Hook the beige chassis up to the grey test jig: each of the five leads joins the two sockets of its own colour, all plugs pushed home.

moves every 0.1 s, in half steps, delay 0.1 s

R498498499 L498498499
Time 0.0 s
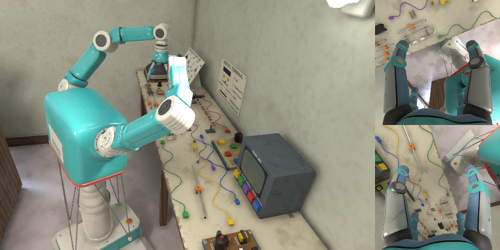C532 R500638486499600500437500578126t500427623i572500623m500572623r428500623e501599415 L478621550500600500563500423126t500573623i573500623m500427623r427500623e409588561

B500500497
B500500488
B500500474
R497496495 L499496496 B500499461
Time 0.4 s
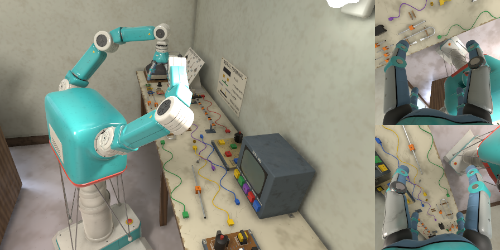C532 R499638483499600499440500580126t500427623i572500623m500572623r428500623e498599412 L480622548500600500561500421126t500573623i573500623m500427623r427500623e411588561

B500498451
R501498498 L501498498 B500497442
B501495434
L501498498 B501494428
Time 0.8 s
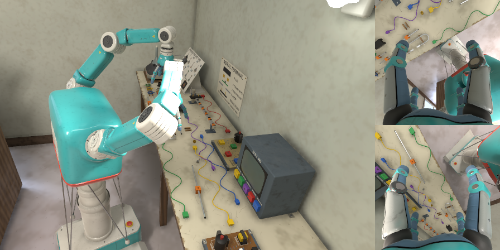C532 R496638467499600500454500589126t500427623i572500623m500572623r428500623e483599397 L488621534500600500547500412126t500573623i573500623m500427623r427500623e422588558

L501498498 B500491426
R501498498 B500489426
B500487426
B499484430
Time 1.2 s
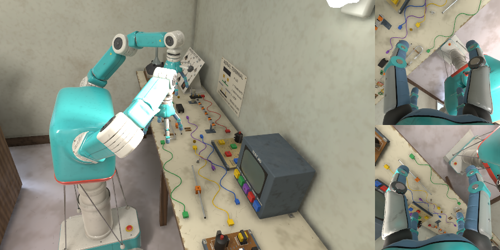C532 R489638449499600500473500596126t500427623i572500623m500572623r428500623e466600385 L495621516500600500528500404126t500573623i573500623m500427623r427500623e434588554

B498482436
B498479440
B499477445
B500476454
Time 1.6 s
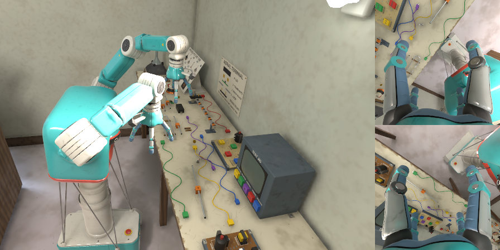C532 R480638434499600500491500600126t500427623i572500623m500572623r428500623e444600375 L498621499500600500510500400126t500573623i573500623m500427623r427500623e446588547

B500474466
R501498502 B501472479
B502472484
B504471487
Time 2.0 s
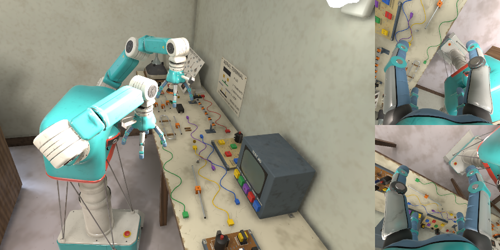C532 R475638428499600500500500600126t500427623i572500623m500572623r428500623e431599371 L498622491500600500501500400126t500573623i573500623m500427623r427500623e451588543

B505471482
B507470476
B509469469
B511468464
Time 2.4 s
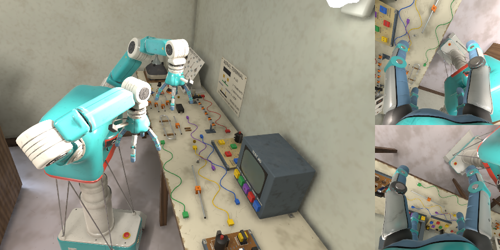C532 R468638420499600500511500599126t500427623i572500623m500572623r428500623e419599369 L498621481500600500490500400126t500573623i573500623m500427623r427500623e457588537

B512467464
B512466458
R498498499 B513464452
B513462447
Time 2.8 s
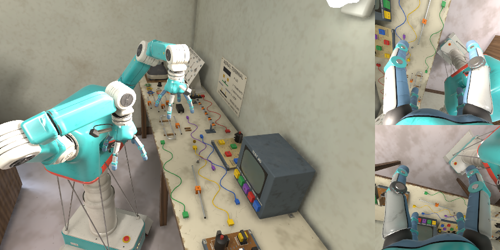C532 R460638411499600500526500597126t500427623i572500623m500572623r428500623e406599368 L498621466500600500475500403126t500573623i573500623m500427623r427500623e465588529

L501498498 B514461443
B514459441
B514457442
B513455443
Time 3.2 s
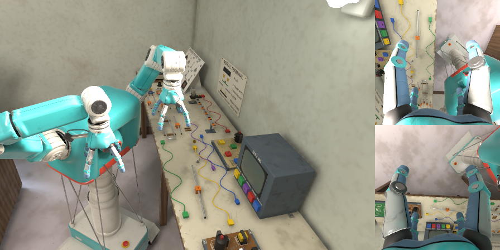C532 R445638399499600500547500588126t500427623i572500623m500572623r428500623e383600369 L495621444500600500454500411126t500573623i573500623m500427623r427500623e477588513

B512453447
B511451452
B511449459
B510447467
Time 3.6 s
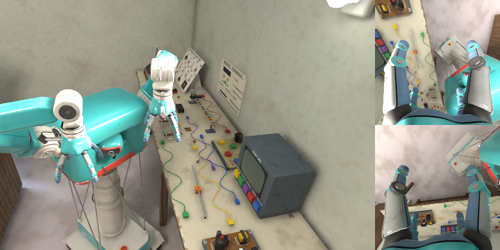C532 R429638390500600500566500575126t500427623i572500623m500572623r428500623e359600377 L488621422500600500435500424126t500573623i573500623m500427623r427500623e487588492

R501498498 B507445475
B505444486
B504442497
B502441508
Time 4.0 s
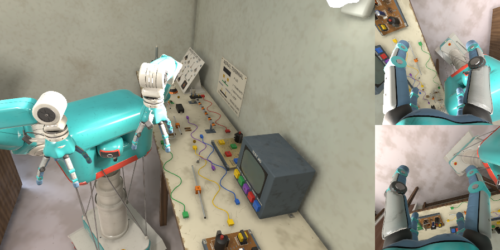C532 R421638387500600501574500568126t500427623i572500623m500572623r428500623e351600381 L484621413500600500427500432126t500573623i573500623m500427623r427500623e490588483

R499496502
R499496504 L498496506
hold
L498498499
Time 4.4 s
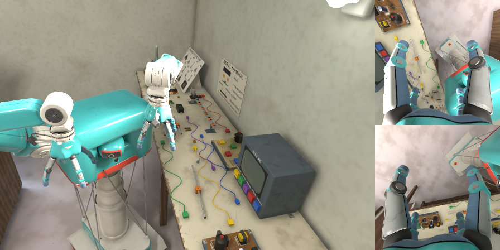C532 R427638387499600500570500571126t500427623i572500623m500572623r428500623e356599378 L487622416500600500430500428126t500573623i573500623m500427623r427500623e491588486

hold
hold
hold
hold
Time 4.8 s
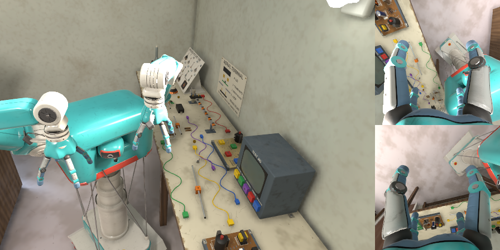C532 R423638387499600501573500568126t500427623i572500623m500572623r428500623e352600381 L485622413500600500428500431126t500573623i573500623m500427623r427500623e491588483

hold
hold
B496501496
B484501501
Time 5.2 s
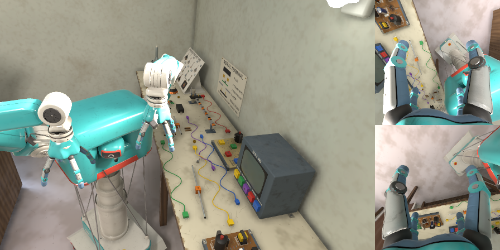C532 R425638387499600501571500570126t500427623i572500623m500572623r428500623e355600379 L487621415500600500430500429126t500573623i573500623m500427623r427500623e490588485

B469500516
B456499530
B457504507
B467504512
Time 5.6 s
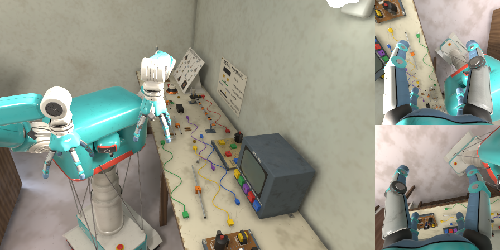C532 R418638398500600500568500574126t500427623i572500623m500572623r428500623e348599386 L478621429500600500433500426126t500573623i573500623m500427623r427500623e479588498

B482504511
hold
hold
hold
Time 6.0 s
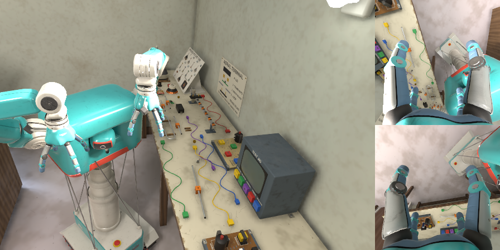C532 R417639400499600501567500575126t500427623i572500623m500572623r428500623e347600388 L477622432500600500434500425126t500573623i573500623m500427623r427500623e476588502

hold
hold
hold
hold
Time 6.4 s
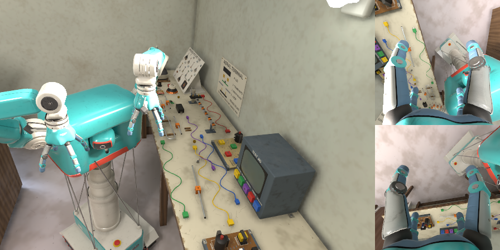C532 R417638401499600500566500575126t500427623i572500623m500572623r428500623e347600388 L476621433500600500434500425126t500573623i573500623m500427623r427500623e476588503

hold
hold
B500500500
L500500500499500502500
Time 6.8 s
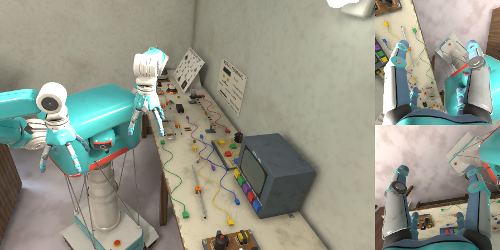C532 R417638401499600501566500575126t500427623i572500623m500572623r428500623e347600388 L476622433500600500434500424126t500573623i573500623m500427623r427500623e476588503

L501502498496500505500
L502506494492498512500
L503510488488496520500
L504512487484496527500
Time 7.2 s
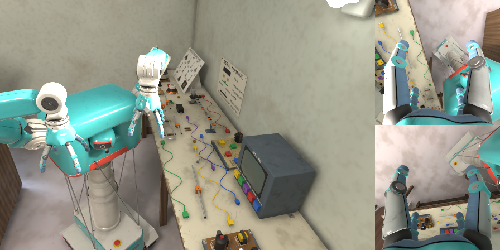C532 R417638401499600501566500575126t500427623i572500623m500572623r428500623e347600388 L477623431491599495436490424126t500573623i573500623m500427623r427500623e480588504

L504514485481494532500
L505512483479490540500
L507506481475484545500
L510500480471480550500
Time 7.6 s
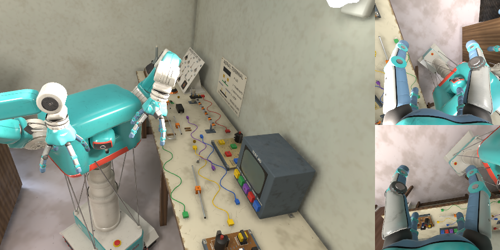C532 R417638401499600501566500575126t500427623i572500623m500572623r428500623e347600388 L477626428469593481446466423126t500573623i573500623m500427623r427500623e489590508

L515490483470474556500
L524482488471468560500
L536474491472462565500
L549468497471456567500
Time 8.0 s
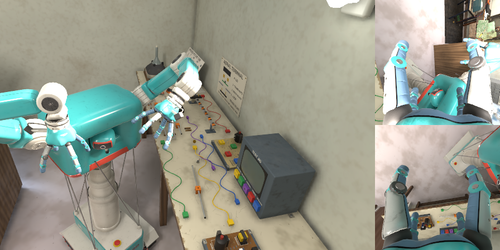C532 R417638401499600501566500575126t500427623i572500623m500572623r428500623e347600388 L482622423439561449491431428126t500573623i573500623m500427623r427500623e510598522

L565466506475450566500
L583466517479446567500
L596472527481442567500
L610484539486440565500
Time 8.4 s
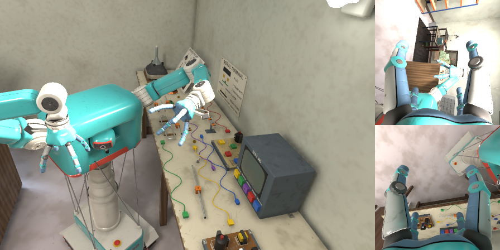C532 R417638401499600501566500575126t500427623i572500623m500572623r428500623e347600388 L496615424443525422545430445126t500573623i573500623m500427623r427500623e520606536

L616496551491438562500
L616512561495438561500
L612528573500438558500
L605542583504440553500
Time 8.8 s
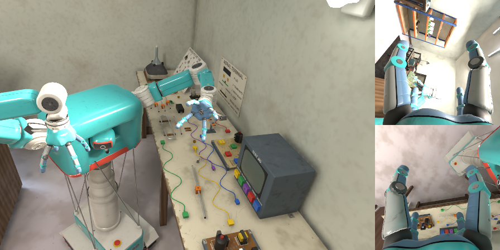C532 R417638401499600501566500575126t500427623i572500623m500572623r428500623e347600388 L525617437484500401592465485126t500573623i573500623m500427623r427500623e528620562

L595552591507442548500
L581560595510444544500
L565564595513448541500e474522578
L551566593515452535500e473520567
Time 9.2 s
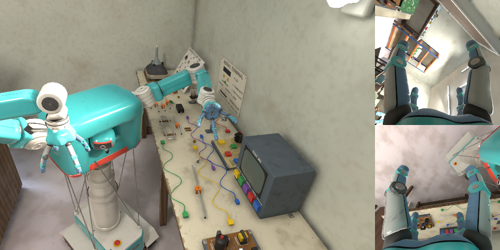C532 R417638401499600501566500575126t500427623i572500623m500572623r428500623e347600388 L544630457524509403597498524126t500573623i573500623m500427623r427500623e524626581

L537564589515458529500e471516560
L526556584514462525500
L516552575513468520500
L509542563512474516500
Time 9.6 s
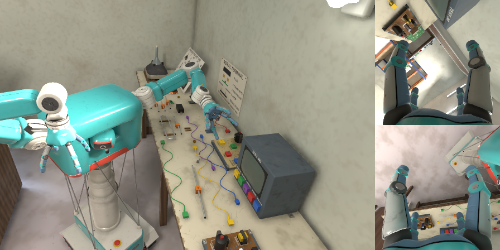C532 R417638401499600501566500575126t500427623i572500623m500572623r428500623e347600388 L551644476547525416585512551126t500573623i573500623m500427623r427500623e517628593

L505532547511480513500
L503520534508486508500
L501510519503492505500
hold
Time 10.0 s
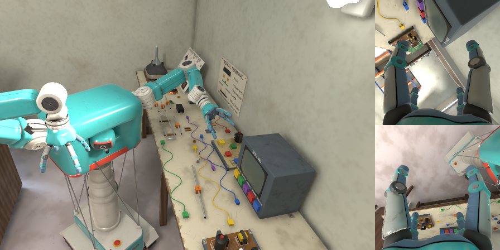C532 R417638401499600500566500575126t500427623i572500623m500572623r428500623e347600388 L553650484554533423578515561126t500573623i573500623m500427623r427500623e514628597

hold
hold
hold
L498496501
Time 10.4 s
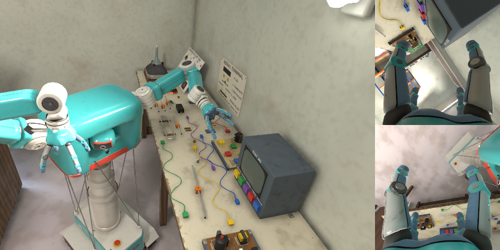C532 R417638401499600500566500575126t500427623i572500623m500572623r428500623e347600388 L553650484554533423578515561126t500573623i573500623m500427623r427500623e514628597

L498494501
hold
hold
Lt500499500i499500500m500501500r501500500
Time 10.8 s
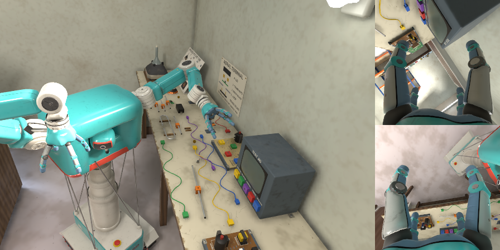C532 R417638401499600500566500575126t500427623i572500623m500572623r428500623e347600388 L552649484554533423578515561126t500573623i573500623m500427623r427500623e514628597

L497500510504498501500t500491500i491500500m500509500r509500500
L494504523509496505500t500488500i488500500m500512500r512500500
L488510544516494509500t500489500i489500500m500511500r511500500
L485516562523494513500t500492500i489500500m500511500r511500500
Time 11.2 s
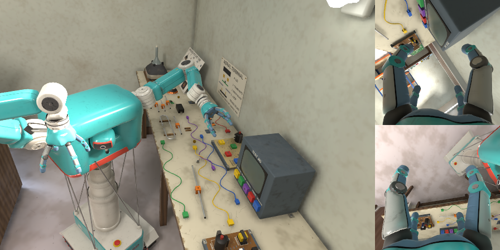C532 R417638401499600501566500575126t500427623i572500623m500572623r428500623e347600388 L551651489555540427576513564108t500561623i561500624m500439624r439500624e511628600

L481522576529492514500t500494500i489500500m500511500r511500500
L479524583533490517500t500495500i489500500m500511500r511500500
L480526586534490518500t500495500i489500500m500511500r511500500
L480526586534490518500t500494500i489500500m500511500r511500500
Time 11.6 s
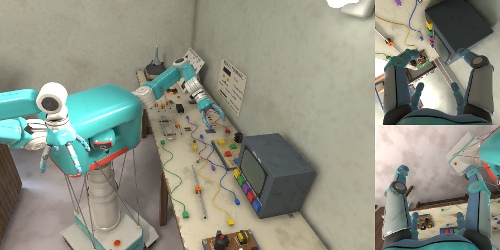C532 R417638401499600501566500575126t500427623i572500623m500572623r428500623e347600388 L548656504554559440571507570091t500554624i550500624m500450624r450500624e505629606

L480528586534490518500t500492500i489500500m500511500r511500500
L478528585533490517500t500491500i488500500m500512500r512500500
L480528586532488519500t500491500i488500500m500512500r512500500
L480526586534488520500t500491500i487500500m500513500r513500500
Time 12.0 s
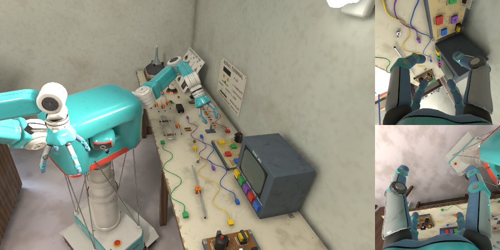C532 R417638401499600501566500575126t500427623i572500623m500572623r428500623e347600388 L543663523548578461565498576068t500545624i537500624m500463624r463500624e496629612

L480526586534490518500t500488499i494500499m500506499r506500499
L480528586534490518500t500487499i495500499m500505499r505500499
L480528586534490518500t500495499i497500499m500503499r503500499
L482528586534488518500t500491497i482500494m500518494r518500494
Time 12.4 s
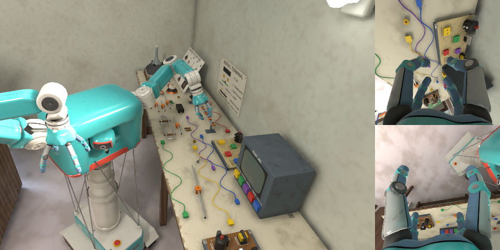C532 R417638401499600500566500575126t500427623i572500623m500572623r428500623e347600388 L538671545537592489559485579044t500530623i527500623m500473623r473500623e488629616

L483528584533488517500t500497500i499500500m500501500r501500500
L481528584533490517500t500498501
L480528586534490518500t500498500i499500500m500501500r501500500
L480528586534490518500t500485493i478500489m500522489r522500489
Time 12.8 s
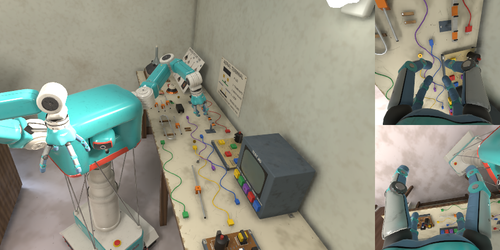C532 R417638401499600500566500575126t500427623i572500623m500572623r428500623e347600388 L534678564525596515556473579036t500527622i523500622m500477622r477500622e483627617

L480528586534490518500t500497499i497500499m500503499r503500499e485492502
L480528586534490518500t500504503i510500504m500490504r490500504e489494501
L483530584533490517500i515500506m500485506r485500506
L483530584533490515500t500504502
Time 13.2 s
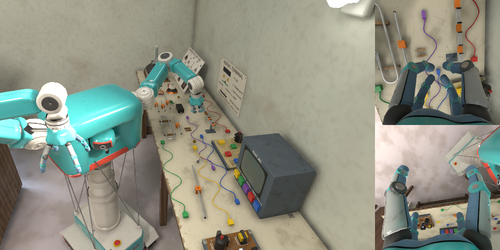C532 R417638401499600500566500575126t500427623i572500623m500572623r428500623e347600388 L530683580512592537555463575030t500524622i520500622m500480622r480500622e481626618

L480530586535488516500
L480530586534488518500
L480530586534490518500
L481530584533490517500e514494494
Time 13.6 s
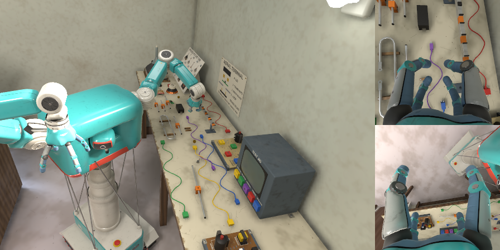C532 R417638401499600500566500575126t500427623i572500623m500572623r428500623e347600388 L526690599497580560554451569037t500526623i525500623m500475623r475500623e480623617

L482532580531490517500e521500493
L483534574529492514500
L488536557522494510500
L492536537515496506500
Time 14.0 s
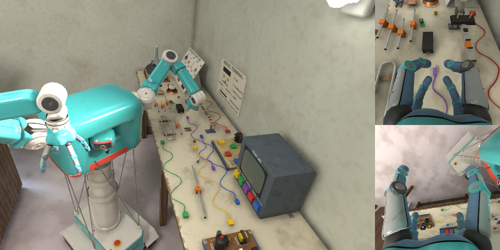C532 R417638401499600501566500575126t500427623i572500623m500572623r428500623e347600388 L522697616484564575556443560038t500526623i525500623m500475623r475500623e484622615

L495530517507498504500
L498520506
L500510500
hold
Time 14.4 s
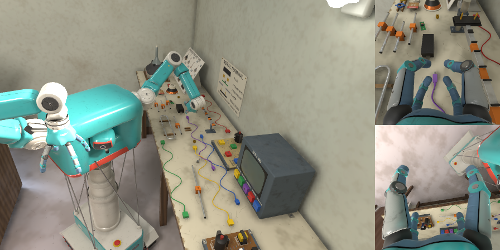C532 R417638401499600500566500575126t500427623i572500623m500572623r428500623e347600388 L522703620481560578557442559038t500526623i525500623m500475623r475500623e489623613

hold
hold
L498508501
L495520503
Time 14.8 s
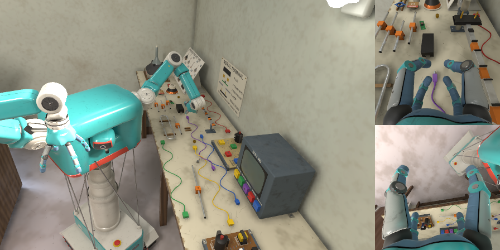C532 R417638401499600500566500575126t500427623i572500623m500572623r428500623e347600388 L522704620481560578557442559038t500526623i525500623m500475623r475500623e490623613

L492538506499498502500
L492552506499498504500
L495552505
L495542503
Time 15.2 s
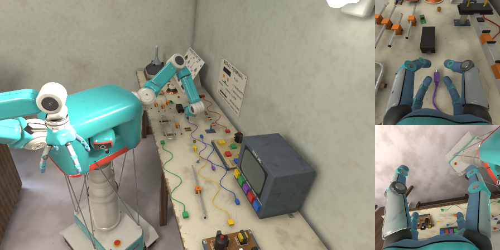C532 R417638401499600500566500575126t500427623i572500623m500572623r428500623e347600388 L520714621479560577557443559038t500526623i525500623m500475623r475500623e496626611

L495526503
L498514501t500497500i497500500m500503500r503500500
L500506500t500491497i488500496m500512496r512500496
L501502498t500497500i497500500m500503500r503500500
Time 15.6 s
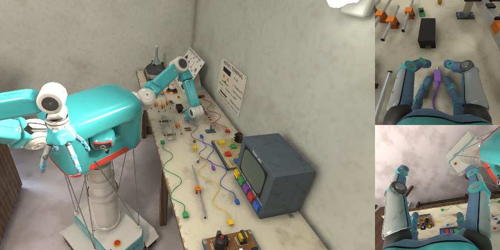C532 R417638401499600500566500575126t500427623i572500623m500572623r428500623e347600388 L520719621479560577557443559034t500524623i524500623m500476623r476500623e499628610

L501502498t500494498i491500497m500509497r509500497
L501502498t500485493i480500489m500520489r520500489
Lt500477486i470500479m500531479r531500479
Lt500506503i508500504m500495502r495500502
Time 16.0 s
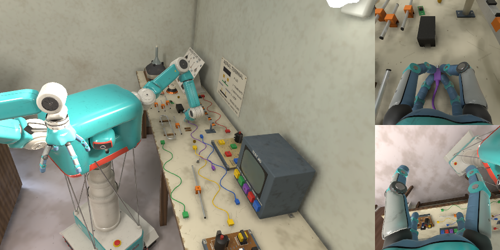C532 R417638401499600500566500575126t500427623i572500623m500572623r428500623e347600388 L520720621479560577557443559010t500508616i503500614m500484620r484500620e500629609

L498498499t500510506i513500508m500500501r500500501
Lt500510506i515500509m500496503r496500503
Li508500504m500497503r497500503
L500500500m500497502r497500502
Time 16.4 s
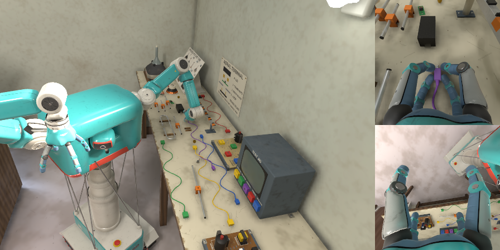C532 R417638401499600500566500575126t500427623i572500623m500572623r428500623e347600388 L520719620479560577557443559023t500518623i517500622m500482623r482500623e500629609

hold
Lt500499500i499500500m500501500r501500500
hold
L500502500
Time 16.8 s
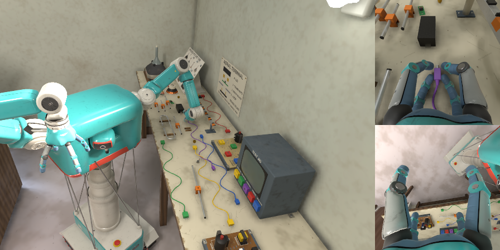C532 R417638401499600500566500575126t500427623i572500623m500572623r428500623e347600388 L520719620479560577557443559023t500518623i518500623m500482623r482500623e500629609

hold
hold
L500500500
hold
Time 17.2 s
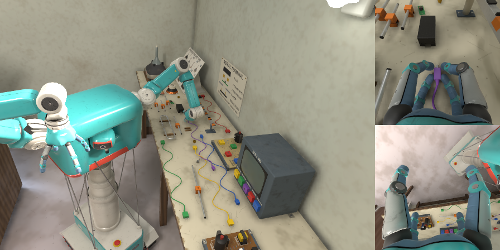C532 R417638401499600501566500575126t500427623i572500623m500572623r428500623e347600388 L520720620479560577557443559022t500518623i518500623m500482623r482500623e500629609

hold
Lm500501500r501500500
L500502500t500494498i492500497m500509496r509500496
L501502498t500487494i482500491m500519490r519500490
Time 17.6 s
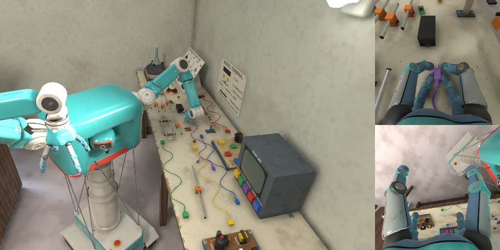C532 R417638401499600500566500575126t500427623i572500623m500572623r428500623e347600388 L520720620479560577557443559020t500517623i516500622m500483623r483500623e500629609

Lt500482489i474500483m500528482r527500482
Lt500504503i506500504m500499501r499500501
Lt500509505i512500507
hold
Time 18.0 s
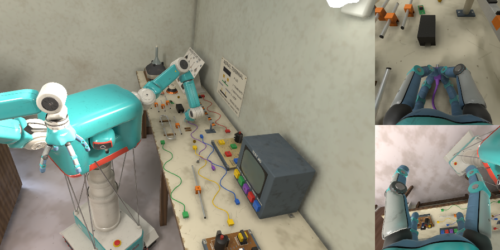C532 R417638401499600500566500575126t500427623i572500623m500572623r428500623e347600388 L520720620479560577557443559016t500513622i511500621m500483623r483500623e501629609

Lt500503501
hold
Li501500500
hold
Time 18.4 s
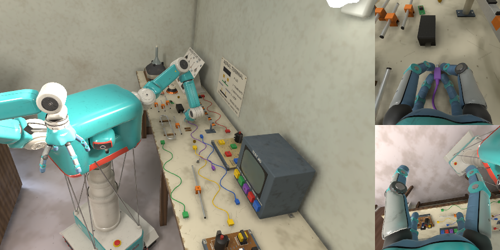C532 R417638401499600500566500575126t500427623i572500623m500572623r428500623e347600388 L520720620479560577557443559019t500516623i516500623m500483624r483500623e501629609

L500500500m500501500r501500500
L500492500
L501478498
L505458491497496495500m500502499r502500499
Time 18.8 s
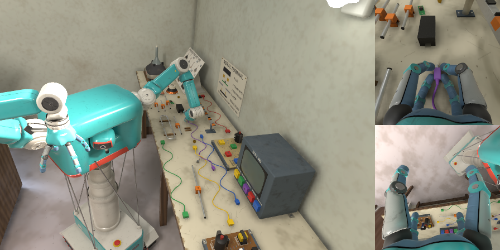C532 R417638401499600500566500575126t500427623i572500623m500572623r428500623e347600388 L520718620479560577557443559020t500516623i516500623m500482624r482500624e499628609

L509442482495492488500i499500500m500504499r504500499e460482518
L516426471490486483500t500495498i492500497m500510496r510500496e451484520
L523416461487482480500t500489494i483500491m500519490r519500490e453486518
L527414454486480475500t500484491i477500486m500526484r526500484e461492514
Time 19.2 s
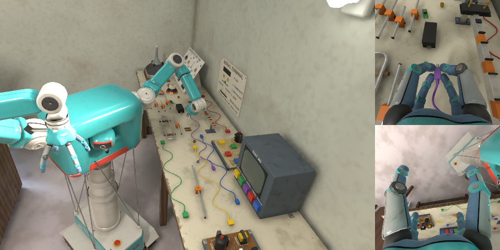C532 R417638401499600500566500575126t500427623i572500623m500572623r428500623e347600388 L524703614480567571544442568013t500511621i509500620m500484623r484500623e490624613

L529416448487478473500t500504503i506500503m500501500r501500500
L533426443485478473500m500501500r501500500
L537436436485478473500t500506503e510496494
L539450426485478473500m500503499r503500499
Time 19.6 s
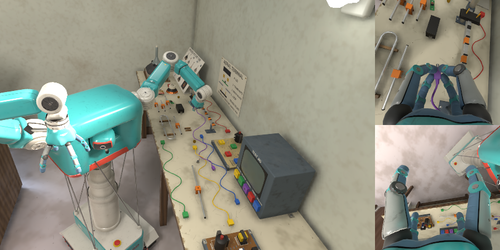C532 R417638401499600500566500575126t500427623i572500623m500572623r428500623e347600388 L530689603483577561524443579017t500513623i512500622m500483624r483500624e486624615

L542462416485478473500m500504499r504500499
L545468413485478473500m500505498r505500498
L545468413484478475500
L545468413484478475500
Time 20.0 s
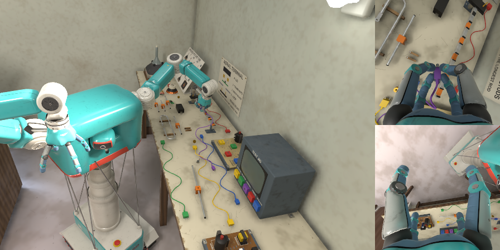C532 R417638401499600500566500575126t500427623i572500623m500572623r428500623e347600388 L540681582491587548496452587018t500514623i514500623m500483624r483500624e497626610

L545470413485480473500m500506497r506500497
L545470413485480473500
L543470414485478473500m500506497r506500497
L545472415485478473500m500507497r507500497
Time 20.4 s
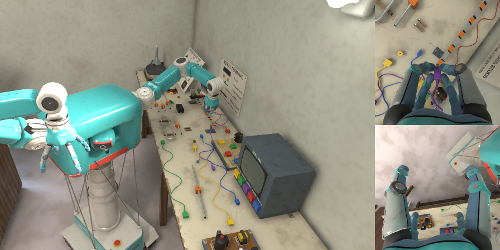C532 R417638401499600500566500575126t500427623i572500623m500572623r428500623e347600388 L550674563502593537474465590017t500514623i514500623m500484624r484500624e508628603

L548476416485478473500
L554486418485478473500
L559496421485478471500m500508497r508500497e543506452
L563506424485478471500
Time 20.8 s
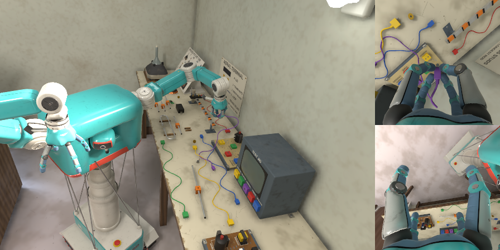C532 R417638401499600500566500575126t500427623i572500623m500572623r428500623e347599388 L562672544516595528453482587017t500514623i514500623m500484624r484500624e518630592

L566510427485480473500
L568514428485480473500m500508496r509500497
L568514428483478472500m500509496
L566516429483478472500
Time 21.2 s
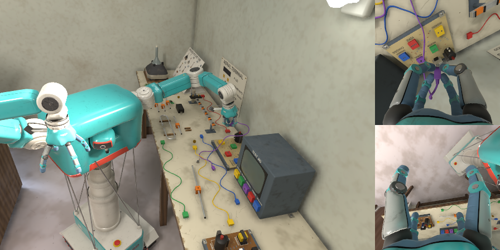C532 R417638401499600500566500575126t500427623i572500623m500572623r428500623e347599388 L575674530529593522440499580017t500514623i514500623m500484624r484500624e525632583

L563522437485480471500m500509496r509500496
L555536453485480471500r510500496
L543550473485480473500m500510496r510500495
L530568496485480473500
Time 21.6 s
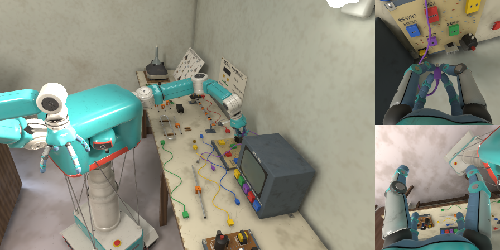C532 R417638401499600501566500575126t500427623i572500623m500572623r428500623e347599388 L590683517546587517429524567017t500514623i514500623m500484624r484500624e531639572

L520582512484480475500r510500495
L510580517487484480500r510500495
L506566516492488485500m500511495r511500495
L501544511496494491500
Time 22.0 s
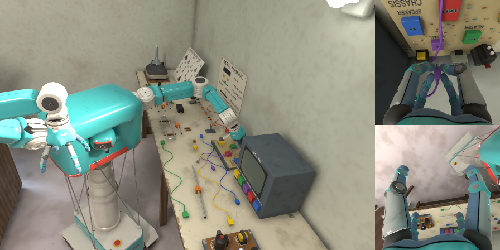C532 R417638401499600501566500575126t500427623i572500623m500572623r428500623e347599388 L593699520557581516427541555017t500515623i514500623m500484624r484500624e531645576

L499524504497498495500
L499508502
Lm500512494
Lr512500494
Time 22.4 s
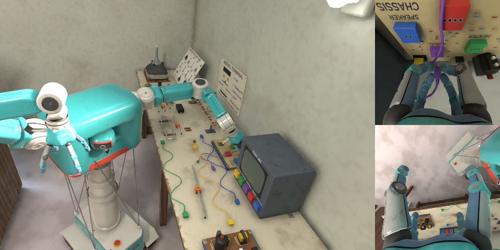C532 R417638401499600500566500575126t500427623i572500623m500572623r428500623e347599388 L593703520558580516427543553017t500515623i514500623m500484624r484500624e531647576

hold
Lm500512494
L498502499501498496500
L498506499502498494500
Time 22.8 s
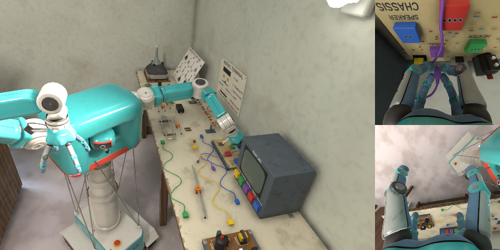C532 R417638401499600500566500575126t500427623i572500623m500572623r428500623e347599388 L593703520558580516427543553016t500515623i514500623m500484623r484500624e531647576

L498514499503496490500m500513494r513500494
L496518499502496486500
L494518498501498488500
L498514499500498492500
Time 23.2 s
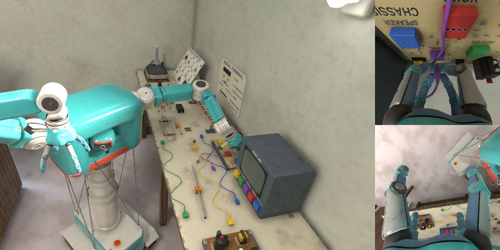C532 R417638401499600500566500575126t500427623i572500623m500572623r428500623e347599388 L593707520564574519429548552016t500515623i514500623m500485623r484500624e532649575

L500510500r513500493
L503508503r514500493e504496495
Re502504501 L503506503m500514493e501498496
L501504502
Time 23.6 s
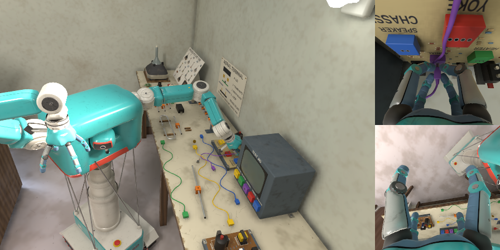C532 R417639401499600501566500575126t500427623i572500623m500572623r428500623e348600388 L594709520566573519430550552016t500515623i514500623m500484623r485500623e532650574

L499506502
L498506499
Lr514500493
hold
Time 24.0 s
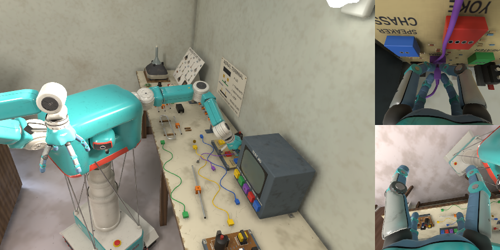C532 R417638401499600500566500575126t500427623i572500623m500572623r428500623e347600388 L594710520566573519430550552016t500515623i514500623m500485623r484500623e532650574

Lm500515493r515500493
hold
hold
L499502502498500508500r515500492
L499500502495500517500
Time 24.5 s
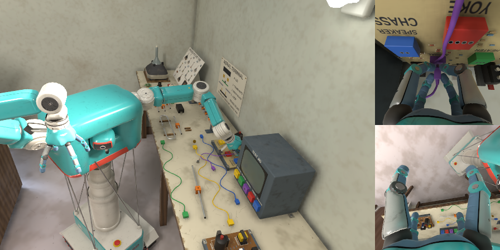C532 R417638401499600501566500575126t500427623i572500623m500572623r428500623e347600388 L594710520565574519430549551016t500515623i514500623m500485623r485500623e532650574

L501500502492500527500
L501498502490502535500r516500492
L501498502490502537500m500516492
L499498502487500538500
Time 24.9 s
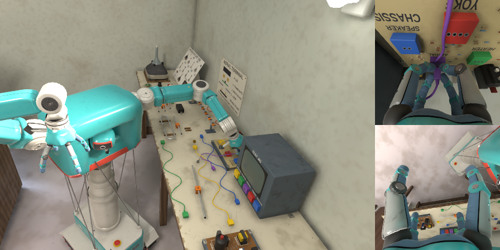C532 R417638401499600500566500575126t500427623i572500623m500572623r428500623e347600388 L594710520547587513421536549016t500515623i514500623m500484623r485500623e532649574

L500498500487500538500
L502496501489500539500
L502496501489502539500r516500492
L501496502488502536500m500517492
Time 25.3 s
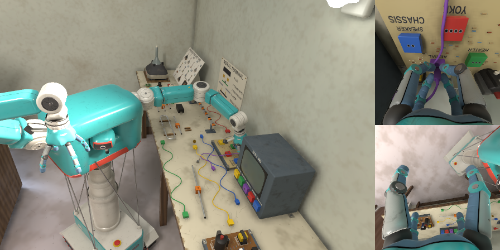C532 R417638401499600500566500575126t500427623i572500623m500572623r428500623e347600388 L594709520525597507414519547016t500515623i514500623m500485623r485500623e533649572

L501496502490500528500
L499496502495500519500r517500492
L498498499499500504500
L498500499503500490500m500517491
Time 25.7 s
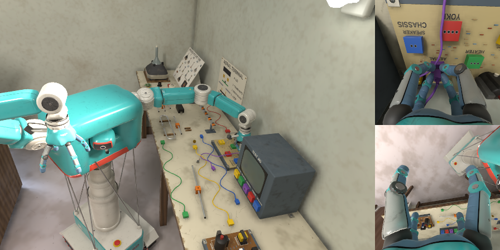C532 R417638401499600501566500575126t500427623i572500623m500572623r428500623e347600388 L594709520508600501412507547016t500515623i514500623m500485624r485500623e534651567

L496500501503500490500
hold
hold
Lm500518490
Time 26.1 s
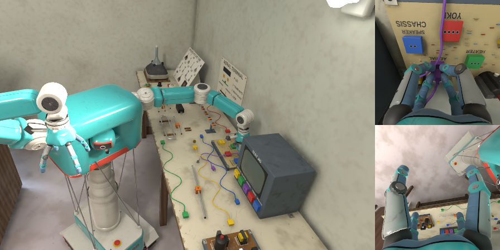C532 R417638401499600501566500575126t500427623i572500623m500572623r428500623e347600388 L593709520513599503412510547016t500515623i514500623m500485624r485500624e534651568

hold
Lr518500491
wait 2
Lr518500490
Lm500518490
hold
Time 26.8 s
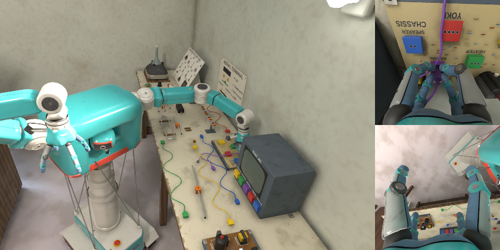C532 R417638401499600500566500575126t500427623i572500623m500572623r428500623e347600388 L593709520512599502412510547016t500515623i514500623m500485623r485500624e534651568

hold
L498500499502500499500r518500490
L498504499505500495500
L499506498505500495500m500519489
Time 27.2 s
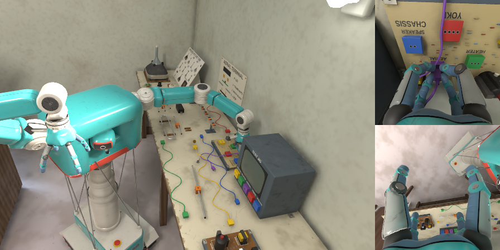C532 R417638401499600500566500575126t500427623i572500623m500572623r428500623e347600388 L593709520514599504412510547016t500515623i514500623m500485623r485500623e534651568

L498510499
Lr519500490
hold
L499506502
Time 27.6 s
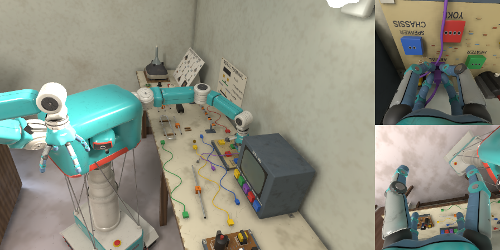C532 R417638401499600501566500575126t500427623i572500623m500572623r428500623e347600388 L593710520516599506413511547016t500515623i514500623m500485623r485500623e534651568

Lr519500489
hold
L499506502499500504500r520500489
L499508502498500506500
L499510502
L499510502
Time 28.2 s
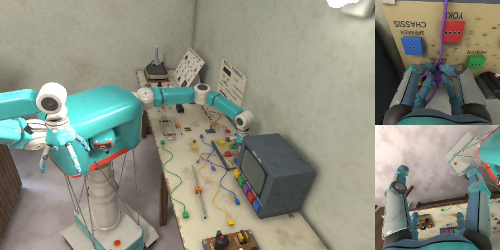C532 R417638401500600500566500575126t500427623i572500623m500572623r428500623e347600388 L593710520514599505412510547016t500515623i514500623m500485623r484500623e534651567

hold
Lm500519490
Lr521500489
L499510502
L499514502502500501500
L498514501502500499500
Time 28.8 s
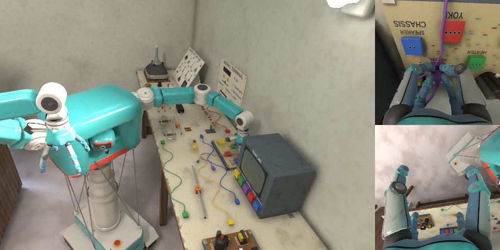C532 R417638401500600501566500575126t500427623i572500623m500572623r428500623e347600388 L593710520514599505412510547016t500515623i514500623m500485623r484500623e534651567

hold
hold
L499506502500500500500t500506500i506500500m500513491r516500490
L498502499t500511500i511500500m500506493r509500492
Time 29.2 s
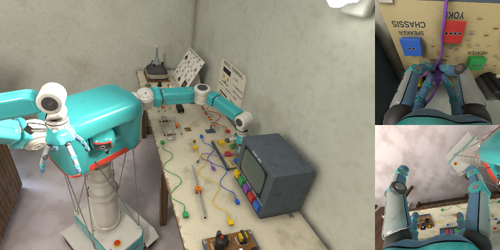C532 R417638401500600501566500575126t500427623i572500623m500572623r428500623e347600388 L593711520515599506412511547016t500515623i514500623m500485623r484500623e534651567

L498502499500500500500m500504493r507500492
L496498499i507500500m500503495r505500494
L494490498m500501497r504500496
L494482498m500500499r502500497
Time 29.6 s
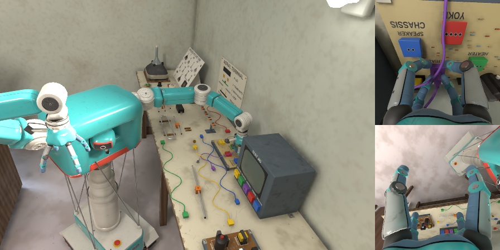C532 R417638401499600500566500575126t500427623i572500623m500572623r428500623e347600388 L593712520516599506412511547028t500525623i525500623m500483619r483500619e534651568

L490470497m500499500r501500499
L487458496m500498501r499500500e498474506
L479448494m500496502r497500501
L474440495m500493503r493500503
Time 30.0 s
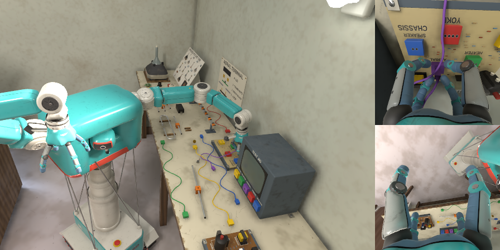C532 R417638401499600500566500575126t500427623i572500623m500572623r428500623e347600388 L591707519516599506412511547030t500525623i526500623m500482619r483500619e534648569

L469442493m500494503r492500504
L469446491
L475458493
L482472497m500499501
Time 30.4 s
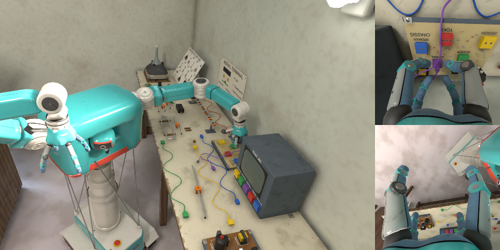C532 R417638401499600501566500575126t500427623i572500623m500572623r428500623e347600388 L585694517516599506413511547037t500525623i526500623m500475622r475500622e532642572

hold
hold
L500498500
hold
L496496501t500502500i502500500m500498500r498500500
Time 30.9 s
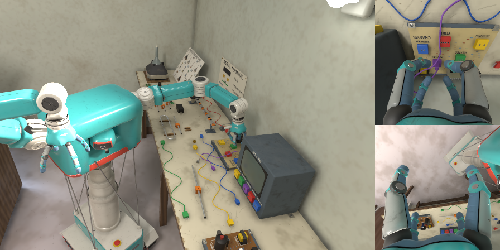C532 R417638401499600500566500575126t500427623i572500623m500572623r428500623e347600388 L583692517516599506412511547038t500525623i526500623m500474623r475500623e532642572

L487492501501504502500
L473484501505508505500i501500500
L449472498510516509500
L424464497513522514500
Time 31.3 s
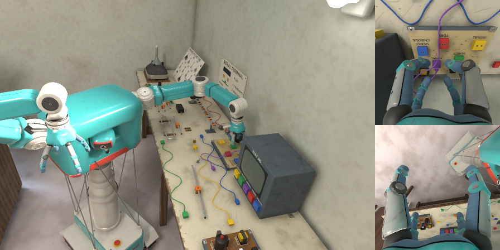C532 R417638401499600500566500575126t500427623i572500623m500572623r428500623e347600388 L580690517514599507414508550041t500527623i527500623m500473623r473500623e532641572

L409456497514526516500
L401452499516528517500
L399452499517528519500
L399452497517528519500e496472491
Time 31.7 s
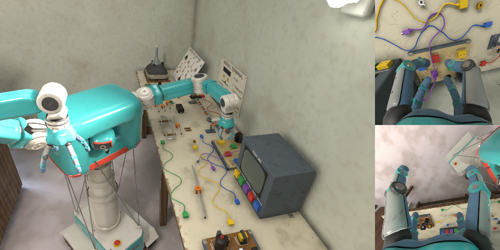C532 R417638401499600500566500575126t500427623i572500623m500572623r428500623e347600388 L559681516505598517426492567041t500527623i527500623m500472623r473500623e530636574

L399452497517530519500e493458488
L400454501517530519500e489448487
L405460513517528519500e487454494
L411470529517528519500e486466506
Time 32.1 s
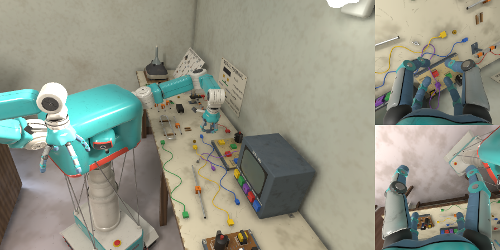C532 R417638401499600500566500575126t500427623i572500623m500572623r428500623e347600388 L538671517497595530445473579041t500527623i527500623m500472623r473500623e528627572

L418482554517528521500e482480526
L424490572514528523500e473480544
L429496582514526525500e466480555
L435500584511524526500e463486558
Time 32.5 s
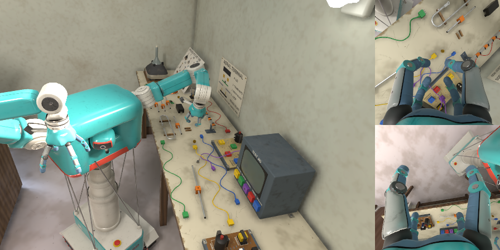C532 R417638401499600501566500575126t500427623i572500623m500572623r428500623e347599388 L522668527491591542465458584041t500527623i527500623m500472623r473500623e524623578

L455512579510524530500e466496555
L482526572510522532500e471502546
L518544561510520532500e486512529
L546558552508520529500e499518512
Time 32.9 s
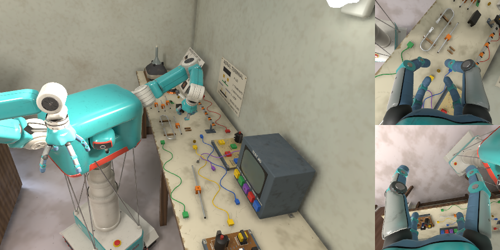C532 R417638401499600501566500575126t500427623i572500623m500572623r428500623e347600388 L513672546480583552493446584041t500527623i527500623m500472623r473500623e516623591

L563570549510522530500
L568572546510522532500
L570572547508522531500
L568572546508522529500
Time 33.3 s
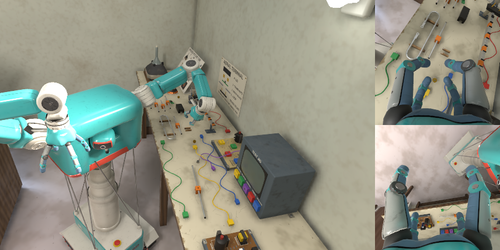C532 R417638401499600501566500575126t500427623i572500623m500572623r428500623e347600388 L526687556469573562519441579041t500527623i527500623m500472623r473500623e520626588

L566572546509522527500
L561570540507522527500
L547566532505516520500
L530558521503510513500
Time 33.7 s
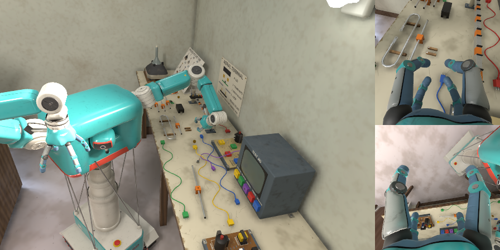C532 R417638401499600500566500575126t500427623i572500623m500572623r428500623e347600388 L540702565465562570543444571041t500527623i527500623m500472623r473500623e527632579

L514540510500506506500
L503524503
L499510502
hold
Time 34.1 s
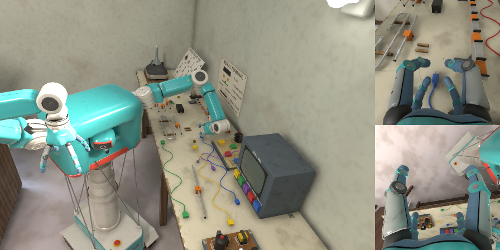C532 R417638401499600500566500575126t500427623i572500623m500572623r428500623e347600388 L543711567465560572548445569041t500527623i527500623m500472623r473500623e529635576

hold
hold
L496504499
L492514498
L490524499501500498500
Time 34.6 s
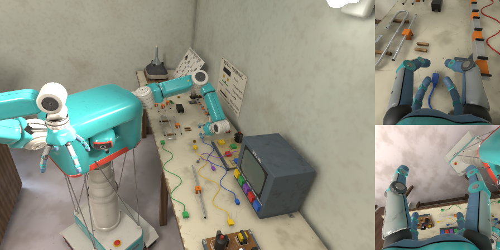C532 R417638401499600500566500575126t500427623i572500623m500572623r428500623e347600388 L543712567465560572547445569041t500527623i527500623m500472623r473500623e529635576

L490528499
L494524498
L498514499t500497500i497500500m500503500r503500500
L500506500t500491497i486500495m500515495r513500496
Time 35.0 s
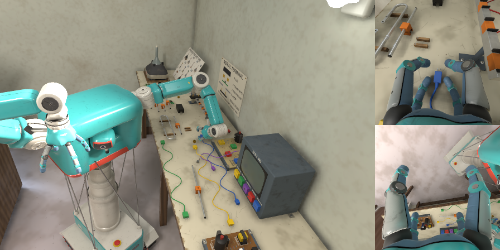C532 R417638401499600500566500575126t500427623i572500623m500572623r428500623e347600388 L541717567466560572547444568041t500527623i527500623m500472623r473500623e530637575

L501502498t500498500i497500500m500504500r502500500
Lt500495498i492500497m500508497r507500497
L501500498t500485493i479500489m500521488r521500489
L500500500t500474485i466500476m500534475r534500476
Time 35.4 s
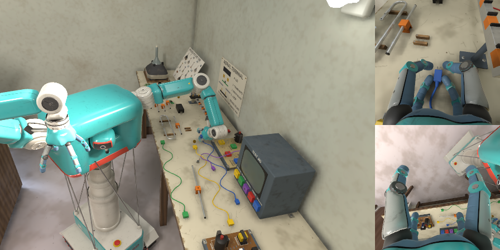C532 R417638401499600500566500575126t500427623i572500623m500572623r428500623e347600388 L541718567466560572547444569028t500522622i520500621m500480622r479500621e530638574

Lt500482490i476500484m500528481r529500481
Lt500494497i492500496m500525484r526500484
L498500499t500513508i520500512m500494504r497500503
Lt500513507i520500511m500492504
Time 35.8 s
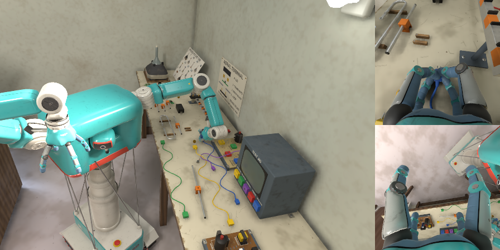C532 R417638401499600500566500575126t500427623i572500623m500572623r428500623e347600388 L542719566466560572547444569011t500509617i501500613m500485620r481500621e531638573

Lt500510505m500492504r496500503
L499498502m500494503r497500503
Li501500501m500499500r499500501
L499500502t500495498i493500497m500508496r507500497
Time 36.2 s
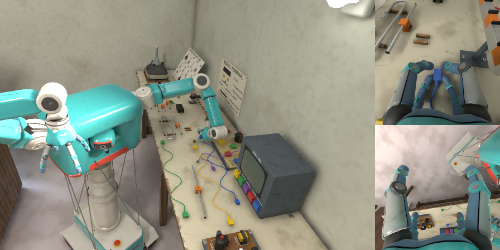C532 R417638401499600501566500575126t500427623i572500623m500572623r428500623e347600388 L542719566466560572547444569029t500521623i520500623m500478624r479500624e531638573

L500502500t500490496i485500494m500516493r515500493
Lt500487494i481500490m500520490r519500490
Lt500503502i506500503m500499501r498500501
Lt500508504m500497502
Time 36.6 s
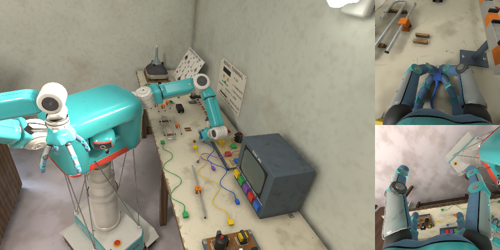C532 R417638401499600501566500575126t500427623i572500623m500572623r428500623e347600388 L542719566466560572547444569015t500511619i507500618m500483622r483500622e531638573

Lr497500502
Li506500502r498500501
Lt500499500i499500500m500501500r501500500
Lt500495498i493500497m500507497r507500497
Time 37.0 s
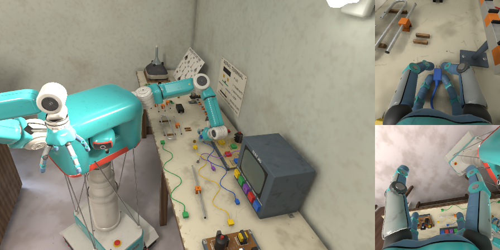C532 R417638401499600500566500575126t500427623i572500623m500572623r428500623e347600388 L542719566466560572547444569025t500519623i518500623m500480623r481500623e531638573

L500500500t500491495i486500493m500514493r514500493
Lt500501501i501500501m500502500r501500500
Li506500503
Lr499500501
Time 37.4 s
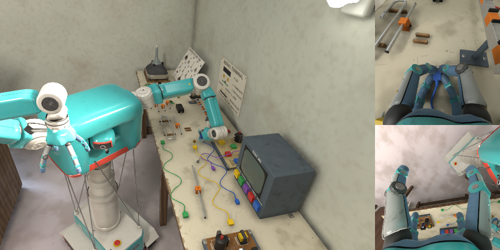C532 R417638401499600501566500575126t500427623i572500623m500572623r428500623e347600388 L542719566466560572547444569021t500516622i514500622m500481623r482500623e531638573

hold
hold
L500490500m500502500
L501480498499500498500
L503466497498496493500m500503499r502500499
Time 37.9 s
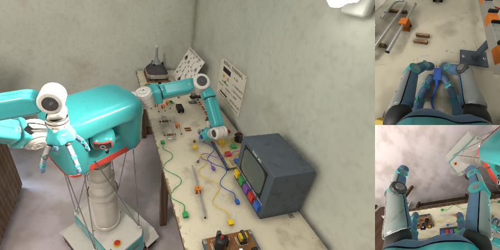C532 R417638401499600501566500575126t500427623i572500623m500572623r428500623e347600388 L542718566466560572547444569023t500518623i517500623m500481624r481500624e530638574

L508454494495492488500t500499499i499500499m500505498r504500498
L515450490492488483500t500495498i493500497m500509496r509500496
L521448485490484476500t500490496i487500494m500516493r515500493
L524448482487480471500t500486493i481500489m500523487r523500488
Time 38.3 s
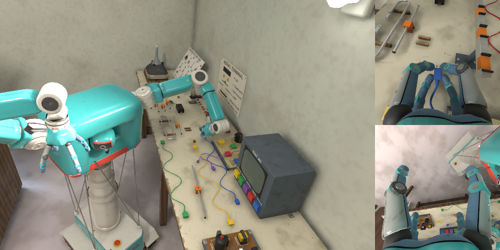C532 R417638401499600500566500575126t500427623i572500623m500572623r428500623e347600388 L544709564468567567536443574019t500515622i514500621m500482623r482500623e527633579

L524450480485478471500t500487493i482500489m500525485r525500485
L524454480487478471500t500508504i510500506m500501500r501500500
L527460476487478471500
L527468470487478471500i511500505m500501500r502500500
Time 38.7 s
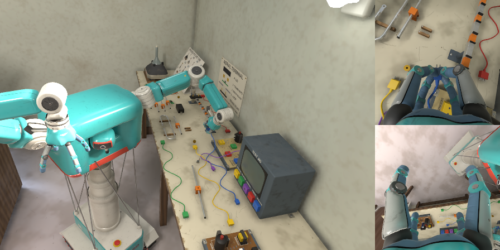C532 R417638401499600500566500575126t500427623i572500623m500572623r428500623e347600388 L550700559474579555511446583015t500511621i508500620m500483624r482500624e523630584

L527476464486478469500r504500499e496486499
L528484458486480469500m500503499
L529488456485480471500t500499500i499500500m500504499
L529490456485480471500t500494497i492500497m500511495r511500495
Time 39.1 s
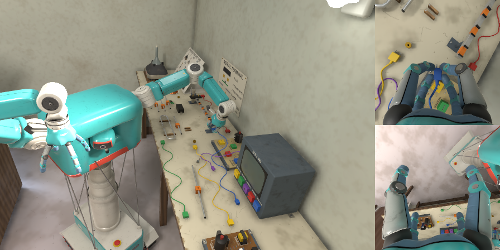C532 R417638401499600500566500575126t500427623i572500623m500572623r428500623e347599388 L556696550485589543487455589021t500516623i516500623m500482624r481500624e523627583

L529488454486478469500t500487493i482500491m500521489r520500489
L529488454488478470500t500483490i476500484m500529482r528500482
L529490454487478471500t500488493i483500488m500527483r527500483
L529490456485480471500t500497498i495500497m500518490r519500490
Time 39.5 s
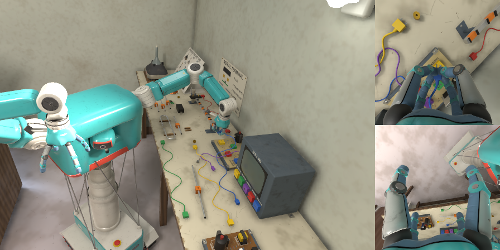C532 R417638401499600500566500575126t500427623i572500623m500572623r428500623e347599388 L562694541497594533466468588009t500507619i504500618m500484623r483500623e524627582

L529490456486480469500t500504502i505500503m500508496r509500496
L527490456486480469500t500508504i511500506m500502500r503500500
L527490456485478471500i510500505r504500500e505490481
L529492456485478471500m500504499r505500499
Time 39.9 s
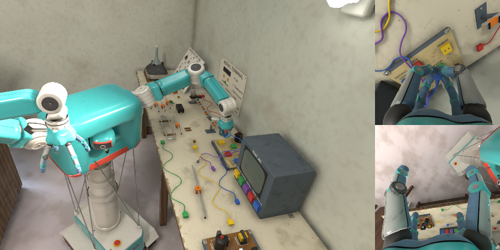C532 R417638401499600500566500575126t500427623i572500623m500572623r428500623e347599388 L569693531514596524448487584015t500511621i508500620m500483624r482500624e525626579

L529490454486480469500m500505498r507500498
L525496455488480470500m500506498r507500498
L523502455485478471500t500499500i499500500m500507497r508500497
L521510454485478471500r509500497
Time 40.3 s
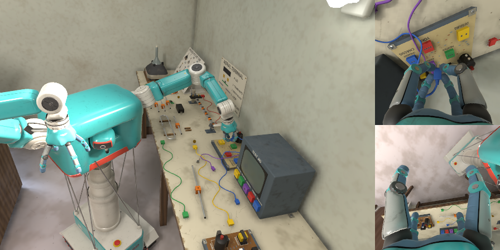C532 R417638401499600500566500575126t500427623i572500623m500572623r428500623e347599388 L577692520534592518433511573019t500515623i515500623m500482625r482500625e527625573

L519518455486480469500m500508497
L516524457487480471500m500509497r510500496
L513528460487480473500
L510528465488484476500i501500500m500510496r510500495
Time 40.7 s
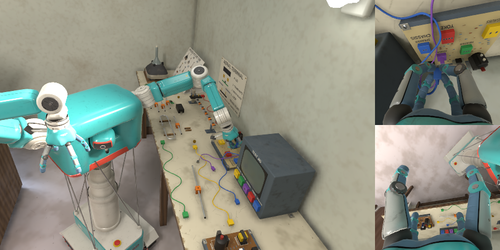C532 R417638401499600500566500575126t500427623i572500623m500572623r428500623e347599388 L581696510550585515427532560018t500514623i514500623m500482625r483500625e530627565

L507528475492488483500r511500495e509508467
L504522487494494490500m500511495r511500495
L502512494497496495500r512500494
L500506500m500512494
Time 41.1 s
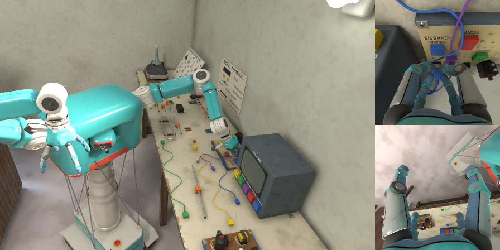C532 R417638401499600501566500575126t500427623i572500623m500572623r428500623e347600388 L583702505558580515427544553018t500514623i515500623m500483624r483500624e532629560

L499500502500500500500
Lm500513494r513500494
Lm500513494
L499498502501500498500r514500493
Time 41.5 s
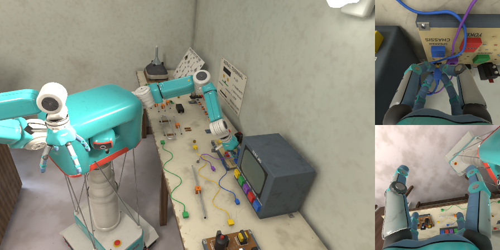C532 R417638401499600500566500575126t500427623i572500623m500572623r428500623e347600388 L583703505558580515427544552017t500514623i515500623m500483624r483500624e532629560

L500500506502500492500m500514493
L504504509502500486500r515500493
L508508515502500480500m500515493
L510510517503500476500
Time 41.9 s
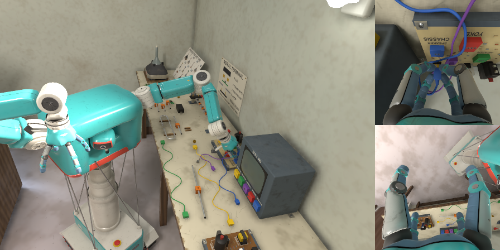C532 R417638401499600501566500575126t500427623i572500623m500572623r428500623e347600388 L584703506563576515429547553017t500514623i515500623m500483624r483500624e532630560

L505514512502500484500m500516492r516500492
L501518504502500492500
L499516498m500517492
L495514495r517500491
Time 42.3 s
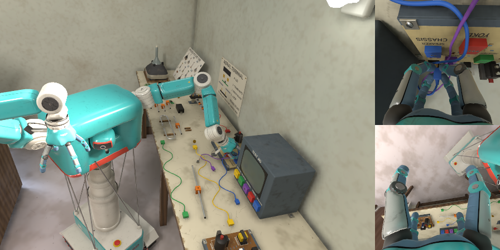C532 R417638401499600500566500575126t500427623i572500623m500572623r428500623e347600388 L585707508571568517436554554017t500514623i515500623m500483624r483500624e533633559

L492506492m500517491
L490500491m500518491r518500491
L489498489
L490498491
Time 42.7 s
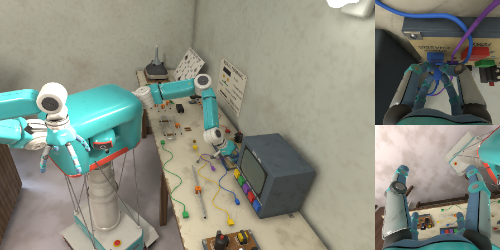C532 R417638401499600500566500575126t500427623i572500623m500572623r428500623e347600388 L584709507571568517436554554017t500514623i515500623m500483624r483500624e533633557

L495500495m500519490r519500490
L498502499
L499504502m500520490
L499506502r520500489
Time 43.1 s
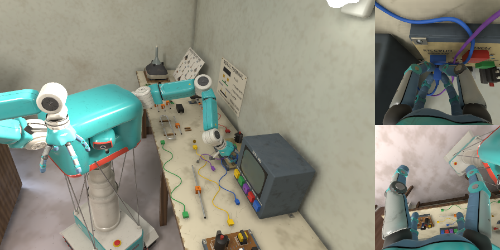C532 R417638401499600500566500575126t500427623i572500623m500572623r428500623e347600388 L583709505571568517436554554017t500514623i515500623m500483624r483500624e534634557

L499506502m500520489
L499508502m500521489
Lr521500489
hold
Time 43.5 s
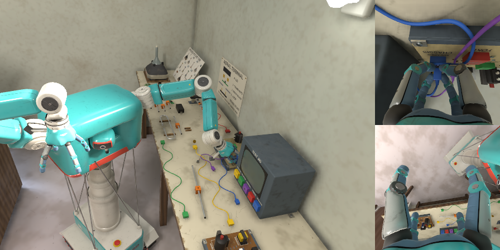C532 R417638401499600500566500575126t500427623i572500623m500572623r428500623e347600388 L583710505572567517436555554017t500514623i514500623m500483624r483500624e534634556

Lm500522489
Lm500522488r522500488
L499506502499500504500i500500501
L499504502497502512500m500523487r523500488
L499502502494502521500m500514494r513500494
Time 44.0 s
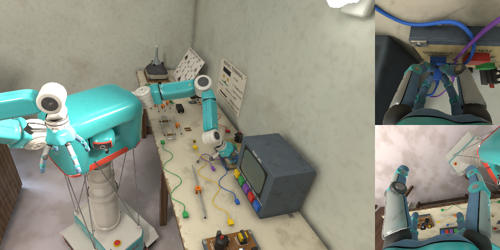C532 R417638401499600501566500575126t500427623i572500623m500572623r428500623e347600388 L583710505572568517436555553017t500514623i514500623m500484624r483500624e534634556

L499500504493500531500t500491496i488500494m500518491r518500491e494484513
L501498504492502537500t500483490i476500484m500528482r528500482
L501498502489502539500t500480486i472500478m500534475r534500475
L501498502489502540500t500487492i481500486m500532479r532500479
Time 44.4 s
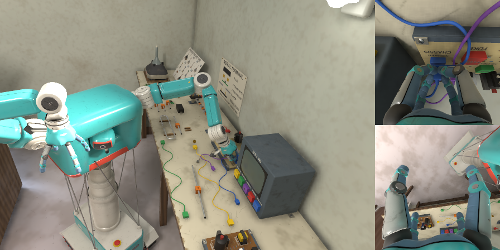C532 R417638401499600501566500575126t500427623i572500623m500572623r428500623e347599388 L583710505557581512427544552010t500507620i505500619m500484624r483500624e533632560

L499498502489502540500t500489493i485500489m500530480r530500480
L499498502489502540500i486500490m500530481r529500481
L501498502489502540500t500492495i489500493m500526485r526500485
L501498502489502539500t500499499i498500499m500517492r517500492
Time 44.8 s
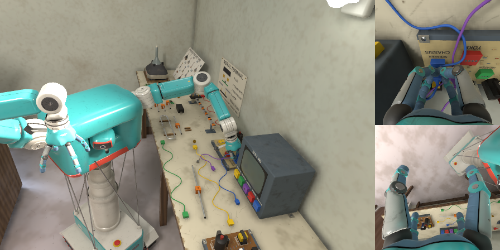C532 R417638401499600501566500575126t500427623i572500623m500572623r428500623e347599388 L583709505529596504416523550009t500507620i503500618m500484624r484500624e533633562

L501498502491502533500t500505502i507500503m500508497r508500497
L499498502493502525500t500501500i503500501m500512495r511500495
L498500501498502508500t500494496i493500495m500521489r520500489
L498502499502500492500t500487492i483500488m500529482r529500482
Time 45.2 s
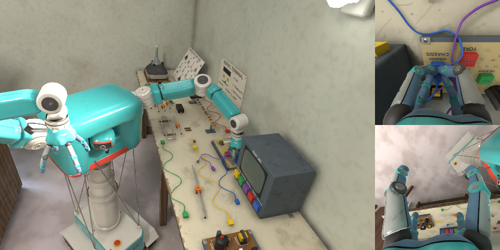C532 R417638401499600501566500575126t500427623i572500623m500572623r428500623e347599388 L583709506509600498414509550013t500510621i507500620m500483624r483500624e533635561

L498502501503500490500t500486491i481500486m500532478r532500479
Lt500486491i482500487m500533477r533500477
Li484500488r532500478
Lt500487492i485500489m500532478r532500479
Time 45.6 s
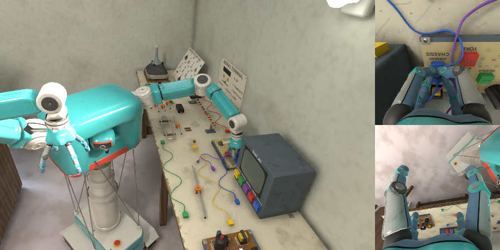C532 R417638401499600500566500575126t500427623i572500623m500572623r428500623e347599388 L583709505514599499414513550010t500507619i502500617m500484624r484500624e533635561

Lt500488492i486500490m500531479r531500480
Lt500491494i490500493m500527483r527500484
Lt500499500i501500501m500515493r515500493
Lt500506503i510500505m500504499r504500499
Lt500506503i512500505m500502499r502500499
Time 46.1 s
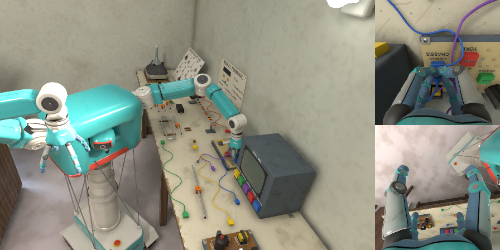C532 R417638401499600500566500575126t500427623i572500623m500572623r428500623e347599388 L583709505514599499414513550013t500510621i505500619m500483624r483500624e533635561

Lm500503499r503500499
Lm500505498r505500499
Li502500501r506500498
Lm500506498
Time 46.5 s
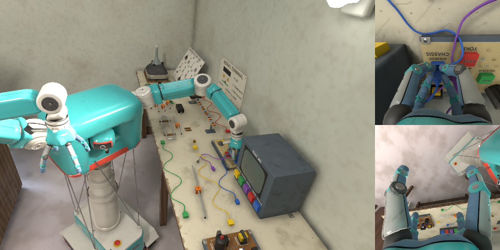C532 R417638401499600500566500575126t500427623i572500623m500572623r428500623e347599388 L583709505514599499414513550018t500514623i514500623m500482624r482500624e533635561

Lm500507497r507500497
hold
Lm500508497r508500497
Lm500509497
L498500499r509500497
L498498499m500510496
L498496501r510500497
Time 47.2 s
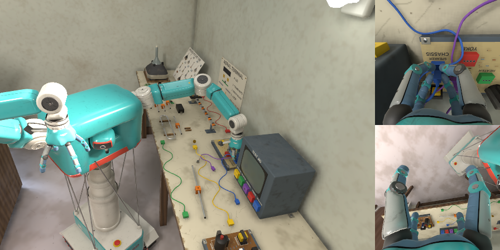C532 R417638401499600500566500575126t500427623i572500623m500572623r428500623e347599388 L583709505514599499414513550018t500514623i514500623m500483624r483500624e533634561

L498492501500500500500m500511496r510500496
L500490500m500511495r511500495
L500492500m500512495
Lr512500495
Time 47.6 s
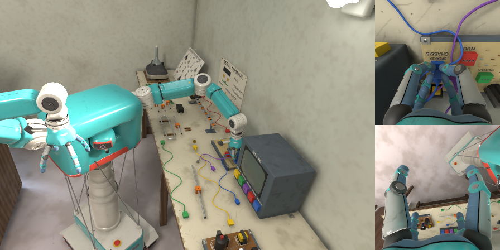C532 R417638401499600501566500575126t500427623i572500623m500572623r428500623e347599388 L583708505514599499414512550018t500514623i514500623m500483624r483500624e533634561

Lm500513494
Lr513500494
Lm500514494
L492498500m500514493
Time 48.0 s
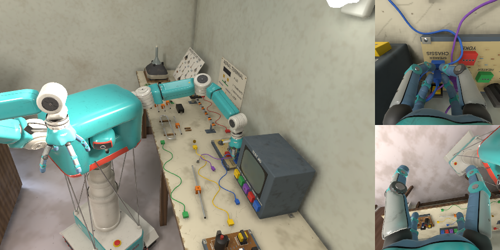C532 R417638401499600500566500575126t500427623i572500623m500572623r428500623e347599388 L583708505514599499414512550017t500514623i514500623m500483624r483500624e533634561

L484500500m500515493r514500493
L476502497r515500493
L469504498
L466506497m500516492r515500492
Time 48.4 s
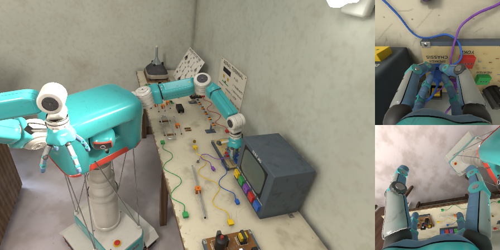C532 R417638401499600500566500575126t500427623i572500623m500572623r428500623e347599388 L579708505514599499414513550017t500514623i514500623m500483624r483500624e532633563

L464508496r516500492
L478504498504500493500
L497500497509500484500m500517491r516500492e499488489
L513492497509500482500r517500491
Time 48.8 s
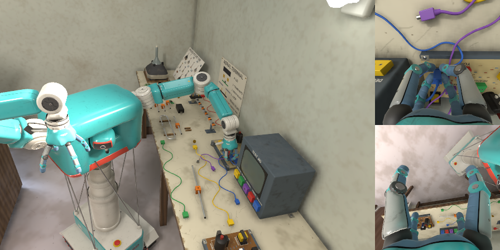C532 R417638401499600500566500575126t500427623i572500623m500572623r428500623e347599388 L574710504518598501415515550017t500514623i514500623m500483624r483500624e532632563

L523486500508500488500m500518491
L526488503
L526492505501500498500r518500491
L523494506m500519490
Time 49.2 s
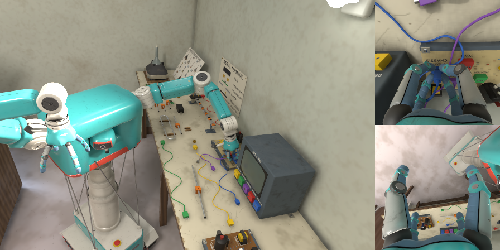C532 R417638401499600500566500575126t500427623i572500623m500572623r428500623e347600388 L579708504525597506416519551017t500514623i514500623m500483624r483500624e532632561

L519496507r519500490
L511498505
Lm500520490
L500496500m500520489r520500489
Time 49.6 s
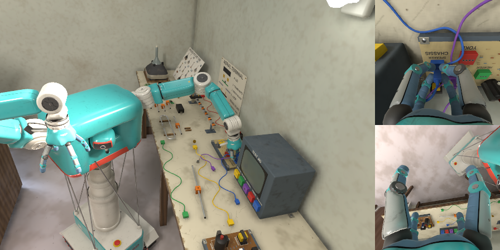C532 R417638401499600500566500575126t500427623i572500623m500572623r428500623e347600388 L582708505525597506416519551017t500514623i514500623m500483624r483500624e533632561

hold
Lm500521489
L496498501500502500500r521500489
L480498497500506500500m500521488r521500488
L464496496500516500500m500522488
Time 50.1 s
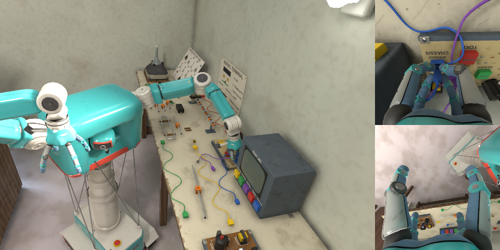C532 R417638401499600501566500575126t500427623i572500623m500572623r428500623e347600388 L582708505525597505416519551017t500514623i514500623m500484624r484500624e533632561

L460494501500542500500
L464492511500568500500r522500488
L468494516500580500500m500523487e483494553
L473494515500584500500r522500487e482494551
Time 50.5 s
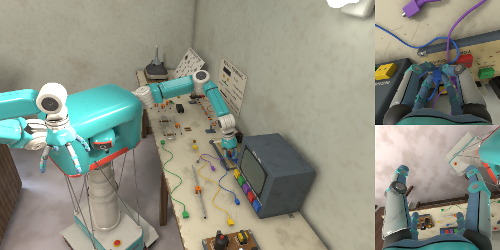C532 R417638401499600501566500575126t500427623i572500623m500572623r428500623e347600388 L575708505526597498435519573017t500514623i514500623m500484624r484500624e531631568

L473492513500584500500r523500487e483500545
L475494514500584500500m500524487e484504541
L478494512500584500500m500524486e486504534
L478494511500584500500r524500486e489504526
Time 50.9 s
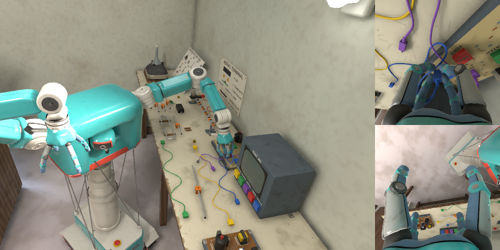C532 R417638401499600501566500575126t500427623i572500623m500572623r428500623e347600388 L569707508520597483490519598017t500514623i514500623m500484624r484500624e527631578

L479494509500584500500e493506519
L481494507500582500500m500525486e497508512
L484492506500578500500m500525485e499504504
L487494503500568500500r525500485
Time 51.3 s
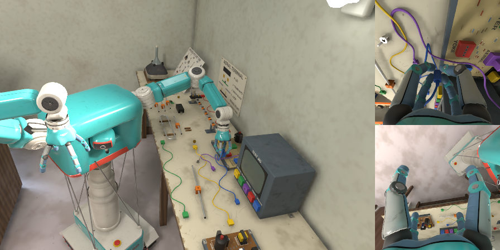C532 R417638401499600500566500575126t500427623i572500623m500572623r428500623e347600388 L564706510505596474554519582017t500514623i514500623m500484624r484500624e525632583

L492496500500542500500m500526485
L498498499500510500500
L513498499500468500500m500526484r526500484
L524498496500434500500
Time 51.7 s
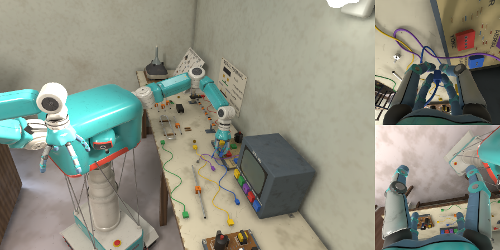C532 R417638401499600500566500575126t500427623i572500623m500572623r428500623e347600388 L563706510499596474570520569017t500514623i514500623m500484624r484500624e526633582

L531500492501420498500m500527484
L532500488500416500500m500527483e508492477
L535500487500416500500r527500483e514492466
L535498485500416500500e515494463
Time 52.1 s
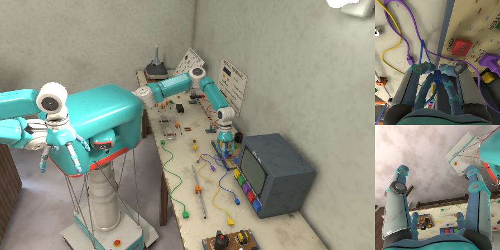C532 R417638401499600500566500575126t500427623i572500623m500572623r428500623e347600388 L570706508514597478520519596016t500514623i514500623m500484624r484500624e527631578

L535500485500416500500m500528483e516498457
L538500484500416500500m500528482r528500482e516496449
L540500482501416498500
L540498482501416498500
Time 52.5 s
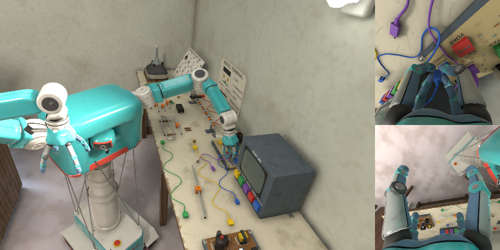C532 R417638401499600500566500575126t500427623i572500623m500572623r428500623e347599388 L579707504524597490460519590016t500514623i514500623m500484624r484500624e531631567

L535500487500420500500r529500482
L527502491498430499500m500529481
L502502507498454499500r529500481
L479502523500476500500
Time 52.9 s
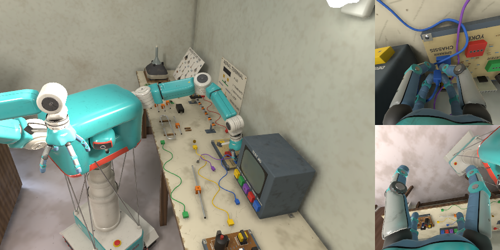C532 R417638401499600501566500575126t500427623i572500623m500572623r428500623e347599388 L585708502526597504419519556016t500514623i514500623m500484624r484500624e533632558

L478498521r530500481
Lm500530480r530500480
hold
hold
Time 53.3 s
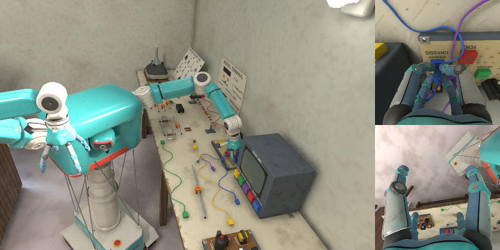C532 R417638401499600501566500575126t500427623i572500623m500572623r428500623e347599388 L582708505525597506416519551016t500514623i514500623m500484624r484500624e532632560

Lm500530479
L499498502r531500479
L499502502m500531479
L499504502
L499506502m500531478r532500478
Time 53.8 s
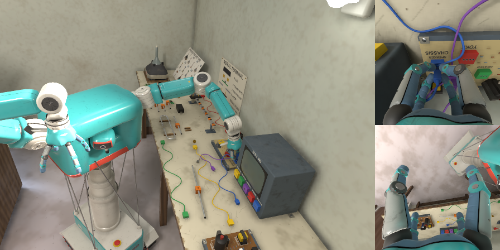C532 R417638401499600501566500575126t500427623i572500623m500572623r428500623e347599388 L582708505525597506416519551016t500514623i514500623m500484624r484500624e533632560

L500506500
L500508500m500532478
L499508502500500500500e499496496
Lm500532477r533500477
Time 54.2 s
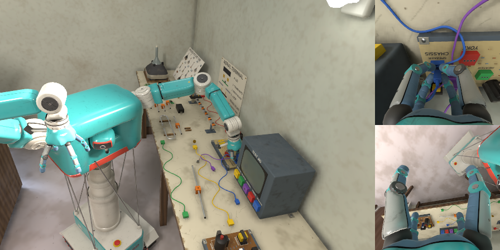C532 R417638401499600500566500575126t500427623i572500623m500572623r428500623e347599388 L583709505526596506416519551016t500514623i514500623m500484624r484500624e533632560

hold
hold
Lm500533477
Lm500533476
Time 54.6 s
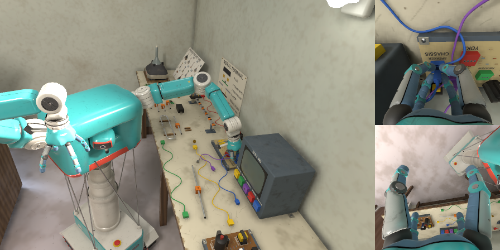C532 R417638401499600500566500575126t500427623i572500623m500572623r428500623e347600388 L583709505526596506416520551016t500514623i514500623m500484624r484500624e533631560

hold
Lr533500476
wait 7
Lm500533475
hold
hold
L499504502498500506500
L499502502496500513500
L501502502496500522500
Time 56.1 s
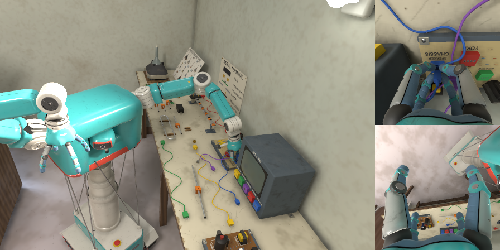C532 R417638401499600500566500575126t500427623i572500623m500572623r428500623e347600388 L583709505522597504415517551016t500514623i514500623m500484624r484500624e533632559

L501500502495500526500
L499502502494500521500
L498502501496500515500r534500475
L496504501499502502500
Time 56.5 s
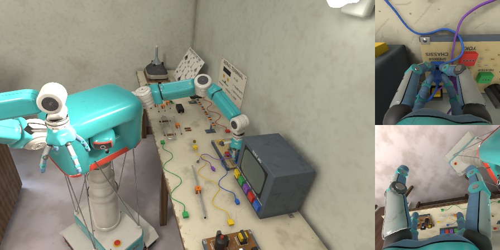C532 R417638401499600500566500575126t500427623i572500623m500572623r428500623e347600388 L583709505510600501414508550016t500514623i514500623m500484624r484500624e533634558

L494504500503502490500
L494504500503500490500
hold
hold
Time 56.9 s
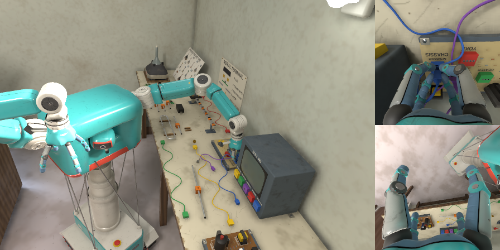C532 R417638401499600500566500575126t500427623i572500623m500572623r428500623e347600388 L583709505514599502414511550016t500514623i514500623m500484624r484500624e533633559

L498508501
L498512501
L498514501
L498518501
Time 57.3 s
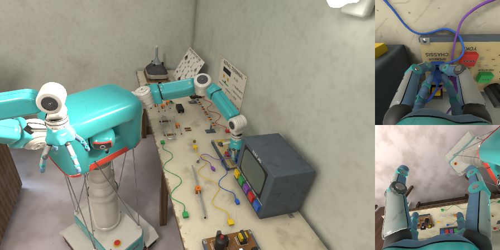C532 R417638401500600500566500575126t500427623i572500623m500572623r428500623e347600388 L583709505515599502414512550016t500514623i514500623m500484623r484500624e533634559

hold
hold
hold
hold
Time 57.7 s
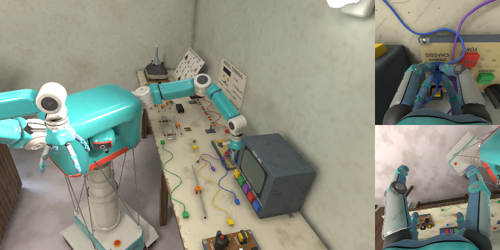C532 R417638401500600500566500575126t500427623i572500623m500572623r428500623e347600388 L583710505515599502414512550016t500514623i514500623m500484623r484500624e533634559

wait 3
L498516501
L497520503
hold
L497520503
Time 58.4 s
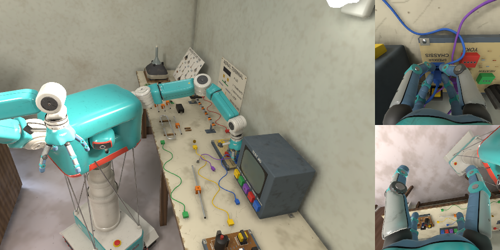C532 R417638401500600500566500575126t500427623i572500623m500572623r428500623e347600388 L583710505515599502414512550017t500514623i514500623m500484623r484500624e533634559

Lm500533476
hold
hold
L497516503
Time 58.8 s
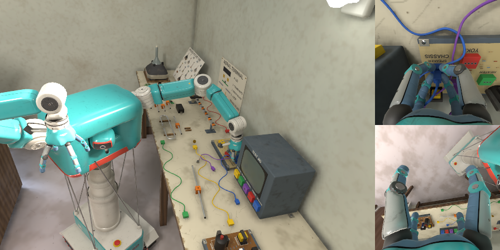C532 R417638401500600500566500575126t500427623i572500623m500572623r428500623e347600388 L583711505515599502414512550017t500514623i514500623m500484623r484500623e533634559

L497520503
Lm500533477
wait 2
L497514503
L497508503
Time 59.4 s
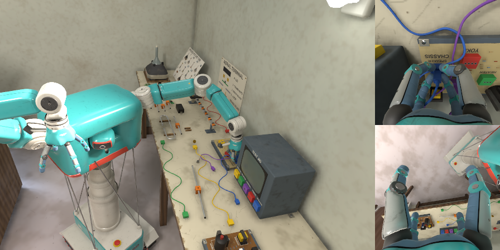C532 R417638401500600500566500575126t500427623i572500623m500572623r428500623e347600388 L583711505515599502414512550017t500514623i514500623m500484623r484500623e533634559

L497502503
L497496503
L497494503
Lm500533477
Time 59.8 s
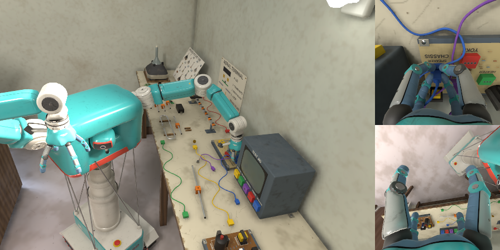C532 R417638401499600501566500575126t500427623i572500623m500572623r428500623e347600388 L583711505514599502414511551017t500514623i514500623m500483624r484500623e533634559

Lr533500475
hold
hold
L497494503
L497490503
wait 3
L498502501t500509500i508500500m500525480r525500479
L499510502t500513500i513500500m500520482r519500482
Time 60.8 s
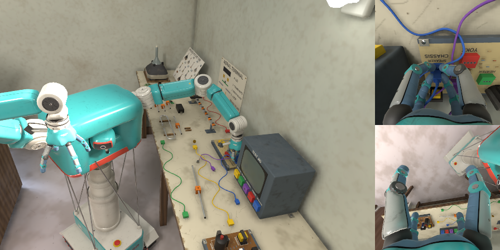C532 R417638401499600501566500575126t500427623i572500623m500572623r428500623e347600388 L583711506513599502414510551017t500514623i515500623m500483624r484500623e533634559

L499510502m500518484r517500484
Lt500506500m500516487r515500487
Lm500515489r514500490
Lm500513491r512500492
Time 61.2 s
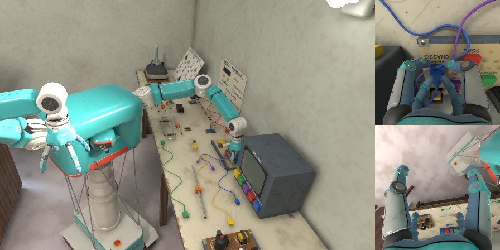C532 R417638401499600501566500575126t500427623i572500623m500572623r428500623e347600388 L583712505514599502414511550031t500526623i527500623m500482619r483500619e534635559

L496496501m500512493r511500494
L496488501m500511494r509500495
L494480500m500509496r508500497
L490472499m500508497r506500498
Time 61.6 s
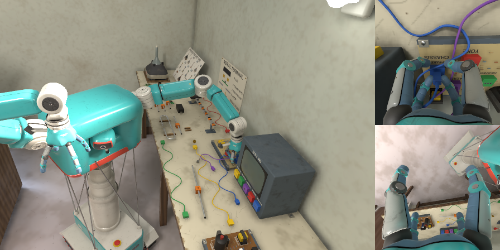C532 R417638401499600501566500575126t500427623i572500623m500572623r428500623e347600388 L583712505513599503414510551031t500527623i527500623m500482619r483500618e534635559

L486458498m500506498r504500499e492474506
L480444497m500504499r502500500
L469432491m500500501r498500502
L458430488m500490505r490500504
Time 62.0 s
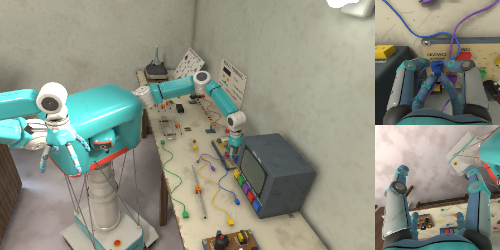C532 R417638401499600500566500575126t500427623i572500623m500572623r428500623e347600388 L578700504514599502414511550028t500527623i527500623m500485618r484500619e531629561

L440430485m500488505r489500504
L422436480
L409446475
L404454473m500497500
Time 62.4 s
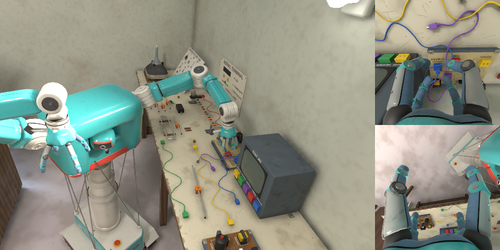C532 R417638401499600500566500575126t500427623i572500623m500572623r428500623e347600388 L563687500514599502414511551039t500527623i527500623m500474623r474500623e528622565

L400458472e487470501
L399460474m500499500r499500500e487468494
L402462473
L411466475
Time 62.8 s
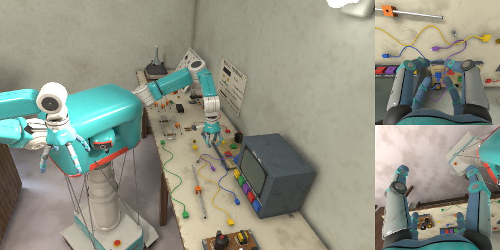C532 R417638401499600500566500575126t500427623i572500623m500572623r428500623e347599388 L541679494514599503414511551041t500527623i527500623m500473623r473500623e526616565

L435472482
L459482491
L480490497
hold
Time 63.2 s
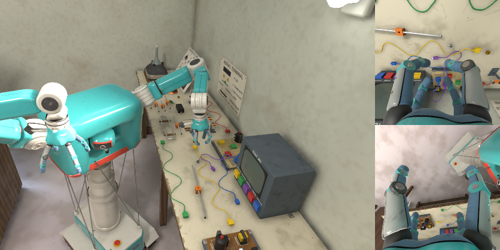C532 R417638401499600500566500575126t500427623i572500623m500572623r428500623e347599388 L531675492514599503414511551041t500527623i527500623m500473623r473500623e525614562

hold
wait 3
L499500502
hold
hold
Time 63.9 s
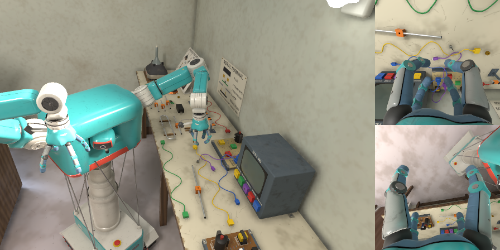C532 R417638401499600500566500575126t500427623i572500623m500572623r428500623e347599388 L531676492514599503414511551041t500527623i527500623m500473623r473500623e525614563

hold
L500498500
L499498496498504501500
L499502489493508502500
L500506484487512503500
L500508477480516505500
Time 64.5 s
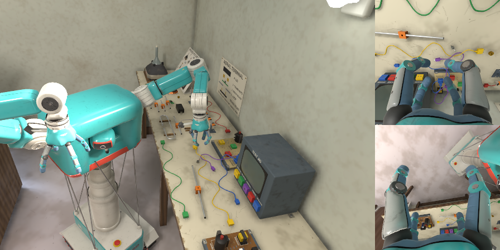C532 R417638401499600501566500575126t500427623i572500623m500572623r428500623e347599388 L532677489512599497417512554041t500527623i527500623m500473623r473500623e525615563

L502508471476520506500
L502506463470524504500e509530519
L505504460466526503500e510536524
L509500459461530499500e508538529
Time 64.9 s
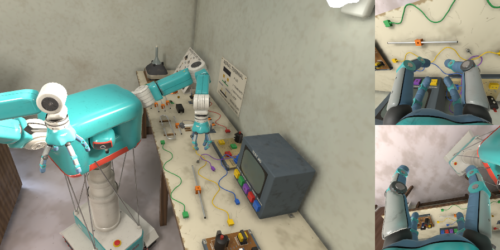C532 R417638401499600501566500575126t500427623i572500623m500572623r428500623e347600388 L532679481506596475427522564041t500527623i527500623m500473623r473500623e527621567

L514492458454530493500e504538537
L518484459449530488500e500534537
L525472463447530481500e497536541
L531462469447530473500e494534542
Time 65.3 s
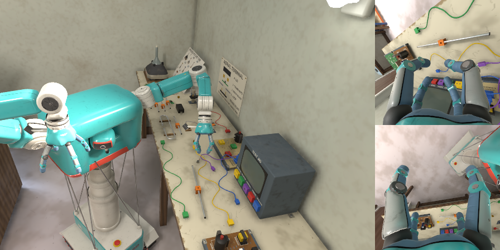C532 R417638401499600501566500575126t500427623i572500623m500572623r428500623e347600388 L536675471504581441445551566041t500527623i527500623m500473623r473500623e527628575

L535452479446526464500e491536547
L541440489445522458500e487530548
L544432500446518449500e481520547
L544422512448514440500e476516547
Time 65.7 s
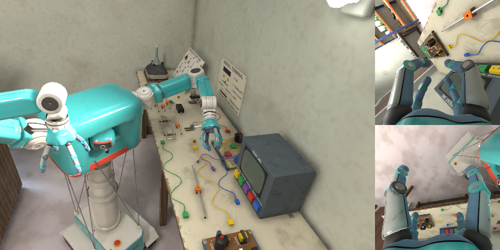C532 R417638401499600500566500575126t500427623i572500623m500572623r428500623e347599388 L544665468510554416472582549041t500527623i527500623m500473623r473500623e526633582

L539416523452510435500e474514547
L533412532455506429500e471502544
L524408540459502424500e470494541
L516404548463498417500e466490538
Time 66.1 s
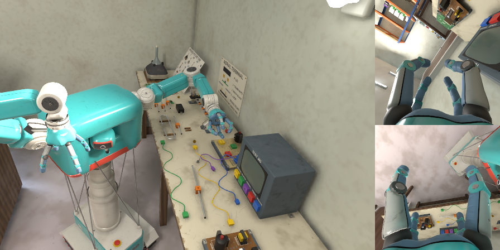C532 R417638401499600501566500575126t500427623i572500623m500572623r428500623e347600388 L553644474522508403527595514041t500527623i527500623m500473623r473500623e518635594

L512402555470494408500e463478537
L502400559477488402500e461468529
L491402554485486398500e460466524
L479412546491484400500e462462516
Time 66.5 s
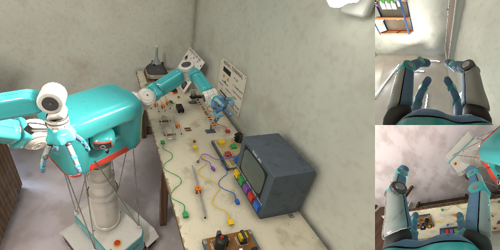C532 R417638401499600501566500575126t500427623i572500623m500572623r428500623e347600388 L554625484523478405577563504041t500527623i527500623m500473623r473500623e512631600

L471424536495484405500e464458509
L464432525498486412500e470458502
L458440517498490418500e473462499
L456454510498492427500e477464494
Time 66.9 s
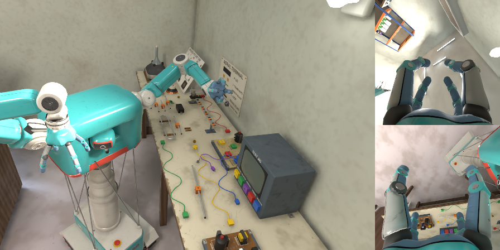C532 R417638401499600500566500575126t500427623i572500623m500572623r428500623e347599388 L547609491512462408599500513041t500527623i527500623m500473623r473500623e505622602

L457464505497494435500e481470493
L460470501497496445500e486474492
L465476500498498456500e488478490
L471484500497500466500e490482491
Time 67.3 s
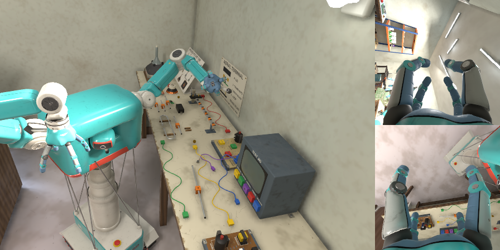C532 R417638401499600500566500575126t500427623i572500623m500572623r428500623e347599388 L538602492497458409588456517041t500527623i527500623m500473623r473500623e500615601

L478488498499500475500e493488494
L486492498500500485500e497492497
L494496500500500494500e501496498
L498498501
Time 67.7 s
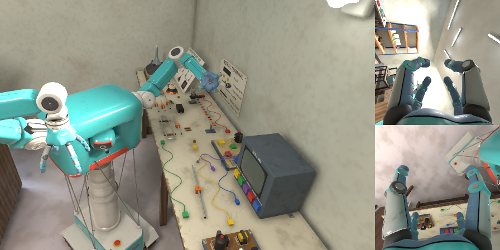C532 R417638401499600500566500575126t500427623i572500623m500572623r428500623e347600388 L534600492490459409580443518041t500527623i527500623m500473623r473500623e498612599

hold
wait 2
L501498502501500498500
L509504507500496492500
L521510514502490484500
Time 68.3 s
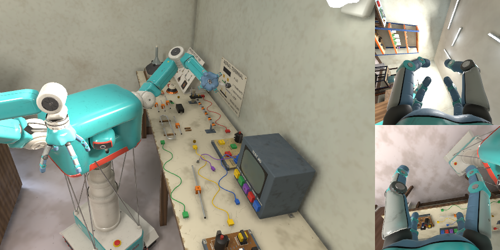C532 R417638401499600500566500575126t500427623i572500623m500572623r428500623e347599388 L534600492490459409579441518041t500527623i527500623m500473623r473500623e498612599

L535518524505484474500
L549528534508478463500e498506506
L558540545511474453500e499510510
L565552556515472446500e497508510
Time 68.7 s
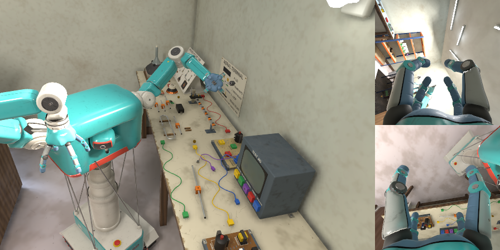C532 R417638401499600501566500575126t500427623i572500623m500572623r428500623e347599388 L541604496493464407565428523041t500527623i527500623m500473623r473500623e498612600

L570562569523470440500e493506509
L572574583528470435500e493506510
L571584595535472433500e492506512
L567594608542476433500e492508512
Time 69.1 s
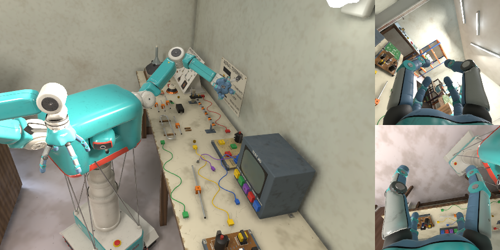C532 R417638401499600501566500575126t500427623i572500623m500572623r428500623e347600388 L556619511502480402522405520041t500527623i527500623m500473623r473500623e496613602

L558600620547480436500e490508514
L547604629550486441500e488508513
L533604634552490448500e490508514
L520600636554496455500e488508513
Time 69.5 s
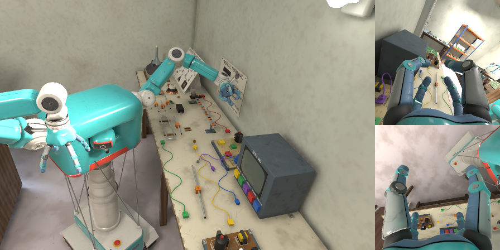C532 R417638401499600501566500575126t500427623i572500623m500572623r428500623e347600388 L571644539516514402470406482041t500527623i527500623m500473623r473500623e494616606

L508590633552500463500e489506511
L498580624547504472500e491506510
L490568609541506478500e492506508
L487556592535506485500e494504507
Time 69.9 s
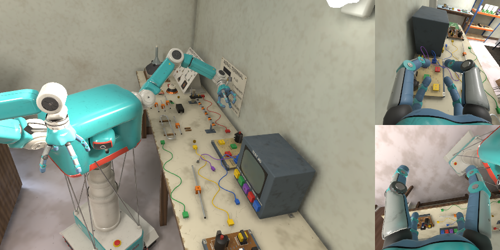C532 R417638401499600501566500575126t500427623i572500623m500572623r428500623e347600388 L572664567523543413448430452041t500527623i527500623m500473623r473500623e492617608

L486540571527504491500e495502505
L489524547518504495500e497502503
L494512523
L498502508502500499500
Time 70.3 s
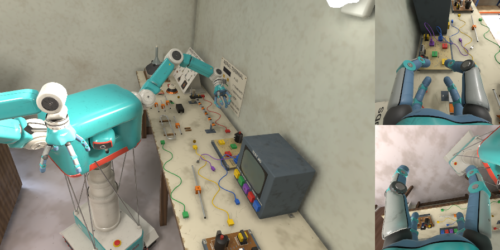C532 R417638401499600500566500575126t500427623i572500623m500572623r428500623e347600388 L570672580523556420442442443041t500527623i527500623m500473623r473500623e491617609

hold
hold
hold
hold
L506508502t500504500i503500500m500497500r497500500
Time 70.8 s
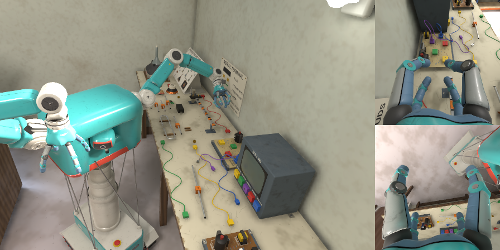C532 R417638401499600500566500575126t500427623i572500623m500572623r428500623e347600388 L570673581523557421441443442041t500527623i527500623m500473623r473500623e491617609

L515524504t500509500i509500500m500491500r491500500
L529548508
L540566511
L543576510499500502500
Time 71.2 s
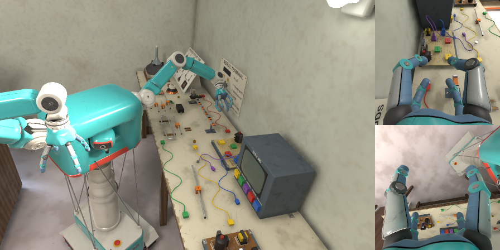C532 R417638401499600500566500575126t500427623i572500623m500572623r428500623e347600388 L574680582523556421441443442056t500535623i534500623m500465623r465500623e495621609

L539580511
L528576510
L519570507
L513562504
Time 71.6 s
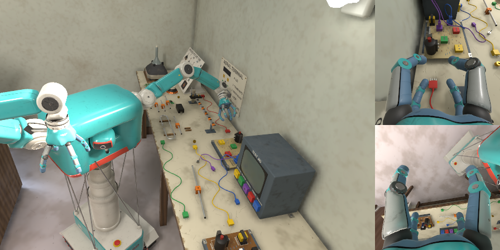C532 R417638401499600500566500575126t500427623i572500623m500572623r428500623e347600388 L582699584523556421442442443058t500536623i536500623m500464623r464500623e509636605

L512554503
L507538504
L503524503
L502508501
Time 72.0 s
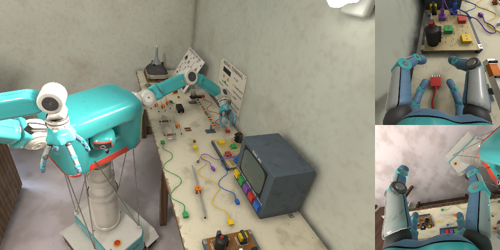C532 R417638401499600500566500575126t500427623i572500623m500572623r428500623e347600388 L584709585523556421442443442059t500536623i536500623m500464623r464500623e514643603

hold
hold
hold
L501506502
L504516501502500501500
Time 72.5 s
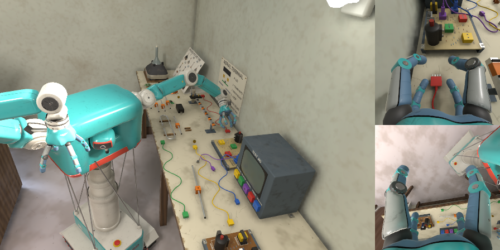C532 R417638401499600500566500575126t500427623i572500623m500572623r428500623e347600388 L585709585523556421442443442059t500536623i536500623m500464623r464500623e514644602

L504526501
L504530501502500501500
L501524502
L499514502t500496500i496500500m500504500r504500500
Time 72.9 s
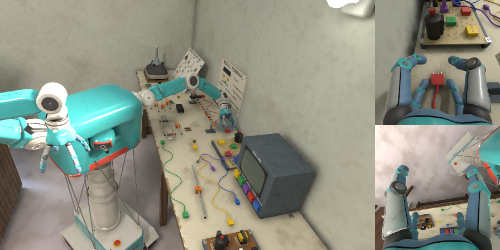C532 R417638401499600500566500575126t500427623i572500623m500572623r428500623e347600388 L585716585523558421442443442059t500536623i536500623m500464623r464500623e516648601

L499506502t500495500i495500500m500505500r505500500
L499502502t500495500i495500500m500505500r505500500
L499502502t500495500i495500500m500505500r505500500
L499502504t500496500i495500500m500505500r505500500
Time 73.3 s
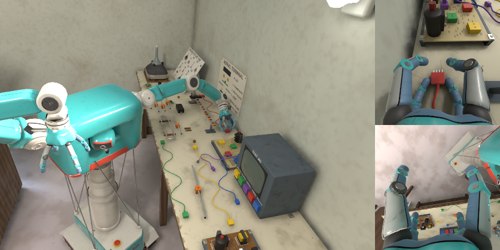C532 R417638401499600500566500575126t500427623i572500623m500572623r428500623e347600388 L585717586523558422442443441047t500530623i531500623m500469623r469500623e516649601

Lt500496499i494500499m500506499r506500499
L497500503t500484494i477500491m500522491r523500491
Lt500475487i466500480m500534480r534500480
L499500502t500482491i474500485m500530484r530500484
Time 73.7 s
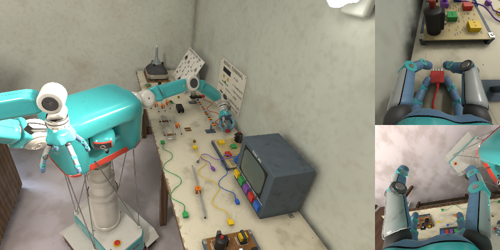C532 R417638401499600500566500575126t500427623i572500623m500572623r428500623e347600388 L585718586523558422442443442030t500518620i516500619m500474622r475500622e516650601

Lt500512506i516500507m500500501r500500501
L499500502i523500512m500500502
Li520500510
Lm500502501
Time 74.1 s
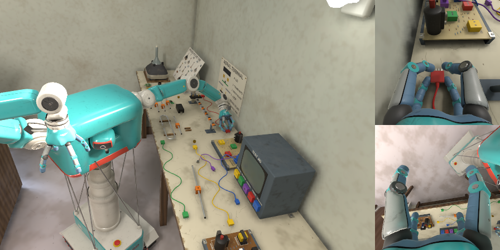C532 R417638401499600500566500575126t500427623i572500623m500572623r428500623e347600388 L585718586523558421442443442036t500522622i520500621m500473624r473500623e517650601

Lm500503500r502500500
Lr503500500
Lm500504499
hold
Lr504500500
Lm500505498r504500499
L500498500
L498490499
L499478496502502501500m500506498
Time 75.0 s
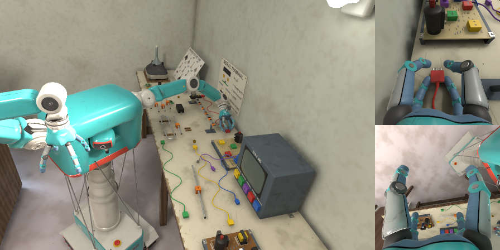C532 R417638401499600500566500575126t500427623i572500623m500572623r428500623e347600388 L585718586523558422442443441038t500525623i525500623m500473624r473500624e516650601

L497462487507506498500r505500498
L495450474512510493500t500499500i499500500m500505499
L495444459518516488500t500495498i492500497m500510496r511500496
L492446448525520486500t500489496i484500493m500518493r519500493
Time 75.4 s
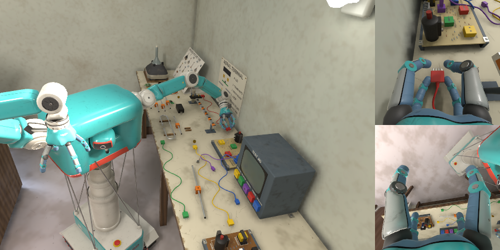C532 R417638401499600500566500575126t500427623i572500623m500572623r428500623e347600388 L585710582520562424437449441038t500524623i524500623m500473624r473500624e513640603

L491448442527522485500t500484493i477500489m500526488r526500488
L492446440527524485500t500504502i506500503m500503500r502500500
L491448442527524485500i513500506r502500500
L491448442529524485500m500504500
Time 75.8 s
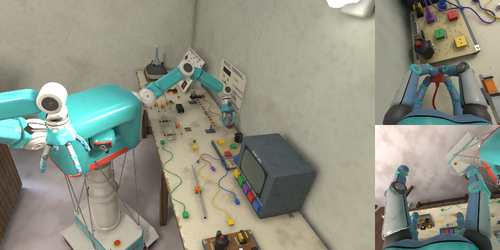C532 R417638401499600500566500575126t500427623i572500623m500572623r428500623e347600388 L583699570516574435423468445030t500517621i513500620m500473624r474500624e507630605

L492448440529524485500m500505499
L490452439527522485500m500506498r505500498
L488464439527522485500m500507498r506500498
L485474434527524485500t500499500i499500500m500506498r505500498
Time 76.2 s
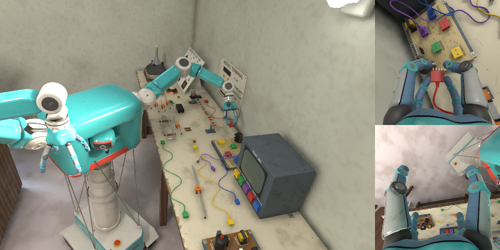C532 R417638401499600500566500575126t500427623i572500623m500572623r428500623e347600388 L581690558515583447413486453037t500523623i523500623m500473624r473500624e505628605

L483484429529524485500t500494498i492500497m500512496r511500496
L481490426529522485500t500488495i482500492m500521491r521500491
L481494426527522485500t500483491i475500486m500529484r529500485
L481494426527524485500t500505502i507500503m500504499r504500500
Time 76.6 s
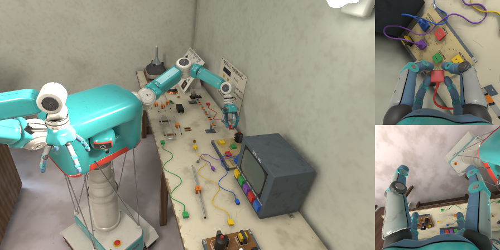C532 R417638401499600500566500575126t500427623i572500623m500572623r428500623e347600388 L577687542518592465405507470026t500515620i511500618m500475623r474500623e510630602

L479494426527524485500i515500507m500504500r504500500
L479494426527522485500r506500499e544522460
L480494424527522485500m500507499
L480494424528524483500m500508498r508500498
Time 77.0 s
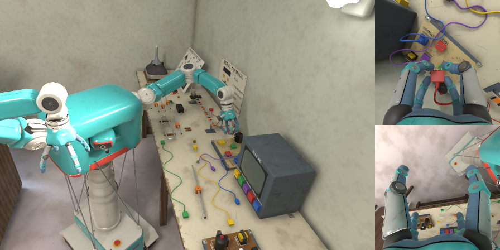C532 R417638401499600500566500575126t500427623i572500623m500572623r428500623e347599388 L573686528523595478403520487034t500521623i519500622m500473624r473500624e516633597

L479496426530524483500m500509497r509500497
L479494428529522485500m500509497r510500497
L482498439527522485500m500510497r511500497
L487508457527522485500m500511496
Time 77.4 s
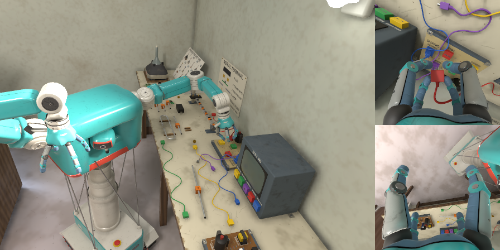C532 R417638401499600500566500575126t500427623i572500623m500572623r428500623e347599388 L569685512532595494406532509035t500522623i522500623m500474624r474500624e527639583

L495522488527522485500r512500496
L503534518527524485500m500512496r513500496
L507542541527524485500m500513495
L511548551527522487500r514500495
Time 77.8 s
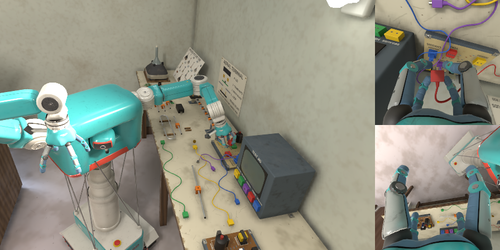C532 R417638401499600501566500575126t500427623i572500623m500572623r428500623e347599388 L569691509544589507415539535034t500522623i522500623m500474624r474500624e530642577

L510548546522518488500m500514495r515500495
L507546535517514490500m500515494r515500494
L504534524512508495500r516500494
L501522511505504497500m500516494
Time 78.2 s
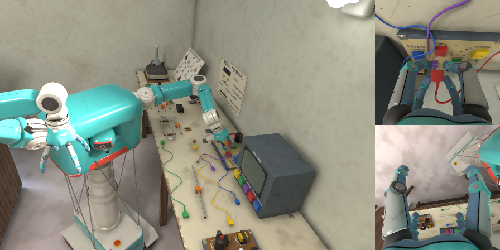C532 R417638401499600501566500575126t500427623i572500623m500572623r428500623e347599388 L571701518553583515424539551034t500522623i522500623m500474624r474500624e529644581

Lr517500493
Lm500517493r518500493
L499496502500500500500m500518493
L499498502r519500492
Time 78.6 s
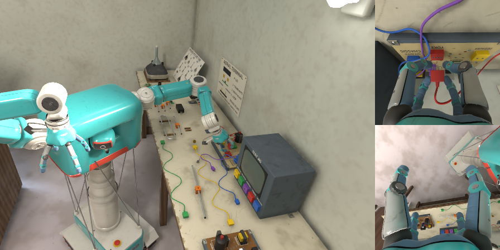C532 R417638401499600501566500575126t500427623i572500623m500572623r428500623e347599388 L571703519554583515425539552034t500522623i522500623m500474624r475500624e529645581

Lm500511496r512500496
L498502499502500494500t500494497i491500496m500514494r515500494
L496508499503500490500t500485493i479500490m500525488r525500488
L496516501504500485500t500479488i471500481m500535479r535500478
L498522501505500481500t500483489i475500483m500538476r538500475
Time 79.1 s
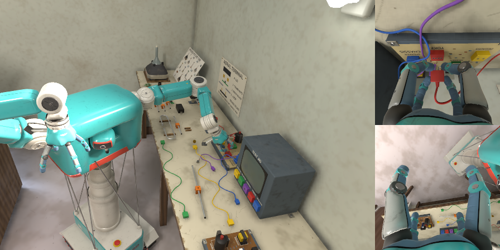C532 R417638401499600500566500575126t500427623i572500623m500572623r428500623e347599388 L571705519557581516426541553027t500515620i513500619m500474624r475500624e529646580

L498522499505500483500t500512507i516500509m500505500r505500500e507514483
L498518499504500487500m500506499r505500499
L500512500m500508499r506500499
L499510502m500510498r509500498
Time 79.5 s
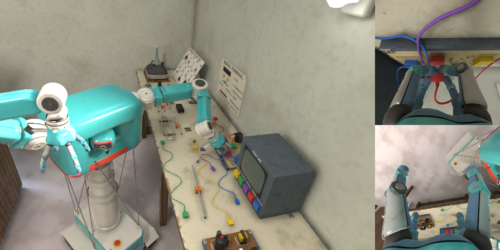C532 R417638401499600501566500575126t500427623i572500623m500572623r428500623e347600388 L571710519566572519432549555031t500518623i515500622m500473625r474500625e530649578

L499508502m500511497r510500497
L500508500m500512496r511500497
L500508500i501500500m500513496r512500496
L499510502m500514496r513500496
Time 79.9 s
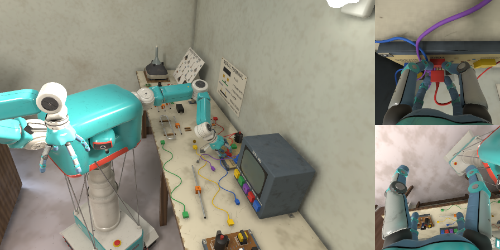C532 R417638401500600500566500575126t500427623i572500623m500572623r428500623e347600388 L571711519567572519432549554033t500520623i520500623m500474625r474500625e531650578

Lm500514495r514500495
Lm500515495r515500495
Lm500516494r516500494
Lm500517493r517500493
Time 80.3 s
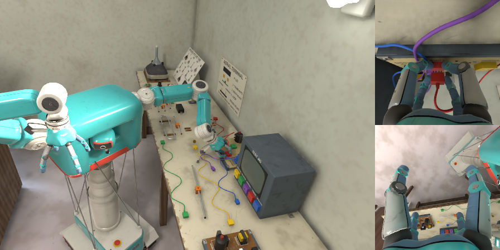C532 R417638401499600501566500575126t500427623i572500623m500572623r428500623e347600388 L571713519567572519432549555032t500520623i520500623m500475625r474500625e531650578

Lm500518493r518500493
Lr519500493
Lm500519492r520500492
Lm500520492r521500492
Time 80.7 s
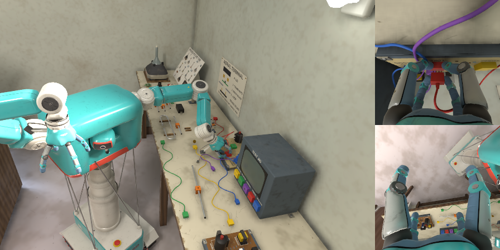C532 R417638401499600500566500575126t500427623i572500623m500572623r428500623e347600388 L571713519567572519432549555032t500520623i520500623m500475625r474500625e531650578

Lm500521491r521500491
Lr522500490
Lm500522490r523500490
Lm500523489r524500490
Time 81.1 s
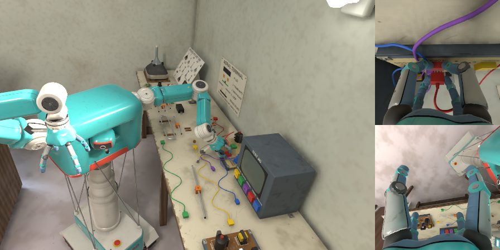C532 R417638401499600500566500575126t500427623i572500623m500572623r428500623e347600388 L571713519567572519432549555032t500520623i520500623m500475625r475500624e531650578

Lm500524489r524500489
Lm500524488r525500489
Lm500525488r526500488
hold
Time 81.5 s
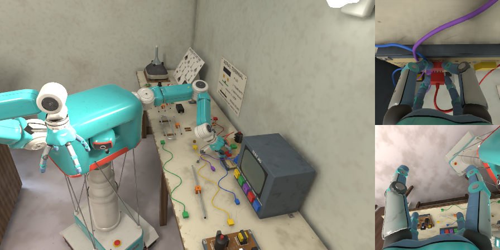C532 R417638401499600500566500575126t500427623i572500623m500572623r428500623e347600388 L571713519567572519432549555032t500520623i520500623m500475624r475500624e531650578

Lm500526487r527500487
Lr528500486
Lm500527486r529500486
Lm500528485r530500485
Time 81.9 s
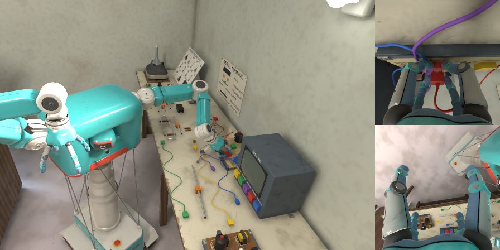C532 R417638401499600500566500575126t500427623i572500623m500572623r428500623e347600388 L571713519567572519432549555031t500520623i520500623m500475624r475500624e531650578

hold
Lm500529485r531500484
Lm500530484
Lr532500483
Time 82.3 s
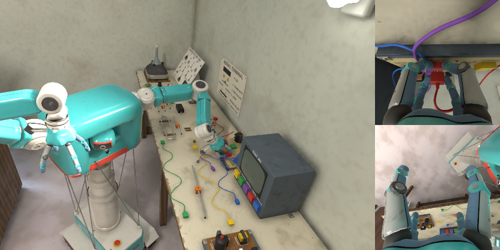C532 R417638401499600500566500575126t500427623i572500623m500572623r428500623e347600388 L571713519567572519432549555031t500520623i520500623m500475624r475500624e531650578

Lm500531483r533500482
Lm500532482
Lr534500481
Lm500533481
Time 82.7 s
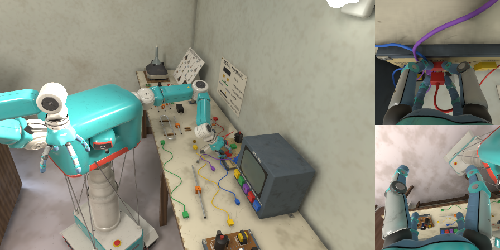C532 R417638401499600500566500575126t500427623i572500623m500572623r428500623e347600388 L571713519567572519432549555031t500520623i520500623m500475624r475500624e531650578

Lr535500480
Lm500534480r535500479
Lr536500479
Lm500535479r536500478
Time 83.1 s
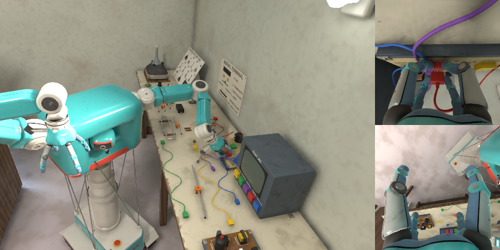C532 R417638401499600501566500575126t500427623i572500623m500572623r428500623e347600388 L571713519567572519432549555031t500520623i520500623m500475624r475500624e531650578

hold
Lm500536478
Lm500537477r536500477
hold
Lr537500477
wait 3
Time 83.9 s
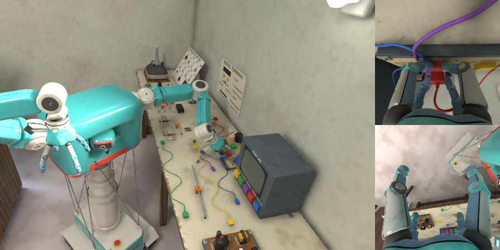C532 R417638401499600500566500575126t500427623i572500623m500572623r428500623e347600388 L571713519567572519432549555032t500520623i520500623m500475624r475500624e531650578

hold
hold
hold
hold
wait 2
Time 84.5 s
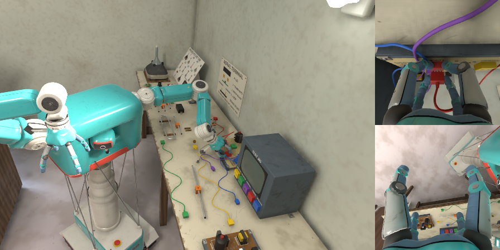C532 R417638401499600500566500575126t500427623i572500623m500572623r428500623e347600388 L571713519567572519432549555032t500520623i520500623m500475624r475500624e531650578

hold
hold
hold
hold
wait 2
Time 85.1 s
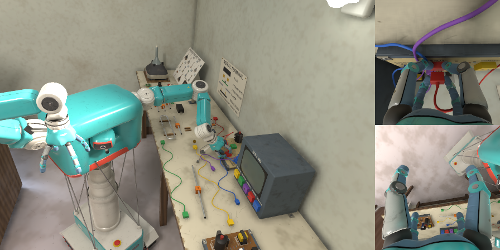C532 R417638401499600500566500575126t500427623i572500623m500572623r428500623e347600388 L571713519567572519432549555032t500520623i520500623m500475624r475500624e531650578

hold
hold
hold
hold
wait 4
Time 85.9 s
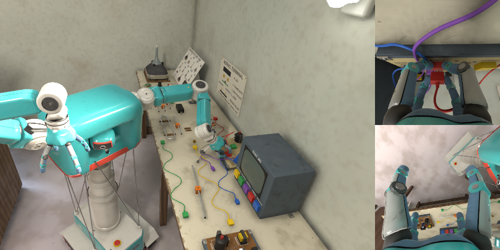C532 R417638401499600500566500575126t500427623i572500623m500572623r428500623e347600388 L571713519567572519432549555032t500520623i520500623m500475624r475500624e531650578

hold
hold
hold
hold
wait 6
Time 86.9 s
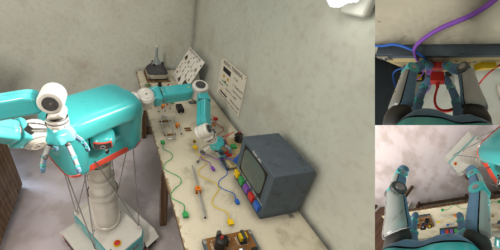C532 R417638401499600500566500575126t500427623i572500623m500572623r428500623e347600388 L571713519567572519432549555032t500520623i520500623m500475624r475500624e531650578

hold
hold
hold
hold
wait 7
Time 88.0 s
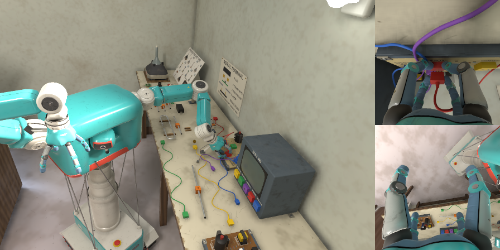C532 R417638401499600500566500575126t500427623i572500623m500572623r428500623e347600388 L571713519567572519432549555032t500520623i520500623m500475624r475500624e531650578

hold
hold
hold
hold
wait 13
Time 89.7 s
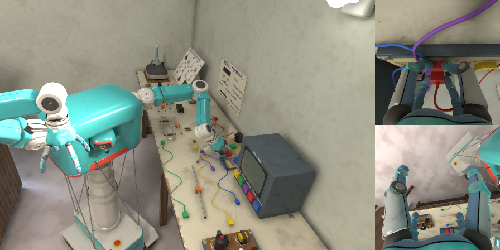C532 R417638401499600500566500575126t500427623i572500623m500572623r428500623e347600388 L571713519567572519432549555032t500520623i520500623m500475624r475500624e531650578

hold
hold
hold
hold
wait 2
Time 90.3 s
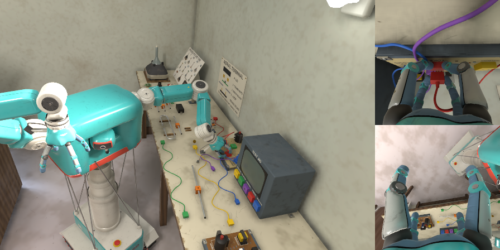C532 R417638401499600500566500575126t500427623i572500623m500572623r428500623e347600388 L571713519567572519432549555032t500520623i520500623m500475624r475500624e531650578

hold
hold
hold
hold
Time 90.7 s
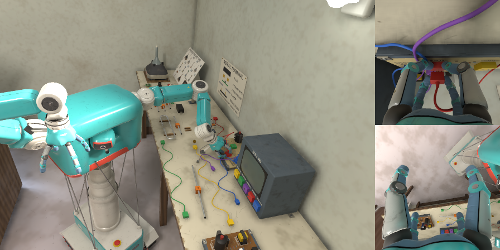C532 R417638401499600500566500575126t500427623i572500623m500572623r428500623e347600388 L571713519567572519432549555032t500520623i520500623m500475624r475500624e531650578

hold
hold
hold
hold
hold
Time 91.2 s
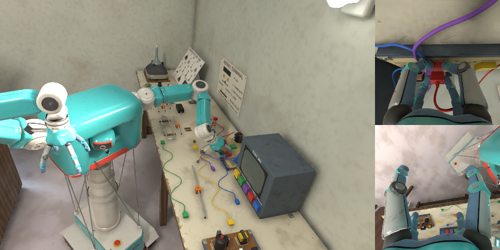C532 R417638401499600500566500575126t500427623i572500623m500572623r428500623e347600388 L571713519567572519432549555032t500520623i520500623m500475624r475500624e531650578

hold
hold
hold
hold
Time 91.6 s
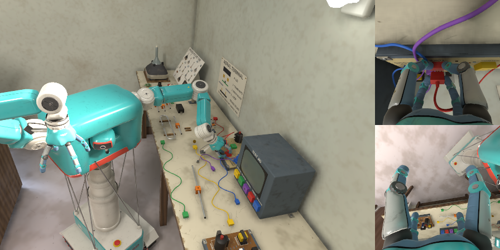C532 R417638401499600500566500575126t500427623i572500623m500572623r428500623e347600388 L571713519567572519432549555032t500520623i520500623m500475624r475500624e531650578

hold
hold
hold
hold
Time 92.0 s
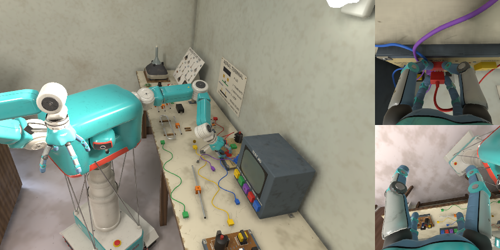C532 R417638401499600500566500575126t500427623i572500623m500572623r428500623e347600388 L571713519567572519432549555032t500520623i520500623m500475624r475500624e531650578

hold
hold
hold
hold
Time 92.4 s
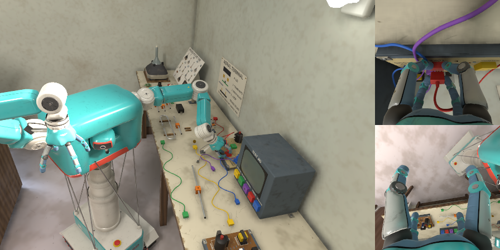C532 R417638401499600500566500575126t500427623i572500623m500572623r428500623e347600388 L571713519567572519432549555032t500520623i520500623m500475624r475500624e531650578

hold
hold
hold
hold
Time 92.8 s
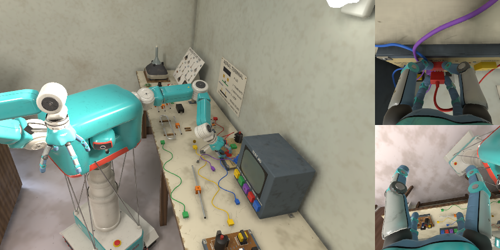C532 R417638401499600500566500575126t500427623i572500623m500572623r428500623e347600388 L571713519567572519432549555032t500520623i520500623m500475624r475500624e531650578

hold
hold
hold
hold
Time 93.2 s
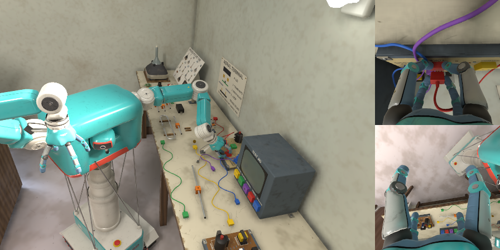C532 R417638401499600500566500575126t500427623i572500623m500572623r428500623e347600388 L571713519567572519432549555032t500520623i520500623m500475624r475500624e531650578

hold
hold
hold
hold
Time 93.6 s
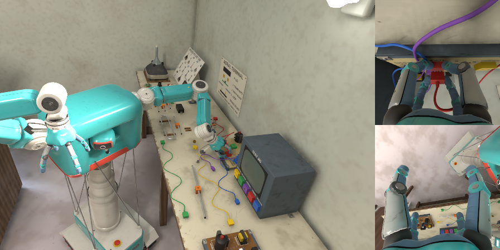C532 R417638401499600500566500575126t500427623i572500623m500572623r428500623e347600388 L571713519567572519432549555032t500520623i520500623m500475624r475500624e531650578

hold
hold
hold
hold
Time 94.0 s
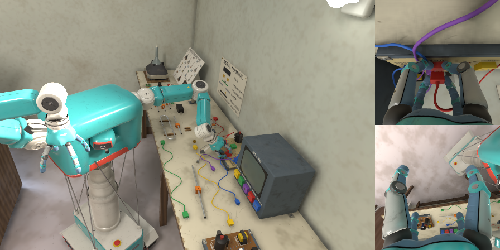C532 R417638401499600500566500575126t500427623i572500623m500572623r428500623e347600388 L571713519567572519432549555032t500520623i520500623m500475624r475500624e531650578

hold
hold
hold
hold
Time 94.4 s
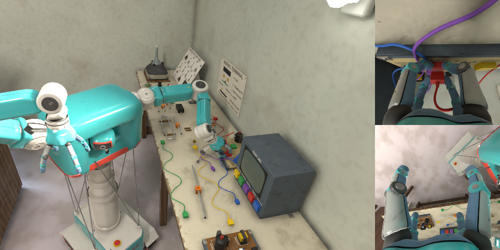C532 R417638401499600500566500575126t500427623i572500623m500572623r428500623e347600388 L571713519567572519432549555032t500520623i520500623m500475624r475500624e531650578

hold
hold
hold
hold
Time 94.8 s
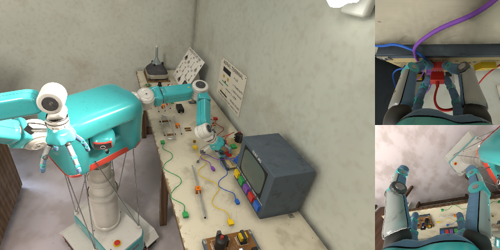C532 R417638401499600500566500575126t500427623i572500623m500572623r428500623e347600388 L571713519567572519432549555032t500520623i520500623m500475624r475500624e531650578

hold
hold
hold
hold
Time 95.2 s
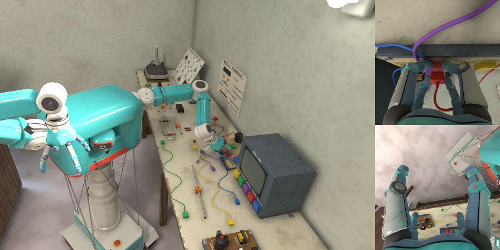C532 R417638401499600500566500575126t500427623i572500623m500572623r428500623e347600388 L571713519567572519432549555032t500520623i520500623m500475624r475500624e531650578

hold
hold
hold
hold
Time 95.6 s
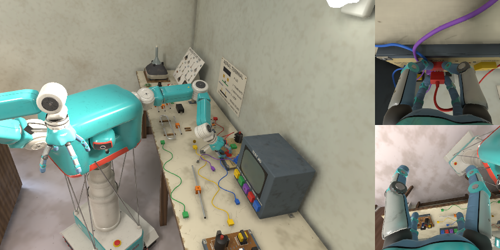C532 R417638401499600500566500575126t500427623i572500623m500572623r428500623e347600388 L571713519567572519432549555032t500520623i520500623m500475624r475500624e531650578

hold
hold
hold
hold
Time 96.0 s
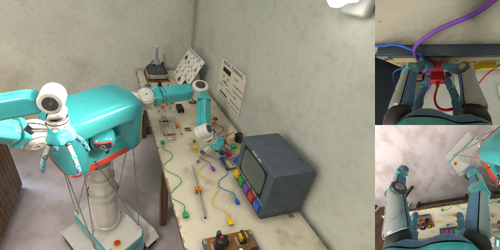C532 R417638401499600500566500575126t500427623i572500623m500572623r428500623e347600388 L571713519567572519432549555032t500520623i520500623m500475624r475500624e531650578

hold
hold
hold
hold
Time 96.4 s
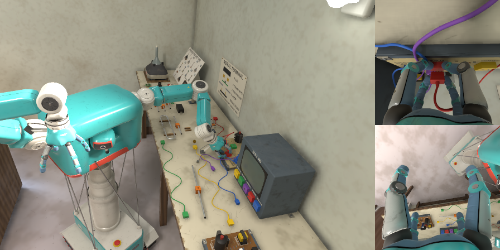C532 R417638401499600500566500575126t500427623i572500623m500572623r428500623e347600388 L571713519567572519432549555032t500520623i520500623m500475624r475500624e531650578

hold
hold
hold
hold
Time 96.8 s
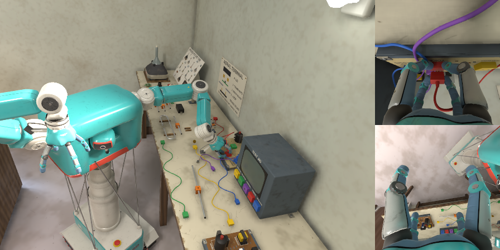C532 R417638401499600500566500575126t500427623i572500623m500572623r428500623e347600388 L571713519567572519432549555032t500520623i520500623m500475624r475500624e531650578

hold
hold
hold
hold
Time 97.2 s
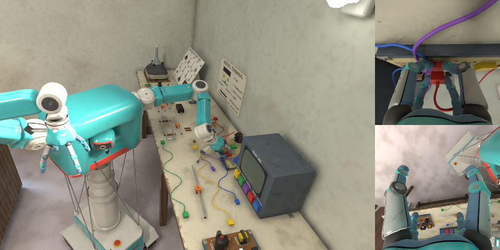C532 R417638401499600500566500575126t500427623i572500623m500572623r428500623e347600388 L571713519567572519432549555032t500520623i520500623m500475624r475500624e531650578

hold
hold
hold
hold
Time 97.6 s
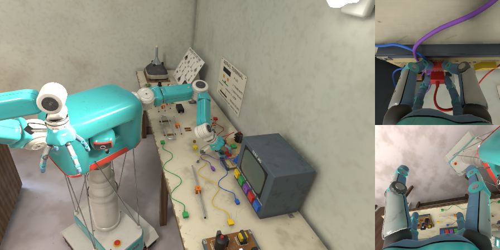C532 R417638401499600500566500575126t500427623i572500623m500572623r428500623e347600388 L571713519567572519432549555032t500520623i520500623m500475624r475500624e531650578

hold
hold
L500492500
L500484500499500504500
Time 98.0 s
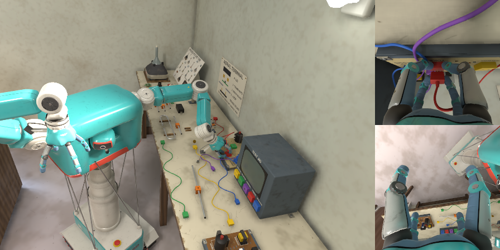C532 R417638401499600500566500575126t500427623i572500623m500572623r428500623e347600388 L571712519567572519432549555032t500520623i520500623m500475624r475500624e531650578

L500480500496498515500
L501482502493498525500
L502484501491500533500
L502484501490500537500
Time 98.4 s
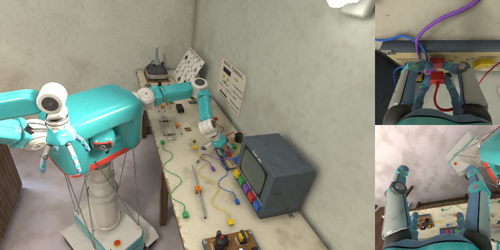C532 R417638401499600501566500575126t500427623i572500623m500572623r428500623e347600388 L571710519556581517425541552032t500520623i520500623m500475624r475500624e530648579

L502484501487500538500
L502486501488500536500
L502486501490500537500
L502486501490500537500
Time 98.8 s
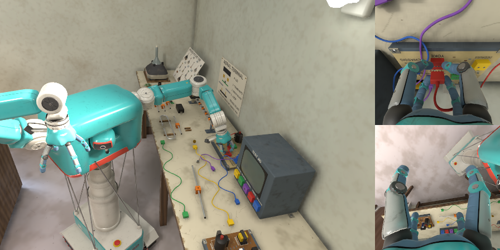C532 R417638401499600500566500575126t500427623i572500623m500572623r428500623e347600388 L571707519528596509416521550032t500520623i520500623m500475624r475500624e529645581

L502490501491498531500
L501492502494498523500
L499494502497500512500
hold
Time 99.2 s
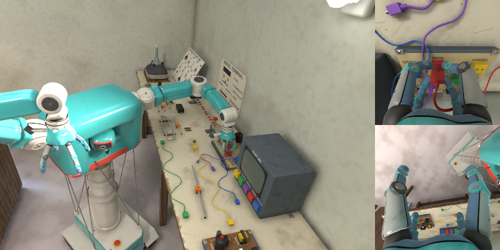C532 R417638401499600500566500575126t500427623i572500623m500572623r428500623e347600388 L572706519511599504413508548031t500520623i520500623m500475624r475500624e529645580

L498498501500500500500
hold
hold
hold
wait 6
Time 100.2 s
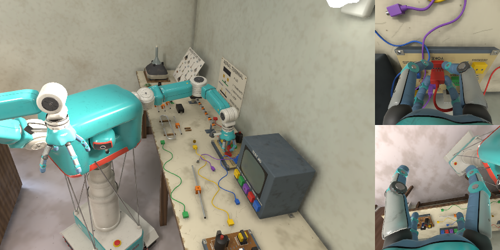C532 R417638401499600500566500575126t500427623i572500623m500572623r428500623e347600388 L571706519511599504413508548031t500520623i520500623m500475624r475500624e529645580

hold
hold
hold
hold
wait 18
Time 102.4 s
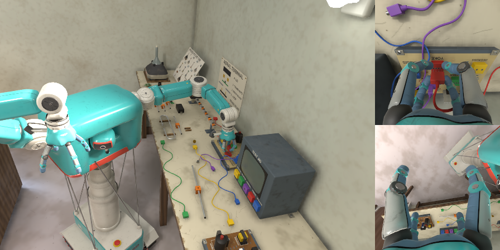C532 R417638401499600500566500575126t500427623i572500623m500572623r428500623e347600388 L571706519511599504413508548031t500520623i520500623m500476624r475500624e529645580

hold
hold
hold
hold
hold
hold
hold
Lm500536477
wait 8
L499502502498500499500
L501506502496500499500
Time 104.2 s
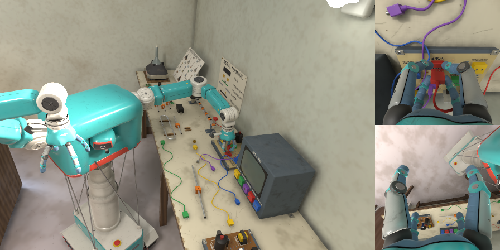C532 R417638401499600500566500575126t500427623i572500623m500572623r428500623e347600388 L571706519511599504413508548031t500520623i520500623m500476624r475500625e529645580

L501508502497500497500
L502506501497500497500
hold
L499500502498500499500
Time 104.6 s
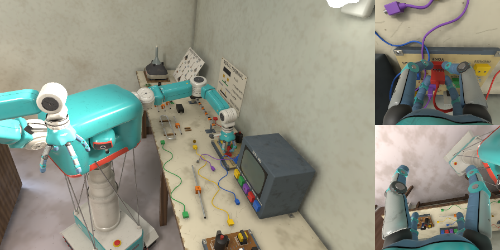C532 R417638401499600501566500575126t500427623i572500623m500572623r428500623e347600388 L572708519513599501413510548031t500520623i520500623m500476624r474500625e529645581

hold
hold
hold
hold
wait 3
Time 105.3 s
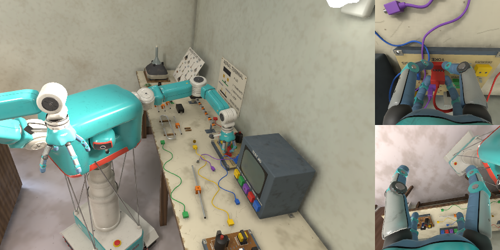C532 R417638401499600500566500575126t500427623i572500623m500572623r428500623e347600388 L572708519513599501413511548031t500520623i520500623m500476624r474500625e529645581

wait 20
Lr538500476
hold
hold
hold
hold
hold
hold
hold
hold
Lm500535478
hold
hold
hold
hold
hold
hold
hold
hold
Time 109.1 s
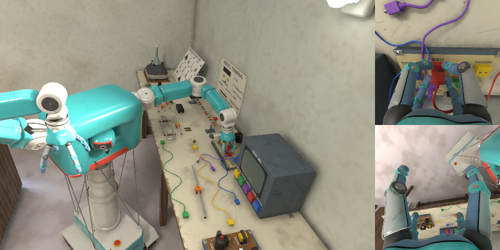C532 R417638401499600500566500575126t500427623i572500623m500572623r428500623e347600388 L572708519513599501413511548030t500520623i520500623m500477623r474500625e529645581

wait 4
L500498500m500535479
L501498498
hold
L498500499
hold
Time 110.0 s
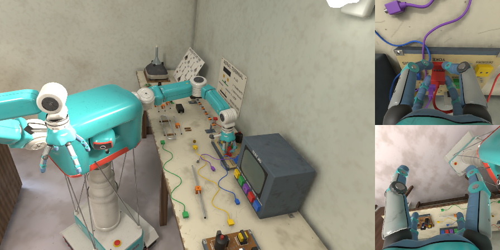C532 R417638401499600501566500575126t500427623i572500623m500572623r428500623e347600388 L572708519513599501413511548030t500520623i520500623m500477623r474500625e529645581

L500502500
L500504500
L499506502
L499506502
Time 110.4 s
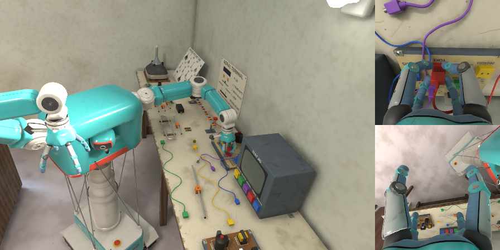C532 R417638401499600500566500575126t500427623i572500623m500572623r428500623e347600388 L572709518513599501413511548030t500520623i520500623m500476623r474500625e529646580

hold
hold
hold
hold
hold
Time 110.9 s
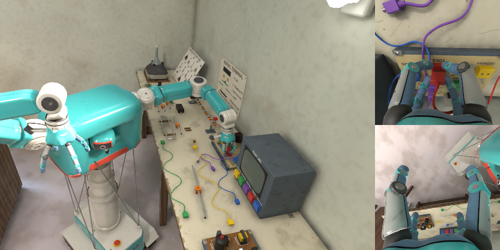C532 R417638401499600500566500575126t500427623i572500623m500572623r428500623e347600388 L572710519513599501413511548030t500520623i520500623m500476623r474500625e529646580

hold
hold
hold
hold
hold
hold
hold
hold
hold
hold
hold
hold
hold
hold
Lm500535480
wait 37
L498504501496500499500
L497508503492500498500
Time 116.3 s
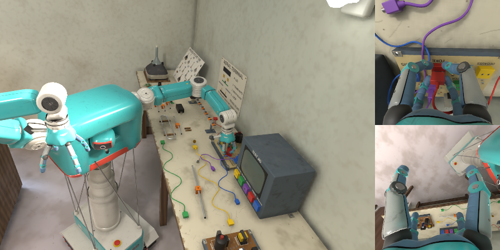C532 R417638401499600500566500575126t500427623i572500623m500572623r428500623e347600388 L572710519513599501413511548030t500520623i520500623m500476623r474500625e529646580

L497510503
L498514501
L498516501
L498518501
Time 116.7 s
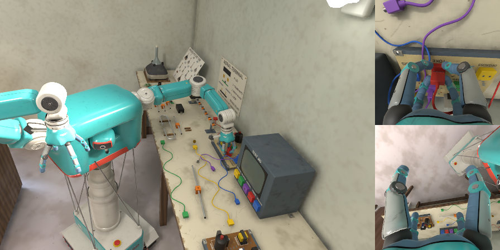C532 R417638401500600500566500575126t500427623i572500623m500572623r428500623e347600388 L572710519515599497413514547030t500520623i520500623m500476623r474500625e528646582

Lm500535481
hold
L498516501
hold
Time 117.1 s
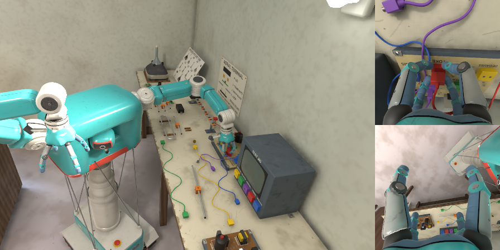C532 R417638401500600500566500575126t500427623i572500623m500572623r428500623e347600388 L572711519515599497413515547030t500520623i520500623m500476623r474500625e528646582

hold
hold
hold
L497514503
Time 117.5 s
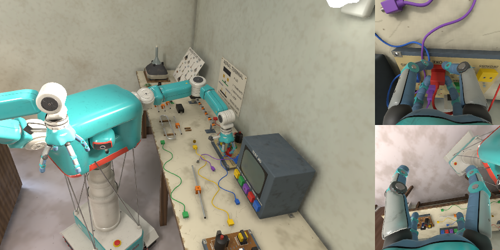C532 R417638401500600501566500575126t500427623i572500623m500572623r428500623e347600388 L572711519515599497413514547030t500520623i520500623m500476623r474500625e528646582

L497516503
L497518503
L496520505
hold
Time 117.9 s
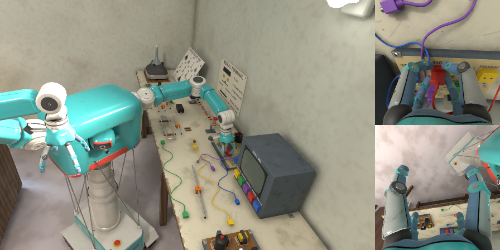C532 R417638401500600500566500575126t500427623i572500623m500572623r428500623e347600388 L572712519516599497413515547031t500520623i520500623m500476623r474500625e528646582

Lm500535481
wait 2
L499510502499500502500t500508500i509500500m500527484r530500480
L498502499500500500500t500516500i516500500m500519488r523500484
L500500500m500517489r520500486
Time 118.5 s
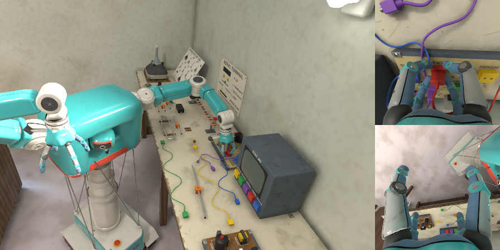C532 R417638401499600501566500575126t500427623i572500623m500572623r428500623e347600388 L572712519516599497413516547038t500528624i527500623m500476622r473500623e528646583

L500498500m500515490r519500487
Lm500513492r517500489
Lm500511494r516500491
L498494499m500509496r515500492
L496492499m500507497r513500493
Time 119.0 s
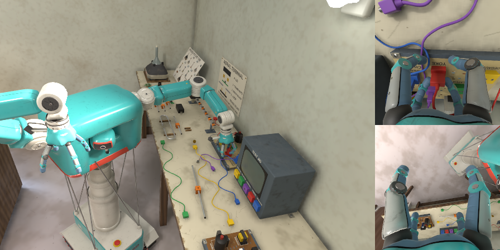C532 R417638401499600500566500575126t500427623i572500623m500572623r428500623e347600388 L572712519516599497413515547047t500536624i536500623m500475619r473500621e528646582

L494486498m500505499r512500495
L492478498m500504500r510500496
L488466497m500502500r508500497
L483452495m500501500r507500498
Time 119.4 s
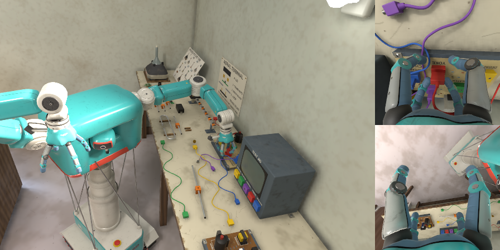C532 R417638401499600500566500575126t500427623i572500623m500572623r428500623e347600388 L570709518516599497413515547049t500536624i536500623m500473621r473500620e528645583

L473440492m500499500r505500499
L463434490m500492502r493500503
L448430485m500490502r487500504
L435430482m500492502r488500504
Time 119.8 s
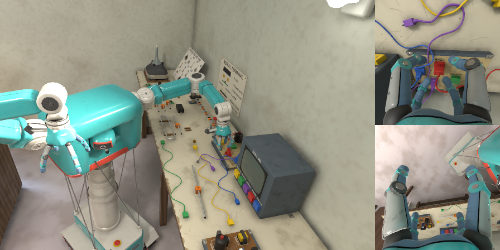C532 R417638401499600500566500575126t500427623i572500623m500572623r428500623e347600388 L564697517516599497413515547052t500536624i536500623m500470622r474500621e527641584

L420438480m500495501r492500502
L413446478e494474498
L407450476
L408452474
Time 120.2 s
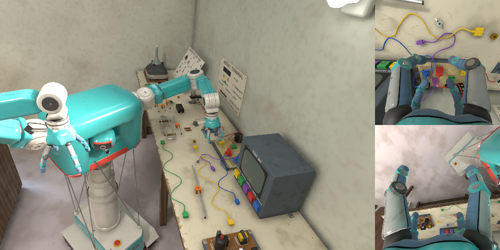C532 R417638401499600500566500575126t500427623i572500623m500572623r428500623e347600388 L547685512516599497413516548058t500536624i536500623m500464623r465500623e525636585

L413458476
L426464481
L447472487
L469482491
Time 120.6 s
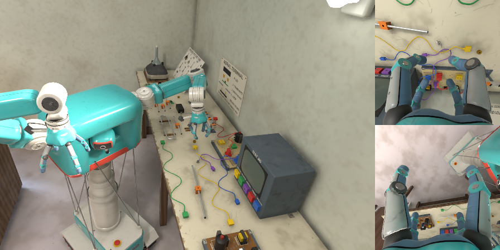C532 R417638401499600500566500575126t500427623i572500623m500572623r428500623e347600388 L530677507516599497413515548059t500536624i536500623m500464623r464500623e526633581

L487492496
hold
hold
hold
B500500497
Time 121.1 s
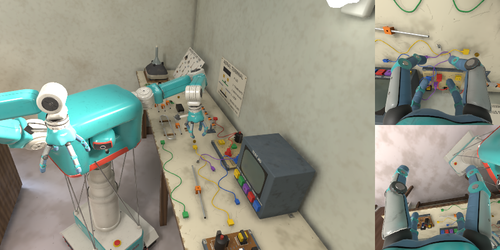C532 R417638401499600500566500575126t500427623i572500623m500572623r428500623e347600388 L527675506516599497413515548059t500536624i536500623m500464623r464500623e527633579

B500500487
B500500471
R496498501 L496496499 B500499456
B500498445
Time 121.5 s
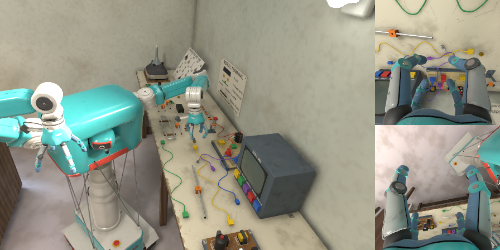C532 R410638401499600500571500570126t500427623i572500623m500572623r428500623e340600393 L527675498515599496417515554059t500536624i536500623m500464623r464500623e532633571

B500497436
B500495430
R498496501 L500498500 B500493427
R498498499 B500491428
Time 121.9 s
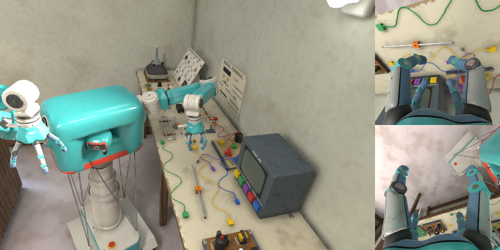C532 R390638402500600501584500555126t500427623i572500623m500572623r428500623e320600408 L525675474514599493429515569059t500536624i536500623m500464623r464500623e544633544

B500490431
B499488440
B499485451
B498483462
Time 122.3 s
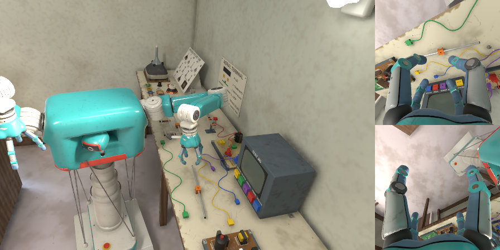C532 R373638406500600501593500538126t500427623i572500623m500572623r428500623e305600425 L519675451513599491444515581059t500536624i536500623m500464623r464500623e551633516

B497482476
L501498504 B497481488
R501496504 B502480493
B513480497
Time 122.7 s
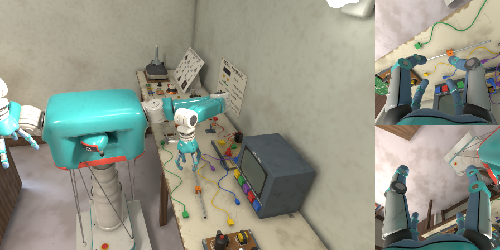C532 R368638408500600500595500532126t500427623i572500623m500572623r428500623e301600431 L516675444512599490449515584059t500536624i536500623m500464623r464500623e552633507

B527480510
B539482520
R505498495 L505500497 B549483521
B556484522
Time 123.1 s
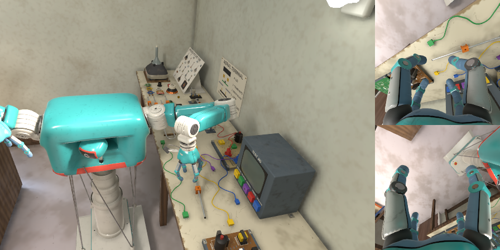C532 R371638392500600501595500530126t500427623i572500623m500572623r428500623e305600417 L520675425512599490451515586059t500536624i536500623m500464623r464500623e557633488

B560485522
R502498501 B560486522
B557487523
L499498504 B551487523
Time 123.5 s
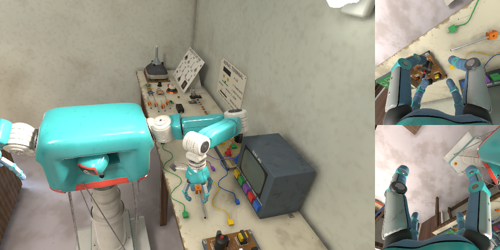C532 R379639367500600501595500530126t500427623i572500623m500572623r428500623e312600393 L528675401512599490451515586059t500536624i536500623m500464623r464500623e565633463

B542488523
B530488523
B516488523
B504488527
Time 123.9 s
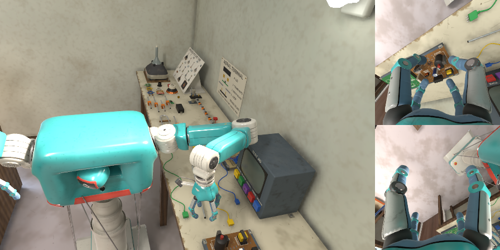C532 R384639354500600501595500531126t500427623i572500623m500572623r428500623e317600379 L532676389512599490449515585059t500536623i536500623m500464623r464500623e569633453

B497489527
B494491524
B492492531
B490493541
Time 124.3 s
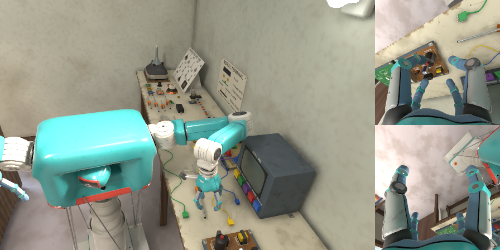C532 R392638352500600501591500540126t500427623i572500623m500572623r428500623e323600370 L536675402513599491441515579059t500536623i536500623m500464623r464500623e566633469

L501496502 B488494549
R502498501 B487496556
L499498502 B486497565
B485499572
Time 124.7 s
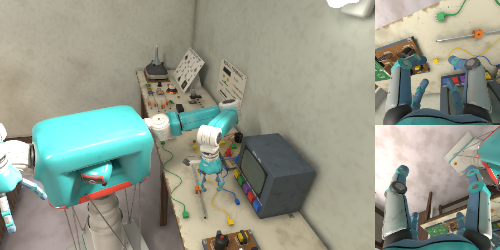C532 R406638353500600501583500555126t500427623i572500623m500572623r428500623e335600358 L539675427514599493429515568059t500536623i536500623m500464623r464500623e557633497

L501498502 B485500577
B486503579
B486505581
R502498501 B487506581
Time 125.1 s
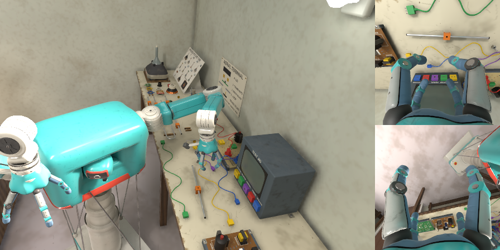C532 R422638357499600500570500571126t500427623i572500623m500572623r428500623e352600347 L537675457515599496416515552059t500536623i536500623m500464623r464500623e540633530

B488508578
B489510573
B491511566
B493513559
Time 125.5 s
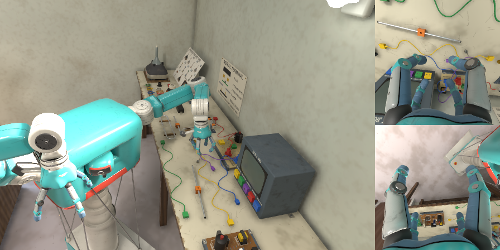C532 R435638362499600500557500582126t500427623i572500623m500572623r428500623e368600340 L532675480516599499408515537059t500536623i536500623m500464623r464500623e523633552

B495514546
L501498498 B497515531
R496498499
L501498498
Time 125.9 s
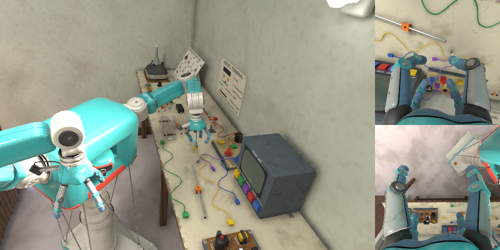C532 R443638364499600500550500587126t500427623i572500623m500572623r428500623e377600337 L529675490516599501405515529059t500536623i536500623m500464623r464500623e513633562

hold
hold
hold
hold
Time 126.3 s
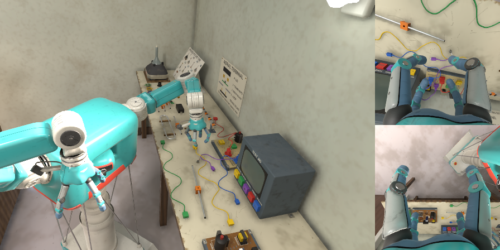C532 R443638364499600500549500587126t500427623i572500623m500572623r428500623e377600337 L529675491516599501405515529059t500536623i536500623m500464623r464500623e513633562

L498500493498496501500t500494500i495500500m500505500r505500500 B500500500
L496504484493492502500
L496512470486484504500t500494500i495500500m500505500r505500500
L495518457480478505500t500496500i495500500m500505500r505500500
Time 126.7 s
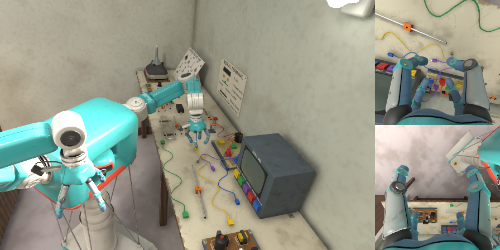C532 R443638364499600500549500587126t500427623i572500623m500572623r428500623e377600337 L528676488515599498404515524050t500531623i532500623m500468623r468500623e514633561

L498522449478474506500t500490497i486500496m500514496r514500496
L502524447475472508500t500499500i497500500m500503500r502500500
L514524450475472509500m500499501
L526524453473472509500
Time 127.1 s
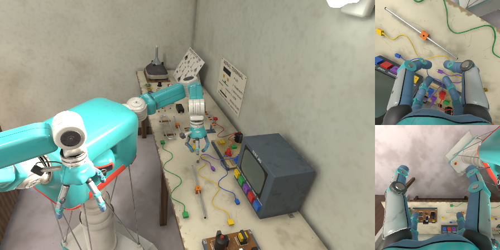C532 R443638364499600500549500587126t500427623i572500623m500572623r428500623e377600337 L529682477511598484401512502036t500526623i524500622m500476622r475500622e517636558

L535524458473472507500
L539522459475472508500
L540522459475472508500i501500500
L541524457475470508500
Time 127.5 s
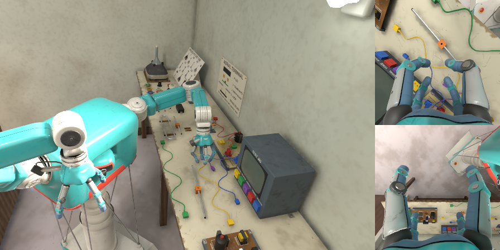C532 R443638364499600500549500587126t500427623i572500623m500572623r428500623e377600337 L537688465510593465403502477042t500528623i527500623m500473623r472500623e520643555

L540524459475470508500
L540524459473472507500e509524490
L540522459473472507500e507520491
L540522459475472508500
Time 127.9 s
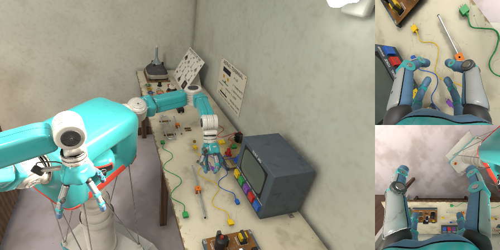C532 R443638364499600500549500587126t500427623i572500623m500572623r428500623e377600337 L546693457513587452409491460042t500528623i528500623m500473623r472500623e521647553

L542524462475472508500
L545522465476470506500
L550518470476470506500
L553516475473472507500
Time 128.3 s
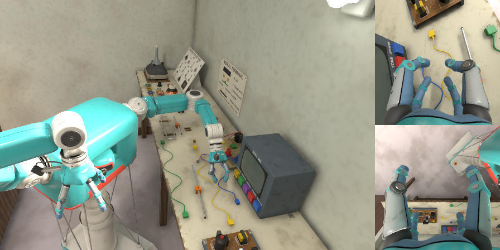C532 R443638364499600500549500587126t500427623i572500623m500572623r428500623e377599337 L557698448521577440422476442042t500528623i528500623m500473623r472500623e524655549

L555516480473472507500
L557516483475470508500
L557516483475472508500
L553520482478474506500
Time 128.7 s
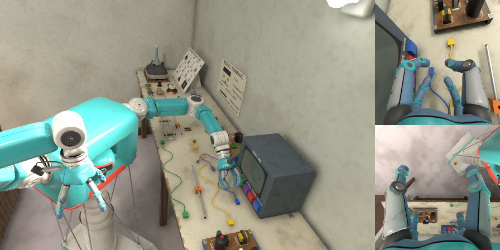C532 R443638364499600500549500587126t500427623i572500623m500572623r428500623e377599337 L568701444529568432436461434042t500528623i528500623m500473623r472500623e524660547

L541528487482480505500
L525532491487486503500
L511528497
L502518499498498499500
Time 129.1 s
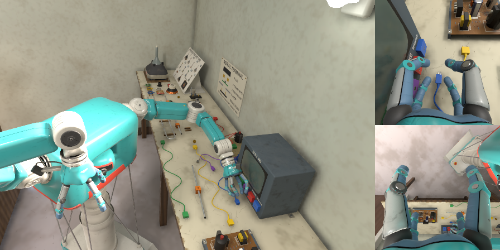C532 R443638364499600500549500587126t500427623i572500623m500572623r428500623e377599337 L576708441536560429446451432042t500528623i528500623m500473623r472500623e525667544

L499508502
L499502502
hold
hold
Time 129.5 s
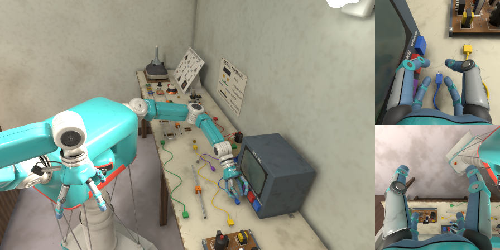C532 R443638364499600500549500587126t500427623i572500623m500572623r428500623e377599337 L576710441536560429446451432042t500528623i528500623m500473623r472500623e525669544

L498504501
L498514501
L498526499
L500530500500502500500
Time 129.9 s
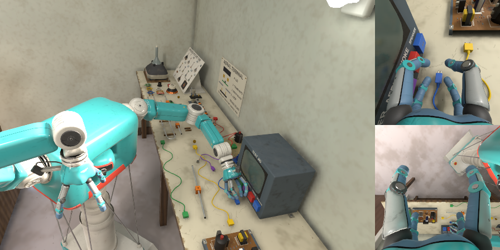C532 R443638364499600500549500587126t500427623i572500623m500572623r428500623e377599337 L576713441536560429446451432042t500528623i528500623m500473623r472500623e524671543

L500522500
L499512502t500496500i496500500m500503500r504500500
L498504501t500490496i487500495m500514495r514500495
L497502503t500496500i497500500m500503500r503500500
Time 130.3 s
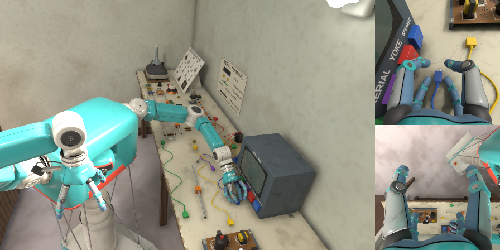C532 R443638364499600500549500587126t500427623i572500623m500572623r428500623e377599337 L576717441535560428446451432033t500524623i523500622m500477622r477500622e524673543

L499500504t500495499i493500498m500507498r507500498
L499500504t500486494i481500491m500519490r519500490
Lt500476486i468500479m500532478r532500478
Lt500505502i507500503m500495502r496500502
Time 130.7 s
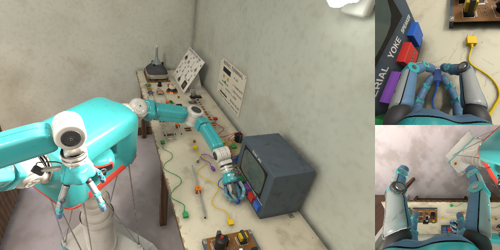C532 R443638364499600500549500587126t500427623i572500623m500572623r428500623e377599337 L576718441535560428446451432011t500508616i505500614m500483620r482500621e524673543

L499498502t500513507i516500510m500495504r497500503
Li516500509m500494504r496500503
L498500501
Lm500500501r498500501
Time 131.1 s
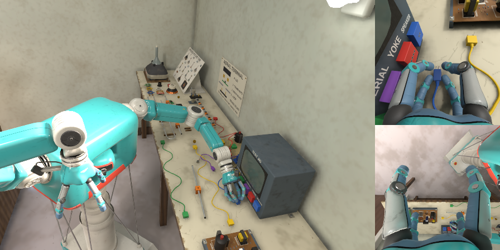C532 R443638364499600500549500587126t500427623i572500623m500572623r428500623e377599337 L576718442535560428446451432029t500521623i519500623m500478624r480500623e524673543

Lm500501499
Lt500499500i499500500m500503499r500500501
L499500502t500495498i493500497m500509496r507500497
Lt500490495i486500493m500516493r514500493
Lt500500501i501500500m500501500r499500500
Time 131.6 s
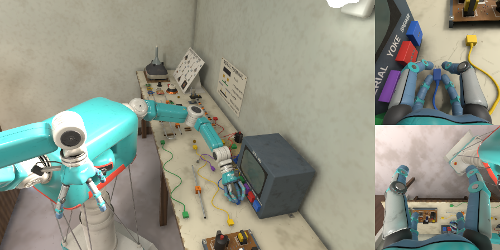C532 R443638364499600500549500587126t500427623i572500623m500572623r428500623e377599337 L576718442535560428446451432023t500518622i516500622m500481623r482500623e524673543

Lt500503502i505500503m500499501
Lm500499501
L498498501r498500501
hold
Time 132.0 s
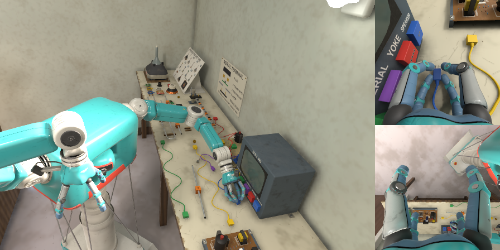C532 R443638364499600500549500587126t500427623i572500623m500572623r428500623e377599337 L576718442535560428446451432025t500518623i518500623m500480624r482500623e524673543

Li499500500m500502499r499500500
L499500502t500495498i493500497m500509496r506500497
Lt500490495i485500493m500516492r514500493
L499500502t500486493i480500489m500523488r521500489
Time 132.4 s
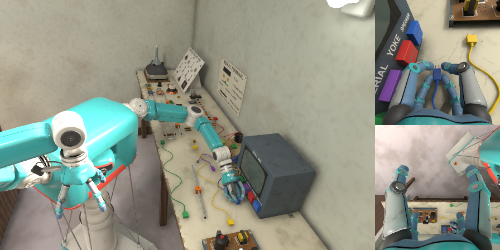C532 R443638364499600500549500587126t500427623i572500623m500572623r428500623e377599337 L576719442535560428446451432021t500516622i515500622m500481623r483500622e524673543

Lr520500489
Lt500508505i512500506m500500501r499500502
Lr498500501
Lr498500501
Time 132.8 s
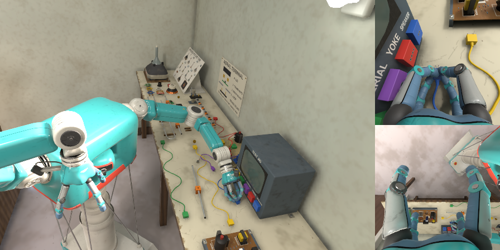C532 R443638364499600500549500587126t500427623i572500623m500572623r428500623e377599337 L576719442535560428446451432014t500510619i505500617m500482623r483500622e524673544

Lt500503501
hold
Lm500503499
Lt500504500i504500500m500499499r495500500
L500498500t500511500i511500500m500492499r487500500
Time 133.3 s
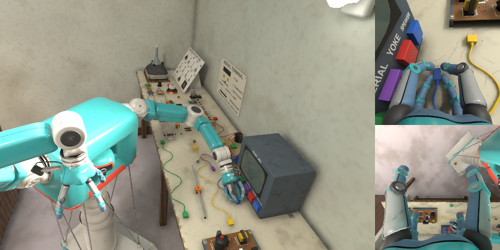C532 R443638364499600500549500587126t500427623i572500623m500572623r428500623e377599337 L576719442535560428446451432023t500517623i517500623m500480624r483500623e524673544

Li510500500m500490499r485500500
L498496499t500506500r484500501
L497496497m500497500r485500502
L497496497r486500502
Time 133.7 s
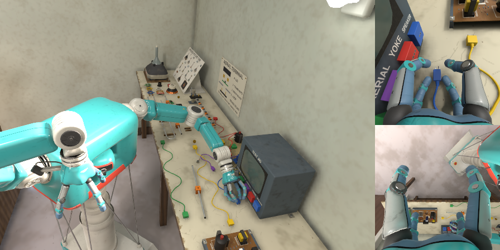C532 R443638364499600500549500587126t500427623i572500623m500572623r428500623e377599337 L576718442535560428446451432042t500528623i527500623m500472623r476500622e524673543

L499494496r488500502
L499488496
L499480498
L501466498498500499500
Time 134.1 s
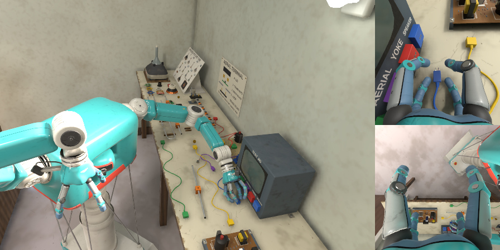C532 R443638364499600500549500587126t500427623i572500623m500572623r428500623e377599337 L576716441535561429446451432042t500528623i528500623m500472623r467500623e524672543

L504456501r503500500
L502468501r507500500
Lr508500499
hold
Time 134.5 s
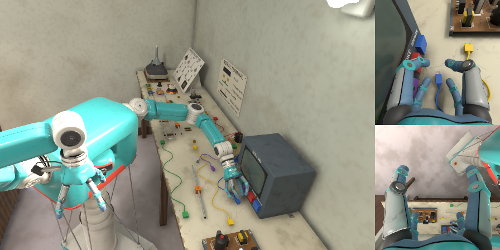C532 R443638364499600500549500587126t500427623i572500623m500572623r428500623e377599337 L577710441535560428446450432042t500528623i528500623m500472623r467500624e524670544

hold
L498500501500496500500e502496501
L498506501500490500500
L498512499500486500500
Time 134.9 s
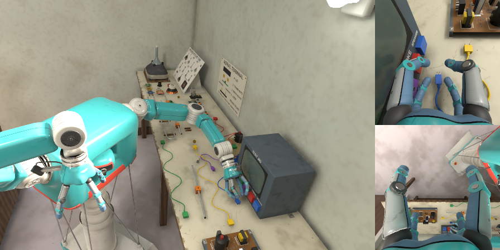C532 R443638364499600500549500587126t500427623i572500623m500572623r428500623e377599337 L577710441536560429447450432042t500528623i528500623m500472623r472500623e525669544

L498518499500482500500
L499520502498486499500
L499520502498492499500
L501514502
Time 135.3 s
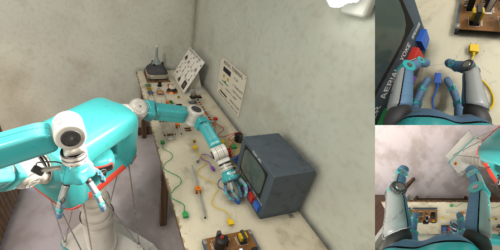C532 R443638364499600500549500587126t500427623i572500623m500572623r428500623e377600337 L577715441544560433455450426042t500528623i528500623m500472623r472500623e524674543

L500510500t500496500i496500500m500504500r504500500
L498504501t500494498i492500498m500507498r507500498
L497502503t500484493i477500490m500522491r522500491
L499500504t500499500i498500500m500502500r502500500
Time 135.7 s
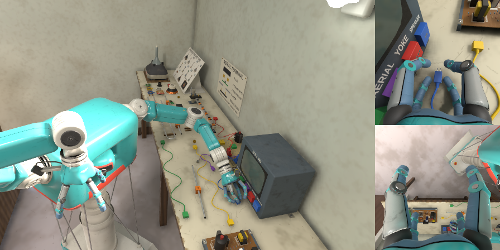C532 R443638364499600500549500587126t500427623i572500623m500572623r428500623e377600337 L577717442544560433455450426032t500523622i522500622m500477622r477500622e523675543

L499500502t500490496i486500494m500514494r514500494
L498500501t500483491i478500485m500525484r526500483
Lt500482489i476500483m500526483r527500482
L499500502t500496498i493500497m500518490r520500489
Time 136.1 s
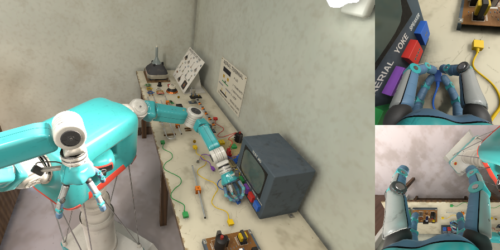C532 R443638364499600500549500587126t500427623i572500623m500572623r428500623e377600337 L577718442544559433455450426011t500508616i503500613m500484620r482500621e523676543

L499500502t500513508i519500511m500494504r497500503
Lt500513507i519500510
Li516500507m500493504r496500503
Lm500494503r497500502
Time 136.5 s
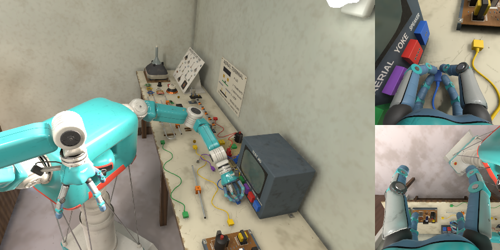C532 R443638364499600500549500587126t500427623i572500623m500572623r428500623e377600337 L577718442544559433455450426022t500517622i514500621m500481622r480500623e523675543

Lt500500501i501500500m500500501r501500500
L498498501t500494498i492500497m500510496r509500496
L498500501t500487494i482500492m500521490r519500491
L499498502500500500500t500500501i501500501m500501499r499500500
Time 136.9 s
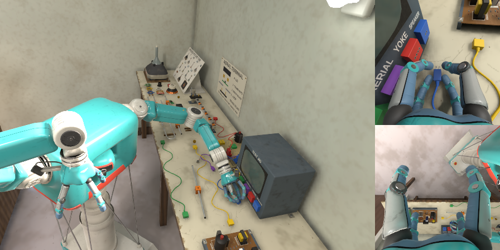C532 R443638364499600500549500587126t500427623i572500623m500572623r428500623e377600337 L577718442544560433455450426022t500517622i516500621m500481623r483500622e523676543

Lt500505502
Lm500499501r497500501
Lr498500501
hold
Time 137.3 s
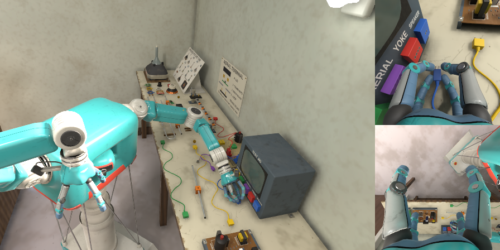C532 R443638364499600500549500587126t500427623i572500623m500572623r428500623e377600337 L577718442544560433455450426025t500519623i518500622m500480623r481500623e523676543

hold
L498500501t500494497i490500496m500511495r510500496
Lt500484493i478500488m500524487r522500488
Lt500478486i469500478m500533476r532500477
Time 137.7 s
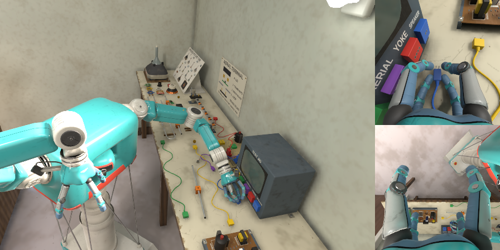C532 R443638364499600500549500587126t500427623i572500623m500572623r428500623e377600337 L577718442544560433455450426023t500518622i517500622m500481623r482500623e523676543

Lt500483489i477500482m500532476r531500477
Lt500510506i515500508m500499501r499500501
Lt500511506
Li515500508
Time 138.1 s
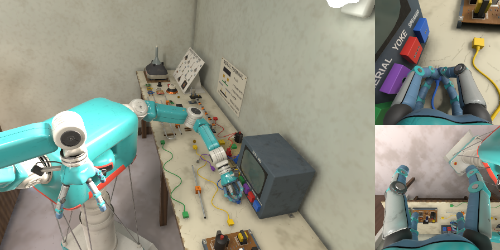C532 R443638364499600500549500587126t500427623i572500623m500572623r428500623e377600337 L577719442544560433455450426012t500509618i503500615m500483622r483500622e523676544

Lm500501500
Lm500502500r500500501
Lt500499500
Lt500499500m500503499
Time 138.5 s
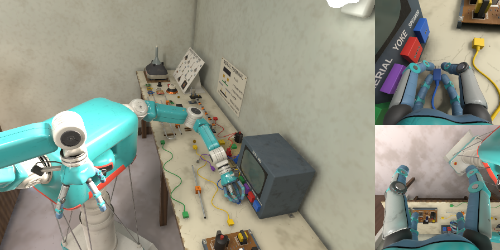C532 R443638364499600500549500587126t500427623i572500623m500572623r428500623e377600337 L577718442544560433455450426024t500518623i517500623m500480624r482500623e523676544

L498488499
L496478499500498500500m500504499
L491470495500490500500m500504499r501500499
L486470492500484500500i499500500r504500499
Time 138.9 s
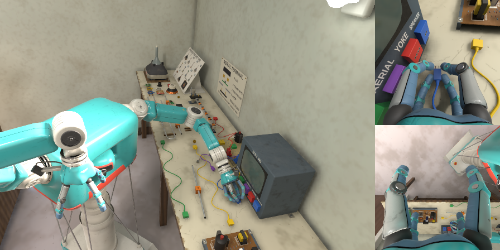C532 R443638364499600500549500587126t500427623i572500623m500572623r428500623e377600337 L576717442544560433456450426023t500517623i518500623m500481624r481500624e523675544

L475478485500474500500t500496498i493500497m500508496r510500496
L468486481500466500500t500490495i486500493m500515492r518500491
L467490478498462499500t500487493i481500489m500522488r523500487
L467490476498462499500i486500492m500520489
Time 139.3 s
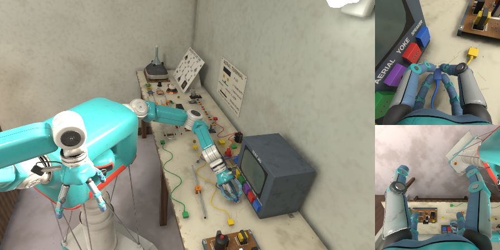C532 R443638364499600500549500587126t500427623i572500623m500572623r428500623e377600337 L572713440555560443470450419016t500513621i511500620m500483623r483500624e523679540

L467492476500460500500t500507505i510500506m500501501r501500500
L472490475500460500500t500508505e505522431
L480490469500460500500m500502500e503516422
L487490465500460500500e505502414
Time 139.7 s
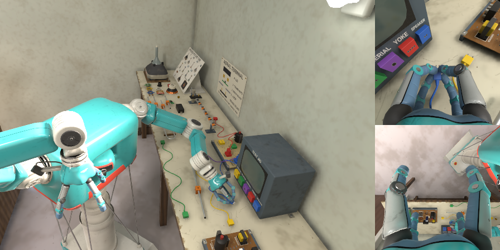C532 R443638364499600500549500587126t500427623i572500623m500572623r428500623e377600337 L565711434571560463498449414020t500514623i513500622m500481625r482500624e524687524

L492488462500460500500m500504498r503500499e508482411
L496486463500460500500t500499499i498500499m500506497r504500498e508472411
L501486467500462500500t500495498i493500497m500511496r510500496e505464414
L508490471500462500500t500490495i486500493m500517492r517500492e502458419
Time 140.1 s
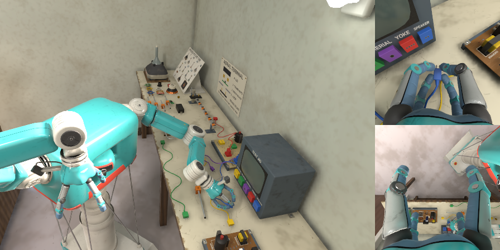C532 R443638364499600500549500587126t500427623i572500623m500572623r428500623e377600337 L564709427578560482520449416020t500515623i515500623m500482624r482500624e525684509

L520490481500460500500t500486492i480500488m500525486r525500486e498452427
L528492489500460500500t500504502i505500503m500503499r504500499e494454432
L535492493500462500500e491454437
L539494494500464500500r505500499e486458438
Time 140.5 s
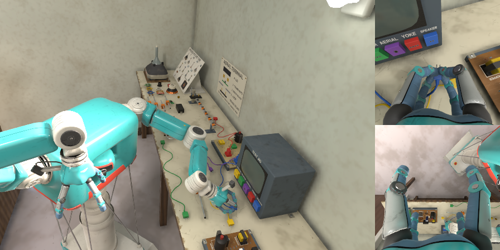C532 R443638364499600500549500587126t500427623i572500623m500572623r428500623e377600337 L568708423580560506544449426011t500509620i505500619m500484624r483500624e524674493

L540494499498470499500m500505498e485466448
L537498502498476499500r507500498e485476458
L528500504500486500500i501500500m500506498r508500497e489480474
L518500503m500507498
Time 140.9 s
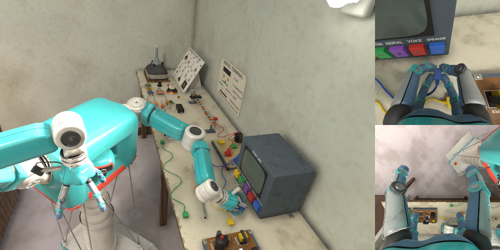C532 R443638364499600500549500587126t500427623i572500623m500572623r428500623e377600337 L577708423576560525560449439018t500514623i513500623m500482624r482500625e521666480

Lr509500496
L501498502m500508497
Lm500509496r510500496
Lr510500496
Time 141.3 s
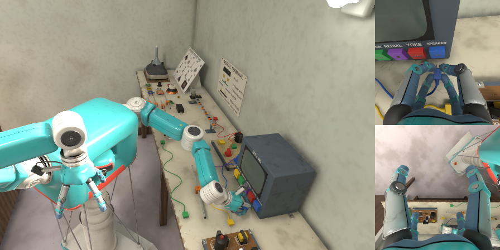C532 R443638364499600500549500587126t500427623i572500623m500572623r428500623e377600337 L579708424576560525561449439019t500514623i514500623m500482625r483500624e521665480

Lm500510496r511500496
Lr511500495
Lm500511495r512500495
hold
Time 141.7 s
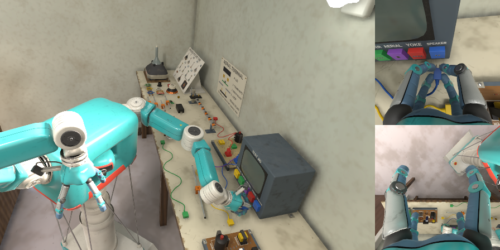C532 R443638364499600500549500587126t500427623i572500623m500572623r428500623e377600337 L579708424576560525561449439018t500514623i514500623m500483624r483500624e521665480

Lm500512494r513500494
hold
Lm500513494r514500494
hold
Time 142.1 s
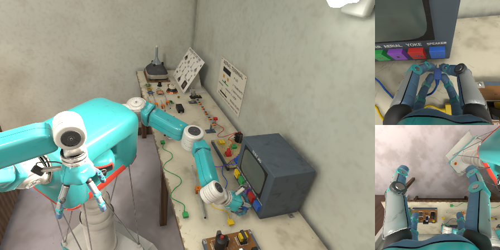C532 R443638364499600500549500587126t500427623i572500623m500572623r428500623e377600337 L579708424576560525561449439018t500514623i514500623m500483624r483500624e521665480

Lm500514494r515500493
L501496502498498501500m500514493
L505494504494496507500m500515493
L511494505489496509500r516500492e506482502
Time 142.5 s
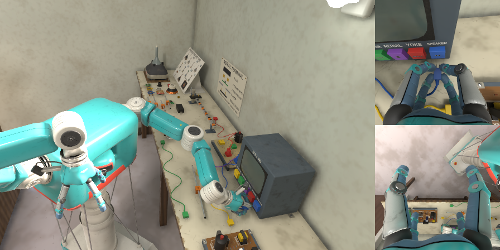C532 R443638364499600500549500587126t500427623i572500623m500572623r428500623e377600337 L580708424575561525562449440018t500514623i514500623m500483624r483500624e521665480

L519494507486494515500e505478504
L521492508486494515500m500516492r517500492
L517494507489496511500
L515496506492498506500m500517492r517500491
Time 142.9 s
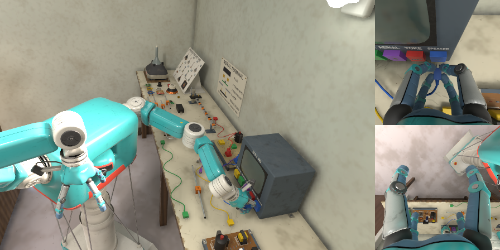C532 R443638364499600500549500587126t500427623i572500623m500572623r428500623e377599337 L583708425568570522569450448018t500514623i514500623m500483624r483500624e522662481

L513498506497498503500r518500491
L511498505m500518491
L508498502
L508496502r519500490
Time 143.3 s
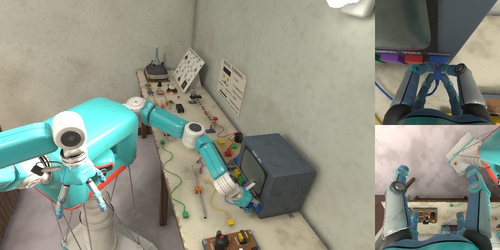C532 R443638364499600500549500587126t500427623i572500623m500572623r428500623e377600337 L586708426566573521571451450018t500514623i514500623m500483624r483500624e522662481

L507496504m500519490
hold
L505498504m500520490
Lr520500489
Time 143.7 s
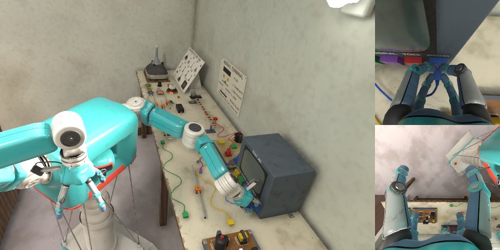C532 R443638364499600500549500587126t500427623i572500623m500572623r428500623e377600337 L587708426565573521571451449018t500514623i514500623m500483624r483500624e522662480

Lm500520489
Lm500521489
L503498503502500494500r521500489
L503498503503500488500
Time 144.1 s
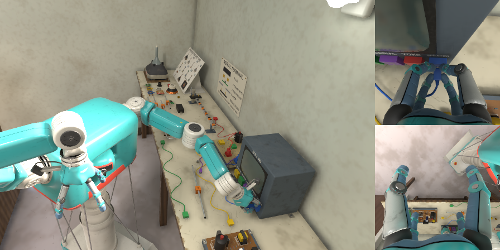C532 R443638364499600500549500587126t500427623i572500623m500572623r428500623e377600337 L587708426566572521570450449017t500514623i514500623m500483624r484500624e521662480

L501498504506500479500t500498499i496500498m500512495r511500495
L499498504509500469500t500490495i485500492m500518490r518500490
L498500501512498464500t500482490i475500484m500528482r528500482e493504490
L498500501513498462500t500480486i473500478m500535473r535500473
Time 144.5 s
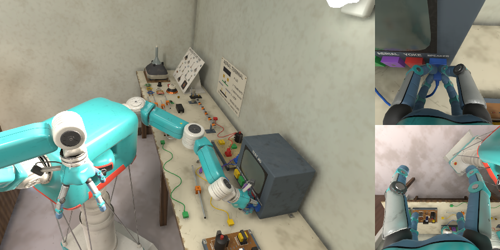C532 R443638364499600500549500587126t500427623i572500623m500572623r428500623e377600337 L586708426578557525560441446010t500507620i504500618m500484624r483500624e521663480

L498498501513500462500t500487491i482500487m500532478r532500478e489498478
L499496502513500462500t500494496i493500495m500524486r524500486
L499494502511498461500t500501500i502500501m500514493r515500493e480502469
L498498501510498463500t500504502i508500504m500507497r508500497
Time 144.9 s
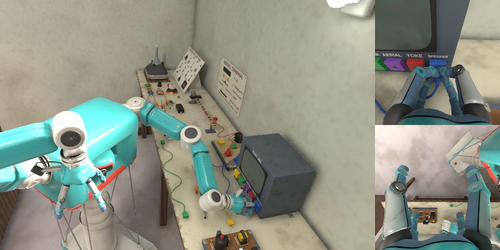C532 R443638364499600500549500587126t500427623i572500623m500572623r428500623e377600337 L586708426590532529543432441011t500508620i503500618m500484624r483500624e518664474

L498496501512500466500t500497498i498500498m500517491r518500491e477516471
L498500501509500474500t500488493i486500490m500528483r528500483
L499494502504500487500t500482488i479500483m500534475r534500475e490502485
L499494502496500505500i481500485m500534475r534500475
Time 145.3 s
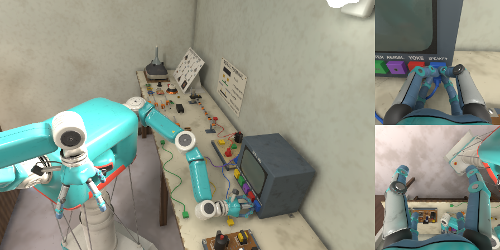C532 R443638364499600500549500587126t500427623i572500623m500572623r428500623e377600337 L585708425594514531531429437011t500508620i502500617m500484623r484500624e514666470

L501492502495500511500t500485490i484500488m500533477r533500476e506474502
Lt500486490i486500489m500532478r532500477
Lt500487491i487500490m500531479r532500478
Lt500487492i488500491m500530480r531500480
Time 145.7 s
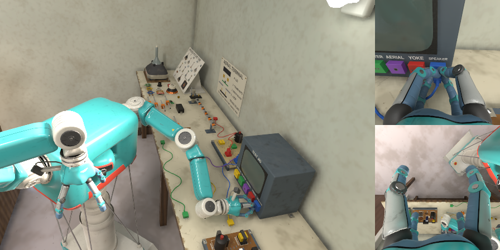C532 R443638364499600500549500587126t500427623i572500623m500572623r428500623e377600337 L586708426593519530534429438010t500508620i500500616m500484623r484500624e515663470

Lt500488492m500530481r530500480
L501496502i489500492m500529482r529500481
L505496504t500489493m500528482r529500482
L509496505i490500492m500528483r528500482
L513496506
L515496506i490500493m500527484r528500483
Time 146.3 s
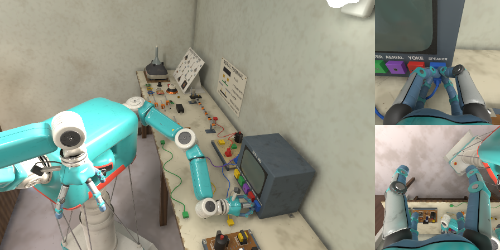C532 R443638364499600500549500587126t500427623i572500623m500572623r428500623e377600337 L586707426593519530534429438011t500508620i500500617m500484623r484500624e515663470

Lr527500483
hold
Lt500490494i491500493
Lr527500484
Lm500527484
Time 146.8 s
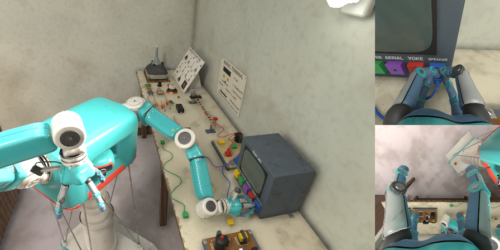C532 R443638364499600500549500587126t500427623i572500623m500572623r428500623e377600337 L586707426593520530535430438011t500508620i501500617m500483623r484500624e515663470

L514496508501500498500m500526484r526500484
L518496509i491500494m500526485r526500485
L518496509i492500494
L514496508t500491494r525500485
Lm500525485
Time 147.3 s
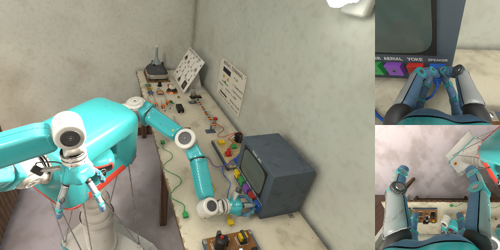C532 R443638364499600500549500587126t500427623i572500623m500572623r428500623e377600337 L587708426593520530535430438011t500508620i501500617m500483623r484500624e515663470

Lm500525486r525500486
Lr525500485
Lt500490494i491500494m500526485r526500485
L510496507t500492496i494500496m500523487r523500487
L505496504498500499500t500503500i507500502m500510494r510500494
L502498501t500515503i522500506m500495499r494500499
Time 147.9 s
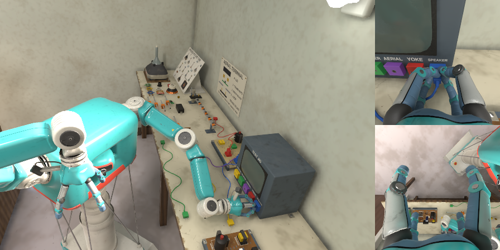C532 R443638364499600500549500587126t500427623i572500623m500572623r428500623e377600337 L587708426593520530535430438011t500508620i501500617m500483623r484500623e515663470

Lt500519503i526500506m500489500r489500500
Lm500489500r488500500
L498498501t500507500m500490500
L498496501m500496500r496500500
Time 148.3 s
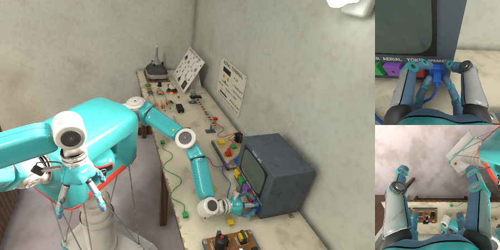C532 R443638364499600500549500587126t500427623i572500623m500572623r428500623e377600337 L588708426593520530535429438040t500527624i525500623m500474623r474500623e515663470

L498494499m500499500r499500500
L496494499m500501500r501500500
L492490498
L486482498
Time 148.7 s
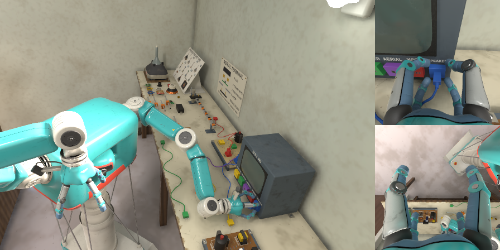C532 R443638364499600500549500587126t500427623i572500623m500572623r428500623e377600337 L587707426593520530534429438043t500528623i528500623m500471623r471500623e515663470

L476474495
L469460493
L463448492
L461442491
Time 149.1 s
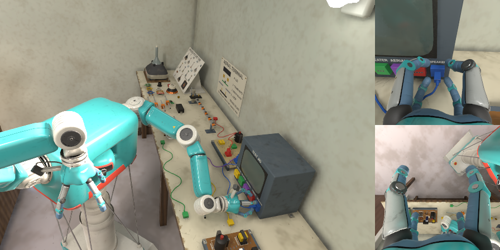C532 R443638364499600500549500587126t500427623i572500623m500572623r428500623e377600337 L583702425593520529534429438042t500528623i528500623m500472623r472500623e516658471

L463440492e497446495
L471448494e492446492
L480462497e495468495
L490478499e498484499
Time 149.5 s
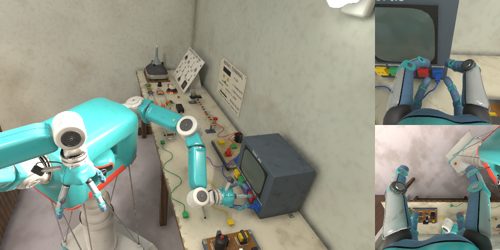C532 R443638364499600500549500587126t500427623i572500623m500572623r428500623e377600337 L576691423594520529534429438042t500528623i528500623m500472623r472500623e516646471

Le500496500
L498496499
hold
hold
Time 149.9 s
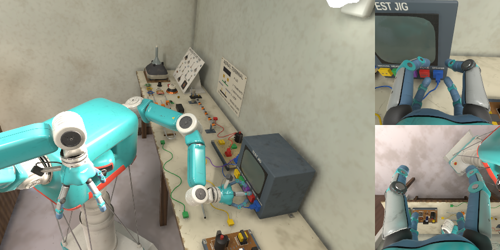C532 R443638364499600500549500587126t500427623i572500623m500572623r428500623e377600337 L574688423593520530535429438042t500528623i528500623m500472623r472500623e516645471

hold
L497498503501502502500t500496500i495500499m500503500r503500500
L493498509504504507500i495500499m500504500r504500500
L491498516506508514500t500496500i496500500r504500500
L487500523509514521500t500497499i495500499m500505499r505500499
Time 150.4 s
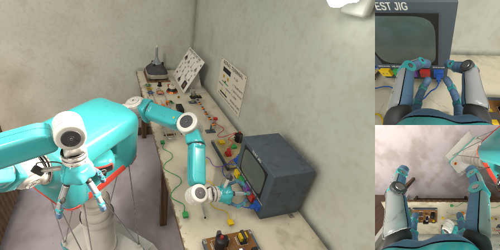C532 R443638364499600500549500587126t500427623i572500623m500572623r428500623e377600337 L574689424593523528536432436036t500524623i524500623m500474623r475500623e517642474

L483502531511518526500t500486494i481500491m500519492r520500491
L483502533513520527500t500497499i495500499m500504499r505500499
L482504534515520529500t500504502i505500502m500496502r495500502
L480504534514518531500
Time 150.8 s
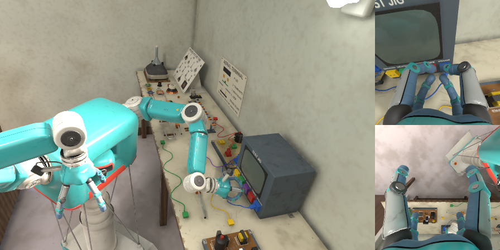C532 R443638364499600500549500587126t500427623i572500623m500572623r428500623e377600337 L570690430591538518538445425019t500517620i514500620m500484620r486500620e522634486

L480502534514518531500
L482502534515520529500i503500501m500498501
L482504534515520529500
L483504533515520529500
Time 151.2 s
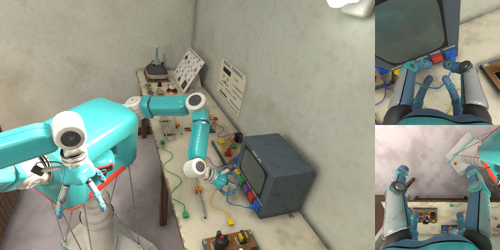C532 R443638364499600500549500587126t500427623i572500623m500572623r428500623e377600337 L566692437582556511536462415032t500523623i522500623m500477623r477500623e525629497

L483502533514520531500
L483502533514520531500
L483504533515520529500
L483504533513520529500
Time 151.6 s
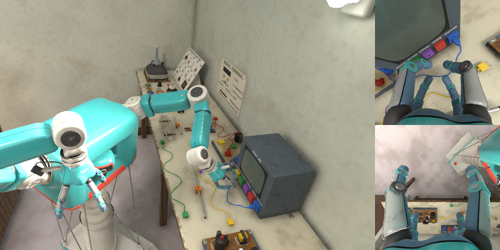C532 R443638364499600500549500587126t500427623i572500623m500572623r428500623e377600337 L563693443571570507530478407033t500523623i522500623m500477623r477500623e526627506

L482504534514520531500
L482504534514520531500
L483504533515520529500e498492531
L483504533515518529500
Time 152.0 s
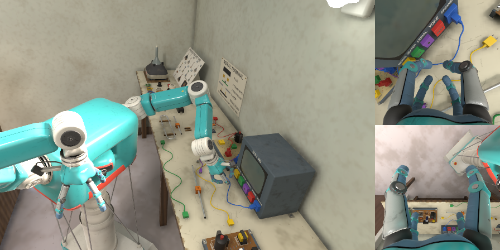C532 R443638364499600500549500587126t500427623i572500623m500572623r428500623e377600337 L558696450553585505517495402033t500523623i523500623m500477623r477500623e526625517

L485502533515518529500
L485504533514520531500
L483504533514520531500
L481506532513522529500
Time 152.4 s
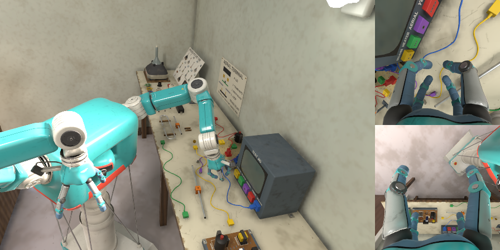C532 R443638364499600500549500587126t500427623i572500623m500572623r428500623e377600337 L555697457534594508502508400033t500523623i523500623m500477623r477500623e526625522

L483504533508522523500
L483504533500522516500
L482506534489524509500
L482506536482526505500
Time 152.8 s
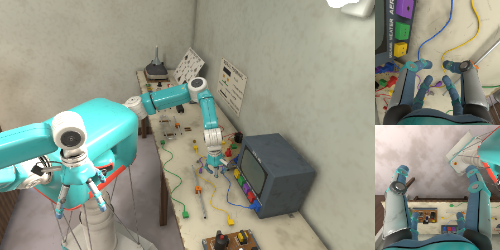C532 R443638364499600500549500587126t500427623i572500623m500572623r428500623e377600337 L551699464520598507484510402033t500523623i523500623m500477623r477500623e525626531

L480504536477526502500
L480504536473526499500
L480504534471526498500
L482506536471526498500
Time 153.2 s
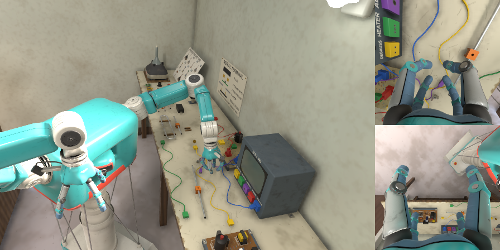C532 R443638364499600500549500587126t500427623i572500623m500572623r428500623e377600337 L547700471519597486465493407033t500523623i523500623m500477623r477500623e519629549

L482508536471526498500
L482506534471526498500
L480506534471526498500
L480506536471526500500
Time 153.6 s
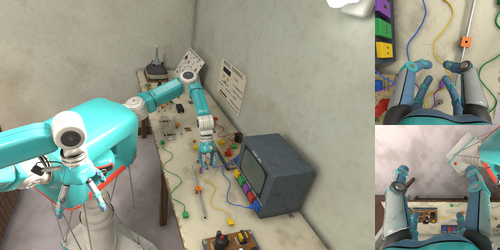C532 R443638364499600500549500587126t500427623i572500623m500572623r428500623e377600337 L543702478515591462448475419033t500523623i523500623m500477623r477500623e510632565

L482508536471526500500
L482508534471526498500
L483512531474526497500
L486516527478522498500
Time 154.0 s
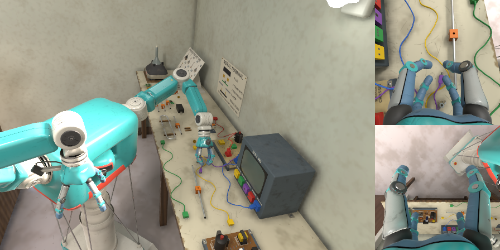C532 R443638364499600500549500587126t500427623i572500623m500572623r428500623e377600337 L539704484508582444435461434033t500523623i523500623m500477623r477500623e502633574

L490522522482516499500
L494526515488512499500
L496522507
L498516501
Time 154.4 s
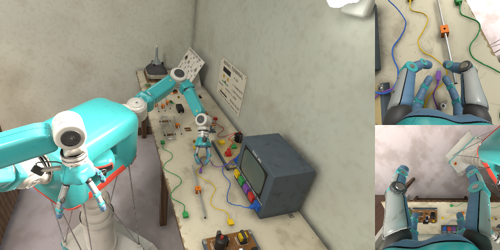C532 R443638364499600500549500587126t500427623i572500623m500572623r428500623e377600337 L537709489501573432427454449033t500523623i523500623m500477623r477500623e499635577

L498508499
hold
L498498501
hold
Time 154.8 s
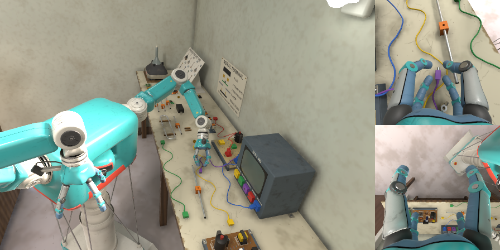C532 R443638364499600500549500587126t500427623i572500623m500572623r428500623e377600337 L537711489501573432427454449033t500523623i523500623m500477623r477500623e500635576

hold
hold
L501506498499502502500
L501516498501502504500
L502524499
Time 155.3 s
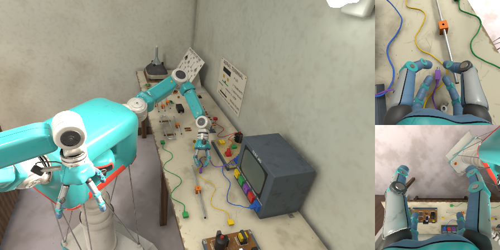C532 R443638364499600500549500587126t500427623i572500623m500572623r428500623e377600337 L537712489499573432427453450033t500523623i523500623m500477623r477500623e500636576

L502528501501500502500
L500522500
L498512499
L498504499
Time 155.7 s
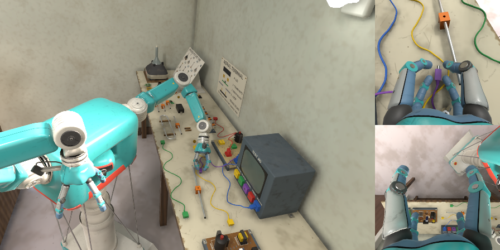C532 R443638364499600500549500587126t500427623i572500623m500572623r428500623e377600337 L537718489498574433428452450033t500523623i523500623m500477623r477500623e503638574

Lt500498500i499500500m500502500r502500500
L499500502t500493498i491500497m500509497r509500497
Lt500498500i499500500m500502500r502500500
L499498502t500493497i490500496m500510496r510500496
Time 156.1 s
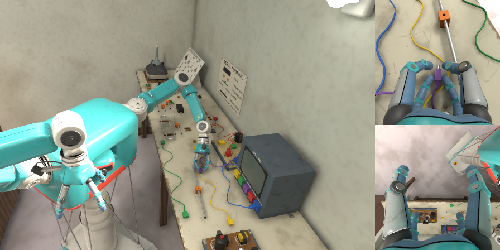C532 R443638364499600500549500587126t500427623i572500623m500572623r428500623e377600337 L537719489498574433428452450024t500519622i518500622m500481622r481500622e504638574

L499498502t500502501i503500501m500498501r497500501
Lt500497499i496500499m500505498r504500499
L499498502t500492497i489500495m500513494r512500495
Lt500486492i480500489m500521488r521500488
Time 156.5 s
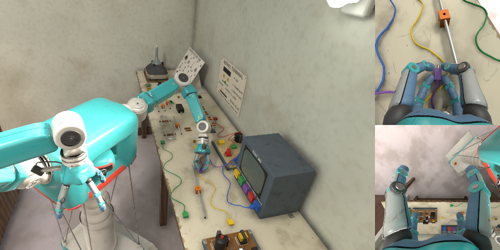C532 R443638364499600500549500587126t500427623i572500623m500572623r428500623e377600337 L537719489498574433428452450017t500515621i513500620m500484621r483500621e503638574

L499498502t500505502i506500503m500496502r497500502
Lm500495503
Lt500508505i511500506m500496502
Lt500498499i497500499m500506497r506500497
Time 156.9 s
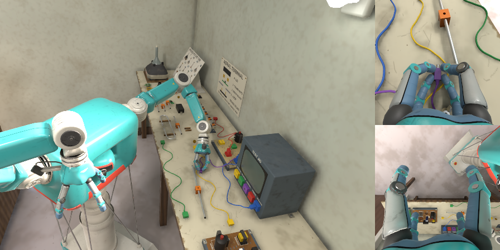C532 R443638364499600500549500587126t500427623i572500623m500572623r428500623e377600337 L537719489498574433428452450024t500518623i517500622m500481623r481500623e503638574

L499500502t500489495i484500493m500517492r516500492
Lt500484492i478500487m500523487r523500487
Lt500489495i484500491m500519489r519500490
Lt500509505i514500507m500497502r498500502
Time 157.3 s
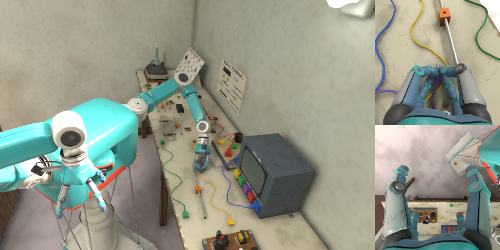C532 R443638364499600500549500587126t500427623i572500623m500572623r428500623e377600337 L537719489498574433428452450010t500508618i503500616m500485621r484500622e503638574

Li515500507m500496502r497500502
Lm500496502r497500502
Lt500501500i502500501m500501500r501500500
L498500501t500499500i501500501m500502500r502500500
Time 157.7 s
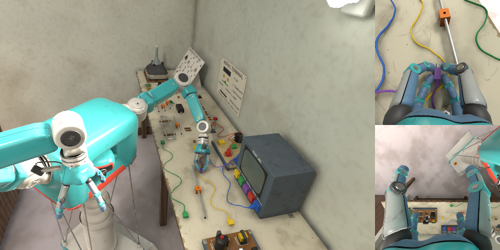C532 R443638364499600500549500587126t500427623i572500623m500572623r428500623e377600337 L537719489498574433428452450021t500516623i516500623m500482623r482500623e503638574

hold
Lm500503500r502500500
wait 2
Lm500503499
hold
Lm500504499r502500500
Lm500504498
Lr502500499
L500498500
L500490500m500504498
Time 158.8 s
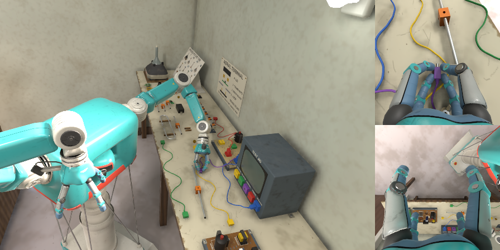C532 R443638364499600500549500587126t500427623i572500623m500572623r428500623e377600337 L537719490498574433428452450019t500516623i516500623m500483624r483500624e503638574

L501478502
L507458504500492500500r503500499
L514442508500482500500i499500500m500503499
L523432513500474500500t500494497i491500496m500509496r511500495
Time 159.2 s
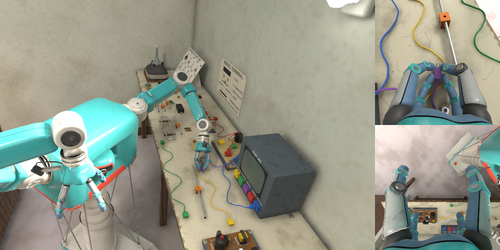C532 R443638364499600500549500587126t500427623i572500623m500572623r428500623e377600337 L538715490499574433429452448019t500516623i516500623m500483623r483500624e501637575

L533430517500466500500t500487494i481500490m500519490r520500489
L536430520500462500500t500482489i475500483m500527482r528500481
L536430520498462499500t500488492i481500487r527500482
L536428518498460499500t500508504i509500505m500501500r501500500
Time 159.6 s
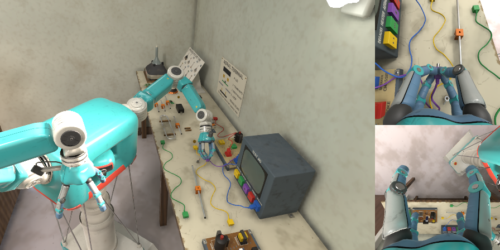C532 R443638364499600500549500587126t500427623i572500623m500572623r428500623e377600337 L546699494517574435445452431007t500506618i505500618m500485623r485500623e492632580

L536428518500460500500t500509505i510500506m500501501
L536430518500460500500i510500505
L537432517500460500500r503500499
L535440508500460500500i502500501m500504499r504500500
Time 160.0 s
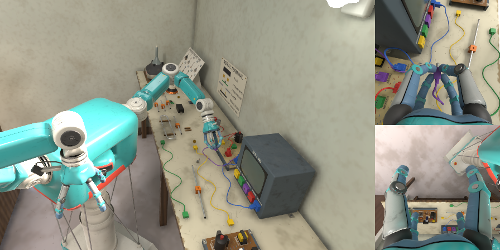C532 R443638364499600500549500587126t500427623i572500623m500572623r428500623e377600337 L553686497533574441464452420018t500514623i513500623m500482625r483500624e489630582

L531454492500460500500m500505498
L522476467500460500500m500506498r505500499
L516496444500460500500i499500500m500506497
L511510430500460500500m500507497r505500498e575502446
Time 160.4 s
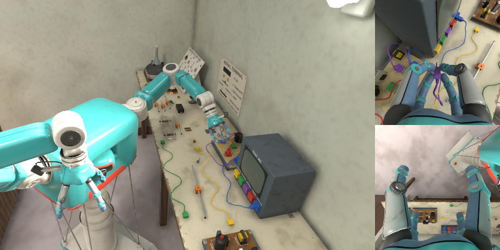C532 R443638364499600500549500587126t500427623i572500623m500572623r428500623e377600337 L560677494550574455492452412018t500515623i515500623m500483625r484500625e496630577

L511516424498460499500e582500429
L510516420499460498500m500507497r506500497e583500417
L509520422499458498500e583510403
L509518422499458498500m500508496r506500496
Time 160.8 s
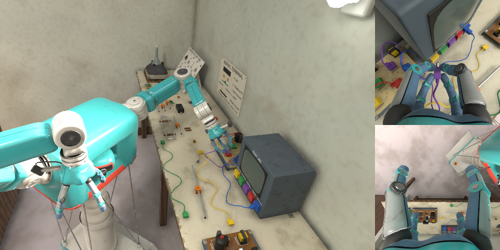C532 R443638364499600500549500587126t500427623i572500623m500572623r428500623e377600337 L563681478561574472517452414018t500515623i514500623m500483624r484500624e514631560

L509522424500460500500
L507530429500460500500m500508496r507500497
L509542438498460499500m500508496r508500497
L509554446498462499500
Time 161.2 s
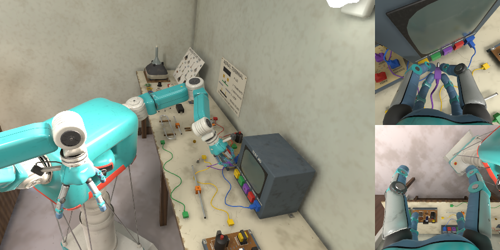C532 R443638364499600500549500587126t500427623i572500623m500572623r428500623e377600337 L565686464567574489539452421017t500515623i514500623m500484624r483500624e524634542

L510560451500462500500m500508496
L509562453501462498500r509500496
L510562455501462498500r510500496e509540401
L516554465500468500500m500508497
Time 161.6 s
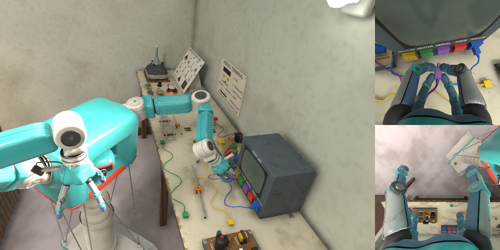C532 R443638364499600500549500587126t500427623i572500623m500572623r428500623e377600337 L568701452567573510562452438016t500515623i514500623m500485623r483500624e530644514

L519540476500476500500r511500496
L517526490498486499500
L515510498498494499500m500509496r511500495
L510502503r511500495
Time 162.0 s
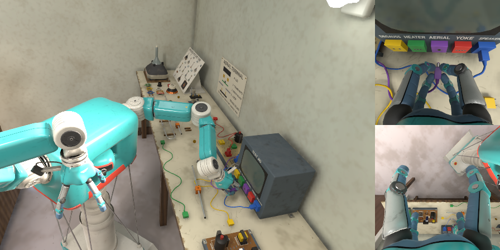C532 R443638364499600500549500587126t500427623i572500623m500572623r428500623e377599337 L572709448565573521571451449017t500515623i514500623m500484624r484500624e530649506

L502498501m500510496
Lr512500495
hold
Lm500510495r512500494
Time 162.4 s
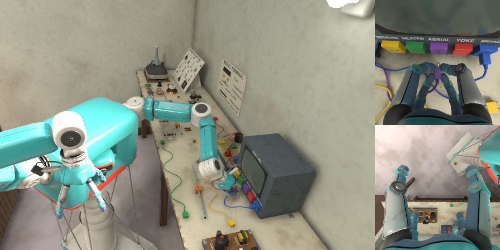C532 R443638364499600500549500587126t500427623i572500623m500572623r428500623e377599337 L573709448565573521571451449017t500515623i514500623m500484624r484500624e530650506

Lm500511495
Lr513500494
Lr513500494
L498496501
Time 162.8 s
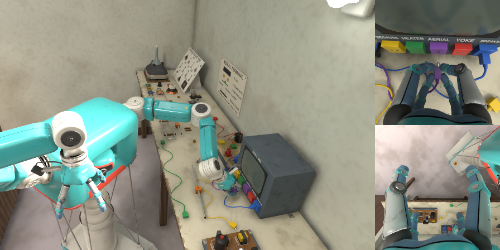C532 R443638364499600500549500587126t500427623i572500623m500572623r428500623e377599337 L573709448565573521571451449017t500515623i514500623m500484624r484500624e530649506

Lr513500493
hold
Lm500512494
Lr513500493
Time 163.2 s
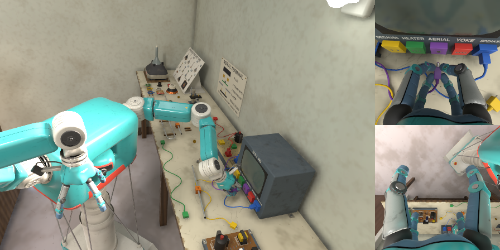C532 R443638364499600500549500587126t500427623i572500623m500572623r428500623e377599337 L572709448565573521571451449017t500515623i514500623m500484624r484500623e530649507

L500496500r514500493
L504496501499500502500
L510496503499500504500
L515498506498498506500m500513494
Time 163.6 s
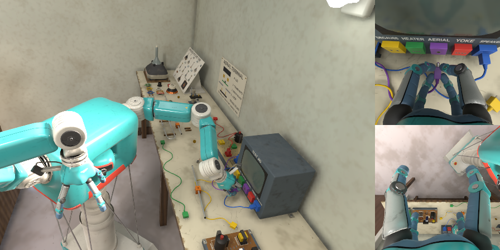C532 R443638364499600500549500587126t500427623i572500623m500572623r428500623e377599337 L573709448564574520571452449017t500515623i514500623m500484624r484500623e530649507

L519498507498498508500
L519496505498498506500
L517496505499500504500m500513493r515500493
L513498506499500502500
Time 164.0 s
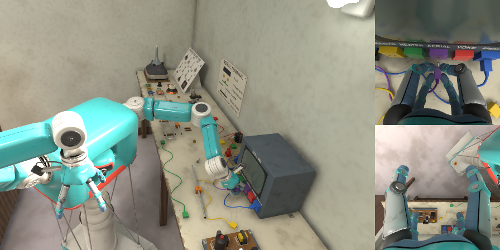C532 R443638364499600500549500587126t500427623i572500623m500572623r428500623e377599337 L577709449560577520574455451017t500515623i514500623m500484624r484500623e530650507

L511500505
L510498503499500502500
L506496502499500504500m500514493
L505496504r516500492
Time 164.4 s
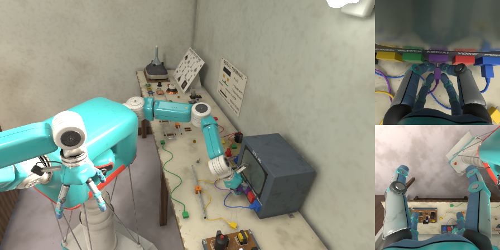C532 R443638364499600500549500587126t500427623i572500623m500572623r428500623e377599337 L579709450559578520575456450017t500515623i514500623m500484623r485500623e530650507

hold
hold
L501496502502500492500m500515493
L501494502507500483500
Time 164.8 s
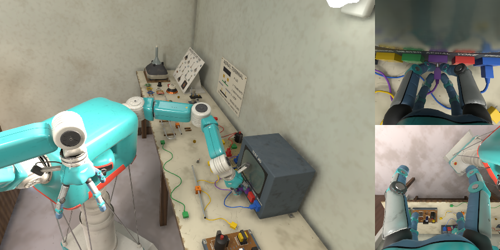C532 R443638364499600500549500587126t500427623i572500623m500572623r428500623e377599337 L580709450558579520575457451017t500515623i514500623m500484623r485500623e530650507

L499494502509498474500
L498494501511498468500
L498494501512500466500m500516493
L498494501512500464500r517500492
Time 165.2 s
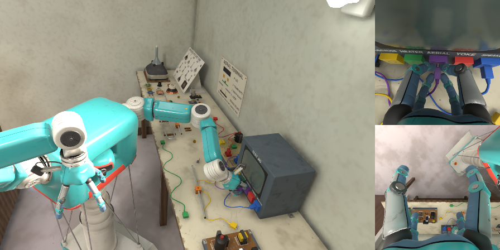C532 R443638364499600500549500587126t500427623i572500623m500572623r428500623e377599337 L579709450572565525566447447017t500515623i514500623m500484623r485500623e530651504

L496498499512500464500m500516492
L496500499512500464500
L496498499512500464500e493510467
L496498501512500464500m500517491e490502456
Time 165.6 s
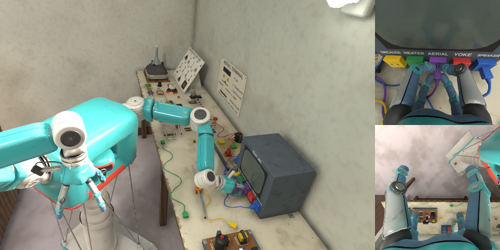C532 R443638364499600500549500587126t500427623i572500623m500572623r428500623e377600337 L579709450586543529551437442017t500515623i514500623m500484624r485500624e529654498

L496498499510500463500r517500491e486498453
L498498499510500465500e485502456
L498498501509500474500
L499498502507500481500m500517491e489504472
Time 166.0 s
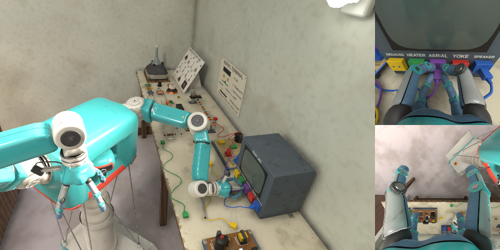C532 R443638364499600500549500587126t500427623i572500623m500572623r428500623e377600337 L578709449593520531536431438017t500515623i514500623m500484624r485500624e526654490

L499496502501500498500
L500492500495500509500e500478500
L501494502495500509500
L502496501499500504500m500518490r518500490
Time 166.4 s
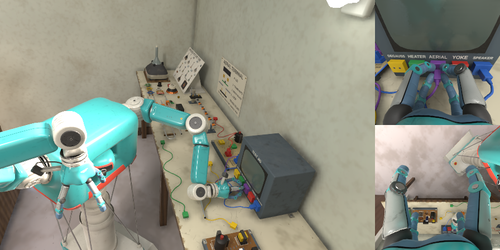C532 R443638364499600500549500587126t500427623i572500623m500572623r428500623e377600337 L578708449594516532533430437017t500515623i514500623m500484624r485500624e525652487

hold
L499498502
hold
hold
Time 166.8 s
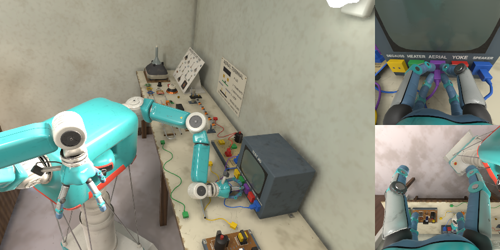C532 R443638364499600500549500587126t500427623i572500623m500572623r428500623e377600337 L578708449593518531535431437017t500515623i514500623m500485623r485500623e525651488

hold
Lm500519490
hold
Lm500519489
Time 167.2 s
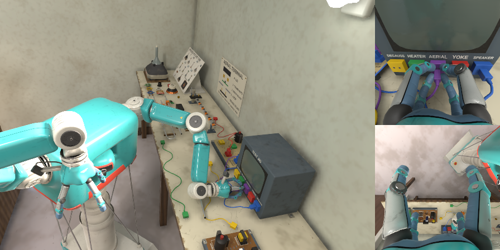C532 R443638364499600500549500587126t500427623i572500623m500572623r428500623e377600337 L578708449593518531535431437017t500515623i514500623m500485623r485500623e525651488

hold
hold
hold
Lr518500489
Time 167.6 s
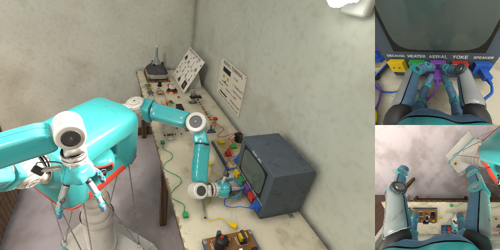C532 R443638364499600500549500587126t500427623i572500623m500572623r428500623e377600337 L578708449593518531535431437016t500515623i514500623m500485623r485500623e525651488

Lm500519489
Lr519500489
hold
L500496500499500504500
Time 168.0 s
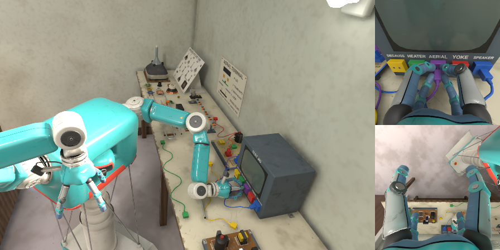C532 R443638364499600500549500587126t500427623i572500623m500572623r428500623e377600337 L578708449593518531535431437016t500515623i514500623m500485623r485500623e525651488

L502496501497500510500
L501496502494500513500
L501496502494500515500m500520489
L502496501497500512500
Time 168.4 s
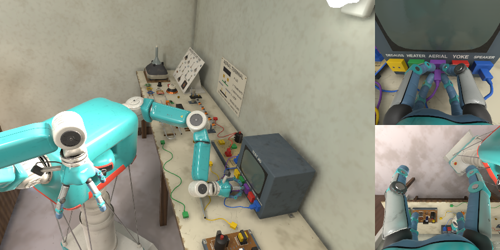C532 R443638364499600500549500587126t500427623i572500623m500572623r428500623e377600337 L578708449592526531540432439016t500515623i514500623m500485623r485500623e526649490

L502496501r520500489
L502498501
L503498503
hold
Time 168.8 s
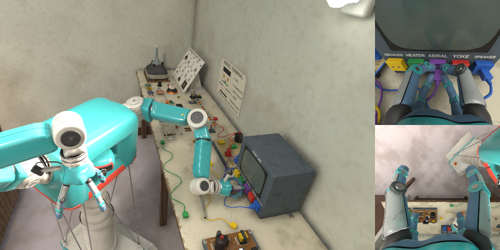C532 R443638364499600500549500587126t500427623i572500623m500572623r428500623e377600337 L579708449591529531542433439016t500515623i514500623m500485623r485500623e526649491

hold
L507496504500502500500
L510496507500506500500r521500489
L512496508
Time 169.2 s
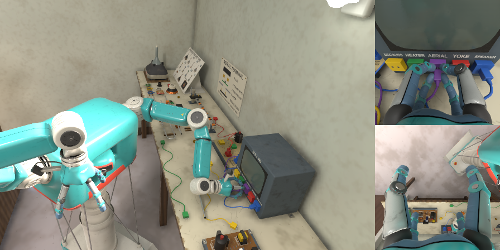C532 R443638364499600500549500587126t500427623i572500623m500572623r428500623e377600337 L579709449591530529542433439016t500515623i514500623m500485623r485500623e527648492

L514496508
hold
L512496508
hold
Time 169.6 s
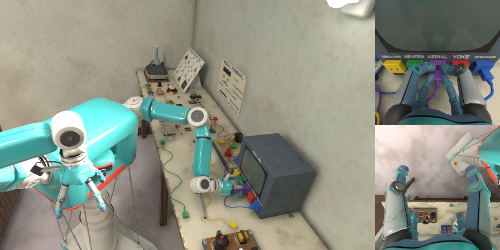C532 R443638364499600500549500587126t500427623i572500623m500572623r428500623e377600337 L580709450591530528541433438016t500515623i514500623m500485623r485500623e527648493

Lm500521489
hold
L512494508498498499500
L516494509497498503500
L518494509m500521488r522500489
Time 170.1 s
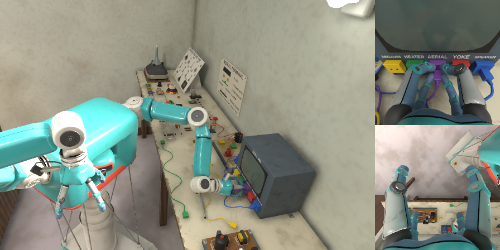C532 R443638364499600500549500587126t500427623i572500623m500572623r428500623e377600337 L580708450591531528542433438016t500515623i514500623m500485623r485500623e527648493

L518496509
hold
hold
L518498511
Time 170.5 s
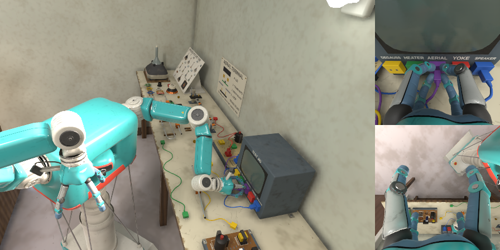C532 R443638364499600500549500587126t500427623i572500623m500572623r428500623e377600337 L580708450590534527543434439017t500515623i514500623m500485623r485500623e527647494

L521498512
hold
Lm500522489
Lr522500488
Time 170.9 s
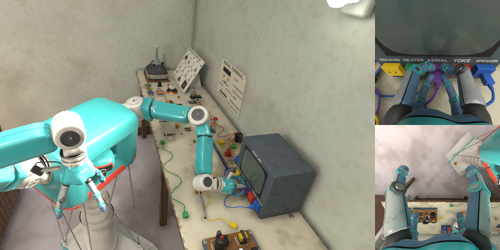C532 R443638364499600500549500587126t500427623i572500623m500572623r428500623e377600337 L582708450590533527543433439016t500515623i514500623m500485623r485500623e527647494

Lm500522488
Lm500522488
hold
L512500510
hold
L514500510
Lm500523488
Lr522500487
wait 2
L507498504501500498500t500508500i509500500m500514491r514500490
L502496501m500512491r512500490
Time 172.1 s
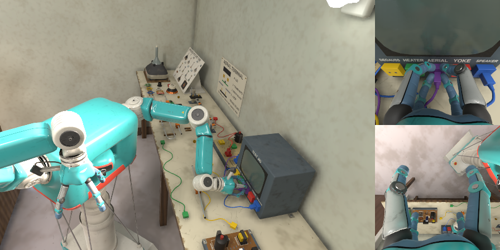C532 R443638364499600500549500587126t500427623i572500623m500572623r428500623e377600337 L582708450590533527543433439017t500515623i514500623m500485623r485500623e527647494

L502494501m500511491r511500490
L500492500500500500500m500510493r510500492
L494490498m500509494r509500494
L488484497m500508495r508500495
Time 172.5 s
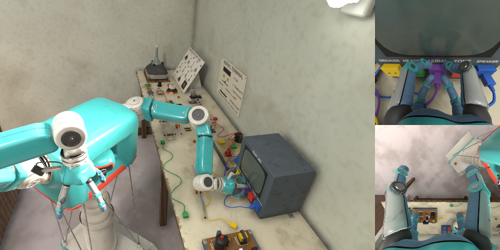C532 R443638364499600500549500587126t500427623i572500623m500572623r428500623e377600337 L582708451590533527543434439025t500523623i523500623m500484621r484500620e527647494

L479474494m500507496r506500496
L469464493m500506497r505500497
L463456492m500496502r495500503
L463448492m500490505r490500506
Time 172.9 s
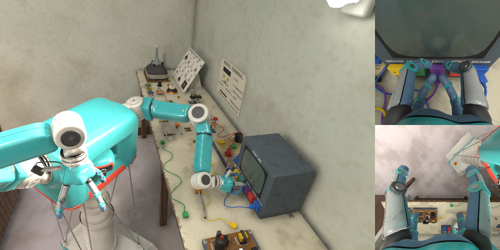C532 R443638364499600500549500587126t500427623i572500623m500572623r428500623e377600337 L578703449590533527543433439020t500523623i523500623m500489618r489500617e527644494

L463442490m500489505r490500505
L465442492r493500503
L474454495
L484472498
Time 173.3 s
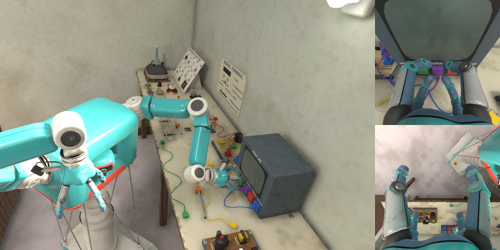C532 R443638364499600500549500587126t500427623i572500623m500572623r428500623e377600337 L570691447590533527543433439031t500523623i523500623m500478623r478500623e526635495

L492486498
hold
hold
hold
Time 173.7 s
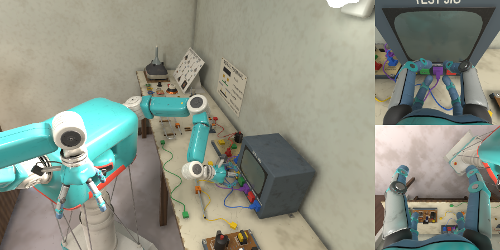C532 R443638364499600500549500587126t500427623i572500623m500572623r428500623e377600337 L569688447590533527543433439032t500523623i523500623m500478623r477500623e526634495

L503506503501500496500t500502500i501500500m500498500r498500500
L509518505502500492500e498510485
L517538507504502487500e495514474
L525550507503504480500e496528470
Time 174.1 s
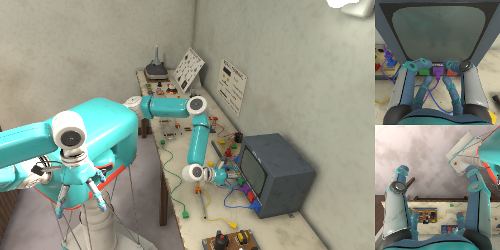C532 R443638364499600500549500587126t500427623i572500623m500572623r428500623e377600337 L570692447592529527540433438035t500524623i524500623m500476623r476500623e525635494

L528556510503502480500e497544472
L528552510504502485500e501550482
L523542508503502490500e502542492
L517530507
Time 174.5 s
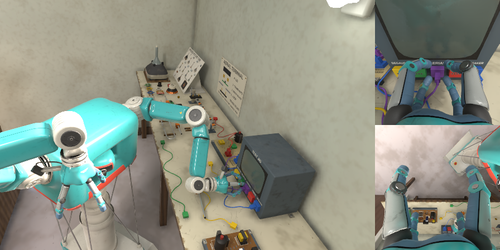C532 R443638364499600500549500587126t500427623i572500623m500572623r428500623e377600337 L577704449595516526530430435035t500525623i524500623m500476623r476500623e525645488

L509518505
L506510502t500496500i496500500m500504500r504500500
L502506501t500490496i485500494m500514494r514500494
L499504502t500497500i497500500m500503500r503500500
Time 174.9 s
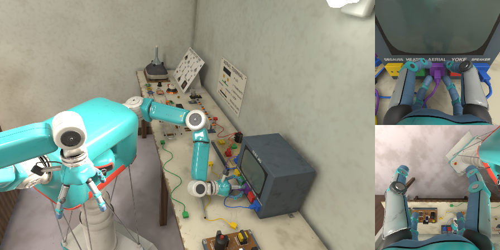C532 R443638364499600500549500587126t500427623i572500623m500572623r428500623e377600337 L579707450595516526530430435031t500522623i522500623m500478623r477500623e525648488

Lt500490496i485500493m500515494r515500494
L498498501t500482490i475500484m500526484r526500484
L498500499t500472480i464500469m500537468r538500468
L498502499t500475479i469500468m500541458r541500458
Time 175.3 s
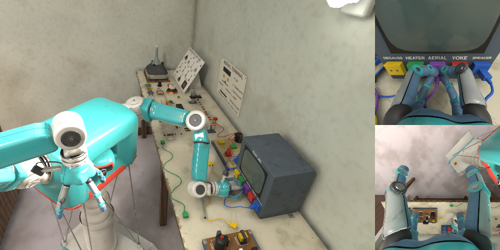C532 R443638364499600500549500587126t500427623i572500623m500572623r428500623e377600337 L579708450595516526530430435010t500508617i502500614m500485621r484500621e525649488

Lt500479483i476500476m500541460r541500460
Lt500485488i492500496m500540462r540500462
Lt500492495i505500511m500538468r538500468
Lt500495498i508500512m500533476r534500476
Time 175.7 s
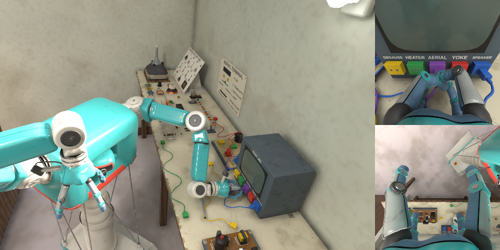C532 R443638364499600500549500587126t500427623i572500623m500572623r428500623e377600337 L579709450595515526529430435002t500501614i485500603m500485621r484500622e525649487

Li507500509m500532478r532500478
Lt500494497i506500507m500531479r531500479
Lt500513508i529500519m500501502r501500502
hold
hold
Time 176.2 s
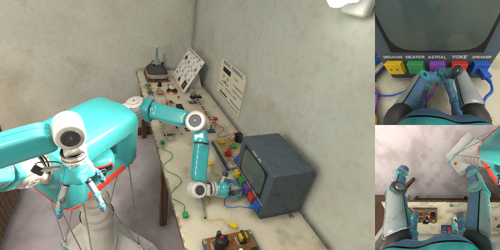C532 R443638364499600500549500587126t500427623i572500623m500572623r428500623e377600337 L578709449595516526529430435014t500511622i498500615m500483624r484500624e525649487

Li518500509
Li507500502m500504499r503500499
Li502500501r504500499
Lm500505498r504500498
Lr505500498
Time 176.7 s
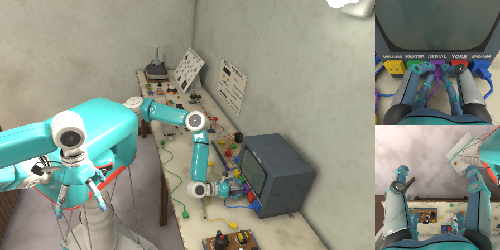C532 R443638364499600500549500587126t500427623i572500623m500572623r428500623e377600337 L579709449595516526530430435017t500514623i515500624m500483624r484500624e525649487

Lm500505498
Lm500505498r505500498
L499498502m500506497r506500497
hold
L501498502m500506497
L503498503r507500497
L505498504m500507498
L507498504m500507498r507500497
L509496505m500508497
L511496505r507500497
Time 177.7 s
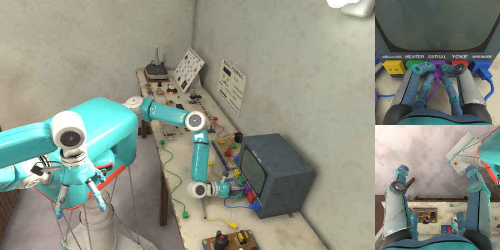C532 R443638364499600500549500587126t500427623i572500623m500572623r428500623e377600337 L579709450595516526530430435017t500514623i515500624m500484624r484500623e525649487

Lr508500497
Lm500508497
hold
Lm500509497
hold
Lr509500497
L509496505499500504500
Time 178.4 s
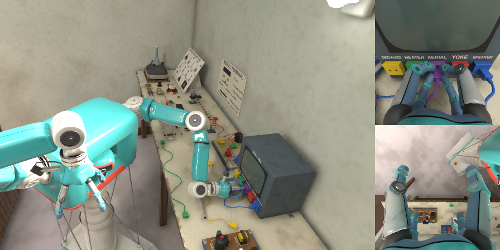C532 R443638364499600500549500587126t500427623i572500623m500572623r428500623e377600337 L579709450595516526530430435017t500514623i515500624m500484624r484500623e525649488

L511494505498500508500m500510496
L513492506498498508500r509500496
L515494506498498506500r510500496
L515494506m500510496
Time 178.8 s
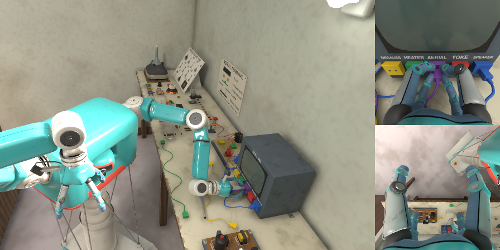C532 R443638364499600500549500587126t500427623i572500623m500572623r428500623e377600337 L580709450594521526533431436016t500514623i515500624m500484623r484500623e526648489

L515496506
Lm500511496
L511496505r510500496
hold
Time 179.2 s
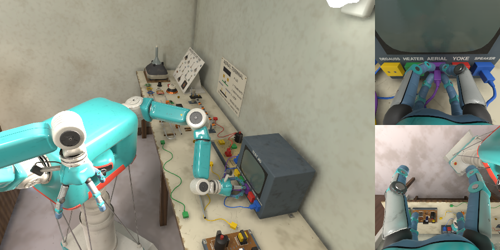C532 R443638364499600500549500587126t500427623i572500623m500572623r428500623e377600337 L581709450594523526535431436016t500514623i515500624m500484624r485500623e526647490

Lm500511495r511500496
Lt500504500i504500500m500507496r507500497
L505496504t500510500i510500499m500500496r499500497
L501496502500500500500m500498497r497500497
Lm500497498r496500498
L498494499m500497499r496500499
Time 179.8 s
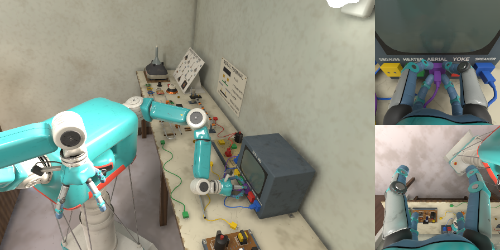C532 R443638364499600500549500587126t500427623i572500623m500572623r428500623e377600337 L581709450594523526535431436027t500523623i522500623m500482621r482500621e526647490

L494490498m500496500r496500500
L488486497m500495502r496500502
L480478497m500496503
L472468494m500497502r498500502
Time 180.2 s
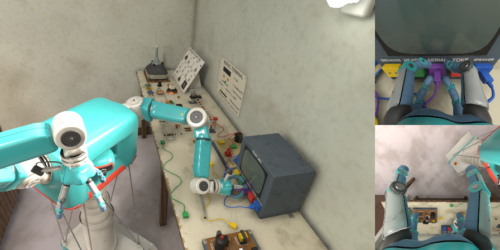C532 R443638364499600500549500587126t500427623i572500623m500572623r428500623e377600337 L580707450594523526535431436033t500524623i524500623m500478621r477500622e526645490

L467456491r499500501
L461446489
L461440491
L467442493
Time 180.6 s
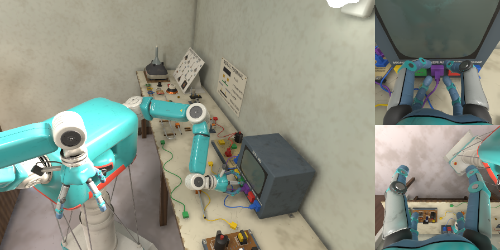C532 R443638364499600500549500587126t500427623i572500623m500572623r428500623e377600337 L573698448594523526535431436035t500524623i525500623m500476623r476500623e525638490

L477456494
L485472496
L492486500
L496492501
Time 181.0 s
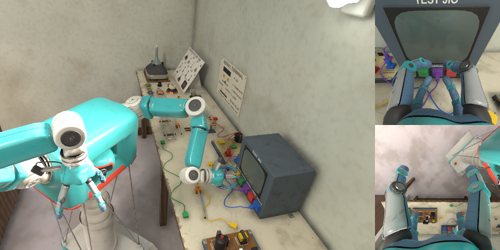C532 R443638364499600500549500587126t500427623i572500623m500572623r428500623e377600337 L568690447594523526535431436035t500524623i525500623m500476623r476500623e524634491

hold
hold
L499500496500504500500t500504500i504500500m500496500r496500500
L499502487501508502500t500508500i508500500m500492500r492500500
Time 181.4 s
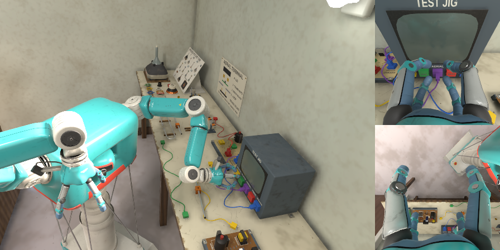C532 R443638364499600500549500587126t500427623i572500623m500572623r428500623e377600337 L568689447594523526534431436035t500524623i525500623m500476623r476500623e524633491

L498506477500516506500e498494499
L500510465501522511500e497492497
L500514456502528515500
L499516450502532515500
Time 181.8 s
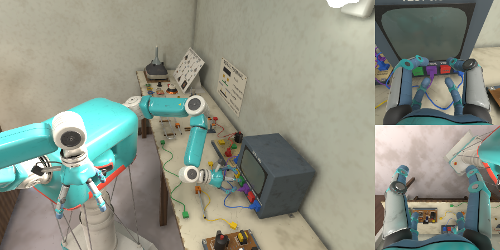C532 R443638364499600500549500587126t500427623i572500623m500572623r428500623e377600337 L568692440595528514530434431050t500532623i532500623m500468623r468500623e524632490

L498516448500534515500
L499516446500534516500
L501516446501534517500
L500516448501534517500
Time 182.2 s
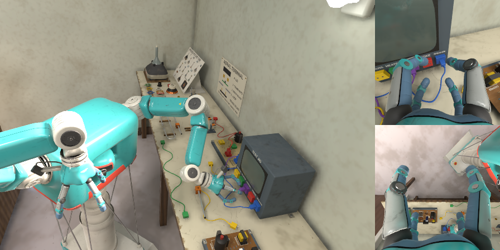C532 R443638364499600500549500587126t500427623i572500623m500572623r428500623e377600337 L568696428591540491519437424051t500532623i532500623m500468623r468500623e524632492

L500516448502534515500
L500516448502534515500
L499520452500532515500e502510499
L499524458501528513500e502512499
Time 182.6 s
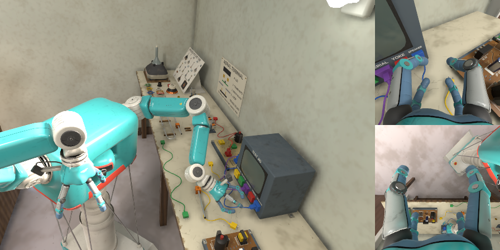C532 R443638364499600500549500587126t500427623i572500623m500572623r428500623e377600337 L568701416581550470507440420051t500532623i532500623m500468623r468500623e525634493

L500530469501520511500e502516494
L500530479500514506500
L498526491
L499516498
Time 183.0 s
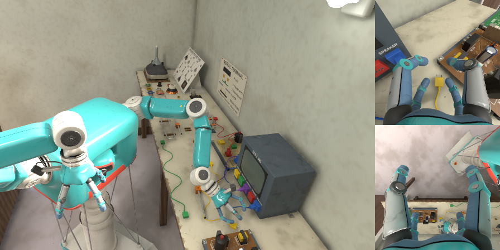C532 R443638364499600500549500587126t500427623i572500623m500572623r428500623e377600337 L568707410573555460500441419051t500532623i532500623m500468623r468500623e525637491

hold
hold
hold
L499506502499500502500
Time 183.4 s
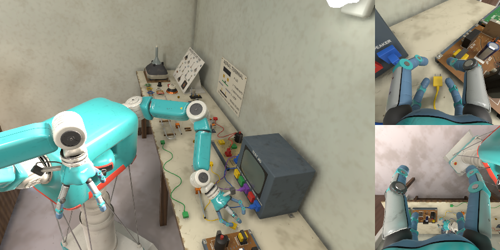C532 R443638364499600500549500587126t500427623i572500623m500572623r428500623e377600337 L568709409573555459500441419051t500532623i532500623m500468623r468500623e525639491

L498516501501500502500
L498524501501500502500
L498528501501500502500
L498522499
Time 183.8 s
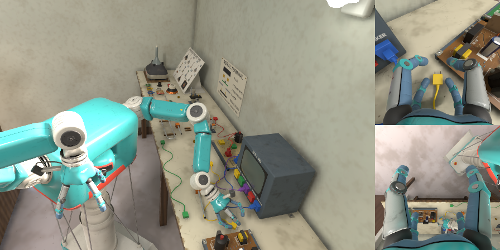C532 R443638364499600500549500587126t500427623i572500623m500572623r428500623e377600337 L568715409572557460501442419051t500532623i532500623m500468623r468500623e526642490

L498512499t500495500i497500500m500504500r504500500
L498506501i491500500r505500500
Lt500495500i496500500m500504500r505500500
L497500503t500495500i496500500m500504500r505500500
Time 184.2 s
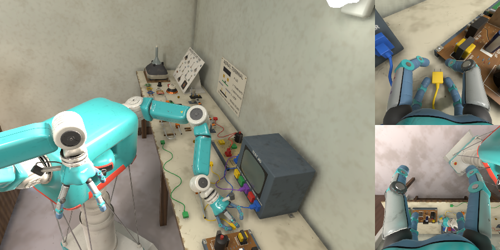C532 R443638364499600500549500587126t500427623i572500623m500572623r428500623e377600337 L568717409572557460501442419043t500528623i528500623m500471623r471500623e526644490

L496500501t500496500i496500500m500504500r505500500
L497502503m500504500
L498502501t500496499i496500499m500504499r505500499
L498500501t500489495i486500494m500515494r515500493
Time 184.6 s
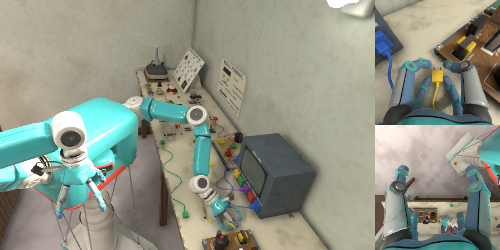C532 R443638364499600500549500587126t500427623i572500623m500572623r428500623e377600337 L567718410572557460501442419035t500523623i524500623m500475623r476500623e526645490

Lt500483492i478500489m500523489r524500488
L498498501t500480488i472500482m500531481r531500480
L498500501t500487492i482500488r529500481
Lt500514507i516500509m500501501r499500501
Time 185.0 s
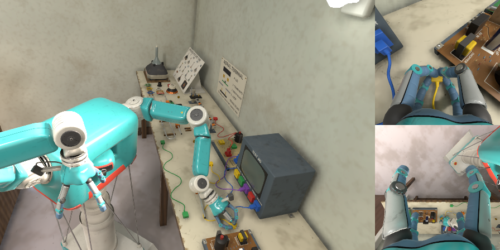C532 R443638364499600500549500587126t500427623i572500623m500572623r428500623e377600337 L567718410572557460501442419016t500507615i504500613m500477622r479500622e526645490

L498498501m500502502r499500502
Lt500512506r499500502
hold
hold
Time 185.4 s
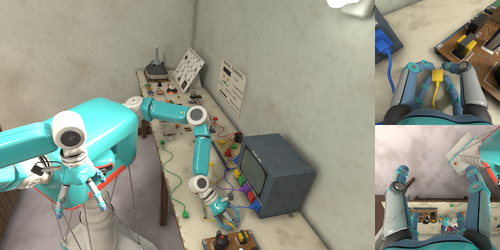C532 R443638364499600500549500587126t500427623i572500623m500572623r428500623e377600337 L567718410572557460501442419030t500521623i519500622m500477624r477500624e526645490

L499490502m500504499r502500500
L499478504500498500500i501500501e498482499
L498456516500492500500r503500499e498462508
L493436531500486500500m500505498r505500498e498448522
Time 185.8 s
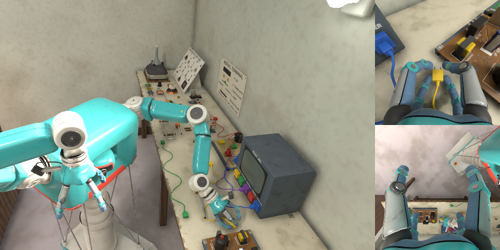C532 R443638364499600500549500587126t500427623i572500623m500572623r428500623e377599337 L567714411573557462503442419030t500521623i521500623m500477624r476500625e526641491

L490422551500478500500t500496498i494500497m500510496r511500496e498444529
L488422565501470498500t500490496i486500493m500518492r518500492e495440534
L490426574501466498500t500486493i479500489m500525487r526500487
L488446580500466500500t500487493i482500490m500527485r528500485
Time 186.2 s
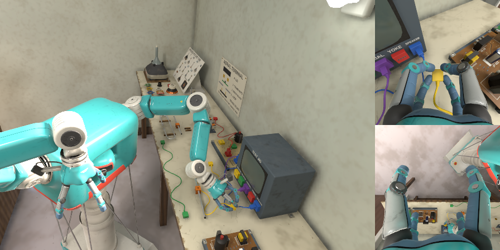C532 R443639364499600500549500587126t500427623i572500623m500572623r428500623e377600337 L565700422578557474516442420022t500514620i513500619m500479623r478500624e525631496

L490474589500466500500t500508504i511500506m500501500r503500499
L494502596501466498500
L495522600501464498500i514500507m500502499e506504529
L494532602500464500500m500505499r505500499e506506529
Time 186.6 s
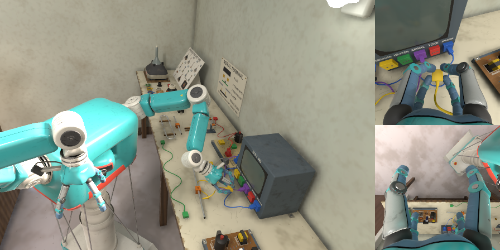C532 R443638364499600500549500587126t500427623i572500623m500572623r428500623e377600337 L564698445583556498538441428029t500519623i517500622m500476624r477500624e526626506

L495534600500466500500m500506498
L499534599500468500500i499500500m500505498
L505530585500472500500t500494498i491500496m500513495r512500495
L510524567502478501500t500486493i480500489m500523488r523500488
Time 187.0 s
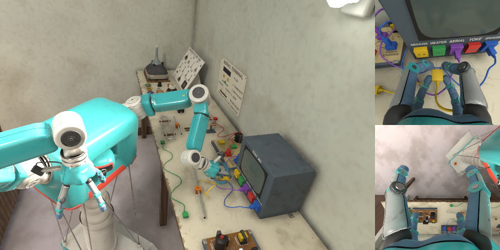C532 R443638364499600500549500587126t500427623i572500623m500572623r428500623e377600337 L563705464581556515552441438029t500519623i519500623m500477624r477500624e527629512

L513514541502488499500t500480488i473500482m500533480r532500480
L512508522501494498500t500486492i481500488m500531482r531500482
L508502508t500494497i492500496m500528484r528500484
Lt500510506i516500509m500504500r503500500
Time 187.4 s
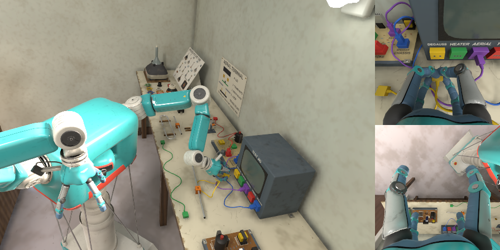C532 R443638364499600500549500587126t500427623i572500623m500572623r428500623e377600337 L566708472580556522557441442016t500508617i502500615m500478623r479500623e528632516

Lr504500500
Lm500506499
Lm500508498r507500498
Lm500509498r508500498
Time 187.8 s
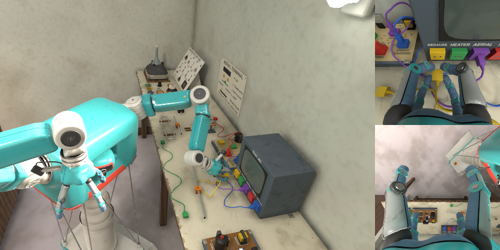C532 R443638364499600500549500587126t500427623i572500623m500572623r428500623e377600337 L566708472580556522557441442027t500517623i517500623m500477625r477500625e528632516

Lt500499500i499500500m500508497r508500497
L502496501t500495498i493500497m500512495r512500495
L508494502500502500500t500499500i499500500m500507498r507500498
L513492506m500508498r507500498
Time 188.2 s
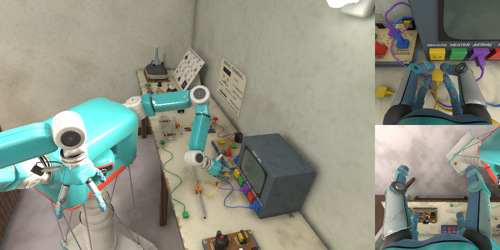C532 R443638364499600500549500587126t500427623i572500623m500572623r428500623e377600337 L567708472580556522556441442024t500515622i514500622m500478625r478500625e528632517

L515492506499502502500m500509497r508500497
L515492504499504502500m500510497r510500497
L515492504m500511496r511500496e498492508
L513496506m500512495r512500496e498494499
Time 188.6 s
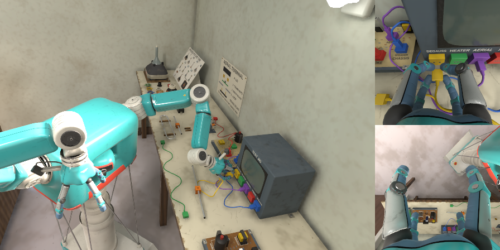C532 R443638364499600500549500587126t500427623i572500623m500572623r428500623e377600337 L571707473580557520556442441025t500516623i516500623m500477625r478500625e528631519

L511498505m500513495r513500495
L510500503m500514494r514500495
L509498505m500515494r515500494
L507498504m500516494r516500494
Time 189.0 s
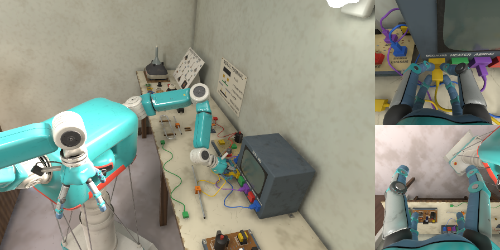C532 R443638364499600500549500587126t500427623i572500623m500572623r428500623e377600337 L573707474580557520556442441025t500516623i516500623m500478625r478500625e528630519

L507498504m500517493r517500493
Lm500518493
Lm500519492r518500492
Lm500520492r519500492
Lm500521491r520500491
hold
L503498503502500492500m500522490r521500490
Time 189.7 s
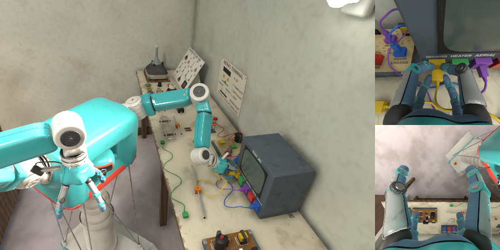C532 R443638364499600500549500587126t500427623i572500623m500572623r428500623e377600337 L573707474580557520556442441024t500516623i516500623m500478625r479500625e528630520

L501498502504500485500m500523489r522500490
L499498502507500475500m500524489r523500489
L499498502507498469500m500525488
L499500502508498465500r524500488
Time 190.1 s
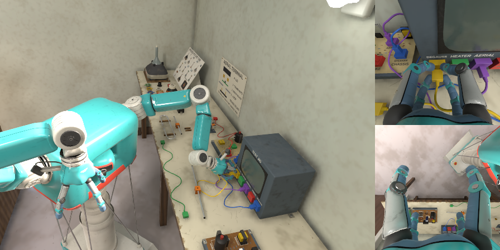C532 R443638364499600500549500587126t500427623i572500623m500572623r428500623e377600337 L573707474585549521550439439024t500516623i516500623m500478625r479500625e528632517

L498500499508500465500m500526487r525500488
L500496500508500471500m500527486r526500487
L501496502506500479500
L502494501500500494500m500528485r527500486
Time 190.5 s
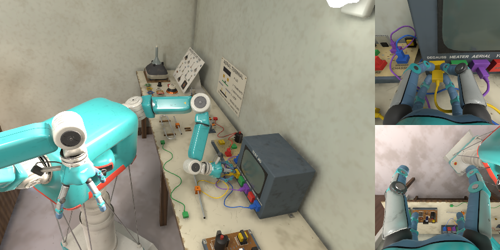C532 R443638364499600500549500587126t500427623i572500623m500572623r428500623e377600337 L572707474594526524535432435024t500516623i516500623m500479625r479500625e529639508

L502496501498500508500m500529484r528500485
L501494502497500510500
Lm500530483r529500484
Lm500531483
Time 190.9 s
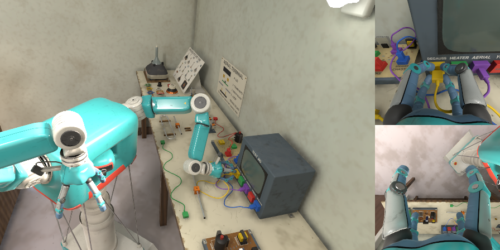C532 R443638364499600500549500587126t500427623i572500623m500572623r428500623e377600337 L573707474593529523537433436024t500516623i516500623m500479625r479500624e529638510

Lm500531482r530500483
Lm500532481r531500482
L500496500
Lm500533480r532500481
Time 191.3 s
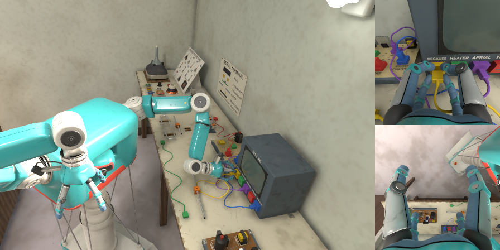C532 R443638364499600500549500587126t500427623i572500623m500572623r428500623e377600337 L573707474593529523537433436024t500516623i516500623m500479625r479500624e529638510

Lr533500481
Lm500534479r533500480
L504496501m500535478r534500479
L505496504
L509496505m500536477r535500478
L511496505
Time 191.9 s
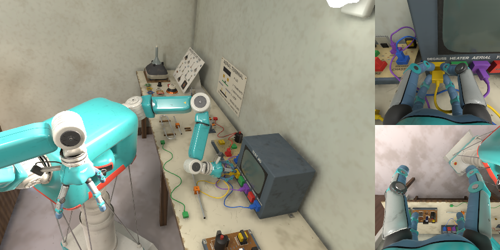C532 R443638364499600500549500587126t500427623i572500623m500572623r428500623e377600337 L573707474593530523537433436024t500516623i516500623m500479624r479500624e529638510

L513496506r536500477
L514496508m500536476
L514496508
hold
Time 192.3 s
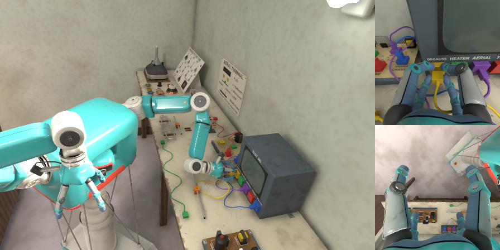C532 R443638364499600500549500587126t500427623i572500623m500572623r428500623e377600337 L573707474593530523538433436024t500516623i516500623m500479624r479500624e529637511

Lr536500476
hold
Lm500536475
L516498509502498494500
L518498509503498490500
Lr536500475
hold
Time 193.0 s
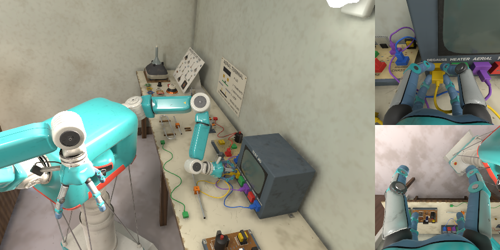C532 R443638364499600500549500587126t500427623i572500623m500572623r428500623e377600337 L574707474593528523536432436024t500516623i516500623m500479624r479500624e529638510

L512496508
hold
Lt500504500i504500500m500533477r533500477
L507496504501500498500t500513500i513500500m500525481r525500481
L502496501500500500500t500515500i515500500m500520484r519500484
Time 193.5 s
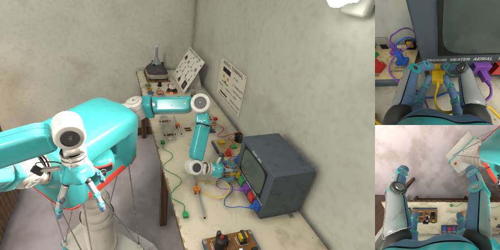C532 R443638364499600500549500587126t500427623i572500623m500572623r428500623e377600337 L574707474593528523536432436029t500521623i520500623m500479623r479500623e529638510

L500496500i512500500m500518486r517500486
Lm500516488r515500488
L496496499500502500500m500515490r514500491
Lm500513492r512500492
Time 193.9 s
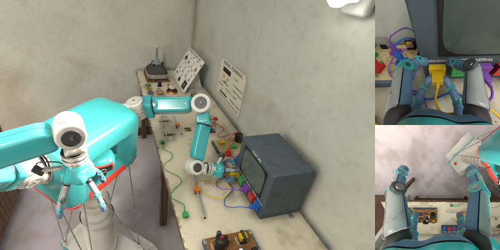C532 R443638364499600500549500587126t500427623i572500623m500572623r428500623e377600337 L575707475593528523536432436041t500532623i531500623m500478620r478500620e529638510

L494494498m500512494r511500494
L492492498m500510495r509500495
L490490497m500509496r507500497
L487486496m500507497r506500498
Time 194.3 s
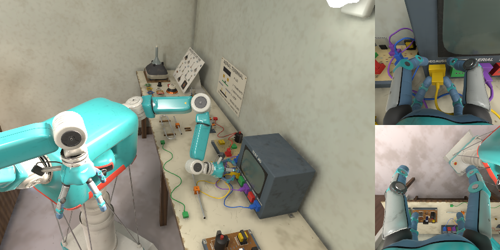C532 R443638364499600500549500587126t500427623i572500623m500572623r428500623e377600337 L575707474593528523536433436041t500532623i532500623m500477619r477500619e529638511

L477476494m500505498r504500499e496484493
L467466491m500504499r503500499e494476492
L461456489m500499502r500500501
L461446491m500490504r491500504
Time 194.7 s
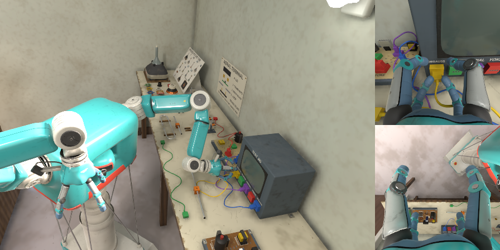C532 R443638364499600500549500587126t500427623i572500623m500572623r428500623e377600337 L570702473593528523536432436038t500532623i532500623m500481618r480500619e528635510

L463442492m500488504r489500504
L465442490
L475454493r495500501
L484470498
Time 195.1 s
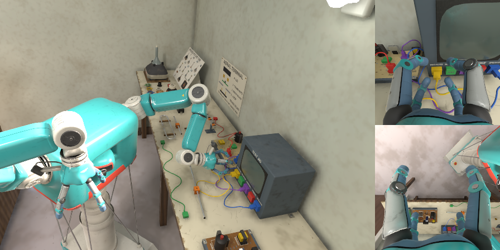C532 R443638364499600500549500587126t500427623i572500623m500572623r428500623e377600337 L562690471593528523536433436049t500532623i532500623m500469623r469500623e526626511

L492484500
hold
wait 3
L498498499
hold
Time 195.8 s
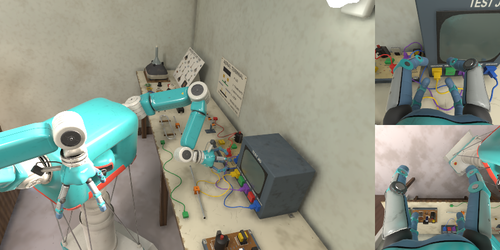C532 R443638364499600500549500587126t500427623i572500623m500572623r428500623e377600337 L561688471593528523536433436050t500532623i532500623m500469623r468500623e526625512

L499500504501498504500e497494495
L502502509504496509500e495488496
L501504511504494514500e496490501
L500506515505492520500e494486507
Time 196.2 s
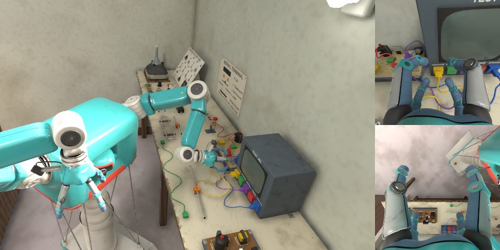C532 R443638364499600500549500587126t500427623i572500623m500572623r428500623e377600337 L561689472591533526542436435050t500532623i532500623m500469623r468500623e525623511

L500508516506490524500e492480506
L497512518504488530500e492478508
L493512517500488535500e490476512
L487512515497488539500e488472513
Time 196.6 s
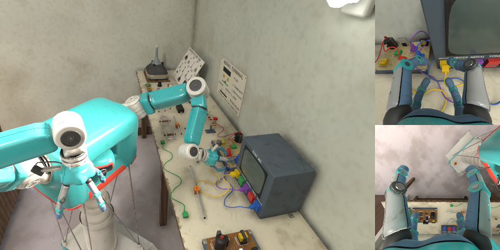C532 R443638364499600500549500587126t500427623i572500623m500572623r428500623e377600337 L561693476579551534560449438050t500532623i532500623m500468623r468500623e523619513

L481510509493488542500e486470515
L475506499488486544500e484470512
L472500490479488546500e483468518
L467494476471490546500e480466519
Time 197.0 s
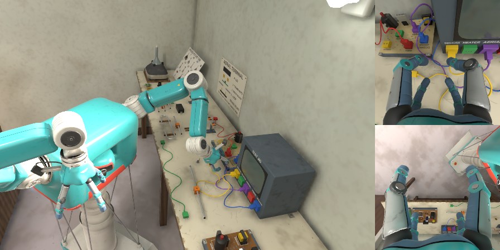C532 R443638364499600500549500587126t500427623i572500623m500572623r428500623e377600337 L556695476559573535577465446050t500532623i532500623m500468623r468500623e521614515

L465484463462490546500e480466521
L467474447455492541500e480470521
L471458434448492537500e477470523
L476442423443492532500e477472523
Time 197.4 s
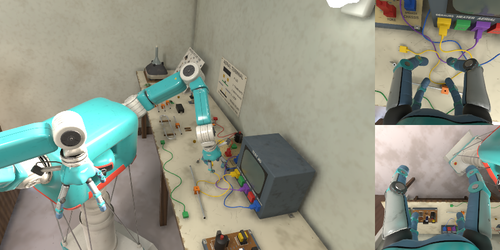C532 R443638364499600500549500587126t500427623i572500623m500572623r428500623e377600337 L549692466530595513589477460050t500532623i532500623m500468623r468500623e516606520

L484422415437492526500e475470524
L494406411433492519500e474472526
L505390414432492512500e476476527
L514376421431490508500e478478527
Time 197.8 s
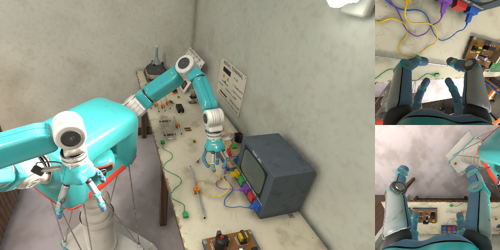C532 R443638364499600500549500587126t500427623i572500623m500572623r428500623e377600337 L546671444513592463595477477050t500532623i532500623m500468623r468500623e510599526

L523366434433486502500e478480527
L530362446436484499500e477482525
L534362460439484495500e479486523
L536364475446482493500e481488522
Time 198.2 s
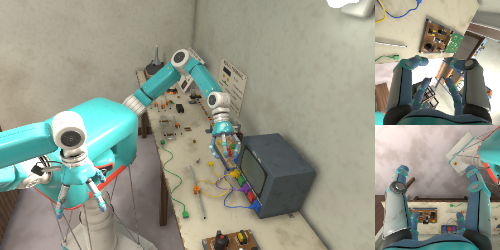C532 R443638364499600500549500587126t500427623i572500623m500572623r428500623e377600337 L553642431520565426596471500050t500532623i532500623m500468623r468500623e505595531

L535370487450482492500e482490520
L534382499456482494500e484490518
L531398507462484496500e487492515
L526412509468484495500
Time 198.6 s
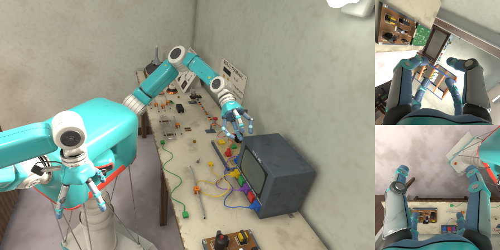C532 R443638364499600500549500587126t500427623i572500623m500572623r428500623e377600337 L560618429531540414593470520050t500532623i532500623m500468623r468500623e502593534

L521430512474486495500
L516448511482490497500
L508466508488494499500
L503480505
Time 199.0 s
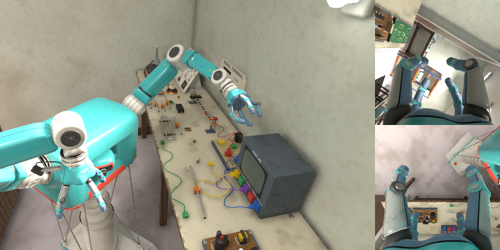C532 R443638364499600500549500587126t500427623i572500623m500572623r428500623e377600337 L565604432540523411590473534050t500532623i532500623m500468623r468500623e500592537

hold
hold
hold
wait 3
L498500501
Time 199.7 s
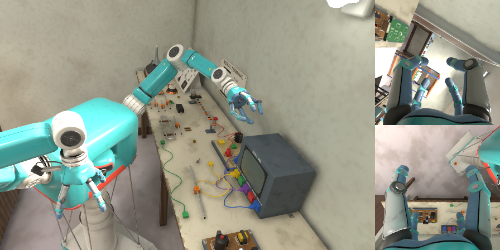C532 R443638364499600500549500587126t500427623i572500623m500572623r428500623e377600337 L565604432540523411590473534050t500532623i532500623m500468623r468500623e500592537

hold
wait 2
L498496499
L501494498498498499500
L501490496494496500500e495494495
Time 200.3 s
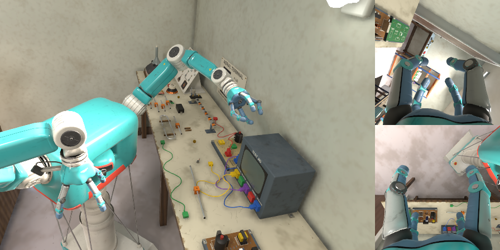C532 R443638364499600500549500587126t500427623i572500623m500572623r428500623e377600337 L565604432541522411590473534050t500532623i532500623m500468623r468500623e500592537

L502484494489494501500
L504480493487490503500
L510480493482486503500
L514478494480482505500
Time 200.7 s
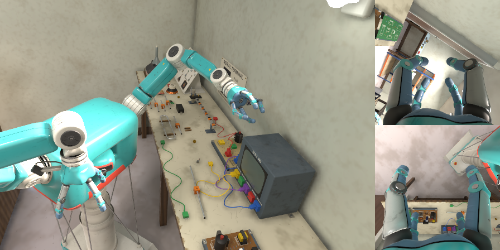C532 R443638364499600500549500587126t500427623i572500623m500572623r428500623e377600337 L567600430547514413587479543050t500532623i532500623m500468623r468500623e500591536

L519478499480478505500
L522482502481472509500e496492486
L527492508482466512500e498494485
L531506517485460517500e499496483
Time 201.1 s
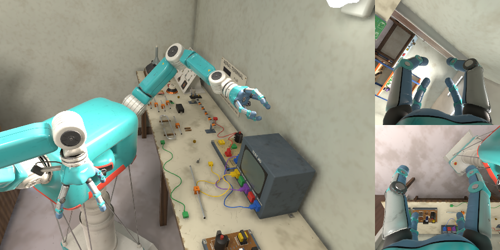C532 R443638364499600500549500587126t500427623i572500623m500572623r428500623e377600337 L572597431563506422578491562050t500532623i532500623m500468623r468500623e499590533

L530516525488456520500e499494483
L526532534494454523500e497492481
L521550543501450525500e497492481
L516570554513448529500e498494479
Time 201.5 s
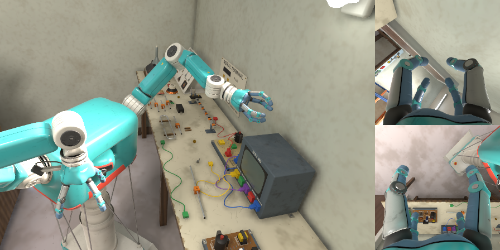C532 R443638364499600500549500587126t500427623i572500623m500572623r428500623e377600337 L579605438584515448552505585050t500532623i532500623m500468623r468500623e499589529

L508592569528446533500e500496477
L493610583543446539500e501498475
L472618594554450546500e503498476
L450616598560456552500e503500476
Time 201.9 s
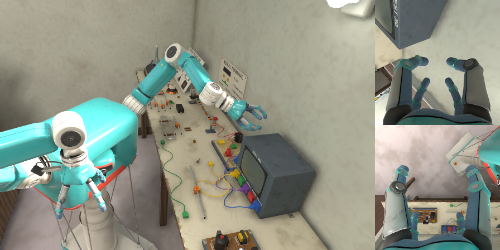C532 R443638364499600500549500587126t500427623i572500623m500572623r428500623e377600337 L578628456587548491517487598050t500532623i532500623m500468623r468500623e499588524

L427606598565464558500
L407592594565470564500
L395572587562476567500
L389552577557482570500e504500478
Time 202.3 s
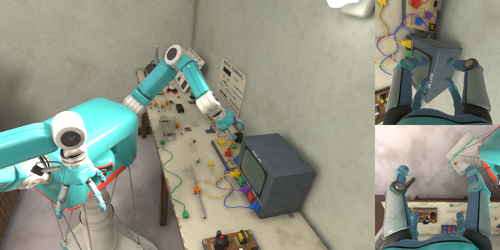C532 R443638364499600500549500587126t500427623i572500623m500572623r428500623e377600337 L562648475561572533509452587050t500532623i532500623m500468623r468500623e499588521

L388534566551486570500e502500478
L391516557545490569500e502502480
L400502545540492565500e503504482
L413490536533494559500e503502482
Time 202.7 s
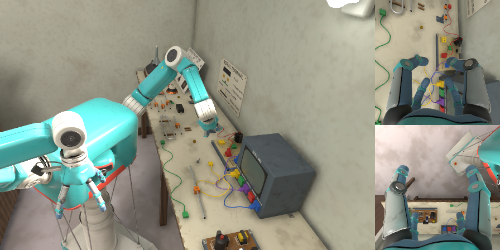C532 R443639364499600500549500587126t500427623i572500623m500572623r428500623e377600337 L537655489518574565533434567050t500532623i532500623m500468623r468500623e500588517

L426486527527496551500e504502487
L441484519521496543500e503502488
L457484513516496533500e503502490
L471486508511498522500
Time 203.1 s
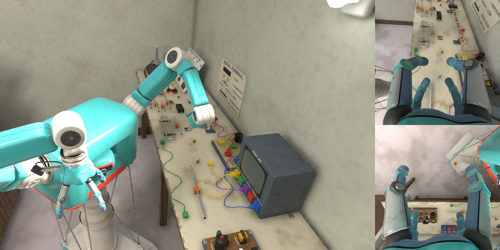C532 R443638364499600500549500587126t500427623i572500623m500572623r428500623e377600337 L521651495489561579556438555050t500532623i532500623m500468623r468500623e500589513

L484490506507500512500
hold
hold
hold
hold
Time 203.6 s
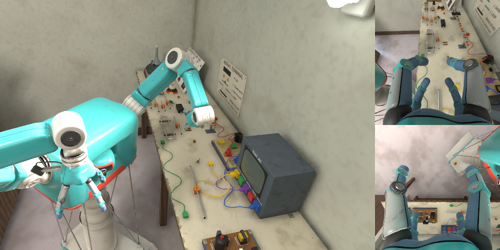C532 R443638364499600500549500587126t500427623i572500623m500572623r428500623e377600337 L519650496486558581560440553050t500532623i532500623m500468623r468500623e500589513

L506508502
L517522505
L534544512
L550562516498498499500
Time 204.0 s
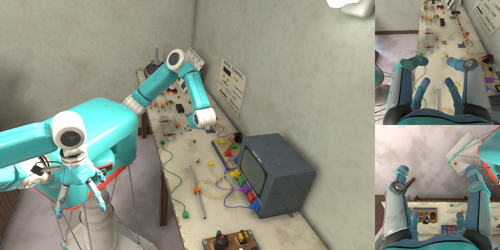C532 R443638364499600500549500587126t500427623i572500623m500572623r428500623e377600337 L523656497486558581559440553050t500532623i532500623m500468623r468500623e504592512

L561576519e541544487
L565582518e542548483
L562580517
L557578518e548564499
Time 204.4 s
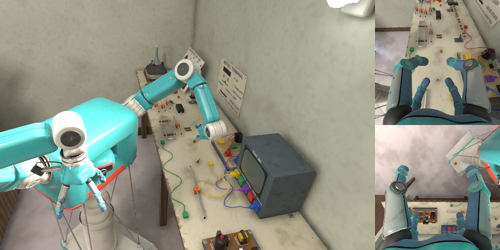C532 R443638364499600500549500587126t500427623i572500623m500572623r428500623e377600337 L535671500485558580559440554050t500532623i532500623m500468623r468500623e511599510

L546576515e543564502
L532572511
L523566506e530554498
L517564505e529556500
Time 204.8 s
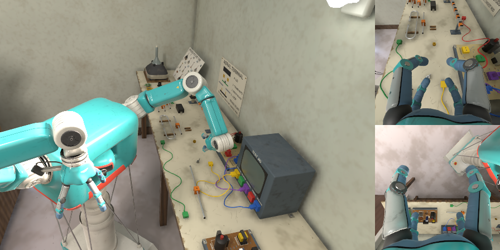C532 R443638364499600500549500587126t500427623i572500623m500572623r428500623e377600337 L545689503485558580559440554050t500532623i532500623m500468623r468500623e521615509

L517564507e524550496
L517562507
L513560506e519552497
L513554506e518552503
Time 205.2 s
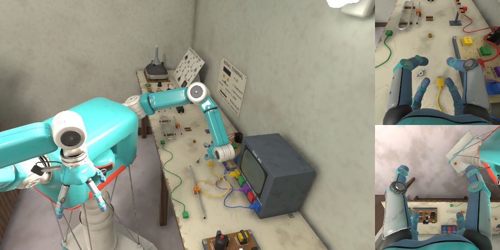C532 R443638364499600500549500587126t500427623i572500623m500572623r428500623e377600337 L549703504485558580559440554050t500532623i532500623m500468623r468500623e526626508

L509538505
L506522502
L502508501
hold
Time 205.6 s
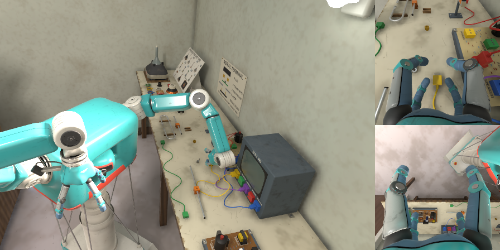C532 R443638364499600500549500587126t500427623i572500623m500572623r428500623e377600337 L551709504485558580559440554050t500532623i532500623m500468623r468500623e527631508

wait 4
L500496500
hold
hold
hold
L498506501499500502500
L498516501501500504500
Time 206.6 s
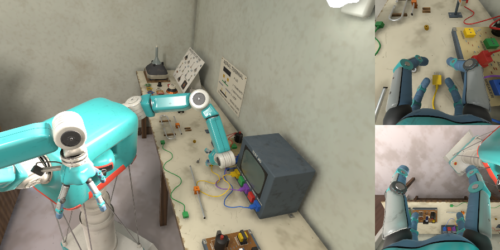C532 R443638364499600500549500587126t500427623i572500623m500572623r428500623e377600337 L551709504485558580559440554050t500532623i532500623m500468623r468500623e527632508

L499526502501500504500
L499530502501500504500
L499522502
L499512502t500496500i496500500m500503500r504500500
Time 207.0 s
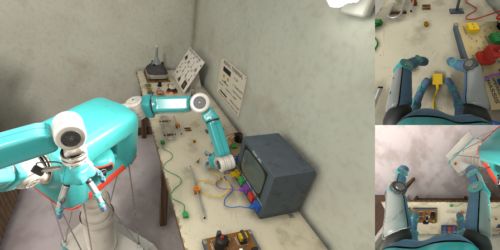C532 R443638364499600500549500587126t500427623i572500623m500572623r428500623e377600337 L551716504483557580561442554050t500532623i532500623m500468623r468500623e529637506

L498506499t500495500i495500500m500504500r505500500
L499504498t500495500m500504500r505500500
Lt500495500i495500500m500504500r505500500
L501500498t500496500i495500500m500504500r505500500
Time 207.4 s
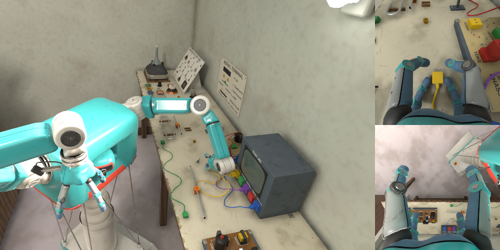C532 R443638364499600500549500587126t500427623i572500623m500572623r428500623e377600337 L551717504483557580561442554041t500527623i528500623m500472623r473500623e529638506

L499500498t500497500m500504500
L498502499t500491497i488500496m500512496r513500496
L498500499t500482491i476500487m500525487r525500486
Lt500482491i475500486m500526486r527500485
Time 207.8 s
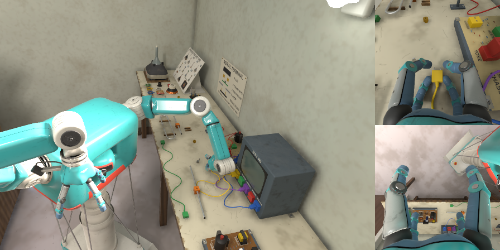C532 R443638364499600500549500587126t500427623i572500623m500572623r428500623e377600337 L551718504483557580561442554028t500519621i518500621m500477622r478500623e529639505

L500498500t500490494i485500491r524500486
Lt500513507i516500509m500501501r499500501
L498498499m500502502
L498498499i515500508r499500502
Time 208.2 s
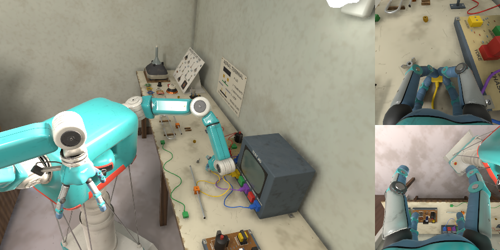C532 R443638364499600500549500587126t500427623i572500623m500572623r428500623e377600337 L551718503483557580561442554024t500514620i511500618m500477623r478500623e529639505

hold
Lm500503500r502500500
Lm500504499
Lr503500499
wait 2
L499492502m500505498r504500498
L499484502498498499500
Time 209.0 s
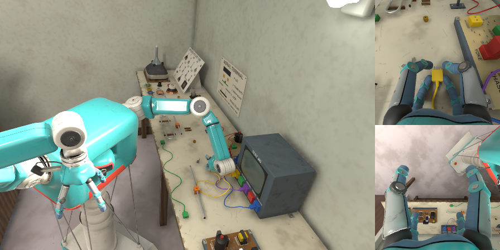C532 R443638364499600500549500587126t500427623i572500623m500572623r428500623e377600337 L551718503483557580561442554031t500521623i521500623m500477624r477500624e529639505

L500470506497494495500r505500498
L499462510494492490500t500499499i499500499m500505498r504500498e494462523
L500460515490486483500t500494498i492500497m500511496r510500496
L501460519488482478500t500488495i483500492m500519491r519500491e493462554
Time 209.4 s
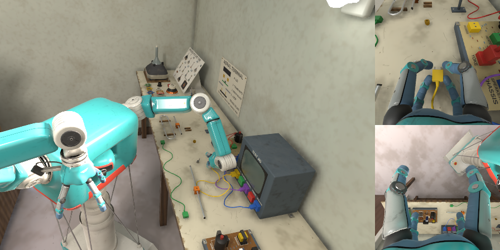C532 R443638364499600500549500587126t500427623i572500623m500572623r428500623e377600337 L551713504483560578557441558030t500521623i521500623m500478624r476500624e528635508

L502462523486478477500t500483491i475500486m500529483r529500484e493472569
L503464526484478475500t500485491i479500486m500530481r531500482
L503466526485478473500t500510505i514500507m500501500r503500500
L502464523485476473500r504500500
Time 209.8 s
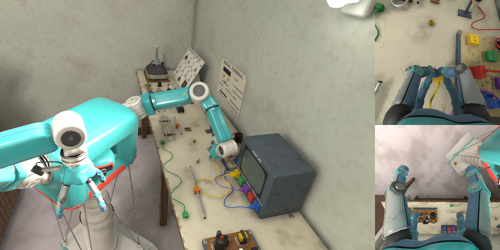C532 R443638364499600500549500587126t500427623i572500623m500572623r428500623e377600337 L552706509483571569537440571015t500508617i502500614m500480623r478500623e526627521

L501466525484476475500e481482569
L501466525484478475500r506500499e478488573
L503466526485478473500m500504499r507500499
L501466525485478473500i500500501r506500498
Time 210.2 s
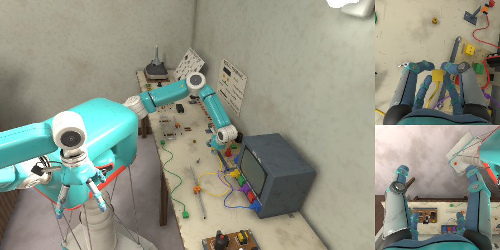C532 R443638364499600500549500587126t500427623i572500623m500572623r428500623e377600337 L553699514487581557513444582028t500519623i518500623m500477624r477500624e522622536

L501464525484478475500t500494498i491500497m500512496r512500495
L501466525484476475500t500487494i481500490m500522489r522500489
L501468525484476475500t500482490i475500484m500530482r529500482
L501472525484478475500t500505502i507500503m500504499r504500499
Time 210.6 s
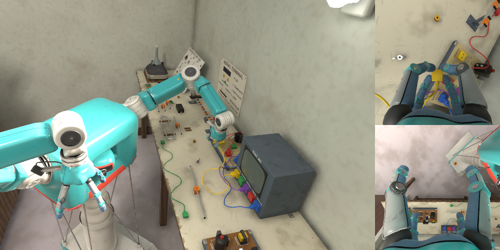C532 R443638364499600500549500587126t500427623i572500623m500572623r428500623e377600337 L553692519496590544485456589018t500510619i507500617m500478624r479500623e514619552

L505478526485478473500t500510505m500504499
L506486529485476473500m500505499r505500499
L508498531485478473500m500507499r507500499
L512508532484478475500i503500501m500508498r508500498
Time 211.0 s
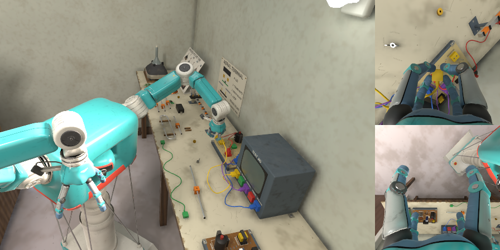C532 R443638364499600500549500587126t500427623i572500623m500572623r428500623e377600337 L555689525508594533462472588027t500518623i516500622m500477624r477500624e506622564

L512512532482478474500m500509498r509500498
L512514532485476473500m500510497r509500497
L512514532485478473500m500510496r510500496
L514514533484478475500m500511496r511500496
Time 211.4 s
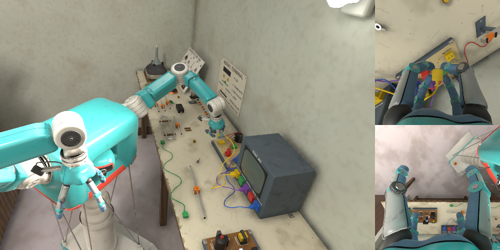C532 R443638364499600500549500587126t500427623i572500623m500572623r428500623e377600337 L558692531522595524444492582027t500518623i518500623m500478625r477500625e499627573

L514514533484478475500m500512495r512500495
L512514532485478473500
L512514532485478473500m500513494r513500494
L512514532485476473500r514500494
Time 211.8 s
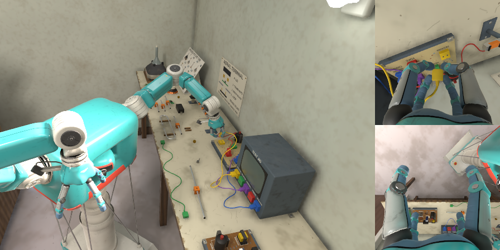C532 R443638364499600500549500587126t500427623i572500623m500572623r428500623e377600337 L561695537535592519433510573026t500518623i518500623m500478625r478500625e494630579

L512516530484478475500m500514494
L511518528484480477500r515500494
L508520525487482480500m500515493r516500493
L505520518492488485500m500516493e491496504
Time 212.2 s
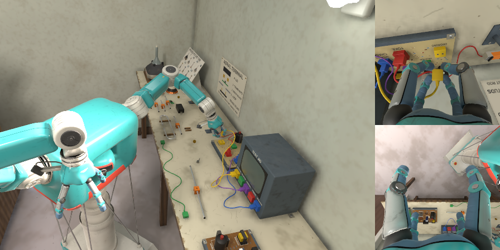C532 R443638364499600500549500587126t500427623i572500623m500572623r428500623e377600337 L565699544548586515426532559026t500518623i518500623m500478624r478500624e487634584

L504518509496494491500r517500493e498494501
L501514502m500517492r518500492
L500504500499498498500
L499500502m500518491r519500491
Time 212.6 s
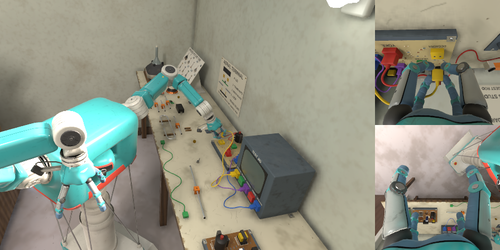C532 R443638364499600500549500587126t500427623i572500623m500572623r428500623e377600337 L566703546554583514425540553026t500518623i518500623m500479624r478500624e486634584

L499498502500500500500
Lm500519491r520500491
Lm500511495r512500495
L498502499501500498500t500493497i490500496m500514494r516500493
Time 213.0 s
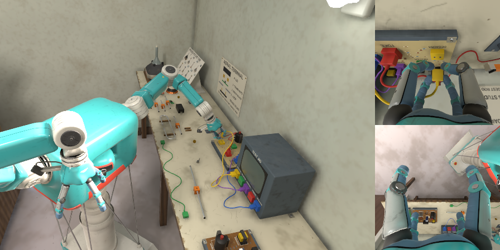C532 R443638364499600500549500587126t500427623i572500623m500572623r428500623e377600337 L566703546554583515425540553026t500518623i518500623m500479624r478500624e486634584

L498508499500500494500t500485492i478500488m500525486r527500486
L498514501501500490500t500478486i469500478m500536475r537500475
L498518501502502486500m500537474r538500473
L498518499499502487500t500491494i488500491m500533479r533500478
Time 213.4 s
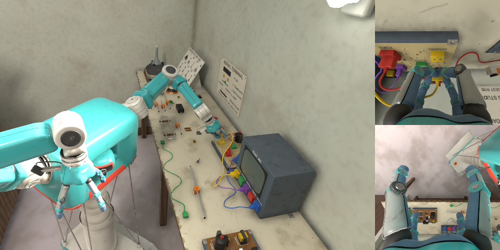C532 R443638364499600500549500587126t500427623i572500623m500572623r428500623e377600337 L566706546560579515428545553015t500507618i501500615m500479624r479500624e486634584

L498516499500500492500t500497498i498500498m500525486r525500486
L500512500499500496500t500504502i506500504m500516494r516500493
L500510500t500509504i513500506m500507497r508500497
L499508502r508500497
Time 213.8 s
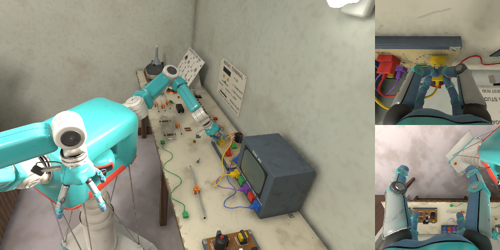C532 R443638364499600500549500587126t500427623i572500623m500572623r428500623e377600337 L566710546563576514430548553019t500511619i505500617m500478624r478500624e487634584

L500506500t500501501i503500502m500513495r513500495
L500506500t500489494i487500492m500526487r526500486
L499508502t500479486i473500479m500538474r538500473
Lt500480485i473500477m500541468r541500468
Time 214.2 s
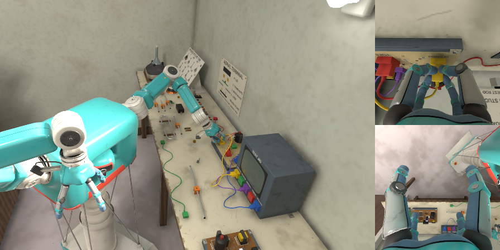C532 R443638364499600500549500587126t500427623i572500623m500572623r428500623e377600337 L566711546564576514431548553016t500509618i505500617m500479624r479500624e488634583

Lt500488491i484500487m500537473r538500473
Lt500494497i494500496m500530482r531500482
Lt500501500i502500501m500522489r522500489
Lt500507503i510500505m500512495r513500495
L498506501t500509504i513500507m500507498r508500498
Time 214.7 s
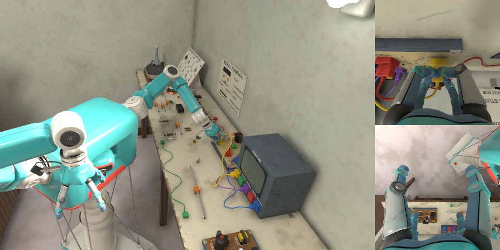C532 R443638364499600500549500587126t500427623i572500623m500572623r428500623e377600337 L566711546564576514431548553016t500508618i502500615m500479623r479500624e488634583

hold
Lt500493496i492500495m500524488r524500488
L498504501t500479486i473500478m500539473r539500473
Lt500473479i467500467m500545460r546500459
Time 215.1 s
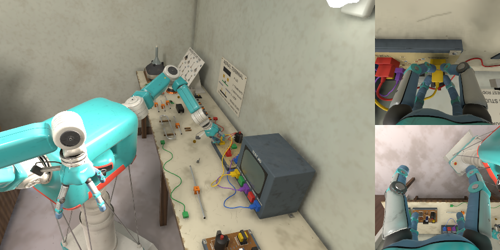C532 R443638364499600500549500587126t500427623i572500623m500572623r428500623e377600337 L566711546564576514431548553023t500514621i511500620m500478624r478500624e488634583

Lt500484488i479500481m500543465r543500464
Lt500490493i489500491m500537474r538500473
L499504504500500508500t500499500i509500510m500530482r531500482
L499502504498500516500t500507504i520500517m500522489r522500489
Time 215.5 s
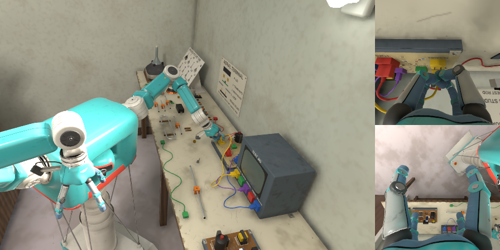C532 R443638364499600500549500587126t500427623i572500623m500572623r428500623e377600337 L566711546563576514430548553010t500502614i488500602m500479623r479500624e488634583

L499500504493500525500t500511506i525500517m500512495r512500495
L499498504491500531500t500511505i523500514m500507498r508500497
L499498504490500535500t500506503
L501498504492502537500t500495498i496500498m500520491r520500491
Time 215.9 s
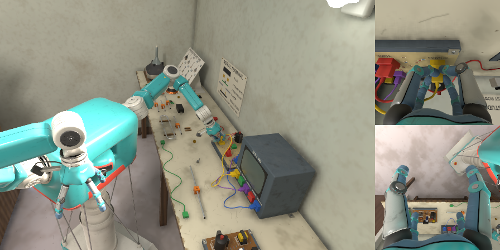C532 R443638364499600500549500587126t500427623i572500623m500572623r428500623e377600337 L566711546549586511423537552024t500515621i511500620m500477624r478500624e489633583

L501494502490502535500t500481488i476500482m500536477r535500477
L501494502490500535500t500473479i465500466m500546459r545500460
L501494502490500537500t500481485i475500476m500545462r543500462
L499496502492500537500t500484489i481500484m500543466r542500466
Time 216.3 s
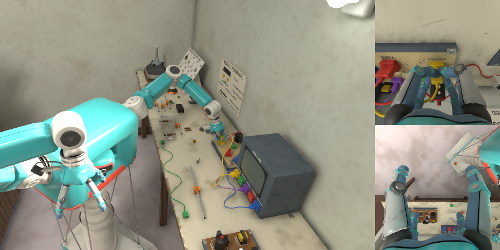C532 R443638364499600500549500587126t500427623i572500623m500572623r428500623e377600337 L566710546526596504416521550015t500507617i500500613m500478624r480500623e495632579

L496496501493502531500t500485489i486500488m500542468r540500468
L496498501494502523500t500491494i500500504m500541471r539500471
L494500498498500508500t500516510i528500520m500506500r504500500
L492502498502500492500t500515509i530500520m500507499r505500500
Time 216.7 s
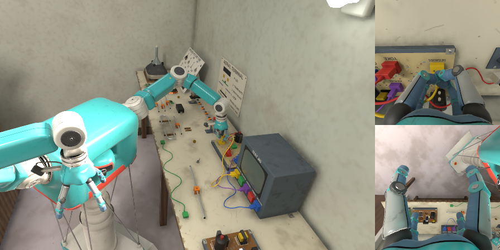C532 R443638364499600500549500587126t500427623i572500623m500572623r428500623e377600337 L566709547508600499414508551010t500502615i487500604m500478624r480500623e499631575

L492502500503500490500i527500516m500508498r506500499
L496502501m500510497r509500498
Lm500512496
Lm500513496r510500497
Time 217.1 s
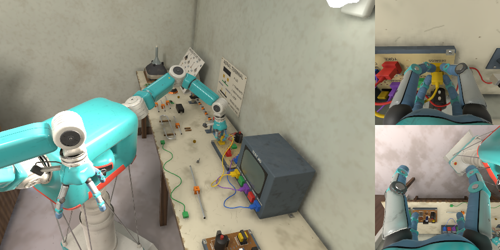C532 R443638364499600500549500587126t500427623i572500623m500572623r428500623e377600337 L566709546514599501414511551025t500516623i514500622m500477625r478500625e497631577

Lm500514495r511500496
L498506501m500515495r512500496
L498508501m500516494r513500495
L498512501m500517494r514500495
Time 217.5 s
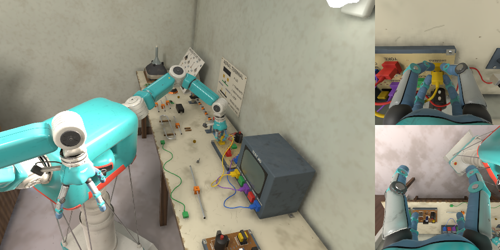C532 R443638364499600500549500587126t500427623i572500623m500572623r428500623e377600337 L566709546514599501414511551025t500516623i516500623m500478625r478500625e498631577

L497514503m500518493r515500494
L497516503499500502500r516500494
L497518503m500519492
L497518503m500520492r517500493
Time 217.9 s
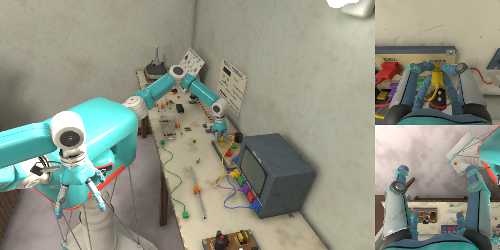C532 R443638364499600500549500587126t500427623i572500623m500572623r428500623e377600337 L566710546515599501415512551025t500516623i516500623m500478625r479500624e498631577

Lm500521491r518500493
Lm500522491
Lm500522490r519500492
Lm500523490r520500492
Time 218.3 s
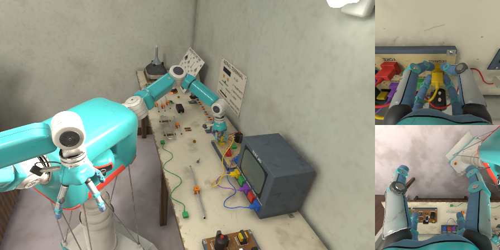C532 R442638364499600500549500587126t500427623i572500623m500572623r428500623e377600337 L566710546515599501415513550024t500516623i516500623m500478625r479500624e498631576

L493518504503500497500m500524489r521500491
L489520503506500487500m500525489
L491518504503500488500m500526488r522500490
Lr523500490
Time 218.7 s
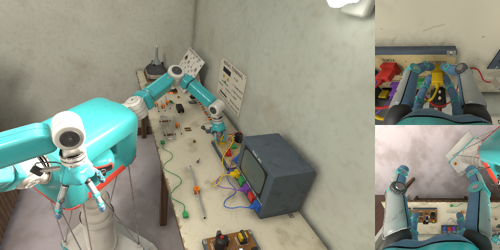C532 R442638364499600500549500587126t500427623i572500623m500572623r428500623e377600337 L565711546523597503416519551024t500516623i516500623m500478624r479500624e495632579

L496516505m500527487
Lm500528486r524500489
Lr525500489
L495520505503500503500m500529485r525500488
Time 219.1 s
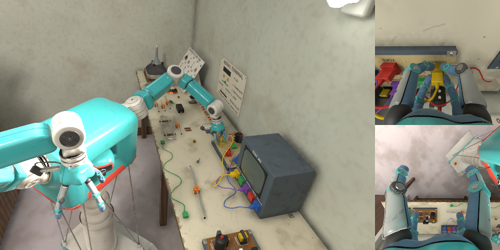C532 R442638364499600500549500587126t500427623i572500623m500572623r428500623e377600337 L565711546524597503416519551024t500516623i516500623m500478624r479500624e495632579

L493522504506500500500m500530485r526500488
L495522505506500500500m500531484r527500487
L495522505
Lm500532483r528500486
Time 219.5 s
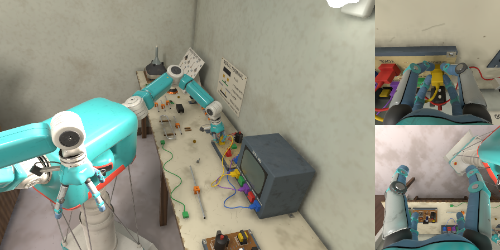C532 R442638364500600500549500587126t500427623i572500623m500572623r428500623e377600337 L565711546527596506417520552024t500516623i516500623m500479624r479500624e494632579

Lm500533482r529500486
Lr529500485
L496522507m500534481r530500485
L496524507r531500484
Lm500535480
Lr532500483
L494524507m500535479
Lr533500482
hold
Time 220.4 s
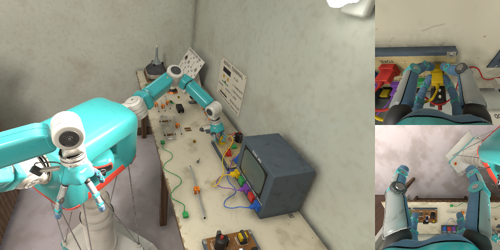C532 R442638364500600500549500587126t500427623i572500623m500572623r428500623e377600337 L565711546528596506417521552024t500516623i516500623m500479624r479500624e494632579

L496524507499498510500r534500481
L496526507m500536479
L496526507499500510500m500536478
Lr534500480
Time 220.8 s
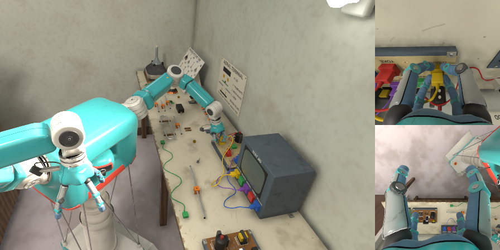C532 R442638364500600500549500587126t500427623i572500623m500572623r428500623e377600337 L565711546527596506416520551024t500516623i516500623m500479624r479500624e495632579

hold
L494526507
hold
Lr535500480
L493528509m500536477
hold
Lr535500479
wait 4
Lm500536476
hold
Lr535500478
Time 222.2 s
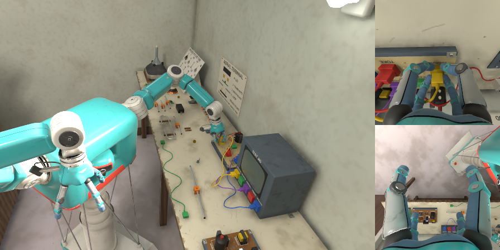C532 R442638364500600500549500587126t500427623i572500623m500572623r428500623e377600337 L565712546526596506417520552024t500516623i516500623m500478624r479500624e495632579

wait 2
L494522507
L494520507
L494516507
L494510507500498508500
L496508507498498516500
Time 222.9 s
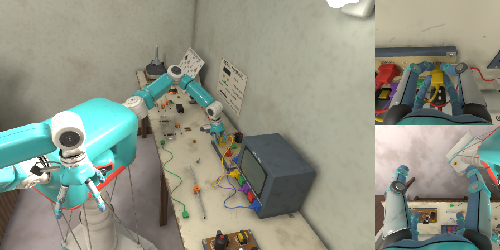C532 R443638364499600500549500587126t500427623i572500623m500572623r428500623e377600337 L565712546525597505416519552024t500516623i516500623m500478624r479500624e495632579

L495504509495500526500
L497504510494500536500r535500477
L498504508493498540500
L496504507492498537500m500537476
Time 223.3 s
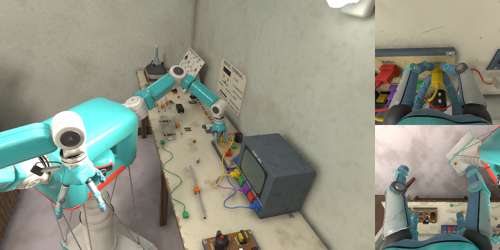C532 R443638364499600500549500587126t500427623i572500623m500572623r428500623e377600337 L565711546511599502415509551024t500516623i516500623m500478624r480500624e499631576

L494506507494500529500r535500477
L492508506499500512500
L490510506503498497500
L488510505504498495500
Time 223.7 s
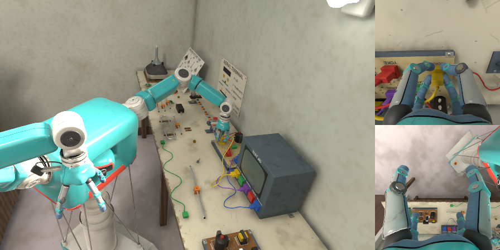C532 R443638364499600500549500587126t500427623i572500623m500572623r428500623e377600337 L566710546496600498414498551024t500516623i516500623m500478624r480500624e503631572

L490510506
hold
hold
L492512506500500506500r535500476
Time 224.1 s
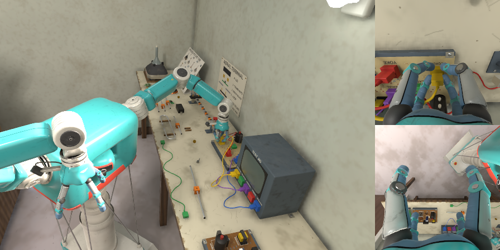C532 R443638364499600500549500587126t500427623i572500623m500572623r428500623e377600337 L565710546499600499414500551024t500516623i516500623m500478624r480500624e503631572

L492516506
L492518506
L492520506502500507500
hold
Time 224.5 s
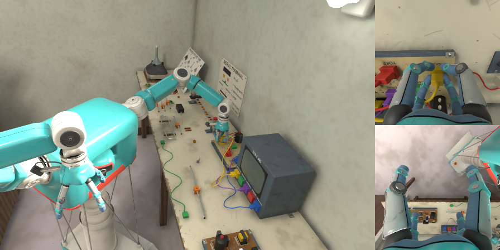C532 R443638364499600500549500587126t500427623i572500623m500572623r428500623e377600337 L566711546499600498414500551024t500516623i516500623m500478624r480500624e503631572

L490514506500498506500
hold
hold
L495508505501500502500t500509500i509500500m500529479r527500479
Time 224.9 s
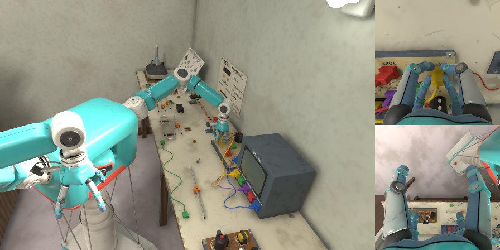C532 R443638364499600500549500587126t500427623i572500623m500572623r428500623e377600337 L566711546498600499414499551024t500516623i516500623m500478624r480500624e504631572

L498502501499502502500t500516500i516500500m500521483r519500484
L499500502499500502500m500519485r517500485
Lm500518487r515500488
Lm500516489r513500490
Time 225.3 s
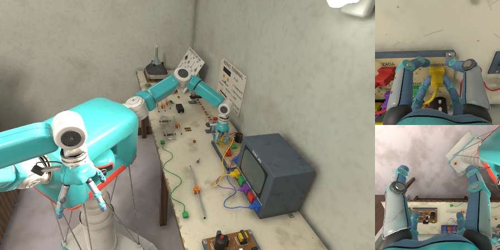C532 R443638364499600500549500587126t500427623i572500623m500572623r428500623e377600337 L566712546498600499414499551040t500531623i530500623m500477621r479500620e504631572

L498494501m500515491r512500492
Lm500514493r510500494
L496492501m500512494r509500496
L494488500m500511495r507500497
L492482500m500509496r505500498
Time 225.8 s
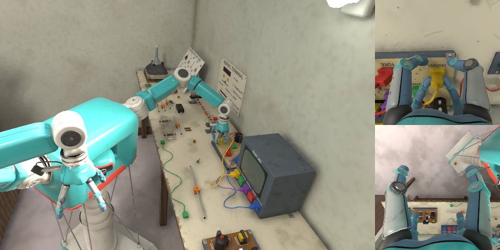C532 R443638364499600500549500587126t500427623i572500623m500572623r428500623e377600337 L565712546497600499414498551042t500532623i532500623m500477620r478500619e504631571

L488468499m500508497r503500499
L484456498m500506498r501500500
L478446496m500505499r500500501
L475440493m500497502r494500503
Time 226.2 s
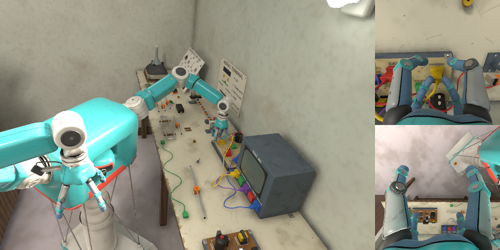C532 R443638364499600500549500587126t500427623i572500623m500572623r428500623e377600337 L562704546497600499414498551037t500532623i532500623m500481618r479500619e500630575

L469440491m500489504r490500503
L467446491m500488504r491500503
L475460493m500491503
L485474496m500495501r497500501
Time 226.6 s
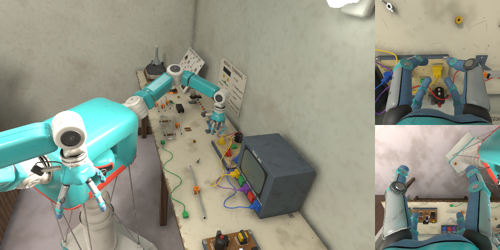C532 R443638364499600500549500587126t500427623i572500623m500572623r428500623e377600337 L556693544498600499414499551048t500532623i532500623m500470623r469500623e494630579

L492486498
hold
Lm500499500
hold
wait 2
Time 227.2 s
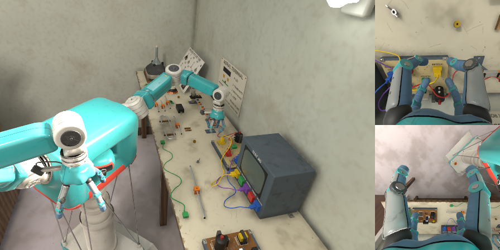C532 R443638364499600500549500587126t500427623i572500623m500572623r428500623e377600337 L555692544497600499414498551051t500532623i532500623m500468623r468500623e493630579

L498498506500504500500t500504500i504500500m500496500r496500500
L500496515503508503500
L505496528506514508500
L506496539507520512500r498500500
L507496550510526515500
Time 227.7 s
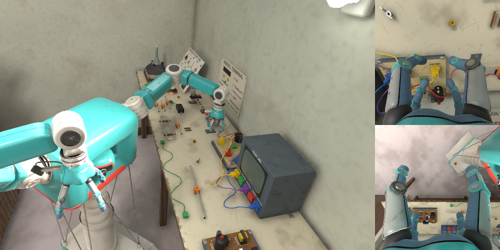C532 R443638364499600500549500587126t500427623i572500623m500572623r428500623e377600337 L556691548494600502419494558058t500536623i536500623m500464623r465500623e495630578

L509494557512530518500
L510494559512532518500
L509496558512530518500
L509496558514530518500
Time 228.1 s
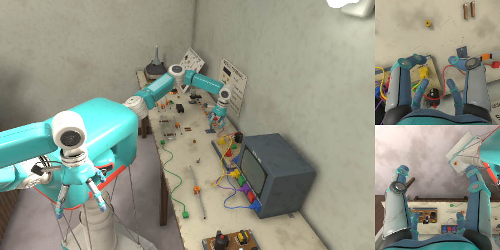C532 R443638364499600500549500587126t500427623i572500623m500572623r428500623e377600337 L558691560482598513435479573058t500536623i536500623m500464623r464500623e499630575

L509498558514532518500
L509498558512532518500
L509498558512532518500
L509498558512532518500e520498481
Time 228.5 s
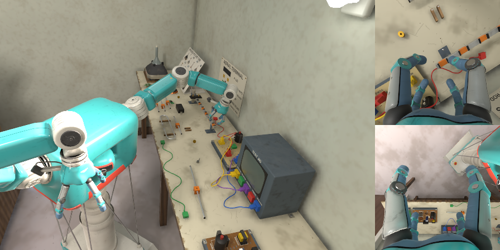C532 R443638364499600500549500587126t500427623i572500623m500572623r428500623e377600337 L559690571475594525454466582058t500536623i536500623m500464623r464500623e502630572

L509498558514530518500
L509496558514530516500
L509500558512532518500
L509500558512532518500
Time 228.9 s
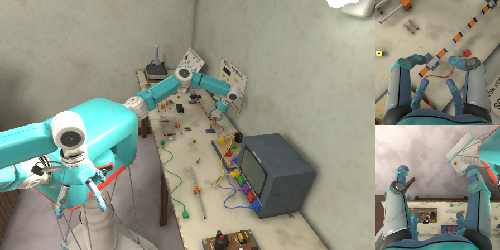C532 R443638364499600500549500587126t500427623i572500623m500572623r428500623e377600337 L562690586469586541482452586058t500536623i536500623m500464623r464500623e507631568

L509498557512532518500
L507498558512532518500
L507500558512532516500
L507502556512530516500
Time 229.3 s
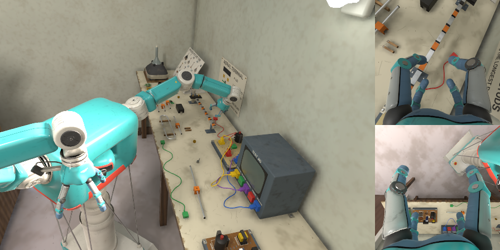C532 R443638364499600500549500587126t500427623i572500623m500572623r428500623e377600337 L563690597469579554506445584058t500536623i536500623m500464623r464500623e509633567

L507508556514530518500
L508516554514532518500
L506522552512532518500
L505528549512530518500
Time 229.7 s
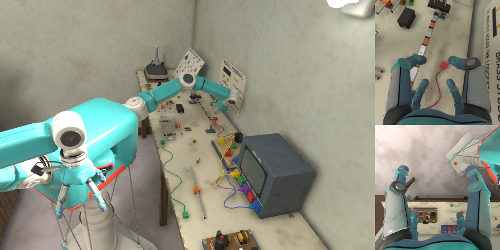C532 R443638364499600500549500587126t500427623i572500623m500572623r428500623e377600337 L566693611475568569535440572058t500536623i536500623m500464623r464500623e510636567

L505532547512530518500e500524506
L506534545510530515500e502524509
L503536542509526513500e498522508
L502536530507518510500e507522498
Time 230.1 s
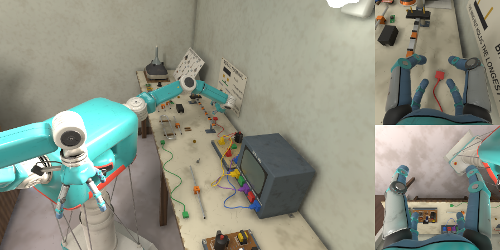C532 R443638364499600500549500587126t500427623i572500623m500572623r428500623e377600337 L567701621483559579557441557058t500536623i536500623m500464623r464500623e511641568

L501536519504512507500
L502528509501506502500
L499518504
hold
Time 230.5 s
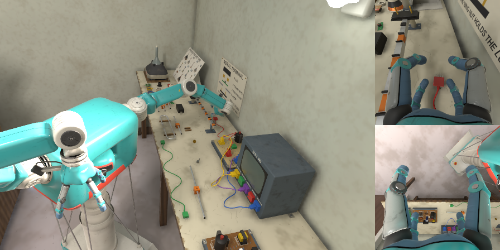C532 R443638364499600500549500587126t500427623i572500623m500572623r428500623e377600337 L568707625486556582564442551058t500536623i536500623m500464623r464500623e512644567

L498500499
hold
hold
L501506502500506500500
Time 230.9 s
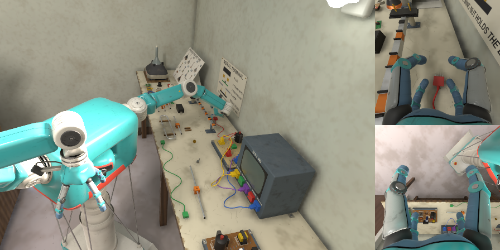C532 R443638364499600500549500587126t500427623i572500623m500572623r428500623e377600337 L568708624486556582563442551058t500536623i536500623m500464623r464500623e512645567

L501518502500512500500
L501528502500514500500
L502530501501512498500
L500526500
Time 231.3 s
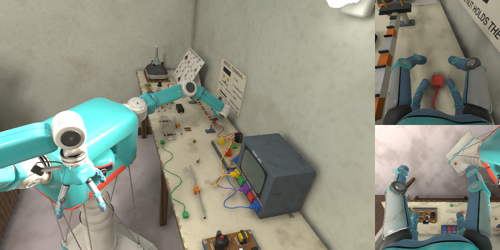C532 R443638364499600500549500587126t500427623i572500623m500572623r428500623e377600337 L569714625494556583567441545058t500536623i536500623m500464623r464500623e512646568

L500516500t500496500i496500500m500504500r504500500
L500508500500500500500t500495500i495500500m500505500r505500500
L501502498t500495500m500505500r505500500
L499500498t500495500i495500500m500505500r505500500
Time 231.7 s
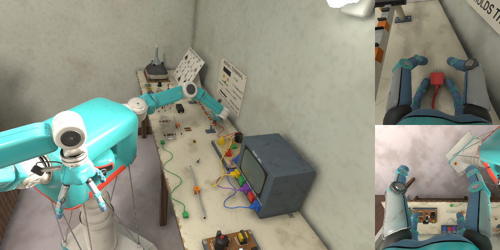C532 R443638364499600500549500587126t500427623i572500623m500572623r428500623e377600337 L569717625495556583568441544050t500531623i532500623m500468623r468500623e512647567

L499500498t500495500i495500500m500505500r505500500
L499502498t500499500i499500500m500501500r502500500
L501502498t500490497i486500496m500514495r515500495
Lt500482492i474500488m500527488r527500487
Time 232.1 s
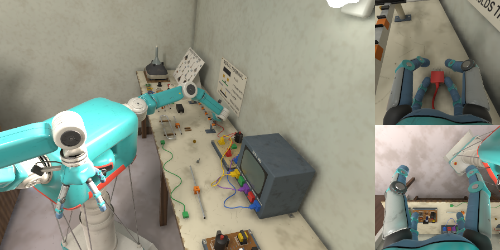C532 R443638364499600500549500587126t500427623i572500623m500572623r428500623e377600337 L569718624495556583568441544042t500528623i528500623m500472623r472500623e512647567

L500500500t500481491i474500487m500528486r528500486
L498500499t500487493i481500489m500530484r529500484
Lt500513507i517500509m500500501r500500501
hold
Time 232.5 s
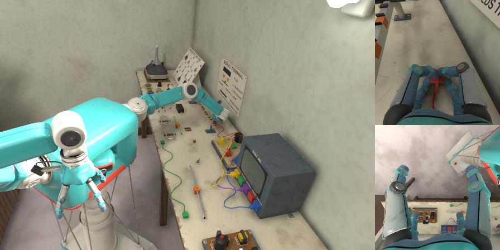C532 R443638364499600500549500587126t500427623i572500623m500572623r428500623e377600337 L569718624495556583568441544024t500512617i506500614m500474622r474500622e513648567

Li519500509m500501501r500500501
Lm500502501
Lr502500500
Lt500501500m500503500r503500500
Lm500504499
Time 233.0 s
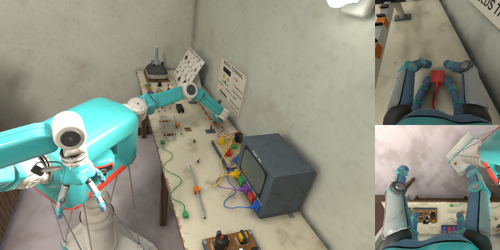C532 R443638364499600500549500587126t500427623i572500623m500572623r428500623e377600337 L569718624495556583568441544039t500525623i525500623m500473624r473500624e513648567

hold
Lr504500499
Lm500505499
L499492502
L498480499500502500500m500505498r504500499
L499456498500504500500m500506498r505500499
L500434494500506500500t500499500i499500500
L503412490500508500500t500495498i493500498m500510497r510500497
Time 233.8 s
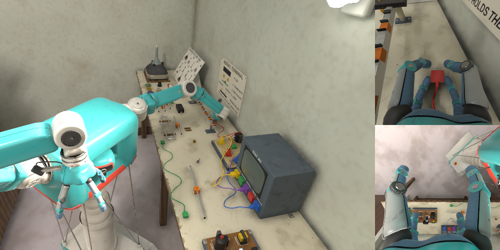C532 R443638364499600500549500587126t500427623i572500623m500572623r428500623e377600337 L569712623496556583569441543038t500525623i525500623m500473624r473500624e509642570

L506400487500510500500t500490496i486500494m500517493r517500493
L504392487500512500500t500500501i500500501m500503499r503500499
L504390485500514500500t500503502i505500502m500503499r503500499
L504390485500514500500t500505502m500504499r504500499
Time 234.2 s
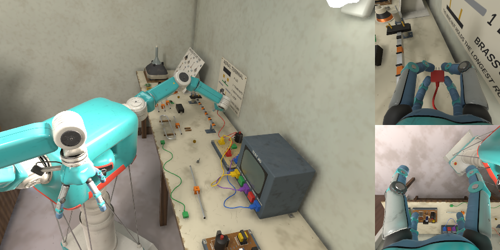C532 R443638364499600500549500587126t500427623i572500623m500572623r428500623e377600337 L570690620503556583572441537033t500520622i518500621m500473624r473500624e499634576

L506390485502514501500r505500499
L506390485502514501500m500506499r506500499
L506390485500514500500r507500498
L504390485500514500500m500507498
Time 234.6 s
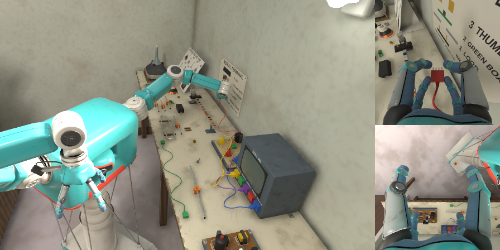C532 R443638364499600500549500587126t500427623i572500623m500572623r428500623e377600337 L571670617511556582575441530037t500524623i523500623m500473624r473500624e494631579

L503394480500514500500t500499500i499500500m500506498r506500498
L505404468500514500500t500493497i492500497m500512495r512500495
L505418454500514500500t500486494i481500492m500522490r523500490
L505436431502514501500t500481490i474500485m500531483r532500483
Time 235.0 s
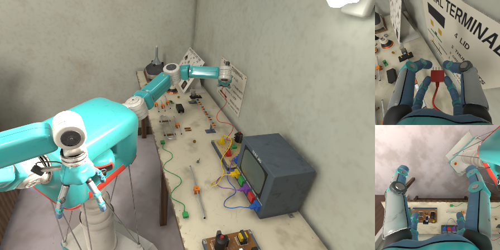C532 R443638364499600500549500587126t500427623i572500623m500572623r428500623e377600337 L573646611521556580578441521032t500519622i519500621m500474623r474500623e492629580

L503452414502514501500t500487493i481500489m500530484r530500484
L503462401500514500500t500512506i515500508m500504500r503500500
L502466397500514500500m500505500r504500500
L502466395500514500500
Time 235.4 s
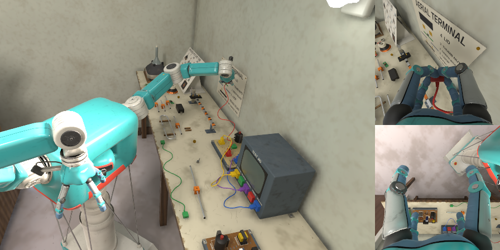C532 R443638364499600500549500587126t500427623i572500623m500572623r428500623e377600337 L574637595528556578580441513023t500511618i506500616m500474623r475500623e494628578

L502466397500512500500i508500502m500508498r507500498e525478472
L502466397500512500500m500509498r508500498
L502464397498514499500m500509497r509500497
L504468397500514500500m500510497e528472458
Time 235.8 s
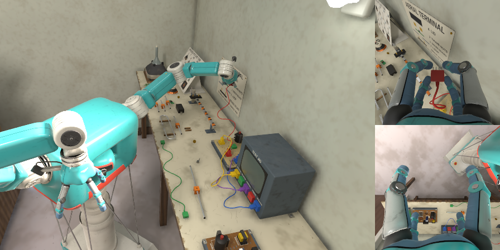C532 R443638364499600500549500587126t500427623i572500623m500572623r428500623e377600337 L574629572536555575581441505035t500522623i521500623m500474625r473500625e499623572

L504468397500514500500m500511497r510500497e521458454
L500470396500514500500m500511496r511500496e516452450
L498474398498514499500m500512496r512500496e514456450
L493488398498514499500r513500496e516464450
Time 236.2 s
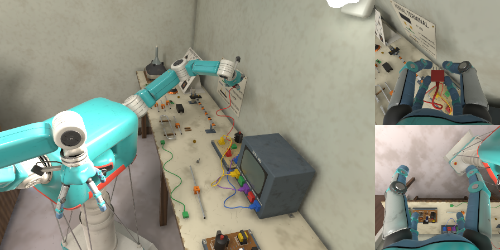C532 R443638364499600500549500587126t500427623i572500623m500572623r428500623e377600337 L575623547545555570581441495034t500522623i522500623m500474624r474500624e505613559

L489502397500514500500m500513495r513500495e515472452
L485518398499514502500r514500495e513474454
L483526398499516502500m500514494r515500495e505468452
L480530399500516500500m500515494r515500494e499460446
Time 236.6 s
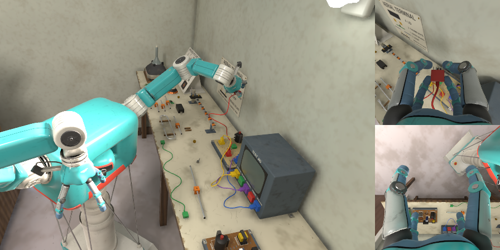C532 R443638364499600500549500587126t500427623i572500623m500572623r428500623e377600337 L573624527551556566580441488034t500522623i522500623m500474624r474500624e507609552

L478532400500514500500r516500494e500462440
L478530400498514499500m500516494r517500494e509476438
L480532399498514499500r517500493e514486435
L480532399499514502500m500517493r518500493e508480427
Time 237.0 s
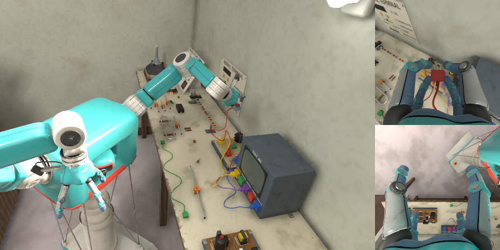C532 R443638364499600500549500587126t500427623i572500623m500572623r428500623e377600337 L569632502559555559578441478034t500522623i522500623m500475624r474500624e509601535

L479532398499514502500r519500493e505482424
L478530400498514499500m500518492r519500492e506492425
L480532401498514499500r520500492e509502424
L480530399500514500500m500519492
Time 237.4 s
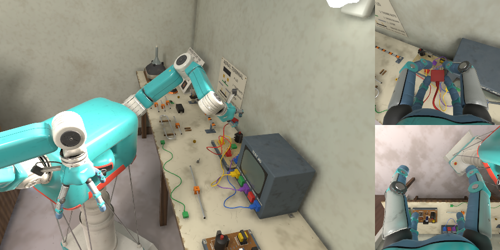C532 R443638364499600500549500587126t500427623i572500623m500572623r428500623e377600337 L565638483563556554576442471034t500522623i522500623m500475624r474500624e510598523

L480530399500514500500r521500491
L481532403500516500500m500520492
L484538408500516500500m500520491r522500491
L491552421498514499500m500521491r523500490e504524435
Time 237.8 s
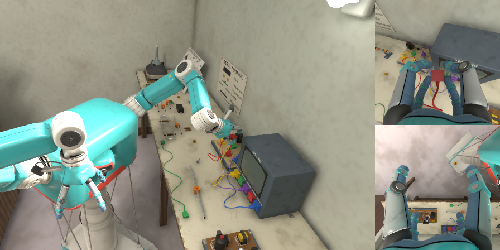C532 R443638364499600500549500587126t500427623i572500623m500572623r428500623e377600337 L561646461569556547572442463033t500522623i522500623m500475624r474500624e511601506

L501564436498514499500e507530446
L512580456500514500500m500522490r523500489e517538463
L519592470500514500500r524500489e522546473
L523598477500516500500m500523490e528556481
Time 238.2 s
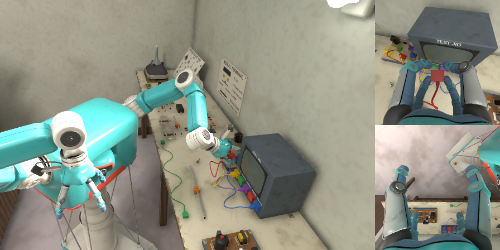C532 R443638364499600500549500587126t500427623i572500623m500572623r428500623e377600337 L562663446574556538568442455034t500522623i522500623m500475624r475500624e514610492

L523602477500516500500r525500489e530564483
L525600478498514499500m500524489r525500488e524562480
L525600478498514499500r526500488
L525598478500514500500
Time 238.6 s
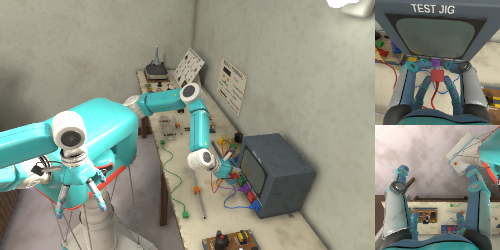C532 R443638364499600500549500587126t500427623i572500623m500572623r428500623e377600337 L568685440577556530562441448034t500522623i522500623m500475624r475500624e520623488

L526592480500514500500m500525488r527500487
L527576487500512500500m500526488
L527556493500508500500
L521534498m500527487r528500486
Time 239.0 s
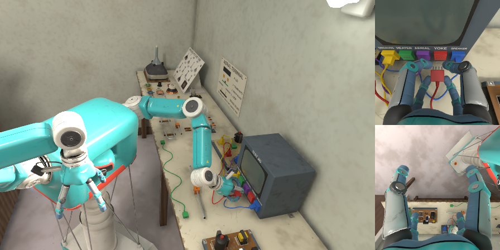C532 R443638364499600500549500587126t500427623i572500623m500572623r428500623e377600337 L573702436579556524558442443034t500522623i522500623m500475624r475500624e522633485

L514514502500502500500
L506502502
Lm500528486r529500485
hold
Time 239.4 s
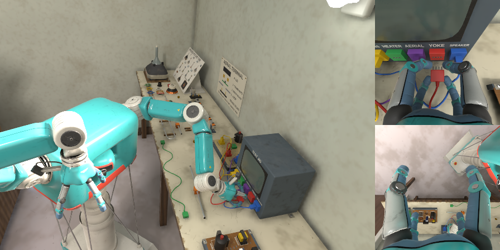C532 R443638364499600500549500587126t500427623i572500623m500572623r428500623e377600337 L577708436580556522557442442033t500522623i522500623m500475624r475500624e522638484

Lm500529485r530500484
L499496502t500499500m500517493r518500493
L503494503497500503500t500494497i492500497m500515494r515500494
L509494505495500509500t500486494i481500492m500522490r522500490
L515492506494498513500t500481490i474500485m500532483r531500483
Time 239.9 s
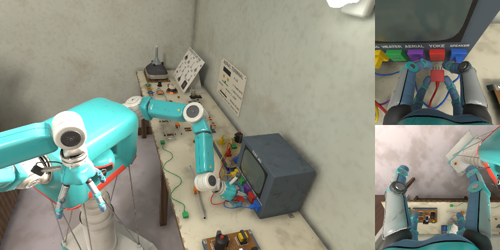C532 R443638364499600500549500587126t500427623i572500623m500572623r428500623e377600337 L577707436579558521558442442030t500518622i518500622m500474624r475500624e523637486

L519492507491498516500t500486492m500532482r532500482
L519492507492500514500t500512506i514500507m500506499r505500499
L518492509495500509500m500506499r506500499
L513496506t500511505m500508499r508500499
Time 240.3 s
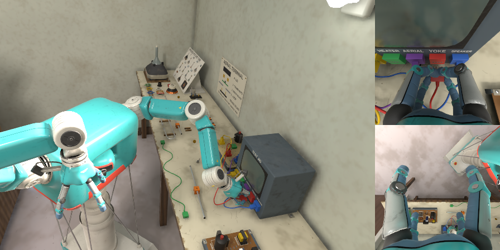C532 R443638364499600500549500587126t500427623i572500623m500572623r428500623e377600337 L581707438572567519564446446026t500513620i509500618m500474624r474500624e524637490

L512498503499500502500m500509498r510500498
L508500502m500511497r511500497
L507498504m500512496r512500496
L509496505m500513495r513500495
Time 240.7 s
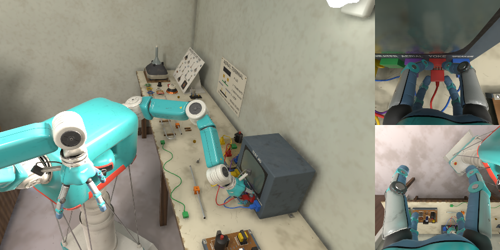C532 R443638364499600500549500587126t500427623i572500623m500572623r428500623e377600337 L583707438571568518565447446033t500520623i520500623m500474625r474500625e525638490

L509496505m500514495r514500495
Lm500515495r514500495
L507498506501498498500m500516494r515500494
Lm500517494r516500494
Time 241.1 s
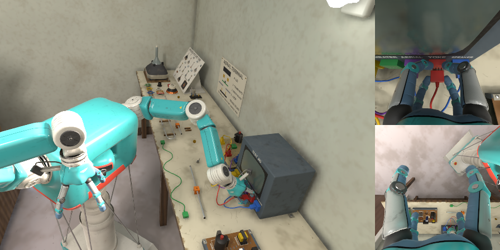C532 R443638364499600500549500587126t500427623i572500623m500572623r428500623e377600337 L584707438571568518565447446033t500521623i520500623m500474625r475500624e525638490

Lm500518494r517500494
Lm500519493
L503498503m500520493r518500493
L499498502m500521492r519500493
L494496500502500492500r520500492
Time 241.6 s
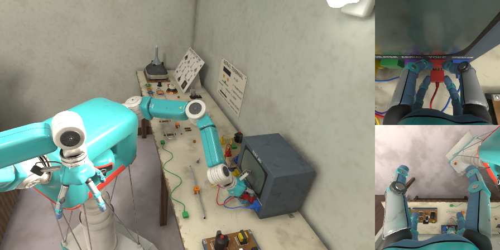C532 R443638364499600500549500587126t500427623i572500623m500572623r428500623e377600337 L584707438571568519565447446033t500521623i520500623m500474624r475500624e525638490

L490496497504500487500m500522491r521500492
L488496497505500481500m500523490r522500491e491496479
L490498497507500481500r523500490
L494498498506500487500m500524489r524500490
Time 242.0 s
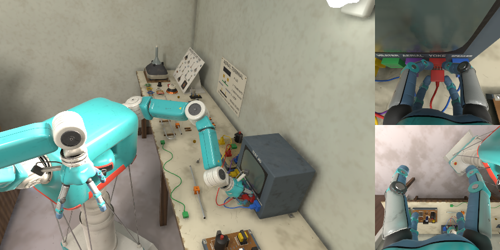C532 R443638364499600500549500587126t500427623i572500623m500572623r428500623e377599337 L582706438576562520561443445032t500521623i520500623m500475624r475500624e524637488

L498498501m500525489r524500489
L499496502r525500489
Lm500526488r526500488
Lm500527487
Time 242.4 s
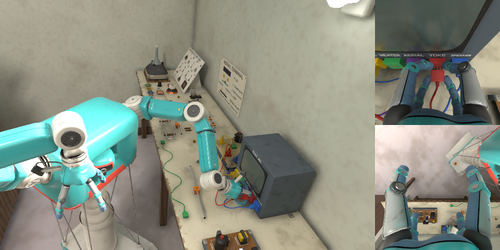C532 R443638364499600500549500587126t500427623i572500623m500572623r428500623e377599337 L582706438580557522557441443032t500521623i520500623m500475624r475500624e523638486

L500498500499500502500r527500487
L501498502498500506500m500528486r528500486
L501498502496500505500m500529486r529500486
L501498502496498505500m500529485
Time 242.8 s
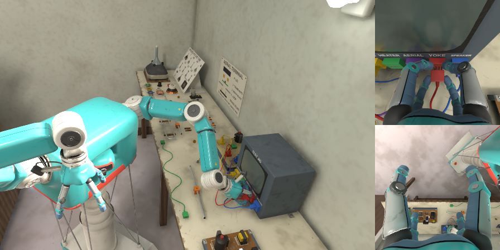C532 R443638364499600500549500587126t500427623i572500623m500572623r428500623e377599337 L582706438578559521559442444032t500521623i520500623m500475624r475500624e523637487

L499498502498498506500m500530485r530500485
Lm500531484r531500484
hold
Lm500532483r532500483
L498498499m500532482
Lm500533482r533500482
L498500501m500533481r534500481
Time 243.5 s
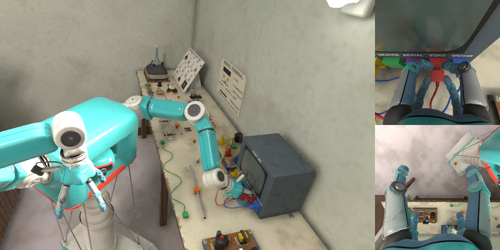C532 R443638364499600500549500587126t500427623i572500623m500572623r428500623e377599337 L582707438576561521561443445032t500521623i520500623m500475624r475500624e524638487

L499500502m500534481
L501500502m500534480r535500480
L504498501m500535479
L504496501r536500479
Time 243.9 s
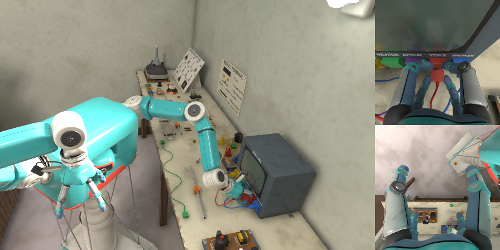C532 R443638364499600500549500587126t500427623i572500623m500572623r428500623e377599337 L583707438576561521561443445032t500521623i520500623m500475624r475500624e524638487

L505498504m500536478r536500478
L505498504
L505498504
Lm500537477
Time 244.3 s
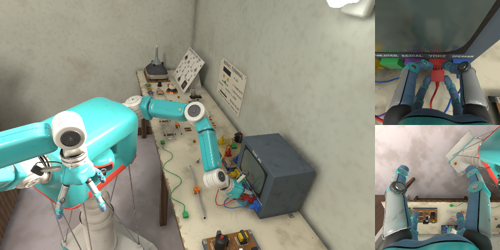C532 R443638364499600500549500587126t500427623i572500623m500572623r428500623e377599337 L583707438576561521561443445032t500521623i520500623m500475624r475500624e524638487

Lr537500477
hold
L503496503501500498500
L503496505502500492500
L501496504504500485500
L501494502507500475500
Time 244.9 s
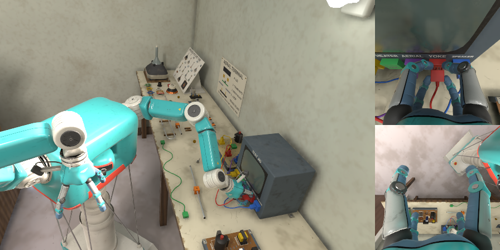C532 R443638364499600500549500587126t500427623i572500623m500572623r428500623e377599337 L583707438577560521560443444032t500521623i520500623m500475624r475500624e524638487

L499494502509498467500
L498494501510498463500
L498496501510500463500
L497496503511500461500
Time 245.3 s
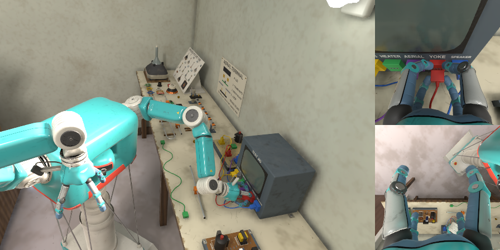C532 R443638364499600500549500587126t500427623i572500623m500572623r428500623e377599337 L582707438589539525546434440032t500521623i520500623m500475624r475500624e521643480

L498494501511498461500
L499494502509498467500e490538476
L499498502507500475500
L499496502502500492500
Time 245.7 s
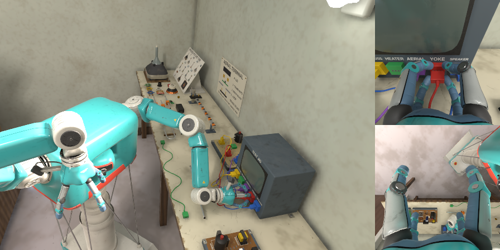C532 R443638364499600500549500587126t500427623i572500623m500572623r428500623e377599337 L582707438595517527531429436032t500521623i520500623m500475624r475500624e519648475

L503492503498500508500
L503490503497500510500
hold
hold
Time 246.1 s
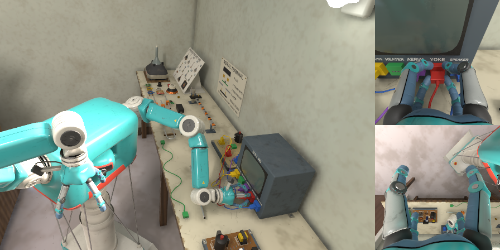C532 R443638364499600500549500587126t500427623i572500623m500572623r428500623e377600337 L582707438595518526532430436032t500521623i520500623m500475624r475500624e520648476

hold
hold
hold
hold
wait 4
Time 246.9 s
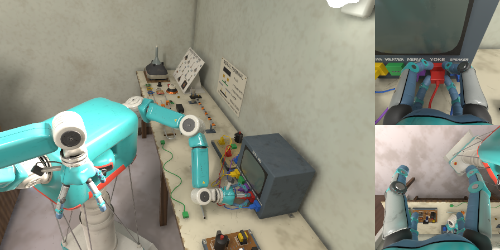C532 R443638364499600500549500587126t500427623i572500623m500572623r428500623e377600337 L582707438595518526532430436032t500521623i520500623m500475624r475500624e519648476

hold
hold
hold
hold
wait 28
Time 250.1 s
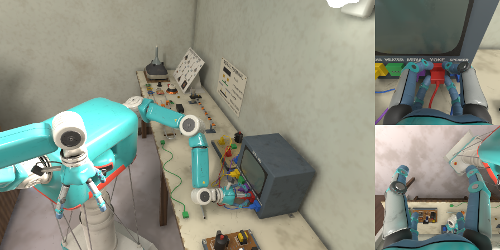C532 R443638364499600500549500587126t500427623i572500623m500572623r428500623e377600337 L582706438595518526531430436032t500521623i520500623m500475624r475500624e520648476

hold
hold
hold
hold
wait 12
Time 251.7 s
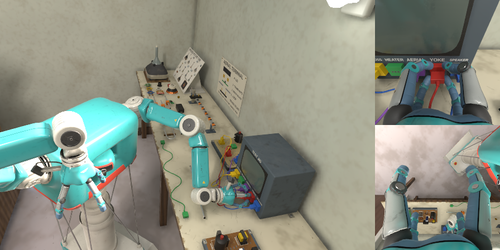C532 R443638364499600500549500587126t500427623i572500623m500572623r428500623e377600337 L582706438595518526531430436032t500521623i520500623m500475624r475500624e520648476

L503496505
L507498506
L509498507
L512496508
L514496508
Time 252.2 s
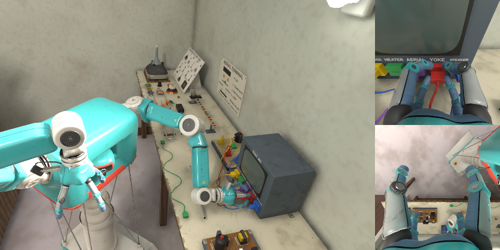C532 R443638364499600500549500587126t500427623i572500623m500572623r428500623e377600337 L582707438595519526532430436032t500521623i520500623m500475624r475500624e520648476

L516496511
hold
hold
L518496509
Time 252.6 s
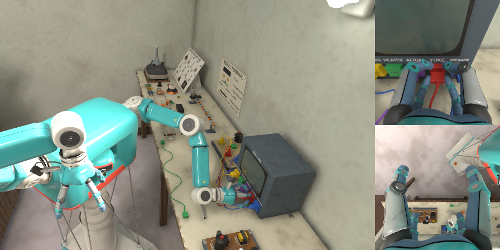C532 R443638364499600500549500587126t500427623i572500623m500572623r428500623e377600337 L583707438595519526532430436032t500521623i520500623m500475624r475500624e520648477

L522496510
hold
hold
L509496507501500498500t500505500i505500500m500533479r532500479
L503498503t500513500i514500500m500525483r524500483
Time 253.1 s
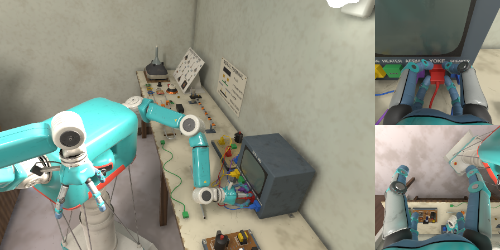C532 R443638364499600500549500587126t500427623i572500623m500572623r428500623e377600337 L584707438595519526532430436032t500521623i520500623m500475624r475500624e520648477

Lt500514500i515500500m500520485r520500486
L502498501t500510500m500518487r518500488
L500496500500500500500i506500500m500516489r516500490
Lm500515491r515500492
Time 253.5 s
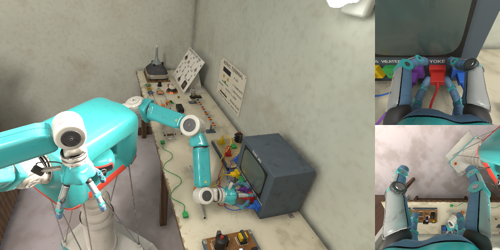C532 R443638364499600500549500587126t500427623i572500623m500572623r428500623e377600337 L584707438595519526532430436047t500535623i534500623m500474621r474500620e520648477

L496496499m500513493r513500494
L494494498m500512494r511500495
L490490497m500510495r510500496
L487486496m500508496r508500497
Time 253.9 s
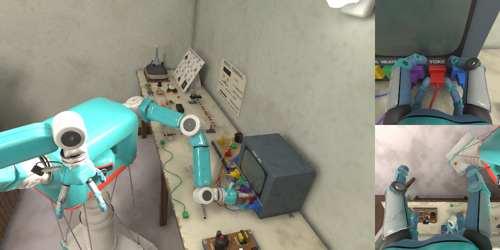C532 R443638364499600500549500587126t500427623i572500623m500572623r428500623e377600337 L584707438595519526532430436049t500536623i536500623m500474620r474500620e520648477

L477476494m500507498r506500498
L469464491m500505499r505500499
L461452489m500503500r503500500
L459446491m500491503r491500503
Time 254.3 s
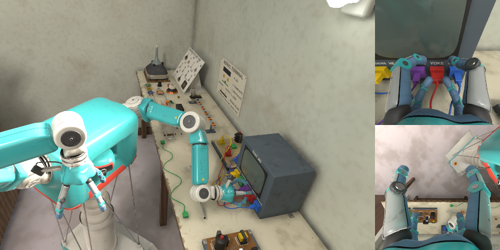C532 R443638364499600500549500587126t500427623i572500623m500572623r428500623e377600337 L580702437595519526531430436045t500536623i536500623m500478619r478500619e520644477

L463442492m500488504r488500504
L467442493m500489503r489500503
L474454495
L484470498
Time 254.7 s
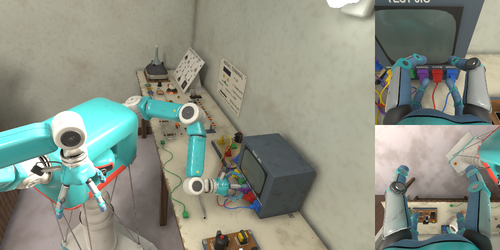C532 R443638364499600500549500587126t500427623i572500623m500572623r428500623e377600337 L572689435595519526532430436057t500536623i536500623m500466623r466500623e518633478

L492486498m500498500r498500500
hold
hold
hold
L494498500501504502500t500496499i494500499m500506499r506500499
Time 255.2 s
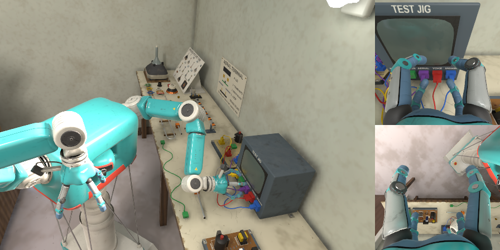C532 R443638364499600500549500587126t500427623i572500623m500572623r428500623e377600337 L571688435595519526532430436058t500536623i536500623m500464623r464500623e518632478

L488500499501508504500t500482495i475500492m500525492r525500492
L478502498502516509500t500495499i493500499m500507499r507500499
L468506495504524514500t500483494i477500491m500523491r523500491
L460506493506528516500t500507503i511500504m500489504r489500504
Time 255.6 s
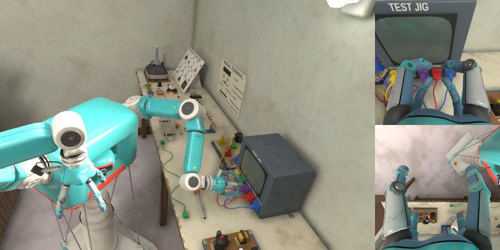C532 R443638364499600500549500587126t500427623i572500623m500572623r428500623e377600337 L568689434595524518529433432034t500525621i522500620m500478620r478500620e518629481

L457506490505532518500t500509503r488500504
L455508490507534519500
L455508490506534516500i507500501m500493501r493500501
L455508491506536516500
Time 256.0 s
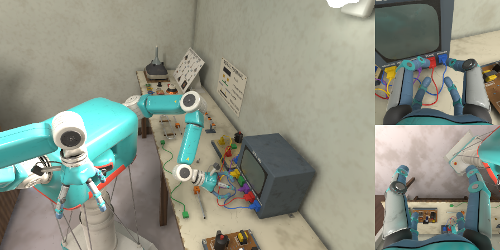C532 R443638364499600500549500587126t500427623i572500623m500572623r428500623e377600337 L559691431593536496520440423049t500532623i530500623m500469623r470500623e519623487

L457508492506536516500
L458508493504536514500
L457510490504536514500
L457508490505536512500
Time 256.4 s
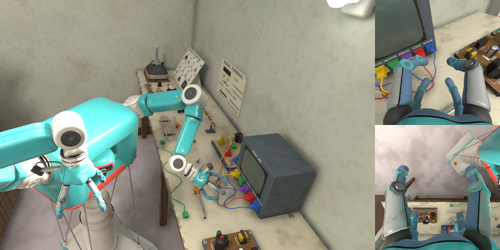C532 R443638364499600500549500587126t500427623i572500623m500572623r428500623e377600337 L549694429585546474505444417051t500532623i532500623m500468623r468500623e520620494

L457508490503538511500
L457508492501538511500
L458510493502538509500
L459510491502538507500
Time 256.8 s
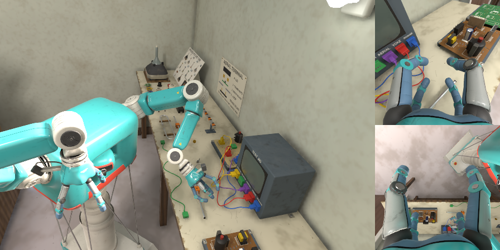C532 R443638364499600500549500587126t500427623i572500623m500572623r428500623e377600337 L540697426570553453486446417051t500532623i532500623m500468623r468500623e522618501

L457510490502538507500
L457508490500538508500
L457510490498538508500
L459510491496538505500
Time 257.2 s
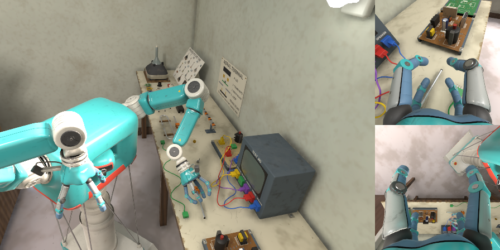C532 R443638364499600500549500587126t500427623i572500623m500572623r428500623e377600337 L531699424554557438468446422051t500532623i532500623m500468623r468500623e523619506

L459510491496538505500
L461512491497538503500
L465516492497534503500
L473524492497526503500
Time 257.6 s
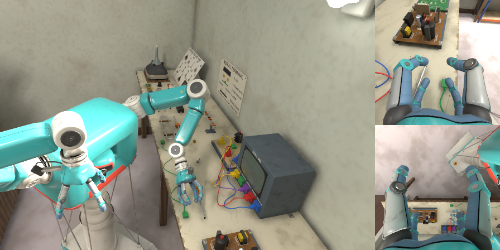C532 R443638364499600500549500587126t500427623i572500623m500572623r428500623e377600337 L521703421530557423448442437051t500532623i532500623m500468623r468500623e526624512

L481528495498516501500
L490526499498508499500
L496518499
L500508500
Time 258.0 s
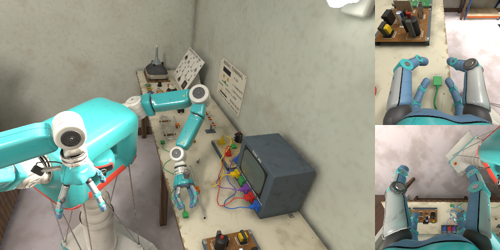C532 R443638364499600500549500587126t500427623i572500623m500572623r428500623e377600337 L518709420521556420442441444051t500532623i532500623m500468623r468500623e528631513

hold
hold
L498506501
L498516499502498501500
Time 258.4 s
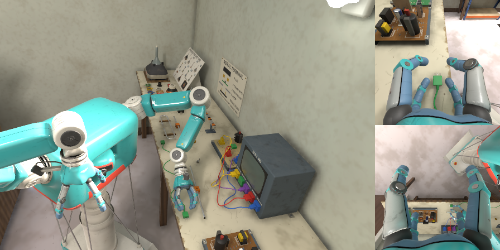C532 R443638364499600500549500587126t500427623i572500623m500572623r428500623e377600337 L518709420521556420442441444051t500532623i532500623m500468623r468500623e528631513

L500526500
L500530500
L499524502
L498512501t500495500i496500500m500504500r504500500
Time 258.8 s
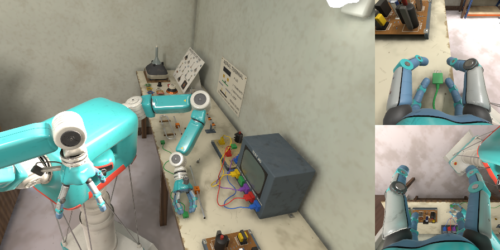C532 R443638364499600500549500587126t500427623i572500623m500572623r428500623e377600337 L518716420522557420443441443051t500532623i532500623m500468623r468500623e529636511

L498504501i495500500m500505500r505500500
L498502501t500495500i495500500r505500500
L499502504t500495500i495500500m500505500r505500500
L499502504t500495500i495500500m500505500r505500500
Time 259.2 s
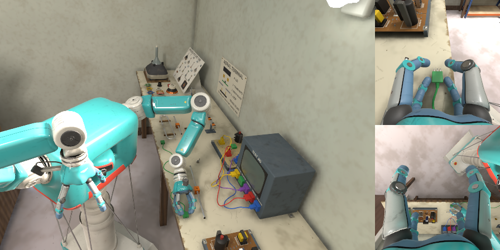C532 R443638364499600500549500587126t500427623i572500623m500572623r428500623e377600337 L518717420522557420443441443041t500527623i527500623m500472623r473500623e529638511

L499502504t500496499i495500499m500505499r505500499
Lt500485493i478500490m500521490r522500490
L498500501t500477487i468500480m500532480r533500480
Lt500484491i477500486m500527484r527500484
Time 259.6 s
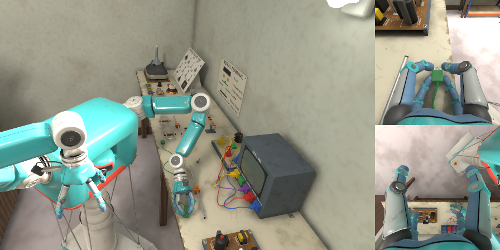C532 R443638364499600500549500587126t500427623i572500623m500572623r428500623e377600337 L518718420522557420443441443023t500515619i513500618m500478622r479500622e529639511

L498498501t500494497i491500495m500527485
L499498502t500513508i519500511m500501502r500500502
hold
L499498502i516500508
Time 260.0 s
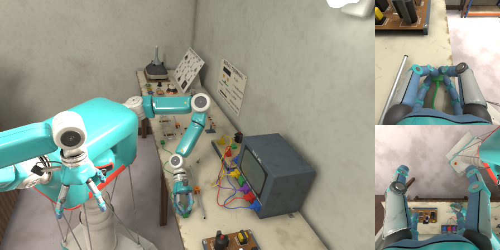C532 R443638364499600500549500587126t500427623i572500623m500572623r428500623e377600337 L518718421522556420443441443027t500517622i514500621m500477623r477500624e529639511

hold
Lm500503500
Lt500501500
Lr503500499
Lm500504499
Lr504500499
Lm500504498r504500498
L499488502
L499472504500498500500m500505498
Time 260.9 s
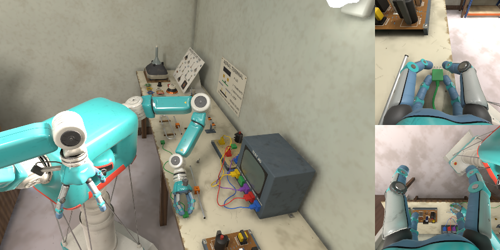C532 R443638364499600500549500587126t500427623i572500623m500572623r428500623e377600337 L518718421522556420443441443031t500521623i521500623m500477624r477500624e529639511

L502446509498492499500r505500498
L506424514498484499500t500499500i499500500r504500499
L511406522500474500500t500494498i492500497m500511496r510500496
L513396527500466500500t500487494i482500491m500520490r519500491
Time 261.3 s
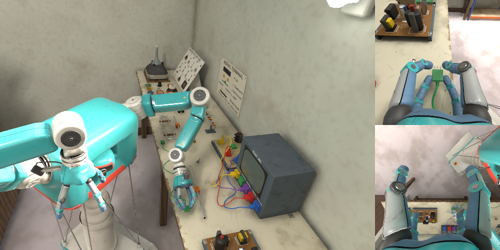C532 R443638364499600500549500587126t500427623i572500623m500572623r428500623e377600337 L519706423529556422448441438030t500521623i521500623m500477624r477500624e526625515

L515394529500462500500t500483491i476500486m500528485r528500485
L517394530500462500500t500505502i506500503m500502500r503500500
L517392530501462498500r503500500
L516392532501462498500r504500500
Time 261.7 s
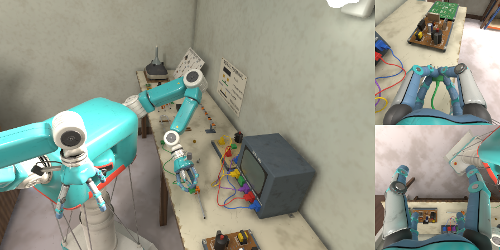C532 R443638364499600500549500587126t500427623i572500623m500572623r428500623e377600337 L522686429546556431464441428018t500510618i506500616m500479623r478500623e519611518

L518396532500462500500m500504499r506500499
L522406531502462501500r507500499
L536432535502462501500m500506498r507500498e456458517
L549464541500462500500m500505498e476480510
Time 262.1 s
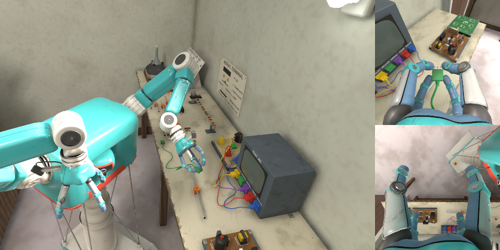C532 R443638364499600500549500587126t500427623i572500623m500572623r428500623e377600337 L528663437566556449488441420029t500520623i519500623m500477624r477500625e505593524

L566500546500462500500t500495498i492500497m500512495r513500495e503502503
L580526549500462500500t500487494i482500491m500522489r523500489e520518495
L585540551500462500500t500481489i474500483m500532481r532500480e536536498
L584542550500462500500i479500486m500532480r532500479e542546499
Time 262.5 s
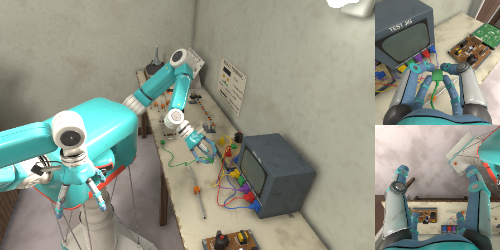C532 R443638364499600500549500587126t500427623i572500623m500572623r428500623e377600337 L541663446576556467508441419023t500514621i512500620m500478624r478500624e506594525

L576552546501464498500t500510506i514500508m500504500r503500500
L563564536501464498500i516500509r503500499
L545580523501462498500m500506499r504500499
L532594513500462500500m500508498r506500498
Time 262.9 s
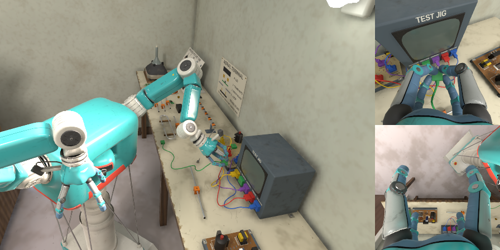C532 R443638364499600500549500587126t500427623i572500623m500572623r428500623e377600337 L559677456583556492532441426026t500516623i514500622m500477625r478500625e516606518

L523602508500462500500t500501500m500509497r507500498
L521600508500464500500m500509497r508500497
L523588508500470500500m500510496r509500497
L525570509500476500500m500511496r510500496
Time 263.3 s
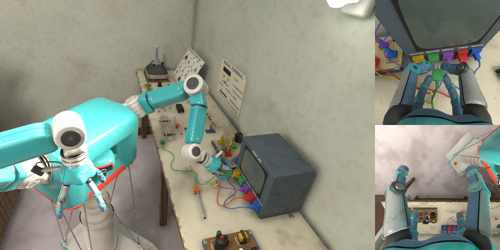C532 R443638364499600500549500587126t500427623i572500623m500572623r428500623e377600337 L565699459582556514551441437027t500518623i518500623m500477625r478500625e523621503

L523542506501486498500m500512495
L517518505r511500496
L509504505m500513495r512500495
Lm500513495
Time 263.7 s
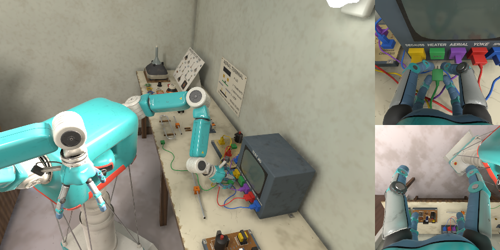C532 R443638364499600500549500587126t500427623i572500623m500572623r428500623e377600337 L569707460580555522556441442027t500518623i518500623m500478624r478500624e524626500

Lm500514494r513500495
Lr514500494
L498496499499498502500i499500500m500510496r509500496
L502496501499498504500t500494497i490500496m500514494r514500494
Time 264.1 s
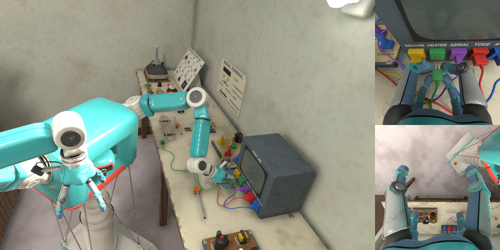C532 R443638364499600500549500587126t500427623i572500623m500572623r428500623e377600337 L570708460580555522556441442026t500518623i518500623m500478624r478500624e525626500

L508494502496500505500t500486493i479500489m500525487r525500487
L513494506495498509500t500479488i472500481m500535478r535500478
L517492507494496513500t500484490i478500483m500536476r536500476
L517492505495498511500t500492495i489500492m500531481r531500481
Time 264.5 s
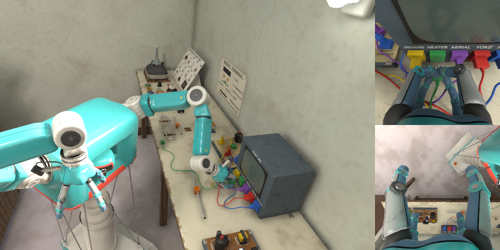C532 R443638364499600500549500587126t500427623i572500623m500572623r428500623e377600337 L572707461576562521561444445015t500508618i501500615m500479624r479500624e525626503

L517494505498500508500t500510505i516500508m500505499r506500499
L512496503499500504500m500506499
L507498504m500507499r508500499
L503498503m500509497r510500497
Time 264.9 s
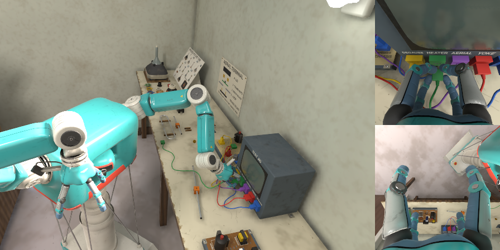C532 R443638364499600500549500587126t500427623i572500623m500572623r428500623e377600337 L575707462573565521564445446025t500516623i515500622m500478625r477500625e525626505

Lm500510497r511500497
Lm500512496r512500496
Lt500499500m500513495r513500495
Lr514500494
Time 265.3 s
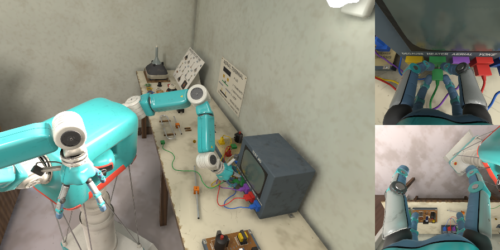C532 R443638364499600500549500587126t500427623i572500623m500572623r428500623e377600337 L575707462573565521564445446026t500517623i517500623m500478625r478500625e525626505

Lm500514494r515500494
L499494502m500515493r516500493
L501494502m500516493
L503496503m500517492r517500492
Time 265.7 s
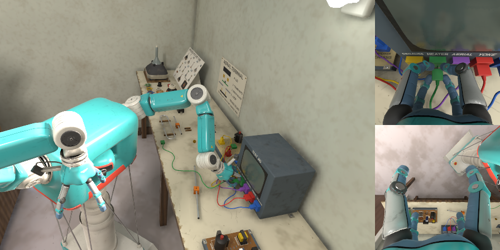C532 R443638364499600500549500587126t500427623i572500623m500572623r428500623e377600337 L575707462573565521564445445025t500516623i517500623m500478625r478500625e525626506

L504498501m500518492r518500492
L504498501r519500491
L506498502m500519491r520500491
L507498504m500520490r520500490
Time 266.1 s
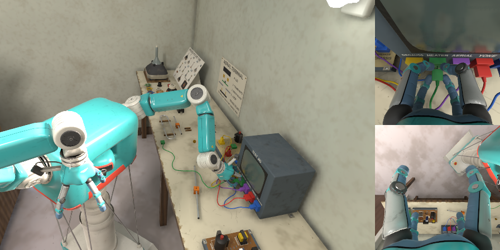C532 R443638364499600500549500587126t500427623i572500623m500572623r428500623e377600337 L576707462573565521564446445025t500516623i517500623m500478625r479500625e525626506

Lm500521490r521500490
Lm500522490r522500490
Lm500523489r522500489
Lm500524489r523500489
Lm500525488r524500488
L499496502
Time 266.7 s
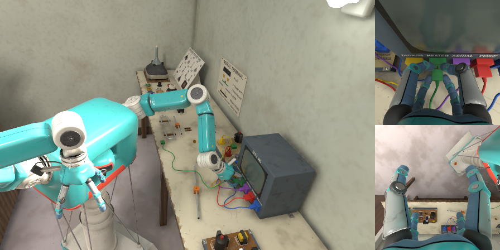C532 R443638364499600500549500587126t500427623i572500623m500572623r428500623e377600337 L576707462573565521564446445024t500516623i517500623m500478624r479500624e525626506

L494496500m500526487r525500487
L494500498m500527487r526500487
Lm500527486r527500486
Lm500528485
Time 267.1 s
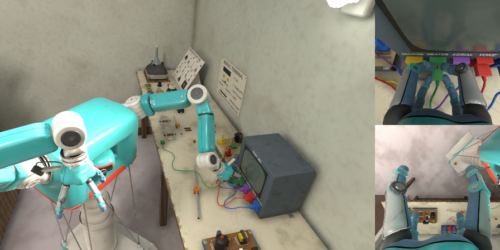C532 R443638364499600500549500587126t500427623i572500623m500572623r428500623e377600337 L576707462573565521564445445024t500516623i517500623m500479625r479500624e525626506

Lm500529484r528500485
Lr529500485
Lm500530483r529500484
Lr530500483
L499498502m500531482r531500483
L499500502m500532481r531500482
L501500502r532500481
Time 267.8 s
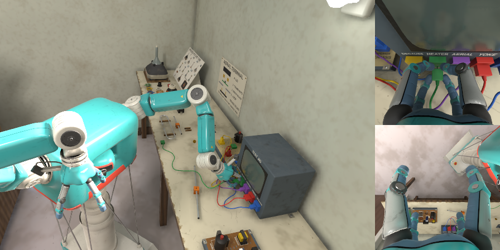C532 R443638364499600500549500587126t500427623i572500623m500572623r428500623e377600337 L576707462573565521564445445024t500516623i517500623m500479625r479500625e525626506

L501498502m500533480
L503496503r533500480
L505496504m500534479
L505496504r534500479
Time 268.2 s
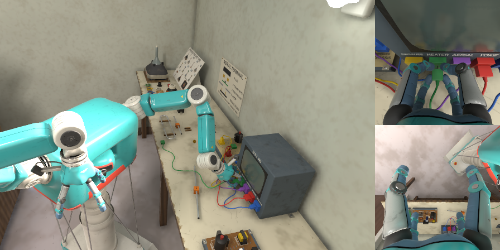C532 R443638364499600500549500587126t500427623i572500623m500572623r428500623e377600337 L576707462573565521564445445024t500516623i517500623m500479624r479500625e526626506

L507498504m500535478r535500478
Lm500536477
Lr536500477
hold
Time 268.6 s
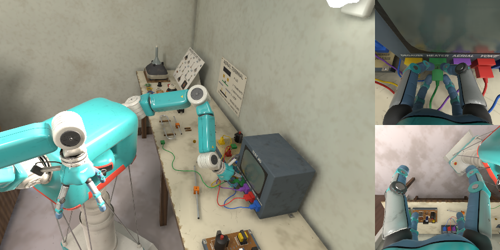C532 R443638364499600500549500587126t500427623i572500623m500572623r428500623e377600337 L577708462573565521564446445024t500516623i517500623m500479624r479500624e526626506

hold
L503496503502500492500m500536476r536500476
L501498502504498485500
L499498502507498475500
L499498502509500469500e505530474
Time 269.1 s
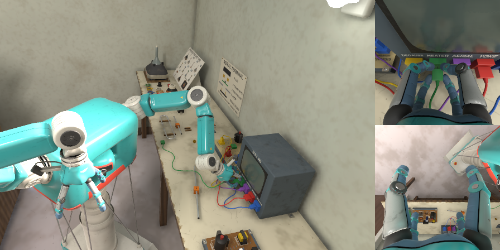C532 R443638364499600500549500587126t500427623i572500623m500572623r428500623e377600337 L576708462577559522560442445024t500516623i517500623m500479624r479500624e526627504

L499498502510500465500m500536475r536500475e508540479
L499498502510498465500
L500496500510498465500
L500496500510500465500
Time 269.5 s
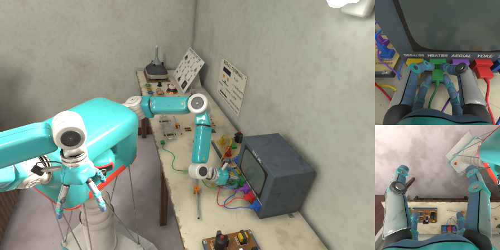C532 R443638364499600500549500587126t500427623i572500623m500572623r428500623e377600337 L576708462589539526546434440024t500516623i517500623m500479624r479500624e526633499

L499496502509500469500
L499498502506500479500
L501496502501500496500
L503494503497500510500
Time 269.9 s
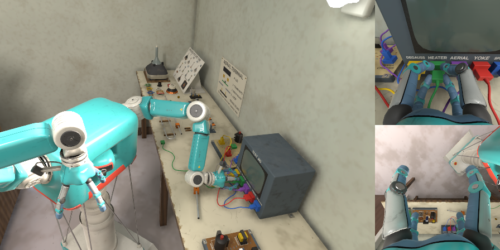C532 R443638364499600500549500587126t500427623i572500623m500572623r428500623e377600337 L575707462594523527535430437024t500516623i517500623m500479624r479500624e526638493

L504494501497500510500
hold
hold
hold
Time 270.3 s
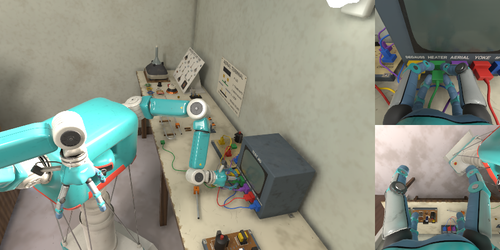C532 R443638364499600500549500587126t500427623i572500623m500572623r428500623e377600337 L575707462592527527538431438024t500516623i517500623m500479624r479500624e526637494

hold
hold
hold
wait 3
L505496504
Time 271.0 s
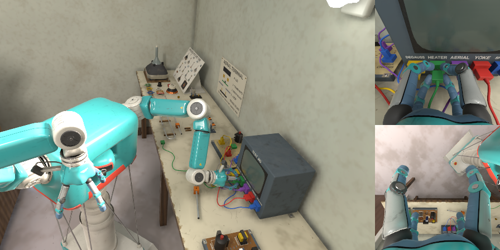C532 R443638364499600500549500587126t500427623i572500623m500572623r428500623e377600337 L575707462592527527538431438024t500516623i517500623m500479624r479500624e526637494

L509494505
L511494505
L511496505
L512496508
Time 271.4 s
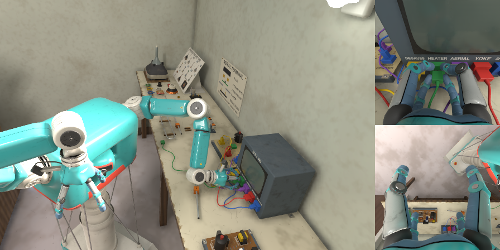C532 R443638364499600500549500587126t500427623i572500623m500572623r428500623e377600337 L576707462592528526538432438024t500516623i517500623m500479624r479500624e526637495

L512494508e505508512
L512494508e505508512
Le503508505
L505496505501498498500
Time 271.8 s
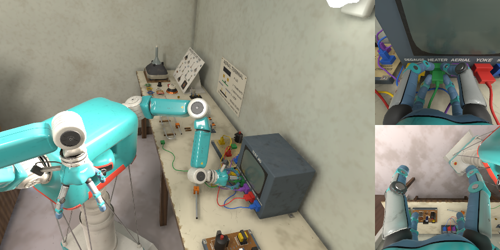C532 R443638364499600500549500587126t500427623i572500623m500572623r428500623e377600337 L577707462592528526538431438024t500516623i517500623m500479624r479500624e527638497

hold
Lt500503500i503500500m500533476r534500476
L503496503t500512500i511500500m500525480r526500480
L501498502500500500500t500515500i515500500m500519484r520500484
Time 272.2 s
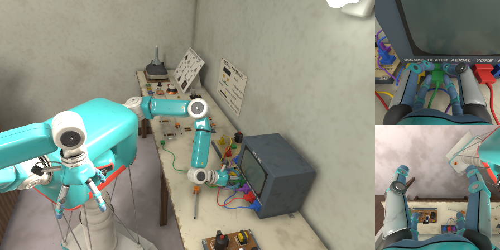C532 R443638364499600500549500587126t500427623i572500623m500572623r428500623e377600337 L577707463592528526538431438026t500518623i518500623m500479624r479500624e527638497

L499498502m500517486r517500486
Lm500515488r516500488
Lm500514490r514500490
Lm500512492r513500492
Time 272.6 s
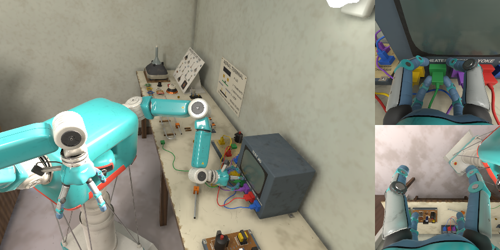C532 R443638364499600500549500587126t500427623i572500623m500572623r428500623e377600337 L578708463592528526538431438040t500532623i532500623m500478620r478500620e527638497

Lm500511494r512500493
L492494498m500509496r510500495
L490490497m500507497r509500496
L487486496m500505498r507500497
L477478494m500504499r506500498
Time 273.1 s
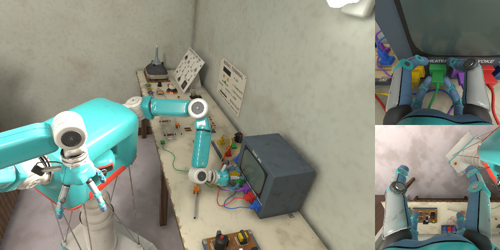C532 R443638364499600500549500587126t500427623i572500623m500572623r428500623e377600337 L578707463592528526538431438040t500532623i532500623m500478619r477500620e527637497

L469468491m500502500r504500499
L463454492m500500501r503500499
L461446491m500492503r492500503
L461442489m500490503r489500504
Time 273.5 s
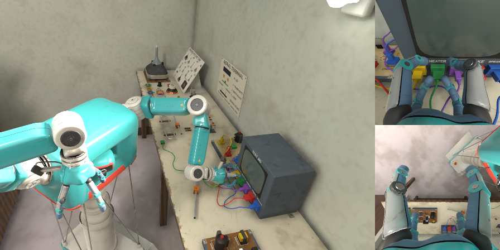C532 R443638364499600500549500587126t500427623i572500623m500572623r428500623e377600337 L573701461592528526538431438039t500532623i532500623m500479619r480500619e526633497

L463442490m500491503r490500504
L472452494r494500502
L482468497
L492484498r498500500
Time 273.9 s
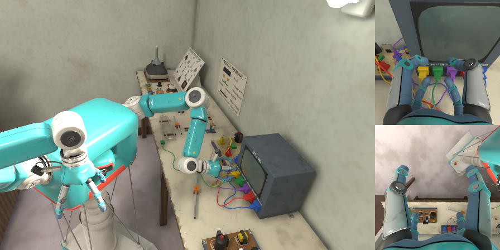C532 R443638364499600500549500587126t500427623i572500623m500572623r428500623e377600337 L565689459592528526538431438049t500532623i532500623m500469623r469500623e523624498

L498492499m500499500
hold
hold
hold
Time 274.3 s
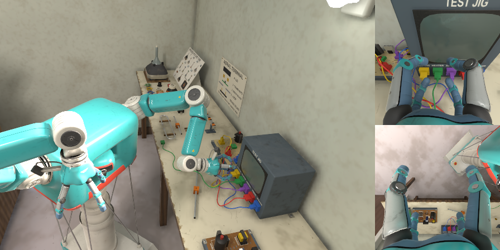C532 R443638364499600500549500587126t500427623i572500623m500572623r428500623e377600337 L565688459592528526538431438050t500532623i532500623m500468623r468500623e523624498

R498490501e505500491 L498488501e501498502
R498474501e511498482 L498474501e504490509
R496458501e516490480 L498458499e504482516
R498448501e517484482 L498448501e505476518
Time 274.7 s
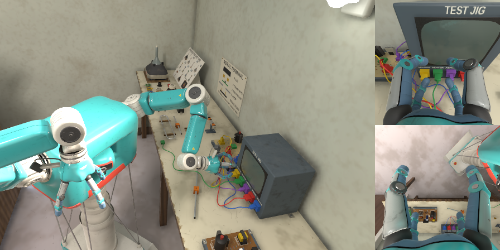C532 R443633364499600500549500587126t500427623i572500623m500572623r428500623e379599335 L564683459592528526538431438050t500532623i532500623m500468623r468500623e524622500

R498444501e516480486 L499444502e503470518
R498452499e513478489 L499450502e503472513
R500456500498500499500e513478491 L498456499e503476511
R500462500e513478491 L498462499e502480507
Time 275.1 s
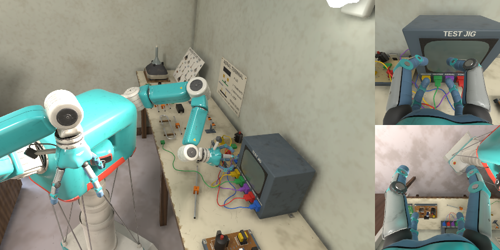C532 R443623364499600500549500587126t500427623i572500623m500572623r428500623e383594332 L564673459592528526538431438050t500532623i532500623m500468623r468500623e524615504

R500466500500500500500e511482489 L499468502e504482507
R500474500e512488487 L499476502e506492508
Re511502489 L500488500e507504506
hold
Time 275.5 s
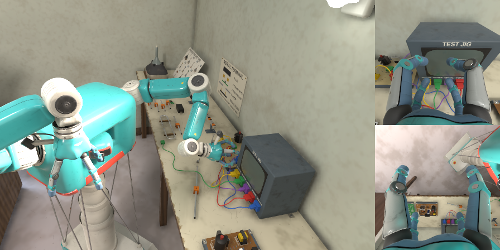C532 R443618364499600500549500587126t500427623i572500623m500572623r428500623e385591330 L564668459592528526539431438050t500532623i532500623m500468623r468500623e525613505

hold
R498496501
hold
L497498503
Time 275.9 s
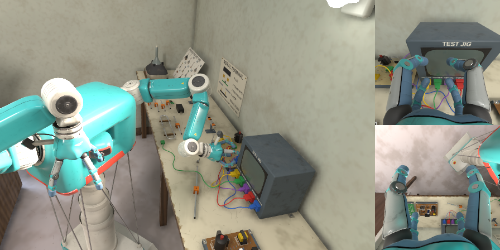C532 R443618364499600500549500587126t500427623i572500623m500572623r428500623e386592330 L565668459592528526538431438050t500532623i532500623m500468623r468500623e525614505

L491500510498496501500
L480504519497490503500e498490499
L465510536494484507500e493478494
L451516549490476507500e491470493
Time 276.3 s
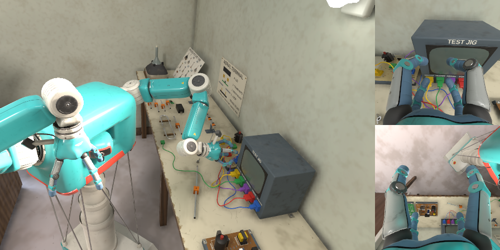C532 R443618364499600500549500587126t500427623i572500623m500572623r428500623e386592330 L562670462590530530543431441050t500532623i532500623m500468623r468500623e525613505

L439520562487470509500e489470489
L433524569489466511500e488468490
L433524570489464511500e487470488
L433524570489464511500e489472495
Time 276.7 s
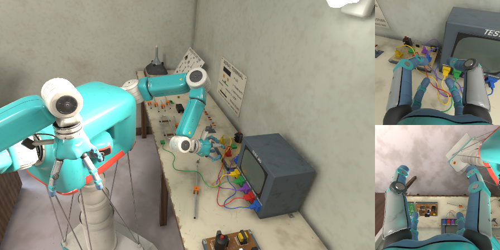C532 R443619364499600500549500587126t500427623i572500623m500572623r428500623e386592330 L549675476579540546559430459051t500532623i532500623m500468623r468500623e523606504

L433524570489464511500e497490510
L433524570489462509500e505502520
L434526571492462508500e502498515
L434526571492462508500e503502519
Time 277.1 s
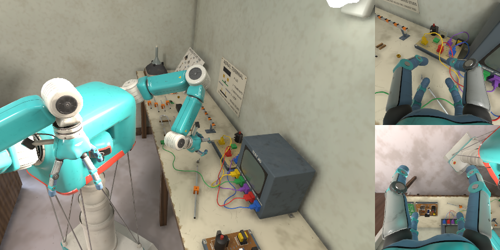C532 R443618364499600500549500587126t500427623i572500623m500572623r428500623e386592330 L532682493559550563573433485051t500532623i532500623m500468623r468500623e522603506

L433524570493462509500e508514529
L432526572494462507500e513520537
L434526573495462505500
L434526571496462505500
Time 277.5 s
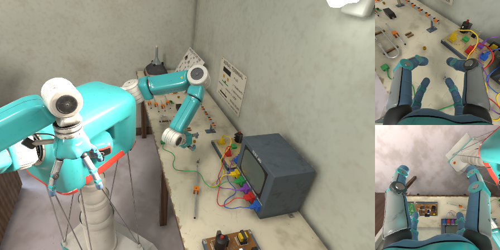C532 R443618364499600500549500587126t500427623i572500623m500572623r428500623e386592330 L519687507540555573577436506051t500532623i532500623m500468623r468500623e523605511

L434526571498462506500
L434526573498460506500
L434526573498460506500e504534566
L434526571501462504500
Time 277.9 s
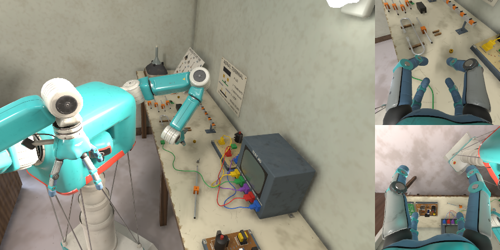C532 R443618364499600500549500587126t500427623i572500623m500572623r428500623e386592330 L505694523516558580574439529051t500532623i532500623m500468623r468500623e525611521

L434526571503462505500
L434526571503462505500
L438530566503466505500e490540574
L447532556503470503500e487546569
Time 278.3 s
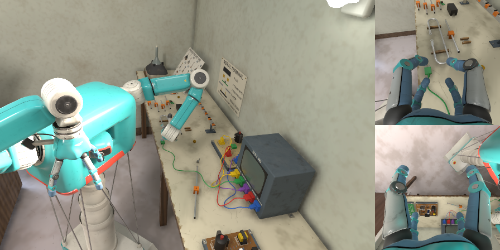C532 R443618364499600500549500587126t500427623i572500623m500572623r428500623e386592330 L489701540488556582564441550051t500532623i532500623m500468623r468500623e524621539

L463534542501478502500e487542548
L478532527502486501500e493534533
L488524513500494500500e496530515
L497516503e500520508
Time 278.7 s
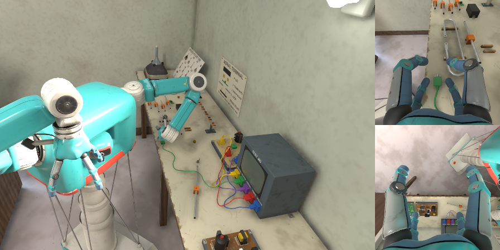C532 R443618364499600500549500587126t500427623i572500623m500572623r428500623e386592330 L483708546478555581558441556051t500532623i532500623m500468623r468500623e523628547

L498508499
hold
hold
L500506500
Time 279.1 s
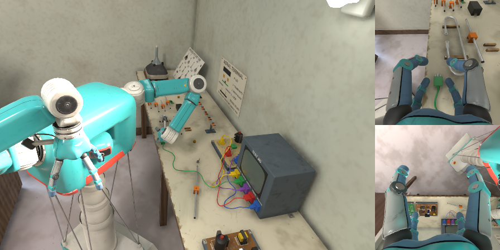C532 R443618364499600500549500587126t500427623i572500623m500572623r428500623e386592330 L483709546478555580558441556051t500532623i532500623m500468623r468500623e523630548

L502518501500498500500
L502528501
L502530501
L500524500498500499500
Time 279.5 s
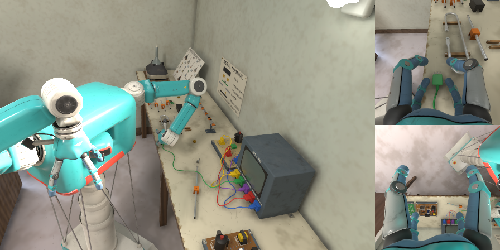C532 R443618364499600500549500587126t500427623i572500623m500572623r428500623e386592330 L483714546477555580558441557051t500532623i532500623m500468623r468500623e523632547

L500514500t500496500i496500500m500505500r504500500
L500506500t500495500i495500500m500506500r505500500
L501504498t500495500i495500500m500506500r505500500
Lt500495500i495500500m500506500r505500500
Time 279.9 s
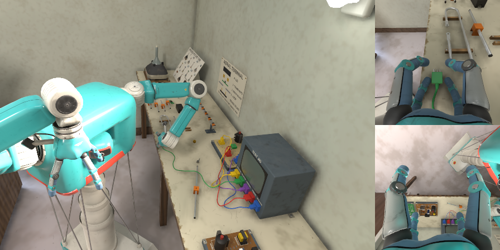C532 R443618364499600500549500587126t500427623i572500623m500572623r428500623e386592330 L483717546477556580558442557042t500528623i529500623m500472623r471500623e524635545

L499502498t500496500i495500500r505500500
Lt500496499i493500498m500507498r506500498
L501502498t500485493i479500490m500522489r522500490
Lt500477488i469500481m500533479r532500481
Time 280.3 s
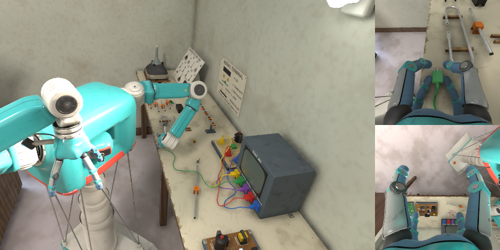C532 R443618364499600500549500587126t500427623i572500623m500572623r428500623e386592330 L484718545477556580558442557027t500519621i518500620m500479622r477500622e524636545

Lt500484491i478500487m500528483r528500484
L498500499t500493496i489500494m500529482r529500483
Lt500514508i518500511m500499502r501500502
hold
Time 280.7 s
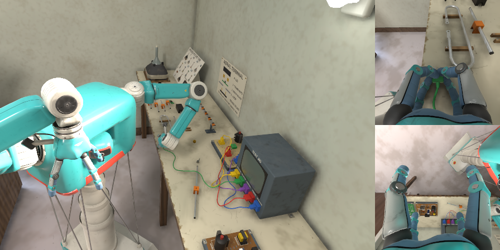C532 R443618364499600500549500587126t500427623i572500623m500572623r428500623e386592330 L484718545477556580558442557018t500511618i505500615m500479623r478500622e524636544

Lr502500501
Lr503500500
hold
Lm500502499
Lr504500499
Lm500503499
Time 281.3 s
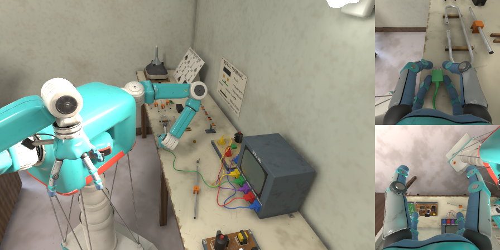C532 R443618364499600500549500587126t500427623i572500623m500572623r428500623e386592330 L484718545478556580558442557031t500522623i521500623m500477624r477500624e524636544

Lm500503499
Lr504500499
L498492499r505500499
L499480498m500504499
L501458490m500505498r505500498
L504438478t500499500i499500500r506500498
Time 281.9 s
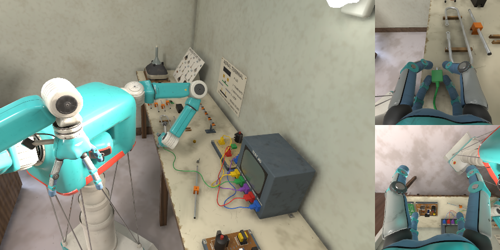C532 R443618364499600500549500587126t500427623i572500623m500572623r428500623e386592330 L484716544477556580558442557032t500522623i521500623m500476624r477500624e524635545

L506422464t500495498i493500497m500510496r510500496
L509410455t500490496i486500494m500516493r517500493
L509404446t500499500i500500501m500504499r503500499
L510404443i505500502
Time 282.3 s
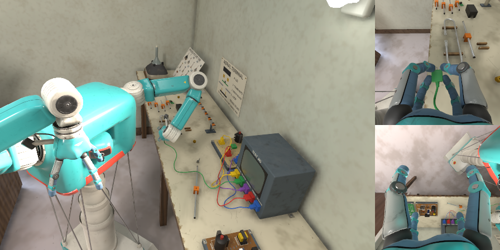C532 R443618364499600500549500587126t500427623i572500623m500572623r428500623e386592330 L486696534478556580558442557024t500515621i513500620m500477624r478500624e523622543

L510404443t500505502i507500503m500505499r503500499e497438468
L510404443m500506499e494436469
L510404443m500507498r505500498e491438473
L509404444501498498500m500507498r506500498e484430468
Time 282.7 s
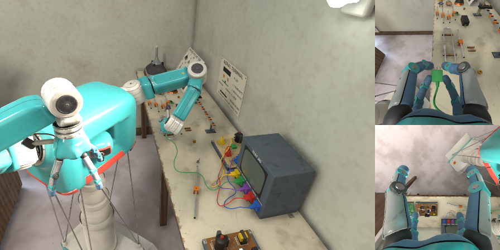C532 R443618364499600500549500587126t500427623i572500623m500572623r428500623e386592330 L488678523478556580558442557029t500520623i519500623m500477624r477500624e523611539

L509404444498494493500m500508498e476422473
L510404443494490490500i499500500m500506498r504500498e472428482
L510404443490486483500t500494498i491500496m500513495r512500495e469438493
L509404444488482478500t500486493i479500489m500524488r523500488e466444501
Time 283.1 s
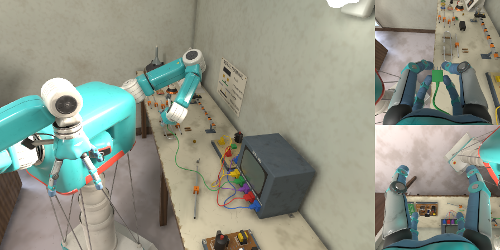C532 R443618364499600500549500587126t500427623i572500623m500572623r428500623e386592330 L490658511477560577551440562029t500520623i519500623m500478624r477500624e518596534

L512406451486480475500t500479488i472500481m500533479r533500480e465450507
L518412459487480473500t500485491i479500486e466454511
L534426483487478473500t500510506i515500508m500503500r504500500e461460527
L550444508487478473500t500511506i517500509r505500500e458466546
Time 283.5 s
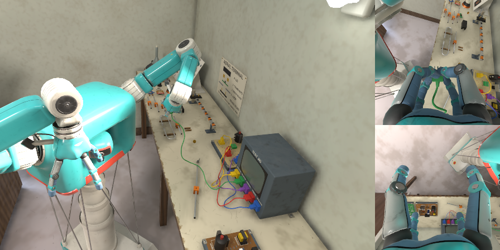C532 R443618364499600500549500587126t500427623i572500623m500572623r428500623e386592330 L493639501479572567530440574015t500508618i502500615m500479624r478500623e510584535

L566462537485478473500m500504499e461486566
L578474555485478473500t500503501i507500503m500506498r508500498e462500577
L586480565487480473500m500507497r509500497e463506575
L587482568487480473500m500508497r510500497e465512567
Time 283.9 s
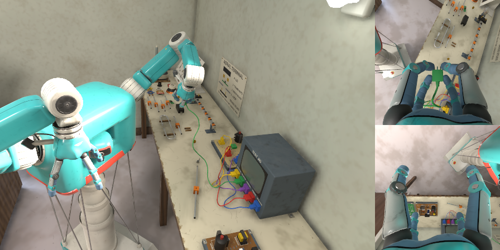C532 R443618364499600500549500587126t500427623i572500623m500572623r428500623e386592330 L511631511485583553502446584027t500518623i518500623m500478625r477500625e500581552

L587482568485480473500m500509497r510500497e471518560
L586486565485480473500r511500496e481528553
L585496559487478471500m500510496r512500496e494538544
L585512551487478471500m500511495e504546537
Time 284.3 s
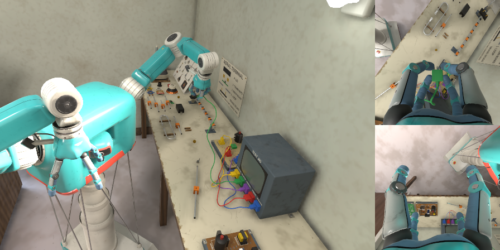C532 R443618364499600500549500587126t500427623i572500623m500572623r428500623e386592330 L528629523493590543482457588027t500518623i518500623m500478625r478500625e496585561

L584532540487480471500m500512495r513500495
L581550531485480473500m500512495
L579562522485478473500m500513495r514500494
L580568518485478471500r515500494
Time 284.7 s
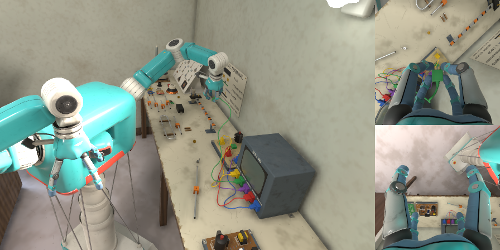C532 R443618364499600500549500587126t500427623i572500623m500572623r428500623e386592330 L548640531507595531457474587026t500518623i518500623m500478624r478500625e497594568

L580570518485478471500m500514494r516500493e512532510
L580570518485480473500m500515494e514534508
L578570520485480473500r517500493e515530504
L574570517485478471500m500516493r517500492
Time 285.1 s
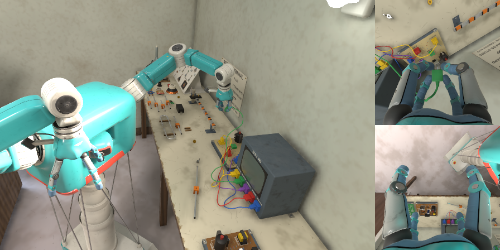C532 R443618364499600500549500587126t500427623i572500623m500572623r428500623e386592330 L566655534521595523441494580026t500518623i518500623m500478624r478500624e500601569

L563578513485478471500m500517493
L551586510485480473500r518500492
L535594508485480473500m500518492r518500491
L521600506485478473500m500519492r519500491
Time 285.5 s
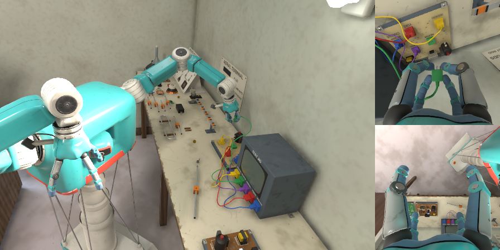C532 R443618364499600500549500587126t500427623i572500623m500572623r428500623e386592330 L578671536535592518431512571026t500518623i518500623m500478624r479500624e502604569

L513604506485478473500
L511604505485480473500m500520491r520500490
L508592502488484478500m500521491e521538493
L504574501490488485500m500521490
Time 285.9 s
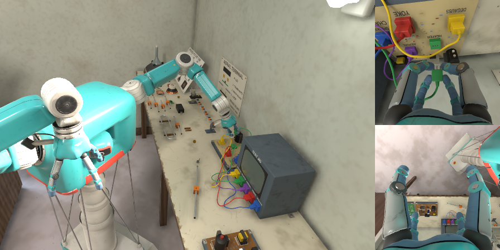C532 R443618364499600500549500587126t500427623i572500623m500572623r428500623e386592330 L582696537551585515425535556026t500518623i518500623m500478624r479500624e507612568

L501548502494494492500m500522490r521500490
L500524500497498495500
L500508500m500523489r522500489
Lm500524489
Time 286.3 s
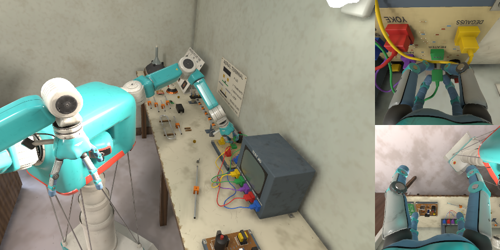C532 R443618364499600500549500587126t500427623i572500623m500572623r428500623e386592330 L582704538554583515425540553026t500518623i518500623m500478624r479500624e509615567

Lm500524488
Lt500501500m500525488r523500488
L498498501t500500501i499500500m500516493r514500494
L498502501501498496500t500492496i487500494m500519491r518500491
L499508502504498493500t500483491i476500486m500528484r528500484
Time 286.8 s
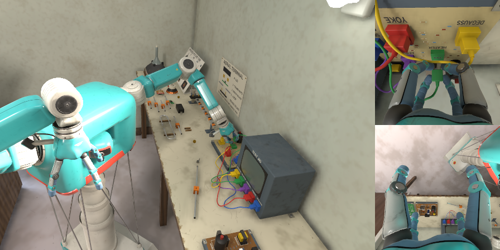C532 R443618364499600500549500587126t500427623i572500623m500572623r428500623e386592330 L582704537554583515425540553026t500518623i518500623m500478624r479500624e509615567

L500512500506500487500t500480488i473500481m500535478r534500478
L498516501506500485500t500489493i484500489m500532480r532500480
L498516501504500487500t500493496i491500495m500530483r530500483
L498516499503500490500t500495497i495500497m500527485r527500486
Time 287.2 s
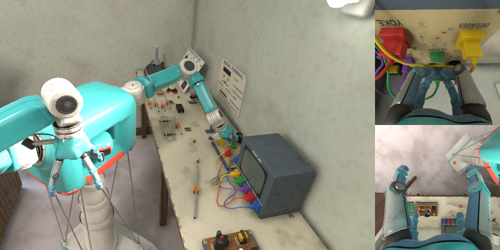C532 R443618364499600500549500587126t500427623i572500623m500572623r428500623e386592330 L582707538561577518428544554015t500507618i502500615m500479624r479500624e510618566

L498512499t500496498i496500498m500524488r524500488
L500508500t500498499i498500499m500522490r522500490
Lt500499500i499500500m500520491r520500491
Lt500499500i501500501m500519492r518500492
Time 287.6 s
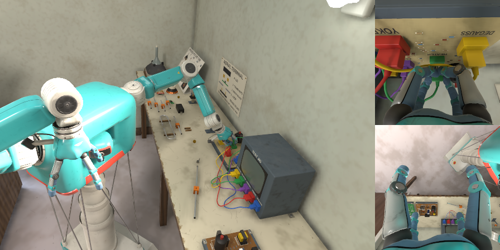C532 R443618364499600500549500587126t500427623i572500623m500572623r428500623e386592330 L582710538564575519430546554016t500509619i503500617m500479624r479500624e511619565

Lt500500501i502500501m500517493r516500493
Lt500501501i504500502m500514495r514500495
Lt500503501i506500503m500512496r511500496
Lt500503501i506500503m500511496r510500497
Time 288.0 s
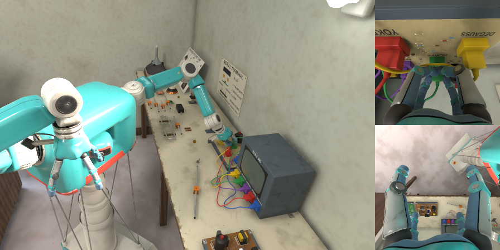C532 R443618364499600500549500587126t500427623i572500623m500572623r428500623e386592330 L582710538563575519430546554018t500510621i506500618m500478625r478500624e511619565

L500500500t500503501i506500503m500510497r510500497
L500502500m500509497r509500497
L500504500i504500502r509500497
L500504500t500502501i504500502m500508497r508500497
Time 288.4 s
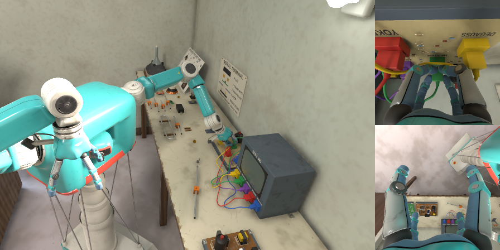C532 R443618364499600500549500587126t500427623i572500623m500572623r428500623e386592330 L582710538563575519430546554021t500512621i510500621m500478625r477500625e511620565

L500504500
L499506502t500502501
L499506502
L500506500t500502501i503500501r508500498
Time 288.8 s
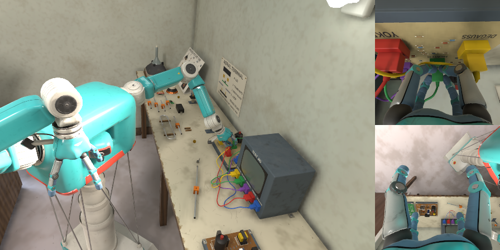C532 R443618364499600500549500587126t500427623i572500623m500572623r428500623e386592330 L582711538564575519430546554021t500513621i511500621m500478625r477500625e512620565

Lm500508498
hold
L499504502500500500500
Lt500502501i503500501
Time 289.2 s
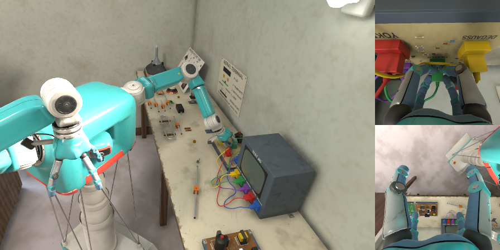C532 R443618364499600500549500587126t500427623i572500623m500572623r428500623e386592330 L582711537564575519430546554022t500513622i511500621m500477625r477500625e512620565

L498506501
hold
hold
hold
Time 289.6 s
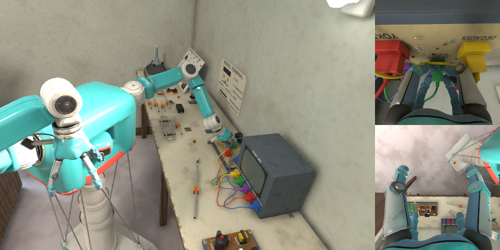C532 R443618364499600500549500587126t500427623i572500623m500572623r428500623e386592330 L582711537564574519430546554022t500513622i511500621m500477625r477500625e512620565

L499504502498500508500
L499502502496500515500
L499500502493498525500
L499500502491498533500
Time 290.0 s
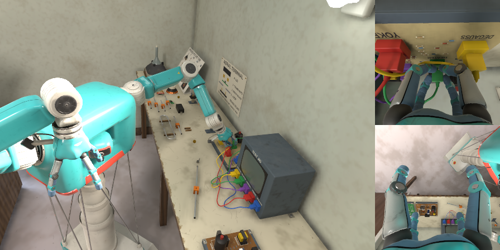C532 R443618364499600500549500587126t500427623i572500623m500572623r428500623e386592330 L582711537556581517425540553023t500514622i512500622m500477625r477500625e512619564

L501498502490500535500
L501496502490500535500
L501496502490500535500
L501496502490500535500
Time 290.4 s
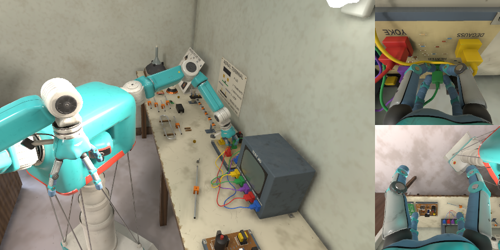C532 R443618364499600500549500587126t500427623i572500623m500572623r428500623e386592330 L582710537534593511417525550024t500515623i514500622m500477625r477500625e513617562

L501496504490500537500t500502501i503500501m500507498r507500498
L501496502490500535500m500508497r508500497
L499498502494500521500m500510497r509500497
Lm500511496r510500496
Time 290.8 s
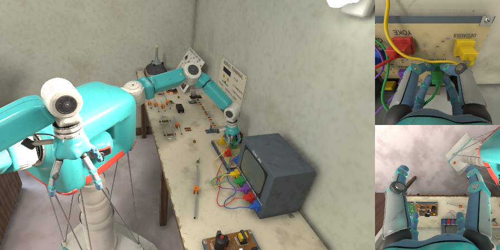C532 R443618364499600500549500587126t500427623i572500623m500572623r428500623e386592330 L582709537514599505413510549025t500516624i516500623m500477625r478500625e516620558

Lm500512495r511500496
L499498502500500500500m500513495r512500496
Lm500514494r513500495
Lm500515494r514500495
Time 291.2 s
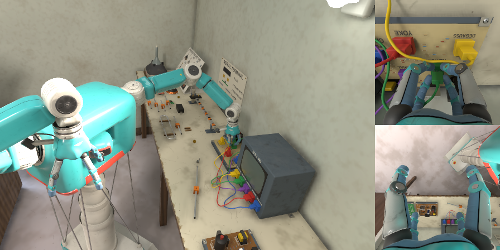C532 R443618364499600500549500587126t500427623i572500623m500572623r428500623e386592330 L582709537514599505413510549025t500516624i516500623m500478625r478500625e516620558

Lr515500494
Lm500516493r516500494
L498498499m500517492r517500493
L498500499m500518492r518500493
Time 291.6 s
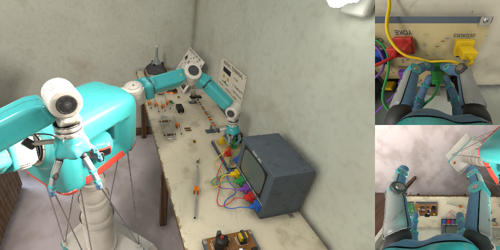C532 R443618364499600500549500587126t500427623i572500623m500572623r428500623e386592330 L582709537514599505413509549025t500516624i516500623m500478625r478500625e516620558

L498502499m500519492
L498506501m500520491r519500492
L498508501m500521491r520500491
L498508499m500522490r521500491
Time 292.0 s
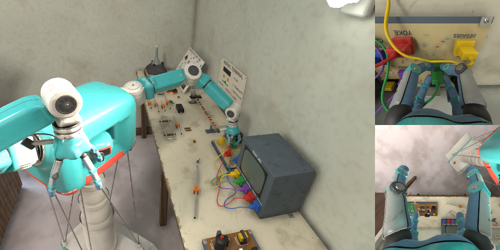C532 R443618364499600500549500587126t500427623i572500623m500572623r428500623e386592330 L582709537514599505413510549024t500516624i516500623m500478624r479500625e516620558

Lr522500490
Lm500523489
Lm500524489r523500489
Lm500524488r524500489
L498508501499500504500m500525488r525500488
L498510501498500506500m500526487
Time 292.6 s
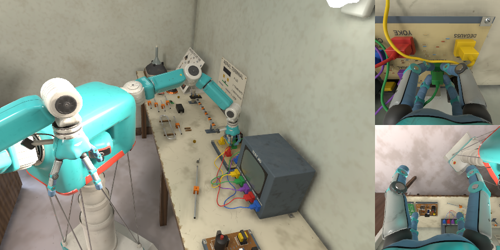C532 R443618364499600500549500587126t500427623i572500623m500572623r428500623e386592330 L582710537514599505413510549024t500516624i516500623m500479624r479500624e516620558

L498514501m500527487r526500487
L497516503m500527486r527500487
L497518503m500528486r528500486
L495518503m500528485
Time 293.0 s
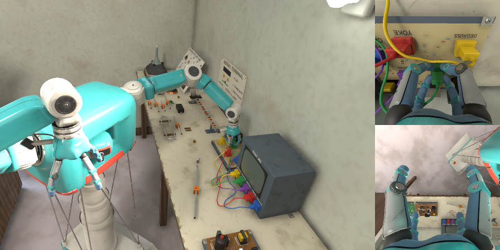C532 R443618364499600500549500587126t500427623i572500623m500572623r428500623e386592330 L582710537513599505413509549024t500516624i516500623m500479624r479500624e517621557

L495518503m500529485r529500485
L495518503m500530484
Lr530500484
Lm500531483r531500484
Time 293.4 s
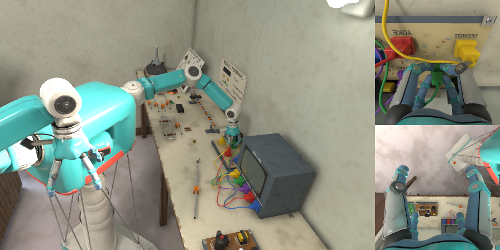C532 R442618364499600500549500587126t500427623i572500623m500572623r428500623e386592330 L582710537514599505413510549024t500516624i516500623m500479624r479500624e517621558

Lr531500483
L495520503m500532482r532500482
L493522502502500501500m500533481r533500482
L493524504r533500481
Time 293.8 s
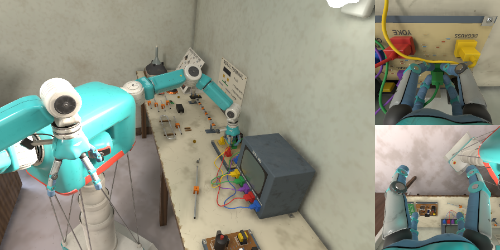C532 R442618364499600500549500587126t500427623i572500623m500572623r428500623e386592330 L582710537515599505413511549024t500516624i516500623m500479624r479500624e517621558

L493524504m500534480r534500481
L496522505m500535479r534500480
L495518505t500500499r535500479
hold
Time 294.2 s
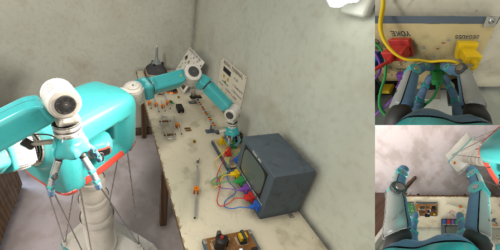C532 R442618364499600500549500587126t500427623i572500623m500572623r428500623e386592330 L582711537516599505413511549024t500516623i516500623m500479624r479500624e517621558

hold
L495510503499500502500t500503500i503500500m500533479r533500480
L496502501500500500500t500513500i511500500m500526482r525500483
Lt500520500i516500500m500519485r519500485
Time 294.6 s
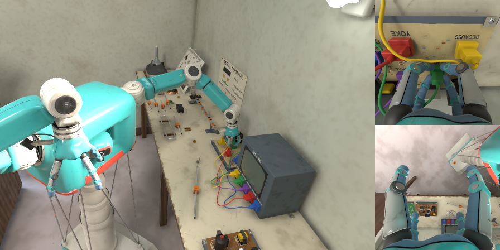C532 R443618364499600500549500587126t500427623i572500623m500572623r428500623e386592330 L582711537516599505413511549025t500518623i518500623m500479624r479500624e516621558

Lt500520499i513500500m500517485r517500485
L496500501t500516499m500515487r515500487
Lm500513490r514500490
Lt500505500m500512492r513500492
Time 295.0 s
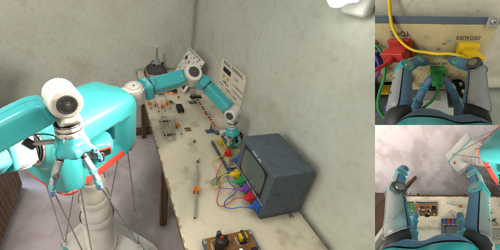C532 R443618364499600500549500587126t500427623i572500623m500572623r428500623e386592330 L582712537515599506413511548046t500538622i532500623m500478619r477500620e517621558

L493492502t500502501m500510495r512500494
L494488500t500499501m500509496r510500495
L492482500t500498501m500507497r509500496
L488468499t500497501m500505498r507500497
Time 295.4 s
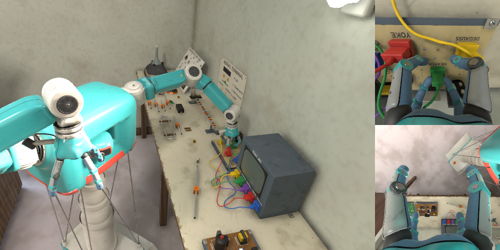C532 R443618364499600500549500587126t500427623i572500623m500572623r428500623e386592330 L582712537515599506413510548047t500539622i532500623m500478619r477500619e516621558

L482454497t500497501m500503499r506500498
L476442495t500497501m500502500r504500499
L472440494m500495503r495500503
L471440492t500498500m500490504r488500505
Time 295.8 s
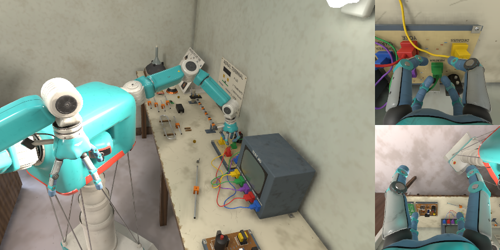C532 R443618364499600500549500587126t500427623i572500623m500572623r428500623e386592330 L577701536516599505413511549042t500534624i532500623m500479620r480500619e511615563

L469446491m500490503r488500504
L473458492m500493502
L483472495m500496501
L492486498
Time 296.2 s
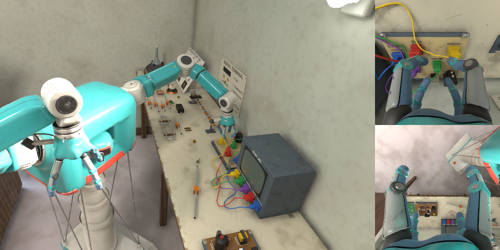C532 R443618364499600500549500587126t500427623i572500623m500572623r428500623e386592330 L572693535516599505413511549050t500533624i532500623m500469623r469500623e507612567

hold
hold
L491492502
L482482499
L468464497
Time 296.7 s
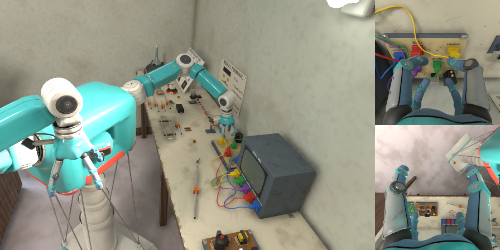C532 R443618364499600500549500587126t500427623i572500623m500572623r428500623e386592330 L571691535515599505413511549051t500533624i532500623m500468623r468500623e505611569

L452450495
L440438493
L433432494
L435436494
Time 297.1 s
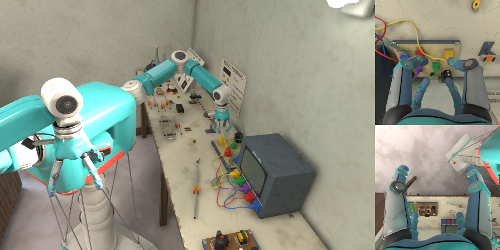C532 R443618364499600500549500587126t500427623i572500623m500572623r428500623e386592330 L560680533516599505413511549051t500533623i532500623m500468623r468500623e496609577

L445446495
L462460496
L476474497
hold
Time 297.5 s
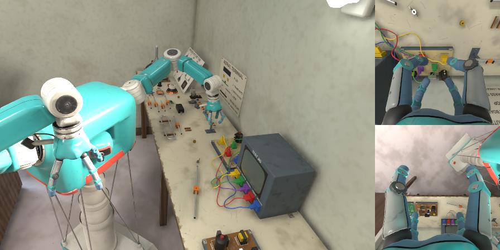C532 R443618364499600500549500587126t500427623i572500623m500572623r428500623e386592330 L550670532516599506414511549051t500533623i532500623m500468623r468500623e490610581

hold
hold
hold
hold
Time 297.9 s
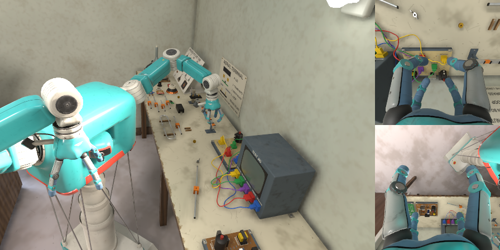C532 R443618364499600500549500587126t500427623i572500623m500572623r428500623e386592330 L549669532516599506413511549051t500533623i532500623m500468623r468500623e490610581

hold
hold
hold
hold
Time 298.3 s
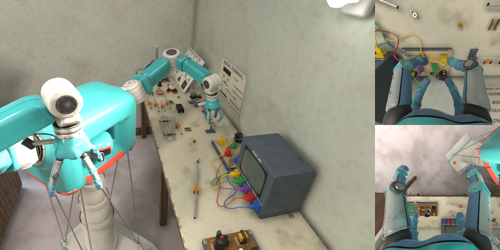C532 R443618364499600500549500587126t500427623i572500623m500572623r428500623e386592330 L549669532515599506413511549051t500533623i532500623m500468623r468500623e490610581

hold
hold
hold
hold
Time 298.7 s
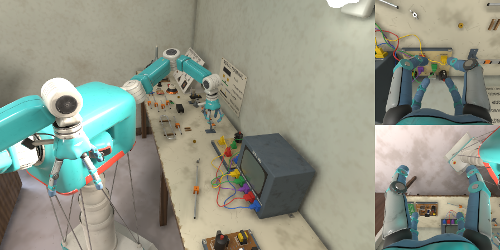C532 R443618364499600500549500587126t500427623i572500623m500572623r428500623e386592330 L549669532515599506413511549051t500533623i532500623m500468623r468500623e490610581

done
